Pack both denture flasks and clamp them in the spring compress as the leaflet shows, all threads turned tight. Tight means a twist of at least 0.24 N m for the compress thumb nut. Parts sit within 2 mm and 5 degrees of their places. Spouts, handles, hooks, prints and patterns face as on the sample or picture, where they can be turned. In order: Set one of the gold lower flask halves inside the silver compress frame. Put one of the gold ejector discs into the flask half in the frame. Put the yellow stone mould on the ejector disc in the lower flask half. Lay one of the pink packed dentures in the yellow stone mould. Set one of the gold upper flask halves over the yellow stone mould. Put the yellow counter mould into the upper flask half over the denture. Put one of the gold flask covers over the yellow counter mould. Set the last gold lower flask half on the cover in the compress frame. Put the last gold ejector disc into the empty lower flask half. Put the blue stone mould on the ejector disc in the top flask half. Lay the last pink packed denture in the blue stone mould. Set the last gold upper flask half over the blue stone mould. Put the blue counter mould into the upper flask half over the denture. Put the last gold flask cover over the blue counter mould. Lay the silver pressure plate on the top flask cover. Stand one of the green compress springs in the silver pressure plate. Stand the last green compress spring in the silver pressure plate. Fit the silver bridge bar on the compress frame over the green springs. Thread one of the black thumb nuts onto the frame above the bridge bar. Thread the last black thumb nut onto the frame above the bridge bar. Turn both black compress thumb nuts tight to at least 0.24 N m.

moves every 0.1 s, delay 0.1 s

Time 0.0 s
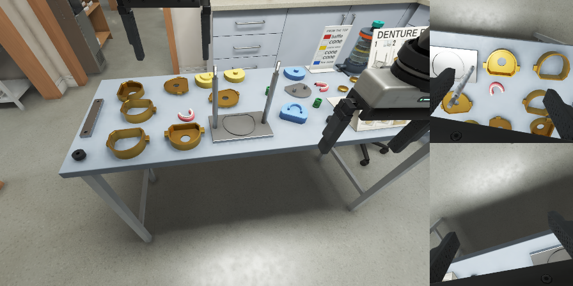C548 R561565302500600500400500498110e611486256 L481544340500600500400500498110e424507299

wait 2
R503499502501501500500
R507497504501503500500
R511495506502504500500
R516494509503506500500e505502489
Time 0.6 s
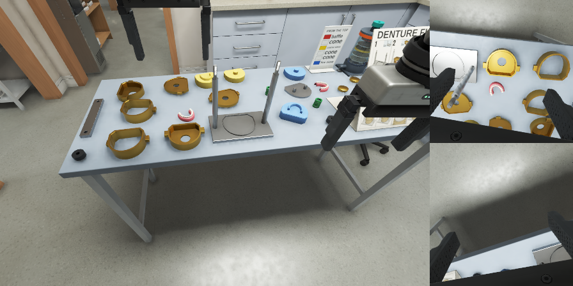C548 R563564303500600501400500500110e612487255 L481544340500600500400500498110e424507299

R520492511504507500500e506502486
R524491511505508500500e508505484
R529490511505510501500e510508482
R533490511505511501500e511510481
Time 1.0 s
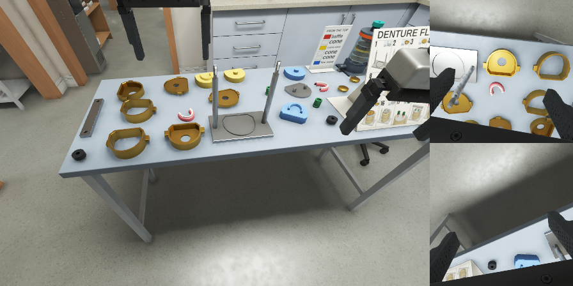C549 R572560308500600508401499512110e615488249 L481544340500600500400500498110e424507299

R536490510505512501500e511512480
R538492509505513502500e512515480
R540494507504513503500e512518480
R541497505504513503500
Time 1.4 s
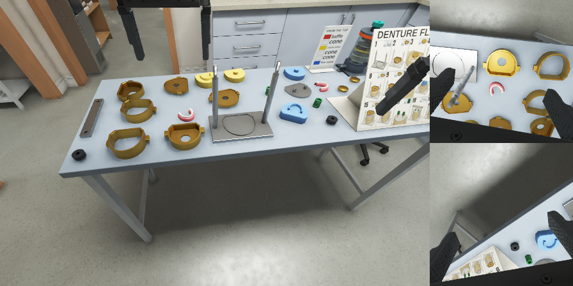C548 R589556312498599515405494530110e621494241 L481544340500600500400500498110e424507299

R540500503503513503500
R539504502503512504500e511525487
R537508501502511505500e512531490
R533513501500510505500e510530494
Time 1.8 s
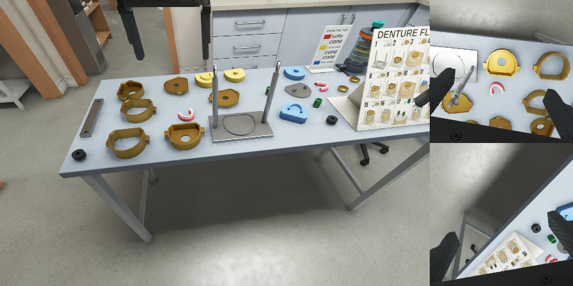C548 R606557314495598521413486547110e626504233 L481543340500600500400500498110e425507299

R529516502499509505500e508529499
R524519503498508504500e507529503
R520521504498506504500e506529506
R515521506497505504500e505529510
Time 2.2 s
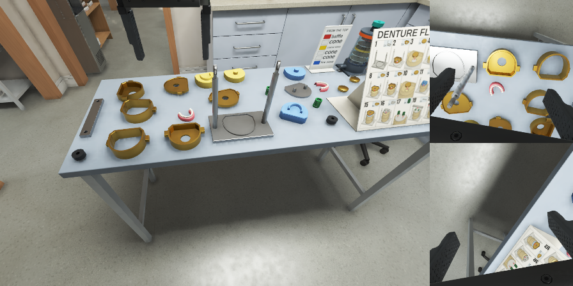C549 R618564315490598520421480558110e630518232 L481544340500600500400500498110e424507299

R511521509496503503500e503525514
R507520510496502502500e502520517
R504518511496501501500
R503515512496500500500
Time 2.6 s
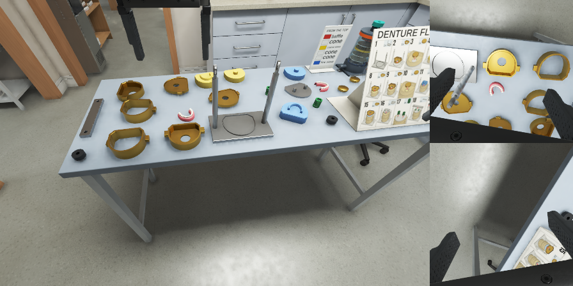C549 R622573319486598515424480562110e631528238 L481544340500600500400500498110e424507299

R501512513496499499500e498513522
R500509514496498498500e497505522 Le499498499
R500507513496498497500e497502521
R502503514496498495500e496500523
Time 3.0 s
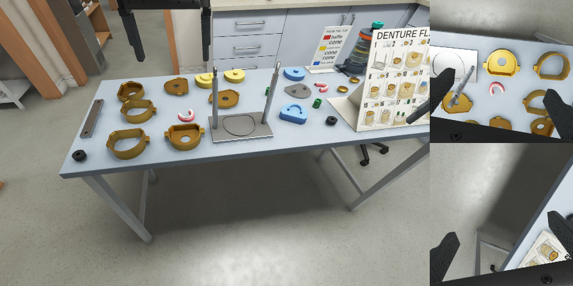C548 R623579324487599509423485562110e630534247 L481544340500600500400500498110e424506299

R501500513496498495500e496498521
R501499511497499496500e496497517
R502497509498499496500e497497515
R502497508498499496500e497496512
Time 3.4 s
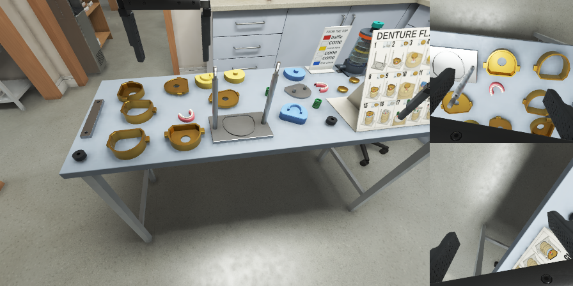C548 R623579330494600503421493561110e628534256 L481544340500600500400500498110e424507299

R502497506498500496500e497496510
R501497505499500497500e498497508
R501497504499499498500e499498506
Re500499503
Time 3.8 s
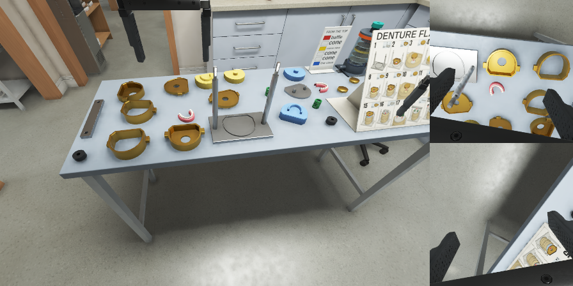C548 R624578332499600500420499560110e627533260 L481544340500600500400500498110e424506299

R500499501500500499500
hold
R500500500
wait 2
L494501500500497500500
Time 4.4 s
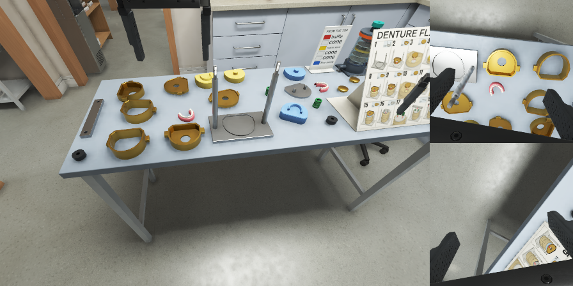C549 R624577333500600500420500560110e626532261 L481544340500600500400500498110e424506299

L485501500500492500482
L475502500500487500500
L469502499500484500476
L467502499500482500500
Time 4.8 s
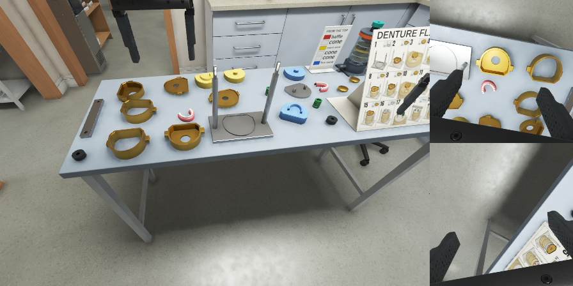C549 R624577332500600500420500560110e626532261 L475544340500600500401500487092e419507297

L466502500500481500481
L466502500500481500500
L466502499500482500482
L466502499500482500500
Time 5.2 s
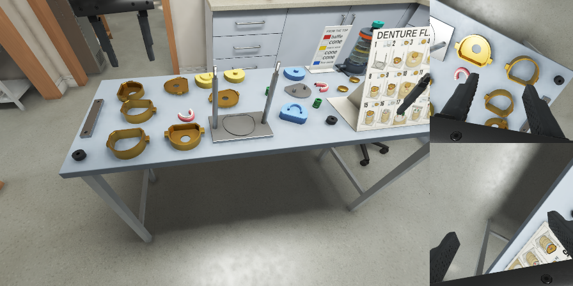C549 R624577332500600500420500560110e626532261 L460545340500600500409500459056e408508292

L466502500500482500493
L466502500499482500500
L466502500499482500500
L465502500500482500500
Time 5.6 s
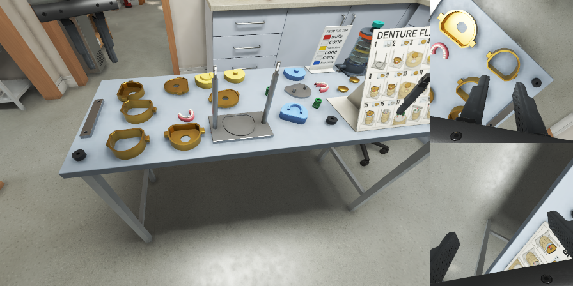C548 R624577332500600500420500560110e626532261 L445546339500600500423500436031e399510287

L466502499500481501500
L466502499500481501500
L466502500500482500500
L466503500500482500500
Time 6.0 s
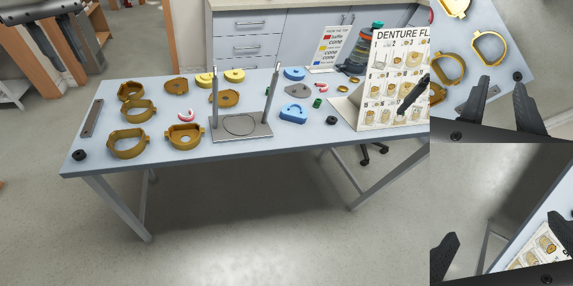C548 R624577332500600500420500560110e626532261 L430547339500600500445500417031e392512281

L466503500500482500500
L466502500500482500500e490501487
L466502499500482500500e491500488
L466502499500482500500
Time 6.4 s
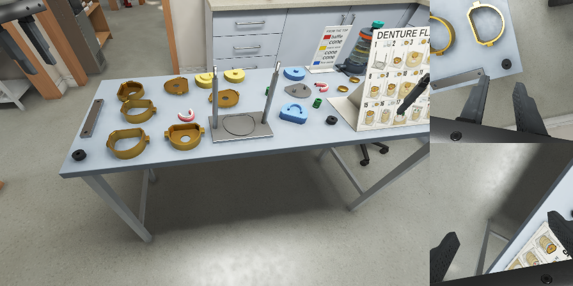C548 R624577332500600500420500560110e626532261 L415548339500600500470500405031e387514275

L467502500500482501500
L472502500500485501500
L479502500500489500500
L488501500500494500500
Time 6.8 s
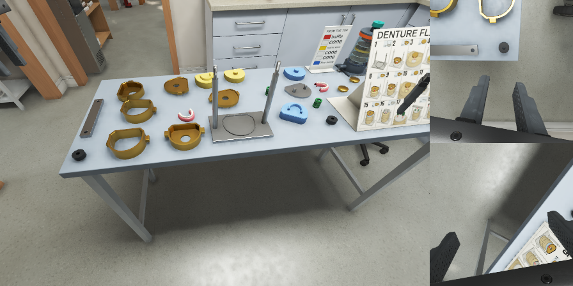C549 R624577332500600500420500560110e626532261 L401549339500600500495500400031e384515272

hold
hold
hold
hold
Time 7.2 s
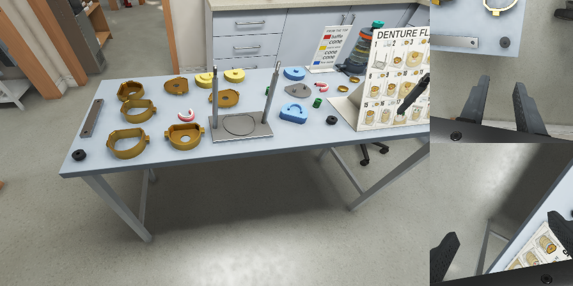C549 R624577333500600500420500560110e626532261 L398549339500600500501500400031e384515271

B500500498
B499500492
B498500483
B496500472
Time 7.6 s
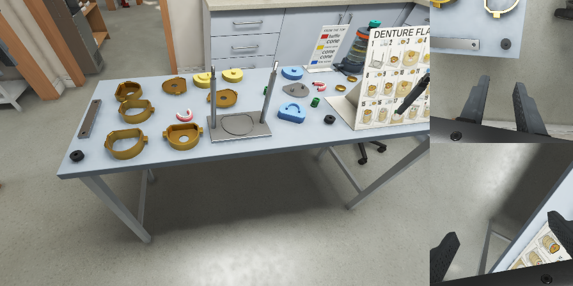C549 R624577332500600500420500560110e626532262 L398549339500600500500500400031e384515270

R501500499 L501500500 B495500462
B494500453
R501500499 L501500500 B494500445
R501500499 B493501438
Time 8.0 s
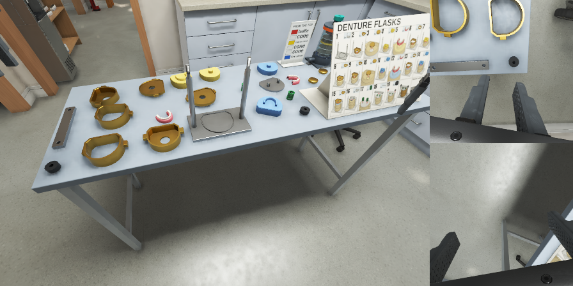C549 R624577332500600500420500560110e625532264 L398549339500600500500500400031e383515269

L501500501 B492501432
B491501427
B490500423
B490500422
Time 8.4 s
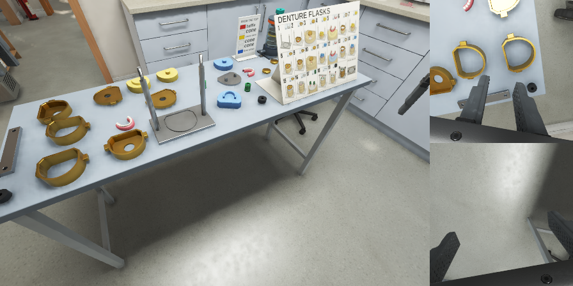C549 R625577332500600500420500560110e625532265 L398549339500600500500500400031e383515268

R501500499 B491501421
B491501422
B491501425
B491501429
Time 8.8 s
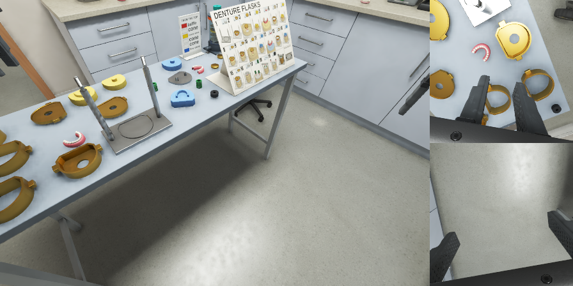C549 R625577332500600500420500560110e625532264 L398549339500600500500500400031e383515268

B492501433
R499500501 B493500439
R499500501 B494500447
B494500455
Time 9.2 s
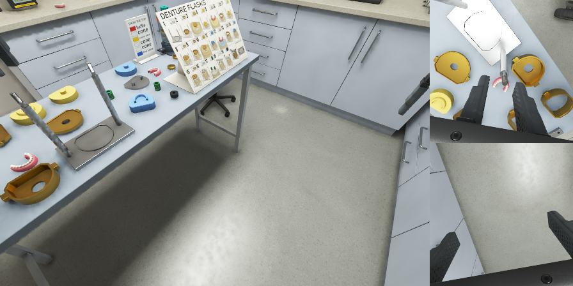C548 R625577332500600500420500560110e626532263 L398549339500600500500500400031e383515269

L499500499 B495500464
B497500474
R499500501 L499500500 B499500485
R498500502 L498500500 B500500494
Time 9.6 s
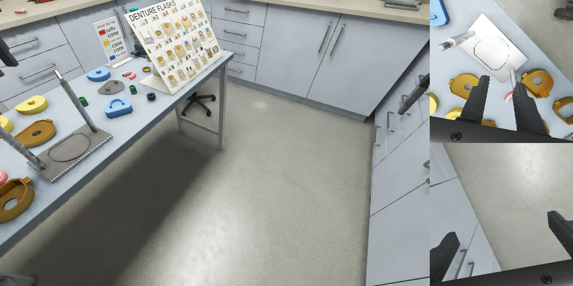C548 R625577332500600500420500560110e626532261 L398549339500600500500500400031e384515271

B504500499
B510500500
B517500498
B523500497
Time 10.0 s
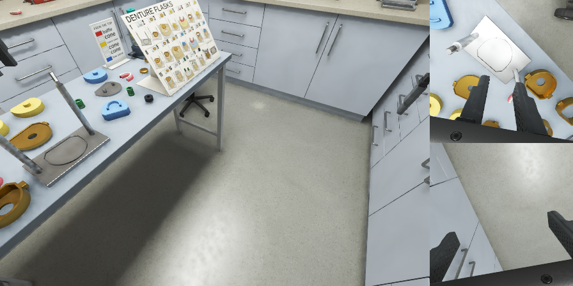C548 R624577333500600500420500560110e626532260 L398549339500600500500500400031e384515270

B530500497
B536500496
B542500495
B547500495
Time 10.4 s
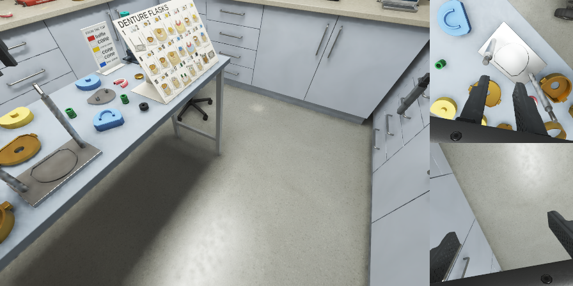C548 R624577332500600500420500560110e626532259 L398549339500600500500500400031e384515268

B552500495
B556499494
B560499493
B564500493
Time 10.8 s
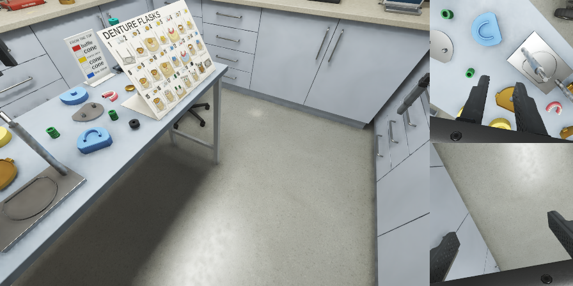C548 R624577332500600500420500560110e626532258 L398549339500600500500500400031e384515267

B567500493
B569499493
B570499492
L501500500 B571500492
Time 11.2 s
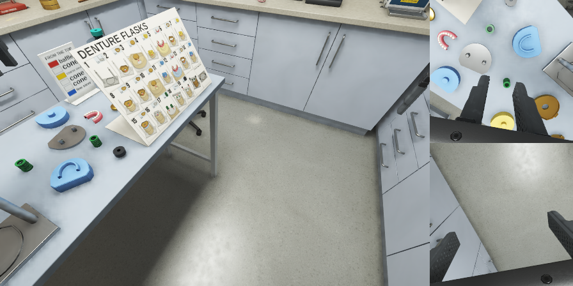C548 R624577332500600500420500560110e626532257 L398549339500600500500500400031e384515267

B572500492
B572499492
B571499492
B569500493
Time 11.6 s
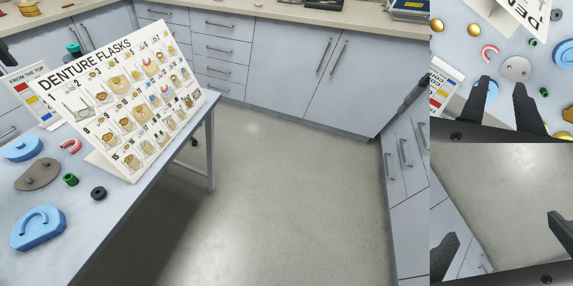C549 R624577332500600500420500560110e626532257 L398549339500600500500500400031e384515267

B567500493
B564500493
B561499493
B558499494
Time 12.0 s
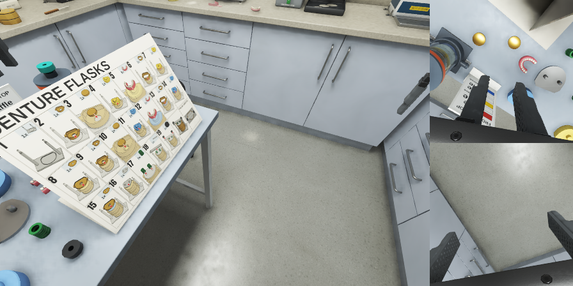C549 R624577332500600500420500560110e626532258 L398549339500600500500500400031e384515267

B554500495
B549500495
B543500495
B537500496
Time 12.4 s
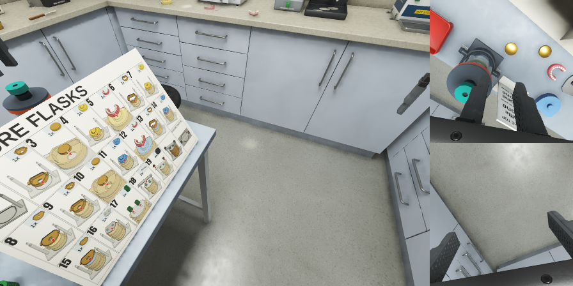C549 R624577332500600500420500560110e626532259 L398549339500600500500500400031e384515268

B532500496
B526500497
B519500498
B512500499
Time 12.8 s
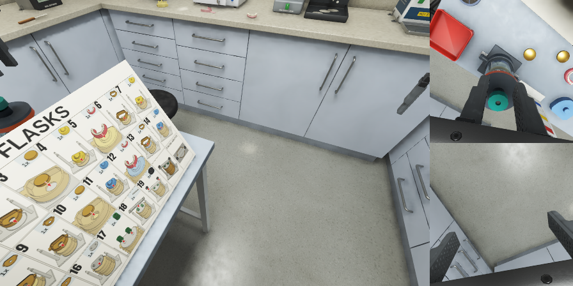C549 R624577332500600500420500560110e626532260 L398549339500600500500500400031e384515270

B506500499
B502500502
B500500508
B500500515
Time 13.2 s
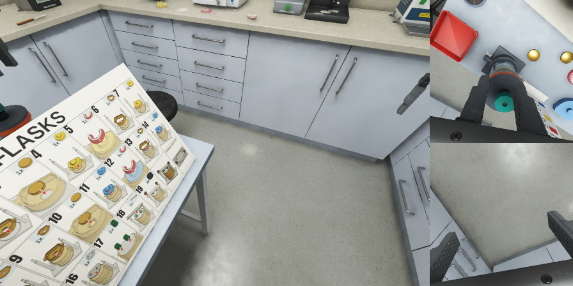C549 R624577332500600500420500560110e626532261 L398549339500600500500500400031e384515271

B501500522
R500500501 L499500500500499500500 B502500529
B503500536
R499500501 L499500499 B503500542
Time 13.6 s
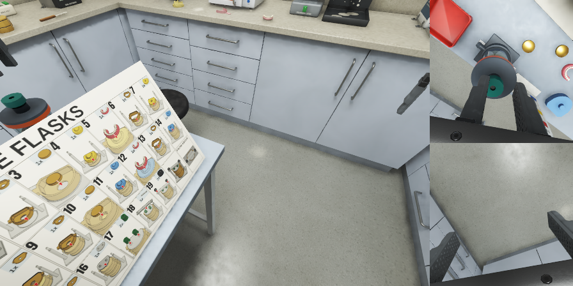C549 R624577333500600500420500560110e627532259 L398549339500600500501500400031e385515272

B503500547
B503500553
B503500559
B503500564
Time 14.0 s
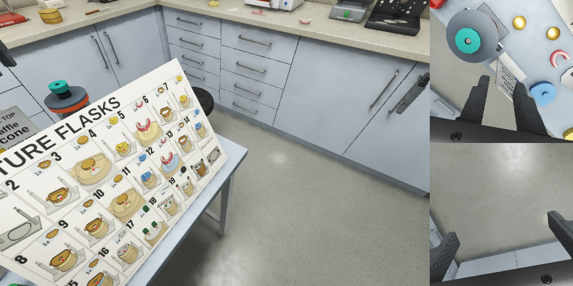C548 R624577333500600500420500560110e627532258 L398549338500600500501500400031e385515273

R499500500 B504500568
L499500499 B504500572
B504501575
B504501578
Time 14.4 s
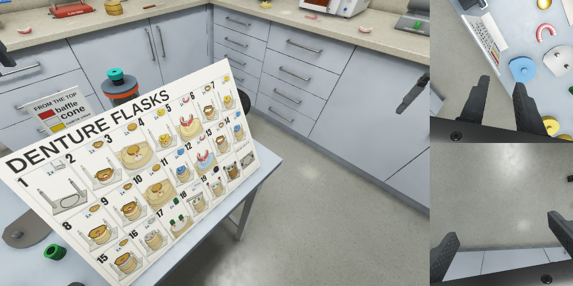C549 R624577333500600500420500560110e627532257 L397549338500600500501500400031e385515274

B504500580
R500500501 B504500582
B505500582
B505500583
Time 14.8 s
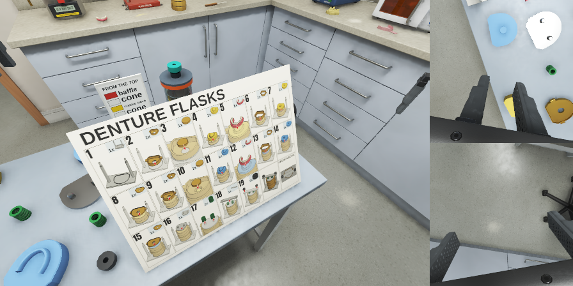C548 R624577333500600500420500560110e627532257 L397549338500600500501500400031e385515274

B505501583
B504501582
B504500581
B504500579
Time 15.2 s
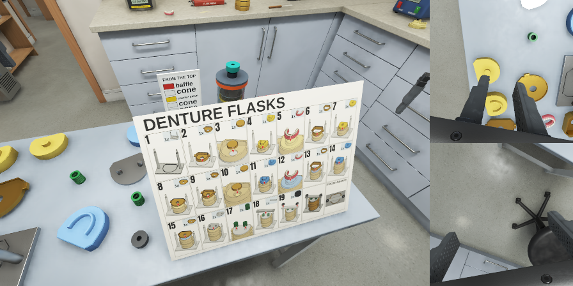C549 R624577333500600500420500560110e627532257 L398549338500600500501500400031e385515274

B505500576
B504500573
B504500569
B504501565
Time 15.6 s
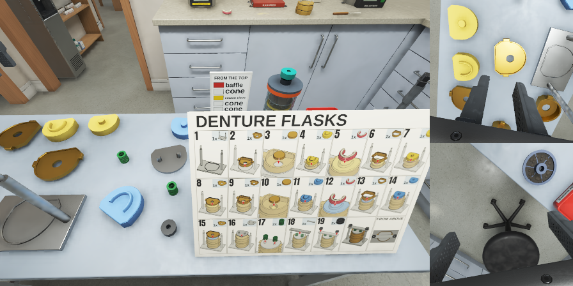C549 R624577333500600500420500560110e627532258 L398549338500600500501500400031e385515273

B503501561
R500500500 L500501501 B503500556
B503500550
R501500499 B502500544
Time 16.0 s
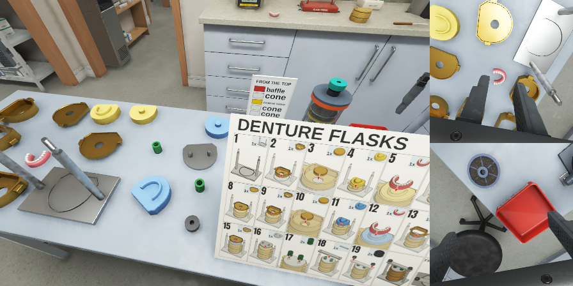C548 R624577333500600500420500560110e627532259 L398549338500600500501500400031e385515273

B502500537
L501499500 B502500531
R501500500 B501500524
R501500500 B501500518
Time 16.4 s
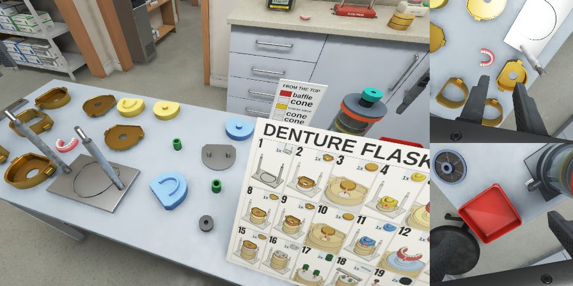C549 R624577333500600500420500560110e627532260 L398549338500600500501500400031e384515272

R501500498 L501500500 B501500511
hold
hold
hold
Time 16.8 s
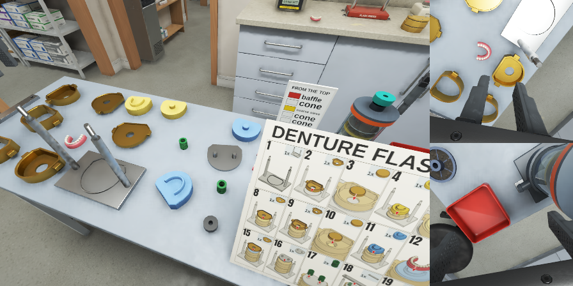C549 R624577332500600500420500560110e626532261 L398549339500600500501500400031e384515271

hold
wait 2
Re500494499 Le500500500
Re500490498
Re500490499 Le500498500
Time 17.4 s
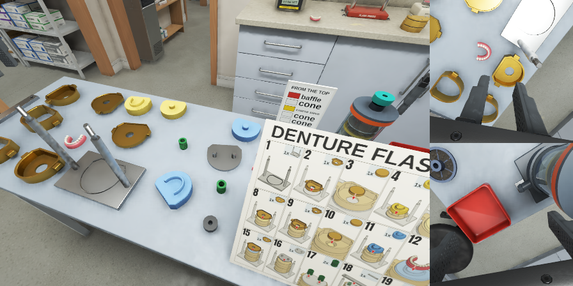C549 R624577332500600500420500560110e626531261 L398549339500600500501500400031e384515271

Re499490500
Re500492498
Re499489499
hold
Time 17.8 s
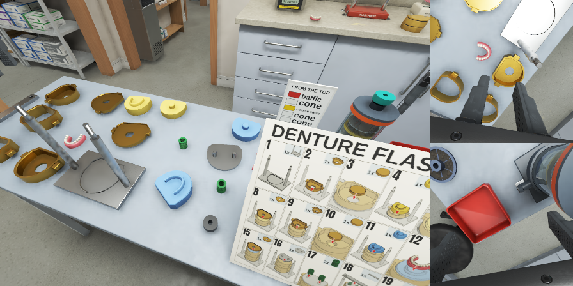C549 R624577332500600500420500560110e626527260 L398549338500600500501500400031e384515271

Re499491500
Re499489499
Re498487501
Re498488500
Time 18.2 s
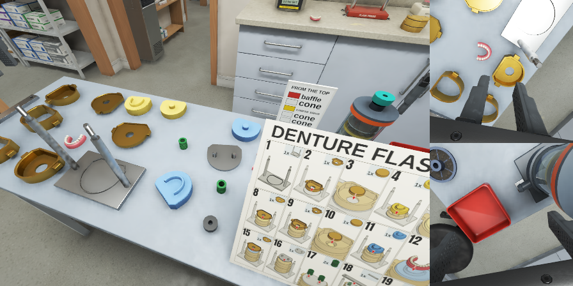C549 R624577332500600500420500560110e626522260 L398549339500600500501500400031e384515271

hold
hold
hold
hold
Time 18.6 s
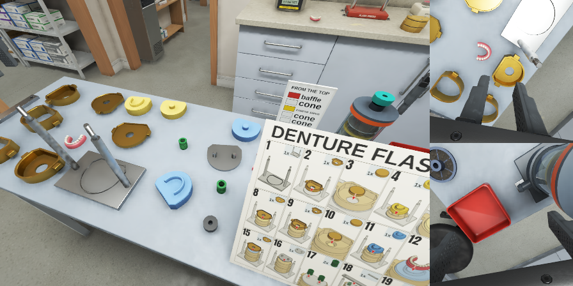C548 R624577332500600500420500560110e625519260 L398549339500600500501500400031e384515271

R496497492 L499503499500496500500
R492494483500500500487 L497506497500491500500
R485491478 L495509495500486500500
R477491477500501500486 L495511495500483500500
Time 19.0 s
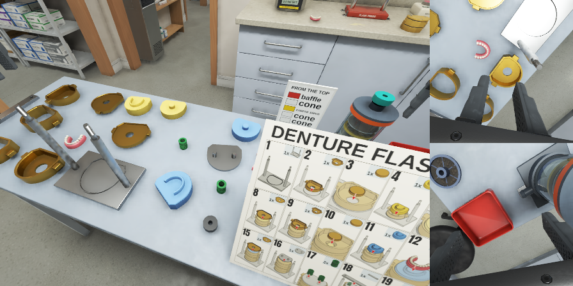C549 R622575328500600500420500560097e627521257 L397551338500600500510500401031e383516270

R469492478 L495513495500482500500
R462495480500501500484 L494513494500482500500
R457502485 L494513494500482500500
R454511490499501501491 L494512495500481500500
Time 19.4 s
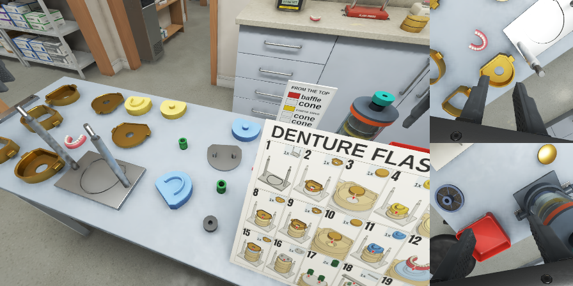C548 R607573318501600501421500561067e629524250 L395557335500600500537500407031e381518267

R454519495499501501500 L494512495500481500500
R455523499 L494513495500482500500
R455525501500501501500 L494513495500482500500
R456526502 L494512495500482500500
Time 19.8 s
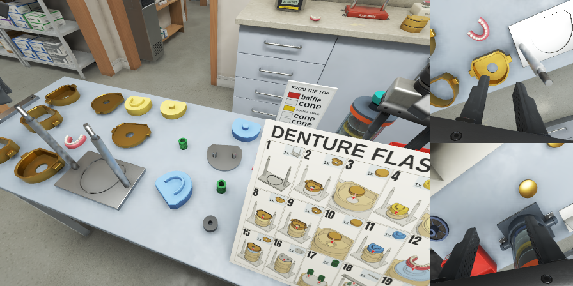C548 R587581317501600500422500562058e627522255 L392562333500600500562500421031e379521264

R457527502500501500500 L494512494500482500500
R457527502500501500500 L494513494500482500500
R457528502500501501500 L494513494500482500500
R458528502500502501500 L495512495500482500500
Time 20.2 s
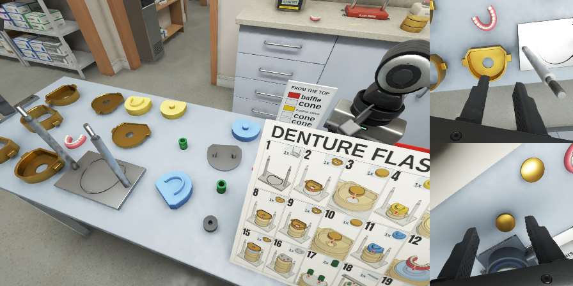C548 R568593317501600500423501563058e621519270 L390568330500600500581500442031e377523261

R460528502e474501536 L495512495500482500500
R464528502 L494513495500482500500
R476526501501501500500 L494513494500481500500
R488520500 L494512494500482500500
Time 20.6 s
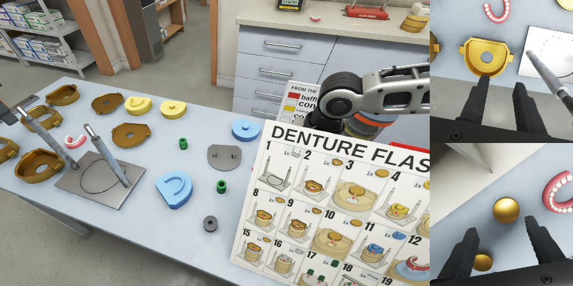C549 R551606318500600499424501565058e610521285 L387573328500600500594500466031e376525258

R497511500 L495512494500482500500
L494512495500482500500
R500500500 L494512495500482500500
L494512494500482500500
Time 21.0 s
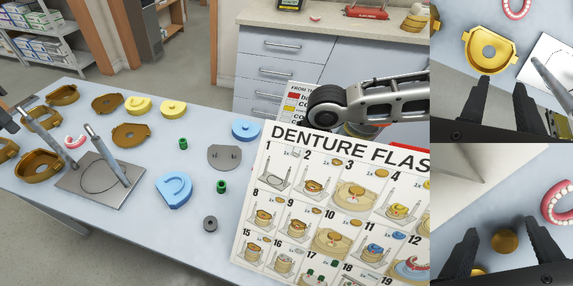C548 R550610318500600500424500565058e607523288 L385579326500600500600500494031e374527255

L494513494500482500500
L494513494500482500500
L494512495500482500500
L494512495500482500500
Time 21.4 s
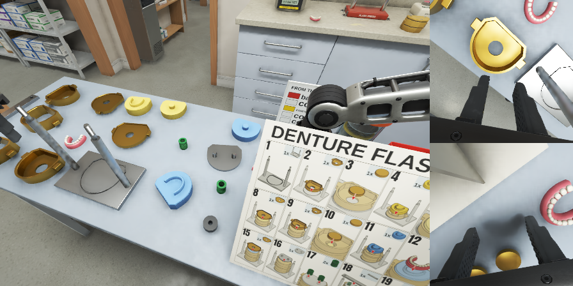C549 R550610318500600500424500565058e607523288 L382584323500600500598500522031e374529252

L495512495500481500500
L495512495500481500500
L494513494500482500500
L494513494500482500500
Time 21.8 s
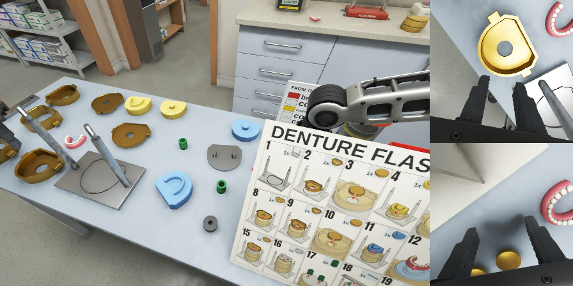C548 R550610318500600500424500565058e607523288 L380590321500600500588500548031e373530249

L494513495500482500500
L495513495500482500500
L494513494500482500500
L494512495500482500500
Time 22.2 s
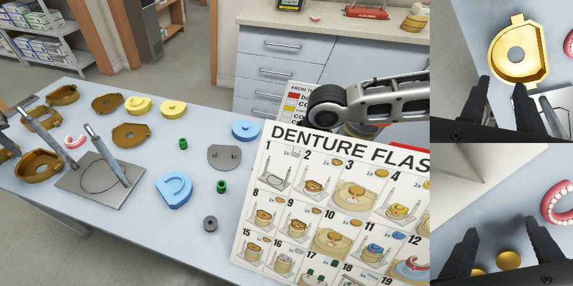C549 R550610318500600500424500565058e607523288 L377596318500600500571500571031e372531247

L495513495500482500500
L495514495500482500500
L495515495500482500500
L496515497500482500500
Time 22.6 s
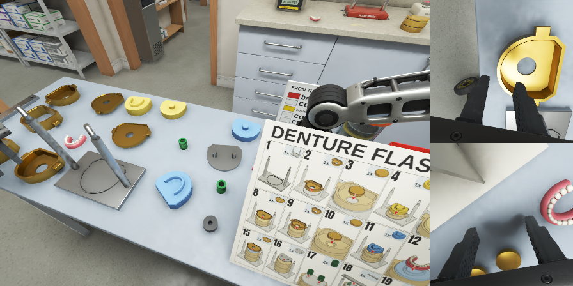C548 R550610318500600500424500565058e607523288 L375602316500600500549500587031e372533246

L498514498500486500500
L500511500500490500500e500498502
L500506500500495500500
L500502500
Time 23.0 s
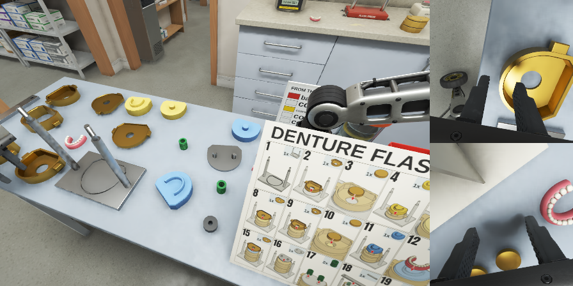C549 R550610318500600500424500565058e607524288 L374608315500600500531500595031e372534246

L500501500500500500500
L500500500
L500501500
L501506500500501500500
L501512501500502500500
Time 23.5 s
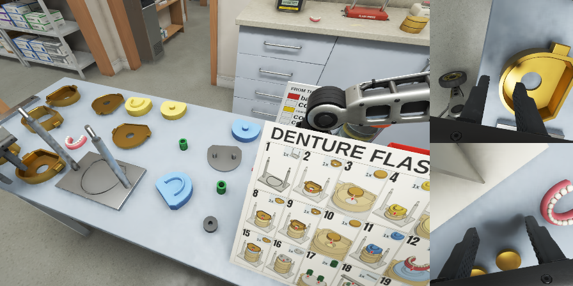C548 R550610318500600500424500565058e607523289 L374608315500600500530500595031e372533246

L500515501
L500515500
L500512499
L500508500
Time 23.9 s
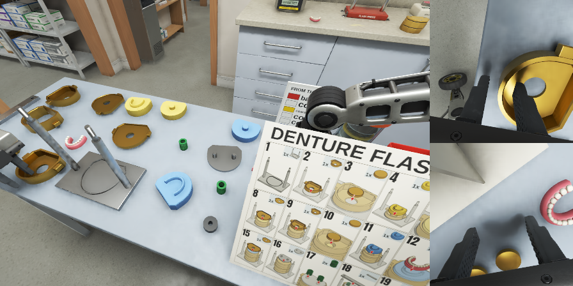C549 R550610318500600500424500565058e607523289 L374614316500600500532500595031e373535248

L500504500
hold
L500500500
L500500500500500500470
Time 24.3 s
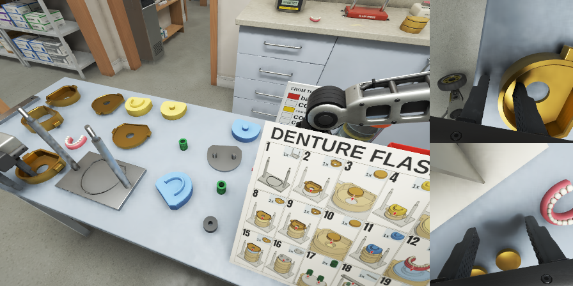C549 R550610318500600500424500565058e607523289 L374616315500600500532500595031e373535248

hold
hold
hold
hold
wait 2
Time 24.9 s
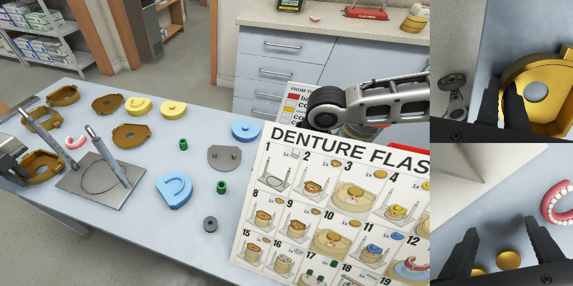C549 R550610318500600500424500565058e607523289 L374616315500600500532500595008e373535248

hold
R503498504500504500500 L500490500
R506495509500508500500 L501481499
R509492513500512501500 L506474496
R512491515500516501500 L512472487
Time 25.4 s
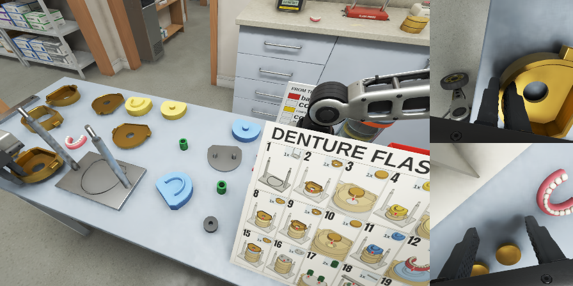C549 R551609320500600500430500571058e608523288 L375612315500600498532501595008e373534247

R514494515500517500500 L520476477
R515498515500517500500 L527483471
R516501513500517500500 L534488472e498502473
R516504511500516500500e502501498 L539490477e499503482
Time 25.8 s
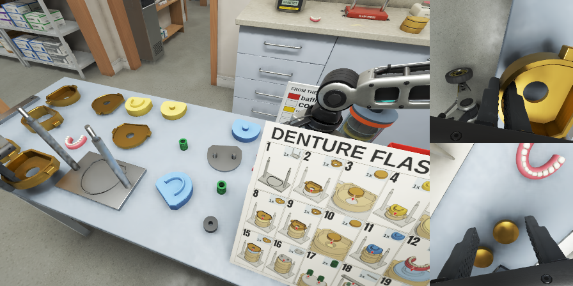C548 R557607327500600500450500587058e610523286 L384604304500600499532501595008e371533237

R512508508500513500500 L543494482e500502492
R508510505500509500500 L542497487
R504508502500505500500 L534498491
L523498495
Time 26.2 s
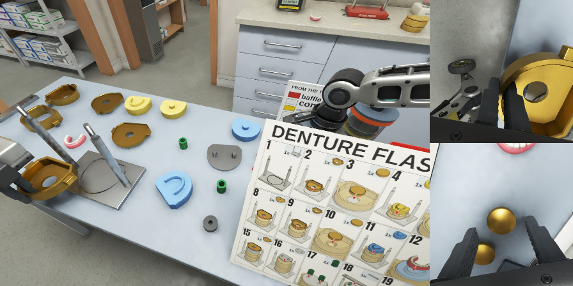C549 R562609330499600500466500594058e610523286 L402601297500600499532501595008e371533233

L512499498
hold
hold
hold
R500507499 L508498501502500499500
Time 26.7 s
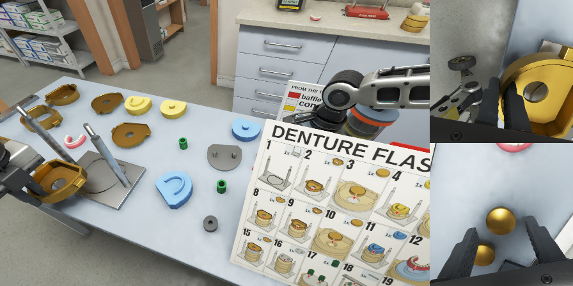C549 R562610330500600500467500594058e610524286 L406602296500600499532501595008e371533235

R499514499 L517498504
R500515500 L526501510
R500511500500500500460 L529505517
R501505500500500500460 L524507523
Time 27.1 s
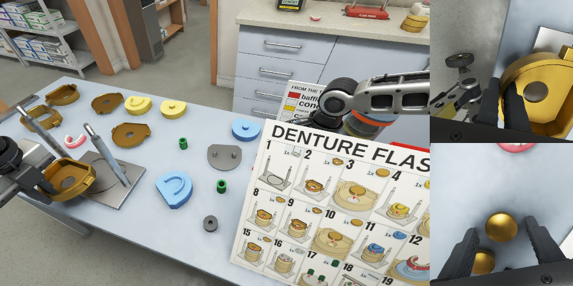C549 R562614330500600500467500594058e609526287 L412602298500600499532500595008e371533240

R501501500500500500460 L516507525
R501501500500500500490 L509509518
R500501500500500500490 L505509510
R500501500500500500490 L502505504
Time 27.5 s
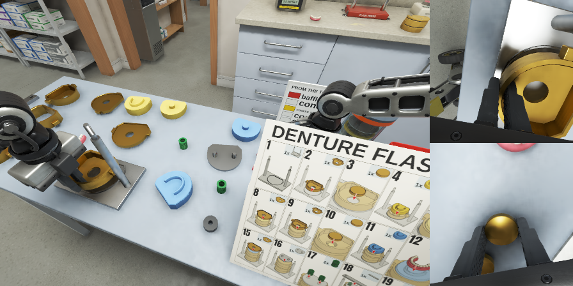C549 R562615330500600499467500594039e609526287 L420607307500600499532501595008e374535254

hold
L500498500
hold
hold
hold
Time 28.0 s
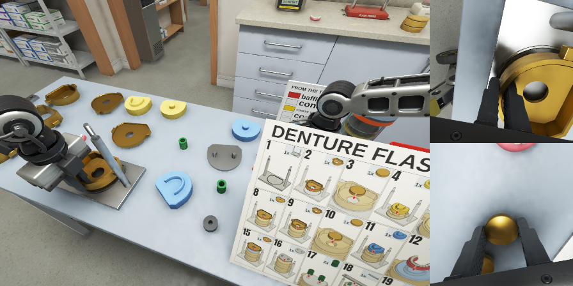C549 R562615330500600500467500594039e609526287 L421609308501600499532500595008e375535255

L500497500502499500500
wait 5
L500498501
hold
L501500501
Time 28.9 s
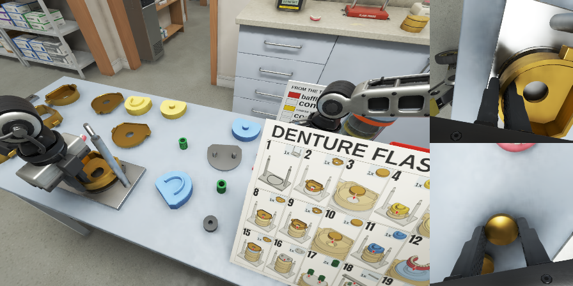C549 R562615330500600500467500594039e609526287 L421609308500600500531500595008e375535255

L501502501
L500502500
L500502500
L500502500
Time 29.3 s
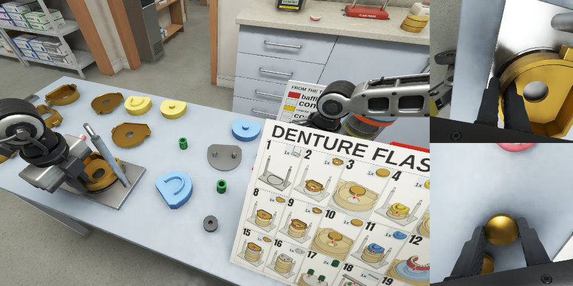C549 R562615330500600500467500594039e609526287 L421610308500600500531500595008e375536256

L501502501
L501502501
L500502500
hold
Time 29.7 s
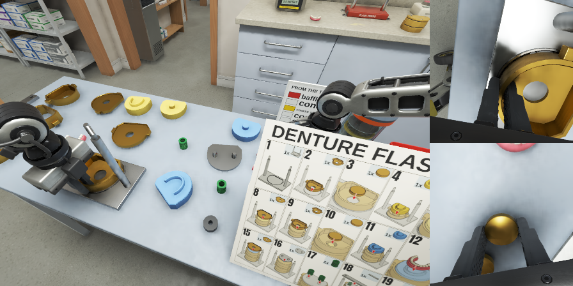C549 R562615330500600500467500594039e609526287 L421612308500600500531500595008e375536256

hold
L500498500
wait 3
R500490499500498500500 L500500500500500500514
R499479500500496500500
R493471505501491500500 L500500500
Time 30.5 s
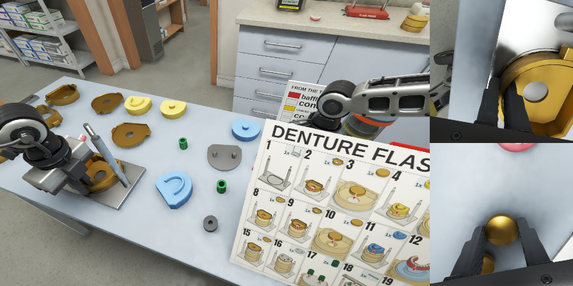C549 R562614330500600499466501594039e609526287 L421612308500600500531500595010e375536256

R485470509500485500500 L500499500
R480474512500482500500 L500492500
R477478514500482500500 L500483500
R476480514500482500500e480489515 L500473500500503500500
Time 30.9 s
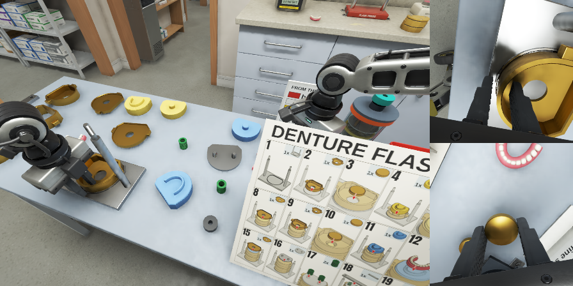C549 R556602333500600500448500585039e607522289 L421611308500600500531500595022e375536256

R476481514500481500500 L501467502499506500500
R476481514500481500500 L505461508499510500500
R477482515500482500500 L510459515500515500500
R476482515500482500500 L515463520500517500500
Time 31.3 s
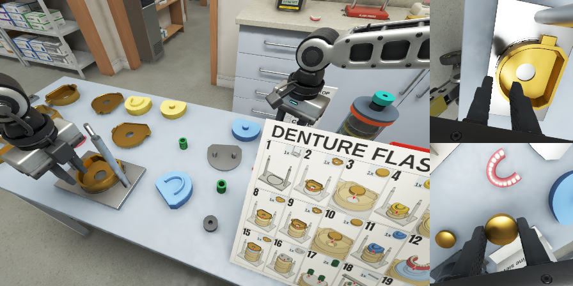C548 R546593340500600500426500567039e598518295 L422597310500600500539500592022e375533256

R476482514501482500500 L519469524500517500500
R476482514501481500500 L523475524500518500500
R477482514500481500500 L528480522500518500506e519489533
R477482514500482500500 L534486517500518500500e520489531
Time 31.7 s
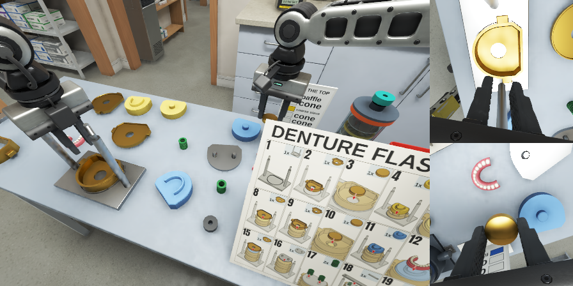C549 R535585346500600500410500544039e589516300 L430582320500600500562500578022e380529267

R477482514500483500500 L538491512500517500515
R481486511500486500500 L541495508500517500500
R486489508500489501500 L543497506501518500515
R494495504 L544499504501518500500
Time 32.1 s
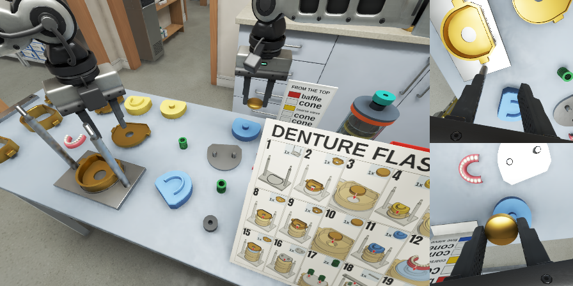C549 R526578352500600500402500520039e579515304 L446577326500600499581500559043e389526281

R498498501 L544499505500517500510
R500500500 L544499504500517500500
L544499504500517499500
L543499504500517499500
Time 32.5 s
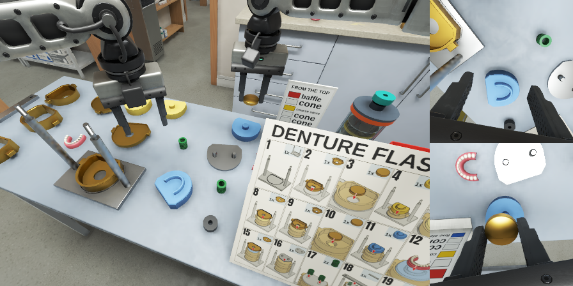C549 R524577353500600500401500515039e577515304 L465577328499600500594501535068e402525293

L541499503500517500500
R500500500500499500500 L533500502501514500500
L524500502501510499500
L512500501
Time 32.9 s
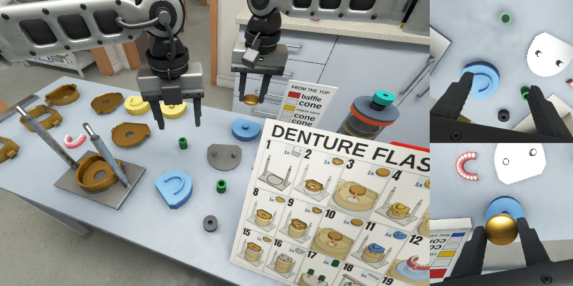C549 R524577353500600500401500515039e577515304 L482577329499600500599501511068e416525300

L503500500500501500500
L500500500
hold
hold
B494500506
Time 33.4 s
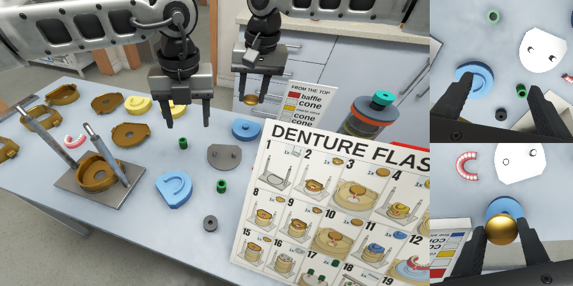C549 R524577353500600500401500514039e577515304 L486577329500600500600500507068e419525302

B483500516
B471499528
L499498498 B460499538
R499499499 L499499499 B451498547
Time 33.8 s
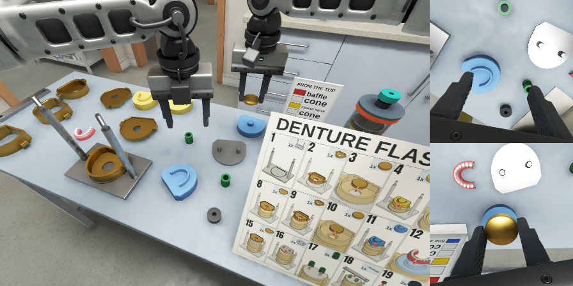C549 R524577353499600499401500514039e577515304 L486577329500600500600500507068e419525301

B444497554
B439497559
B436497561
R500499500 B436496562
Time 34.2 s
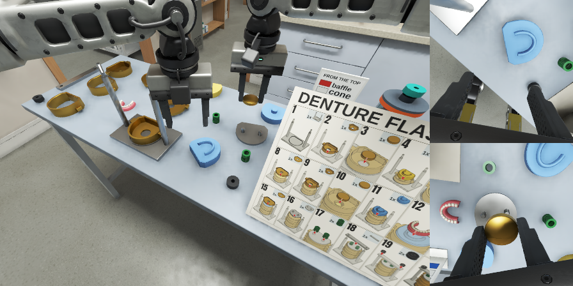C549 R523577353500600500401500514039e577515304 L485577329500600500600500507068e419525301

R500499500 B438496560
B442497556
L500500500 B449497550
B457498542
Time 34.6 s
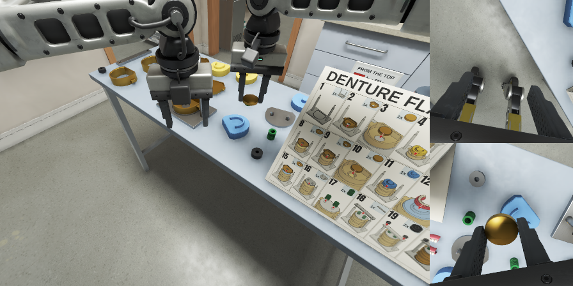C548 R523577353500600500401500514039e577515305 L485577330500600500600500507068e419525302

B467499532
B478500522
R501501501 L501501501 B490500511
R502501501 L502501502 B501500505
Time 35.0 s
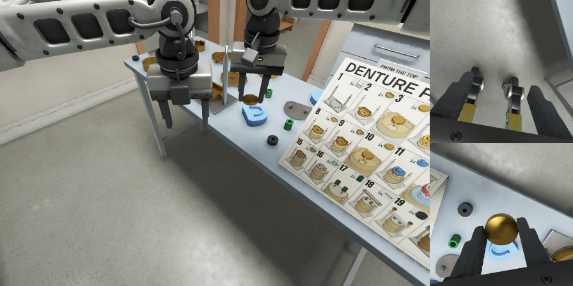C548 R523576353500600500401500514039e577515305 L485576330500600500600500507068e419525302

B511500508
B519500517
B528501526
L498500500 B536501533
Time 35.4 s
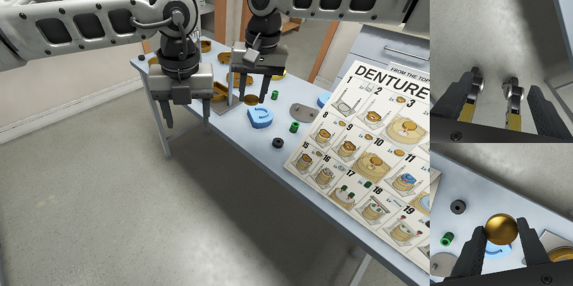C548 R524577353499600500401499514039e577515305 L486577330500600500600500507068e419525302

R499500501 B544501540
R499500501 B550502547
B556503552
B561503556
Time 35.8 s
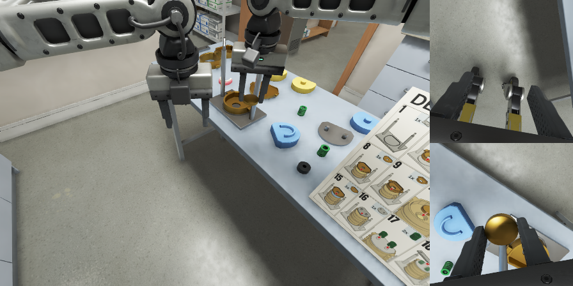C548 R523577353499600500401499514039e577515305 L485576329500600500600500507068e419525302

B565504560
B567504562
B568504563
R499500500 B568504563
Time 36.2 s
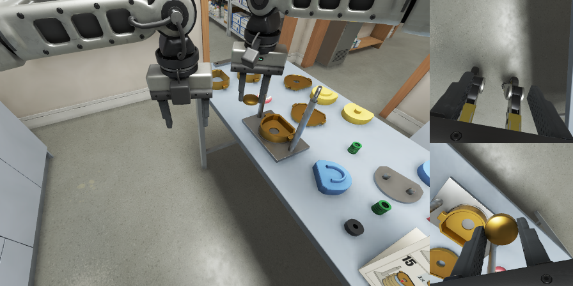C549 R523577353500600500401500514039e577515304 L485576329500600500600500507068e419525301

Re498496500 B568504562
B566504560
B562504557
B557503553
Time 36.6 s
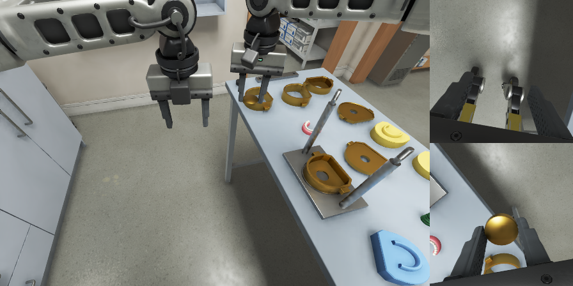C549 R523577353500600500401500514039e576514304 L485577329500600500600500507068e419525301

B551502548
B545502542
B538501535
R501499499 B530501528
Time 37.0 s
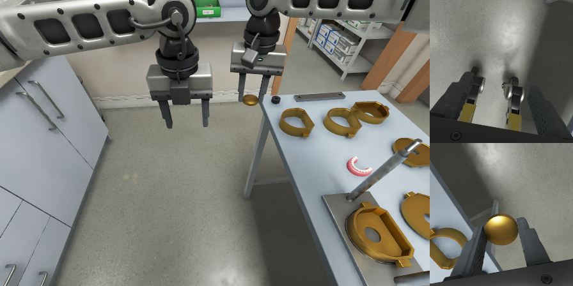C549 R523577353500600499401500514039e576514304 L485577329500600500600500507068e419525301

B521500520
L501500499 B512500511
B505500503
B502500493
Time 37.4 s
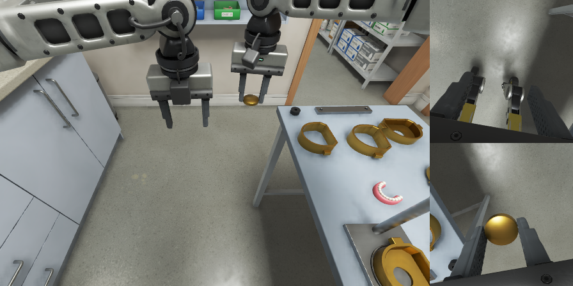C549 R524577353500600500401500514039e577514304 L486577329500600500600500507068e419525301

B504500482
R501499500 B508500471
R502500501 L501500501 B512499461
B515499451
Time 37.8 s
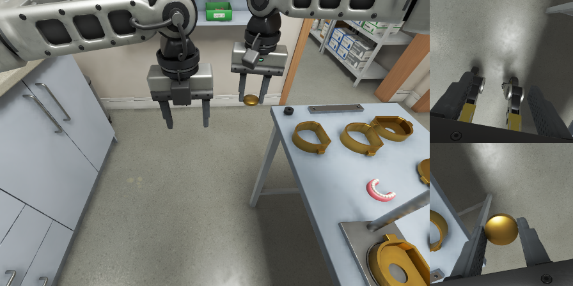C548 R524577353500600500401500514039e577514304 L486577329500600500600500507068e419525302

R501500500500501500500 B517499443
R501500500 L501500500 B519499436
B520499430
B521499425
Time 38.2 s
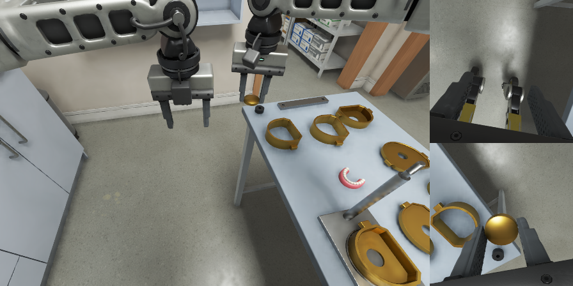C548 R524577353500600500401500515039e577514304 L486577329500600500600500507068e420525302

B522499423
B522498422
B522498423
L501500500 B521498425
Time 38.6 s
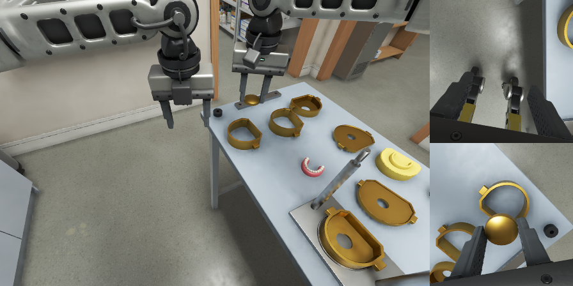C549 R524577353500600500401500515039e577514304 L486577329500600500600500507068e420525302

R500499499 B520499429
B518499434
B517499441
B515499449
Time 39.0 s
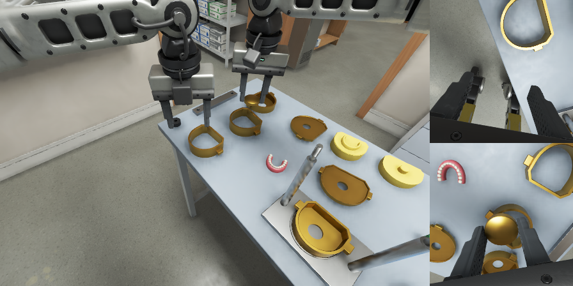C549 R524577352500600500401500515039e577514304 L486577329500600500600500507068e420525302

L499500500 B512500458
R499500500 B509500468
L499499499 B506500479
B503500490
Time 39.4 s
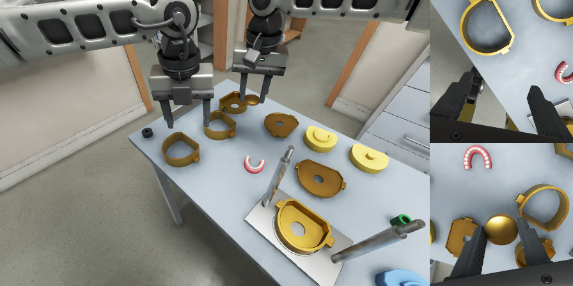C549 R524577353500600500401500515039e577514304 L486577329500600500600500507068e419525302

R499499500 L499500500
B500500499
B500500497
R500500500 L500500500 B501500495
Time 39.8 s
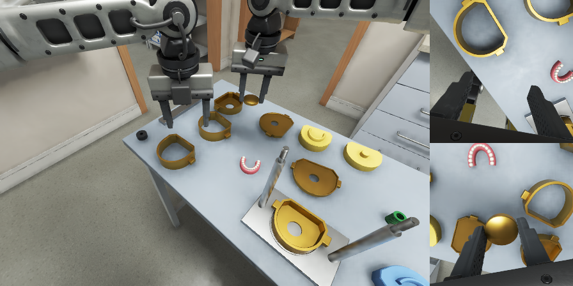C548 R524577353500600500401500515039e577514304 L486577330500600500600500507068e419525302

B502500494
B503500493
B503500491
B503500489
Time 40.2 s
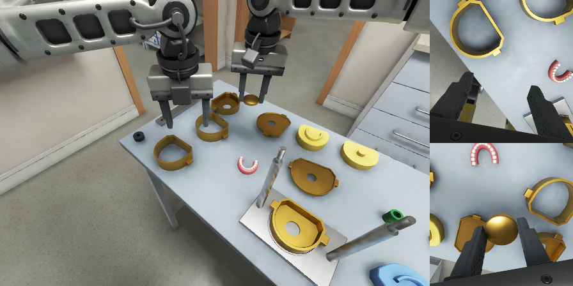C548 R524577353500600500401500515039e577514304 L486577330500600500600500507068e419525302

B503500488
B503500488
B504500487
B504500485
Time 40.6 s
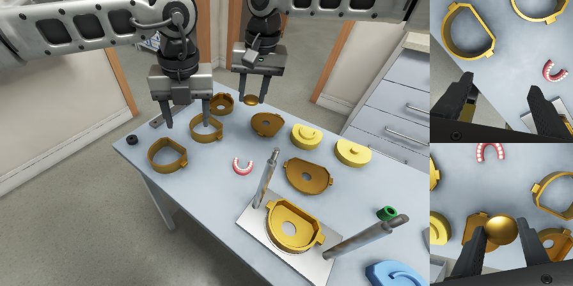C549 R524577353500600500401500515039e577514304 L486577330500600500600500507068e419525301

B505500484
B505500484
B505500484
B504500483
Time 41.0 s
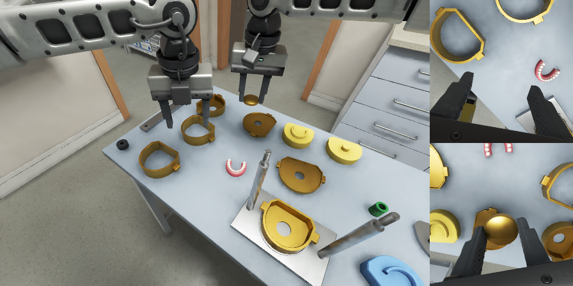C548 R524577353500600500401500515039e577514304 L486577330500600500600500507068e419525302

B505499483
B505499483
B505500483
B505500482
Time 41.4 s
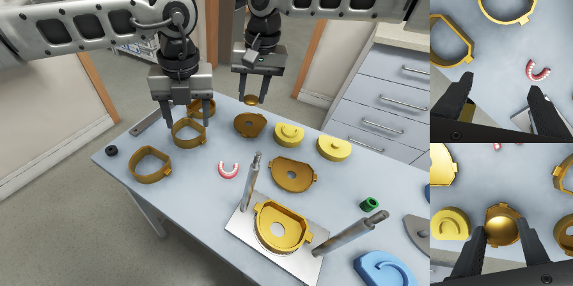C549 R524577353500600500401500515039e577514304 L486577329500600500600500507068e419525302

B505500482
B505500483
B504500484
B504500485
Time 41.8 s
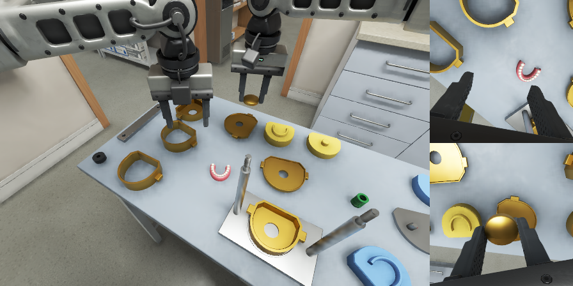C549 R524577353500600500401500515039e577514304 L486577329500600500600500507068e419525301

B504500485
B504500486
B504500487
B504500488
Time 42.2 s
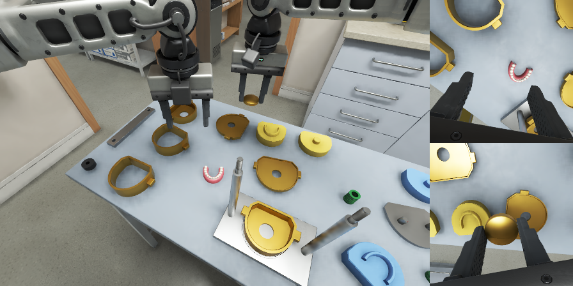C549 R524577353500600500401500515039e577514304 L486577329500600500600500507068e419525301

B503500489
B502500491
B502500492
B502500493
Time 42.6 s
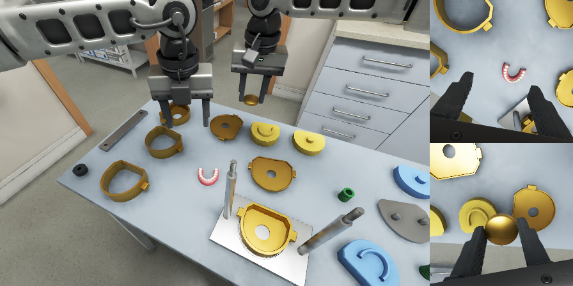C549 R524577353500600500401500515039e577514304 L486577329500600500600500507068e419525301

B502500495
B501500497
B501500498
hold
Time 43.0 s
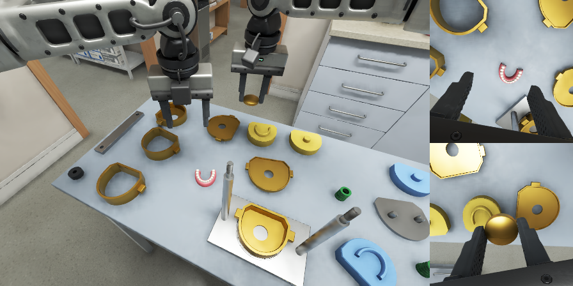C549 R524577353500600500401500515039e577514304 L486577329500600500600500507068e419525301

hold
hold
hold
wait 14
R500500498
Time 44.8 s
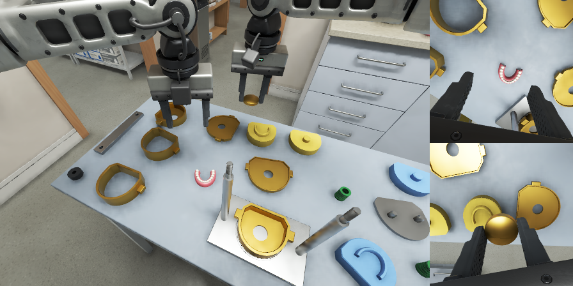C549 R524577353500600500401500515039e577514304 L486577330500600500600500507068e419525301

R501503490500501500500
R501506480500502500500
R502509467500504500500
R503512457500505500500
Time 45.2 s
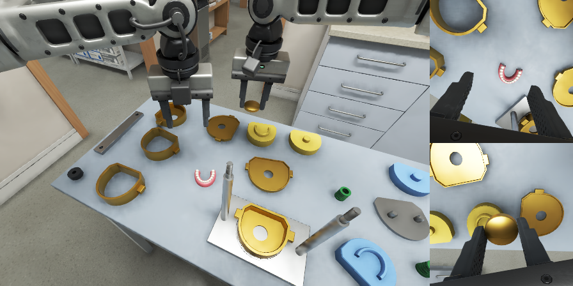C549 R524579346500600500402500517039e580514303 L486577329500600500600500507068e419525301

R503514451499505500500e522496489
R503515450499505500500e518495490
R503514450499506500500
R503515451500506500500
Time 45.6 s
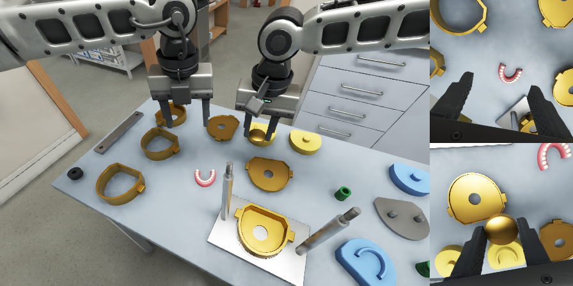C549 R525585325500600500403500525039e589512299 L486577330500600500600500507068e419525301

R503515451500505500500
R503514450499505500500
R501515450499506500500e501501499
R500517452499506499500e496501503
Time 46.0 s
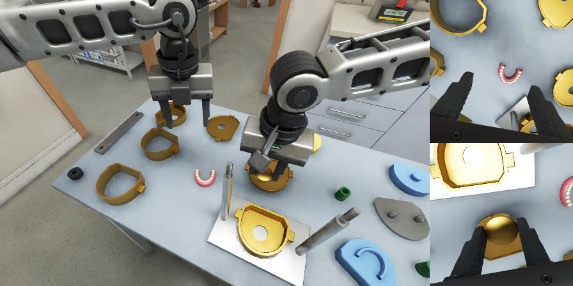C549 R527592303500600500406500533039e595513296 L486577330500600500600500507068e419525302

R497517455500505500500e491503506
R496517459500504500500
R497520471499503500500
R498524486499502500500
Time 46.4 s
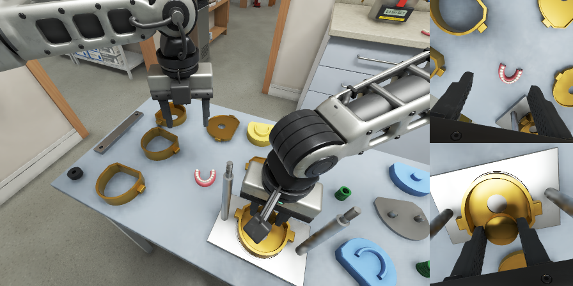C548 R526599285500600500408500540039e591515299 L486577330500600500600500507068e419525302

R499523495
R500519499500501500500
R500510500
R500503500
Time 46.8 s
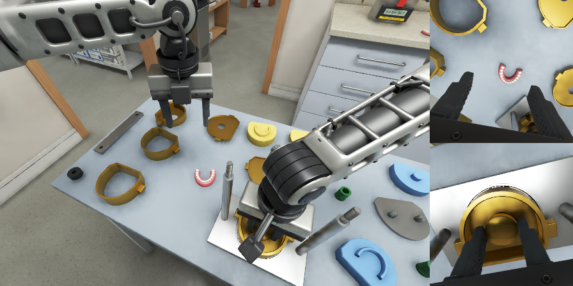C549 R526609282500600499409500542039e588522302 L486577330500600500600500507068e419525302

hold
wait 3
R499500501
R499502501
R500504500
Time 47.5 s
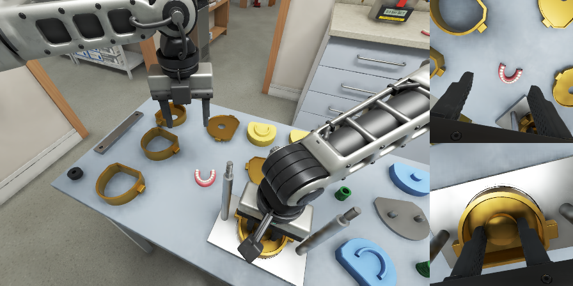C548 R525609283500600499409500542039e587523302 L486577330500600500600500507068e419525302

R500505500
R500505500
R500504500
R500504500
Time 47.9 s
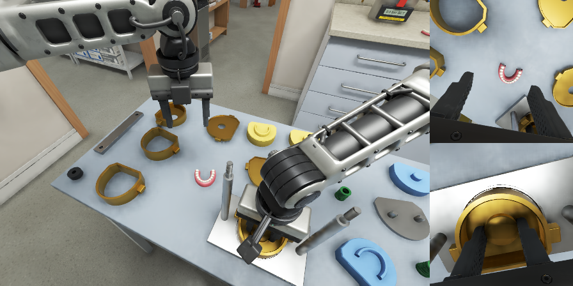C549 R525611282500600499409500542039e587524302 L486577329500600500600500507068e419525302

hold
hold
R500501500500500500512
hold
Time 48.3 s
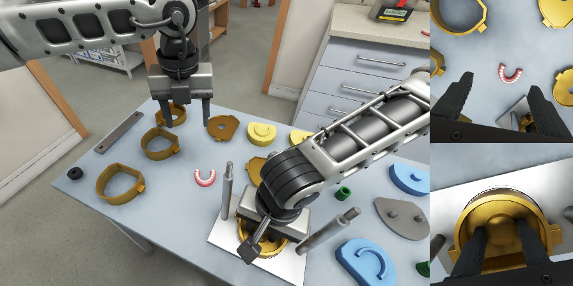C548 R525612283500600499409500542041e587525302 L486577330500600500600500507068e419525302

R500501500
hold
R500498500
R500490500
R500481500
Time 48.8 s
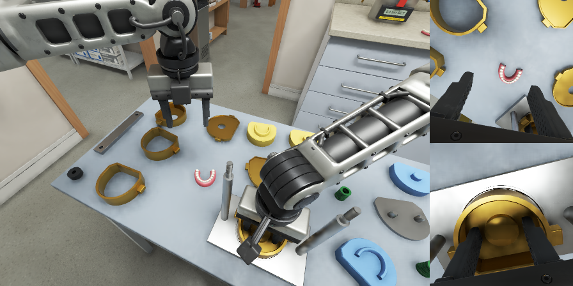C549 R525612283500600499409500542051e587525302 L486577330500600500600500507068e419525302

R500475502e504479495
R501473506500499500500
R503479519500498500500
R505488532500498500500
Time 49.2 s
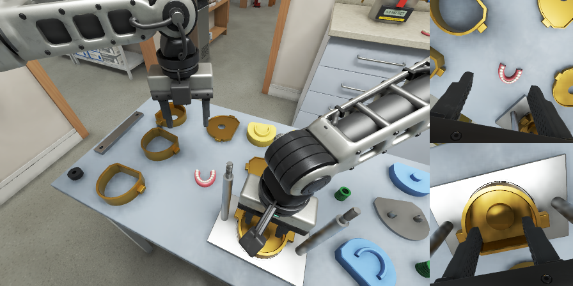C548 R525602284500600500409500541051e589517300 L486577330500600500600500507068e419525302

R507495543500497500500
R509498548500497500500
R509499550500497500500
R509500550500496500505e500501500
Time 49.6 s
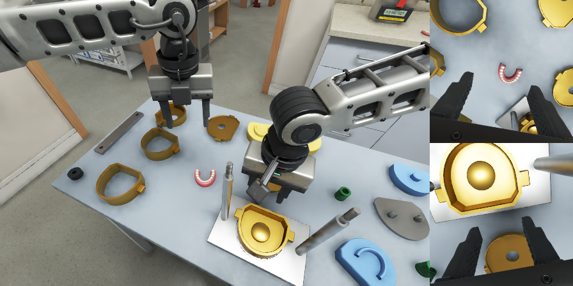C548 R528599301500600499407500537051e595516297 L486577329500600500600500507068e419525302

R509501550500496500500
R508500551501497500506
R508500550501497500500
R508501550501497500506
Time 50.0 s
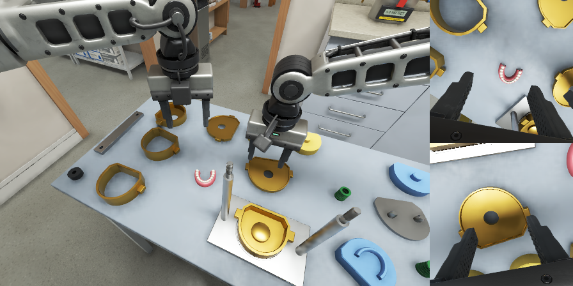C548 R532599323500600499405500533062e594518297 L486577330500600500600500507068e419525302

R508501550501496500500e484506510
R508502550501496499500
R508503548501497500500
R507506542500497500500
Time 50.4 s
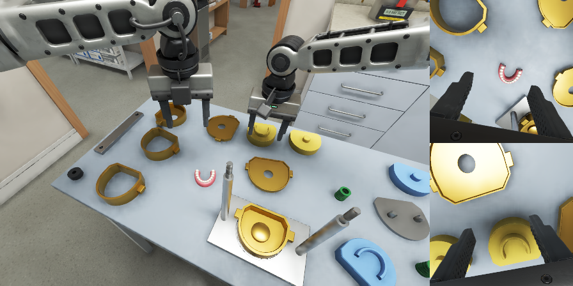C548 R535599345500600500404500527068e588521302 L486577330500600500600500507068e419525302

R505511528
R502515514501499500500
R501510505
hold
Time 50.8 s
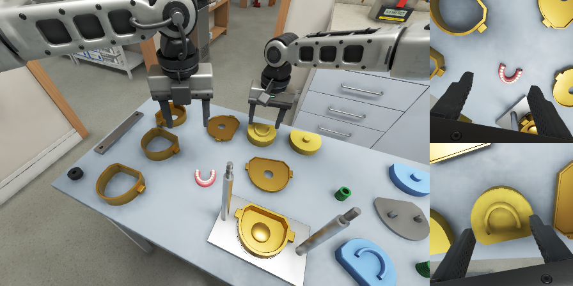C549 R538604358500600499403500525068e581527305 L486577329500600500600500507068e419525301

hold
R500506501
R500512502500499500500
R500512501
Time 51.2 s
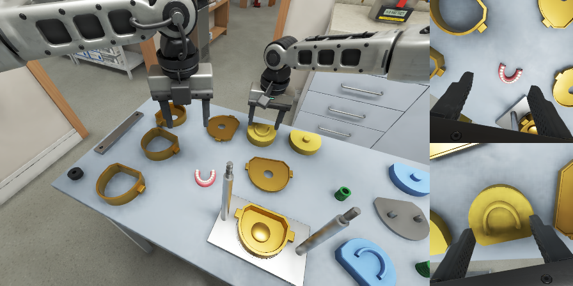C548 R538605359500600500403500525068e581529305 L486577330500600500600500507068e419525302

R500509500
R500505500
hold
hold
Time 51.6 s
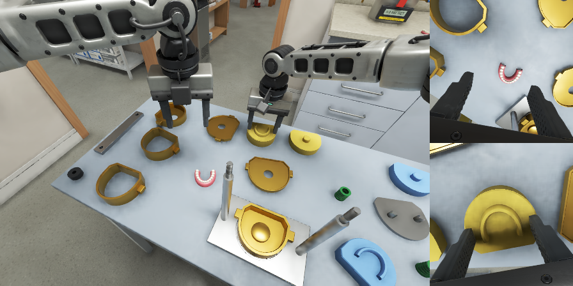C548 R538609359500600500403500524068e580531305 L486577330500600500600500507068e419525302

R500500500500500500460
R500500500500500500460
R500500500500500500460
R500500500500500500490
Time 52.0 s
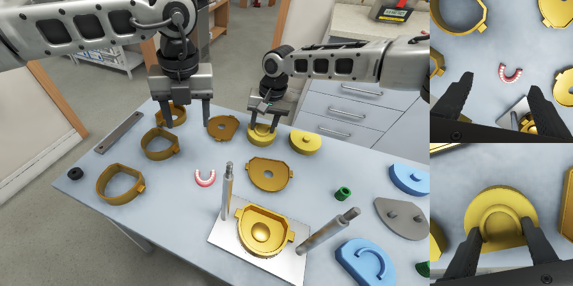C548 R538609359500600500403500524049e580531305 L486577330500600500600500507068e419525302

R500500500500500500490
R500500500500500500490
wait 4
R500489499e501489499
R499478497500499500500e504485498
R496470489501498500500e510480495
R494470477500496500500
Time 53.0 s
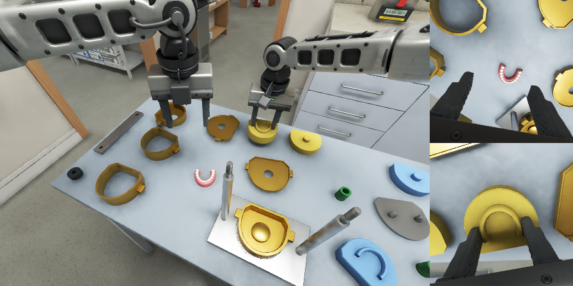C549 R537603358500600500403500523049e581527305 L486577329500600500600500507068e419525301

R492471466500495500500
R489474458500494500500
R488477453499493500500
R488478452499493500500e512481489
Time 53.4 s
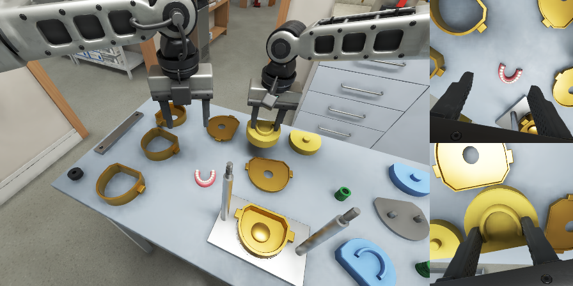C549 R533592342500600501401500514049e588519301 L486577329500600500600500507068e419525301

R488478453500494500500
R488479453500494500500
R488479454499494500500
R488480457499494500500
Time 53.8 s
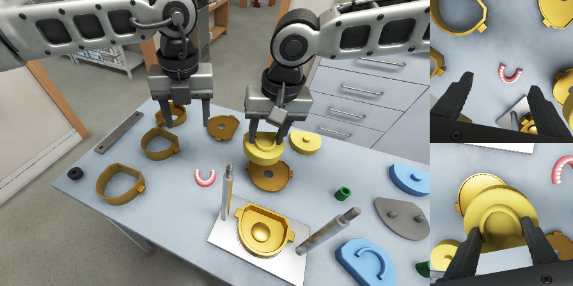C549 R528583321500600501400500505049e593511296 L486577330500600500600500507068e419525302

R491484466499495500500e500487495
R494489476499497500500
R496494487499498500500
R499498496500499500500
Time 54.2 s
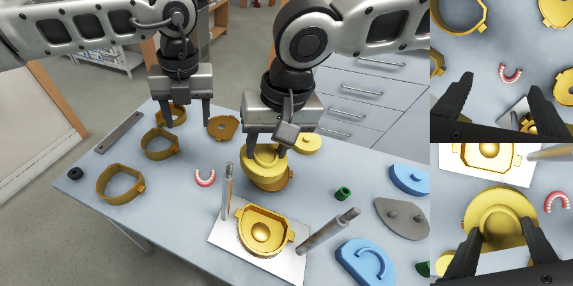C548 R525577308500600500400500498049e594506294 L486577330500600500600500507068e419525302

hold
hold
B500500499
B501500491
B503500477
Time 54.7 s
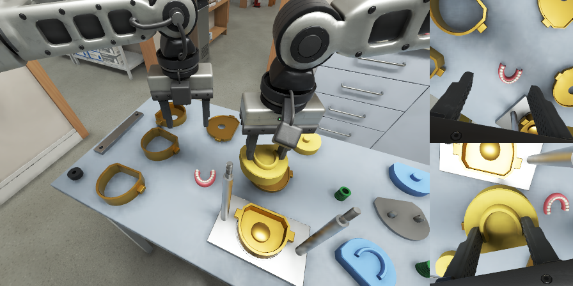C549 R525577307500600500400500498049e594506294 L486577329500600500600500507068e419525301

L501500500 B506500461
B508500448
B509499438
R501499500 L501500500 B509499432
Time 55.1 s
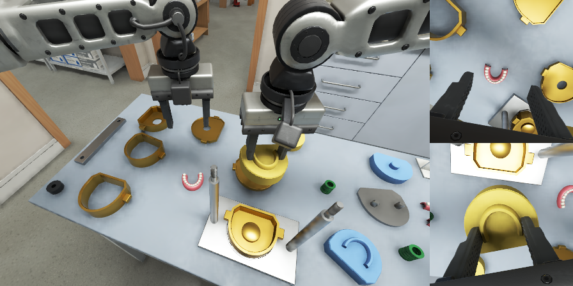C549 R525577308500600500400500498049e594506294 L486577329500600500600500507068e419525302

B509499431
B509500435
B508500443
B507500455
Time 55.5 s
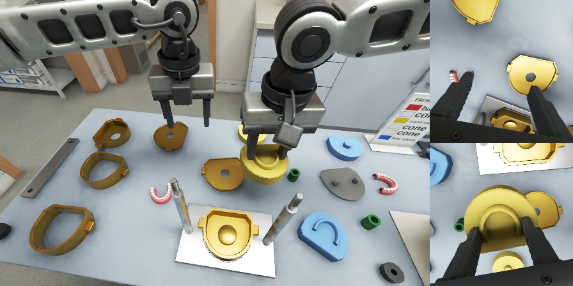C549 R525577308500600500400500498049e594506294 L486577329500600500600500507068e419525302

B505500469
R499499500 L499500500 B502500485
R498499500 L498500500
hold
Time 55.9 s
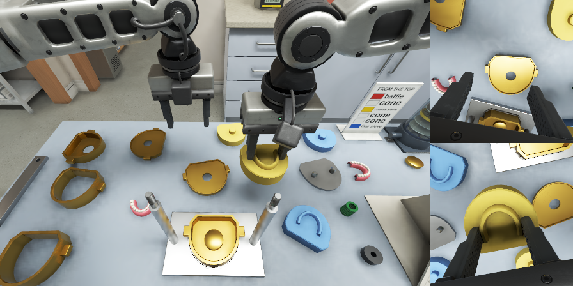C549 R525577308500600500400500498049e594506293 L486577329500600500600500507068e419525301

hold
hold
hold
hold
R492503493 L494506494500498500500
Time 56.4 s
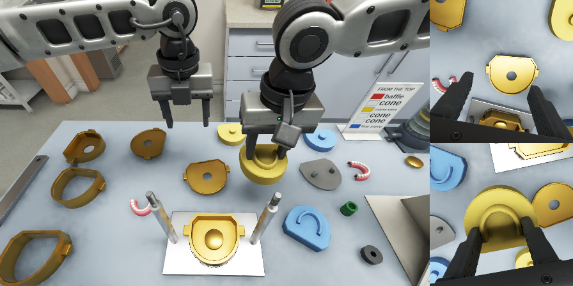C549 R525577308500600500400500498049e594506294 L486577330500600500600500507068e419525302

R482508485 L487512487500496500500
R472513476500501500500 L478519480500494500500
R466516469 L473524474500493500500
R463518465500501500500 L470528471500492500500
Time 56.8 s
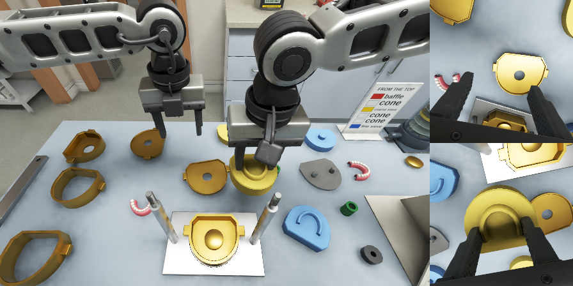C549 R518580302500600500400500499049e587506298 L480582324500600500599500512068e413527299

R464518464500502500500e453501515 L469528471500492500507
R471520465e456502511 L469528470499492500500
R480522469499501501500 L470528470499491500500
R490523480 L472529473500492500500
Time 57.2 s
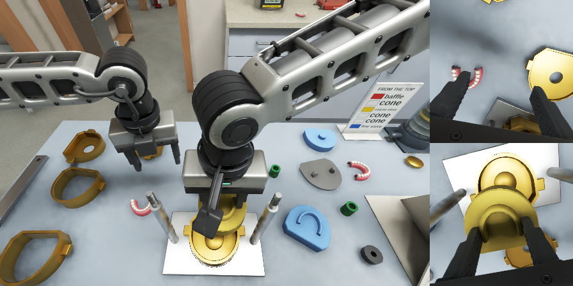C549 R503589286501600501400501501049e567507304 L467594311500600500597500524075e398533290

R496521491 L476529476500493500500
R500512497 L485525484500495500500
L493520493500497500500
L497512498
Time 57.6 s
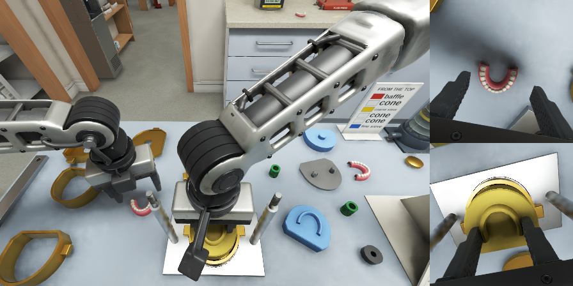C549 R500598281500600500400500501049e560512306 L457606302501600500594499535075e389539280

hold
R500499500
L501500500
R500500500
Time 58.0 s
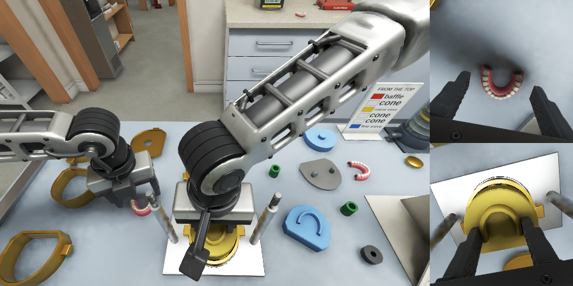C549 R500598281500600500400500501049e560512306 L456609301500600500593500536075e388540279

R500502501 L500500500
R500504501
R500504500
R500504499
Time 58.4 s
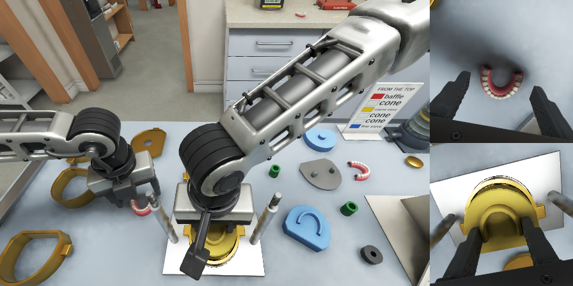C549 R500599281500600500400500501049e560512307 L456609301500600500593500536075e389540280

R499504500
R499504500
R499504499
R500505498
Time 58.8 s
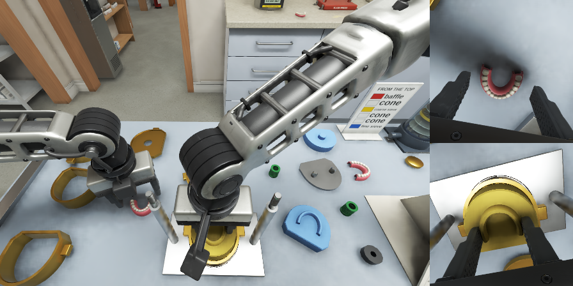C549 R500601281500600500400500501049e560514307 L456609301500600500593500536075e388540280

R500505499
R500504499
R500504499
R500504499
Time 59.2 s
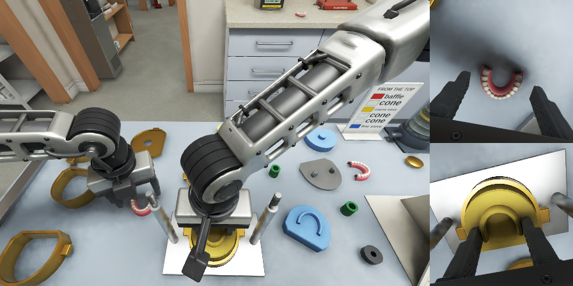C549 R500603281500600500400500501049e559515307 L456609301500600500593500536075e389540280

R500505499
R500504499
R500502500
hold
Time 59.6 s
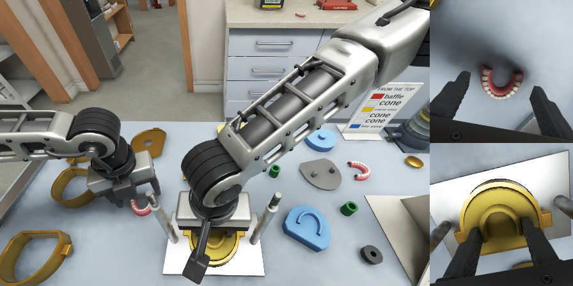C548 R500605281500600500400500501049e558516308 L456609301500600500593500536075e389540280

hold
R500499500
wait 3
R500500500500500500513 L500508500500498500500
L500516500500496500500
L500517500
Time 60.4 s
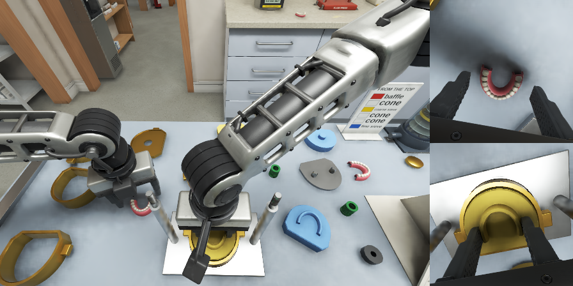C548 R500605281500600500400500501055e558517308 L456611301500600500593500537075e389541280

R500498500 L500513500500499500460
R500490500 L500506500500500500460
R500482503500498500496 L500502500500500500460
R502479512500493500500 L499502500500500500490
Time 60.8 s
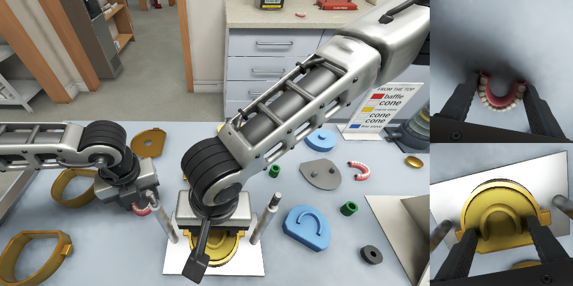C548 R500603281500600500400500501062e559515307 L456616301500600500592500539056e389544280

R504482524500489500493 L499502500500500500490
R507490538500486500500 L499502500500500500490
R509497548500484499494
R510501553500483499500
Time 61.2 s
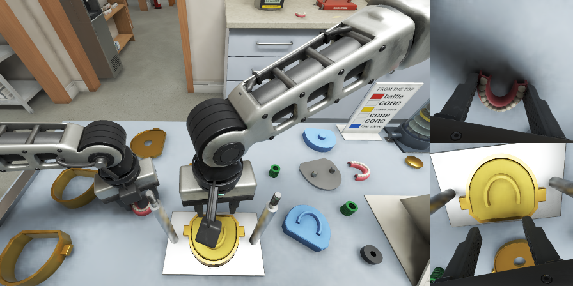C548 R502596291499600500401499486051e567512306 L456616301500600500592500539056e389544280

R510503553500483500497e513507499
R510504553500483500500e508508500
R509504553501483500500e505510501
R510504554501482500500e501511502
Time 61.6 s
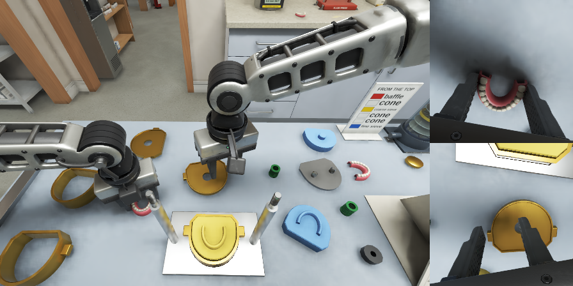C548 R506597314500600499408500462042e573516306 L456616301500600500592500539056e389543280

R510503554500482500500e497512503
R509503553500483500500e492513504
R509505552501483500500e489513504
R509506551501482500500
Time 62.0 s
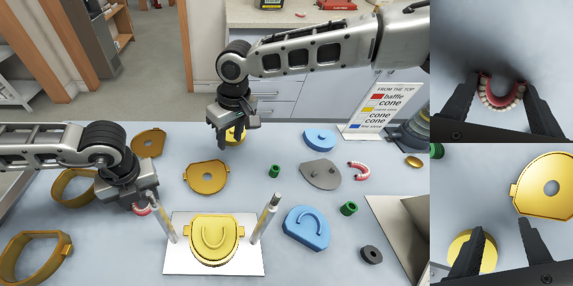C548 R511598337500600499420499440042e572522307 L456616301500600500592500539056e389543280

R508508546501483500500
R505513532501487500500
R502516517501491500500
R500511506501495500500
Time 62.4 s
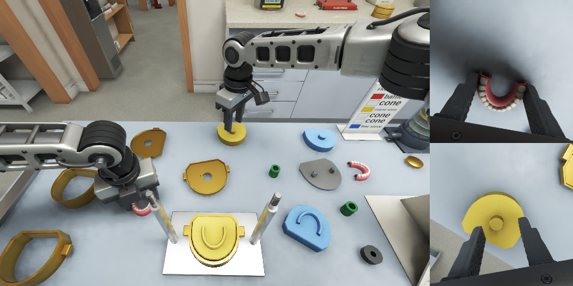C548 R514602356500600499436499423042e565529309 L456616301500600500592500539056e389544280

hold
hold
hold
L500492500
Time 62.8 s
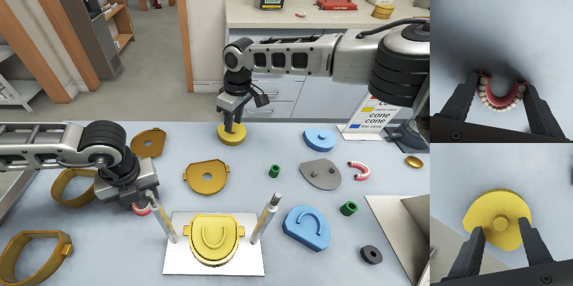C548 R514605358500600500440500420042e564531309 L456616301500600500592500539056e389544280

L501483500500501500500
L509477499500503500500
L519476496500505500500
L531480494500507500500
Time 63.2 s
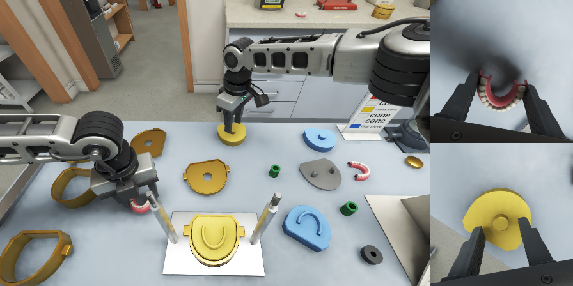C548 R514605358500600500440500420042e564531309 L458610301500600500593500537056e390541281

L540485493500509500500e532495530
L545487492500510500500e539495532
L546488490499510500500
L546489488500510500500
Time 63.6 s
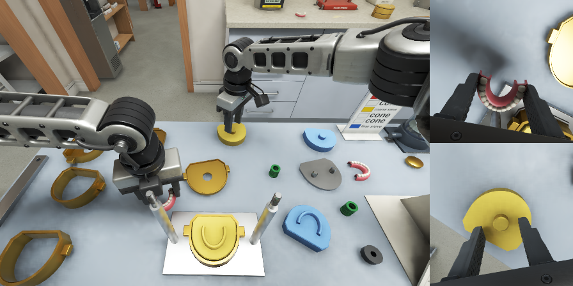C549 R514605358500600500440500420042e564531309 L474602298500600500597500525056e402539293

L544489487500509500500
L540490480500509499500
L534492474500510499500
L523496472500509500500
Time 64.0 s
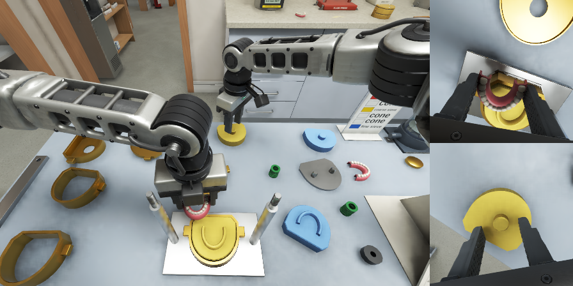C549 R514605358500600500440500420042e564531309 L493598291500600500599500511056e422539302

L512501474500507500500
L505509482500504499500
L502514492499503499500
L500511498
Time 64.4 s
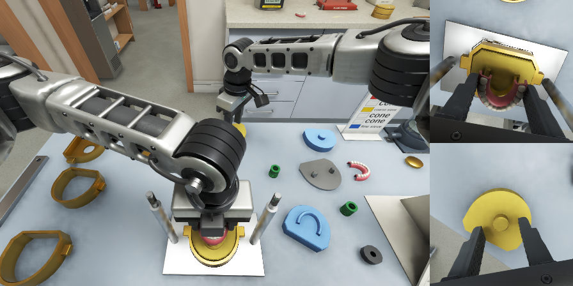C548 R514605358500600500440500420042e564531309 L500598281500600501600500500056e432540305

hold
hold
hold
L500501500
L500503499
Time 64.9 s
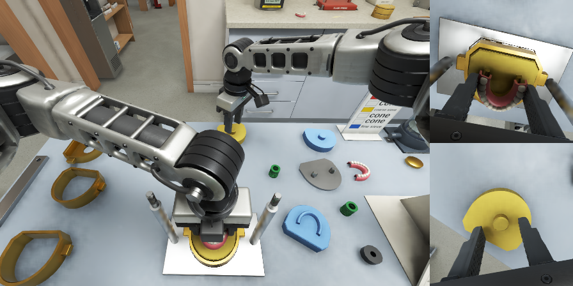C548 R514605358500600500440500420042e564531309 L500601280501600499600499498056e432542305

L500504499
L500504499
L500505500
L500505500
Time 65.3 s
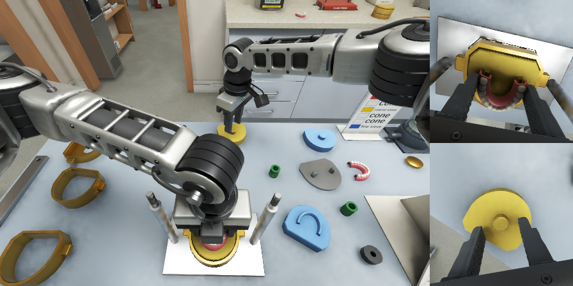C548 R514605358500600500440500420042e564531309 L500602280501600500600499498056e432543305

L500504500
L500504500
L500503500
hold
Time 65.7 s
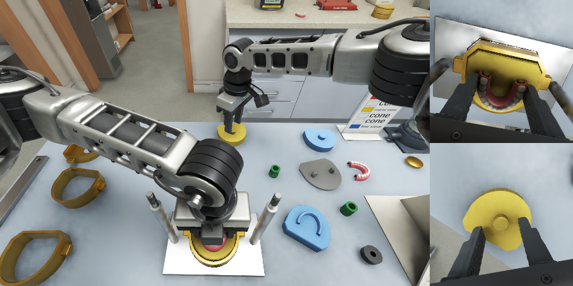C548 R514605358500600500440500420042e564531309 L500604280501600499600499499056e432544304

hold
L500501500501500500513
hold
L500500500500500500500
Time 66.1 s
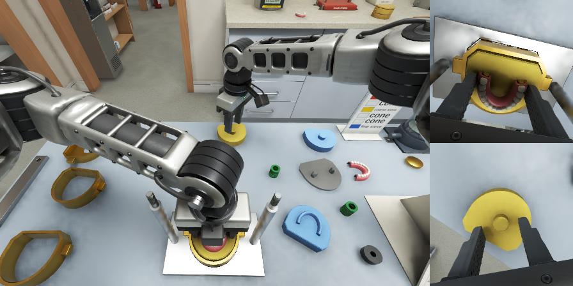C548 R514605358500600500440500420042e564531309 L500605280500600500600500499069e432544304

L500500500
L500495500e501494501
L500486500
L500478502500503500497
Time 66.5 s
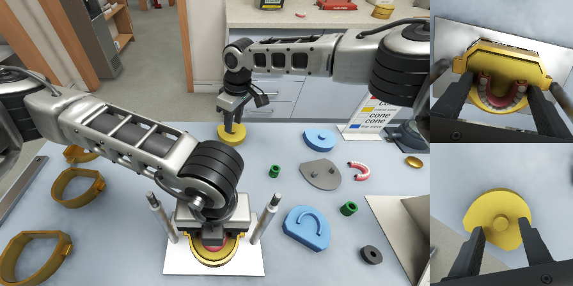C548 R514605358500600500440500420042e564531309 L500604280500600500600500499069e432543305

L498475507500510500500
L494480514500515500493
L489491521500517500500
L483498524500518500492
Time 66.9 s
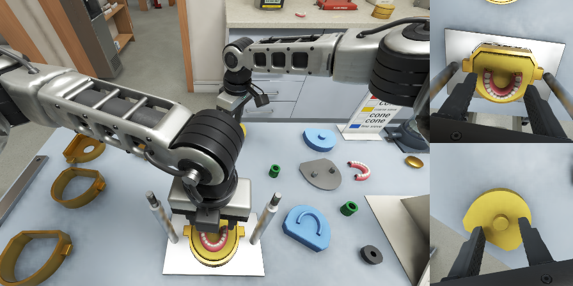C548 R514605358500600500440500420042e564531309 L499594283501600500599499485059e430537305

L476501523500518500500
L469501521500518500492
L465501518500518500500
L463502516500518500493
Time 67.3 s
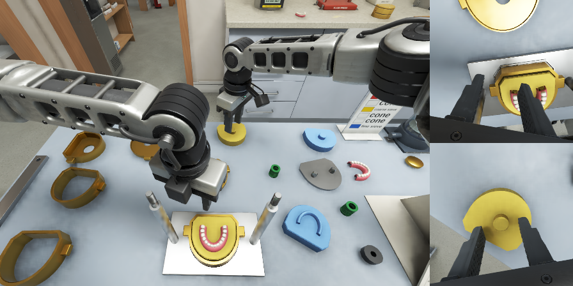C549 R514605358500600500440500420042e564531309 L489594293501600500591499460043e417535301

L463503516500519501500
L462503515501519501494
L462503514501518500500
L462503513500518500500
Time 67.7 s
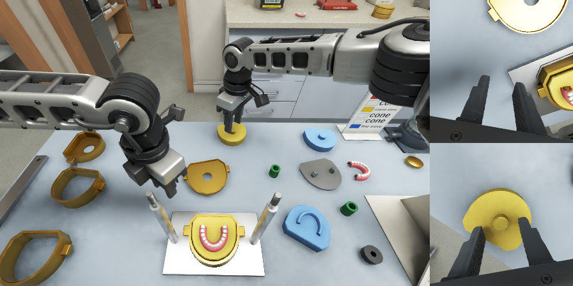C549 R514605358500600500440500420042e564531309 L472595300500600500577500436030e401535292

L462503513500518500500e473495474
L462503514500518500500
L461503514500519501500
L461503513500519501500
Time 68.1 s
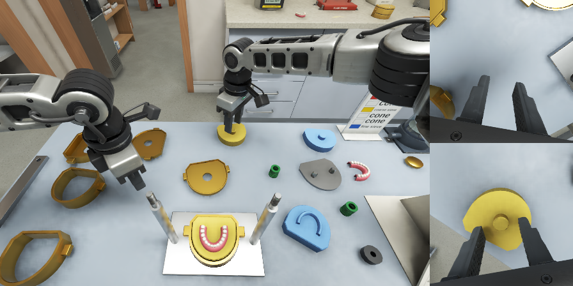C548 R514605358500600500440500420042e564531309 L455596306501600500557500418030e388534280

L461503513500518500500
L462504513500518500500
L463504513500519500500
L463504512500519500500
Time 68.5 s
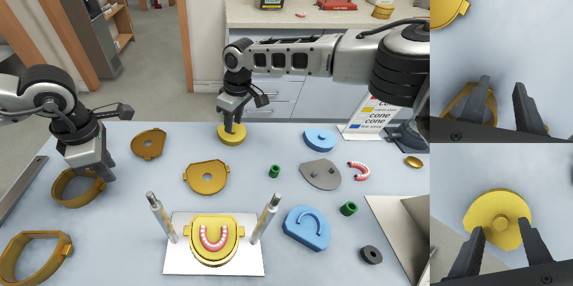C548 R514605358500600500440500420042e564531309 L438598312500600500532499405030e381534269

L462504512501518500500
L464505512501518501500
L467508512500518501500
L476511509500516500500
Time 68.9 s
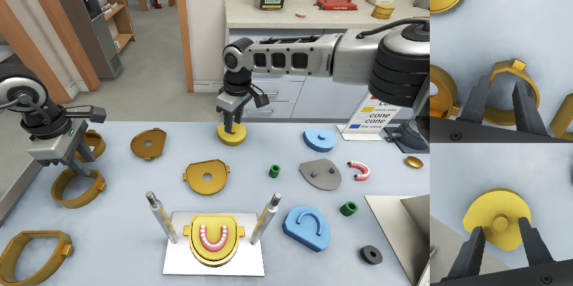C548 R514605358500600500440500420042e564531309 L422600317500600500505500400030e377534261

L486513505500513500500
L494510502501508501500
L499505500
L500501500500501500500
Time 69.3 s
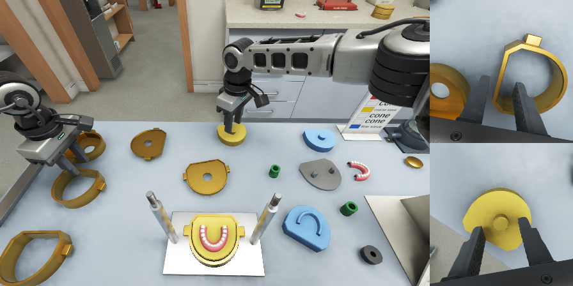C549 R514605358500600500440500420042e564531309 L415605319500600500486500401030e376535260

L500500500
hold
L501503500
L501510501
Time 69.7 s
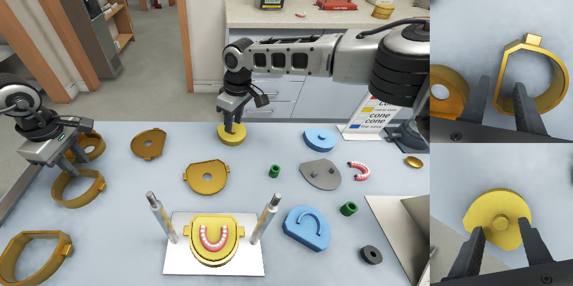C549 R514605358500600500440500420042e564531309 L415605319500600500485500401030e376535260

L501514502
L500515501
L500513500
L500510500e501498503
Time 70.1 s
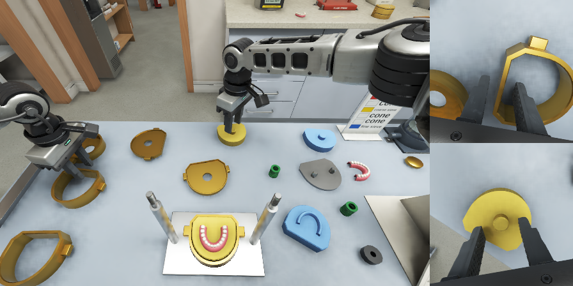C549 R514605358500600500440500420042e564531309 L415610320500600500485500401030e377537261

L500506500e500498501
L500502500
hold
hold
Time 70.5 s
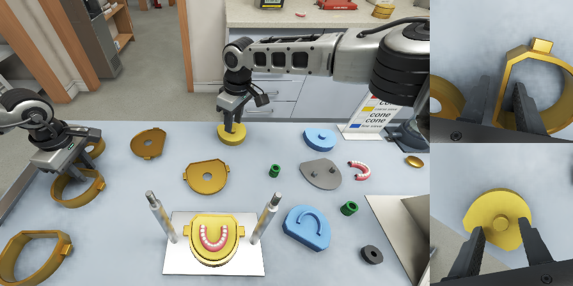C549 R514605358500600500440500420042e564531309 L415613320500600500485500401030e377536262

L500500500500499500470
hold
L500500500500500500500
hold
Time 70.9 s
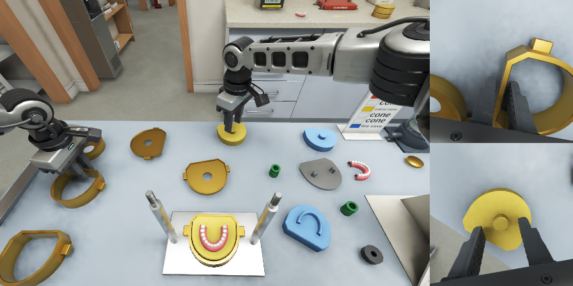C549 R514605358500600500440500420042e564531309 L415613320500600500486500401006e377536262

hold
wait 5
R500507501 L500489500
R500514501 L503479499
R500514500 L514473498500499500500
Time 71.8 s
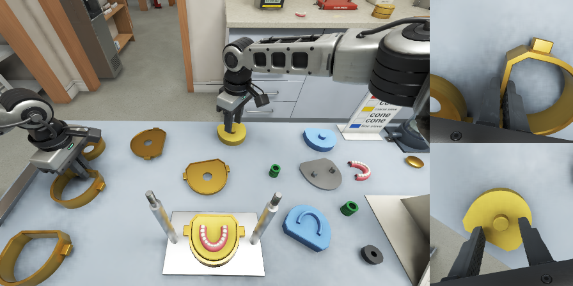C549 R514606358500600500440500420042e564532309 L415612319500600500485500401006e377536261

R501509499500500500460 L527473495499498500500
R501505499500500500460 L539478494
R500502500500500500463 L546484492499498500500
L549488491
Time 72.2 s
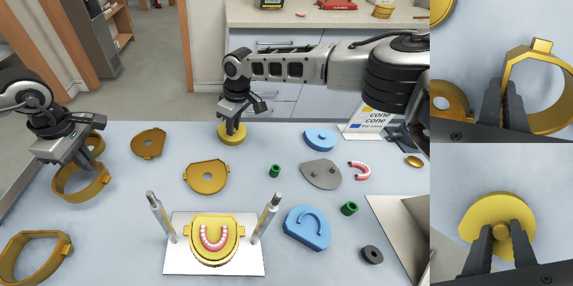C549 R514610358500600500440500420020e563534309 L426601318500600500487500401006e378534265

R500500500 L550490491500498500500e519497530
L550492491500498500500e521496531
L549493491499498500500e526497533
L549494491e529498533
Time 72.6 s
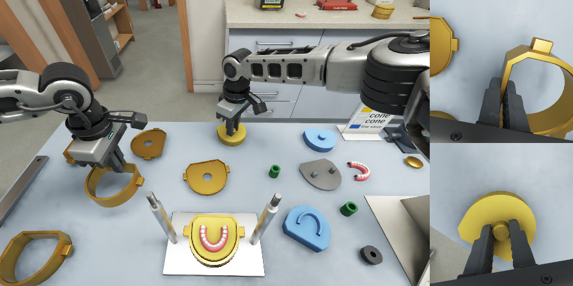C548 R514611358500600500440500420020e563535309 L447598314500600501491501400006e386534277

L550493491499498500500
L550493491
L549493490499498499500
L548494488499498499500
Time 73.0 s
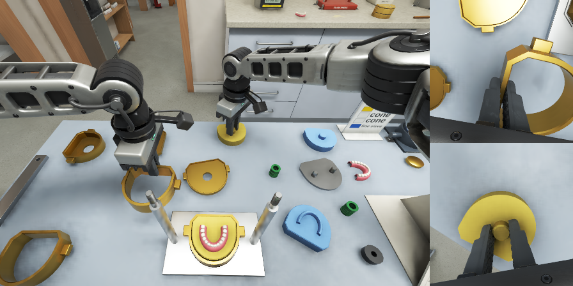C549 R514610358500600500440500420020e563534309 L469595310499600500493500400006e400533291

L547495484500498500500
L543495477
L538496471499499500500
L530499467499499499500
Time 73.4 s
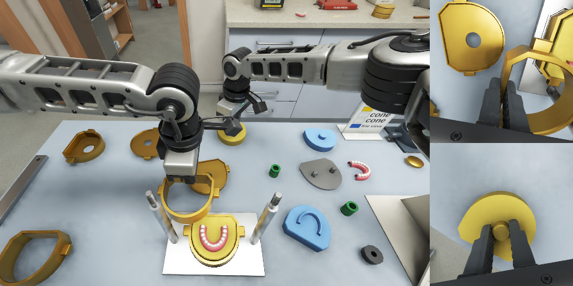C549 R514610358500600500440500420020e563534309 L490594303500600501496501400006e418533301

L523503467499499499500
L513510477499499500500
L506514489
L501509496
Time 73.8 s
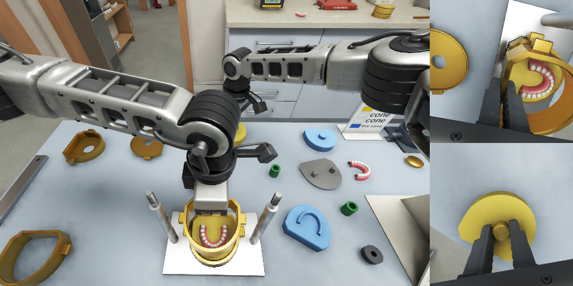C548 R514610358500600500440500420020e563534309 L500596291500600501498501400006e429535305

hold
L500498500
hold
L500498500499500500500
L500500499
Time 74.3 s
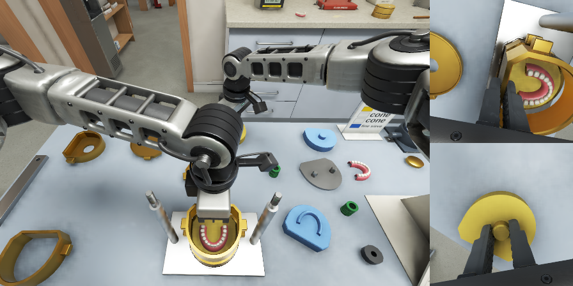C549 R514610358500600500440500420020e563534309 L501599290500600501498501400006e430537305

L500503499498500500500
L500504499
L500503500
L500503500
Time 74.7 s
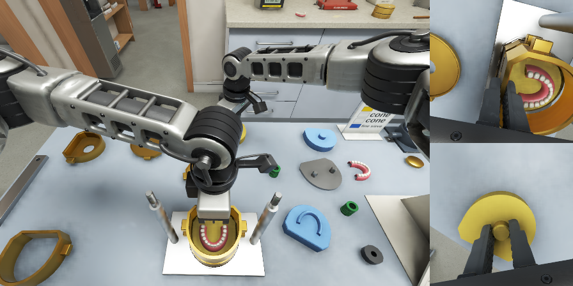C549 R514610358500600500440500420020e563534309 L501600290500600499498499400006e430538305

L500503500
L500503499
L500503499
hold
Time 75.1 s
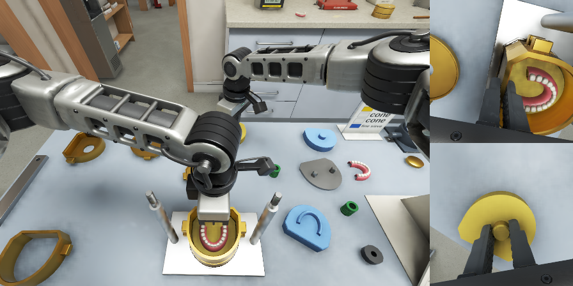C549 R514610358500600500440500420020e563534309 L501602290500600499498499400006e430539305

hold
L500498500
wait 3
L500500500500500500514
hold
hold
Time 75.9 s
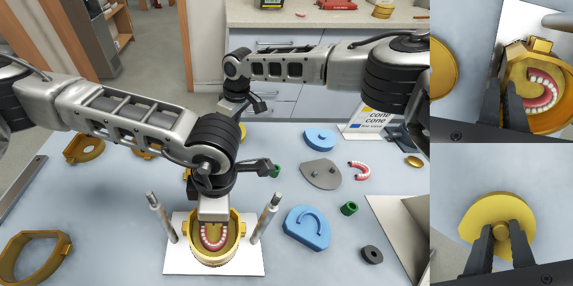C549 R514610358500600500440500420020e563534309 L501603290500600500498500400017e430540305

hold
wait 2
L500497500
L500488500
L499478500500499500500
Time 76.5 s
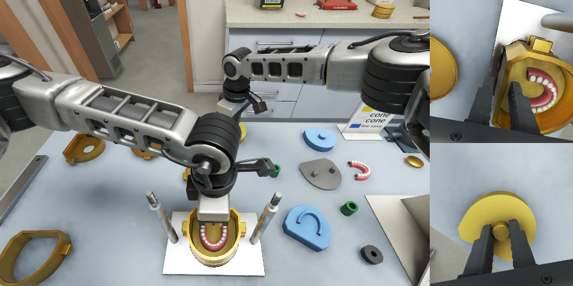C548 R514610358500600500440500420020e563534309 L501602290500600499498499400020e430539305

L496473502500495500500
R500497500 L488475506500490500500
R500488500 L473484514500486500500
R499478495 L461494521500483500500
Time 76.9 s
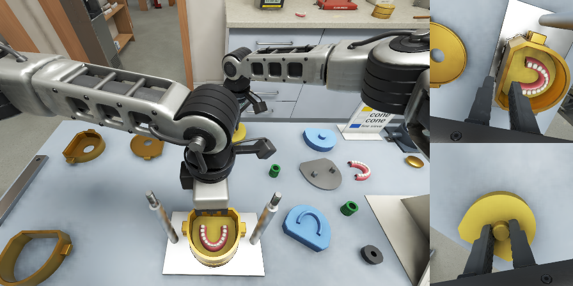C549 R514610358500600500440500420020e563534309 L498592291500600500506500400020e427534304

R497474484500501500500 L455501524500482500500
R494476472500502500500 L454504525500482501500
R493481461500503500500e517479496 L453504525500482501500
R492486455e516480495 L452505525500482500500
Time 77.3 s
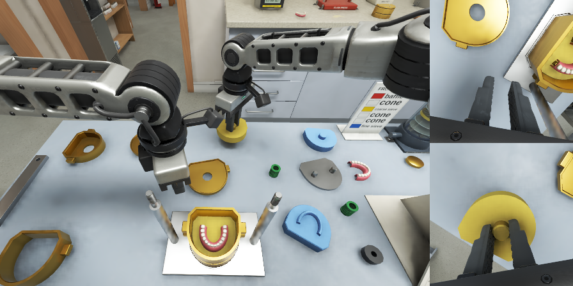C549 R513600351500600500439500421020e568527308 L480591301500600500532499405020e407533296

R491488452499502500500e513483495 L451506524500482500500
R491489452499503500500 L451506524500482501500
R492489451499503500500 L452506525500483501500
R491489451499503500500 L452506525501483500504
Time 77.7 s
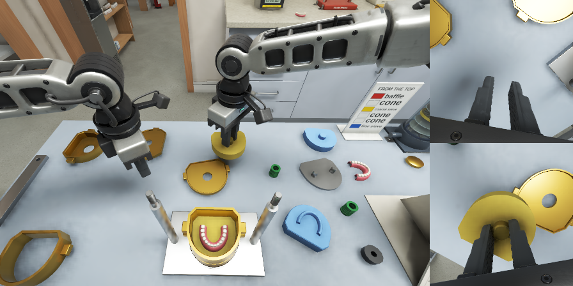C548 R509595331500600501436500423020e574520306 L458594312500600499557499418020e392534284

R491489452 L452505525501482500500
R491489452500502500500e495486498 L452505525500482501505
R491490452500503500500e492484498 L452505525500483501500
R491490451499503500500 L452506524500483500500
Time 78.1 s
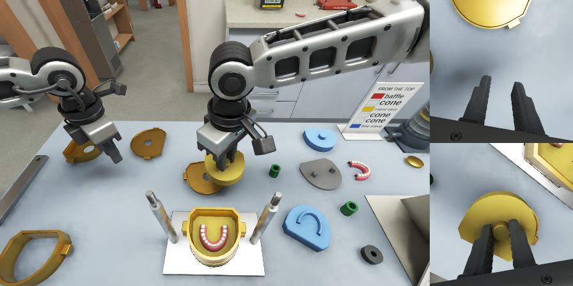C549 R506590310500600501433500426020e575514305 L437596323500600500577499436027e384535274

R490491451499502500500 L451506524500482500500e495500492
R491492454499502500500 L452506525501482501504e497499495
R492496459499503500500 L452507525501482501500
R494502468 L453508524500482500500
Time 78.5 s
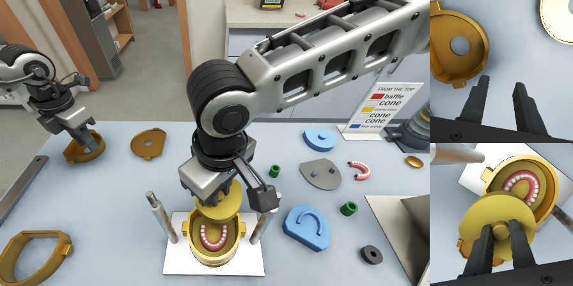C548 R502586288500600500430500428020e569509305 L415599333500600500591499459031e381535270

R496510481500501500500 L455509523500482500500
R498513492500501500500 L463512520501483501500
R500508498 L477514513501486501500
L490513506500491501500
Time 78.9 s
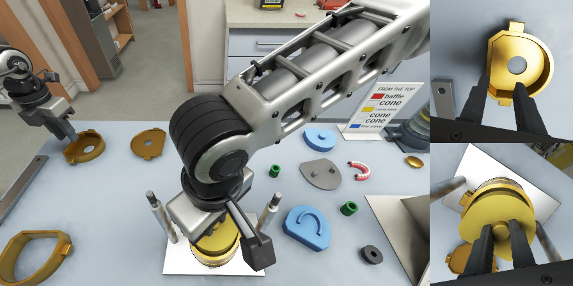C549 R500589279500600500428500430020e562510306 L396603343501600500599499485031e383537273

L497508502500496500500
R500500500
hold
hold
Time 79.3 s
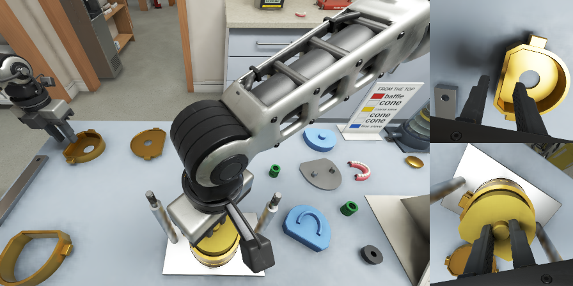C549 R500590279500600500428500430020e562510306 L393607344501600500600499494031e384538274

R500500500
R500503500
R500505500
R500505501
R500505500
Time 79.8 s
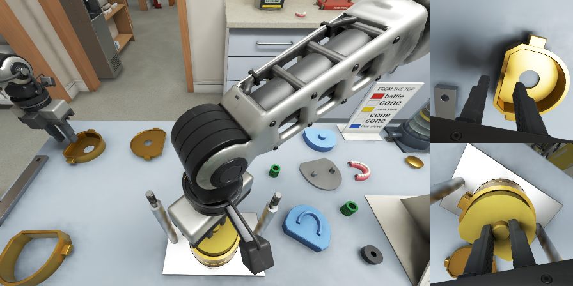C549 R500591279500600500428500430020e562511306 L393607344500600500600500494031e384538274

R500505500
R500505500
R500504500
R500504500
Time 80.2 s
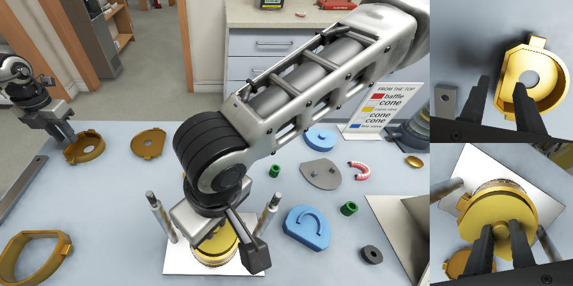C549 R500594279500600500428500430020e561512306 L393607344500600500600500494031e384538274

R500505500
R500505500
R500505500
R500505500
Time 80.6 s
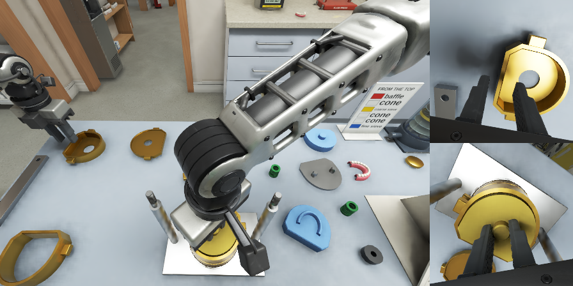C549 R500596279500600500428500430020e561514307 L393607344500600500600500494031e384538274

R500505500
R500505500
R500505500
R500504500
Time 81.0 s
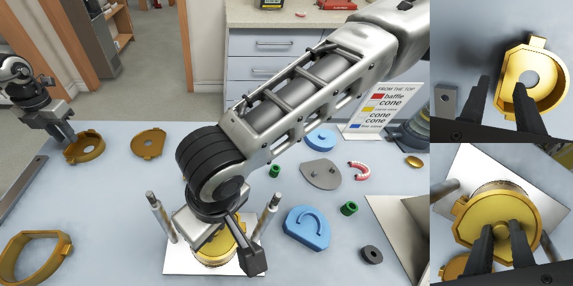C549 R500598279500600500428500430020e560515307 L393607344500600500600500494031e384538274

hold
R500500500
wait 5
R500500500500500500514
hold
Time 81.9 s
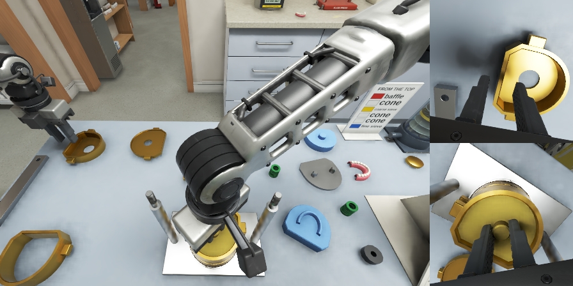C549 R500599279500600500428500430021e560516307 L393607344500600500600500494031e384538274

hold
hold
R500497500
R500488500500499500500
R500480502499497500500
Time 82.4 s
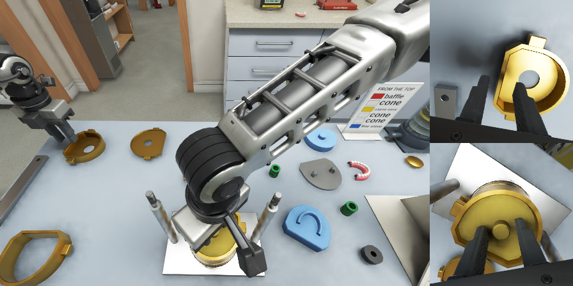C549 R500598279500600500428500430034e560515307 L393607344500600500600500494031e384538274

R498480509499492499500
R497485516498487498500
R496493522498484497500
R495500527498482497500
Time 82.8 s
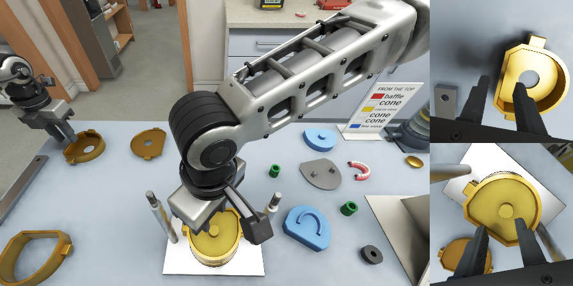C548 R499590284502600498439500420034e563512306 L393607344500600500600500494031e384538274

R496504528498482497500
R497507528499482497519
R498510528499482497500
R498511527499482497529
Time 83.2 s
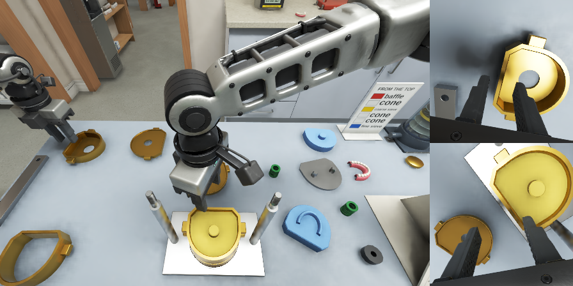C548 R498592296508600497463500407053e562515307 L393607344500600500600500494031e384538274

R498512526500482497500e491507502
R497513526500482497528e489507502
R497514525500482497500e489510502
R498515523500482497500e489509501
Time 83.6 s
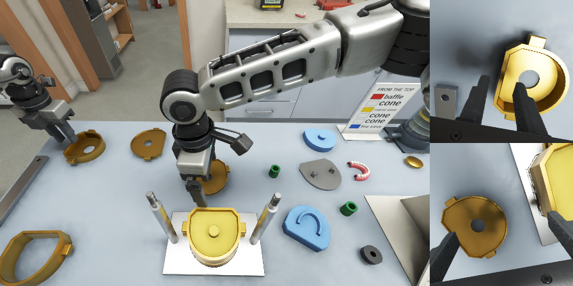C548 R496598308513599498489500401110e558520308 L393607344500600500600500494031e384539274

R498517523500482497500
R498518520500484497500
R499519512501487498500
R500517506501491499500
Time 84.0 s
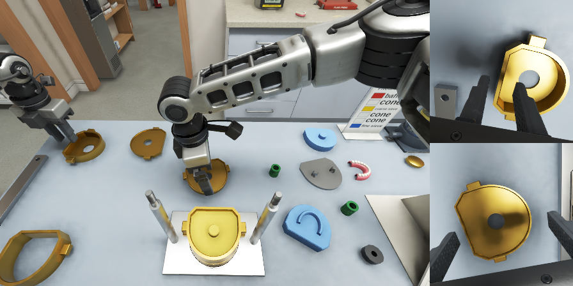C549 R496605317518598502515499401110e553524309 L393606344500600500600500494031e384538274

R500510502
hold
hold
R500508501
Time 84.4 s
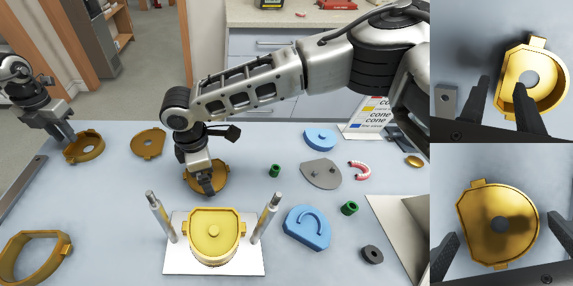C549 R496609318518598503520500402110e552527309 L393606344500600500600500494031e384538274

R500515501500499500500
R500515501
R500510500
R499505500
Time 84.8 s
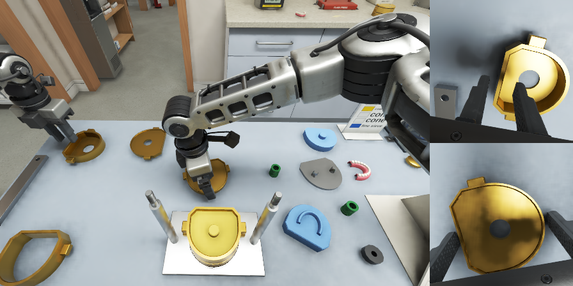C549 R496614318518598503521499402110e551530309 L393606344500600500600500494031e384538274

R499502500
hold
R500500500500500500460
R500500500500500500460
R500500500500500500460
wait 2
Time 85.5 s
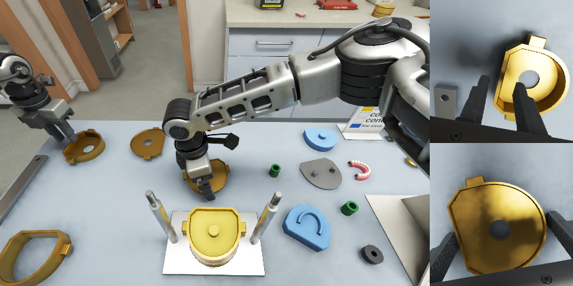C548 R496615318518598504521500402110e551531309 L393606344500600500600500494031e384538274

R500499500500500500460
R500499500500500500490
R500499500500500500490
R500499500500500500490
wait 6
R500489500 L500506500
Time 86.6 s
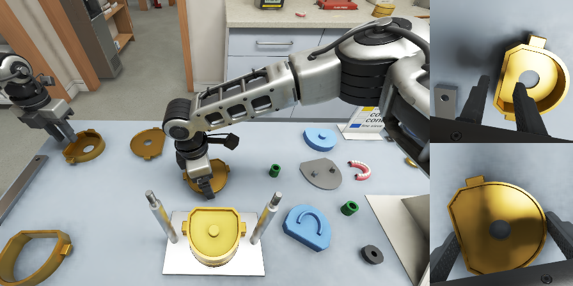C549 R496615318518598504521500402102e551531309 L393606344500600500600500494031e384538274

R500478498500501500500 L500513500
R502467492501503500500e506476499 L500516500
R504460484500504499500 L500515500
R504459476500505500500 L500511499
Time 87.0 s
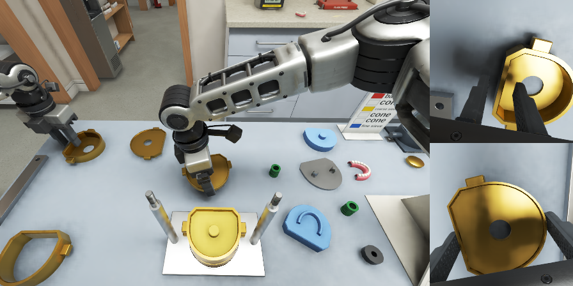C549 R496605316518598504518500402102e553526309 L393612345501600500600499494031e385540275

R505464468500506500500 L500508499500500500469
R506473460500506500500 L500504500
R505481454500506500500e502485497
R504486452499506500500e497487497
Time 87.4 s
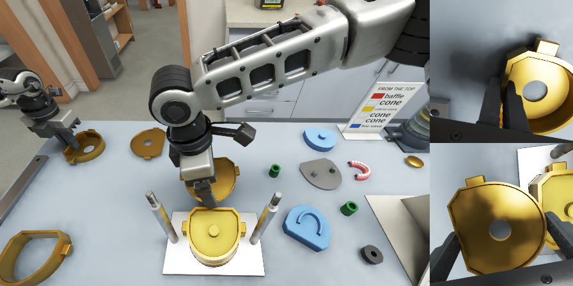C549 R498592300518598502510500400102e557516308 L393615344500600500600500494006e385542275

R502490454499506500500e492489497
R502495461499506499500e490493498
R501500470500504499500e490497499
R500508482500503500500e491502500
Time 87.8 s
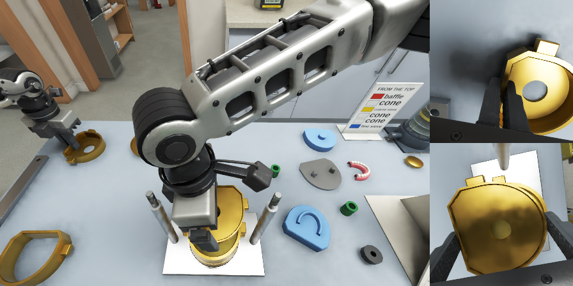C548 R500589282519598500501500400102e554512307 L393615345500600500600500494006e385542275

R500513492
R500509497
hold
hold
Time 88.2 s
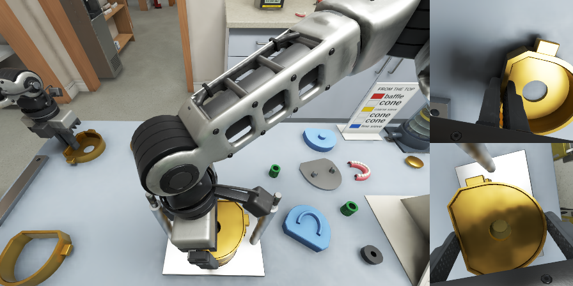C549 R500593279519598499499500400102e551514307 L393615344500600500600500494006e385542275

hold
hold
R500499501
R500500501
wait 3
R500499500
R499502499
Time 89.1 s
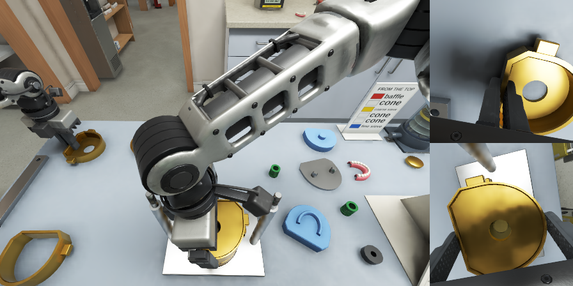C549 R500594279519598499499500400102e551514307 L393615344500600500600500494006e385542275

R499504499
R500504500
R500504501
R500504500
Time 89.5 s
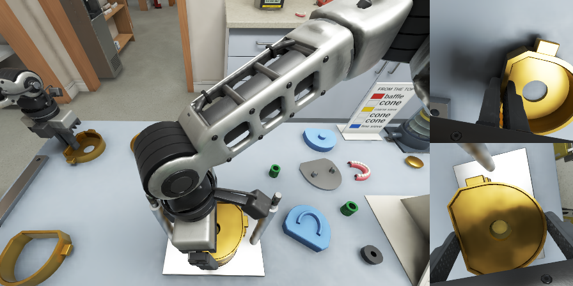C549 R500595279519598499499500400102e551515307 L393615344500600500600500494006e385542275

R500503500
R500503500
R500503500
hold
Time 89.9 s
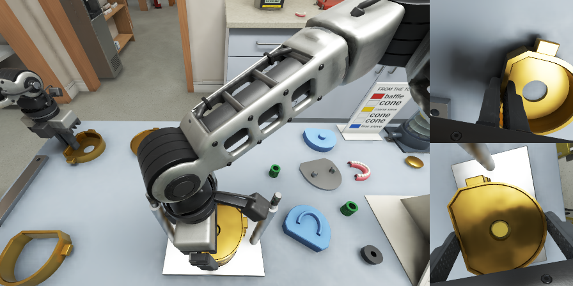C549 R500598279519598499499500400102e550516307 L393615344500600500600500494006e385542275

hold
R500498500
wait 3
R500500500500500500510 L501490500500502500500
L504479498500504500500
L515471495501509499500
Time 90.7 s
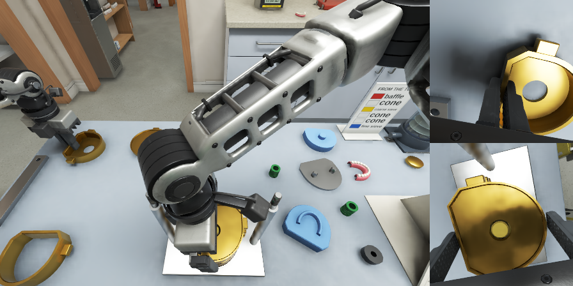C549 R500598279519598499499500400110e551517307 L393614344500600499600500492006e385541275

R501498499 L528469488501515499500
R500491499 L539475484500517499500
R501482500500500500495 L545482481500517499500
R503475504500501501500 L548485479500517499500
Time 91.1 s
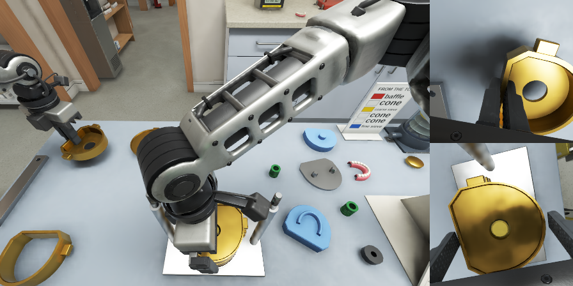C549 R500596279519598499499500400110e551516307 L404603340499600500596501473006e383537272

R507472510500502502479 L547485479499517499500
R516478522500502503500 L547486479499517499500
R525486533500502503478 L548487479499517498500
R529490539500503504500 L549488479499517499500e508496512
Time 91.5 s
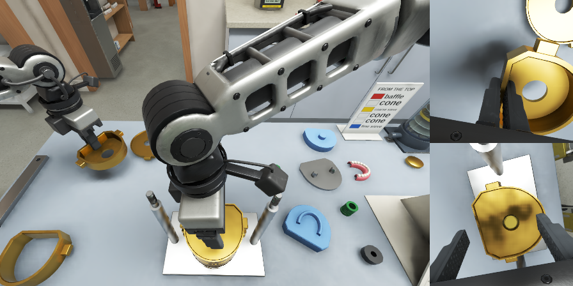C549 R504586284516599499497499400084e561511306 L425598331499600500586501449006e383536272

R530492542501503504496 L549488479500516499500e511494516
R531493542501503504500e544501486 L548489479500516499500
R531492542501503504500 L547489478499516499500
R530492542501503504500 L547488478499516499500
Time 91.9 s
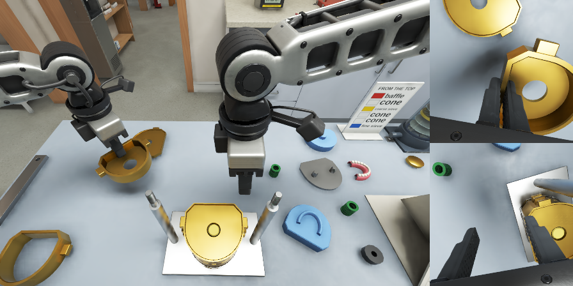C549 R517581302509600499492499400058e582511301 L446594321499600501570501429006e387534279

R530494542500502504500 L547489478499516499500
R530493541501502504500 L547489478499517499500
R528493539501503503500 L548490478499517499500
R522494531501502502500 L548491478499516500500
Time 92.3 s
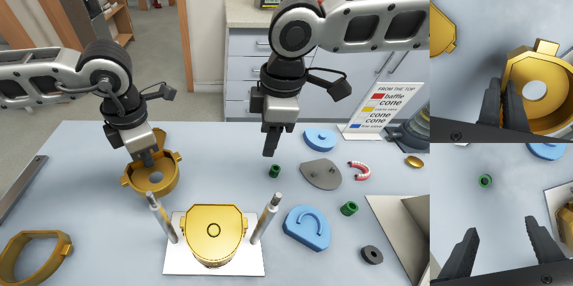C549 R530578320503600499489499401058e595514296 L466590312500600500550501414006e398533289

R515496521501501502500e507499495 L547492479499516500500
R508498510501501501500 L545492477499516499500
L543492474499517499500
R500500500 L536495470499517499500
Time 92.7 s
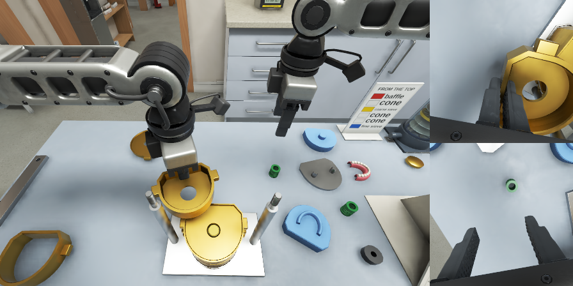C549 R537577330500600500486500401058e599515293 L487587302499600500528501404006e415532300

L528499469499517499500
L517506478499514500500
L508511488499510500500
L502508496499505500500
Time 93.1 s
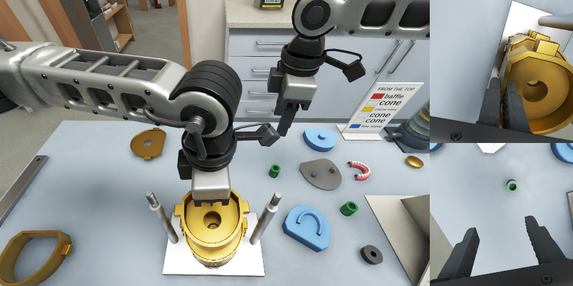C548 R537577330500600500486500401058e599515294 L499588291499600501503501400006e429533305

hold
L500498500
hold
L500498500498500500500
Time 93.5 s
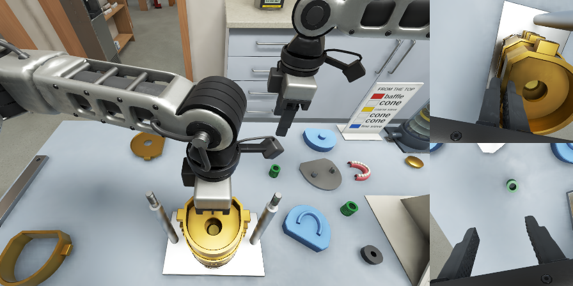C549 R537577330500600500486500401058e599515294 L500590290500600501499501400006e430534305

L500500499
L500502499
L500503499
L500503500
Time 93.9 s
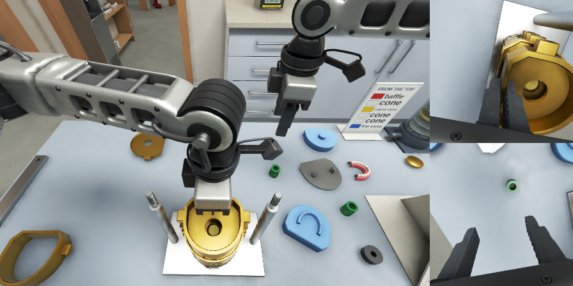C549 R537577330500600500486500401058e599515294 L500591290500600500498500400006e430535305

L500503500
L500502499
L500502499
L500502500
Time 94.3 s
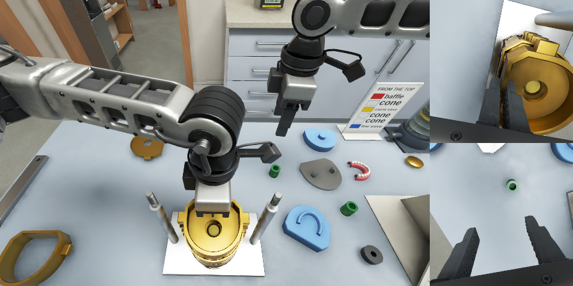C549 R537577330500600500486500401058e599515294 L500593290499600500499500400006e430536305

L500501500
hold
hold
L500500499500500500516
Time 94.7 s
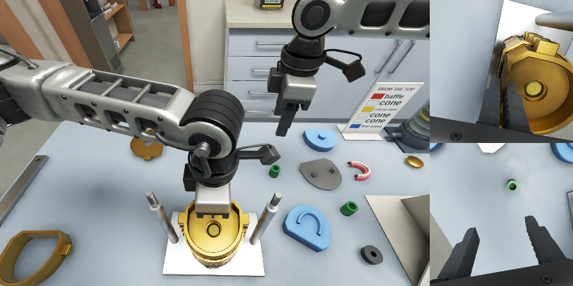C549 R537577330500600500486500401058e599515294 L500594290500600500498500400006e430537305

hold
hold
L500500500
L500498500
L500491500
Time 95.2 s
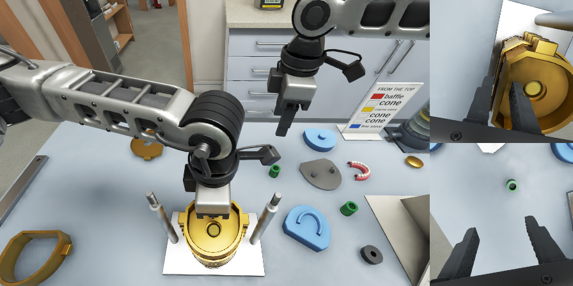C549 R537577330500600500486500401058e599515294 L500594289500600500498500400022e430537305

L500483500
L499475501500499500500
L498472503500497500500
L492477508500494500500
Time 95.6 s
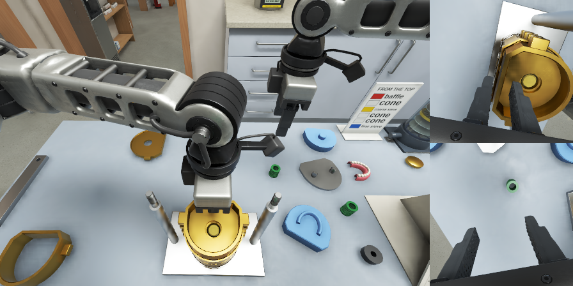C549 R537577330500600500486500401058e599515294 L500587290500600500499500400022e430533305

L485484515500491500500e482487495
L478490524500488500500
L472493530500485500529
L469494532500484500500
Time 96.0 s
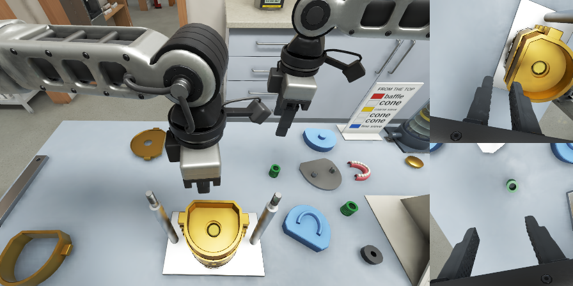C548 R537577330500600500486500401058e599515294 L494580296500600500512500401022e422528303

L469495533500484500532
L471496532500485500500
L472496530500486500500
L478497523500488500500
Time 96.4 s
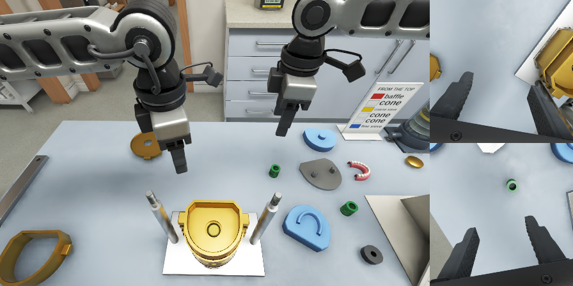C548 R537577330500600500486500401058e599515294 L481577310500600499535499407068e410528297

L485498516501492500500
L492499509501496500500
hold
hold
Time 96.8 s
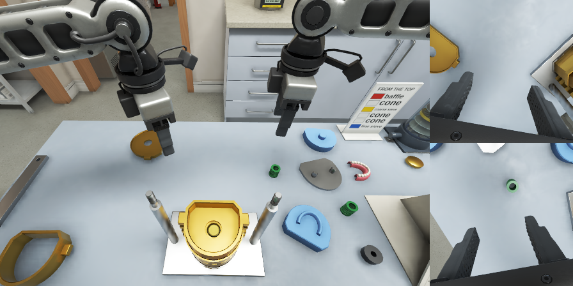C549 R537577330500600500486500401058e599515294 L473576318501600500547499412068e405528295

hold
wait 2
B499500504
B498500510
B496500517
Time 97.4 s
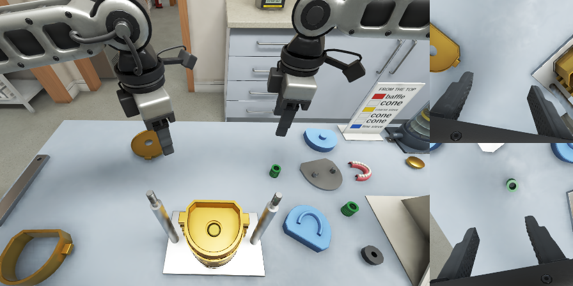C549 R537577330500600500486500401058e599515293 L473576318501600500547500412068e405528295

B494500524
R499500500 B492500532
B491500539
L499500500 B489499545
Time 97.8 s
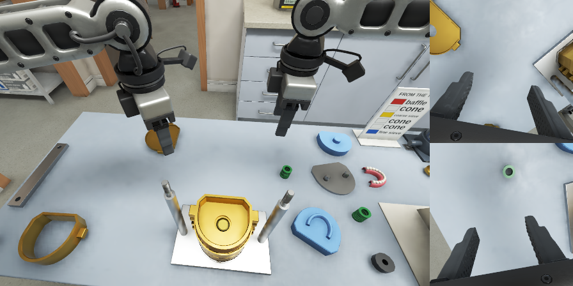C549 R537577330500600500486500401058e600515293 L473576318501600500547500412068e406528297

B488499550
B487499556
B486499561
R499500500 L499500500 B484499566
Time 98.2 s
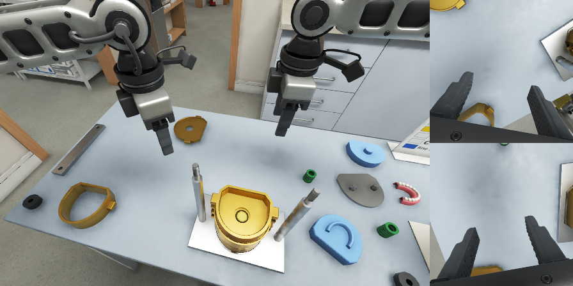C549 R537577330500600500486500401058e600515292 L473576318501600500547500412068e406528298

B483499570
B482499573
B482499576
B482499579
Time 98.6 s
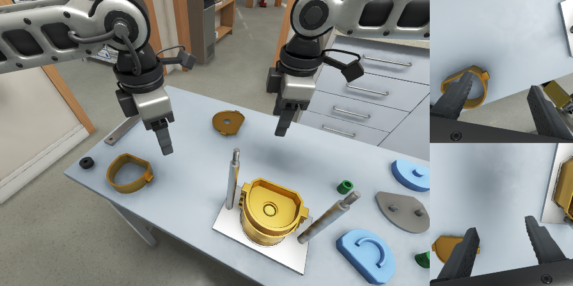C549 R537577330500600500486500401058e600515292 L473576318501600500547500412068e407528298

B481499581
B480498583
L500499499 B480498583
B480498583
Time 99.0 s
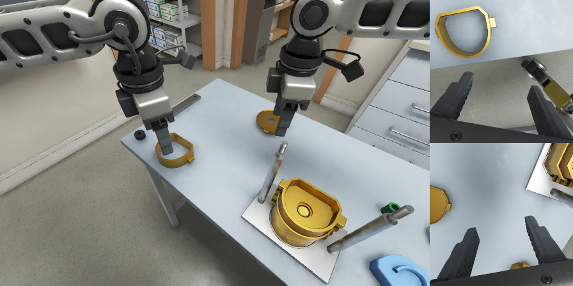C549 R537577330500600500486500401058e601515292 L473576318501600500547500412068e407528299

L500500500 B481499582
B481499581
B481499579
B482498576
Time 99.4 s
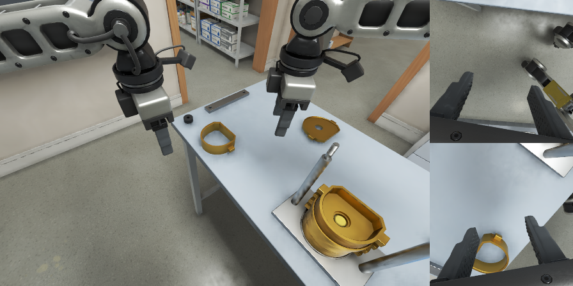C549 R537577330500600500486500401058e601515292 L473576318501600500547500412068e407528298

B483498573
B484499569
B485500565
B486500560
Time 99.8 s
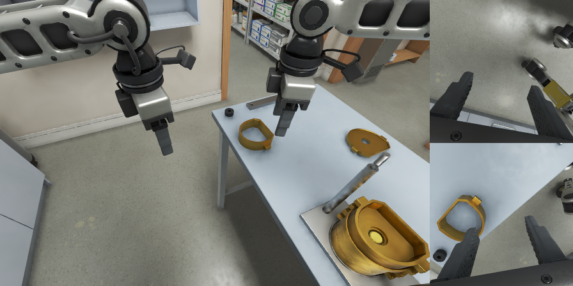C549 R537577330500600500486500401058e600515292 L473576318501600500547500412068e406528297

B487499555
L501500500 B488499550
B489499544
B491500537
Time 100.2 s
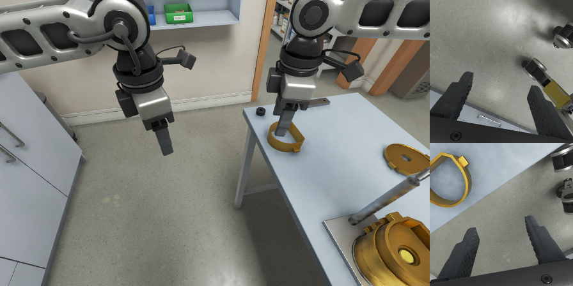C548 R537577330500600500486500401058e599515293 L473576318501600500547500412068e406528297

R501500500 B493500530
L501500501 B495500524
B496500517
R501500500 B497500509
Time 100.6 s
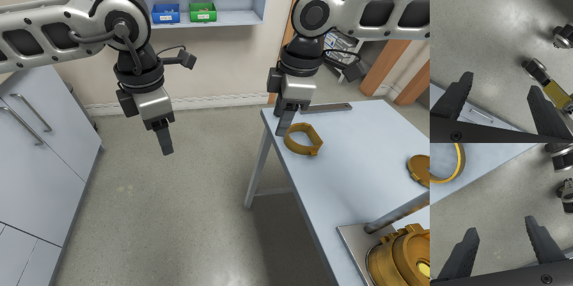C548 R537577330500600500486500401058e599515293 L473576318501600500547500412068e405528295

B498500502
L501500500 B493500495
B483500487
B472501480
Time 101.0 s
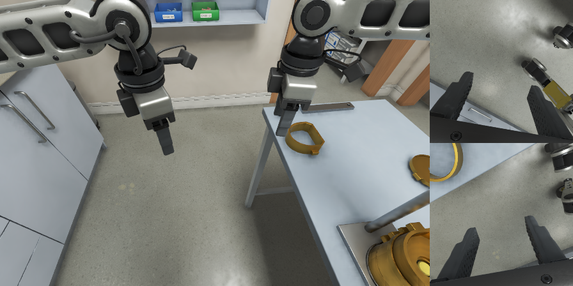C549 R537577330500600500486500401058e598515294 L474577318501600500547499412068e405528294

B463501473
B455501467
R501500499 B448502462
B442502458
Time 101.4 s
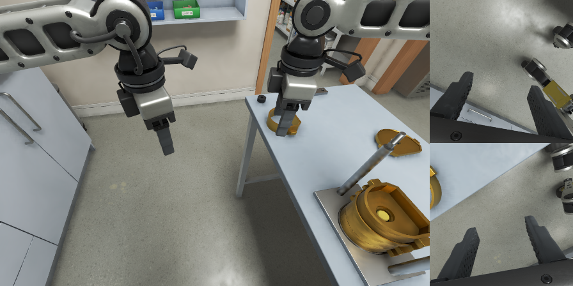C549 R537577330500600500486500401058e597515298 L473576318501600500547499412068e404528296

R500499499 L500499499 B437502455
B434503452
B433503451
L500500500 B434503451
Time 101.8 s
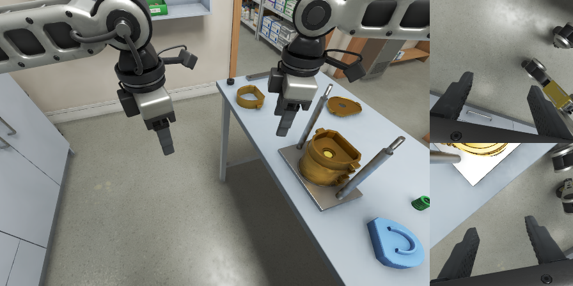C549 R537577330500600500486500401058e597515299 L474576318501600500547500412068e403528297

B435503453
B438503455
B443503458
B450502463
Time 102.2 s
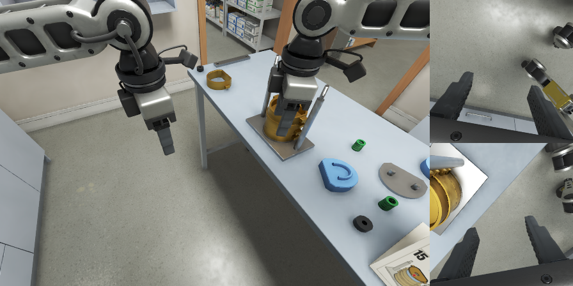C548 R537577330500600500486500401058e598515299 L474576318501600500547500412068e404528297

L499501501 B457501468
B465501474
B474501481
L499500501 B484500489
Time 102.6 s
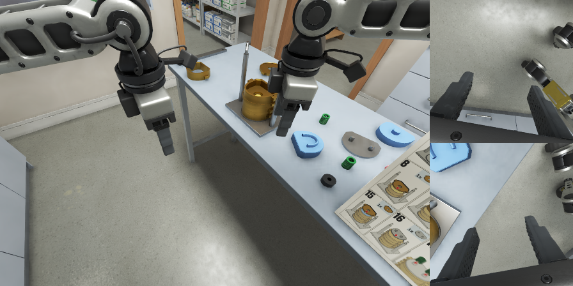C548 R537577330500600500486500401058e598515296 L474576318501600500547500412068e404528296

R499501502 B495500495
B507500492
R499501501 B521499481
B534499467
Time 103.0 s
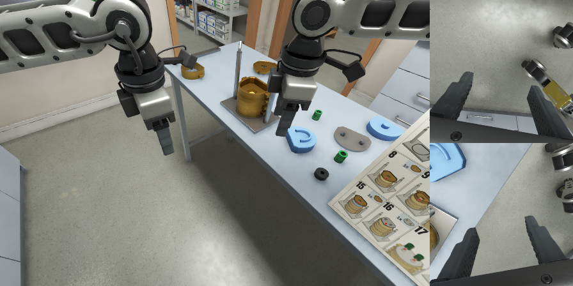C548 R537577331500600500486500401058e598515294 L474576318501600500547500412068e405528293

B545498454
R501501501 B553497445
B558497441
B560497440
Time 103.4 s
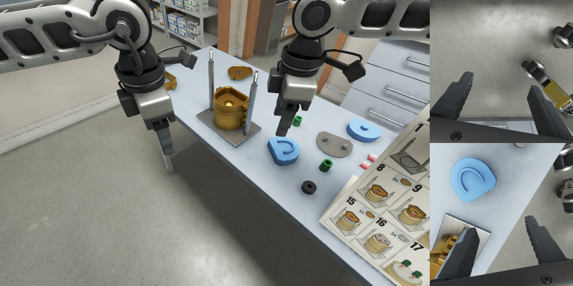C548 R537577330500600500486500401058e597515293 L474576318501600500547500412068e404528289

L501500500 B558497441
L501500500 B552497446
B544498455
B533498467
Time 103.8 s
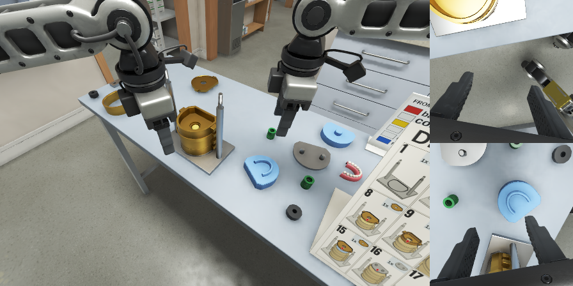C549 R537577330500600500486500401058e598515292 L474576318501600500547499412068e404528290

B519499480
L499499498
R499498498
hold
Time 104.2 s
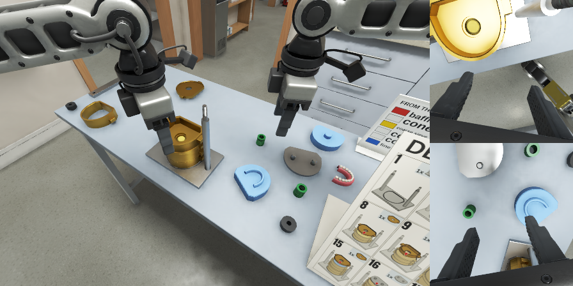C549 R537577330500600500486500401058e599515294 L473576318501600500547499412068e405528295

hold
L500501501
hold
hold
hold
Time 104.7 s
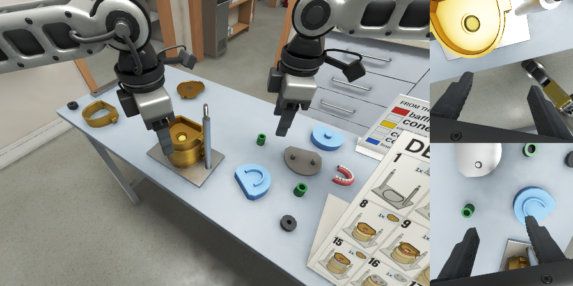C548 R537577330500600500486500401058e599515294 L473576318501600500547500412068e405528295

R500499500 L500499500
R500494500e500494500 L500494500e500494500
R500486500e500485500 L500485500e500485500
R500478500e500479500 L500478500e500479500
R500475500e500477500 L500475500e500477500
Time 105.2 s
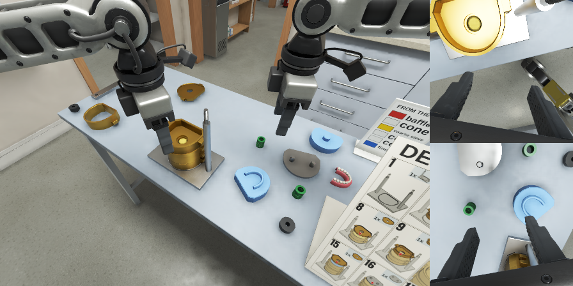C549 R537576330500600500486500401058e599516294 L473576318501600500547500412068e405529295

R500474500e500477500 L500474500e500476500
R500476500e500477500 L500476500e500477500
R500481500e500479500 L500481500e500479500
R500488500e500483501 L500488500e500484500
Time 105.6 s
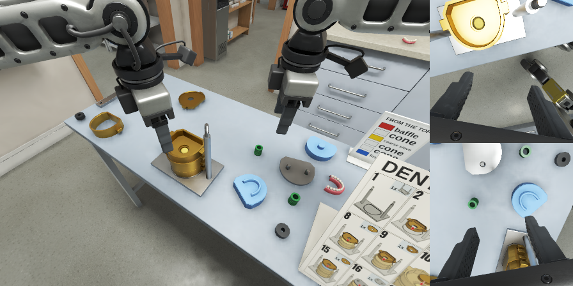C548 R537575330500600500486500401058e599515294 L473575318501600500547500412068e405528295

R500495500
hold
hold
hold
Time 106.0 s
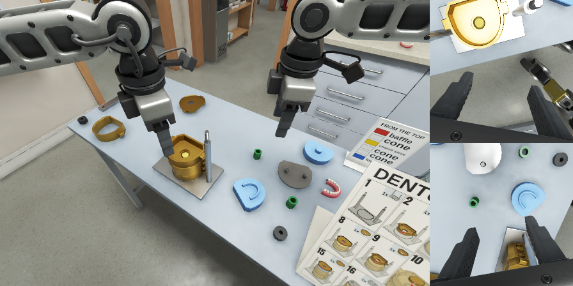C549 R537577330500600500486500401058e599515294 L473577318501600500547500412068e405528295

hold
R509504497 L503492495
R519509494 L507484489500501500500
R530515491 L511476481
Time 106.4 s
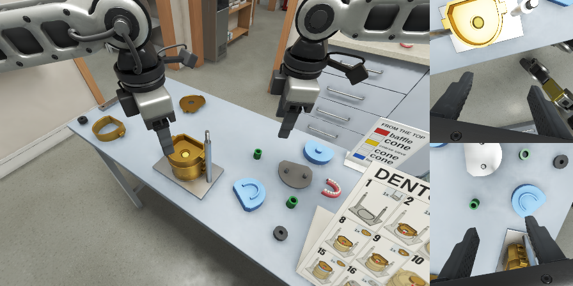C549 R540578329500600500486500401058e600515293 L474575316501600500547500412068e405528295

R538519488500501500500 L514469476500502501500
R542521487 L516465474
R544521486 L516464473500502500500
R544521486e526511467 L515465473e514474501
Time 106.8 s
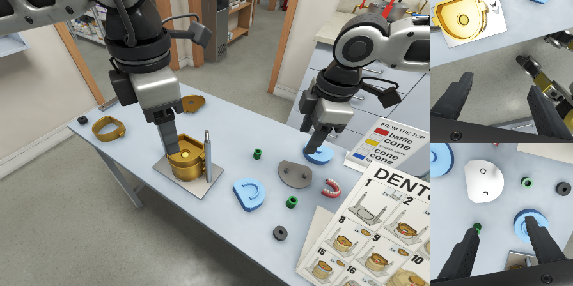C548 R556587325500600500485500401058e612521283 L480561306500600500545500411068e409521296

R543521486500501500500e523510467 L514468475500502500500e513467497
R543521487 L511475481e510472496
R544521487 L507483487e508482497
R543522487 L504492494499500500500
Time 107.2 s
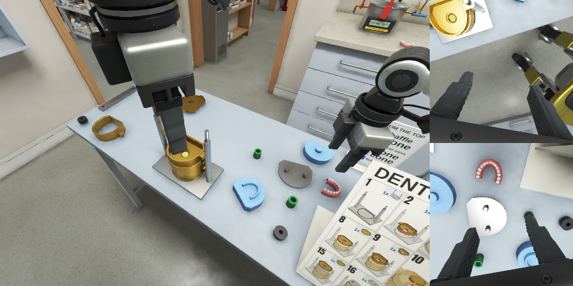C548 R575596319500600500484500401058e623526269 L486548297500600501543501410068e414508296

R543521486500501499500
R544521486 L500500500
R544521487500501500500
R543522487500501500500
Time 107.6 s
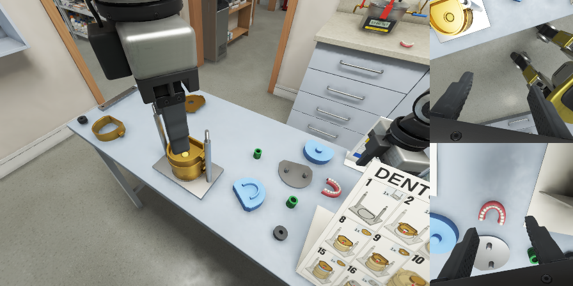C548 R595605313500600500483500401058e629531254 L486547295500600500543500410068e416506296

R543522487
R543522487500501500500
R543522487
R541523487
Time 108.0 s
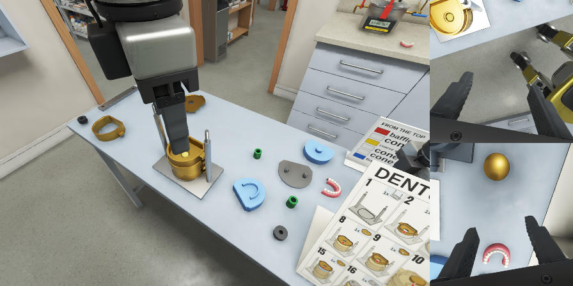C548 R614615307499600500482500402058e631533243 L486547295500600500543500410068e416506296

R536524488500501499500
R525523492
R512519497
R504511499
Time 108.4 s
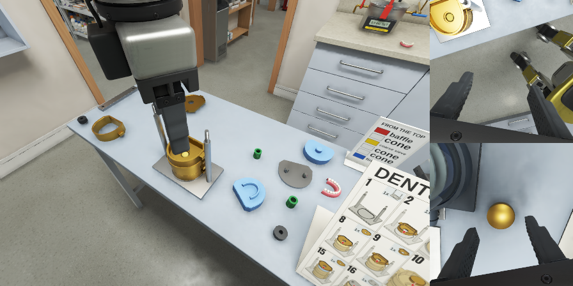C548 R627625303500600500481500402058e631534240 L486547295500600500543500410068e416506296

hold
hold
hold
hold
R499507501
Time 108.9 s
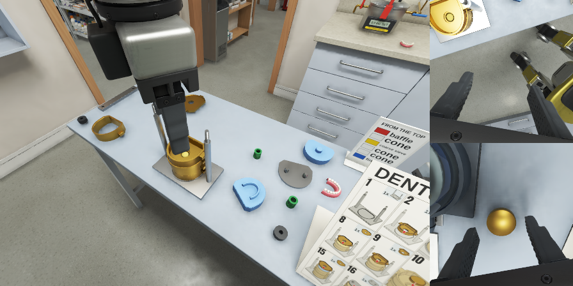C549 R628627302500600500481500402058e631534241 L486547295500600500543500410068e416506296

R499514500
R499514500
R500510500
R500506500
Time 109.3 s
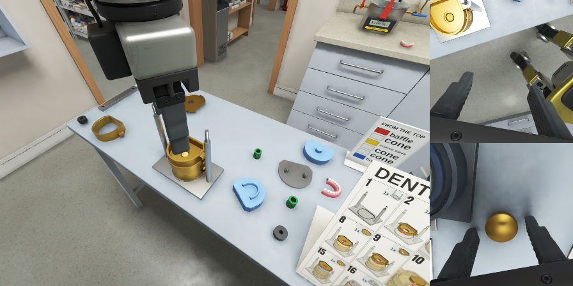C549 R627632303500600500481500402058e630535243 L486547295500600500543500410068e416506295

R500502500
hold
R500499500500500500460
R500499500500500500460
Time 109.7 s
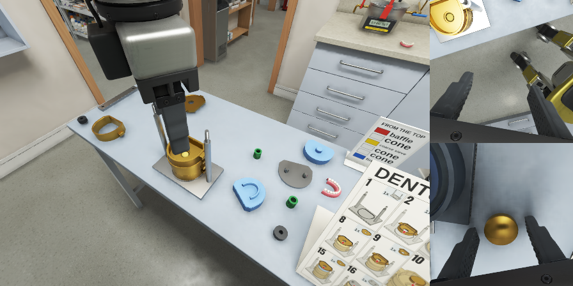C548 R627633302500600500481500402058e630535244 L486547295500600500543500410068e416506296

R500500500500500500460
R500500500500500500490
R500500500500500500490
R500500500500500500490
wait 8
R499489500500501500500
R495478501500502500500
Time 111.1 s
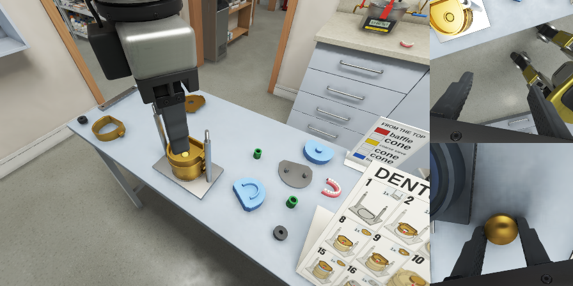C548 R627633302500600500481500402039e630535244 L486547295500600500543500410068e416506296

R481474505500504500500
R466475510500506500500
R456479514500506500500
R451484515500506500500
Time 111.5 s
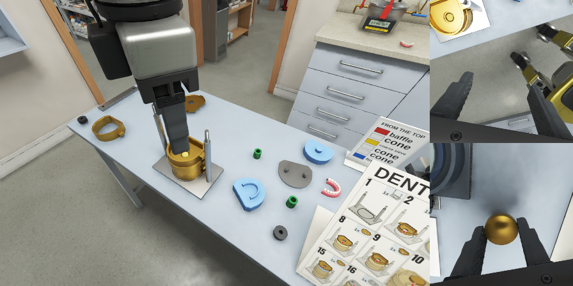C548 R619622305500600500475500403039e631534242 L486547295500600500543500410068e416506296

R449486516500506501500
R449487516500506501500
R448487516500506500500
R449487515500506500500e489495538
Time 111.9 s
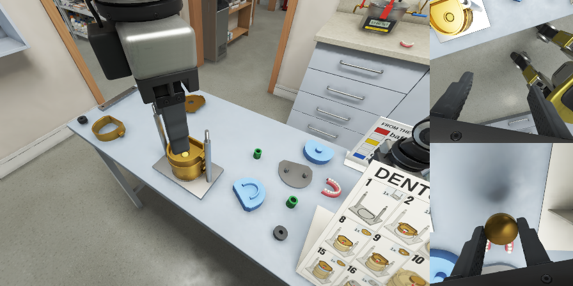C548 R597616311500600500467500406039e629534252 L486547295500600500543500410068e416506296

R449487515500506500500e486493539
R449487516500506501500e482495540
R449487516500506501500e479497540
R449487516500506500500e475496540
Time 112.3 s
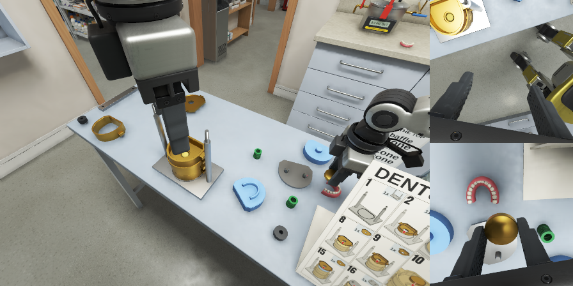C549 R575610318500600500458500409039e622532269 L486547295500600500543500410068e416506296

R449488515500506500500e472497539
R449488516500506500500e467496538
R449488516500506501500e464495536
R449487515500506501500
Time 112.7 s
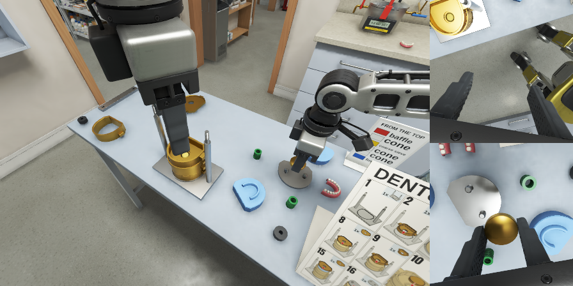C548 R552605325501600500450500413039e610530287 L486547295500600500543500410068e416506296

R449487515500506500500
R449488515500506500500 L500500500
R449488515501506500500
R449489515501506500500e454494520
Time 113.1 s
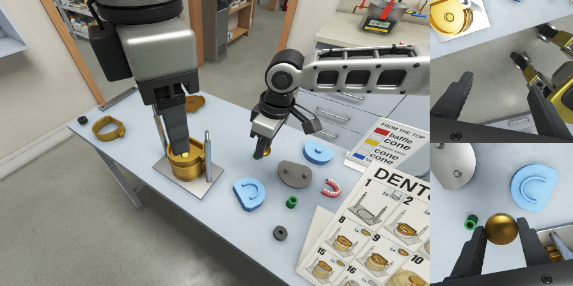C549 R530600332501600499442500418039e592529300 L486547295500600500543500410068e416506296

R448491514500506501500
R448494512500506501500
R448498509501506500500
R448500505501506500500
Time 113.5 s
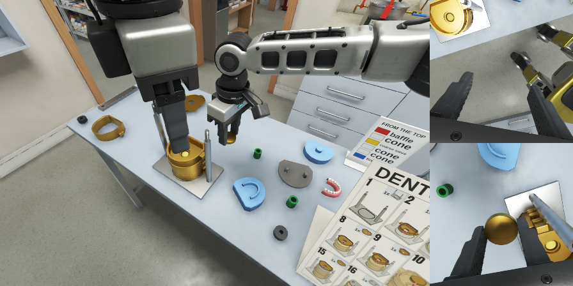C549 R507596338500600499435500424039e571528308 L486546295500600500543500410068e416506295

R448504500500507500500e449504502
R451509497500507500500e451507499
R464518497501506500500e463511497
R480525498501504501500
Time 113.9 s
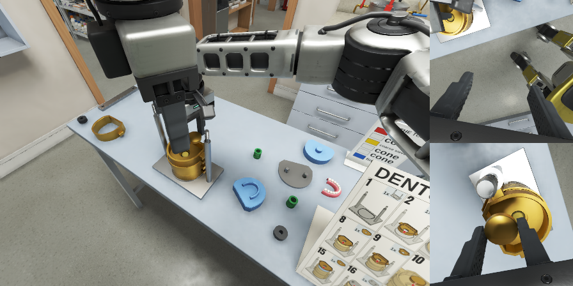C549 R484598338501600499427500431039e548531309 L487547295500600500543500410068e416506296

R493525499500502501500
R499520500
R500511500
R500503500
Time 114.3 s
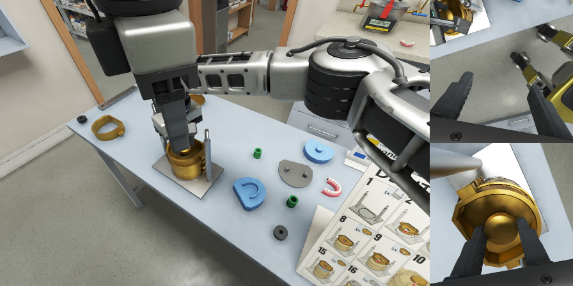C549 R479607337500600499425500434039e542536308 L486546295500600500543500410068e416506295

hold
hold
R500500500
R500502500
R500504500
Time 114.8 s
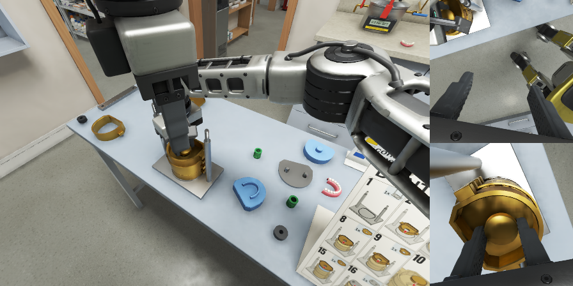C549 R479608337500600500425500434039e542537308 L486546295500600500543500410068e416506295

R500505500
R500505500
R500505500
R500504500
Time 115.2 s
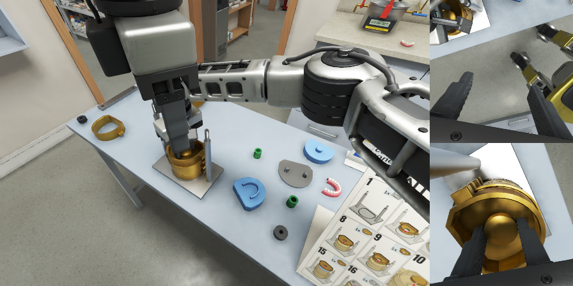C549 R479611337500600500425500434039e542538307 L486546295500600500543500410068e416506295

R500503500
hold
hold
R500500500500501500512
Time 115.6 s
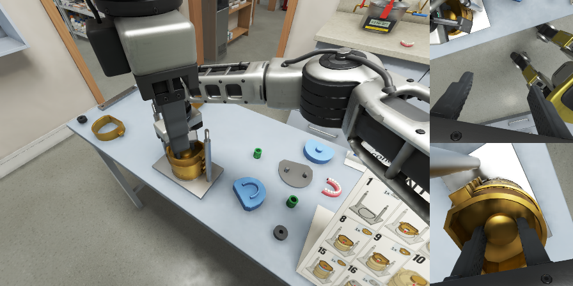C548 R479611338500600500425500434039e542539307 L486546295500600500543500410068e416506295

hold
R500500500500500500500
hold
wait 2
R500495500
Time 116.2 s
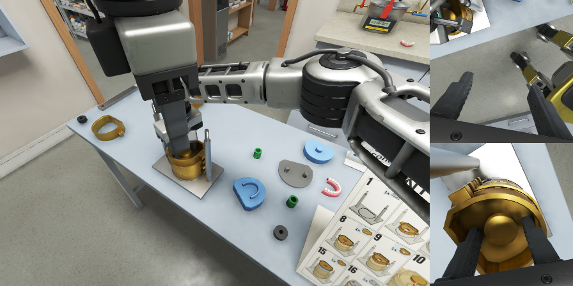C548 R479611337500600500424500435051e542539307 L486546295500600500543500410068e416506295

R500486500
R501477501
R504472501
R513477504500499500500e513483503
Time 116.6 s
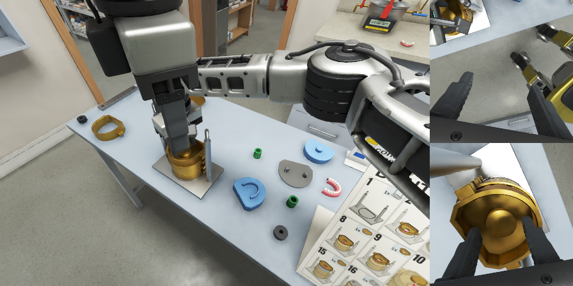C549 R479606338500600500424500435051e543536308 L486546295500600500543500410068e416506295

R526489509
R538500513500498500500
R545507512
R548509509500498500500
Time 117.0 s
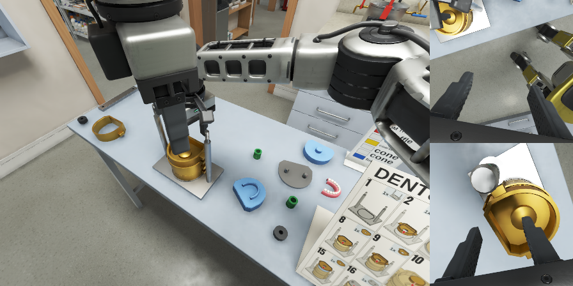C548 R489601341500600500426500433051e552533309 L486547295500600500543500410068e416506296

R550510502500498500500e543499497
R550510496500498500500 L502504501
R549510491500498500500 L507513503
R549512487500498500504 L513524507
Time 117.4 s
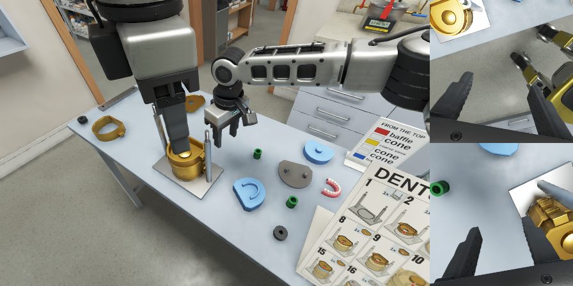C548 R511605343500600500428500431051e572533308 L487547296500600500543500410068e416507296

R549512486499498499500 L519534510
R549511486499498499506e541499481 L523540511
R549510486500498500500e539497479 L524542511
R549510486500498500506 L524542512
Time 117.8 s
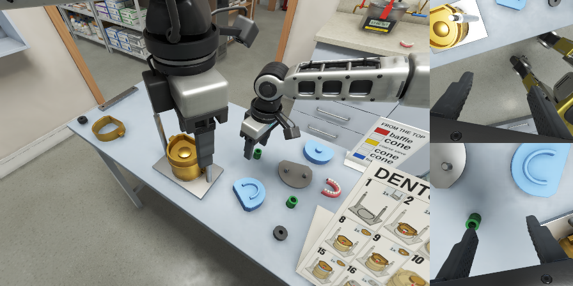C549 R532610337500600500430500429061e591534301 L494561300500600500543500410068e423513300

R549510486500498500500 L524543512
R549511486500498500507 L523543512
R549512485499498500500 L523543512
R549512485499498499500 L524542511
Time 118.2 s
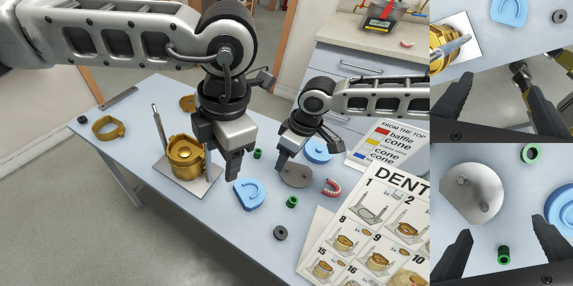C549 R554614331499600501432500427074e608534289 L505580305500600500543500410068e433522305

R548511486500498499500e525500469 L524542511
R547512487500498500500e522500469 L524543512
R546514487500498500500e519501470 L523543512
R537516489500498500503e512502479 L522543511
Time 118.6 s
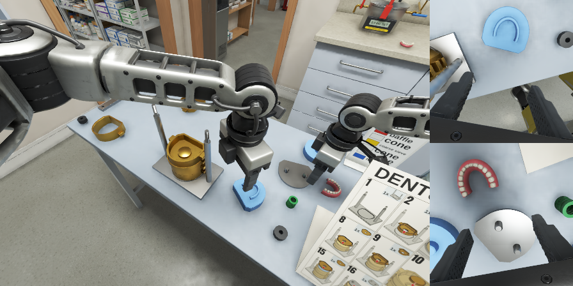C548 R575620325500600500435500424074e619535275 L515599310500600500543500410068e444533307

R523517493500498500500 L521542511
R510514497 L516537509
R503507499 L508528505
L503517502
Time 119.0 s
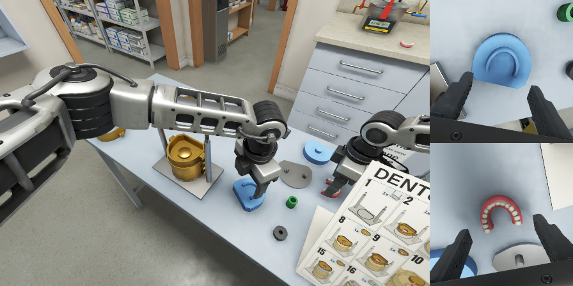C549 R586627321499600500437500423077e622537269 L524618314500600500543500410068e455544305

L501507500
R500500500
hold
hold
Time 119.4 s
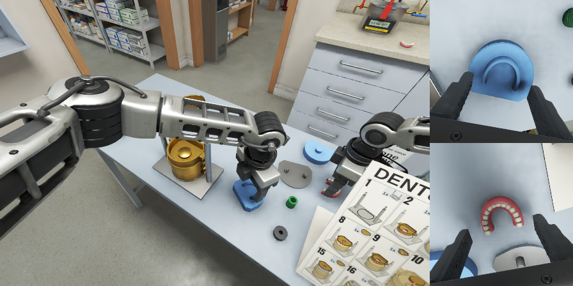C549 R587627321500600500437500423077e622537269 L525622315500600500543500410068e456547304

L500506501500502500500
L500512501
L500512500
L500508500500501500500
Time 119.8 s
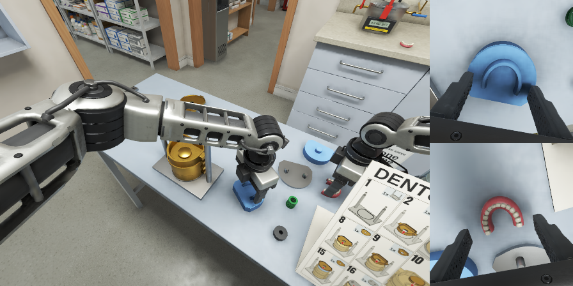C549 R587627321500600500436500423077e622537269 L525625315500600500541500409068e457548304

L500505500
hold
hold
L501499500500500500460
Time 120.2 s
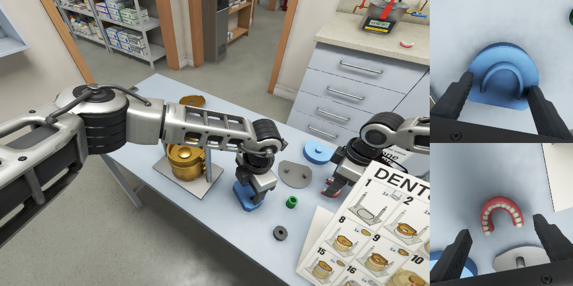C549 R587627321500600500436500423077e622537269 L525627315500600500540500408068e457549304

L500499500500500500460
L500500500500500500460
L500500500500500500490
L500500500500500500490
L500500500500499500490
hold
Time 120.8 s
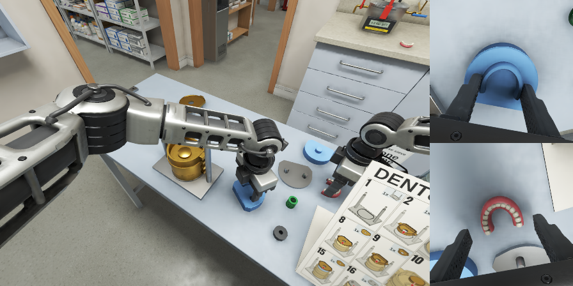C549 R587627321500600500436500423077e622537269 L525627315500600500540500409049e457549304

L500500500500500500500
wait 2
R500503500500497500500 L500491500500502500500
R499507500500495500500 L500482501500505500500
R499511499 L499476504500511500500
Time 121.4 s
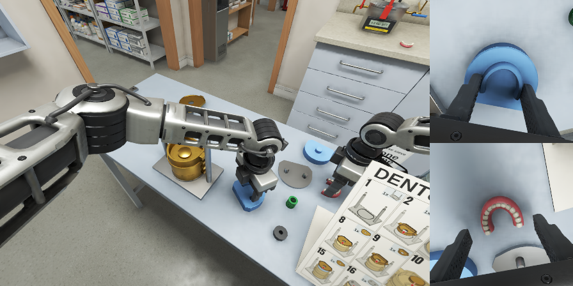C549 R587627321500600500438500422077e622537269 L525626315500600500540500408049e457549304

R500514499 L496476507500516500500
R500512500500499500500 L494479509500518500500
R500509500500499499460 L493483512500519500500
R500504500500500500460 L493486514500519500500
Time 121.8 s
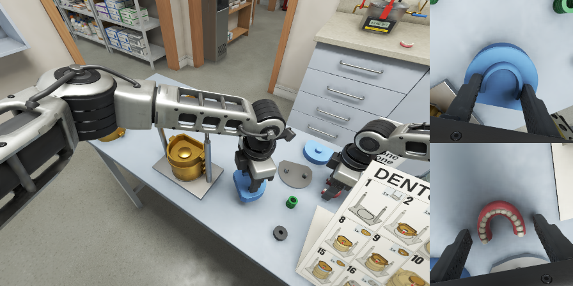C549 R587633321500600500440500420077e621539271 L523616318500600500519500402049e455543305

R500501500500500500460 L493487515500519500500
R500500500500500500490 L492487514500519500500
R500500500500500500490 L492486514500519500500
R500500500500500500490 L492487514500519500500
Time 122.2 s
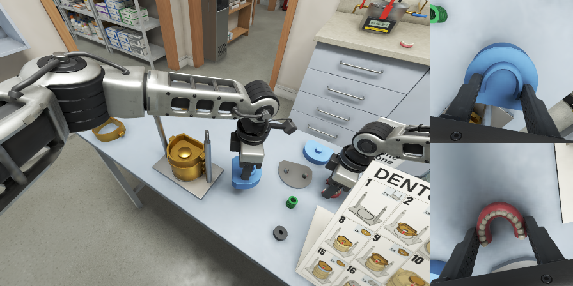C549 R587634321500600500441500420056e621539271 L520610324500600500490500401049e452540306

L492487514500519500500
L492487514501519500500
L492487514501519500500
L491487514500519500500
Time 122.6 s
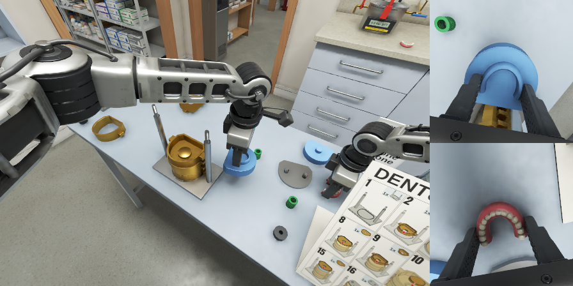C549 R587634321500600500441500420056e621539271 L517605330500600500462500408049e450537306

L491487513500519500500
L490488512500519500500
L488489511500519500500
L487490510500519500500
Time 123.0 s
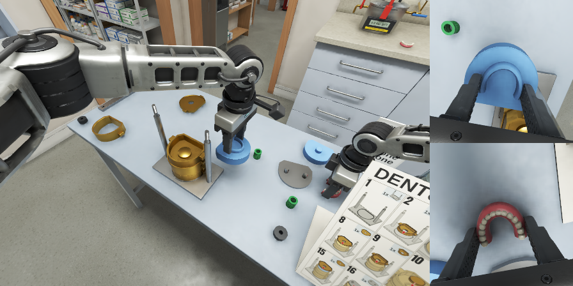C549 R587634321500600500441500420056e621539271 L513600336500600500437500423049e447534307

L487490509500519500500
L485491508500519500500
L484492507500519500500
L484494506500519501500
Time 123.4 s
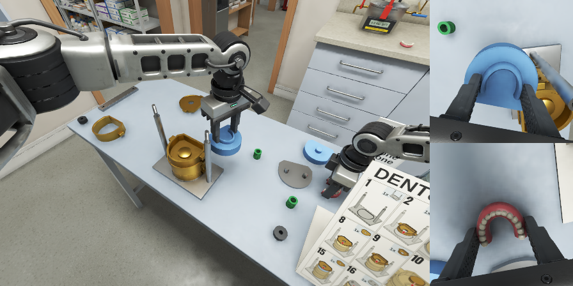C549 R587634321500600500441500420056e621539271 L506596340500600500417500444049e443532307

L484495506500519501500
L483496505500519500500
L483496504500519500500
L483497502500519500500
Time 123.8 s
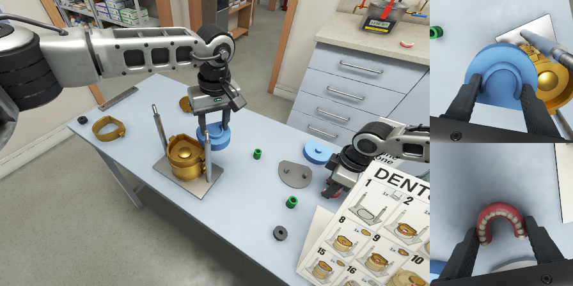C549 R587634321500600500441500420056e621539271 L499594342500600500405500470049e437531306

L483497500500519500500
L483497498500519500500
L484498497500518500500
L484498496500518500500
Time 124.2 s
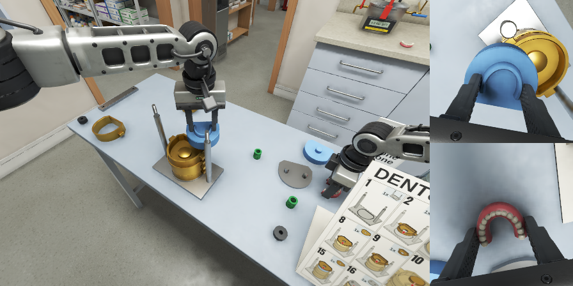C549 R587634321500600500441500420056e621539271 L492593342500600500400500499049e430531305

L484497495500519500500
L484497495500519500500
L485499495499519500500
L486504496499519501500
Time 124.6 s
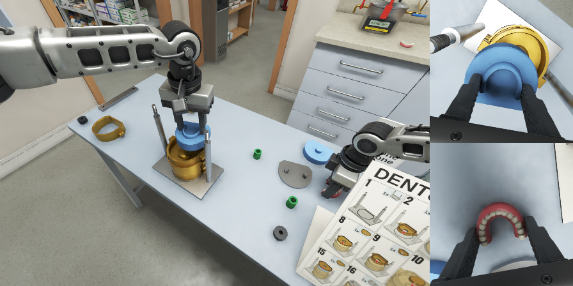C549 R587634321500600500441500420056e621539271 L484592340500600501404500527049e423530303

L489508496500518501500
L493511498500515500500
L497512499500511500500
L499508500
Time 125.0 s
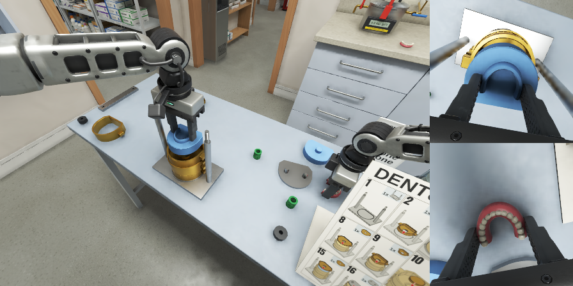C549 R587634321500600500441500420056e621539271 L480595339500600500415500552049e419532302

L500502500500502500500
hold
hold
hold
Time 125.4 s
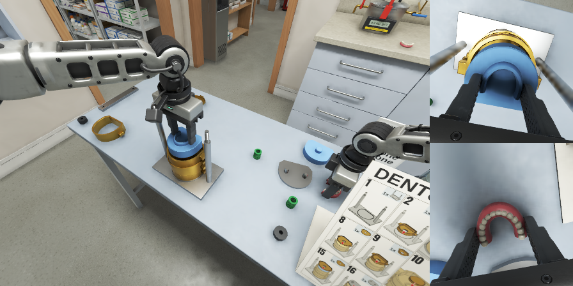C549 R587634321500600500441500420056e621539271 L479598339500600500418500557049e418533302

L500499499
hold
L500501499
L500503499
L500504499
L500504500
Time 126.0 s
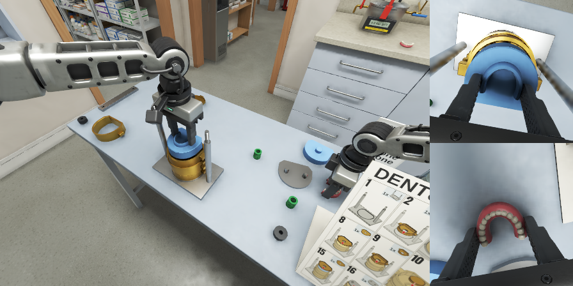C549 R587634321500600500441500420056e621539271 L479599339500600500417500556049e418533301

L500504500
L501504500
L501504500
L500504500
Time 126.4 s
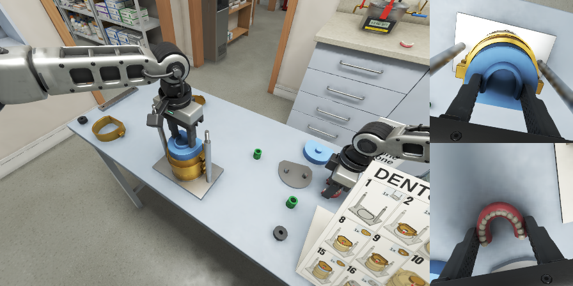C549 R587634321500600500441500420056e621539271 L479601339500600500417500556049e419535302

L500504500
L500504500
L500504500
L500504500
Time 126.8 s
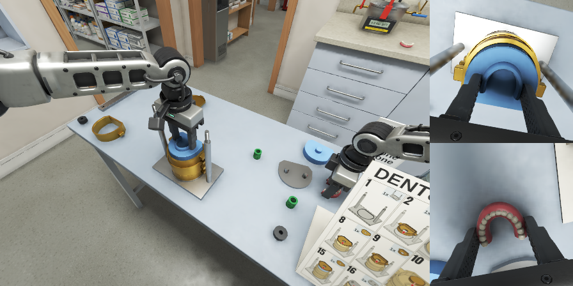C549 R587634321500600500441500420056e621539271 L479603339500600500417500556049e419536302

L500504500
L500503500
hold
L500500499
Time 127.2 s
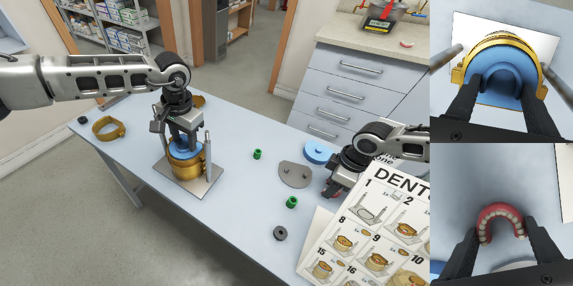C549 R587634321500600500441500420056e621539271 L479605339500600500417500556049e419537302

hold
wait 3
L500500500500500500513
hold
hold
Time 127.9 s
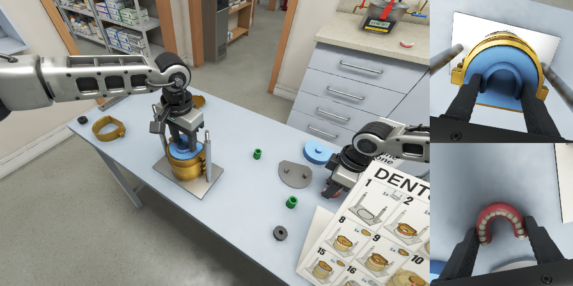C549 R587634321500600500441500420056e621539271 L479605339500600500417500556058e419537302

hold
R499494500500501500500
R498484500500503500500
R491476502500507500500 L500495500
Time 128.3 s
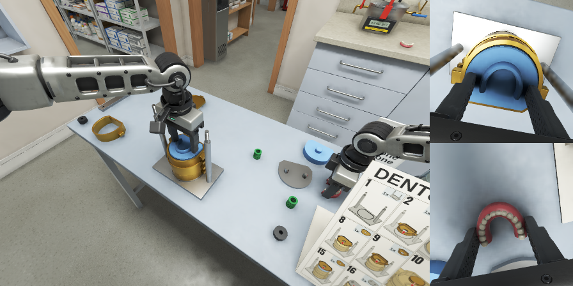C549 R586633321500600500440500420056e621539271 L479605339500600500417500556062e419537302

R478474505500513500500 L500485500500499500500
R465476508500517500500 L497478498500495500495
R456480509500519500500e484494526 L491477493500489500500
R451483511500519500500e480495530 L485483489500485500490e481487493
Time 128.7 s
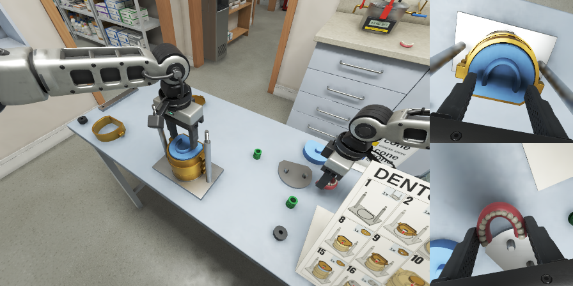C548 R577622323500600500427500432056e620537273 L479600338500600500416500554057e418534301

R451484510500519500500e476497531 L479491485500483500500
R451484510500519501500e474495530 L476497482500482500491
R450484511500519501500 L476498482500481500500
R450485511500519500500 L476499482499482500492
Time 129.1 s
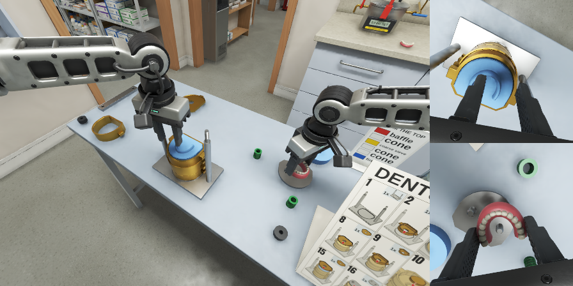C549 R556615327500600500411500455056e610534287 L471594332500600501405500531038e408530297

R449486510500518500500 L476500481499482500500
R450486511500518500500 L475500481500482500500
R450485511500519501500 L475500482500482500500
R450485511500519501500e459495521 L475500482499482500500
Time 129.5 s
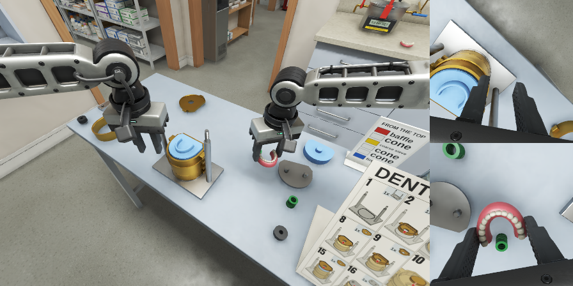C549 R534608332501600500402500482056e594533299 L460594324500600501400500504030e397530289

R450485510500519500500e457494518 L476500482499482500500
R450485510500519500500e455495515 L475500481500481500500
R450486509501519500500e454497512 L475500481500481500500
R450487508501518500500e454496508 L476500481500482500500
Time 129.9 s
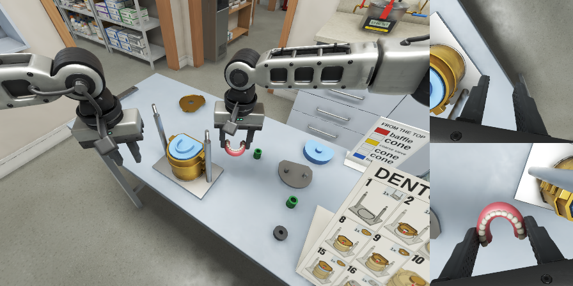C549 R512602336500600499401500511056e575531307 L449594316500600500403500475030e387530279

R451488506500518501500e454496505 L476500482500482500500
R452491503500518501500 L478500484499484500500
R455497500500518500500 L483500488499488500500
R465505499501516500500 L490500492500493501500
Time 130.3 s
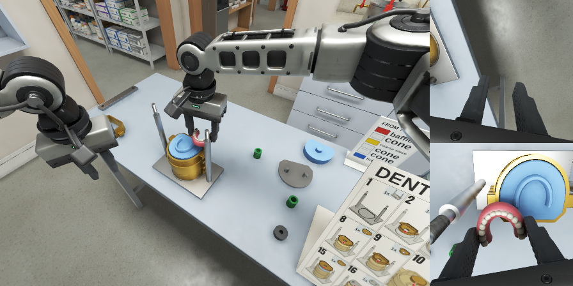C548 R490596339500600499408500538056e555530309 L439594308500600500413501450030e380530267

R480513499501513501500
R492513500500508501500
R498507500500503500500
hold
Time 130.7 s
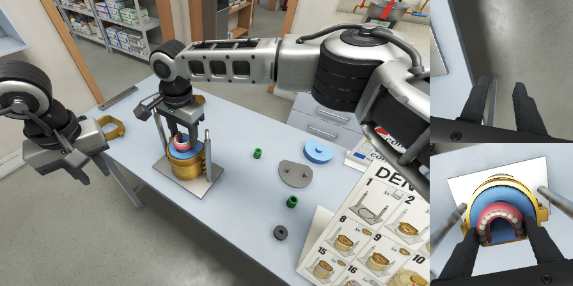C549 R479600338499600500417500556056e544533308 L436594306500600500416500445030e378531264

hold
hold
R501500501
hold
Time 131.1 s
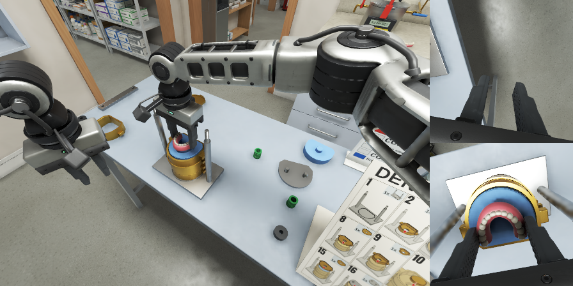C548 R479600338500600500417500556056e544533308 L436594306500600500416500445030e378531264

R500501501
R500503500
R500504500
R500504500
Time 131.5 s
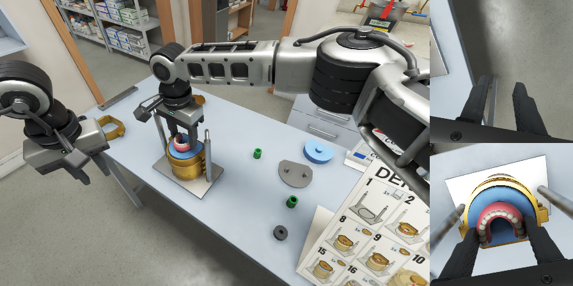C548 R479601339500600500417500556056e544534308 L436594306500600500416500445030e378531264

R500504500
R500505500
R500505500
R500504500
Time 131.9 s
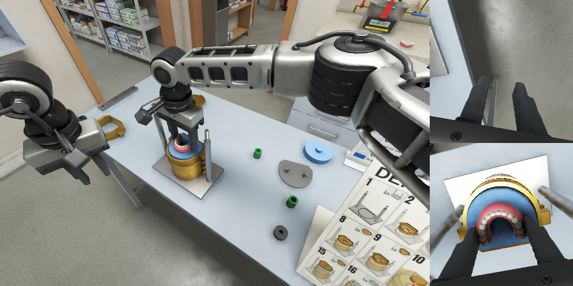C548 R480603339500600500417500556056e544535308 L436594306500600500416500445030e378531264

R500503500
hold
hold
R500500500500500500513
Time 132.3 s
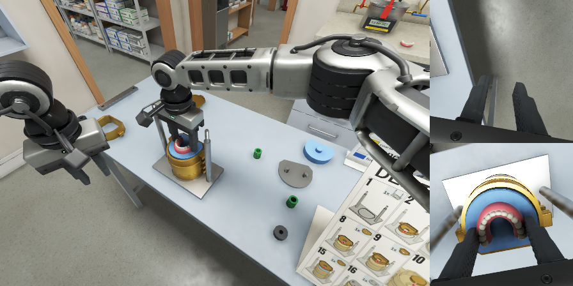C548 R480604339500600500417500556056e543535308 L436594306500600500416500445030e378531264

hold
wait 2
R500499500
R500490500
R501480500
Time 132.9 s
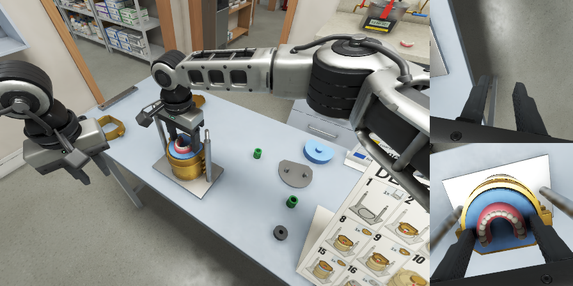C548 R480604339500600500417500556069e543535308 L436594306500600500416500445030e378531264

R507476501
R516478502500499500492e517483502
R531490504
R544502506500498500493
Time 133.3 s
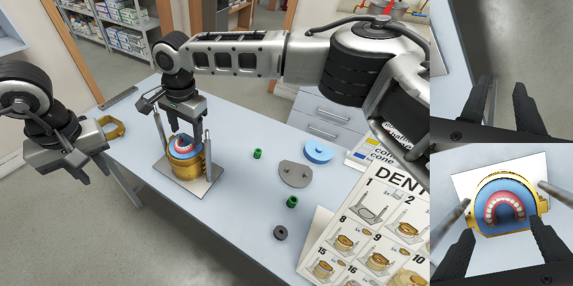C549 R483595339500600500417500555061e548530309 L436594306500600500416500445030e378531264

R551509507
R552510506499498500494
R552511506499498500500e542502494
R553512507500498500494e541500491
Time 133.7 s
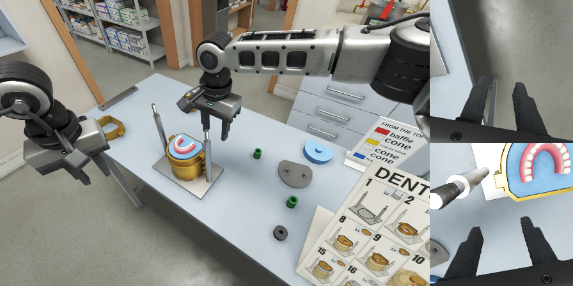C549 R504597342499600500415500553048e567530308 L436594306500600500416500445030e378531264

R553512507500498499500
R552512506500498499500
R552512506
R552512507500499500500
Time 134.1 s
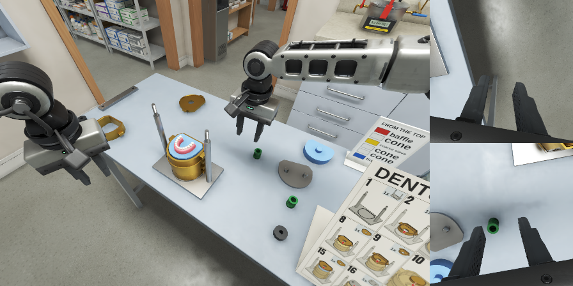C549 R527603345500600500414500550042e584532304 L436594306500600500416500445030e378531264

R552512507500498500500e528503485
R552512507500498500500e526503484
R552512506500498500500e524503484
R553513506
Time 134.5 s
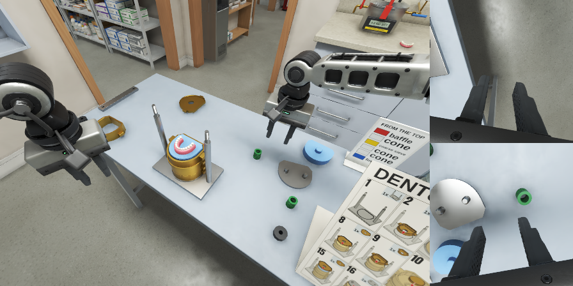C548 R550608348499600500412500548042e597534297 L436594306500600500416500445030e378531264

R552513507500498499500
R552514507
R550514507500498500500
R546515506
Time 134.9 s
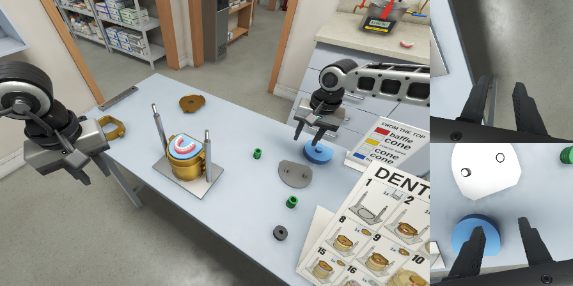C548 R573614351500600500411500546042e606537291 L436594306500600500416500445030e378531264

R532518504500499500500e503505495
R518518502501499499500
R506511501
R501504500
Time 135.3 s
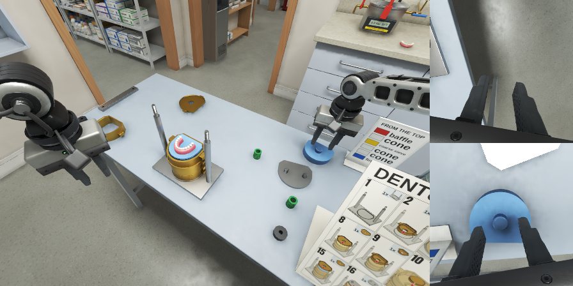C548 R588622353500600500410500544042e607540288 L436594306500600500416500445030e378531264

R500500500500500500500
hold
R500501500
R500507501500498500500
R500513501500497500500
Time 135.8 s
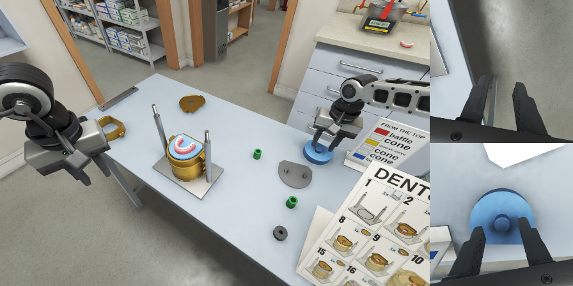C548 R588623353500600500410500544042e607541289 L436594306500600500416500445030e378531264

R500513501
R500510500
R499505500
hold
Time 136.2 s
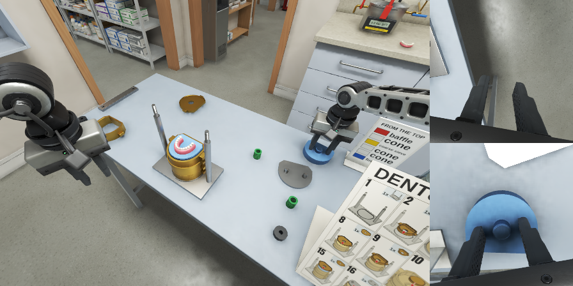C549 R588628353500600500409500541042e606543289 L436594306500600500416500445030e378531264

hold
R500500500500500500460
R500500500500500500460
R500500500500500500463
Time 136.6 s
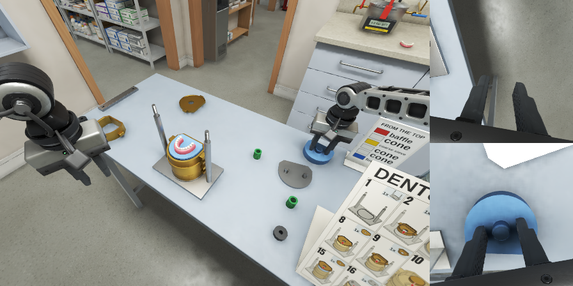C548 R588628353500600500409500541022e606544290 L436594306500600500416500445030e378531264

hold
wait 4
R500489500500499500500
R498478499500497500500
R489469495500492500500
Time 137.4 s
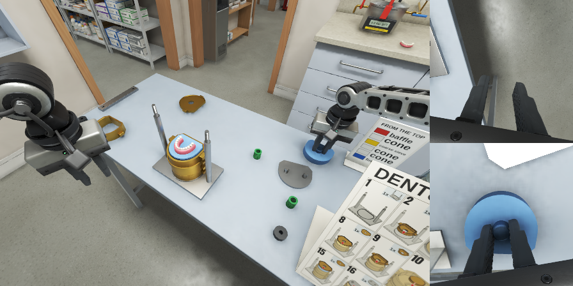C549 R588627353500600500409500541020e606543289 L436594306500600500416500445030e378531264

R479465491500487500500
R470465487500485500500e505482498
R465467485499484500500e503482498
R462469483499482500500e500485501
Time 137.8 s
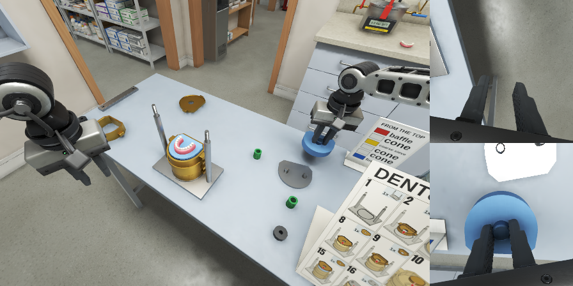C548 R580612349500600501403500525020e609536287 L436594306500600500416500445030e378531264

R461470483500482500500e497487503
R461471483500483500500e495488505
R461471483499483500500e492487507
R461470483499482501500
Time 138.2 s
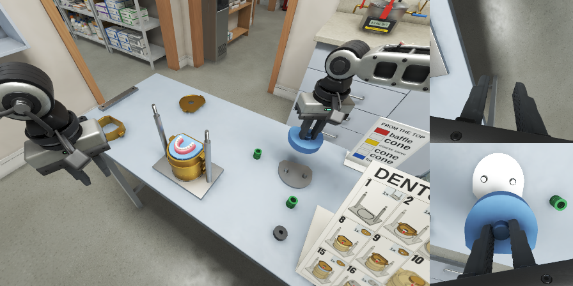C549 R563599342500600501400501499020e609530288 L436595306500600500416500445030e378531264

R461470483500482501500
R462470484500483500500
R464473484500484500500
R472479488500487500500
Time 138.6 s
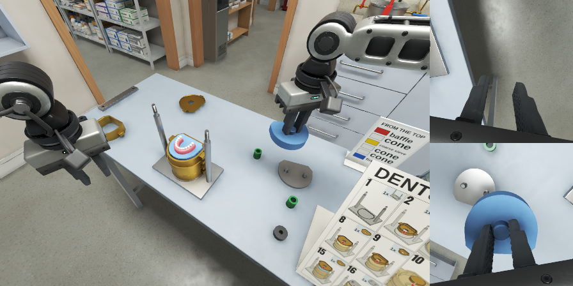C548 R546586334500600500404500472020e604524292 L436594306500600500416500445030e378531264

R481486492500492500500
R490493496499496500500 L500500500
hold
hold
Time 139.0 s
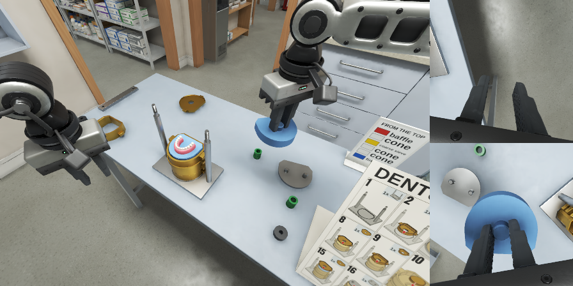C548 R537579330500600500409500459020e599521295 L436594306500600500416500445030e378531264

hold
hold
B499500501
B493500506
B481500516
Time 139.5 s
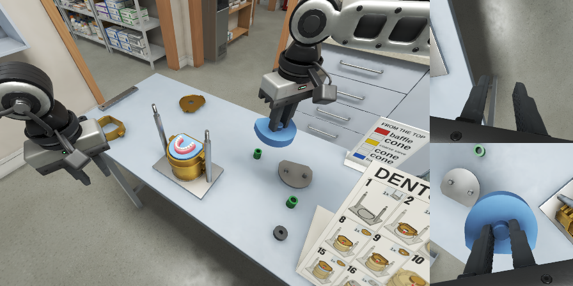C549 R537579330500600500409500459020e599521295 L436594306500600500416500445030e378531264

B468499528
R499497497501500500500 L499499497 B456498538
B448498546
L500499499500499500500 B442498552
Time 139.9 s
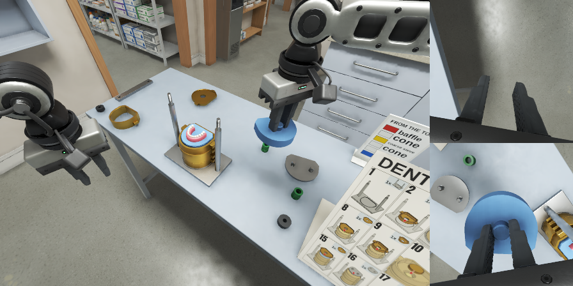C549 R537579330500600500409500459020e599521294 L436594306500600500416500445030e378531264

R499500500 B438497554
B438497554
L500500499 B442497552
B448497547
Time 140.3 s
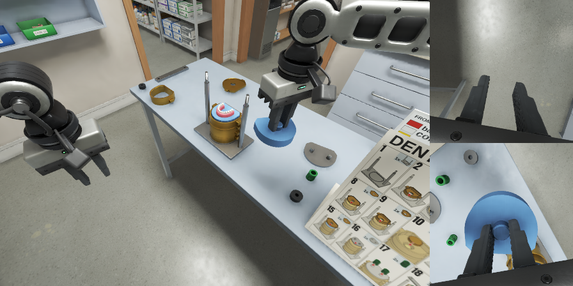C548 R537579331500600500409500459020e599521295 L436594306500600500417500444030e378531264

B456498539
L501500501 B466499530
R501500501 B479500519
B492500508
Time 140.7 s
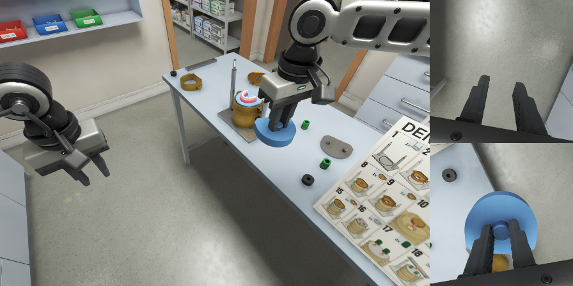C548 R537579331500600500409500459020e599521295 L436594306500600500417500444030e378531264

L501501503 B504500504
R501500501 B512500507
B519500514
B526500520
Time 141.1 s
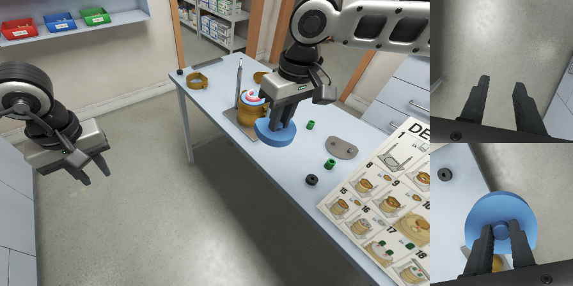C548 R537579330500600500409500459020e599521295 L436594306500600500417500444030e378531264

R499500501 L500500500 B532501526
B539501531
L499500500 B545502535
B551502539
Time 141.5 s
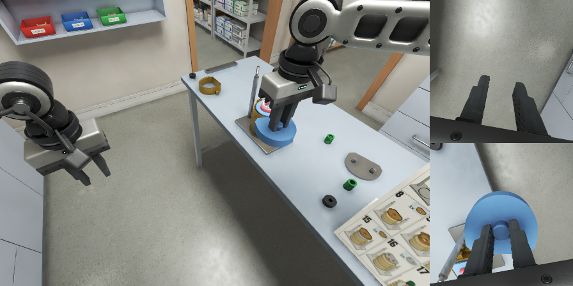C548 R537579331500600500409500459020e599521295 L436594306500600500417500444030e378531264

B556502544
B560502547
B564503550
B567504552
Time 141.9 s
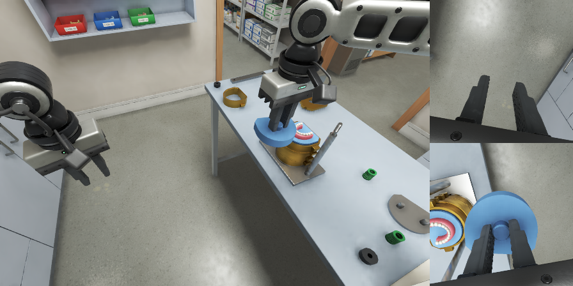C548 R537579330500600500409500459020e599521295 L436594306500600500417500444030e378531264

B569504554
B570503554
B570503555
B570504555
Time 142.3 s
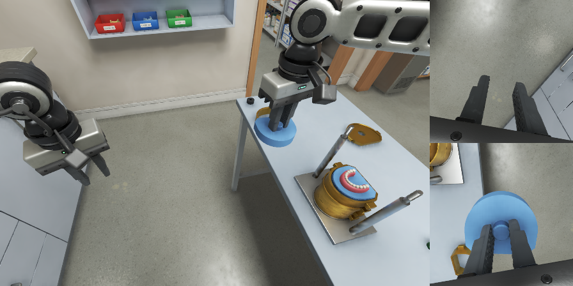C549 R537579330500600500409500459020e599521295 L436594306500600500417500444030e378531264

R499500500 B569504554
B567503552
B564503550
B560503547
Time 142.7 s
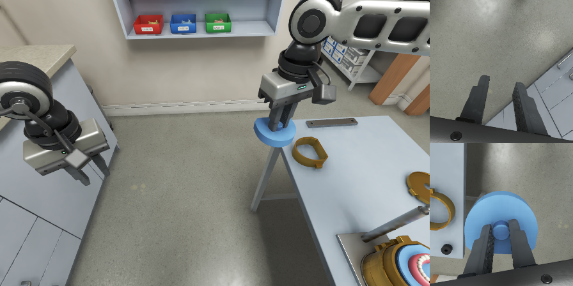C549 R537579330500600500409500459020e599521295 L436594306500600500417500444030e378531264

B556502543
B551502540
B546502536
B539501531
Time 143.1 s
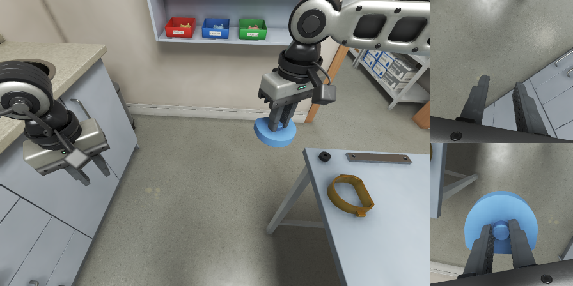C549 R537579330500600500409500459020e599521295 L436594306500600500417500444030e378531264

R500499499 B533500525
B526500520
R501499499 B519500515
L500500500 B511500509
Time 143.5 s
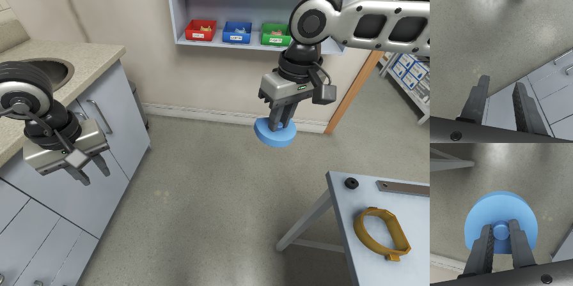C549 R537579330500600500409500459020e599521294 L436594306500600500417500444030e378531264

hold
R501499499 B501500497
B501500491
B502500485
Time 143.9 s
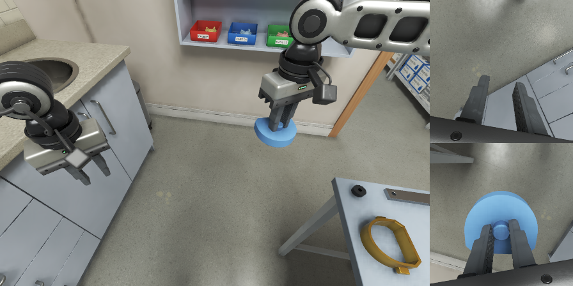C548 R537579330500600500409500459020e599521295 L436594306500600500417500444030e378531264

B503500480
L501500500500501500500 B504500475
B505500469
R501500500 B506500463
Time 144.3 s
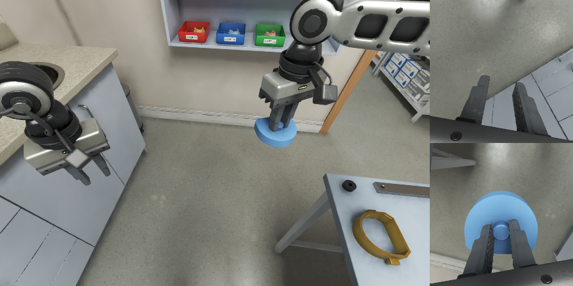C548 R537579330500600500409500459020e600521295 L436594306500600500417500445030e378531264

B507500458
B508500454
B508500449
B508499444
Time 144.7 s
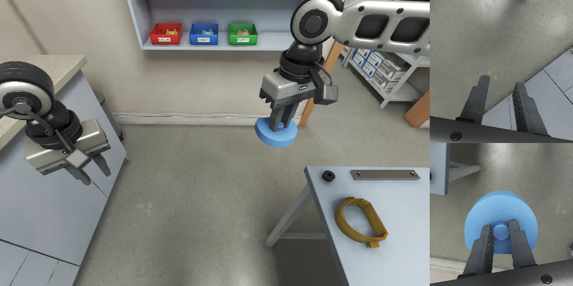C548 R537579330500600500409500459020e600521295 L436594306500600500416500445030e378531264

L501499500 B509499440
B510499437
B511500433
B511500429
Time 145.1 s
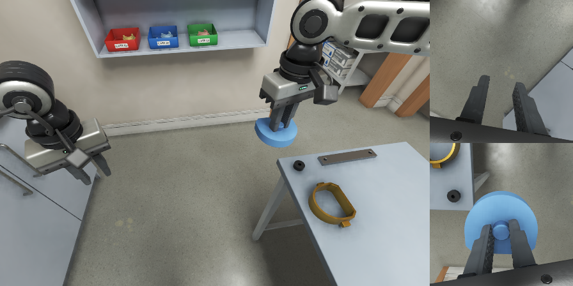C548 R537579330500600500409500459020e600521294 L437594306500600500416500445030e378531264

B511499426
R501499499 B512499424
L501500500 B512499421
B512499419
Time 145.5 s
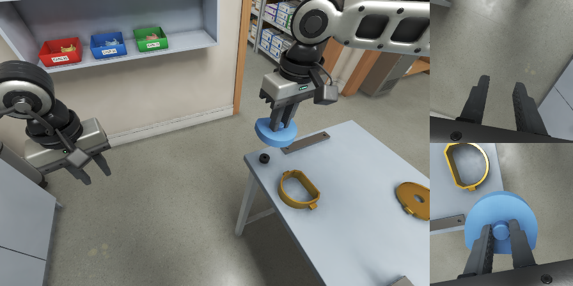C548 R537579330500600500409500459020e600521294 L436594306500600500416500445030e378531265

R500500500 B513499418
L500500500 B513499417
B513499416
B513499415
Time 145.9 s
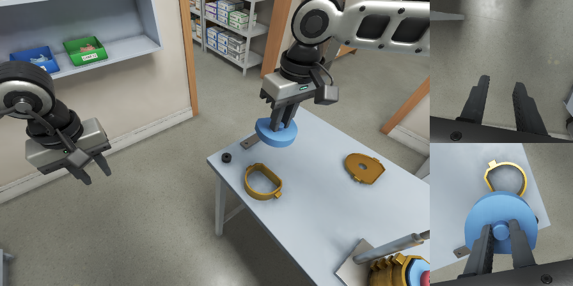C549 R537579330500600500409500459020e600521294 L437594306500600500416500445030e378531265

B513499415
B513499416
B513499417
B513499418
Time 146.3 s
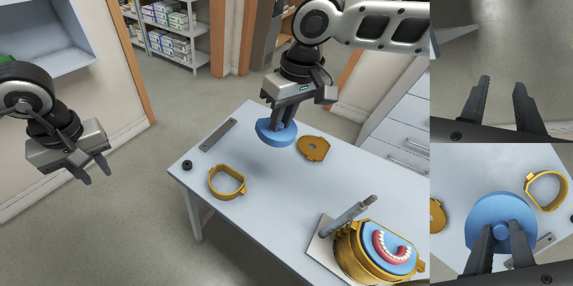C549 R537579330500600500409500459020e600521294 L437594306500600500416500445030e378531265

B512499419
B512499421
B512499423
B512499426
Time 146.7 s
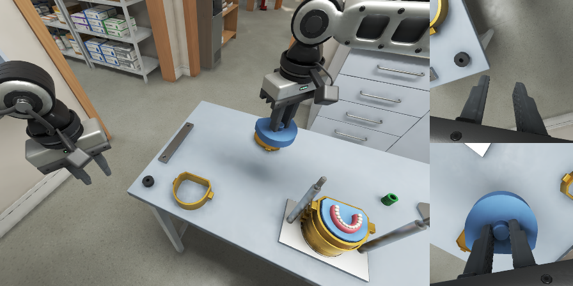C549 R537579330500600500409500459020e600521294 L437594306500600500416500445030e378531265

B511499429
B510500433
B509500436
B509499440
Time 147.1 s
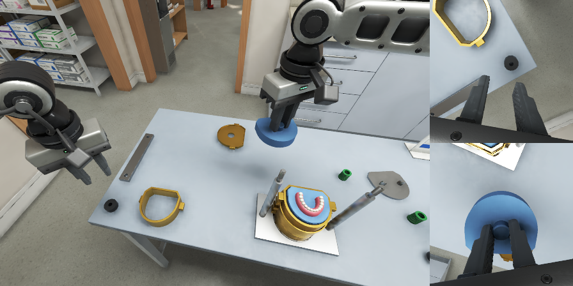C549 R537579330500600500409500459020e600521294 L437594306500600500416499445030e378531265

B509499444
B508500449
R499499500 L499500499 B507500453
B507500458
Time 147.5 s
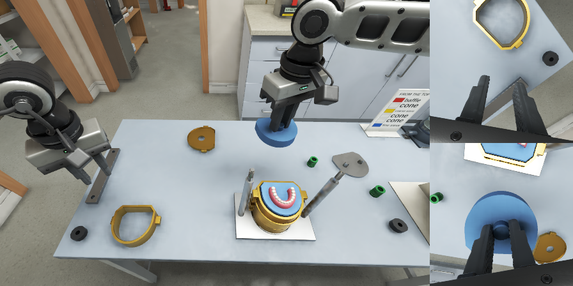C549 R537579330500600500409500459020e600521294 L436594306499600500416499445030e378531264

B506500463
B505500469
B504500474
B503500480
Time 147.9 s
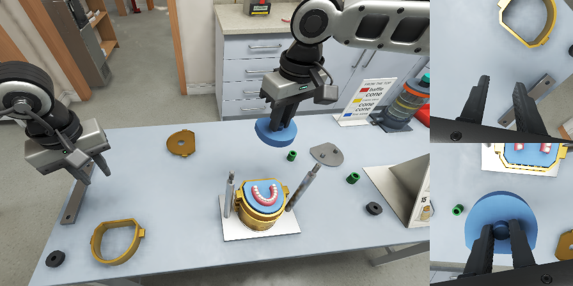C549 R537579330500600500409500459020e600521294 L436594306500600500416500445030e378531264

B502500485
R499500500 L499500499 B501500491
hold
hold
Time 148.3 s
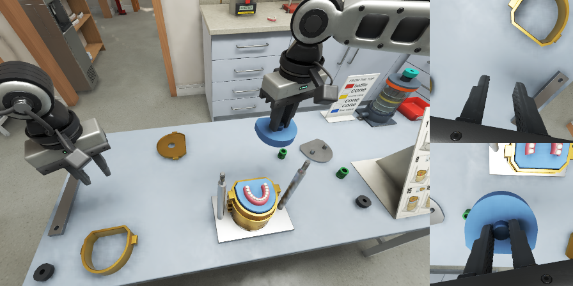C549 R537579330500600500409500459020e600521294 L436594306500600500416500445030e378531264

hold
hold
R500496507 L500503498500496500500
R499491516 L500506495500492500500
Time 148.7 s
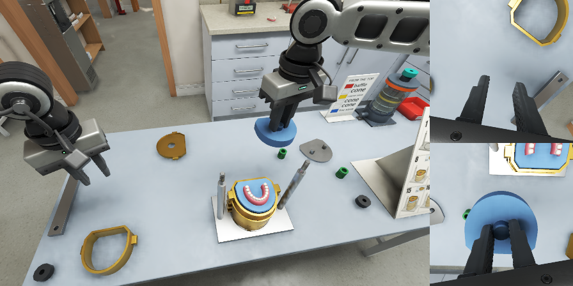C549 R537579330500600500409500459020e599521295 L436594306500600500416500445030e378531264

R499485525 L499509493500487500500
R499482532 L499511491500484500500
R499480535 L500512490500483500500
R499481534 L500512490500483500500
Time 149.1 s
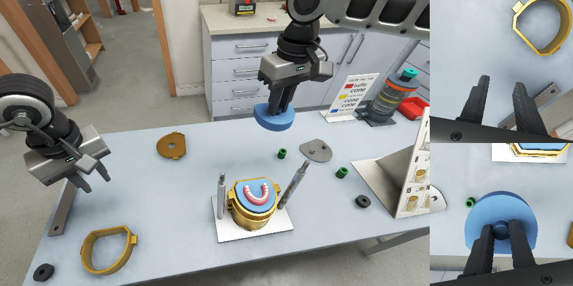C549 R537574341500600500409500459020e594520298 L436598303500600500428500431030e377532262

R499485526 L499513490500482500500
R499490517 L499513490500482500500
R500495509 L499512490500483500500
L500512491500483500500
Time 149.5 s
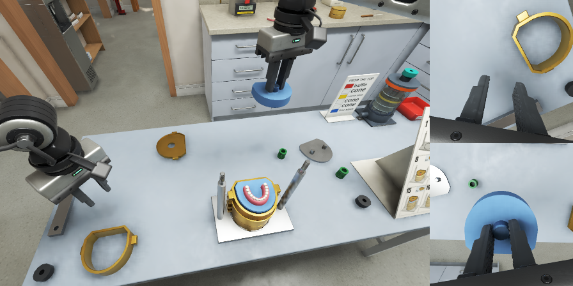C549 R536567352500600500409500459020e587518301 L436603298499600500449500414030e376534260

R500499500 L500512491500483500500
L499512490500483500500
L499512490500482499500
L500512490500482500500
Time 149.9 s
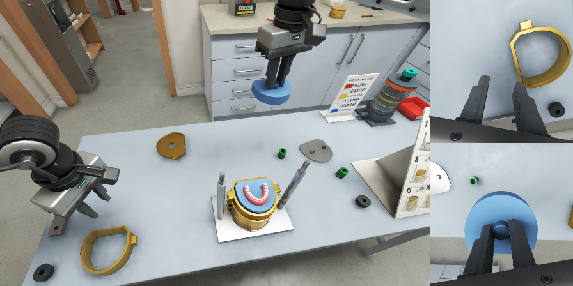C549 R536567353500600500409500459020e586518301 L436609294500600500473500404030e376536258

L500513491500483500500
L500513491500483500500
R500500500 L499514491500483500500
L499516492500484500500e499501499
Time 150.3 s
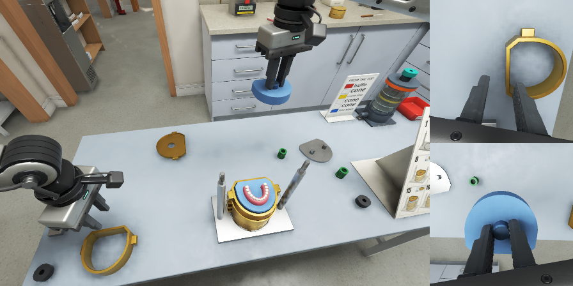C549 R536567353500600500409500459020e586518301 L435614290500600500499500400030e375539256

L500517494500487500500
L500516498501490500500
L500510499
L500503499500499500500
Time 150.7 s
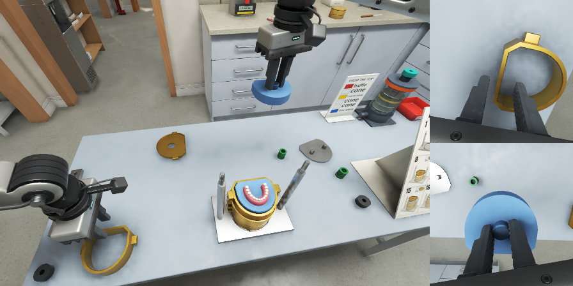C549 R536567353500600500409500459020e586518301 L435622288500600500520500402030e376540257

hold
L500500500
L500501500
L501506501
L501512502500501500500
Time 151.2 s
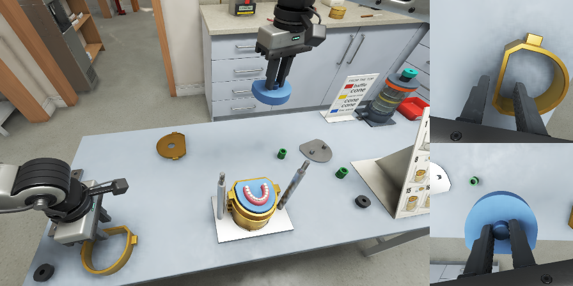C549 R536567353500600500409500459020e586518301 L435623287500600500521500402030e376541257

L500515501
L500515500
L500512500
L500508500
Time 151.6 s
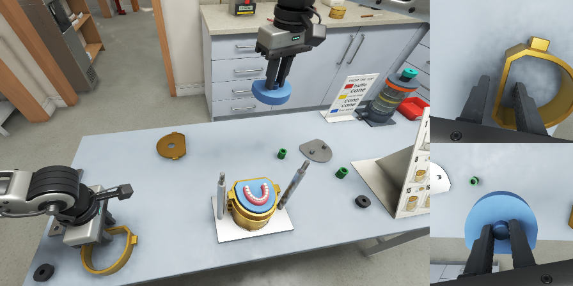C549 R536567353500600500409500459020e586518301 L436629288500600500520500402030e377543259

L500504500
L500501500
hold
L500500500500500500470
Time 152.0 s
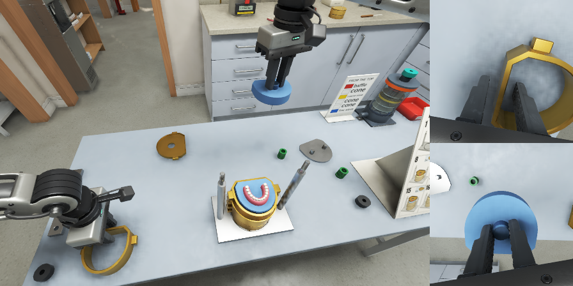C549 R536567353500600500409500459020e586518301 L436631288500600500520500402030e377544260

hold
L500499500
hold
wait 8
L501488500
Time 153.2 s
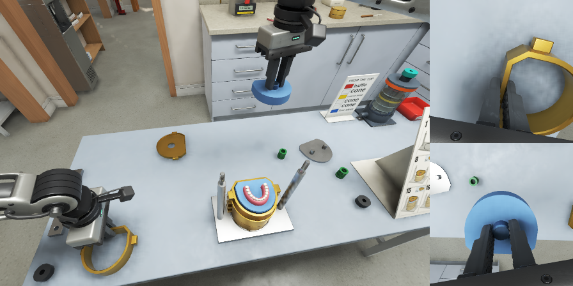C549 R536567353500600500409500459020e587518301 L436631288500600500520500402006e377544260

L504477500
L516470499
L528467498
L539470498
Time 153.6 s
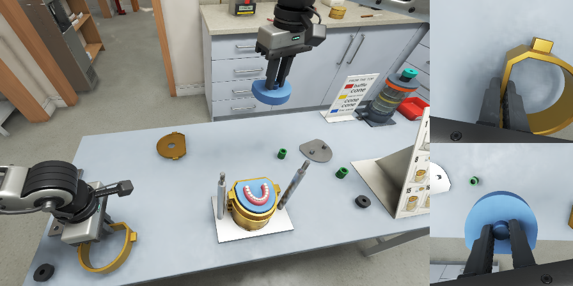C548 R536567353500600500409500459020e587518301 L439623288500600501520501402006e377542260

L546475497e525501544
L548477497e531501547
L547477497499501500500e536501545
L547478498e542499543
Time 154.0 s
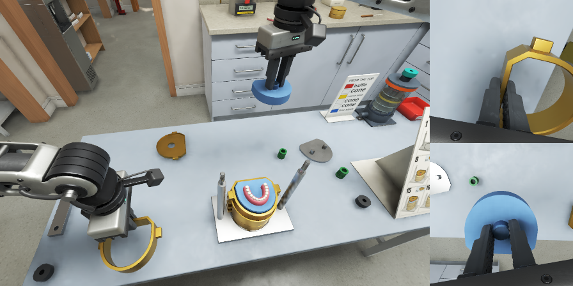C549 R536567353500600500409500459020e586518301 L457612287499600501520501402006e387543277

L548479498e546498540
L548479498e549497535
L548479498e549495530
L549481499e550496525
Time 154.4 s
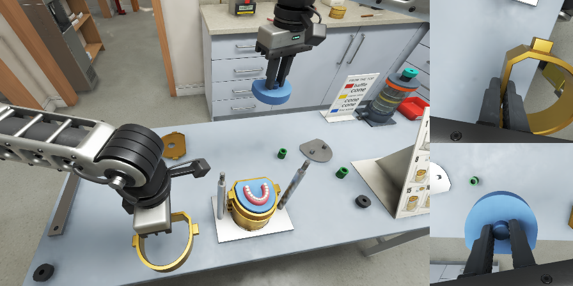C549 R536567353500600500409500459020e586518301 L478603286499600500519500402006e407542295

L549482501e551495520
L549485504500501499500e549494515
L548489509e547496510
L546492515e542498506
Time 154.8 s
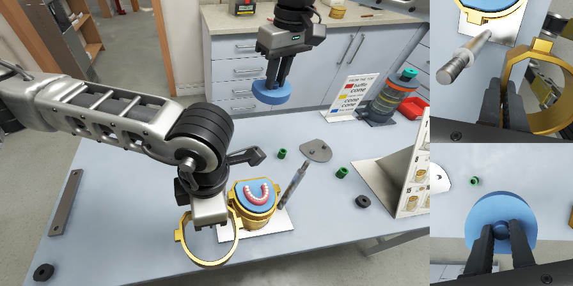C549 R536567353500600500409500459020e586518301 L499596287499600501519501402006e430540304

L543494521e537497503
L538496530e531496501
L531498537499501499500
L519500540499502499500
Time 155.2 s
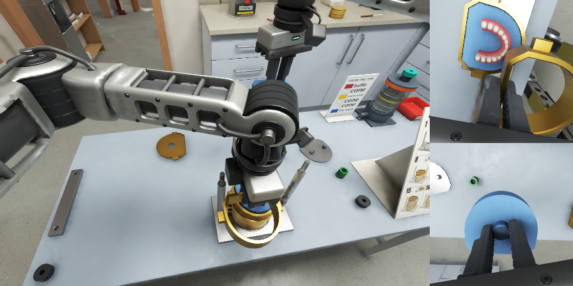C549 R536567353500600500409500459020e586518301 L518594296499600500519501402006e447539306

L508503538
L501509526500501499500
L497514513500501500500
L497510505500501500500
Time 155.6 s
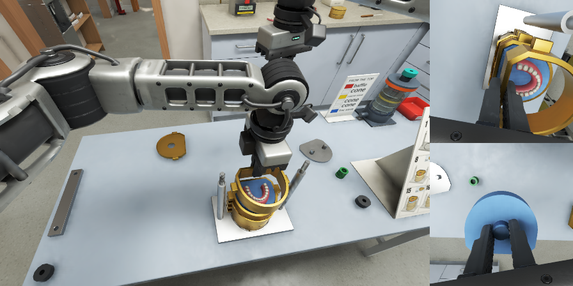C549 R536567353500600500409500459020e586518301 L524596311500600500517500401006e452539306

hold
hold
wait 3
L500499500
hold
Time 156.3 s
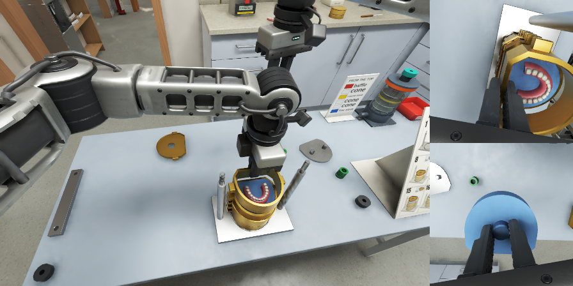C549 R536567353500600500409500459020e586518301 L523599312500600500516500401006e451541306

hold
hold
L500499499
L499501499498500500500
L499503499
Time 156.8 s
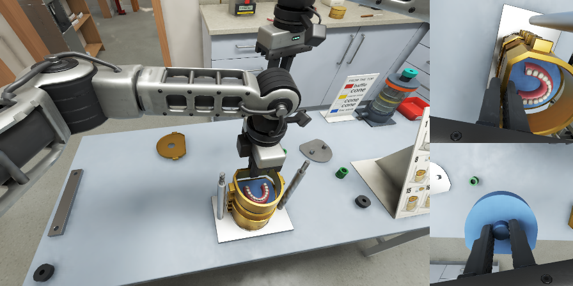C549 R536567353500600500409500459020e586518301 L523600312500600500516500401006e451541306

L500503500
L500503500
L500503499
L500503499
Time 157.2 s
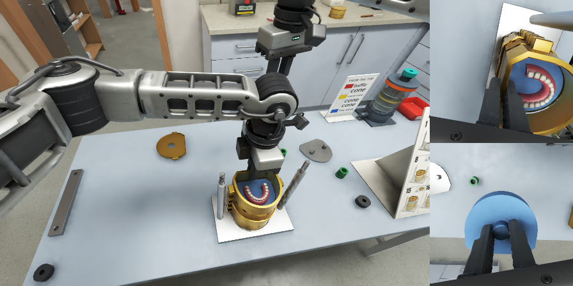C549 R536567353500600500409500459020e586518301 L523602312499600499516499401006e451542306

L500503499
L500502500
hold
hold
L500501499500500500514
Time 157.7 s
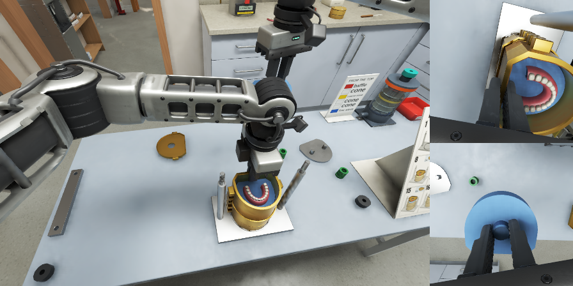C548 R536567353500600500409500459020e586518301 L523603312500600499516499401006e451543306

hold
hold
hold
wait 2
L500499500
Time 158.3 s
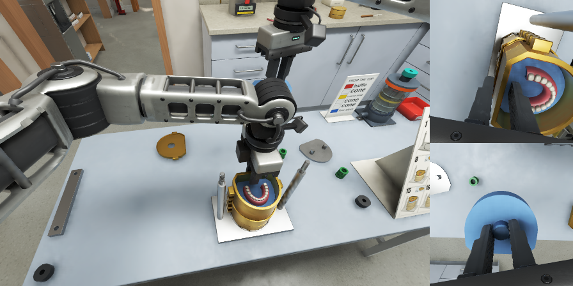C549 R536567353500600500409500459020e586518301 L523604312500600499516499401020e451543306

L500490500
L499480501
L498474502500504500500
L496474503500508500500
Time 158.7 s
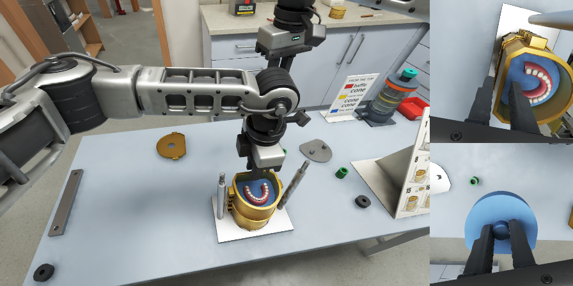C549 R536567353500600500409500459020e586518301 L523598312500600499515499401020e451541306

L488485509500513500500
L480498516500516500500
L475507520500518500500
L473511521500519500500
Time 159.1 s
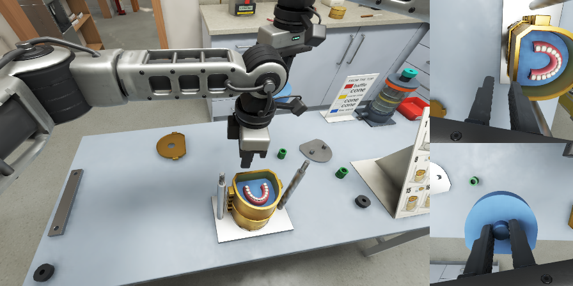C549 R536567353500600500409500459020e586518301 L517593317500600500494499400020e446537306

L472513522500519500500
L472514522500518500500
L472514522500518500500
L472515523500519500513
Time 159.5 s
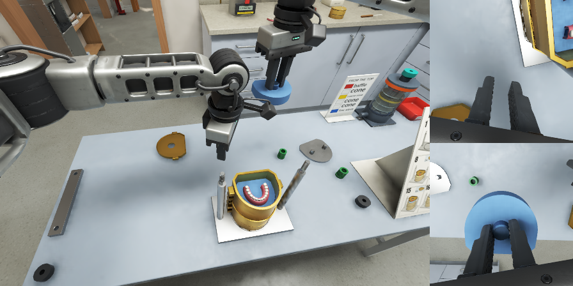C549 R536567353500600500409500459020e587518301 L504599327500600499467499406020e437539306

L471515523501519500500
R500500498 L472515522501519500523
R498502491500499500500 L472515522500519500500
R496506482e509498495 L472515522500519500524
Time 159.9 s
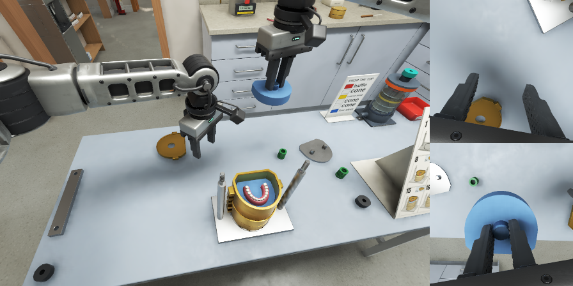C549 R536567352500600500409500459020e587518301 L492606336500600500441500419056e429541304

R494510470 L472514523500518500500
R491512461 L471514523500518500523
R490513456 L472515522500519500500
R490514455 L472516522501519500507
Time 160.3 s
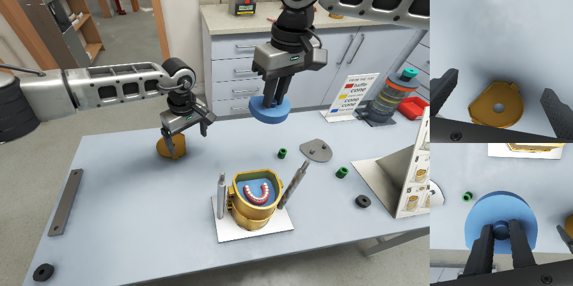C548 R533571338500600501409500458020e592518299 L479612347500600499421500439103e424544303

R490514454e510501494 L473516522501519500500
R490515454 L473516521500519500500
R490515455 L475517520500519500500
R490516456 L477518518501518500500
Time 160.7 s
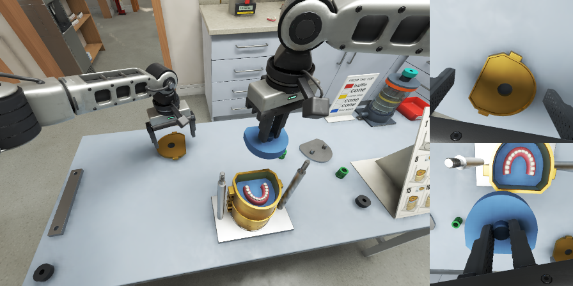C548 R529578318500600501409500458020e597519296 L467619356500600499407500463110e423547302

R491517462 L485518512501515500500
R493519469 L492516506500511501500
R496519481 L498510502
R498518492e499505502
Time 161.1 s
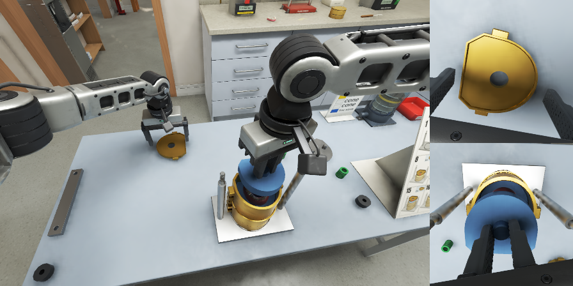C548 R525586303500600500409500458020e597522297 L461627360500600499402500482110e425550302

R499511498
hold
hold
L500500500
R500500500
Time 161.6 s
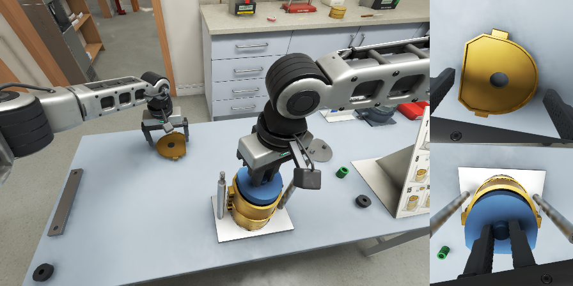C549 R525590302500600500409500458020e596524297 L461626360500600500402499482110e426550302

hold
R500501500
R500503500
R500504500
R500505500
R500505500
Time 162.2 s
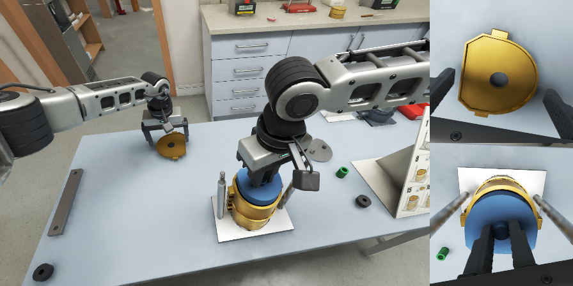C549 R525591302500600500409500458020e596524297 L461626360500600500402499482110e426551302

R500505500
R500505500
R500505500
R500505500
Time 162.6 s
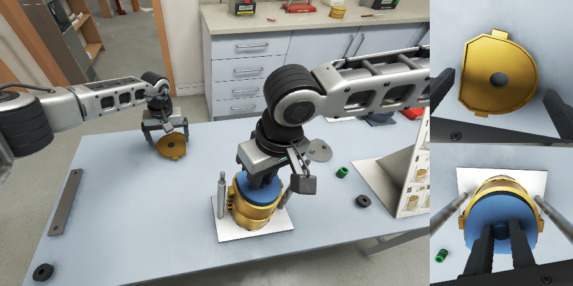C549 R525593302500600500409500458020e596526298 L461626360500600500402499482110e426551302

R500505500
R500505500
R500505499
R500504499
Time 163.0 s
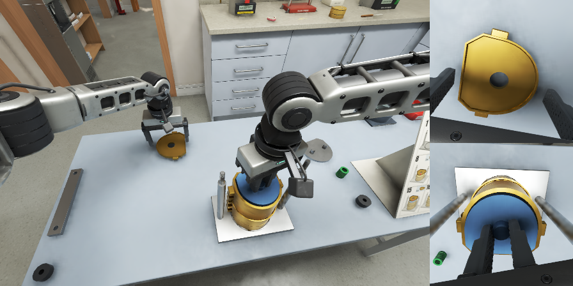C549 R525596302500600500409500458020e596527298 L461626360500600500402499482110e426551302

R500504500
R500505500
R500505500
R500504500
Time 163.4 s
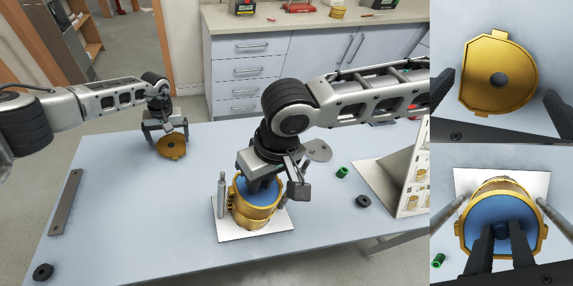C549 R525598301500600500409500458020e595528298 L461626360500600500402499482110e426551302

hold
hold
R500500500
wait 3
R500500500500500500514 L500508501500501499500
L500516502
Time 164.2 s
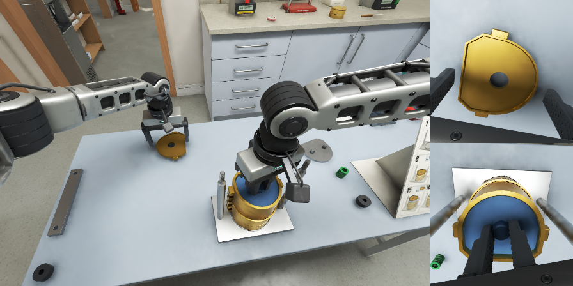C548 R525599302500600500409500458020e595529298 L461626360500600500402499482110e426551302

L500516501
R500498500 L500511501500500500460
R500490500 L500505500501500500460
R502481501 L500502500501500500460
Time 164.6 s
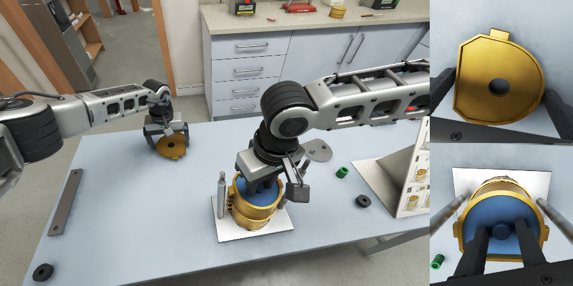C549 R525598301500600500409500458034e595529298 L461632361500600500401500483105e428554301

R509481507 L500501500500500501490
R518487515 L500501500500500500490
R529497524 L500501500500500500490
R536507530
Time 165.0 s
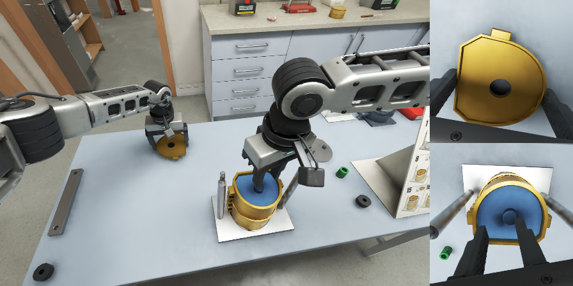C548 R529591305500600500409500458034e600525295 L462632361501600500401501483102e428554301

R540514533
R540516533500500500503
R539518533e512505488
R539520533501501500518
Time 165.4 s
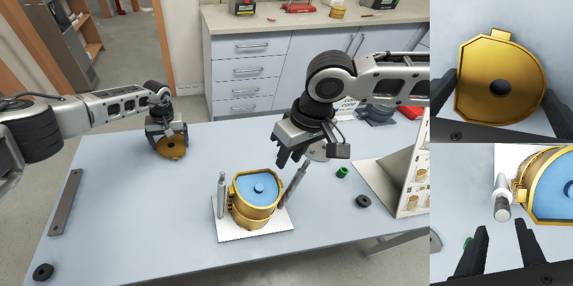C548 R545596319500600500409499458037e609529287 L461632361501600500401501483102e428554301

R539520533
R539520532500500500519
R539520533
R538520532500500499514
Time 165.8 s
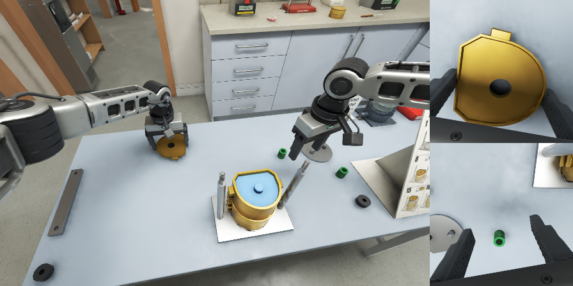C548 R563605333499600500409499459074e613532284 L461633361500600500401500483102e428554301

R538521532
R537522532
R536523531501500500500e488509512
R533523529e486511512
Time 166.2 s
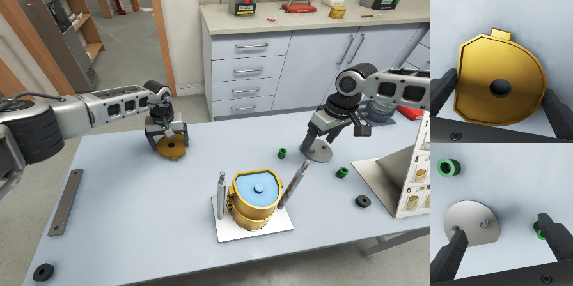C548 R580615347500600499409500459088e610537286 L461633361500600500401500483102e428554301

R522522521
R511521510
R503512504
R500504501
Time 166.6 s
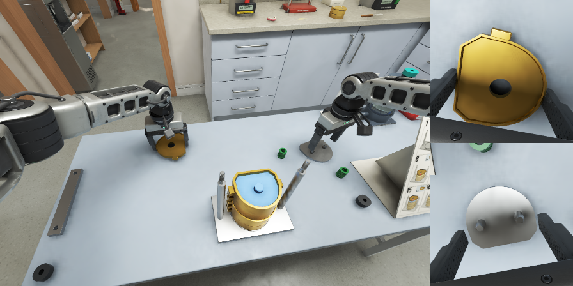C549 R590624356500600500409500459088e605542291 L461633361501600500401501483102e428554301

hold
hold
hold
hold
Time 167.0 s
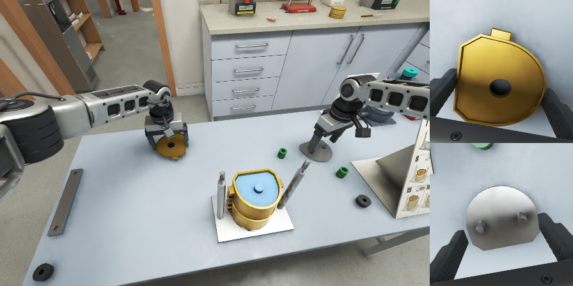C548 R590625356500600500409500459088e604543291 L461633361500600500401500483102e428554301

R500500501
hold
L500501500
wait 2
R500508501 L500490499500498501500
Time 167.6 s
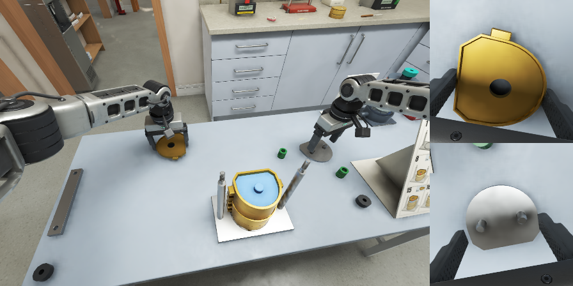C548 R590625357500600500409500459088e604543291 L461633361500600500401500483102e428554301

R500516501 L502478498500495501500
R500516500 L511468494500489500500
R500511500500501500460 L519466485500483499500
R500506500500501500460 L525469480500481499500
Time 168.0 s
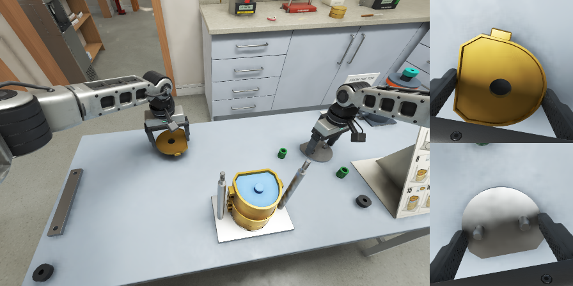C549 R590631357500600500409500459088e602546292 L465624358500600500404500471102e425550301

R500501500500500500460 L527474477500481500500
R500500500500500500490 L529477476500481500500
R500500500500500500490 L530477476500481500500
R500500500500500500490 L530477475500481499500
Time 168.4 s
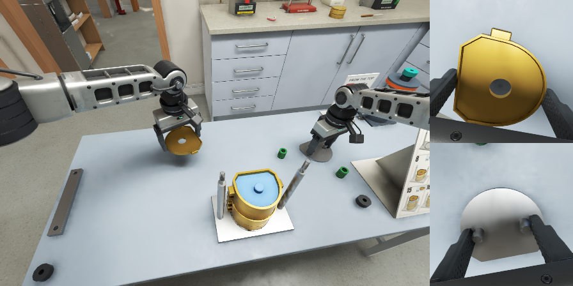C549 R590631357500600500409500459069e602547292 L476613348500600500417500445102e423545302

L530477475500481499500
L530478475500481500500
L530479475500481500500
L530478475500481500500
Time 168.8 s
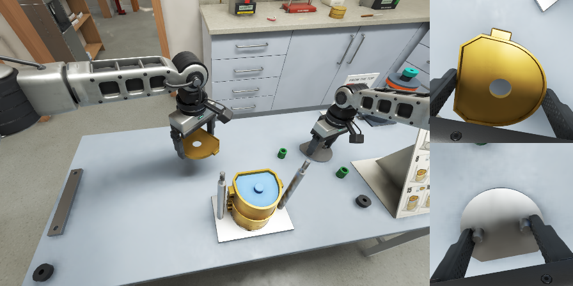C549 R590631357500600500409500459069e602547292 L490604337500600501436500423102e426541303

L530478475500481500500
L531479474500481499500
L530481473500481499500
L530483472500481500500
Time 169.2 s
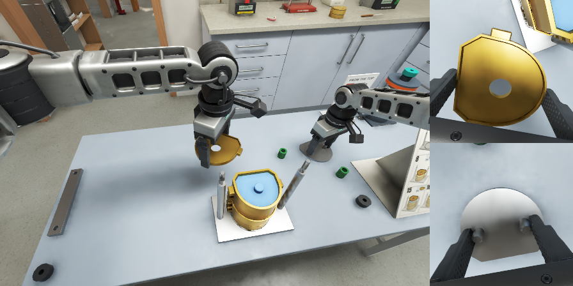C549 R590631357500600500409500459069e601547292 L503595326500600500460500408102e433538305

L529485471500481500500
L529488468500481500500
L528490466500481500500
L527494466500481500500
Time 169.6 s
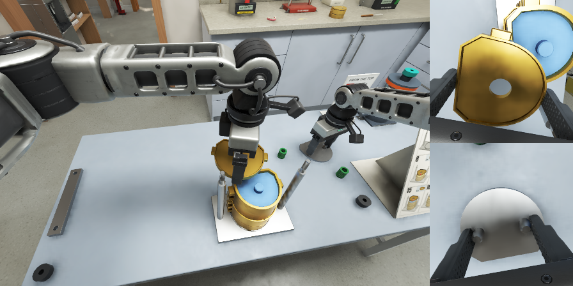C549 R590631357500600500409500459069e602547292 L516590313499600501488500401102e443536306

L524498469500482499500
L516506479500485499500
L508512490500489500500
L502509497500494500500
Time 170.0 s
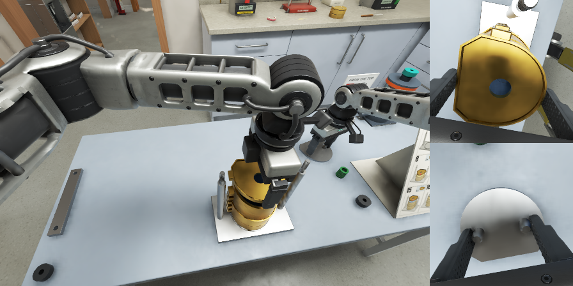C548 R590631357500600500409500459069e601547292 L524591302500600501513501401102e452536306

hold
L500498500
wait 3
L500499500
L500501499
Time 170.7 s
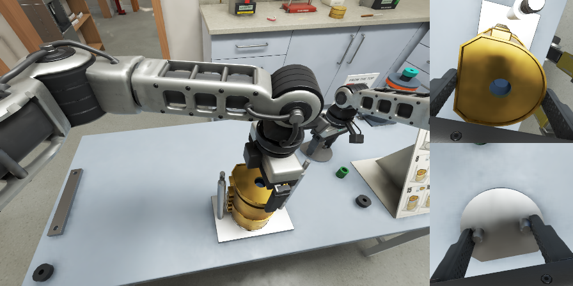C549 R590631357500600500409500459069e602547292 L525593301500600501516501401102e453538306

L500503499
L500503499
L500503500
L500503500
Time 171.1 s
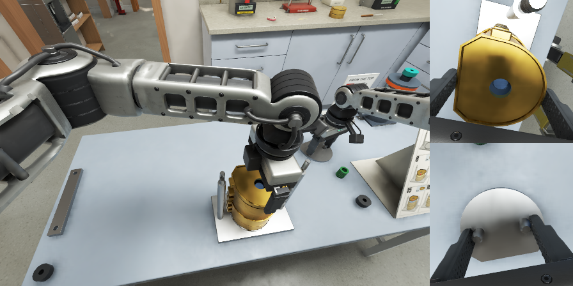C549 R590631357500600500409500459069e602547292 L525594301500600501516501401102e453538306

L500502500
L500502500
L500503500
L500503500
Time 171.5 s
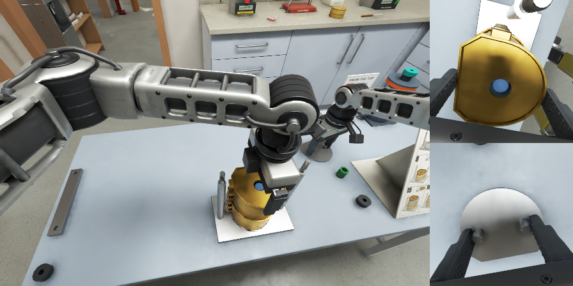C549 R590631357500600500409500459069e601547292 L525596301500600501516501401102e453539306

L500501500
hold
hold
R499490500 L500501500500500500510
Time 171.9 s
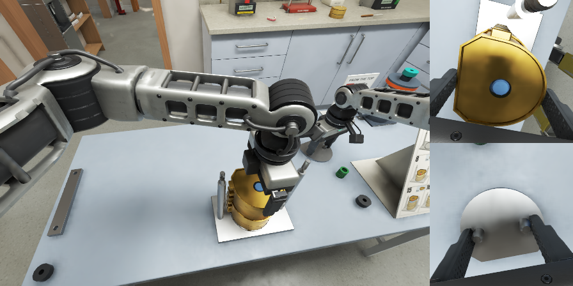C549 R590632357500600500409500459069e601547292 L525598301500600501516501401102e453540306

R497479498
R489468494501502500500
R479463487501503500500e515478492 L499499499
R470464482500503500500e513477491 L499490499
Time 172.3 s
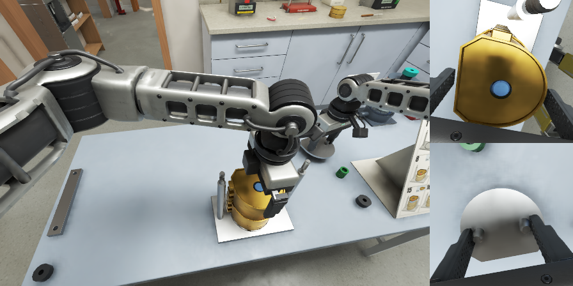C549 R587622354500600500408500461069e605543290 L525598301500600501516501401110e453540306

R465468478500504500500e509482494 L498481500500501500496
R463471476500504500500e506484496 L491479501500506500500
R463471476499504501500 L480482501500512500488
R462472477499503501500 L465492502500515500500
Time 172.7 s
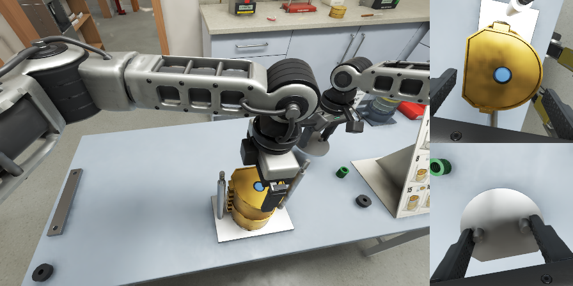C549 R572609345500600500406501467069e609534287 L522590301500600501510501400094e451536306

R461472477500503500500 L454503503500516500489
R461473476500504500500 L449509504500517500500
R462472476500504500500 L448510504500517500488
R463474475500503500500 L448511503500516501500
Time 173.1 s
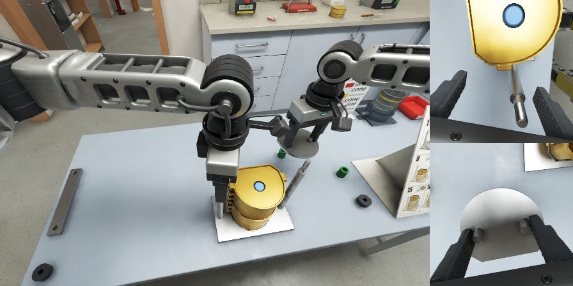C549 R555597334500600500404500472069e609529287 L502591303501600501485501401071e433536305

R462477474500503501500e489487509 L448511503500516501489
R462481472500503501500e487486510 L448511504499516500500
R463484470500504500500 L449511504499516500492
R466488466499504500500 L449512503500516501500
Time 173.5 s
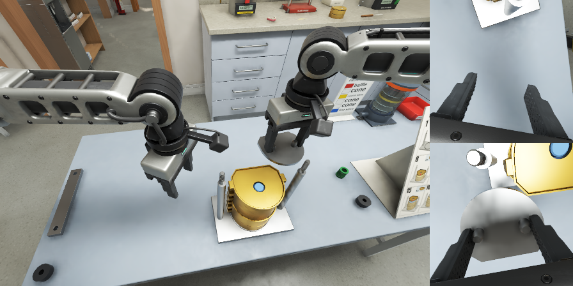C549 R539589323500600500403500477069e605524291 L479596304501600500461500408052e410538297

R470491463499503500500 L449512504500516501500
R476495463500503500500 L448512504500516500500
R481499466500503501500 L448511504500516500500
R488507476500502501500 L449511504500516501500
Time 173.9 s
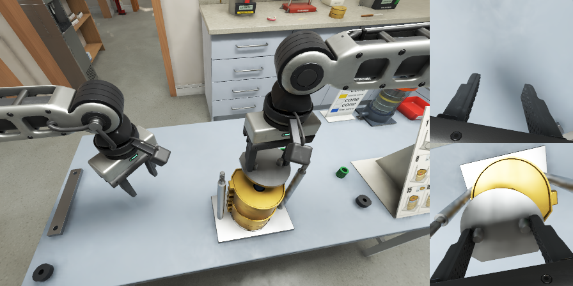C549 R527586307500600500402500482069e598522296 L457602306501600500440501420052e391538283

R495512488500502500500 L449511504500516501500e474495463
R499509496 L449512504500516500500e478495463
L449511504500516500500e482497465
L448512503500516501500e485498467
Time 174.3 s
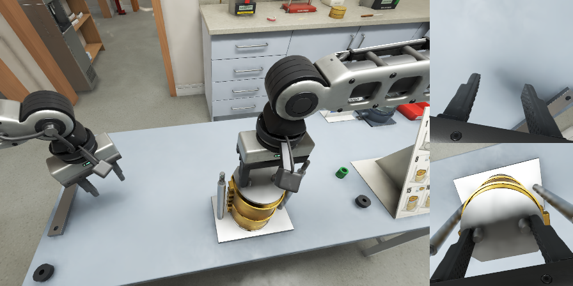C549 R525591302500600500401500484069e596524297 L434607308501600500423501436052e379538266

R500498500 L449513504500516501500e489498472
L449513504500517500500
L449513504500517500500
L451514504501517500500
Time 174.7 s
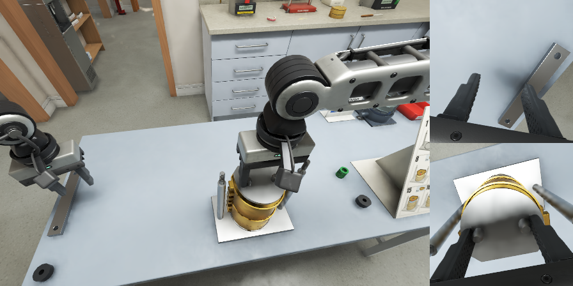C549 R525590302500600500401500484069e596524297 L411613309501600500410500457052e374536253

L456516503501517501500
L470517502500514501500
L484516501500510501500
L494509501500506500500
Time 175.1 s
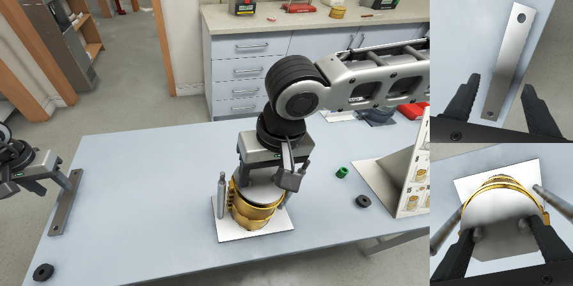C549 R525590302500600500401500484069e596524297 L395620310500600500402500478052e373537247

L499503500
hold
hold
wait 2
R500500500
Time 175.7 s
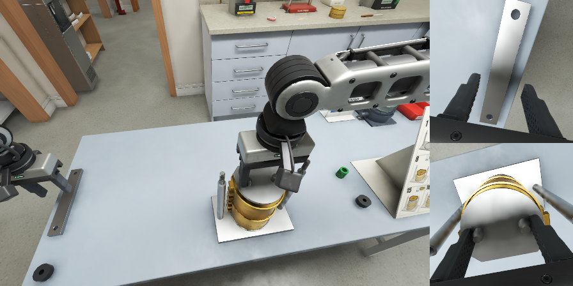C549 R525590302500600500401500484069e596524297 L394621310500600500402500482052e373537248

R500502500
R500503500
R500503500
R500504499
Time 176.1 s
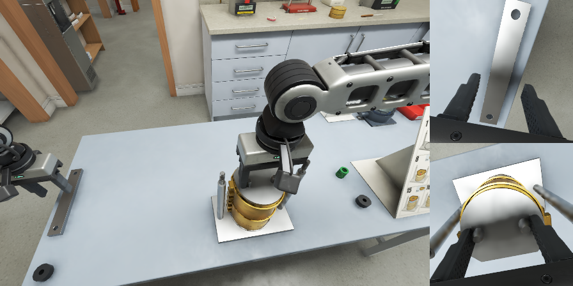C549 R525592302500600500401500484069e596524297 L394621310500600500402500482052e373537248

R500504499
R500502500
R500500500
hold
hold
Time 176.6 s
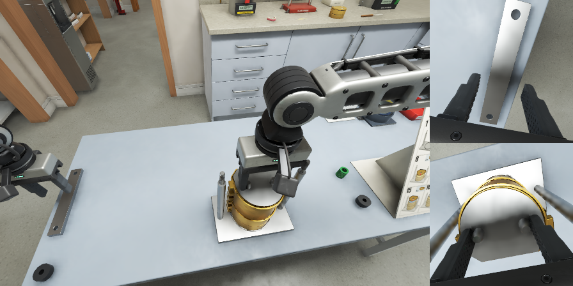C549 R525594302500600500401500484069e596526298 L394621310500600500402500482052e373537248

R500501500500500500512
hold
hold
hold
R500494500
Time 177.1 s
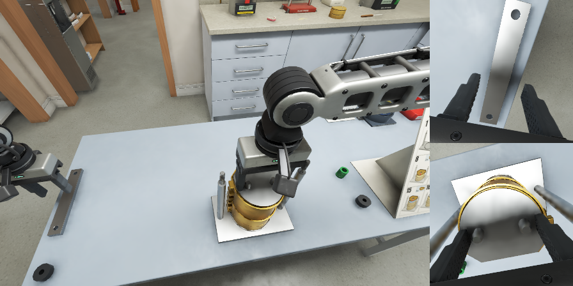C548 R525594302500600500401500484081e596526298 L394621310500600500402500482052e373537248

R500484501
R504481507500499500494e506486495
R511486516500498500500e508492493
R522495523500497500489e517500488
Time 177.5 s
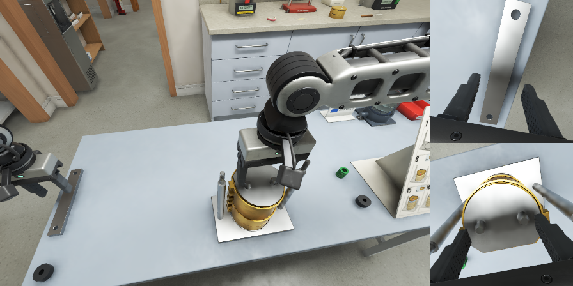C548 R526588303500600500401500483075e597522297 L395621310500600500402500482052e373537248

R534504526e525505482
R542511524500498500490e528509478
R546514520500498500500e528508475
R547516517500498500491
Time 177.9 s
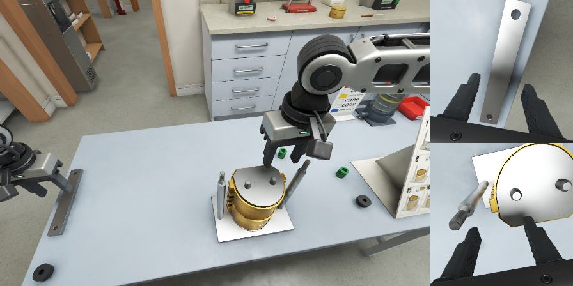C549 R539589314499600500402499480054e606524289 L394621310500600500402500482052e373537248

R546519516500498499500
R546522515500498499500
R546523515500498500500
R547523514501498500500
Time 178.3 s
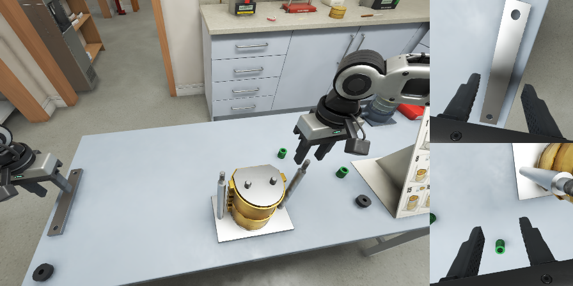C549 R559597321500600499403500477045e616528279 L394621310500600500402500482052e373537248

R546523513501498500500
R546523513500498499500
R546524513500497499500e505503492
R544525512
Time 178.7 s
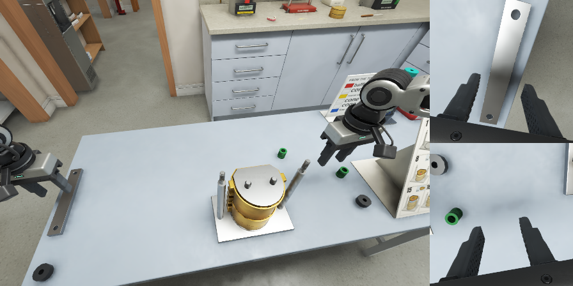C548 R580608327500600500403500474045e621533272 L394621310500600500402500482052e373537248

R543525511501498500500 L500500500
R534525508
R520523506500499500500
R508517503
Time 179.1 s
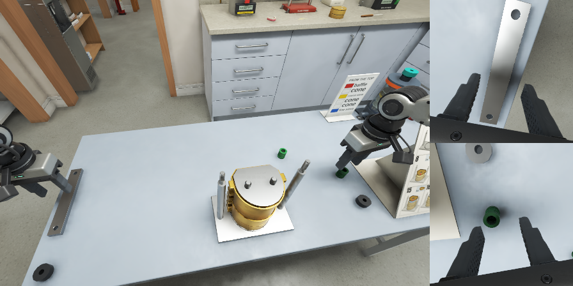C548 R598619331499600500404499471045e622535270 L394621310500600500402500481052e373537248

R502507501501499499500
R500501500
R500500500500500500500
R500500500
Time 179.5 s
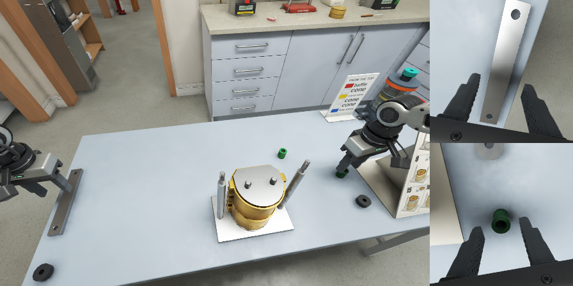C548 R600624332500600500405500470045e621537271 L394621310500600500402500481052e373537248

hold
R500504500
R500513501
R500518501
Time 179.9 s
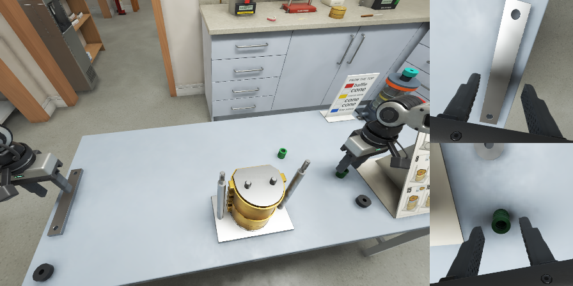C548 R600624332500600500405500470045e621537271 L394621311500600500402500482052e373537248

R500516501
R500510501
R500505500
hold
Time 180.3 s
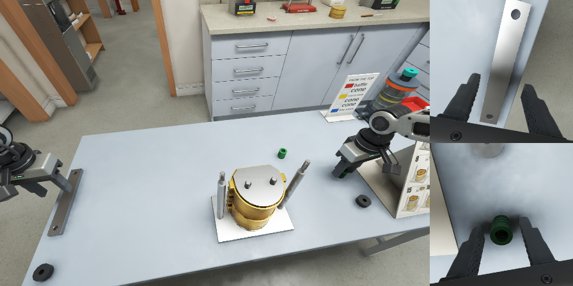C549 R600631333500600500405500470045e620540273 L394621310500600500402500482052e373537248

hold
R500499500500500500460
R500499500500500500460
R500499500500500500460
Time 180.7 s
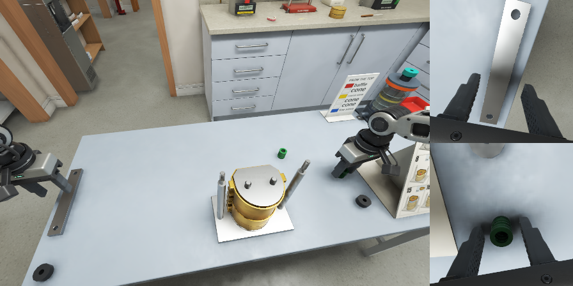C548 R600631333500600500405500470030e620540273 L394621310500600500402500482052e373537248

R500500500500500500490
R500500500500500500490
R500500500500500500490
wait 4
R499489500500499500500
R497478500500498500500
R486470497500496500500
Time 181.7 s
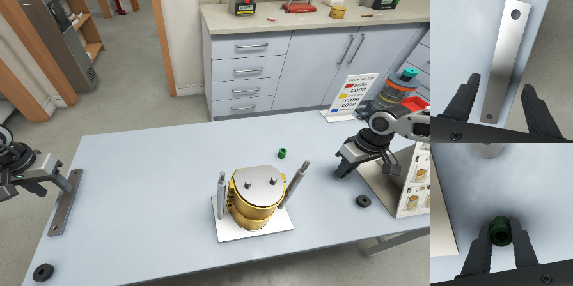C549 R600629332500600500405500469024e620539273 L394621310500600500402500482052e373537248

R474468493500493500500e503487497
R464469491500491500500e501487500
R459472489499491500500e498491504
R457474489499491500500e497492507
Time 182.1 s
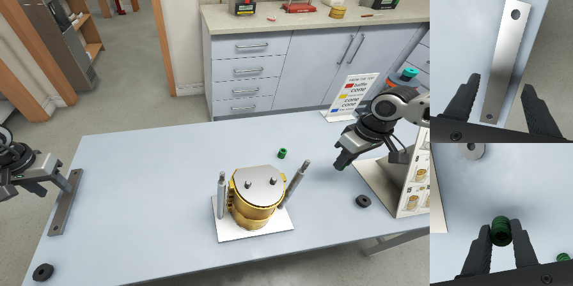C548 R590616330500600501408500461024e622534271 L394621310500600500402500482052e373537248

R457474488500491500500e494491509
R456475487500491500500e493492512
R456475487499491501500e490491515
R457476486499491501500
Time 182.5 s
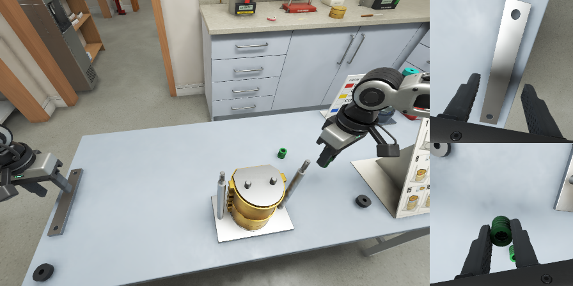C549 R571605325501600501414501448024e619531275 L394621311500600500402500482052e373537248

R457476486500491500500
R457477484500491500500
R457477482500492500500
R457478481500492500500e477486522
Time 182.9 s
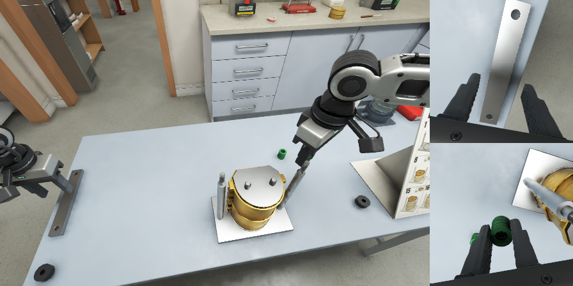C548 R552595318500600500422500437024e613528283 L394622310500600500402500481052e373537248

R457480480499491501500e474484522
R458482479499491501500
R459483478500491500500
R461488478500492500500
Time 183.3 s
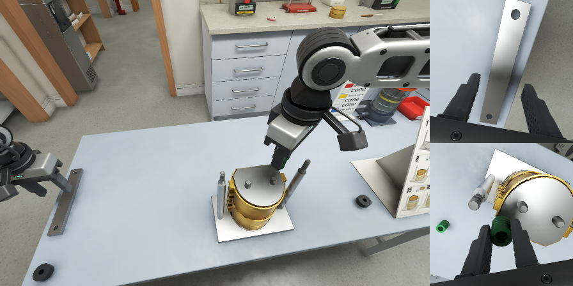C549 R533585309500600500431500427024e603521292 L395621310500600500402500482052e373537248

R466495480500492501500
R478506487499493501500
R489513494499496500500
R496510498500498500500
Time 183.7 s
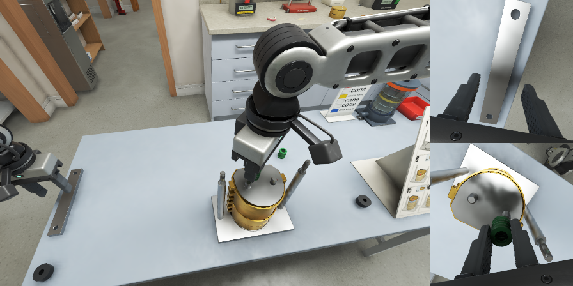C548 R519583301500600500440500420024e591519300 L395621311500600500402500482052e373537248

hold
hold
hold
hold
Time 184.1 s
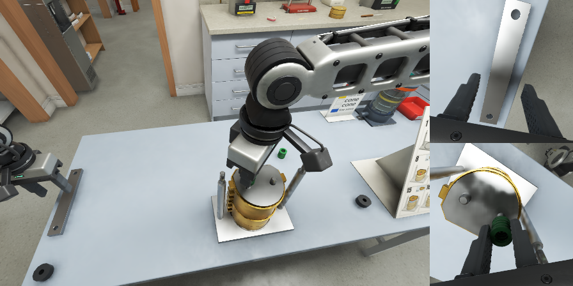C548 R518585301500600500442500419024e589520301 L394621310500600500402500482052e373537248

hold
R500502500
R501505500
R500506500
R500505500
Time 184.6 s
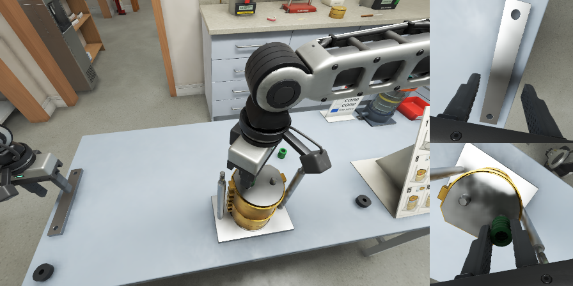C549 R518587300500600500442500419024e589521301 L394621310500600500402500482052e373537248

R500505500
R500505500
R500505500
R500505500
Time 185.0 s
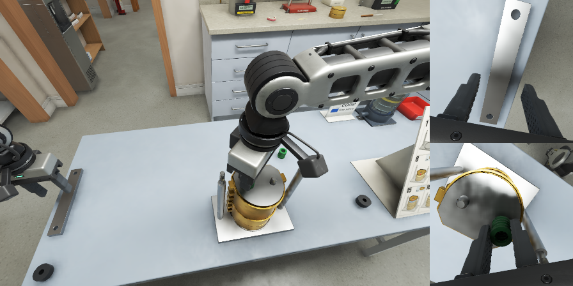C549 R518589301500600500442500419024e589522301 L394621310500600500402500482052e373537248

R500505500
R500505500
hold
hold
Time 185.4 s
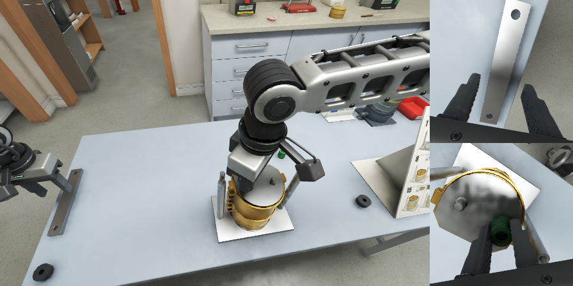C548 R518591301500600500442500419024e589524301 L394621310500600500402500482052e373537248

R500501500500500500514
hold
hold
hold
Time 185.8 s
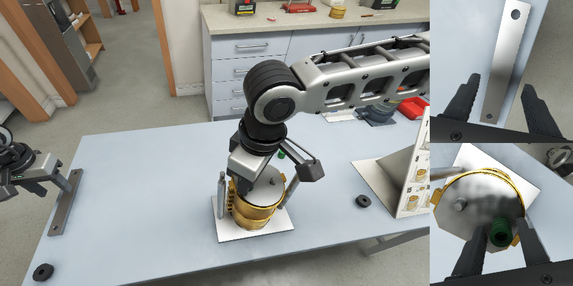C549 R518591301500600500442500419038e589524301 L394621310500600500402500482052e373537248

R500498500
R500489500
R502480502e504486496
R508482511500499500500
R514489520500498500500
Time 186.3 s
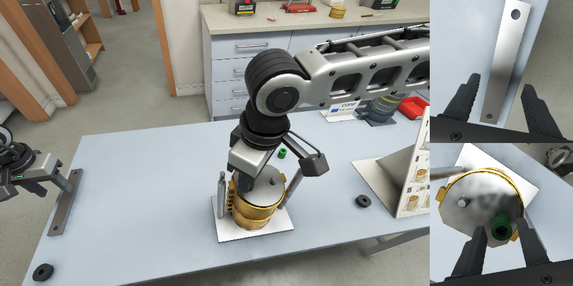C548 R518587301500600500442500419038e590521300 L394621310500600500402500482052e373537248

R520499528500498500500
R525507534500498500500
R528515537500498500500
R529520538500498500500
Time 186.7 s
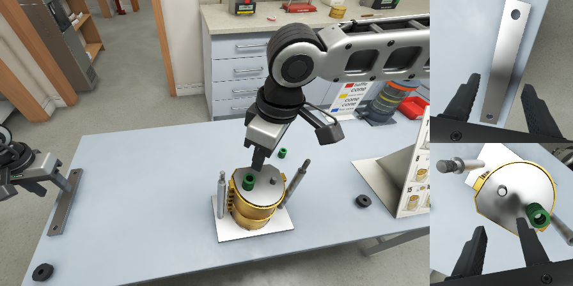C548 R527585312500600500444500417038e596521297 L394621311500600500402500482052e373537248

R529525537500498500500
R528527535501497500504e507511496
R527529533501497500500e504511498
R527530533501497500500e501513500
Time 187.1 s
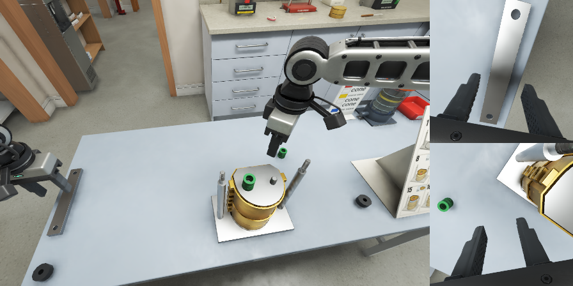C549 R539595329500600499447499415042e601527294 L394621310500600500402500482052e373537248

R527532533
R526532533500498500500
R524533530500497500500
R521534527501497500503
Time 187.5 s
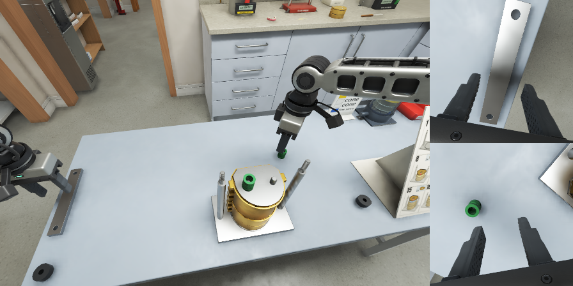C548 R551609343500600499450499413042e600534295 L394621310500600500402500482052e373537248

R513530518501498499500
R505523508
R501512503501499500500
hold
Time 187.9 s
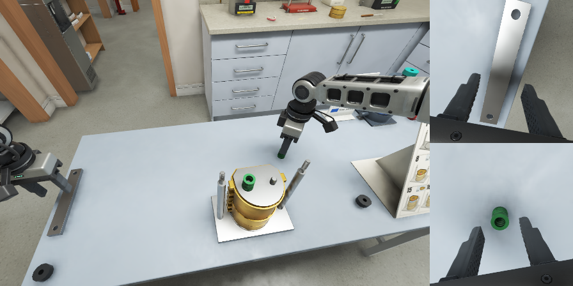C549 R557622351500600499453500412045e597541297 L394621310500600500402500482052e373537248

hold
hold
hold
hold
R500509500
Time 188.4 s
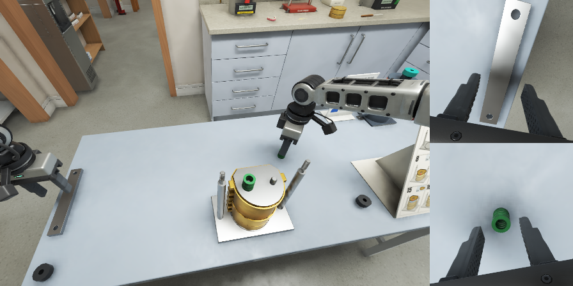C549 R558623351500600500454500411045e596542297 L394621310500600500402500481052e373537248

R500518500e494506503
R500519500
R500513500
R500507500
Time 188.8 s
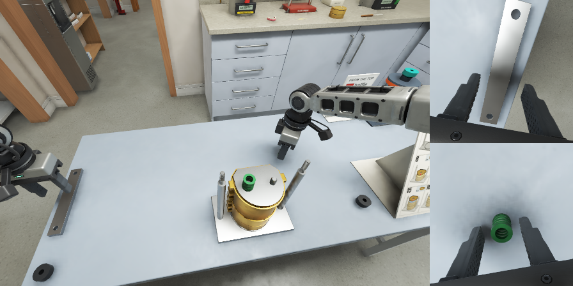C549 R558630351500600500454500411045e595544297 L394621310500600500402500482052e373537248

R500502500
hold
R500500500500500500460
R500500500500500500460
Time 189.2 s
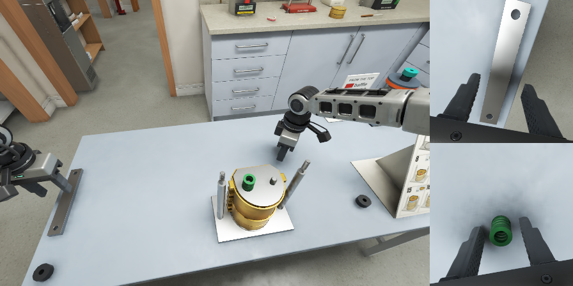C548 R557631351500600500454500411044e594545298 L394621310500600500402500482052e373537248

R500500500500500500470
hold
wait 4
R500490500 L500509500
R499479498 L500518501
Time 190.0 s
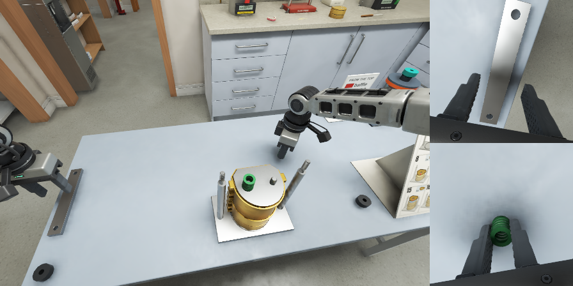C549 R558631352500600500454500411022e594545298 L394621310500600500402500482052e373537248

R494469491500499500500 L500523501500501500500
R490464481 L500523500
R486463473499498500500 L501518499
R483465469499498500500e514479491 L500512500500500500460
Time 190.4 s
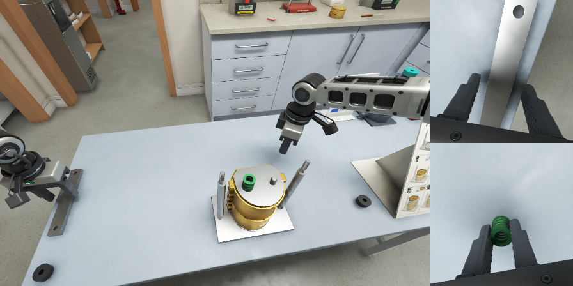C549 R555619347500600501455501411022e599539295 L395630311500600500402500482052e374540251

R482467467500498500500e511480493 L500506500500500500460
R482468465499498500500e510483492 L500502500500500500460
R482469465499498500500e508485493 L500500500500500501490
R481469465499497500500 L499500500500500501490e500498501
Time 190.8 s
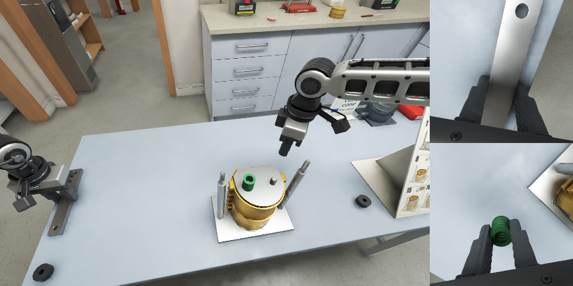C549 R548604333500600501458501409022e604531292 L395634311500600500402500482032e374541253

R481468466 L499500500501500500490
R482468466499498500500
R482471465499497500500
R481474465 L500500500
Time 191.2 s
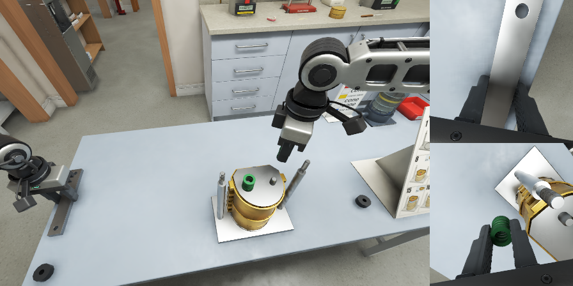C548 R540590318500600500461500408022e606524290 L395634311500600500402500482032e374541253

R483482469500498500500
R487492476500498500500
R492503486
R496512493499499501500
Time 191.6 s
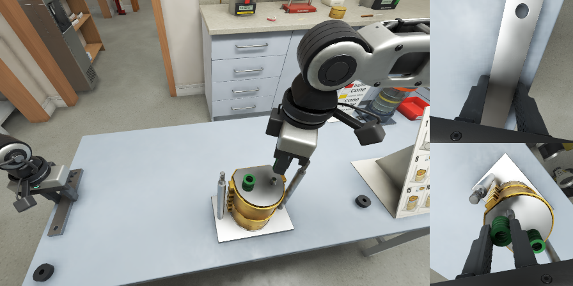C548 R533582305500600501464501407022e603520291 L395634311500600500402500482032e374540253

R499510497
hold
hold
hold
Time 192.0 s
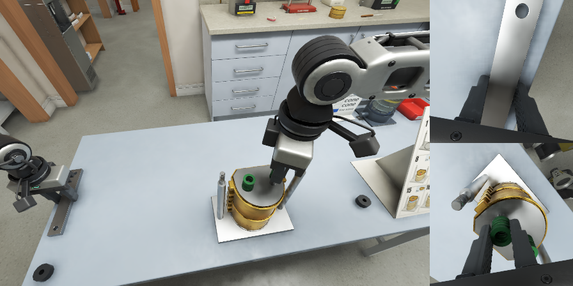C549 R532585303500600500465500406022e603522292 L395634311500600500402500482032e374540253

R500503500
R499505500
R499505500
R500505500
R500505500
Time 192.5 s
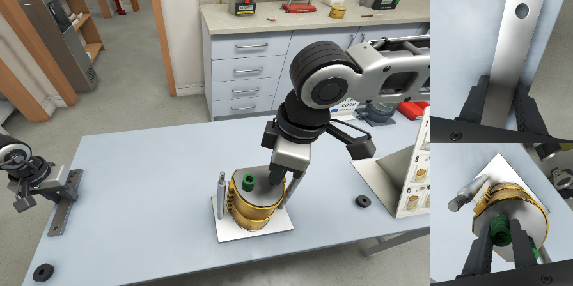C549 R532587303500600500465500406022e603523292 L395634311500600500402500482032e374540253

R500505500
R500505500
R500505500
R500505500
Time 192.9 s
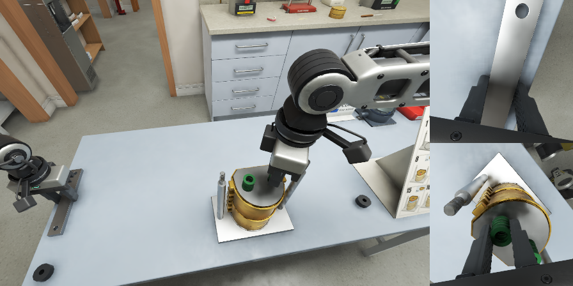C549 R532589303500600500465500406022e603524293 L395634311500600500402500482032e374540253

R500505500e500498500
hold
hold
hold
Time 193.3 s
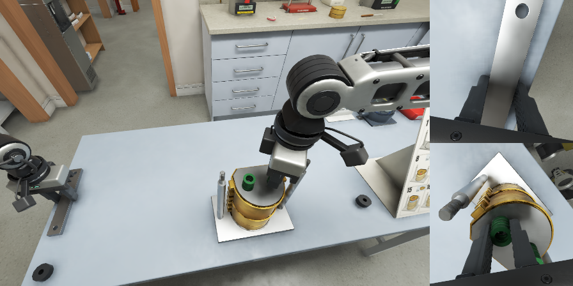C549 R532591303500600500465500406022e602523293 L395633311500600500402500482032e374540253

R500501499500500500516 L501489500500498500500
L504477500500495500500
L519468502501489500500
R501499500 L534464503500485500500
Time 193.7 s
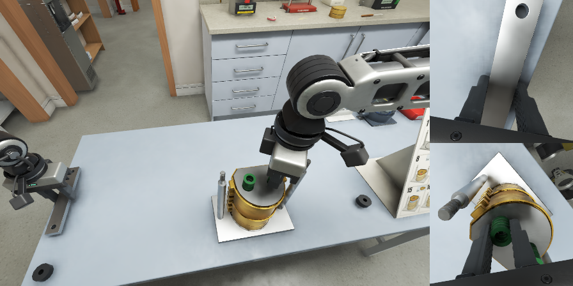C549 R532591303500600500465500406022e603523293 L395629310500600500402500479032e374539251

R501491500500499500500 L544467504500484500500
R503481501 L549472504500484500500e506496520
R511481504500497500500 L550474503500484500500
R522486507500495500500 L550474503500483500500
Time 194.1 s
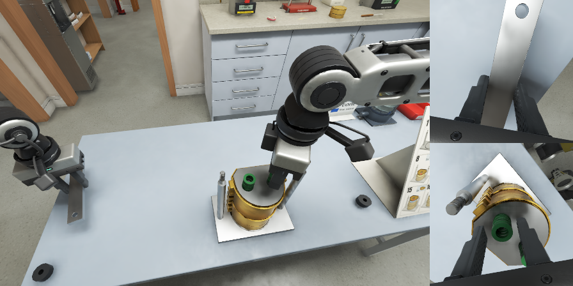C549 R532587303500600500466500406038e603522292 L413616312500600500410500456032e375537255

R535496505500494500500 L550475503500483500500
R544505500500493500500 L550475503500484499500
R547514497500493500500 L551475503500484499500
R546520497500493500500 L551476502500484500500e523495536
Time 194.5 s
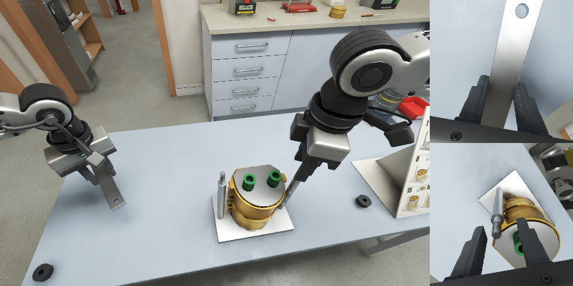C549 R546584305500600500474500403038e614523281 L435605313500600500424500435032e380537268

R545525500500494499500 L550476503500485500500e526492536
R544528503500494499506 L550476503500485500500e529492535
R543528504500494500500 L550476502500484500500e533491534
R543527504500494500509 L550476501501484500500
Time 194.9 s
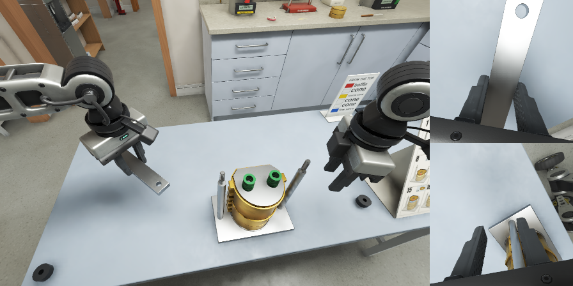C549 R566595305500600500484500401040e625529264 L457595314500600500441500419032e392534284

R543527504500494499500 L550476499501484499500
R543528504501494499503 L550477497500484499500
R542529504501494500500 L550478495500485500500
R541529505500494500500 L549479492500486500500
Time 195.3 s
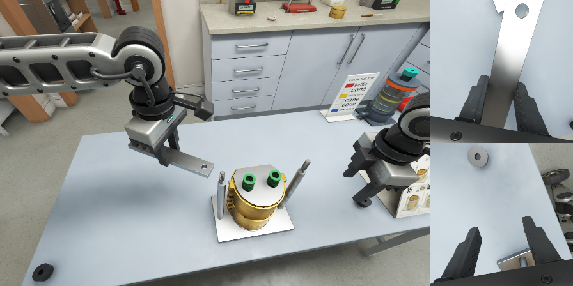C549 R585607307500600500493500400052e629533253 L479585314500600500463500407032e409530297

R540529504500494500500 L549480489500485499500
R536528503500495500500 L549481486500485499500
R524525502501496500500 L548482484500485500500
R511521501501497500500 L547482484500486500500
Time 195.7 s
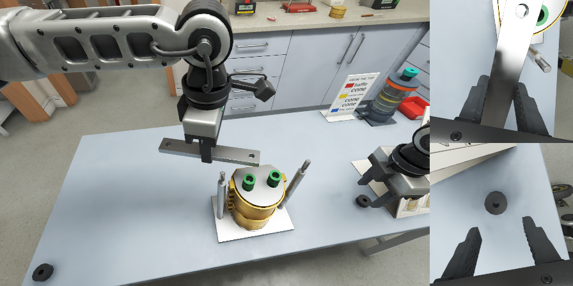C549 R602620308500600499501499400052e630535249 L501577310500600500485500401032e429526304

R504512501500498499500 L546485484501485499500
L542490485500485499500
L529500490500487500500
L515508495500490500500
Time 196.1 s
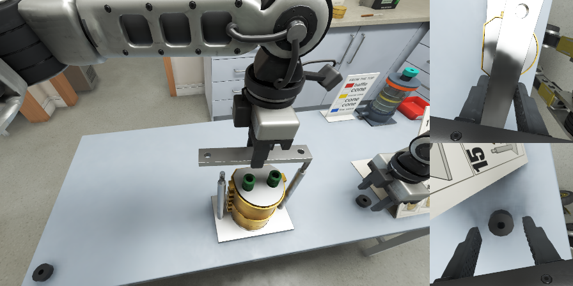C549 R605626309500600500504500400052e629536251 L521572303500600500507500400032e449522306

L505507498
hold
hold
R500500499 L500499500
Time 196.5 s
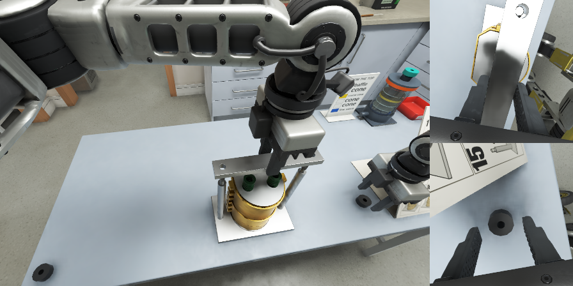C549 R605626309500600500504500400052e629536251 L525574301500600500516500401032e453522306

L500501500
L500503500
L500503500
L500503500
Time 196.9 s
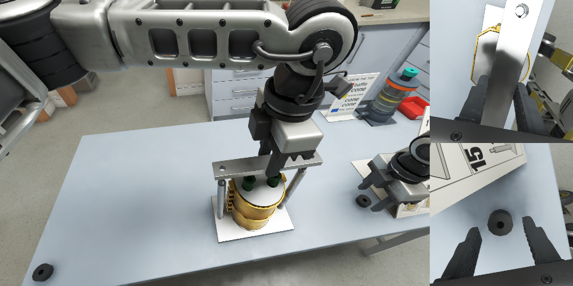C549 R605626309500600500504500400052e629536251 L525576301500600500516500401032e453523306

L500503500
L500503500
L500503500
L500503500
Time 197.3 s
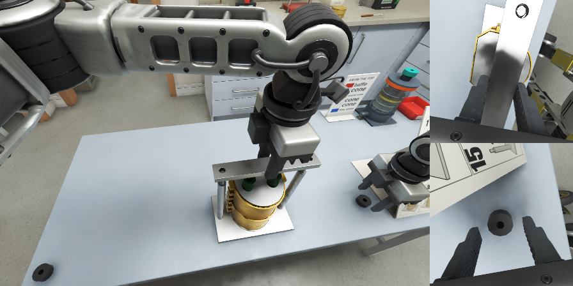C549 R605626309500600500504500400052e629536251 L525578302500600500516500401032e453524306

L500503500
L500503499
L500503499
L500503500
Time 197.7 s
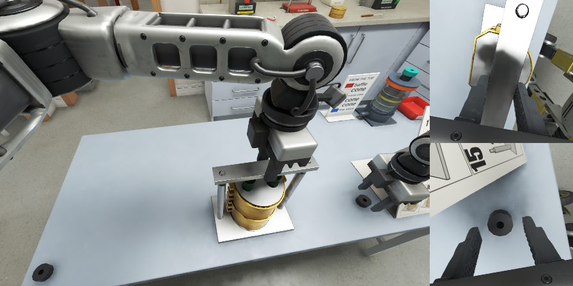C549 R605626309500600500504500400052e629536251 L525580301500600500516500401032e453525306

L500502500
L500502500
L501503500
L502503500
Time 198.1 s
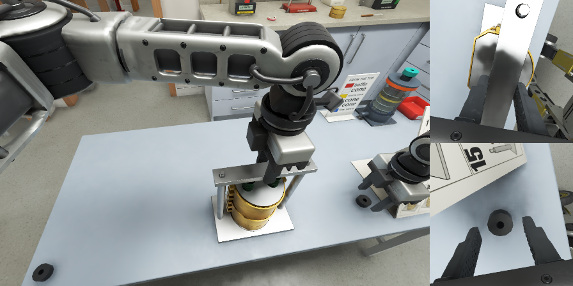C549 R605626309500600500504500400052e629536251 L525582302500600500516500401032e453526306

L501501501
L499499502
L498498501
L497499500
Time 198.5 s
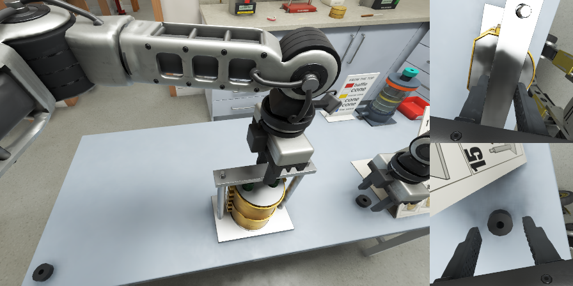C548 R605626309500600500504500400052e629536251 L525583302500600500516500401032e453527306

L497499499
L499499497
L500499497
L501499498
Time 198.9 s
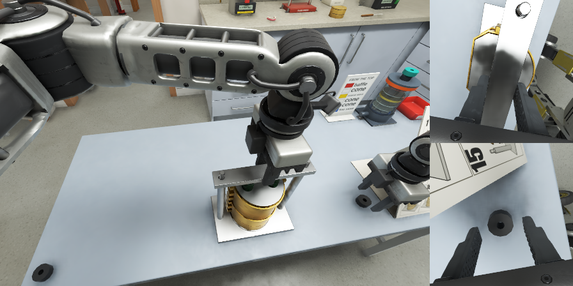C549 R605626309500600500504500400052e629536251 L525583301500600500516500401032e452527306

L502499500
L502498501
L500498502
L499498503
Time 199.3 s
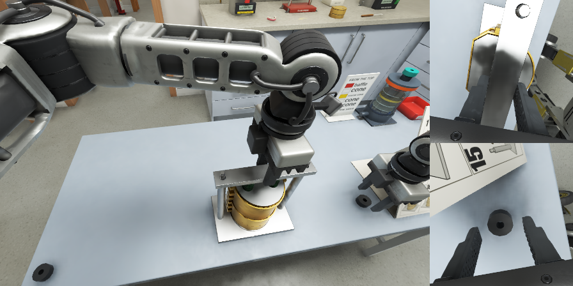C549 R605626309500600500504500400052e629536251 L525583302500600500516500401032e453527306

L498499501
L497499500
L498501500
L500502499
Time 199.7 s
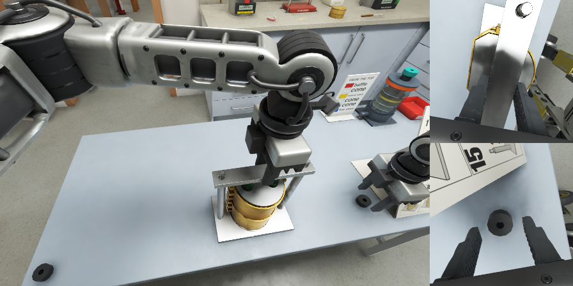C549 R605626309500600500504500400052e629536251 L525584302500600500516500401032e452527306

L500504499
L500503499
L500501500
L500500500
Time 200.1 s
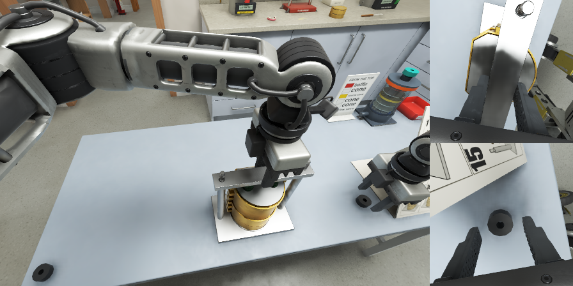C549 R605626309500600500504500400052e629536251 L525585302500600500516500401032e453528306

hold
hold
L500498500
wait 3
R499508501 L500500500500500500513
R499515501
R500515500
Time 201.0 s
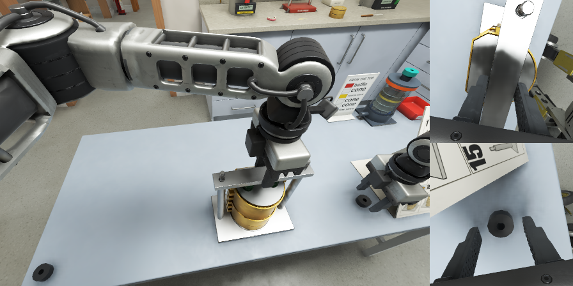C548 R605628309500600500504500400052e629536252 L525585302500600500516500401045e453528306

R500511500500500500460 L500499500
R500506500500500500460 L500491500
R500501500500500500463 L498482499
R500501500 L488479498500499500500
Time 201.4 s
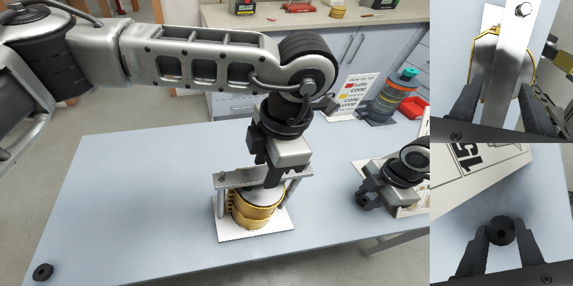C548 R605632309500600500504500400032e628537254 L525583302500600500516500401045e453527306

L476482497500498500500
L462491497500498500500
L452502496
L448508495500498500500
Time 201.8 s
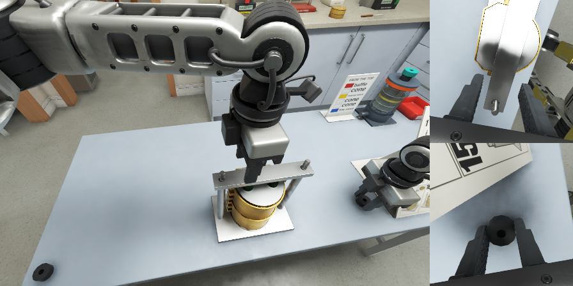C548 R605632309500600500504500400032e628537254 L512577300500600500518500402045e443524306

L448510495
L448513495499499501500
L449515496499499501500
L450518495500498501500
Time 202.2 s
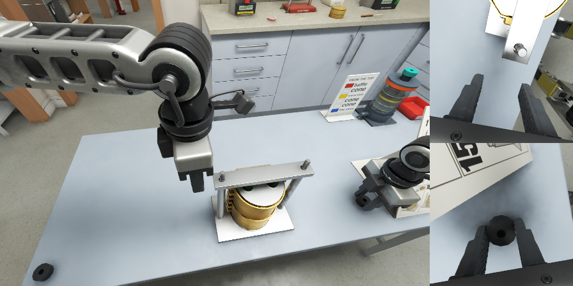C548 R605632309500600500504500400032e628537254 L489582298501600500520500402045e420527302

L450520495
L450521494499499500500
L451521494499498500503
L452522493
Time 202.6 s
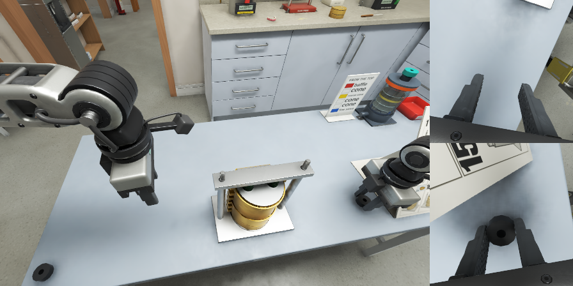C548 R605632309500600500504500400032e628537254 L467590295501600500523500403045e398532289

L453523493500499501500e462506455
L453523492500499501500e466502452
L453524491500498500503
L453524489
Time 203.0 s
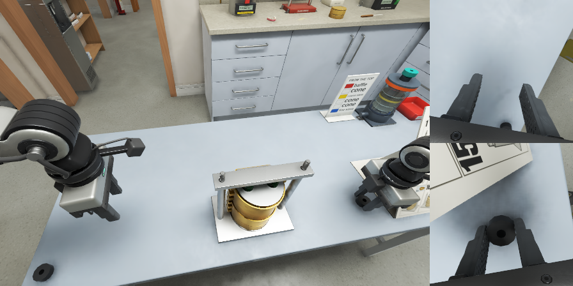C548 R605632309500600500504500400032e628537254 L446601292501600500524500403051e381535269

L454524486500499501500
L456523481500499501500
L458521477500498500500
L459520473
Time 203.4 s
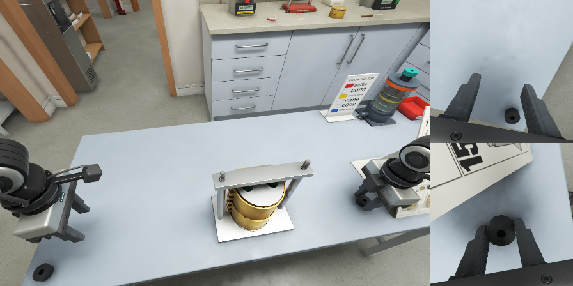C548 R605632309500600500504500400032e628537254 L426611285500600500526500404051e372536245

L461519470500499501500
L464519468500498501500
L467519469e505489459
L477519478500499500500e504494475
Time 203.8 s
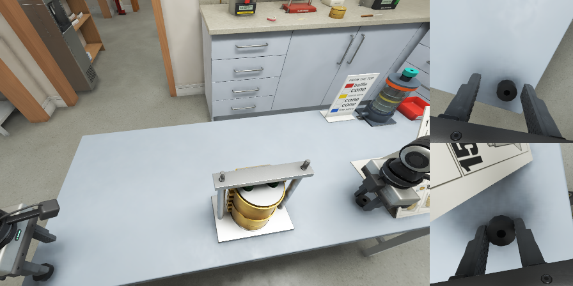C548 R605632309500600500504500400032e628537254 L410620271500600500529500404051e372531223

L488518488500499500500
L495511495
L499503499
hold
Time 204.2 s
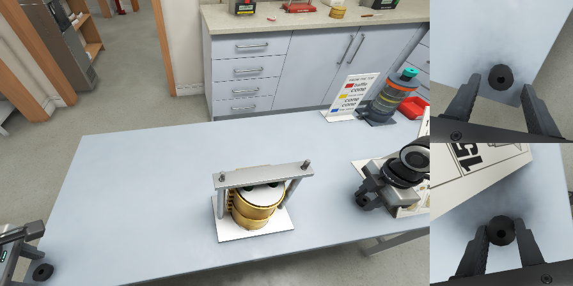C548 R605632309500600500504500400032e628537254 L405626266500600500530500405051e373529216

hold
hold
hold
L501500501
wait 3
R500490500500498500500 L501508501
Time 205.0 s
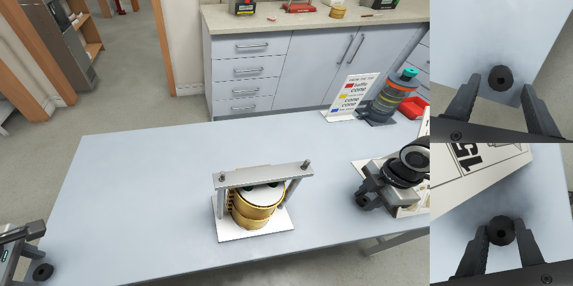C548 R605632309500600500504500400032e628537254 L405626266500600500530500405051e373529217

R498478500500495500500 L501515502
R492470500500489500500 L500515501
R486468499500484500500 L500511500500500500460
R481471499500482500500 L500506500500500500460
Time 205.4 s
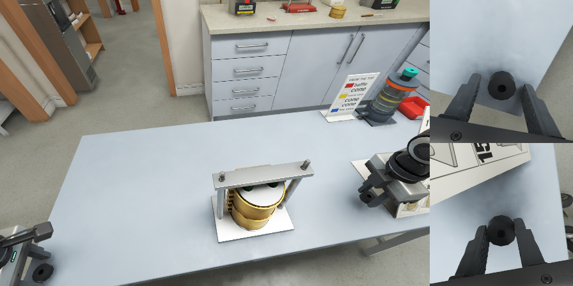C549 R603624309500600500513500401032e629535251 L405631267500600500530500405051e372531221

R477474499500481500500 L500502500500500500460
R476475498500481500500 L500500500500500500490
R476475498500481500500 L500500500500500500490
R475475498500481500500 L500500500500500500490
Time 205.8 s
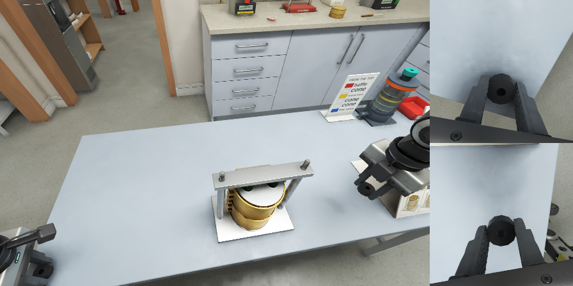C549 R594612308500600500540500409032e629534250 L405632267500600500530500405031e371531222

R475475499499482501500
R475476498499482501500
R475476498500481500500
R474476498500481500500
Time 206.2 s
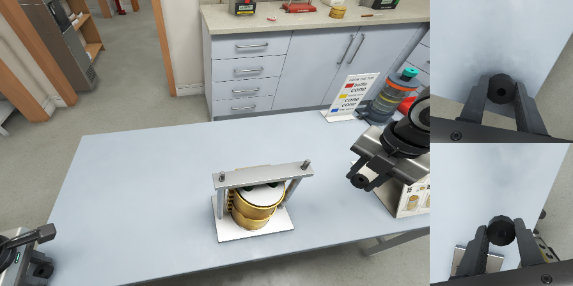C549 R583601307500600500564500424032e629533253 L405632267500600500530500405031e371531222

R474476499500482500500e495491516
R475476499500482500500e494489517 Le500500499
R475476498500481500500
R475476497500481500500
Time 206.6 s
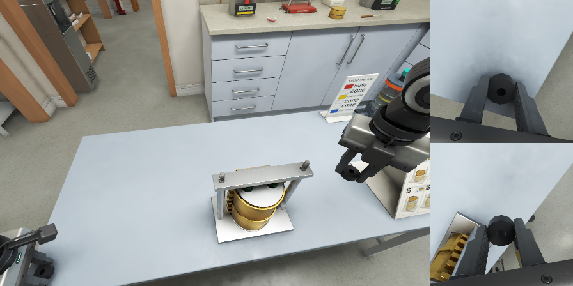C548 R572590307500600500583500445032e627530260 L405633267500600500530500405031e371532223

R474477498499481500500
R475478499499481500500
R475479499500482501500
R475479498500482501500
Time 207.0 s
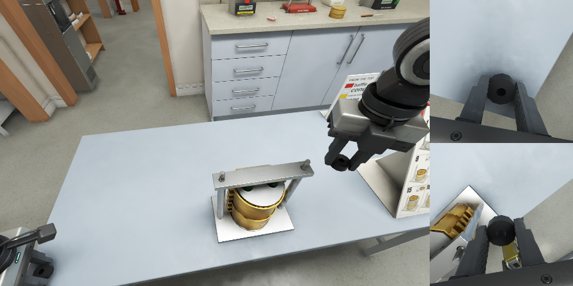C549 R561580306501600500596499472032e622525269 L405632267500600500530500405031e372531222

R475481498500481500500
R475486499500481500500
R478492500500482500500e485491518
R485502500500486500500e490496512
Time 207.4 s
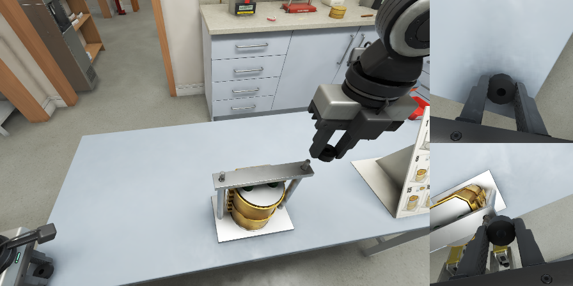C548 R550572305500600500600500500032e616521278 L405632267500600500530500405031e372531222

R493511500500490500500e496502506
R498509500500494501500
R500504500
hold
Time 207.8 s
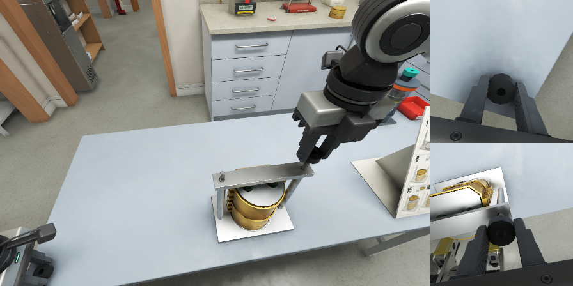C549 R546574305500600500599500517032e614521281 L405632267500600500530500405031e371531222

hold
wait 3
L499500499
hold
L500500500
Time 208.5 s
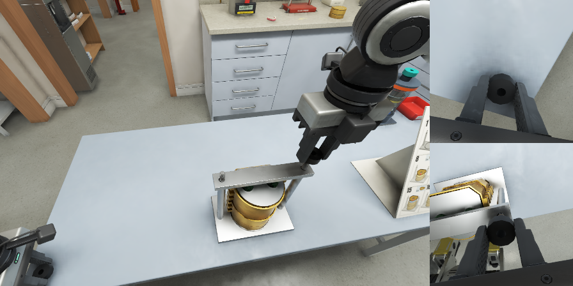C549 R546574305500600500599500517032e614521281 L405632266500600500530500405031e372531222

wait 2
R499501500
R499503499
R500505499
R500506500
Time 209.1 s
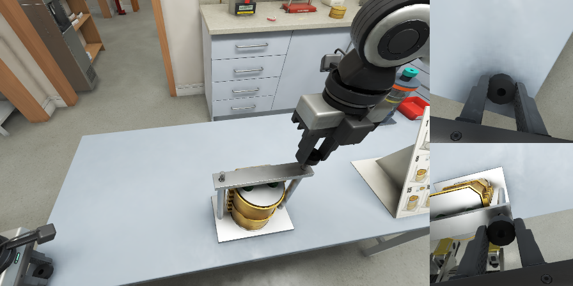C549 R546575305500600500599500517032e614521281 L405632266500600500530500405031e372531222

R500505500
R500505500
R500505500
R500506500
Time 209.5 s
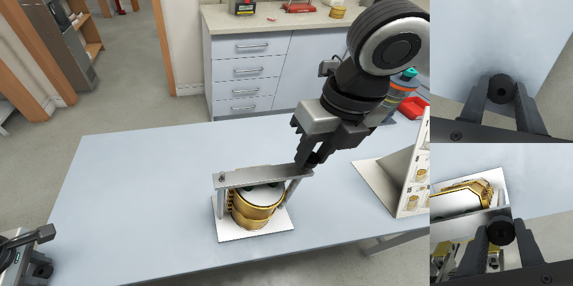C548 R546577305500600500599500517032e614522281 L405632266500600500530500405031e372531222

R500506500
R500505500
R500504500
hold
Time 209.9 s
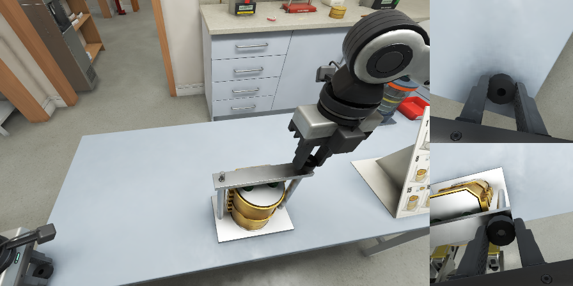C549 R546580305500600500599500517032e614523281 L405632266500600500530500405031e371531222

hold
L501490500500498500500
L503478503500495500500
L511472511500489500500
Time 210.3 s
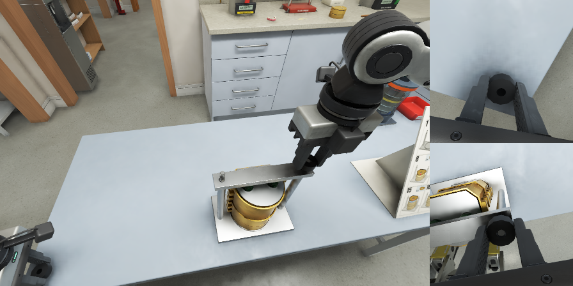C549 R546580305500600500599500516032e614524281 L405629267500600500532500405031e372531221

L521471520500484500500
L530474528500482500500
L535478532500481500500
L537479531500481500500
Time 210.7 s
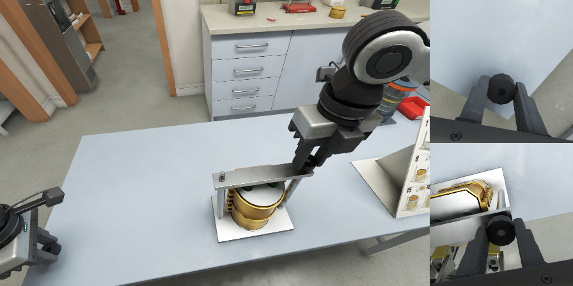C548 R546580305500600501599500516031e614524282 L416617276500600500553500415031e371532225

L537478528500481500500
L538477524500481500500
L539476521500481500500
L541475516500481499500e515497549
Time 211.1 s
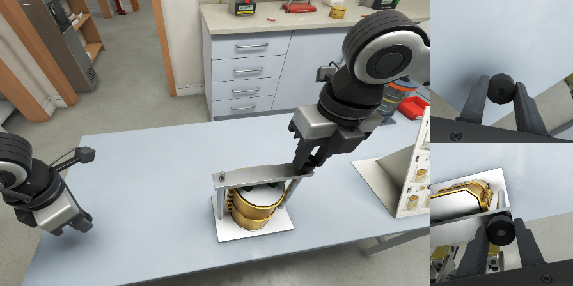C548 R546580305500600500599500516031e614524281 L432607288499600500575500434031e373536247

L543474511500480499500e519492549
L543474508500480500500
L544474505500481500500
L544474504500481500500
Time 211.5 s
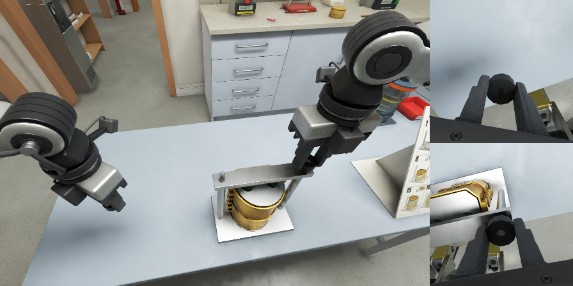C548 R546580305500600500599500516031e614524281 L451596293500600500591500459031e381534269

L545475504500481499500
L546476504500481499500
L546477505500481500500e543484536
L545478505500481500500
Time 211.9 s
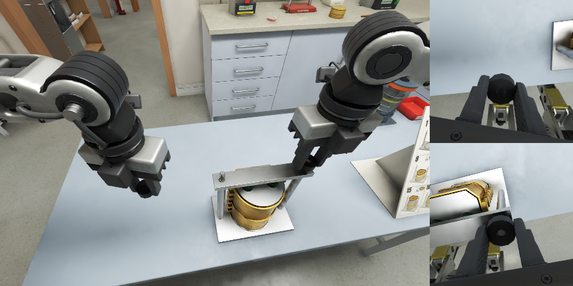C548 R546580305500600500599500516031e614524281 L471585294500600500599500486031e396530288

L544478505500481499500
L544479505500481499500
L544480505500481500500
L541484505500481500500
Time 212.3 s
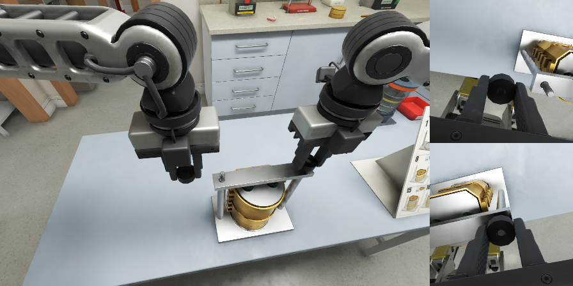C548 R546580305500600500599500516031e614524281 L490575297500600500599500515031e416523300

L536490504500482499500
L524501503500485499500
L512509502500489499500
L504508501
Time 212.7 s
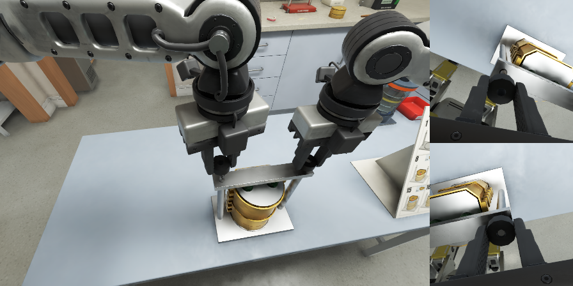C548 R546580305500600500599500516031e614524281 L504573298500600500592500538031e431519304

L500503500500498500500
hold
hold
hold
L500503501
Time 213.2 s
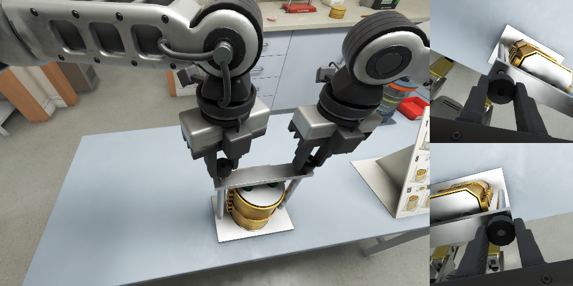C548 R546580305500600500599500516031e614524281 L504574298500600500591500542031e432520305

L500505501
L499506500
L499505500
L500505500
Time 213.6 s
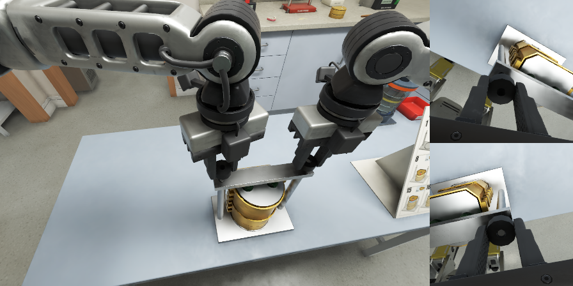C548 R546580305500600500599500516031e614524281 L504576298500600500591500542031e432521305

L500505500
L500506500
L500506500
L500505500
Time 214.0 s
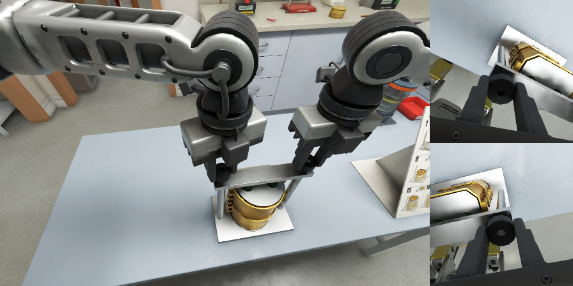C548 R546580305500600500599500516031e614524281 L504579298500600500591500542031e432522305

L500505500
hold
hold
R500501500500511500500 L499501500500511500500
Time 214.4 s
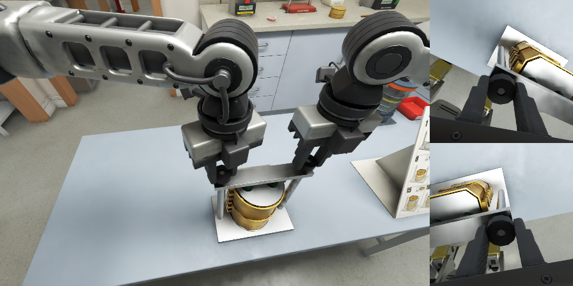C548 R546580305500600500599500516031e614524281 L504580298500600500591500542031e432523305

R500501500500524500500 L499501500501523500500
R500501500500538500500 L499501500501536500500
R500501500500548500500e499497500 L499501500500546500500
R500501500500553500500 L499501500500551500500
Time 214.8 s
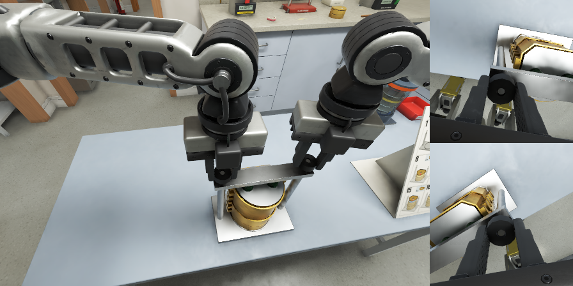C548 R546580305500600501597500474031e614524281 L504580298500600500600500502031e432524305

R500501500500554500500 L499502500500551500500e500501500
R500501500500554500500 L499502500500551500500
R500501499500553500500 L499502500501552500500
R500501499500553500500e501498499 L499502500501552500500
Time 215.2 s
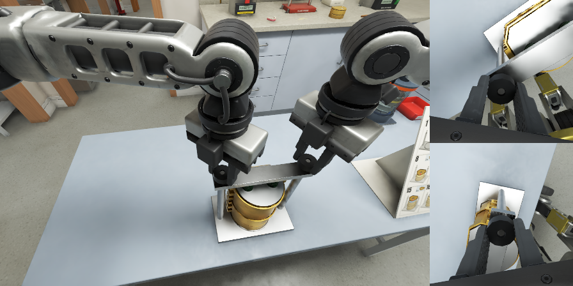C548 R545580305500600500548500412031e614522282 L504580298500600500574500432031e432525305

R501501499500553500500 L499502500500551500500
R501501499500553500500e502497498 L498502501501551500500
R501501499500553500500 L498502501501551500500
R500501499500554500500 L498502501501551500500
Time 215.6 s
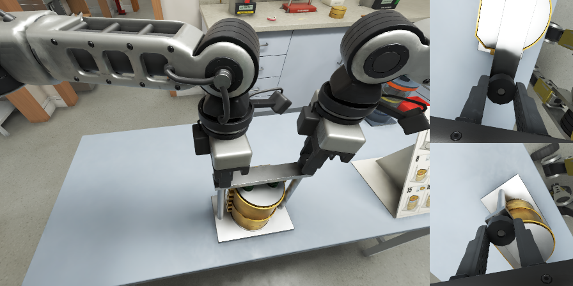C549 R545580305500600500471500404031e613521282 L504580298501600500506500400031e432526305

R500501499500554500500e501498499 L498502501501552500500
R500501498501553500500 L498502501501552500500
R500501498501553500500 L499502501501551500500
R500501498500553500500e502497498 L499502501501551500500
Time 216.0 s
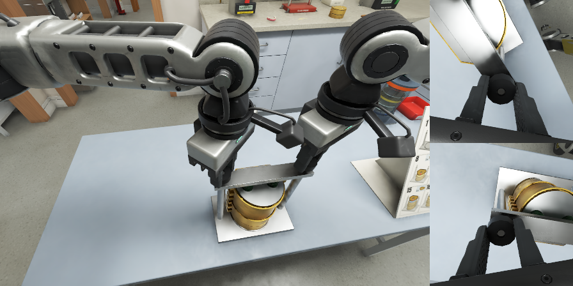C549 R545580305500600500411500455031e613521282 L504580298500600499435500424031e432528305

R500501498500553500500 L499502501501551500500
R500501498500553500500 L499502502501551499500
R500501498500553500500e500496499 L499502502501552499500
R500501498500553500500 L499502502501552499500
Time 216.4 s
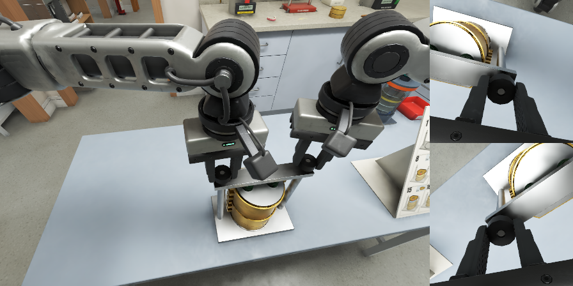C548 R546580305500600500406500533031e613520281 L504580298500600500400500490031e432529305

R499501498500553500500 L499502502501551499500
R499501498500554500500 L499502502501551499500
R499501498500552500500e500496499 L499502502500551499500
R499501498500542500500 L500502501500551500500
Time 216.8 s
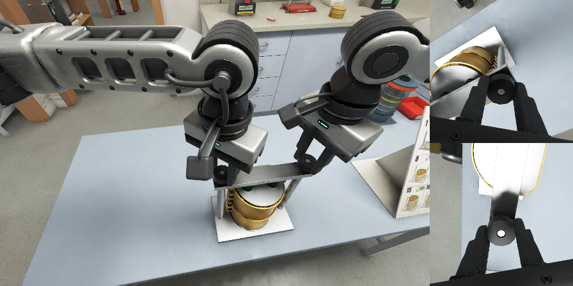C548 R546580305500600500459500591031e613519281 L504580298500600500422500562031e432530306

R499501499500530500515 L500501501500550500500
R499501499500516500500 L500501501500541499500
L500502501500529499515
L500502501500516500500
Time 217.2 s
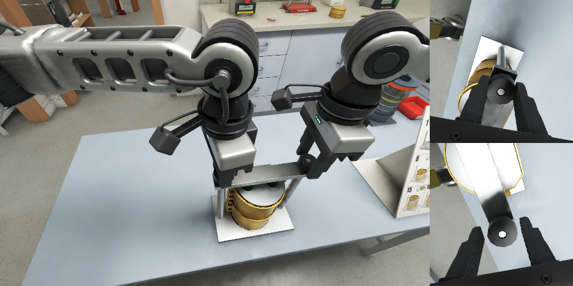C548 R546580305500600500495500600046e613518281 L504580298500600500476500597031e432531306

hold
R500500500
R500500500500498500500
R500500500500489500500
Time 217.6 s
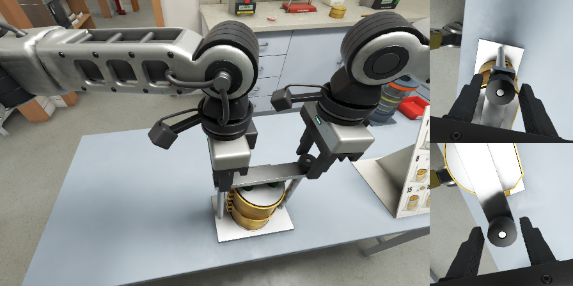C548 R546580305500600500494500600046e613518281 L504581298500600500485500599046e432531306

R500500500500477500500 L500500500500498500500
R500500500500463500500 L500500500500489500500
R500500500500452500500e500500500 L500500500500477500500
R500500500500448500500 L500500500500463500500
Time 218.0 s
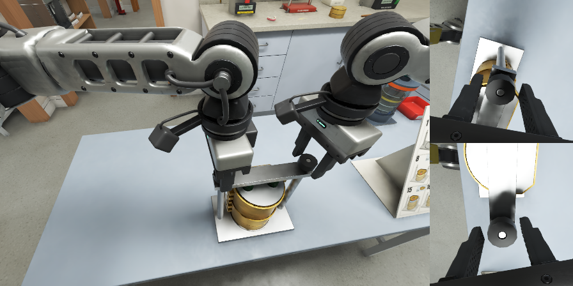C548 R546580305500600500453500588046e613519281 L504581298500600500473500596046e432531306

R500500500500447500500 L500500500500452500500
R500501500500447500500 L500500500500448500500
R500500500500447500500e500501500 L500500500500447500500e499495500
R500500500500446500500 L500500500500447500500
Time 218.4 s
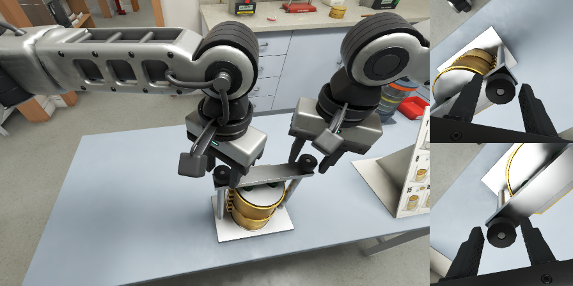C549 R545580305500600500404500528046e613520281 L504581298500600500417500555046e432531305

R500500500500446500500 L500500500500446500500
R500500500500447500500e500501500 L500500500500446499500
R500500500500447500500 L500500500500447499500
R500500500500446499500 L500500500500447500500
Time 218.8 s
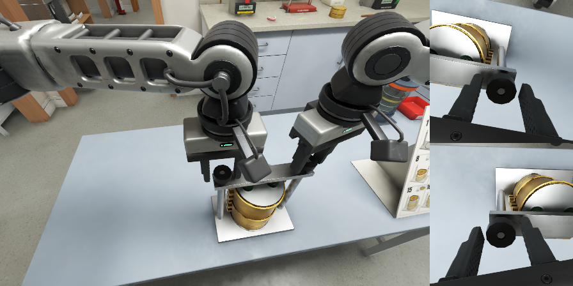C549 R545580305500600500413500450046e614520281 L504580298501600500403501478046e432529305

R501500500500446499500 L500500500499447500500
R500500500500447500500e500500500 L500500500499446500500
R500500500500447500500 L500500500500446500500
R500500500500447500500 L500500500500447500500
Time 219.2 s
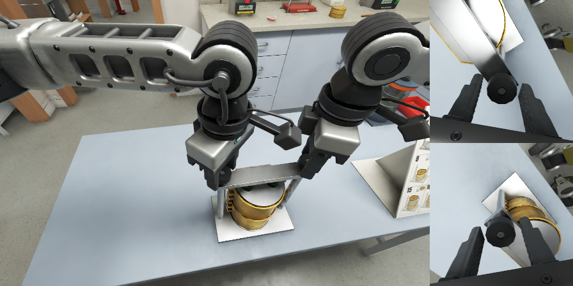C549 R546580305500600500476500403046e614521281 L504581298500600500449500414046e432528305

R500501500500447500500 L500500500500447500500
R500500500500446500500e500501500 L500500500500447500500
R500500500500446499500 L500500500500447500500
R500500500500447499500 L500500500500446500500
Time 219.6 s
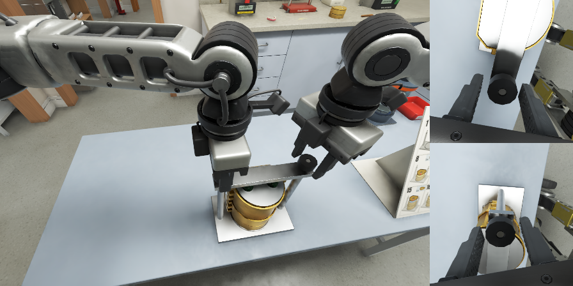C549 R546580305500600500554500416046e614523281 L504581298500600500526500404046e432527305

R500500500500447500500e500501500 L500500500500446500500e500494499
R500500500500447500500 L500500500500447500500
R500500500500446500500 L500500500500447500500
R500500500500446500500e500501500 L500500500499446500500
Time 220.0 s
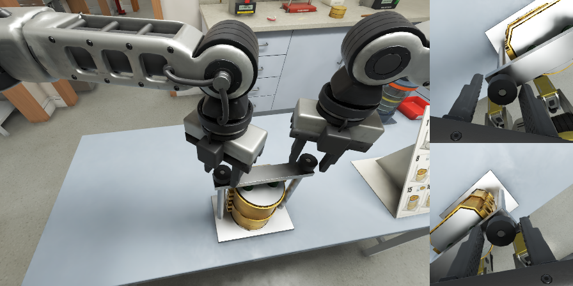C548 R546580305500600500598500481046e614523282 L504580298500600500588500452046e432525305

R500500500500447500500 L500500500499446500500
R500500500500447500500 L500500500500447500500
R500500500500448500500 L500500500500447500500
R500500500500458500500e499498500 L500500500500447500500
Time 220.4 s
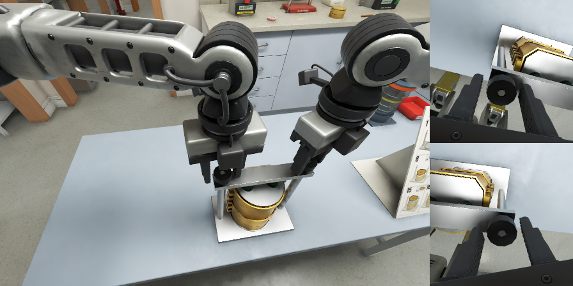C548 R546580305500600500582500558046e614524282 L504581298500600500595500531046e432524305

R500500500500470500500 L500500500500448500500
R500500500500484500500 L500500500500458500500
L500500500500470500500
R500500500500499500500 L500500500500484500500
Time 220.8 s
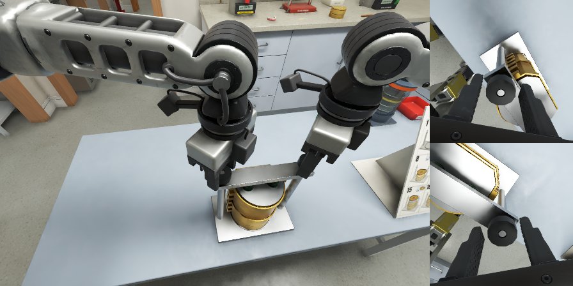C548 R546580305500600500555500584046e614524282 L504580298500600500554500584046e432522305

L500500500500495500500
hold
R500500500500500500460 L500500500500500500500
R500500500500500500460
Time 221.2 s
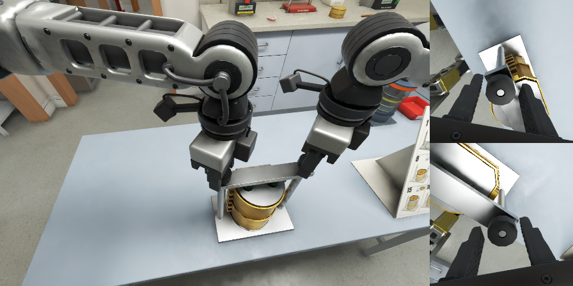C548 R546580305500600500554500584043e614524282 L504580298500600500546500589046e432522305

R499500499499500500468
hold
R499500499500500500500
L500500500500500500460
L500500500500500500460
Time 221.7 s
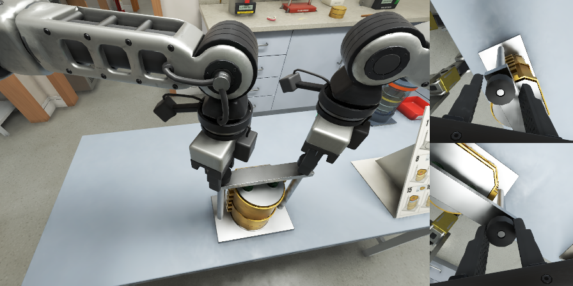C549 R546580305500600500554499584031e614524282 L504580298500600500546500589045e432522305

L500500500500500500468
hold
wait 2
R499500499500511500500
R499500499500524500500 L500500501500502500500
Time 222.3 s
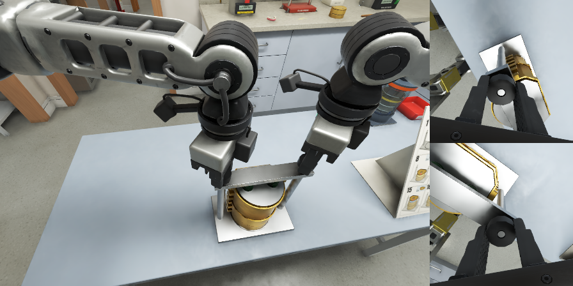C549 R546580305500600500554499584031e614524282 L504580298500600500546500589031e432522305

R500500499500538500500 L500500501500511500500
R500500499500549500500 L500500501500523500500
R500500499500553500500e501496499 L500500501501537500500
R500500499500554500500 L500500501501548500500
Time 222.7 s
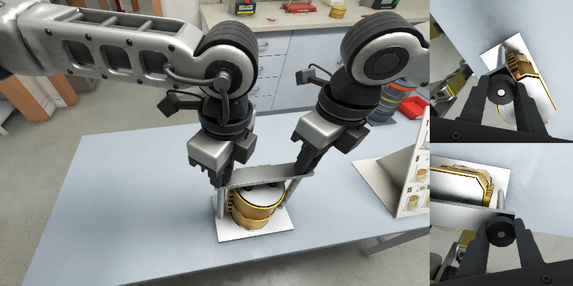C549 R546580305500600500589499545031e614524282 L504580298500600500560500580031e432522305

R500500499500554500500 L499500500500553500500
R500500499500554500500 L499500500501554500500
R500500499500555500500e501497499 L499500500501553500500
R500500499500555500500 L499500500500553500500
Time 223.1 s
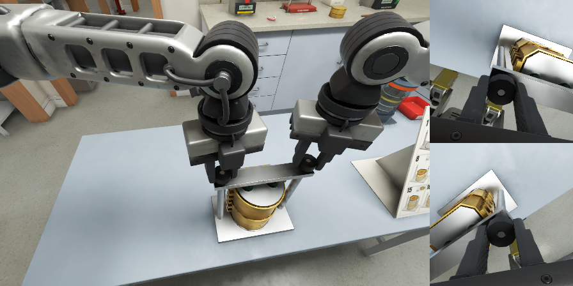C549 R546580305500600500595500467031e613523282 L504581298500600500599500516031e432524305

R500500499501554500500 L499500500500554500500
R500500499501554500500 L499500500501554500500
R500500499500554500500e500496499 L499500500501553499500
R500500499500554500500 L499500500500553499500
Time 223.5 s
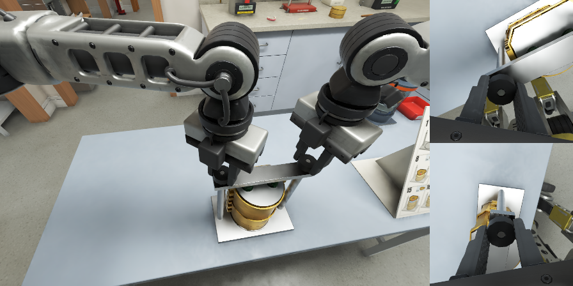C549 R545580305500600500542500409031e613523282 L504581298500600500580500440031e432526305

R500500499501555500500 L499500501500554500500
R500500499501555500500 L499500501500554500500
R500500499501554500500e500496499 L499500501500553500500e498500500
R500500499501554500500 L499500501500553500500
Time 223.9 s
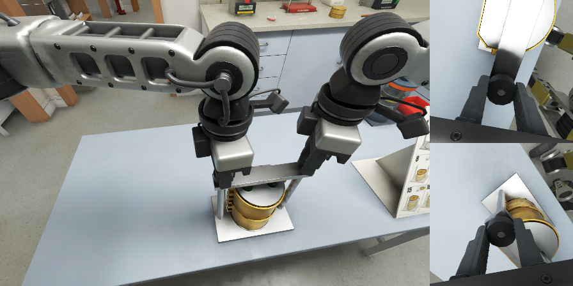C549 R546580305500600500463500407031e613522282 L504581298500600500512500401031e432528305

R500500499501554500500 L499500501500554500500
R500500499501555500500e500497499 L499500501500554500500
R500500499501555500500 L499500501500553500500
R500500499500554500500 L499500501500553500500
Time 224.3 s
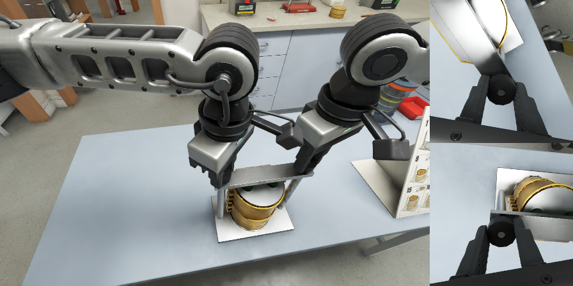C549 R546581305500600500407500463031e613521281 L504581298500600500436500423031e432528305

R500500499500554500500e500497499 L499500501500553500500
R500500499500554500500 L499500501500553500500
R500500499500554500500 L499500501500554500500
R500500499500554500500e498496500 L499500501500554500500
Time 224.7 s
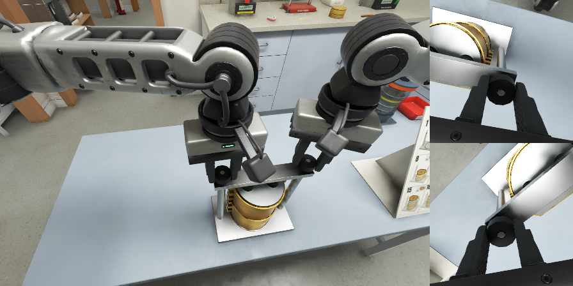C548 R546581305500600500409500541031e613519281 L504581298500600500400500492031e432529305

R500500499500554500500 L499500501501553500500
R500500499500553500500 L499500501501553500500
R500500499500544500500 L499500501500554500500
R500500499500531500515 L500500501500552500500
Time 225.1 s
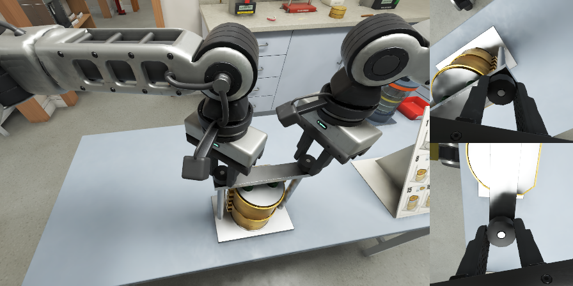C549 R546581305500600500466500594031e613518281 L504581298500600500426500567031e432530305

R500500499500517500500 L500500501501542500500
L500500501500530499515
L500500501500517500500
hold
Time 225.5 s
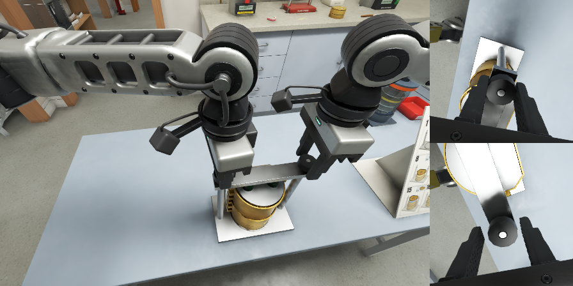C548 R546581305500600500495500600046e613519281 L504581298500600500480500598045e432531306

hold
R500500500500498500500
R500500500500489500500
R500500500500477500500e499498500 L500500500500498500500
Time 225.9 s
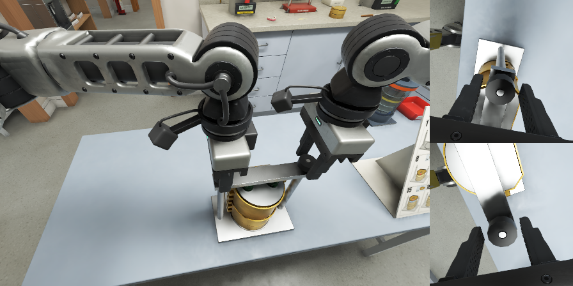C548 R546581305500600500493500600046e613519281 L504581298500600500485500599046e432531306

R500500500500463499500 L500500500500489500500
R500500500500452499500 L500500500500477500500
R500500500500448500500 L500500500500463500500
R500500500500447500500e500501500 L500500500500452500500
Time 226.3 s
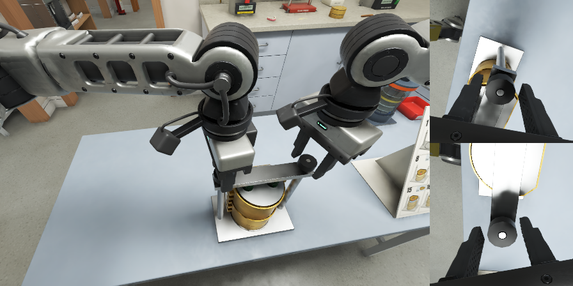C548 R546581305501600500445500583046e613519281 L504581298500600500468500595046e432531306

R500500500500447500500 L500500500500447500500
R500500500499447500500 L500500500500447499500e498496500
R500501500499446500500 L500500500500447499500
R500501500500446500500 L499500500500446500500
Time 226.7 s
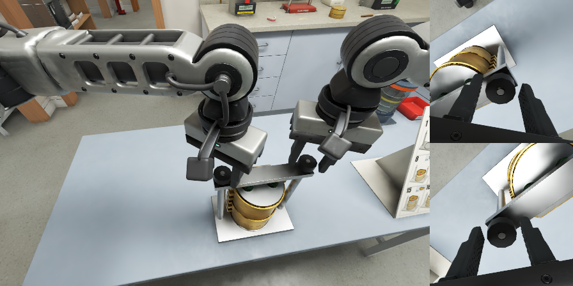C549 R546581305500600500402500518046e614520281 L504582298500600500412500547046e432531305

R500500500500447500500 L500501500499446500500
R500499500500447500500 L500500500499447500500
R500500500500447500500 L500500500500447500500e500495499
R500500500500446500500e500501499 L500500500500447500500
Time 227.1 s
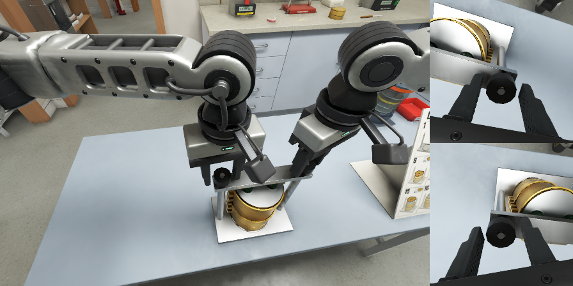C549 R546582305500600500419500441046e614523282 L504583298500600500405500468046e432532305

R500499500500446500500 L500499500500447500500
R499499500500447500500 L500499500500446500500
R500501500500447499500 L500501500500446500500
R500500500500447500500e500500500 L500500500500447500500
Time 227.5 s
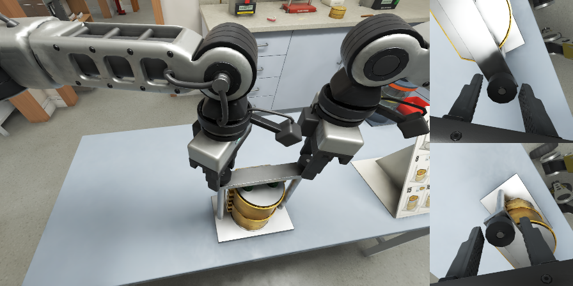C548 R546581305500600500486500401046e614522282 L504581299500600500458500409046e432528305

R500500500500446500500 L500500500500447500500
R500500500500446500500 L500500499500447500500
R500500500500447500500 L500500500500446500500
R501500500500447500500e501500499 L500500500500446500500
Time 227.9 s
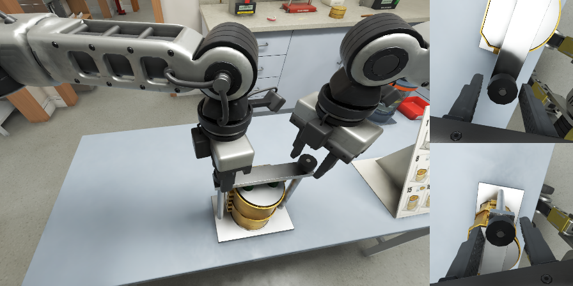C548 R545580305500600500563500422046e614523282 L504581298500600500536500407046e432526305

R500500500500447500500 L500500500500447499500
R500500500500447500500 L500500500500447499500
R500500500500446500500e500501500 L500500500500446500500
R500500500500446500500 L500500500499446500500
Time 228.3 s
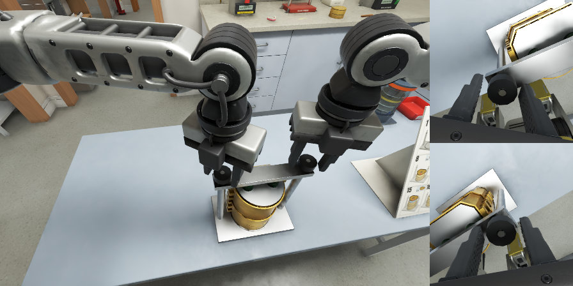C548 R546580305500600500600500491046e614524282 L504581298501600500592499462046e432525305

R500500500500447500500 L500500500499447500500
R500501500500449500500 L500500500500447500500
R500500500500458500500e500500500 L500500500500447500500
R500500500500469500500 L500500500500449500500
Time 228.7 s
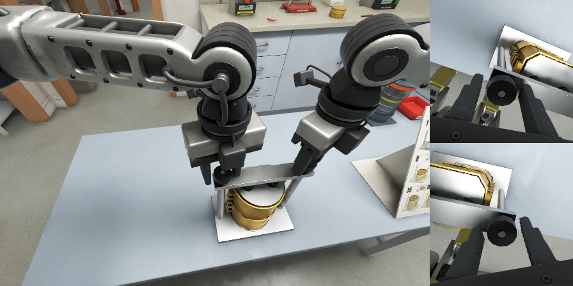C549 R546581305500600500576500565046e614525282 L504581298501600500591499540046e432524305

R500500500500483500500 L500500500499458500500
R500500500 L500500500499469500500
L500500500500483500500
hold
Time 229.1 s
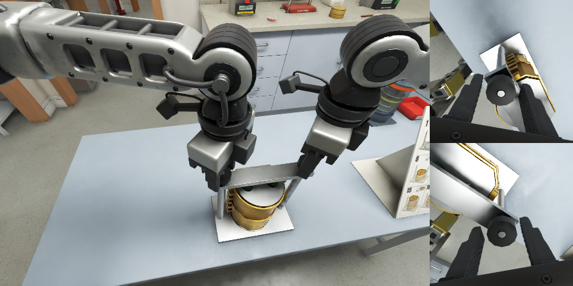C549 R546581305500600500554500584046e614525282 L504581298500600500550500587046e432523305

hold
R500500500500500500460
R500500500500500500460
R500500500500500500460
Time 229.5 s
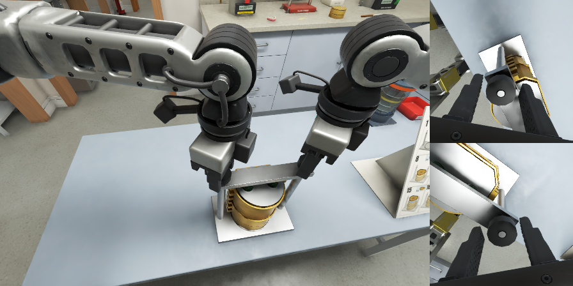C549 R546581305500600500554500584044e614525282 L504581298501600500546500589046e432523305

R499500499500500500490
R499500499500500500490 L500500500500500500460
R499500499500500500490 L500500500500500500460
L500500501500500500468
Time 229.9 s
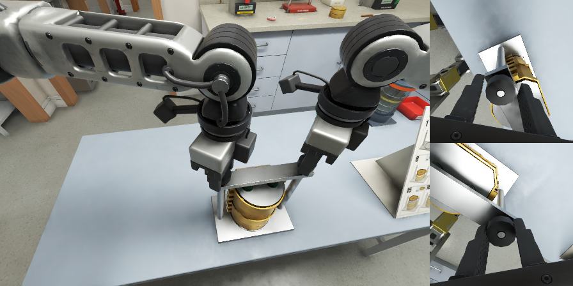C549 R546581305500600500555499584031e614525282 L504581298500600500546500589032e432523305

hold
hold
hold
R499500499500511500500
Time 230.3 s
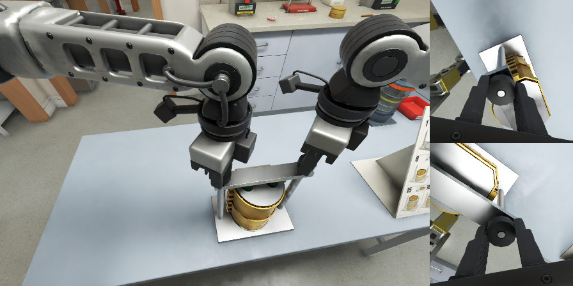C549 R546581305500600500555499584031e614525282 L504581298500600500546500589031e432523305

R499500499500524500500 L500500500500502500500
R500500499500538500500e501497499 L500500500500511500500
R500500499500548500500 L500500500501523500500
R500500499500553500500 L500500500501537500500
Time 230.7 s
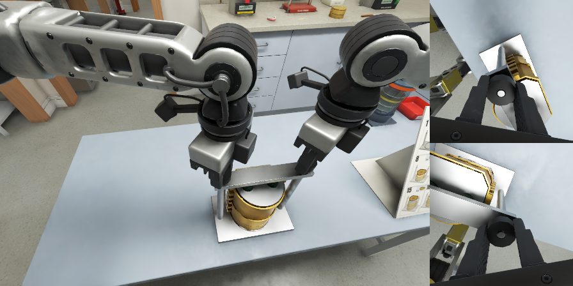C549 R546581305500600500579499561031e614524282 L504581298500600500552500585031e432523305

R500500499500554500500e501496499 L500500500500548500500
R500500499500554500500 L500500500500552500500
R500500499500554500500 L500500500501553500500
R500500499500554500500 L499500500501554500500
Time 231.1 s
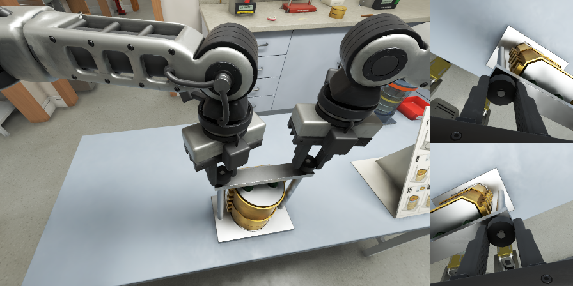C549 R546581305500600500599500487031e614523282 L504581298500600500593500536031e432525305

R500500499501554500500 L499500500501554500500e498501500
R500500499501554500500 L499500500501553500500
R500500499500554500500e500496499 L499500500500553499500
R500500499500554500500 L499500500500554499500
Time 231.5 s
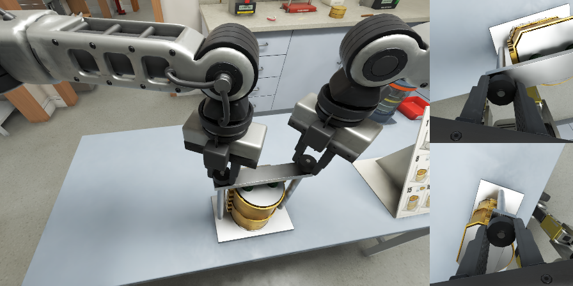C549 R545581305500600500559500419031e614523282 L504581298500600500590500457031e432526305

R500500499500554500500 L499500500501554499500
R500500499500554500500e500496499 L499500500500553499500
R500500499500554500500 L498500500500553499500
R500500499500554500500 L498500501500553499500
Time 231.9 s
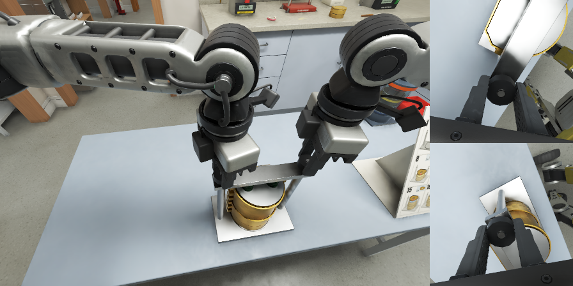C549 R545581305500600500482500402031e613521282 L504581298500600500531500405031e432527305

R500500499501554500500 L498500501500554500500
R500500499501553500500e500497499 L498500501500554500500
R500500499500553500500 L498500501500553500500
R500500499500554500500 L498500501500553500500
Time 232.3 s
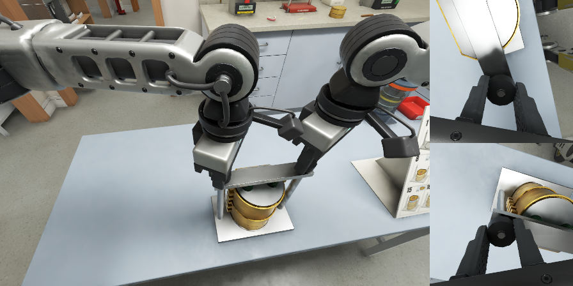C549 R545581305500600500416500445031e613521281 L504581298500600500453500412031e432529305

R500500499500554500500e500497499 L498500501500553500500
R500500499500554500500 L499500502500553500500
R500500499500554500500 L499500502500553500500
R500500499500554500500 L499500502500554500500
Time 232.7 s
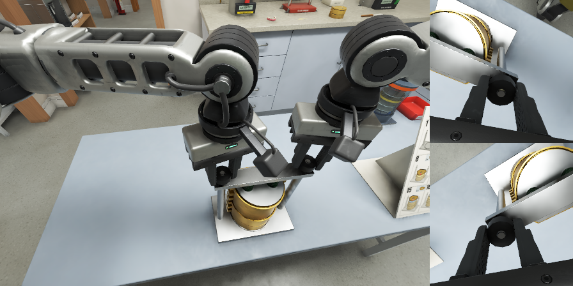C548 R546581305500600500403500523031e613520281 L504581298500600500404500473031e432530306

R500500499500554500500e498496500 L499500502500554500500
R500500499500554500500 L499500502501553500500
R500500499500552500500 L499500502501553500500
R500500499500542500500 L500500502500553500500
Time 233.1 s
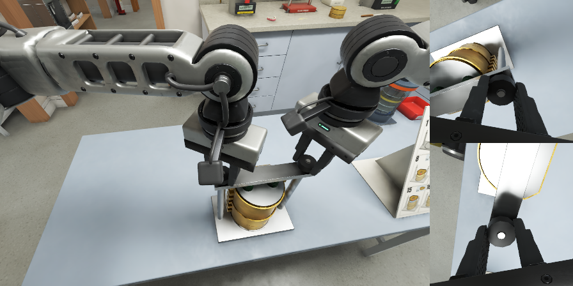C548 R546581305500600500449500586031e613519281 L504581298500600500414500551031e432531306

R500500499500530500515e498496500 L500500502500551500500
R500500499500517500500 L500500501501542499500
L500500501501531499515
L500500501500517500500
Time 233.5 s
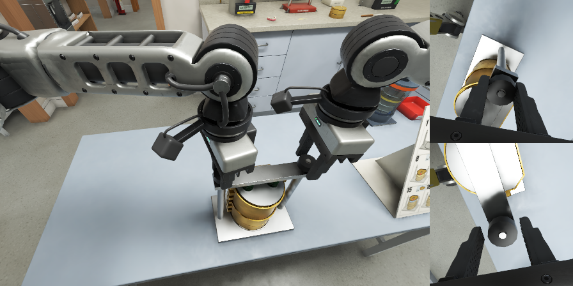C548 R546581305500600500494500600046e613518281 L504581298500600500470500595031e432531306

hold
hold
R500500500500498500500
R500500500500489500500
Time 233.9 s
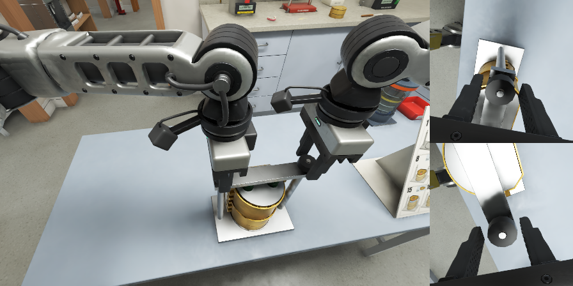C548 R546581305500600500495500600046e613518281 L504581298500600500485500599046e432532305

R500500500500477500500
R500500500500463500500
R500500500500452499500
R500500500500448499500e500501501
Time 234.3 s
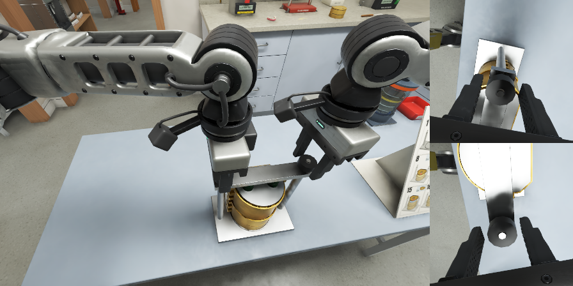C548 R546581305500600500462500593046e613519281 L504581298500600500485500599046e432532305

R500500500500447500500 L500499500500498500500
R500500500499446500500 L500500500500489500500
R500500500499446500500e501501500 L500500500500478500500
R500500500500447500500 L500500500500464500500e498496500
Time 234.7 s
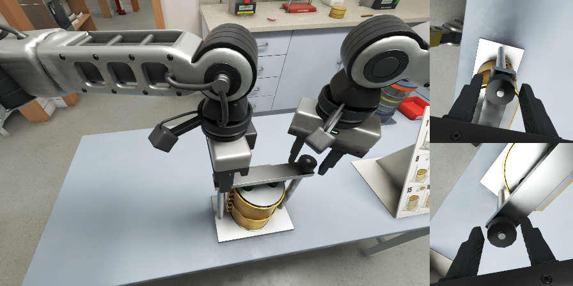C548 R546581305500600500407500537046e614520281 L504581298500600500478500597046e432531306

R500500500500447500500 L500500500500453500500
R500500500500446500500 L500500500500449500500
R500500500500447500500 L500500500500448500500
R500500500500447500500 L500500500500448500500
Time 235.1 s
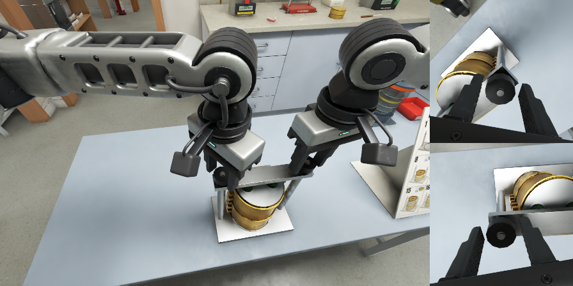C548 R546582305500600500409500459046e614521281 L504582298500600500424500565046e432531305

R500500500500446500500e499500500 L500500500500448500500
R500501500500446499500 L500500500500448500500e498497500
R500500500500447499500 L500500500499447499500
R500500500500447500500 L500500500500447499500
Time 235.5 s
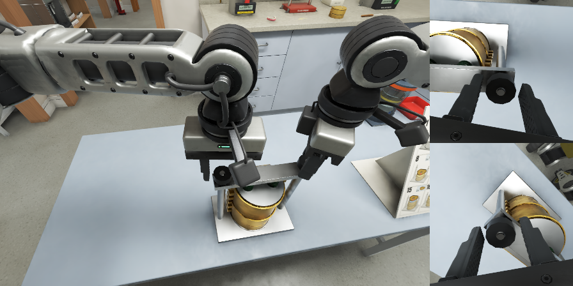C549 R546581305500600500467500406046e614521281 L504581298500600500400500491046e432530305

R500500500500447500500 L500500500500448500500
R500500500500447500500e500501500 L500500500500448500500
R500500500500446500500 L500500500499448500500
R500500500500446500500 L500500500499448500500
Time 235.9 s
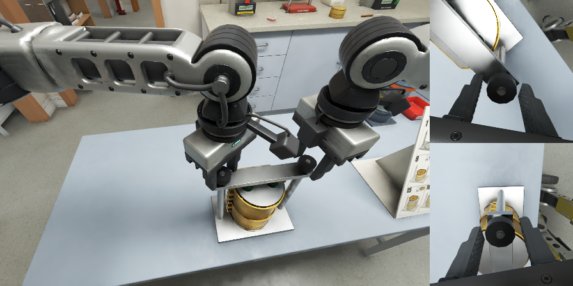C548 R546581305500600500545500411046e614523282 L504581298500600500436500423046e432529305

R500500500500447500500e500501500 L500500500500448500500
R500500500500447500500 L500500500500448500500e500493499
R500500500500446500500e499499500 L500500500500448500500
R500499500500447500500 L500499500500447500500
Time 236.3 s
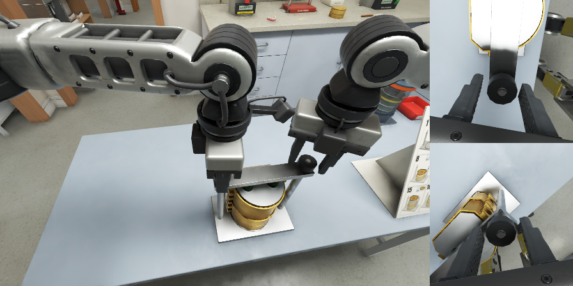C548 R546580305500600500596500471046e614523282 L504581298500600500510500400046e432527305

R500499500500447500500 L500499500500448500500
R500501500500446500500 L500501500500448500500
R500501500500448500500 L500500500500448500500
R500500500500458500500e500500500 L500500500500448500500
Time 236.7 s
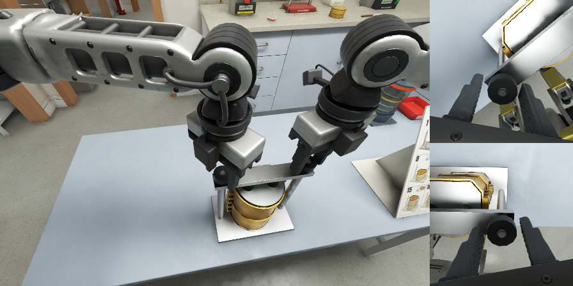C548 R546581305500600500587500549046e614524282 L504581298500600500578500437046e432525305

R500500500500470500500 L500500500500448500500
R500500500500484500500 L500500500499448500500
R500500500500495500460 L500500500499449500500
R500500500500499500460 L500500500500458500500
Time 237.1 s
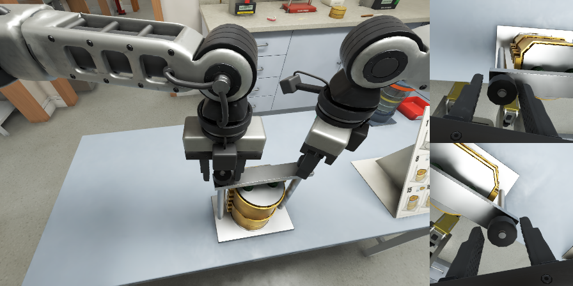C548 R546581305500600500555500584046e614525282 L504581298500600500599500510046e432524305

R500500499500500500469 L500500500500470500500
L500500500500484500500
L500500500
hold
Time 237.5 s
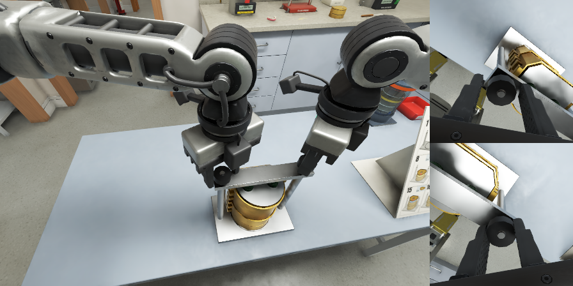C549 R546581305500600500554500584031e614525281 L504581298500600500584500554046e432523305

hold
R500500499500511500500 L500500500500500500460
R500500499500524500500 L500500500500500500460
R500500499500538500500 L500500500500500500467
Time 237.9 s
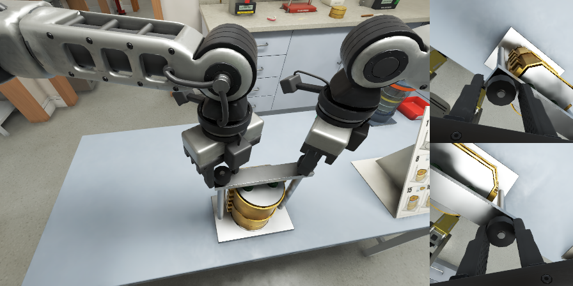C549 R546581305500600500560500580031e614525281 L504581298500600500584500555033e432523305

R500500499500549500500e499495500 L500500500500502500500
R500500499500553500500 L500500499500511500500
R500500499500554500500 L500500499500523500500
R500500499500554500500 L500500499500537500500
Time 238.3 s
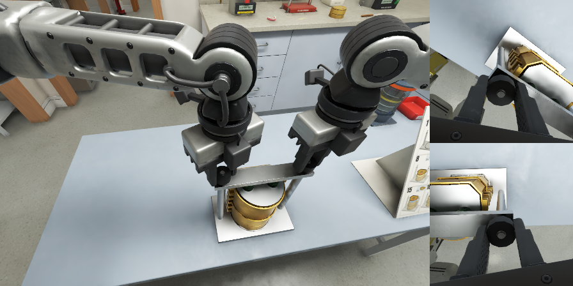C549 R546581305500600500596500527031e614523282 L504581298500600500587500549033e432523305

R500500499500554500500 L500500499500547500500
R500500499500554500500e501496499 L500500499500551500500
R500500499500554500500 L499500499501552500500
R500500499500554500500 L499500499501552500500
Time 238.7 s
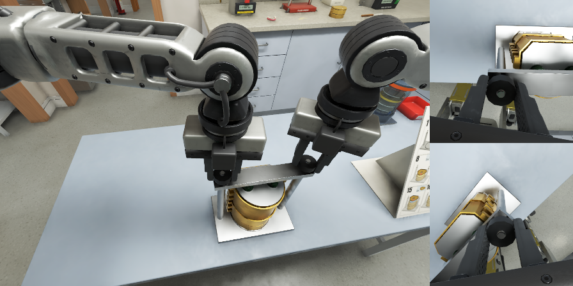C549 R546581305500600500586500448031e614523282 L504581298500600500599500486033e432525305

R500500499501554500500 L499500499500552500500
R500500499501554500500e500496499 L498500499500553500500
R500500499501553500500 L498500500500553500500
R500500499501553500500 L498500500500552500500
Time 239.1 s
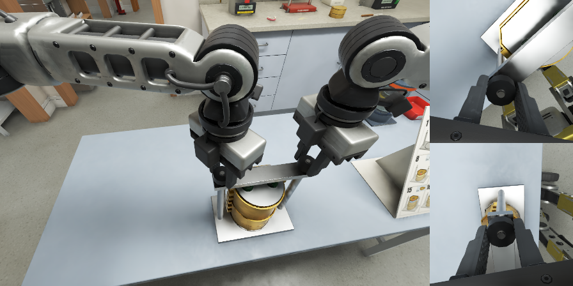C549 R545581305500600500521500402031e613522282 L504581298500600500560500420033e432526305

R500500499501554500500 L498500500500552500500
R500500499501554500500e501495498 L498500500500552500500
R500500499501554500500 L498500501501552500500
R500500499501554500500 L498500501501552500500
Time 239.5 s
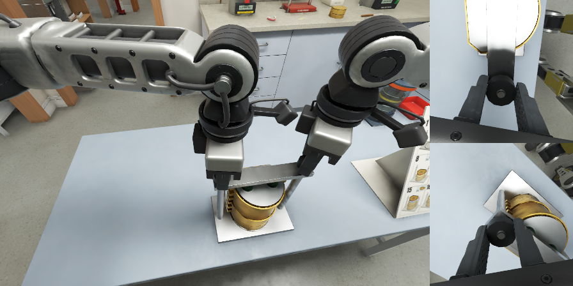C549 R545581305500600500445500417031e613521282 L504581298500600500485500401033e432528305

R500500499501554500500 L498500501501552500500
R500500499501554500500 L498500502501552500500
R500500499500553500500e500496499 L498500502501552500500
R500500499500553500500 L498500502501552500500
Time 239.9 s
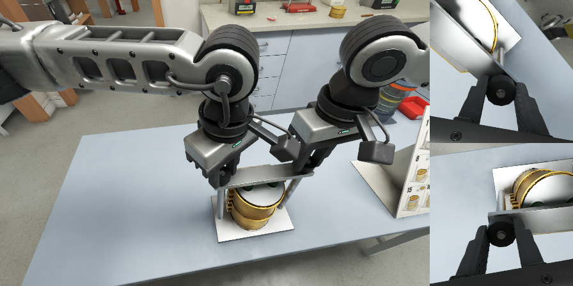C549 R545581305500600500401500483031e613521281 L504581298500600499419500441033e432529305

R500500499500554500500 L498500502501552500500
R500500499500554500500 L499500502501552499500
R500500499500554500500e498496500 L499500502501552499500
R500500499500554500500 L499500502501553499500
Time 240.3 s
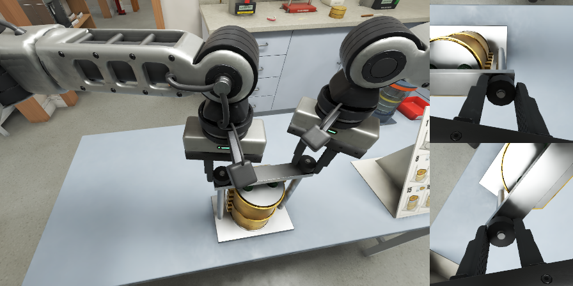C548 R546581305500600500419500559031e613520281 L504581298500600500401500515033e432530306

R500500499500552500500 L500500502501553499500
R500500499500542500500 L500500502500552499500
R500500499500530500515 L500500502500550499500
R499500499500517500500e499496500 L500500502500541499500
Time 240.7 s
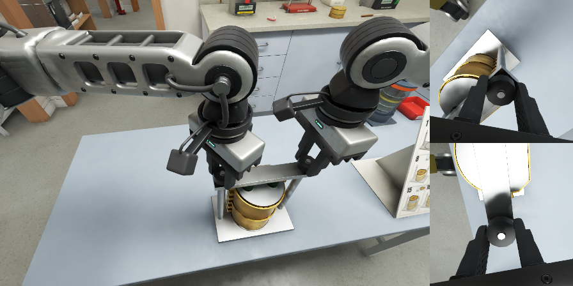C548 R546581305500600500480500598031e613519281 L504581298500600500442500581033e432531306

L501500502500529499512
L501500501500516499500
hold
hold
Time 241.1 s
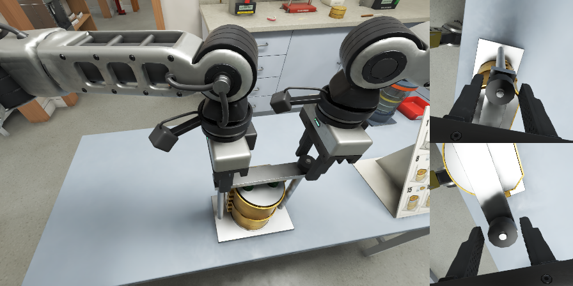C549 R545581305500600500495500600046e613518281 L504581298500600500484500599045e432531305

R500500500500498500500
R500500500500490500500
R501500500500480500500
R501500500500468500500
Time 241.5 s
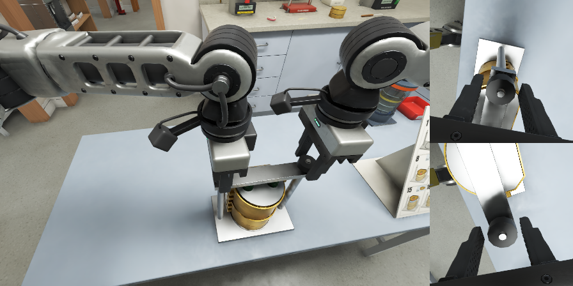C549 R545581305500600500488500599046e613518281 L504581298501600500485500599045e432531305

R500500500500459500500
R500500500500455499500e500500501
R500500500500456499500
R500500500500464500500
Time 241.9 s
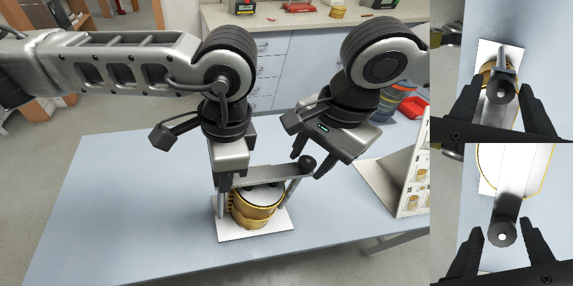C549 R546581305500600500437500577046e613519281 L504581298501600500485500599045e432531305

R500500500500474500500
R500500500500486500500
hold
hold
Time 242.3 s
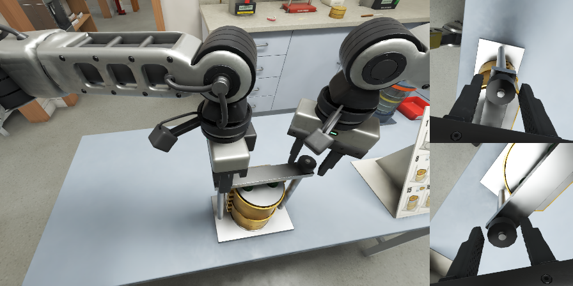C548 R546581305500600500411500546046e613520281 L504582298501600500484500599045e432531305

R500500500500500500460
R500500500500500500460
R500500500500500500468
hold
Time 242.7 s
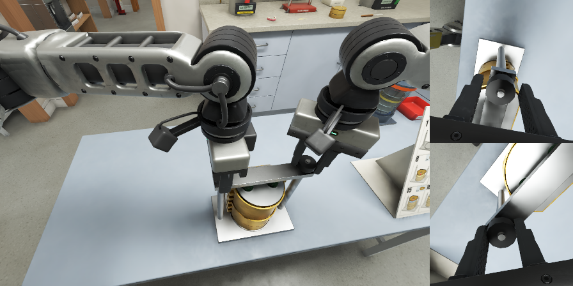C548 R545581305500600501411500545032e614520281 L504582298501600500484500599045e432531305

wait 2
R500500500500502500500
R500500500500510500500
R500500500500520500500
R500500500500532500500e499496500
R500500500500541500500
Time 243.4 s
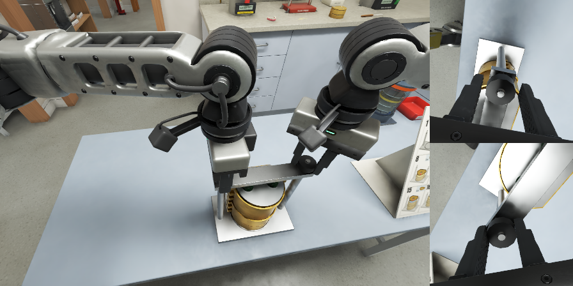C549 R545581305500600501419500559032e613520281 L504582298501600500484500599045e432531305

R501500500500545500500
R501500500500544500500
R501500499500537500500e500497499
R501500499500527500513 L500500500
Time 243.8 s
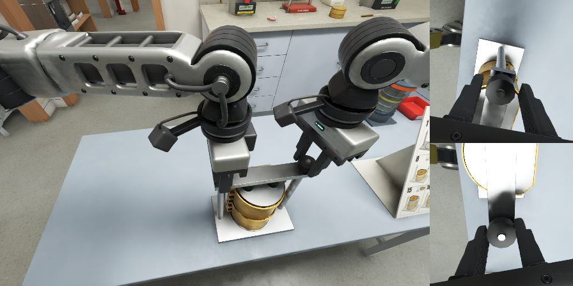C549 R545581305500600500470500595032e613519281 L504582298501600500485500599045e432531305

R501500499500514500500
hold
hold
hold
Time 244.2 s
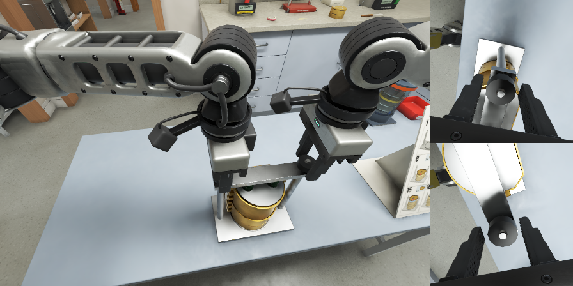C549 R546581305500600500495500600045e613518281 L504581298501600500485500599045e432531305

hold
L500500500500489500500
R500500500500498500500 L500500500500476500500
R500500500500489500500 L500500500500462500500
R500500500500477500500 L500500500500452500500
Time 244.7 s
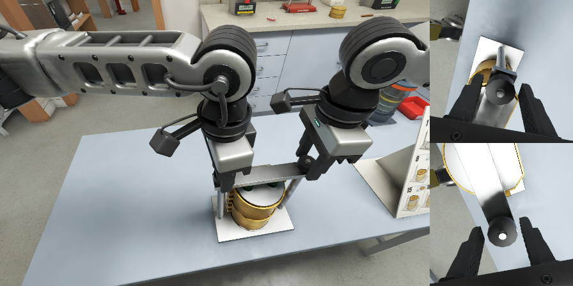C549 R546581305500600500493500600045e613518281 L504581298501600500468500595045e432531305

R500500500500463500500 L500500500500448500500e499496500
R500500500500452500500 L500500500499447500500
R500500500500447500500 L500500500499447500500
R500500500500446500500e499502500 L500501500500447500500
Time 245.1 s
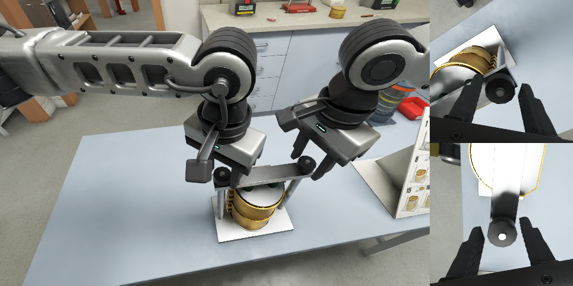C548 R546582305500600500445500583045e613520281 L504582298500600500411500546045e432531305

R500500500500446500500 L500500500500446500500
R500500500500446500500 L500499500500446500500
R500500500500446500500e498500501 L500499500500447500500e500495499
R500500500500447499500 L500500500500447500500
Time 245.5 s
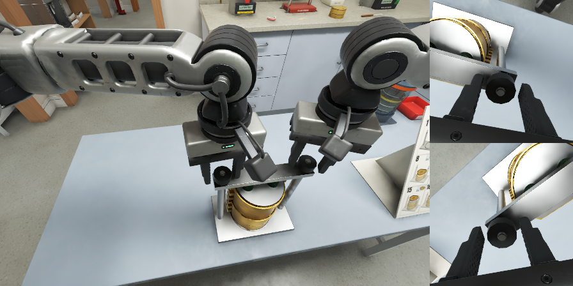C548 R546581305500600500401500517045e614521281 L504581298500600500405500468045e432530305

R500500500500447499500 L500500500500446500500
R500500500499446500500 L500500500500446499500
R500500500499446500500e501502500 L500500500500447499500
R500500500500446500500 L500500500500447500500
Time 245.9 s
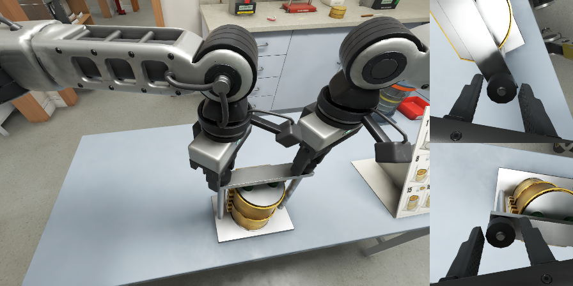C549 R546581305500600500420500440045e614522281 L504581298500600500458500409045e432528305

R500500500500446500500e500500500 L500500500499447500500
R500500500500446500500 L500500500499447500500
R500500500500446500500 L500500500500446500500
R500500500500446500500e500501500 L500500500500446500500
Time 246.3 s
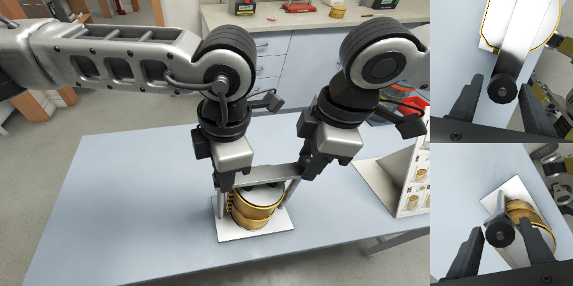C548 R546581305500600500489500401045e614522281 L504581298500600500536500407045e432528305

R500500500500446500500 L500500500500447500500
R500500500500446500500 L500500500500447500500
R500500500500447500500 L500500500500447500500e500495500
R500500501500447500500 L500500500499447500500
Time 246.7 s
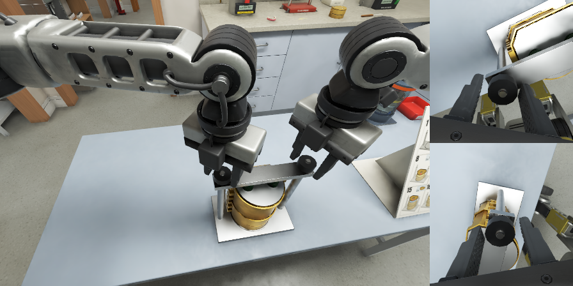C548 R546581305500600500565500424045e614523282 L504581298500600500592500462045e432527305

R500501500500446500500 L500500500499446500500
R500501500500446500500 L500501500500446500500
R500499500500446500500e500499499 L500500500500447500500e501492499
R500500500500448500500 L500500499500449500500
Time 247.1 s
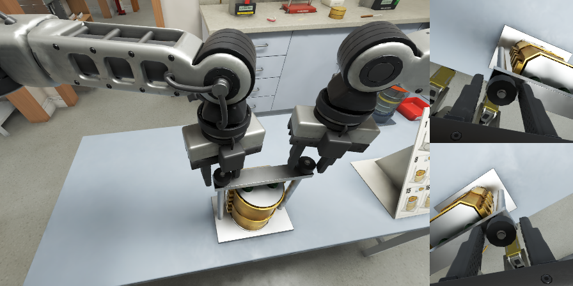C549 R546582305500600500600500494045e614525282 L504582298500600500591500541045e432526305

R500500500500458500500 L500499500500458500500
R500500500500470500500 L500500500500469500500
R500500500500483500500 L500501500500483500500
L500500500
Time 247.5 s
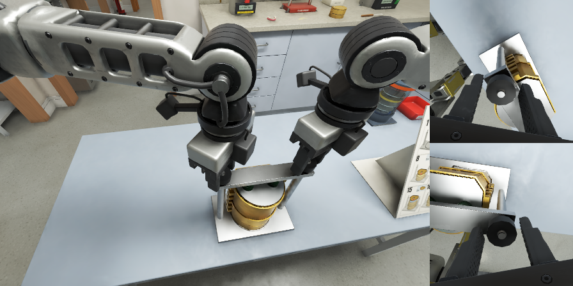C549 R546581305500600500584500555045e614524282 L504581298500600500550500587045e432522305

hold
hold
hold
L500500500500500500460
L500500500500500500460
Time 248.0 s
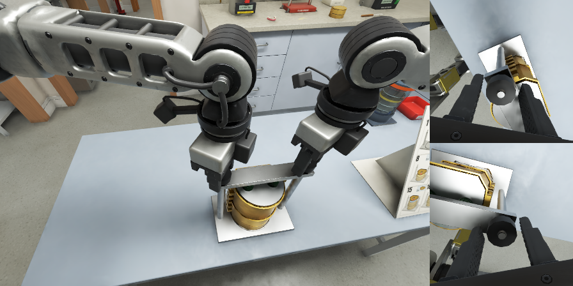C549 R546581305500600500581500559045e614524282 L504581298500600500546499589045e432522305

L500500500500500500467
hold
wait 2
L500500500500506500500
L500500500500516500500
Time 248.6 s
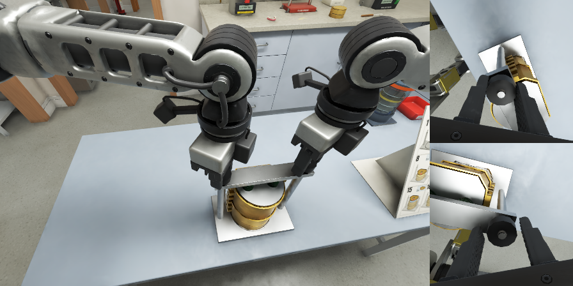C548 R546581305500600500581500559045e614524282 L504581298500600500546500589033e432522305

R500500500500500500460 L500500500500529500500
R500500500500500500460 L500500500500542500500
R500500500500500500467 L500500500500549500500
L500500500500551500500
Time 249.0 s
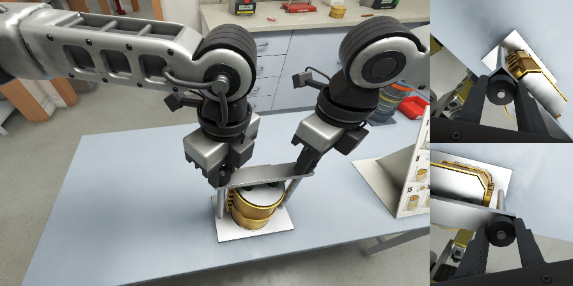C549 R546581305500600500581500559031e614524282 L504581298500600500578500563033e432524305

R499500499500505500500 L500500500500552500500
R499500499500514500500 L500500500500552500500
R499500499500526500500e500497500 L499500500501552500500
R500500500500537500500 L499500500501552500500
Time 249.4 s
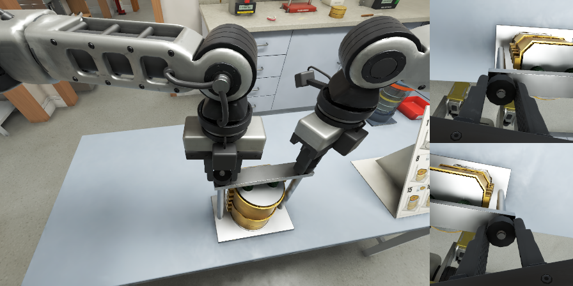C549 R546581305501600500586500551031e614524282 L504581298500600500600500490033e432525305

R500500500500543500500 L499500500500552500500
R500500500500545500500 L499500500500552500500
R500500500500546500500e501497499 L498500500501552500500
R500500500501546500500 L498500500501551500500
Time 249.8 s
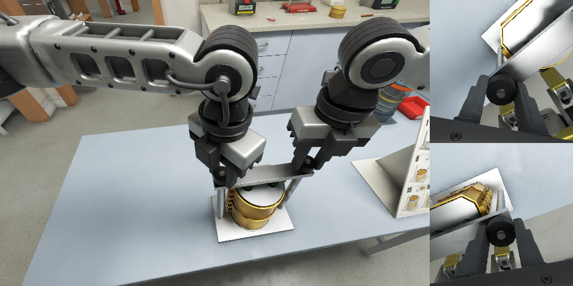C549 R546581305500600500600500492031e614524282 L504581298500600500563499423033e432527305

R500500500501545500500 L498500500501551500500
R500500500501545500500 L498500500501552501500
R500500500501541500500e500496499 L498500501501546501500
R500500499501532500500 L498500501501535500500
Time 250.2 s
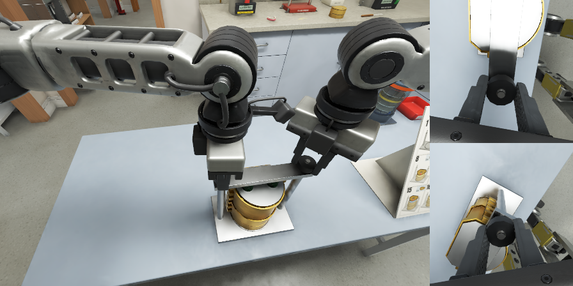C549 R545582305500600500572500431031e613524282 L504582298501600500491500400033e432528305

R500500499501520500500 L498500501501522500500
L498500501501510500500
hold
R500500499501500500500
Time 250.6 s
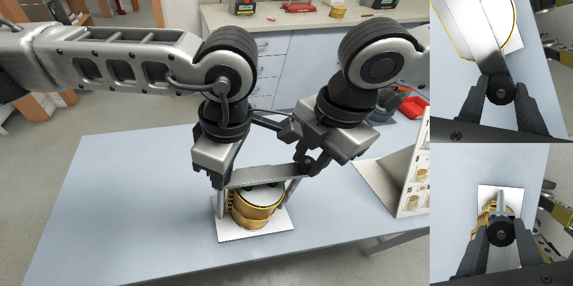C549 R545582305500600500546500411031e613523282 L504582298501600499455500410033e432529305

hold
hold
R500500499501504500500 L498500501501504500500
R500500499501510500500 L498500501501510500500
R500500499501517500500 L498500502501516500500
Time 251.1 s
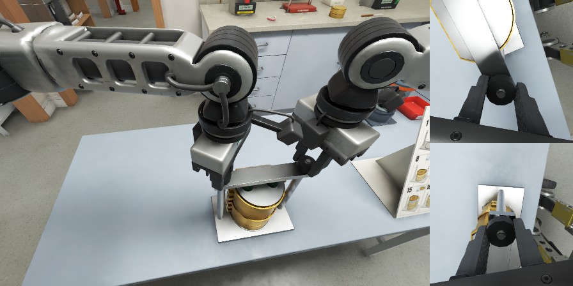C549 R545582305500600500543500410031e613523282 L504582298501600499453500412033e432529305

R500500499501522500500 L498500502501521500500
R501500499501523500500 L498500502501524500500
R501500499501523500500 L498500502501524500500
R501500499501524500500 L498500502501523500500
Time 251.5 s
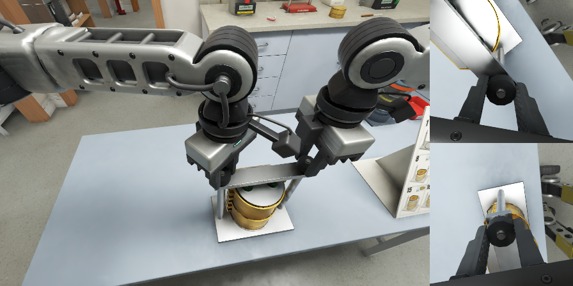C549 R545582305500600500515500401031e614523282 L504582298500600499428500430033e432529305

R500500499501524500500e500496499 L498500502501523500500
R500500499501524499500 L498500502501524500500
R501500499500524499500 L499500502501524500500
R501500499500524499500 L499500502501524500500
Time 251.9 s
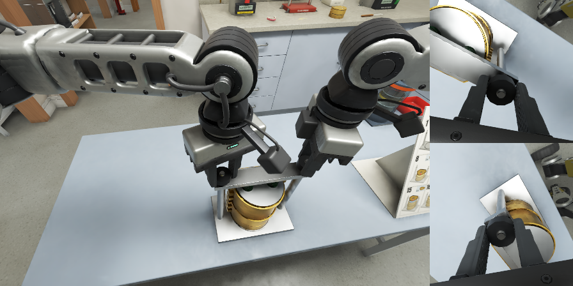C549 R545582305500600500478500402031e613522282 L504582298500600499408500460033e432530305

R501500499500524499500 L499500502501523499500
R500500499500524499500 L499500502501523499500
R500500499500523499500 L499500502501524499500
R500500499500523499500 L499500502501524499500
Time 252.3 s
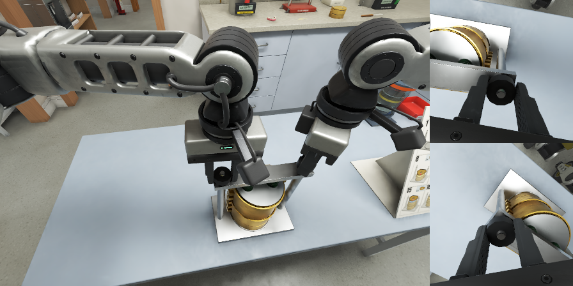C549 R545582305500600500445500417031e613522282 L504582298500600499400500495033e432530306

R500500498500523499500e500497500 L499500502501524499500
R500500500500498500500 L500500500500498500500
hold
hold
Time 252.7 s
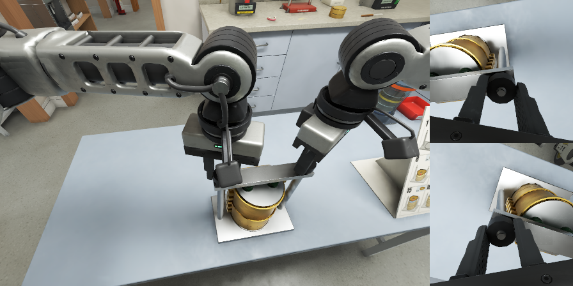C549 R545582305500600500429500430031e614522281 L504582298501600500401501515033e432531305

hold
hold
R500500500500504500500
R500500500500509500500
R500500500500515500500
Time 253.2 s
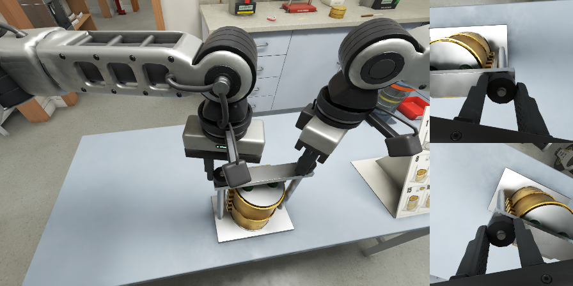C549 R545582305500600500431500428031e614522281 L504582298501600500401501511033e432531305

R500500500500519500500
R500500500500521500500
R500500500500521500500
R499500500500517500500
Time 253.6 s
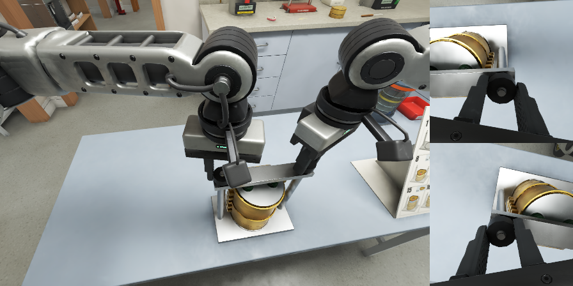C549 R545582305500600500415500447031e614522281 L504582298500600500401500511033e432531305

R500500500500500500500 L500500500500500500500
hold
hold
hold
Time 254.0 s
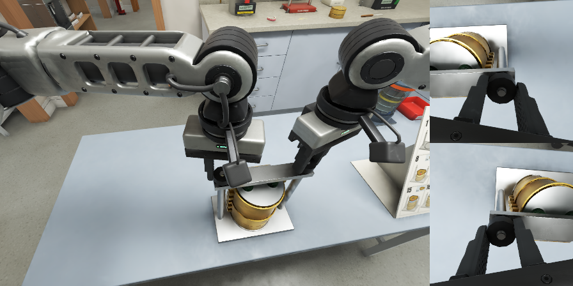C548 R546582305500600500411500455031e614522282 L504582299500600500401500511033e432531306

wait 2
R500500500500500500500 L500500500500502500500
R500500500500502500500 L500500500500504500500
R500500500500504500500 L500500500500506500500
R500500500500506500500 L500500500500506500500
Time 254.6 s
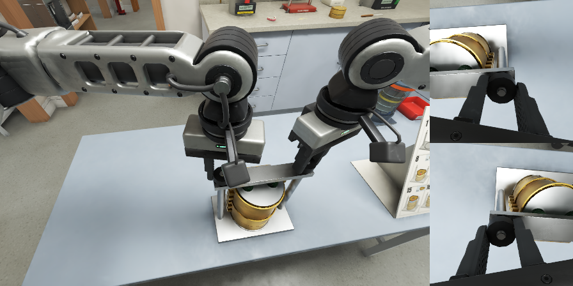C549 R545582305500600500411500455031e614522282 L504582299500600500401500514033e432531305

R500500500500507500500 L500500499500505500500
hold
hold
L500500500500503500500
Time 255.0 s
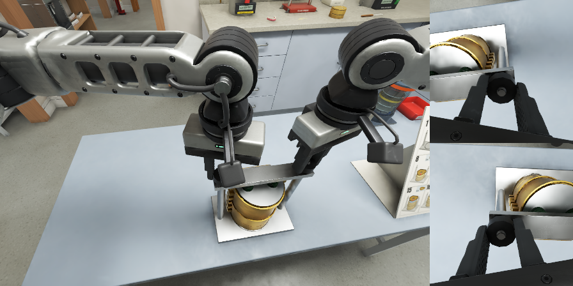C549 R545582305500600500409500458031e614522282 L504582298500600500402500519032e432531305

L500500500500504500500
L500500500500504500500
L500500500500504500500
L500500500500504500500
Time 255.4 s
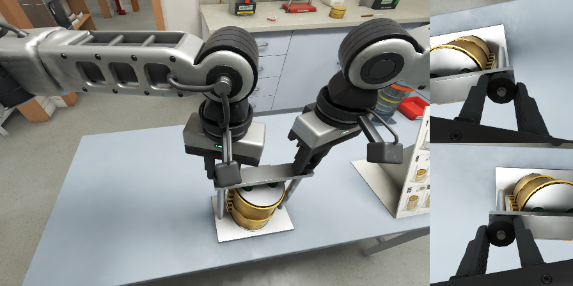C549 R545582305500600500409500458031e614522282 L504582298500600500403500524032e432531306

hold
hold
L500500500500502499500
L500500500500504499500
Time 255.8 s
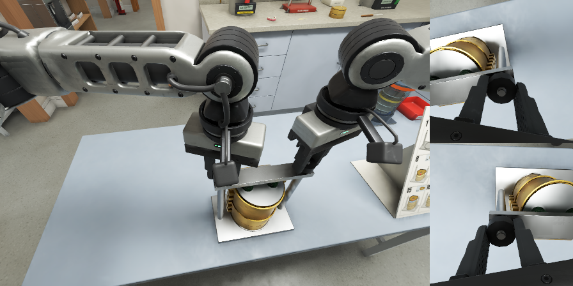C549 R545582305500600500409500459031e614522282 L504582298500600500404500526032e433531306

L500500500500504500500
L500500500500504500500
L500500500500503500500
L500500500500502500500
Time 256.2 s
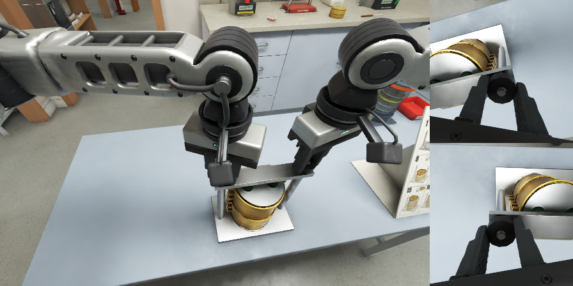C549 R545582305500600500409500459031e614522282 L504582298500600500405500532032e432531305

hold
hold
L499500500500502500500
L499500500500504500500
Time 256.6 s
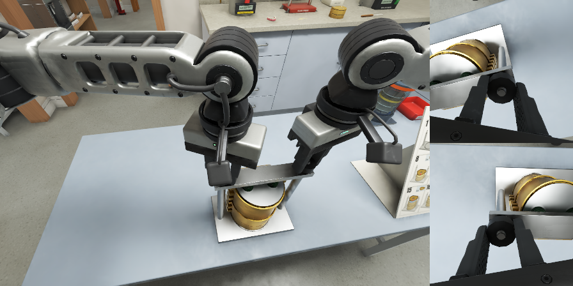C549 R545582305500600500409500459031e614522282 L504582298500600500406500534031e432531306

L500500500500505500500
L500500500500504500500
L499500500500503500500
L499500500500503500500
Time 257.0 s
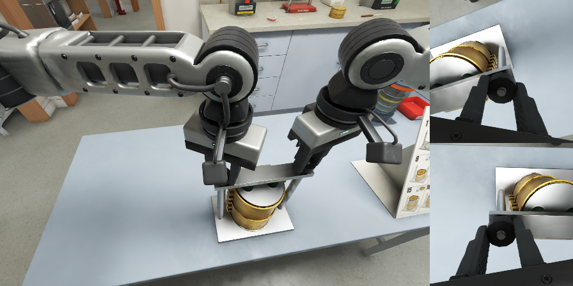C549 R545582305500600500409500459031e614522282 L504582299500600500408500539031e432531306

hold
L499500499500502500500
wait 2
R500500499500502500513 L499500500500501500513
hold
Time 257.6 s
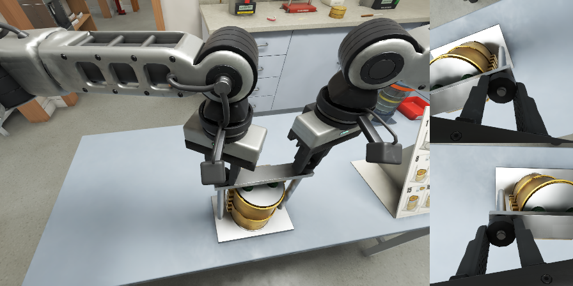C549 R545582305500600500409500459031e614522282 L504582298500600500408500540031e432531305

hold
hold
hold
hold
R500494500 L500494499
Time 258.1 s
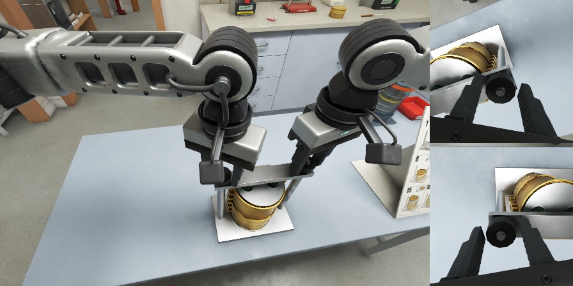C549 R546582305500600500408500461044e614522281 L504582299500600500409500541044e432531305

R500484500 L500484499
R504478501 L496479499
R511479503 L489479499
R520483504500500500503 L479483497500500500503
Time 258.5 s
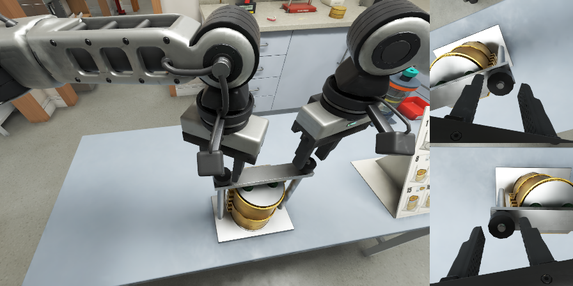C549 R546576305500600500408500461044e614520280 L503576298500600500409500541044e432528305

R529487505 L470487495
R532491505500500500534 L469491495500500500537
R528494505 L473494496
R525495505500500500534 L476495496500500500534
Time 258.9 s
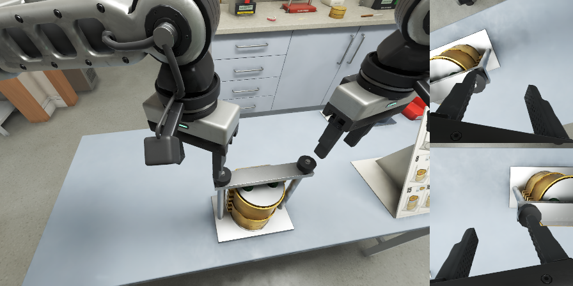C548 R557570307499600500408500461076e620521272 L492570296501600500409501541077e421526302

R524495505 L476495496
R523495504 L476495496
R522495504 L477495496
R517496503 L483496497
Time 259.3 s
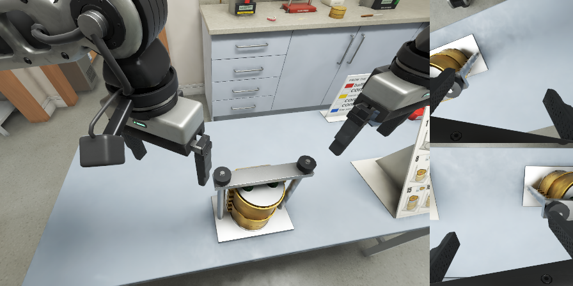C548 R568568309499600500408499461110e624523264 L482568295501600500409501541110e410526297

R508498502
Re499496500 L499500500
hold
hold
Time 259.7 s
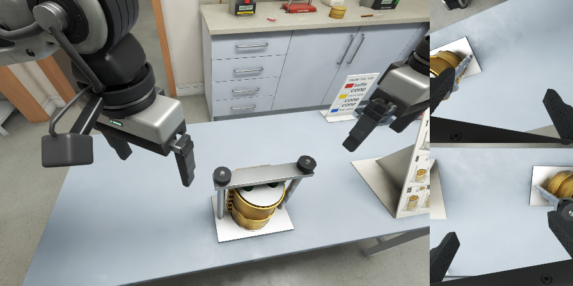C549 R573567310499600500408499461110e625523262 L477567294501600500409501541110e406526295

L500500500
hold
hold
hold
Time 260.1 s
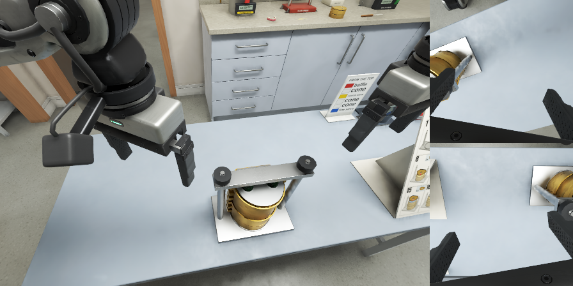C549 R573567310499600500408500461110e625523262 L477567294501600500409500541110e406526295

hold
hold
hold
hold
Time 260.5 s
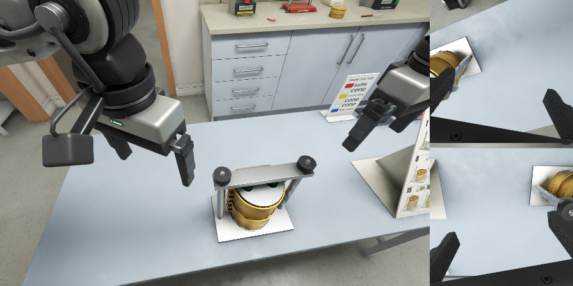C548 R573567310499600500408500461110e625523262 L477567294501600500409501541110e406526295

done
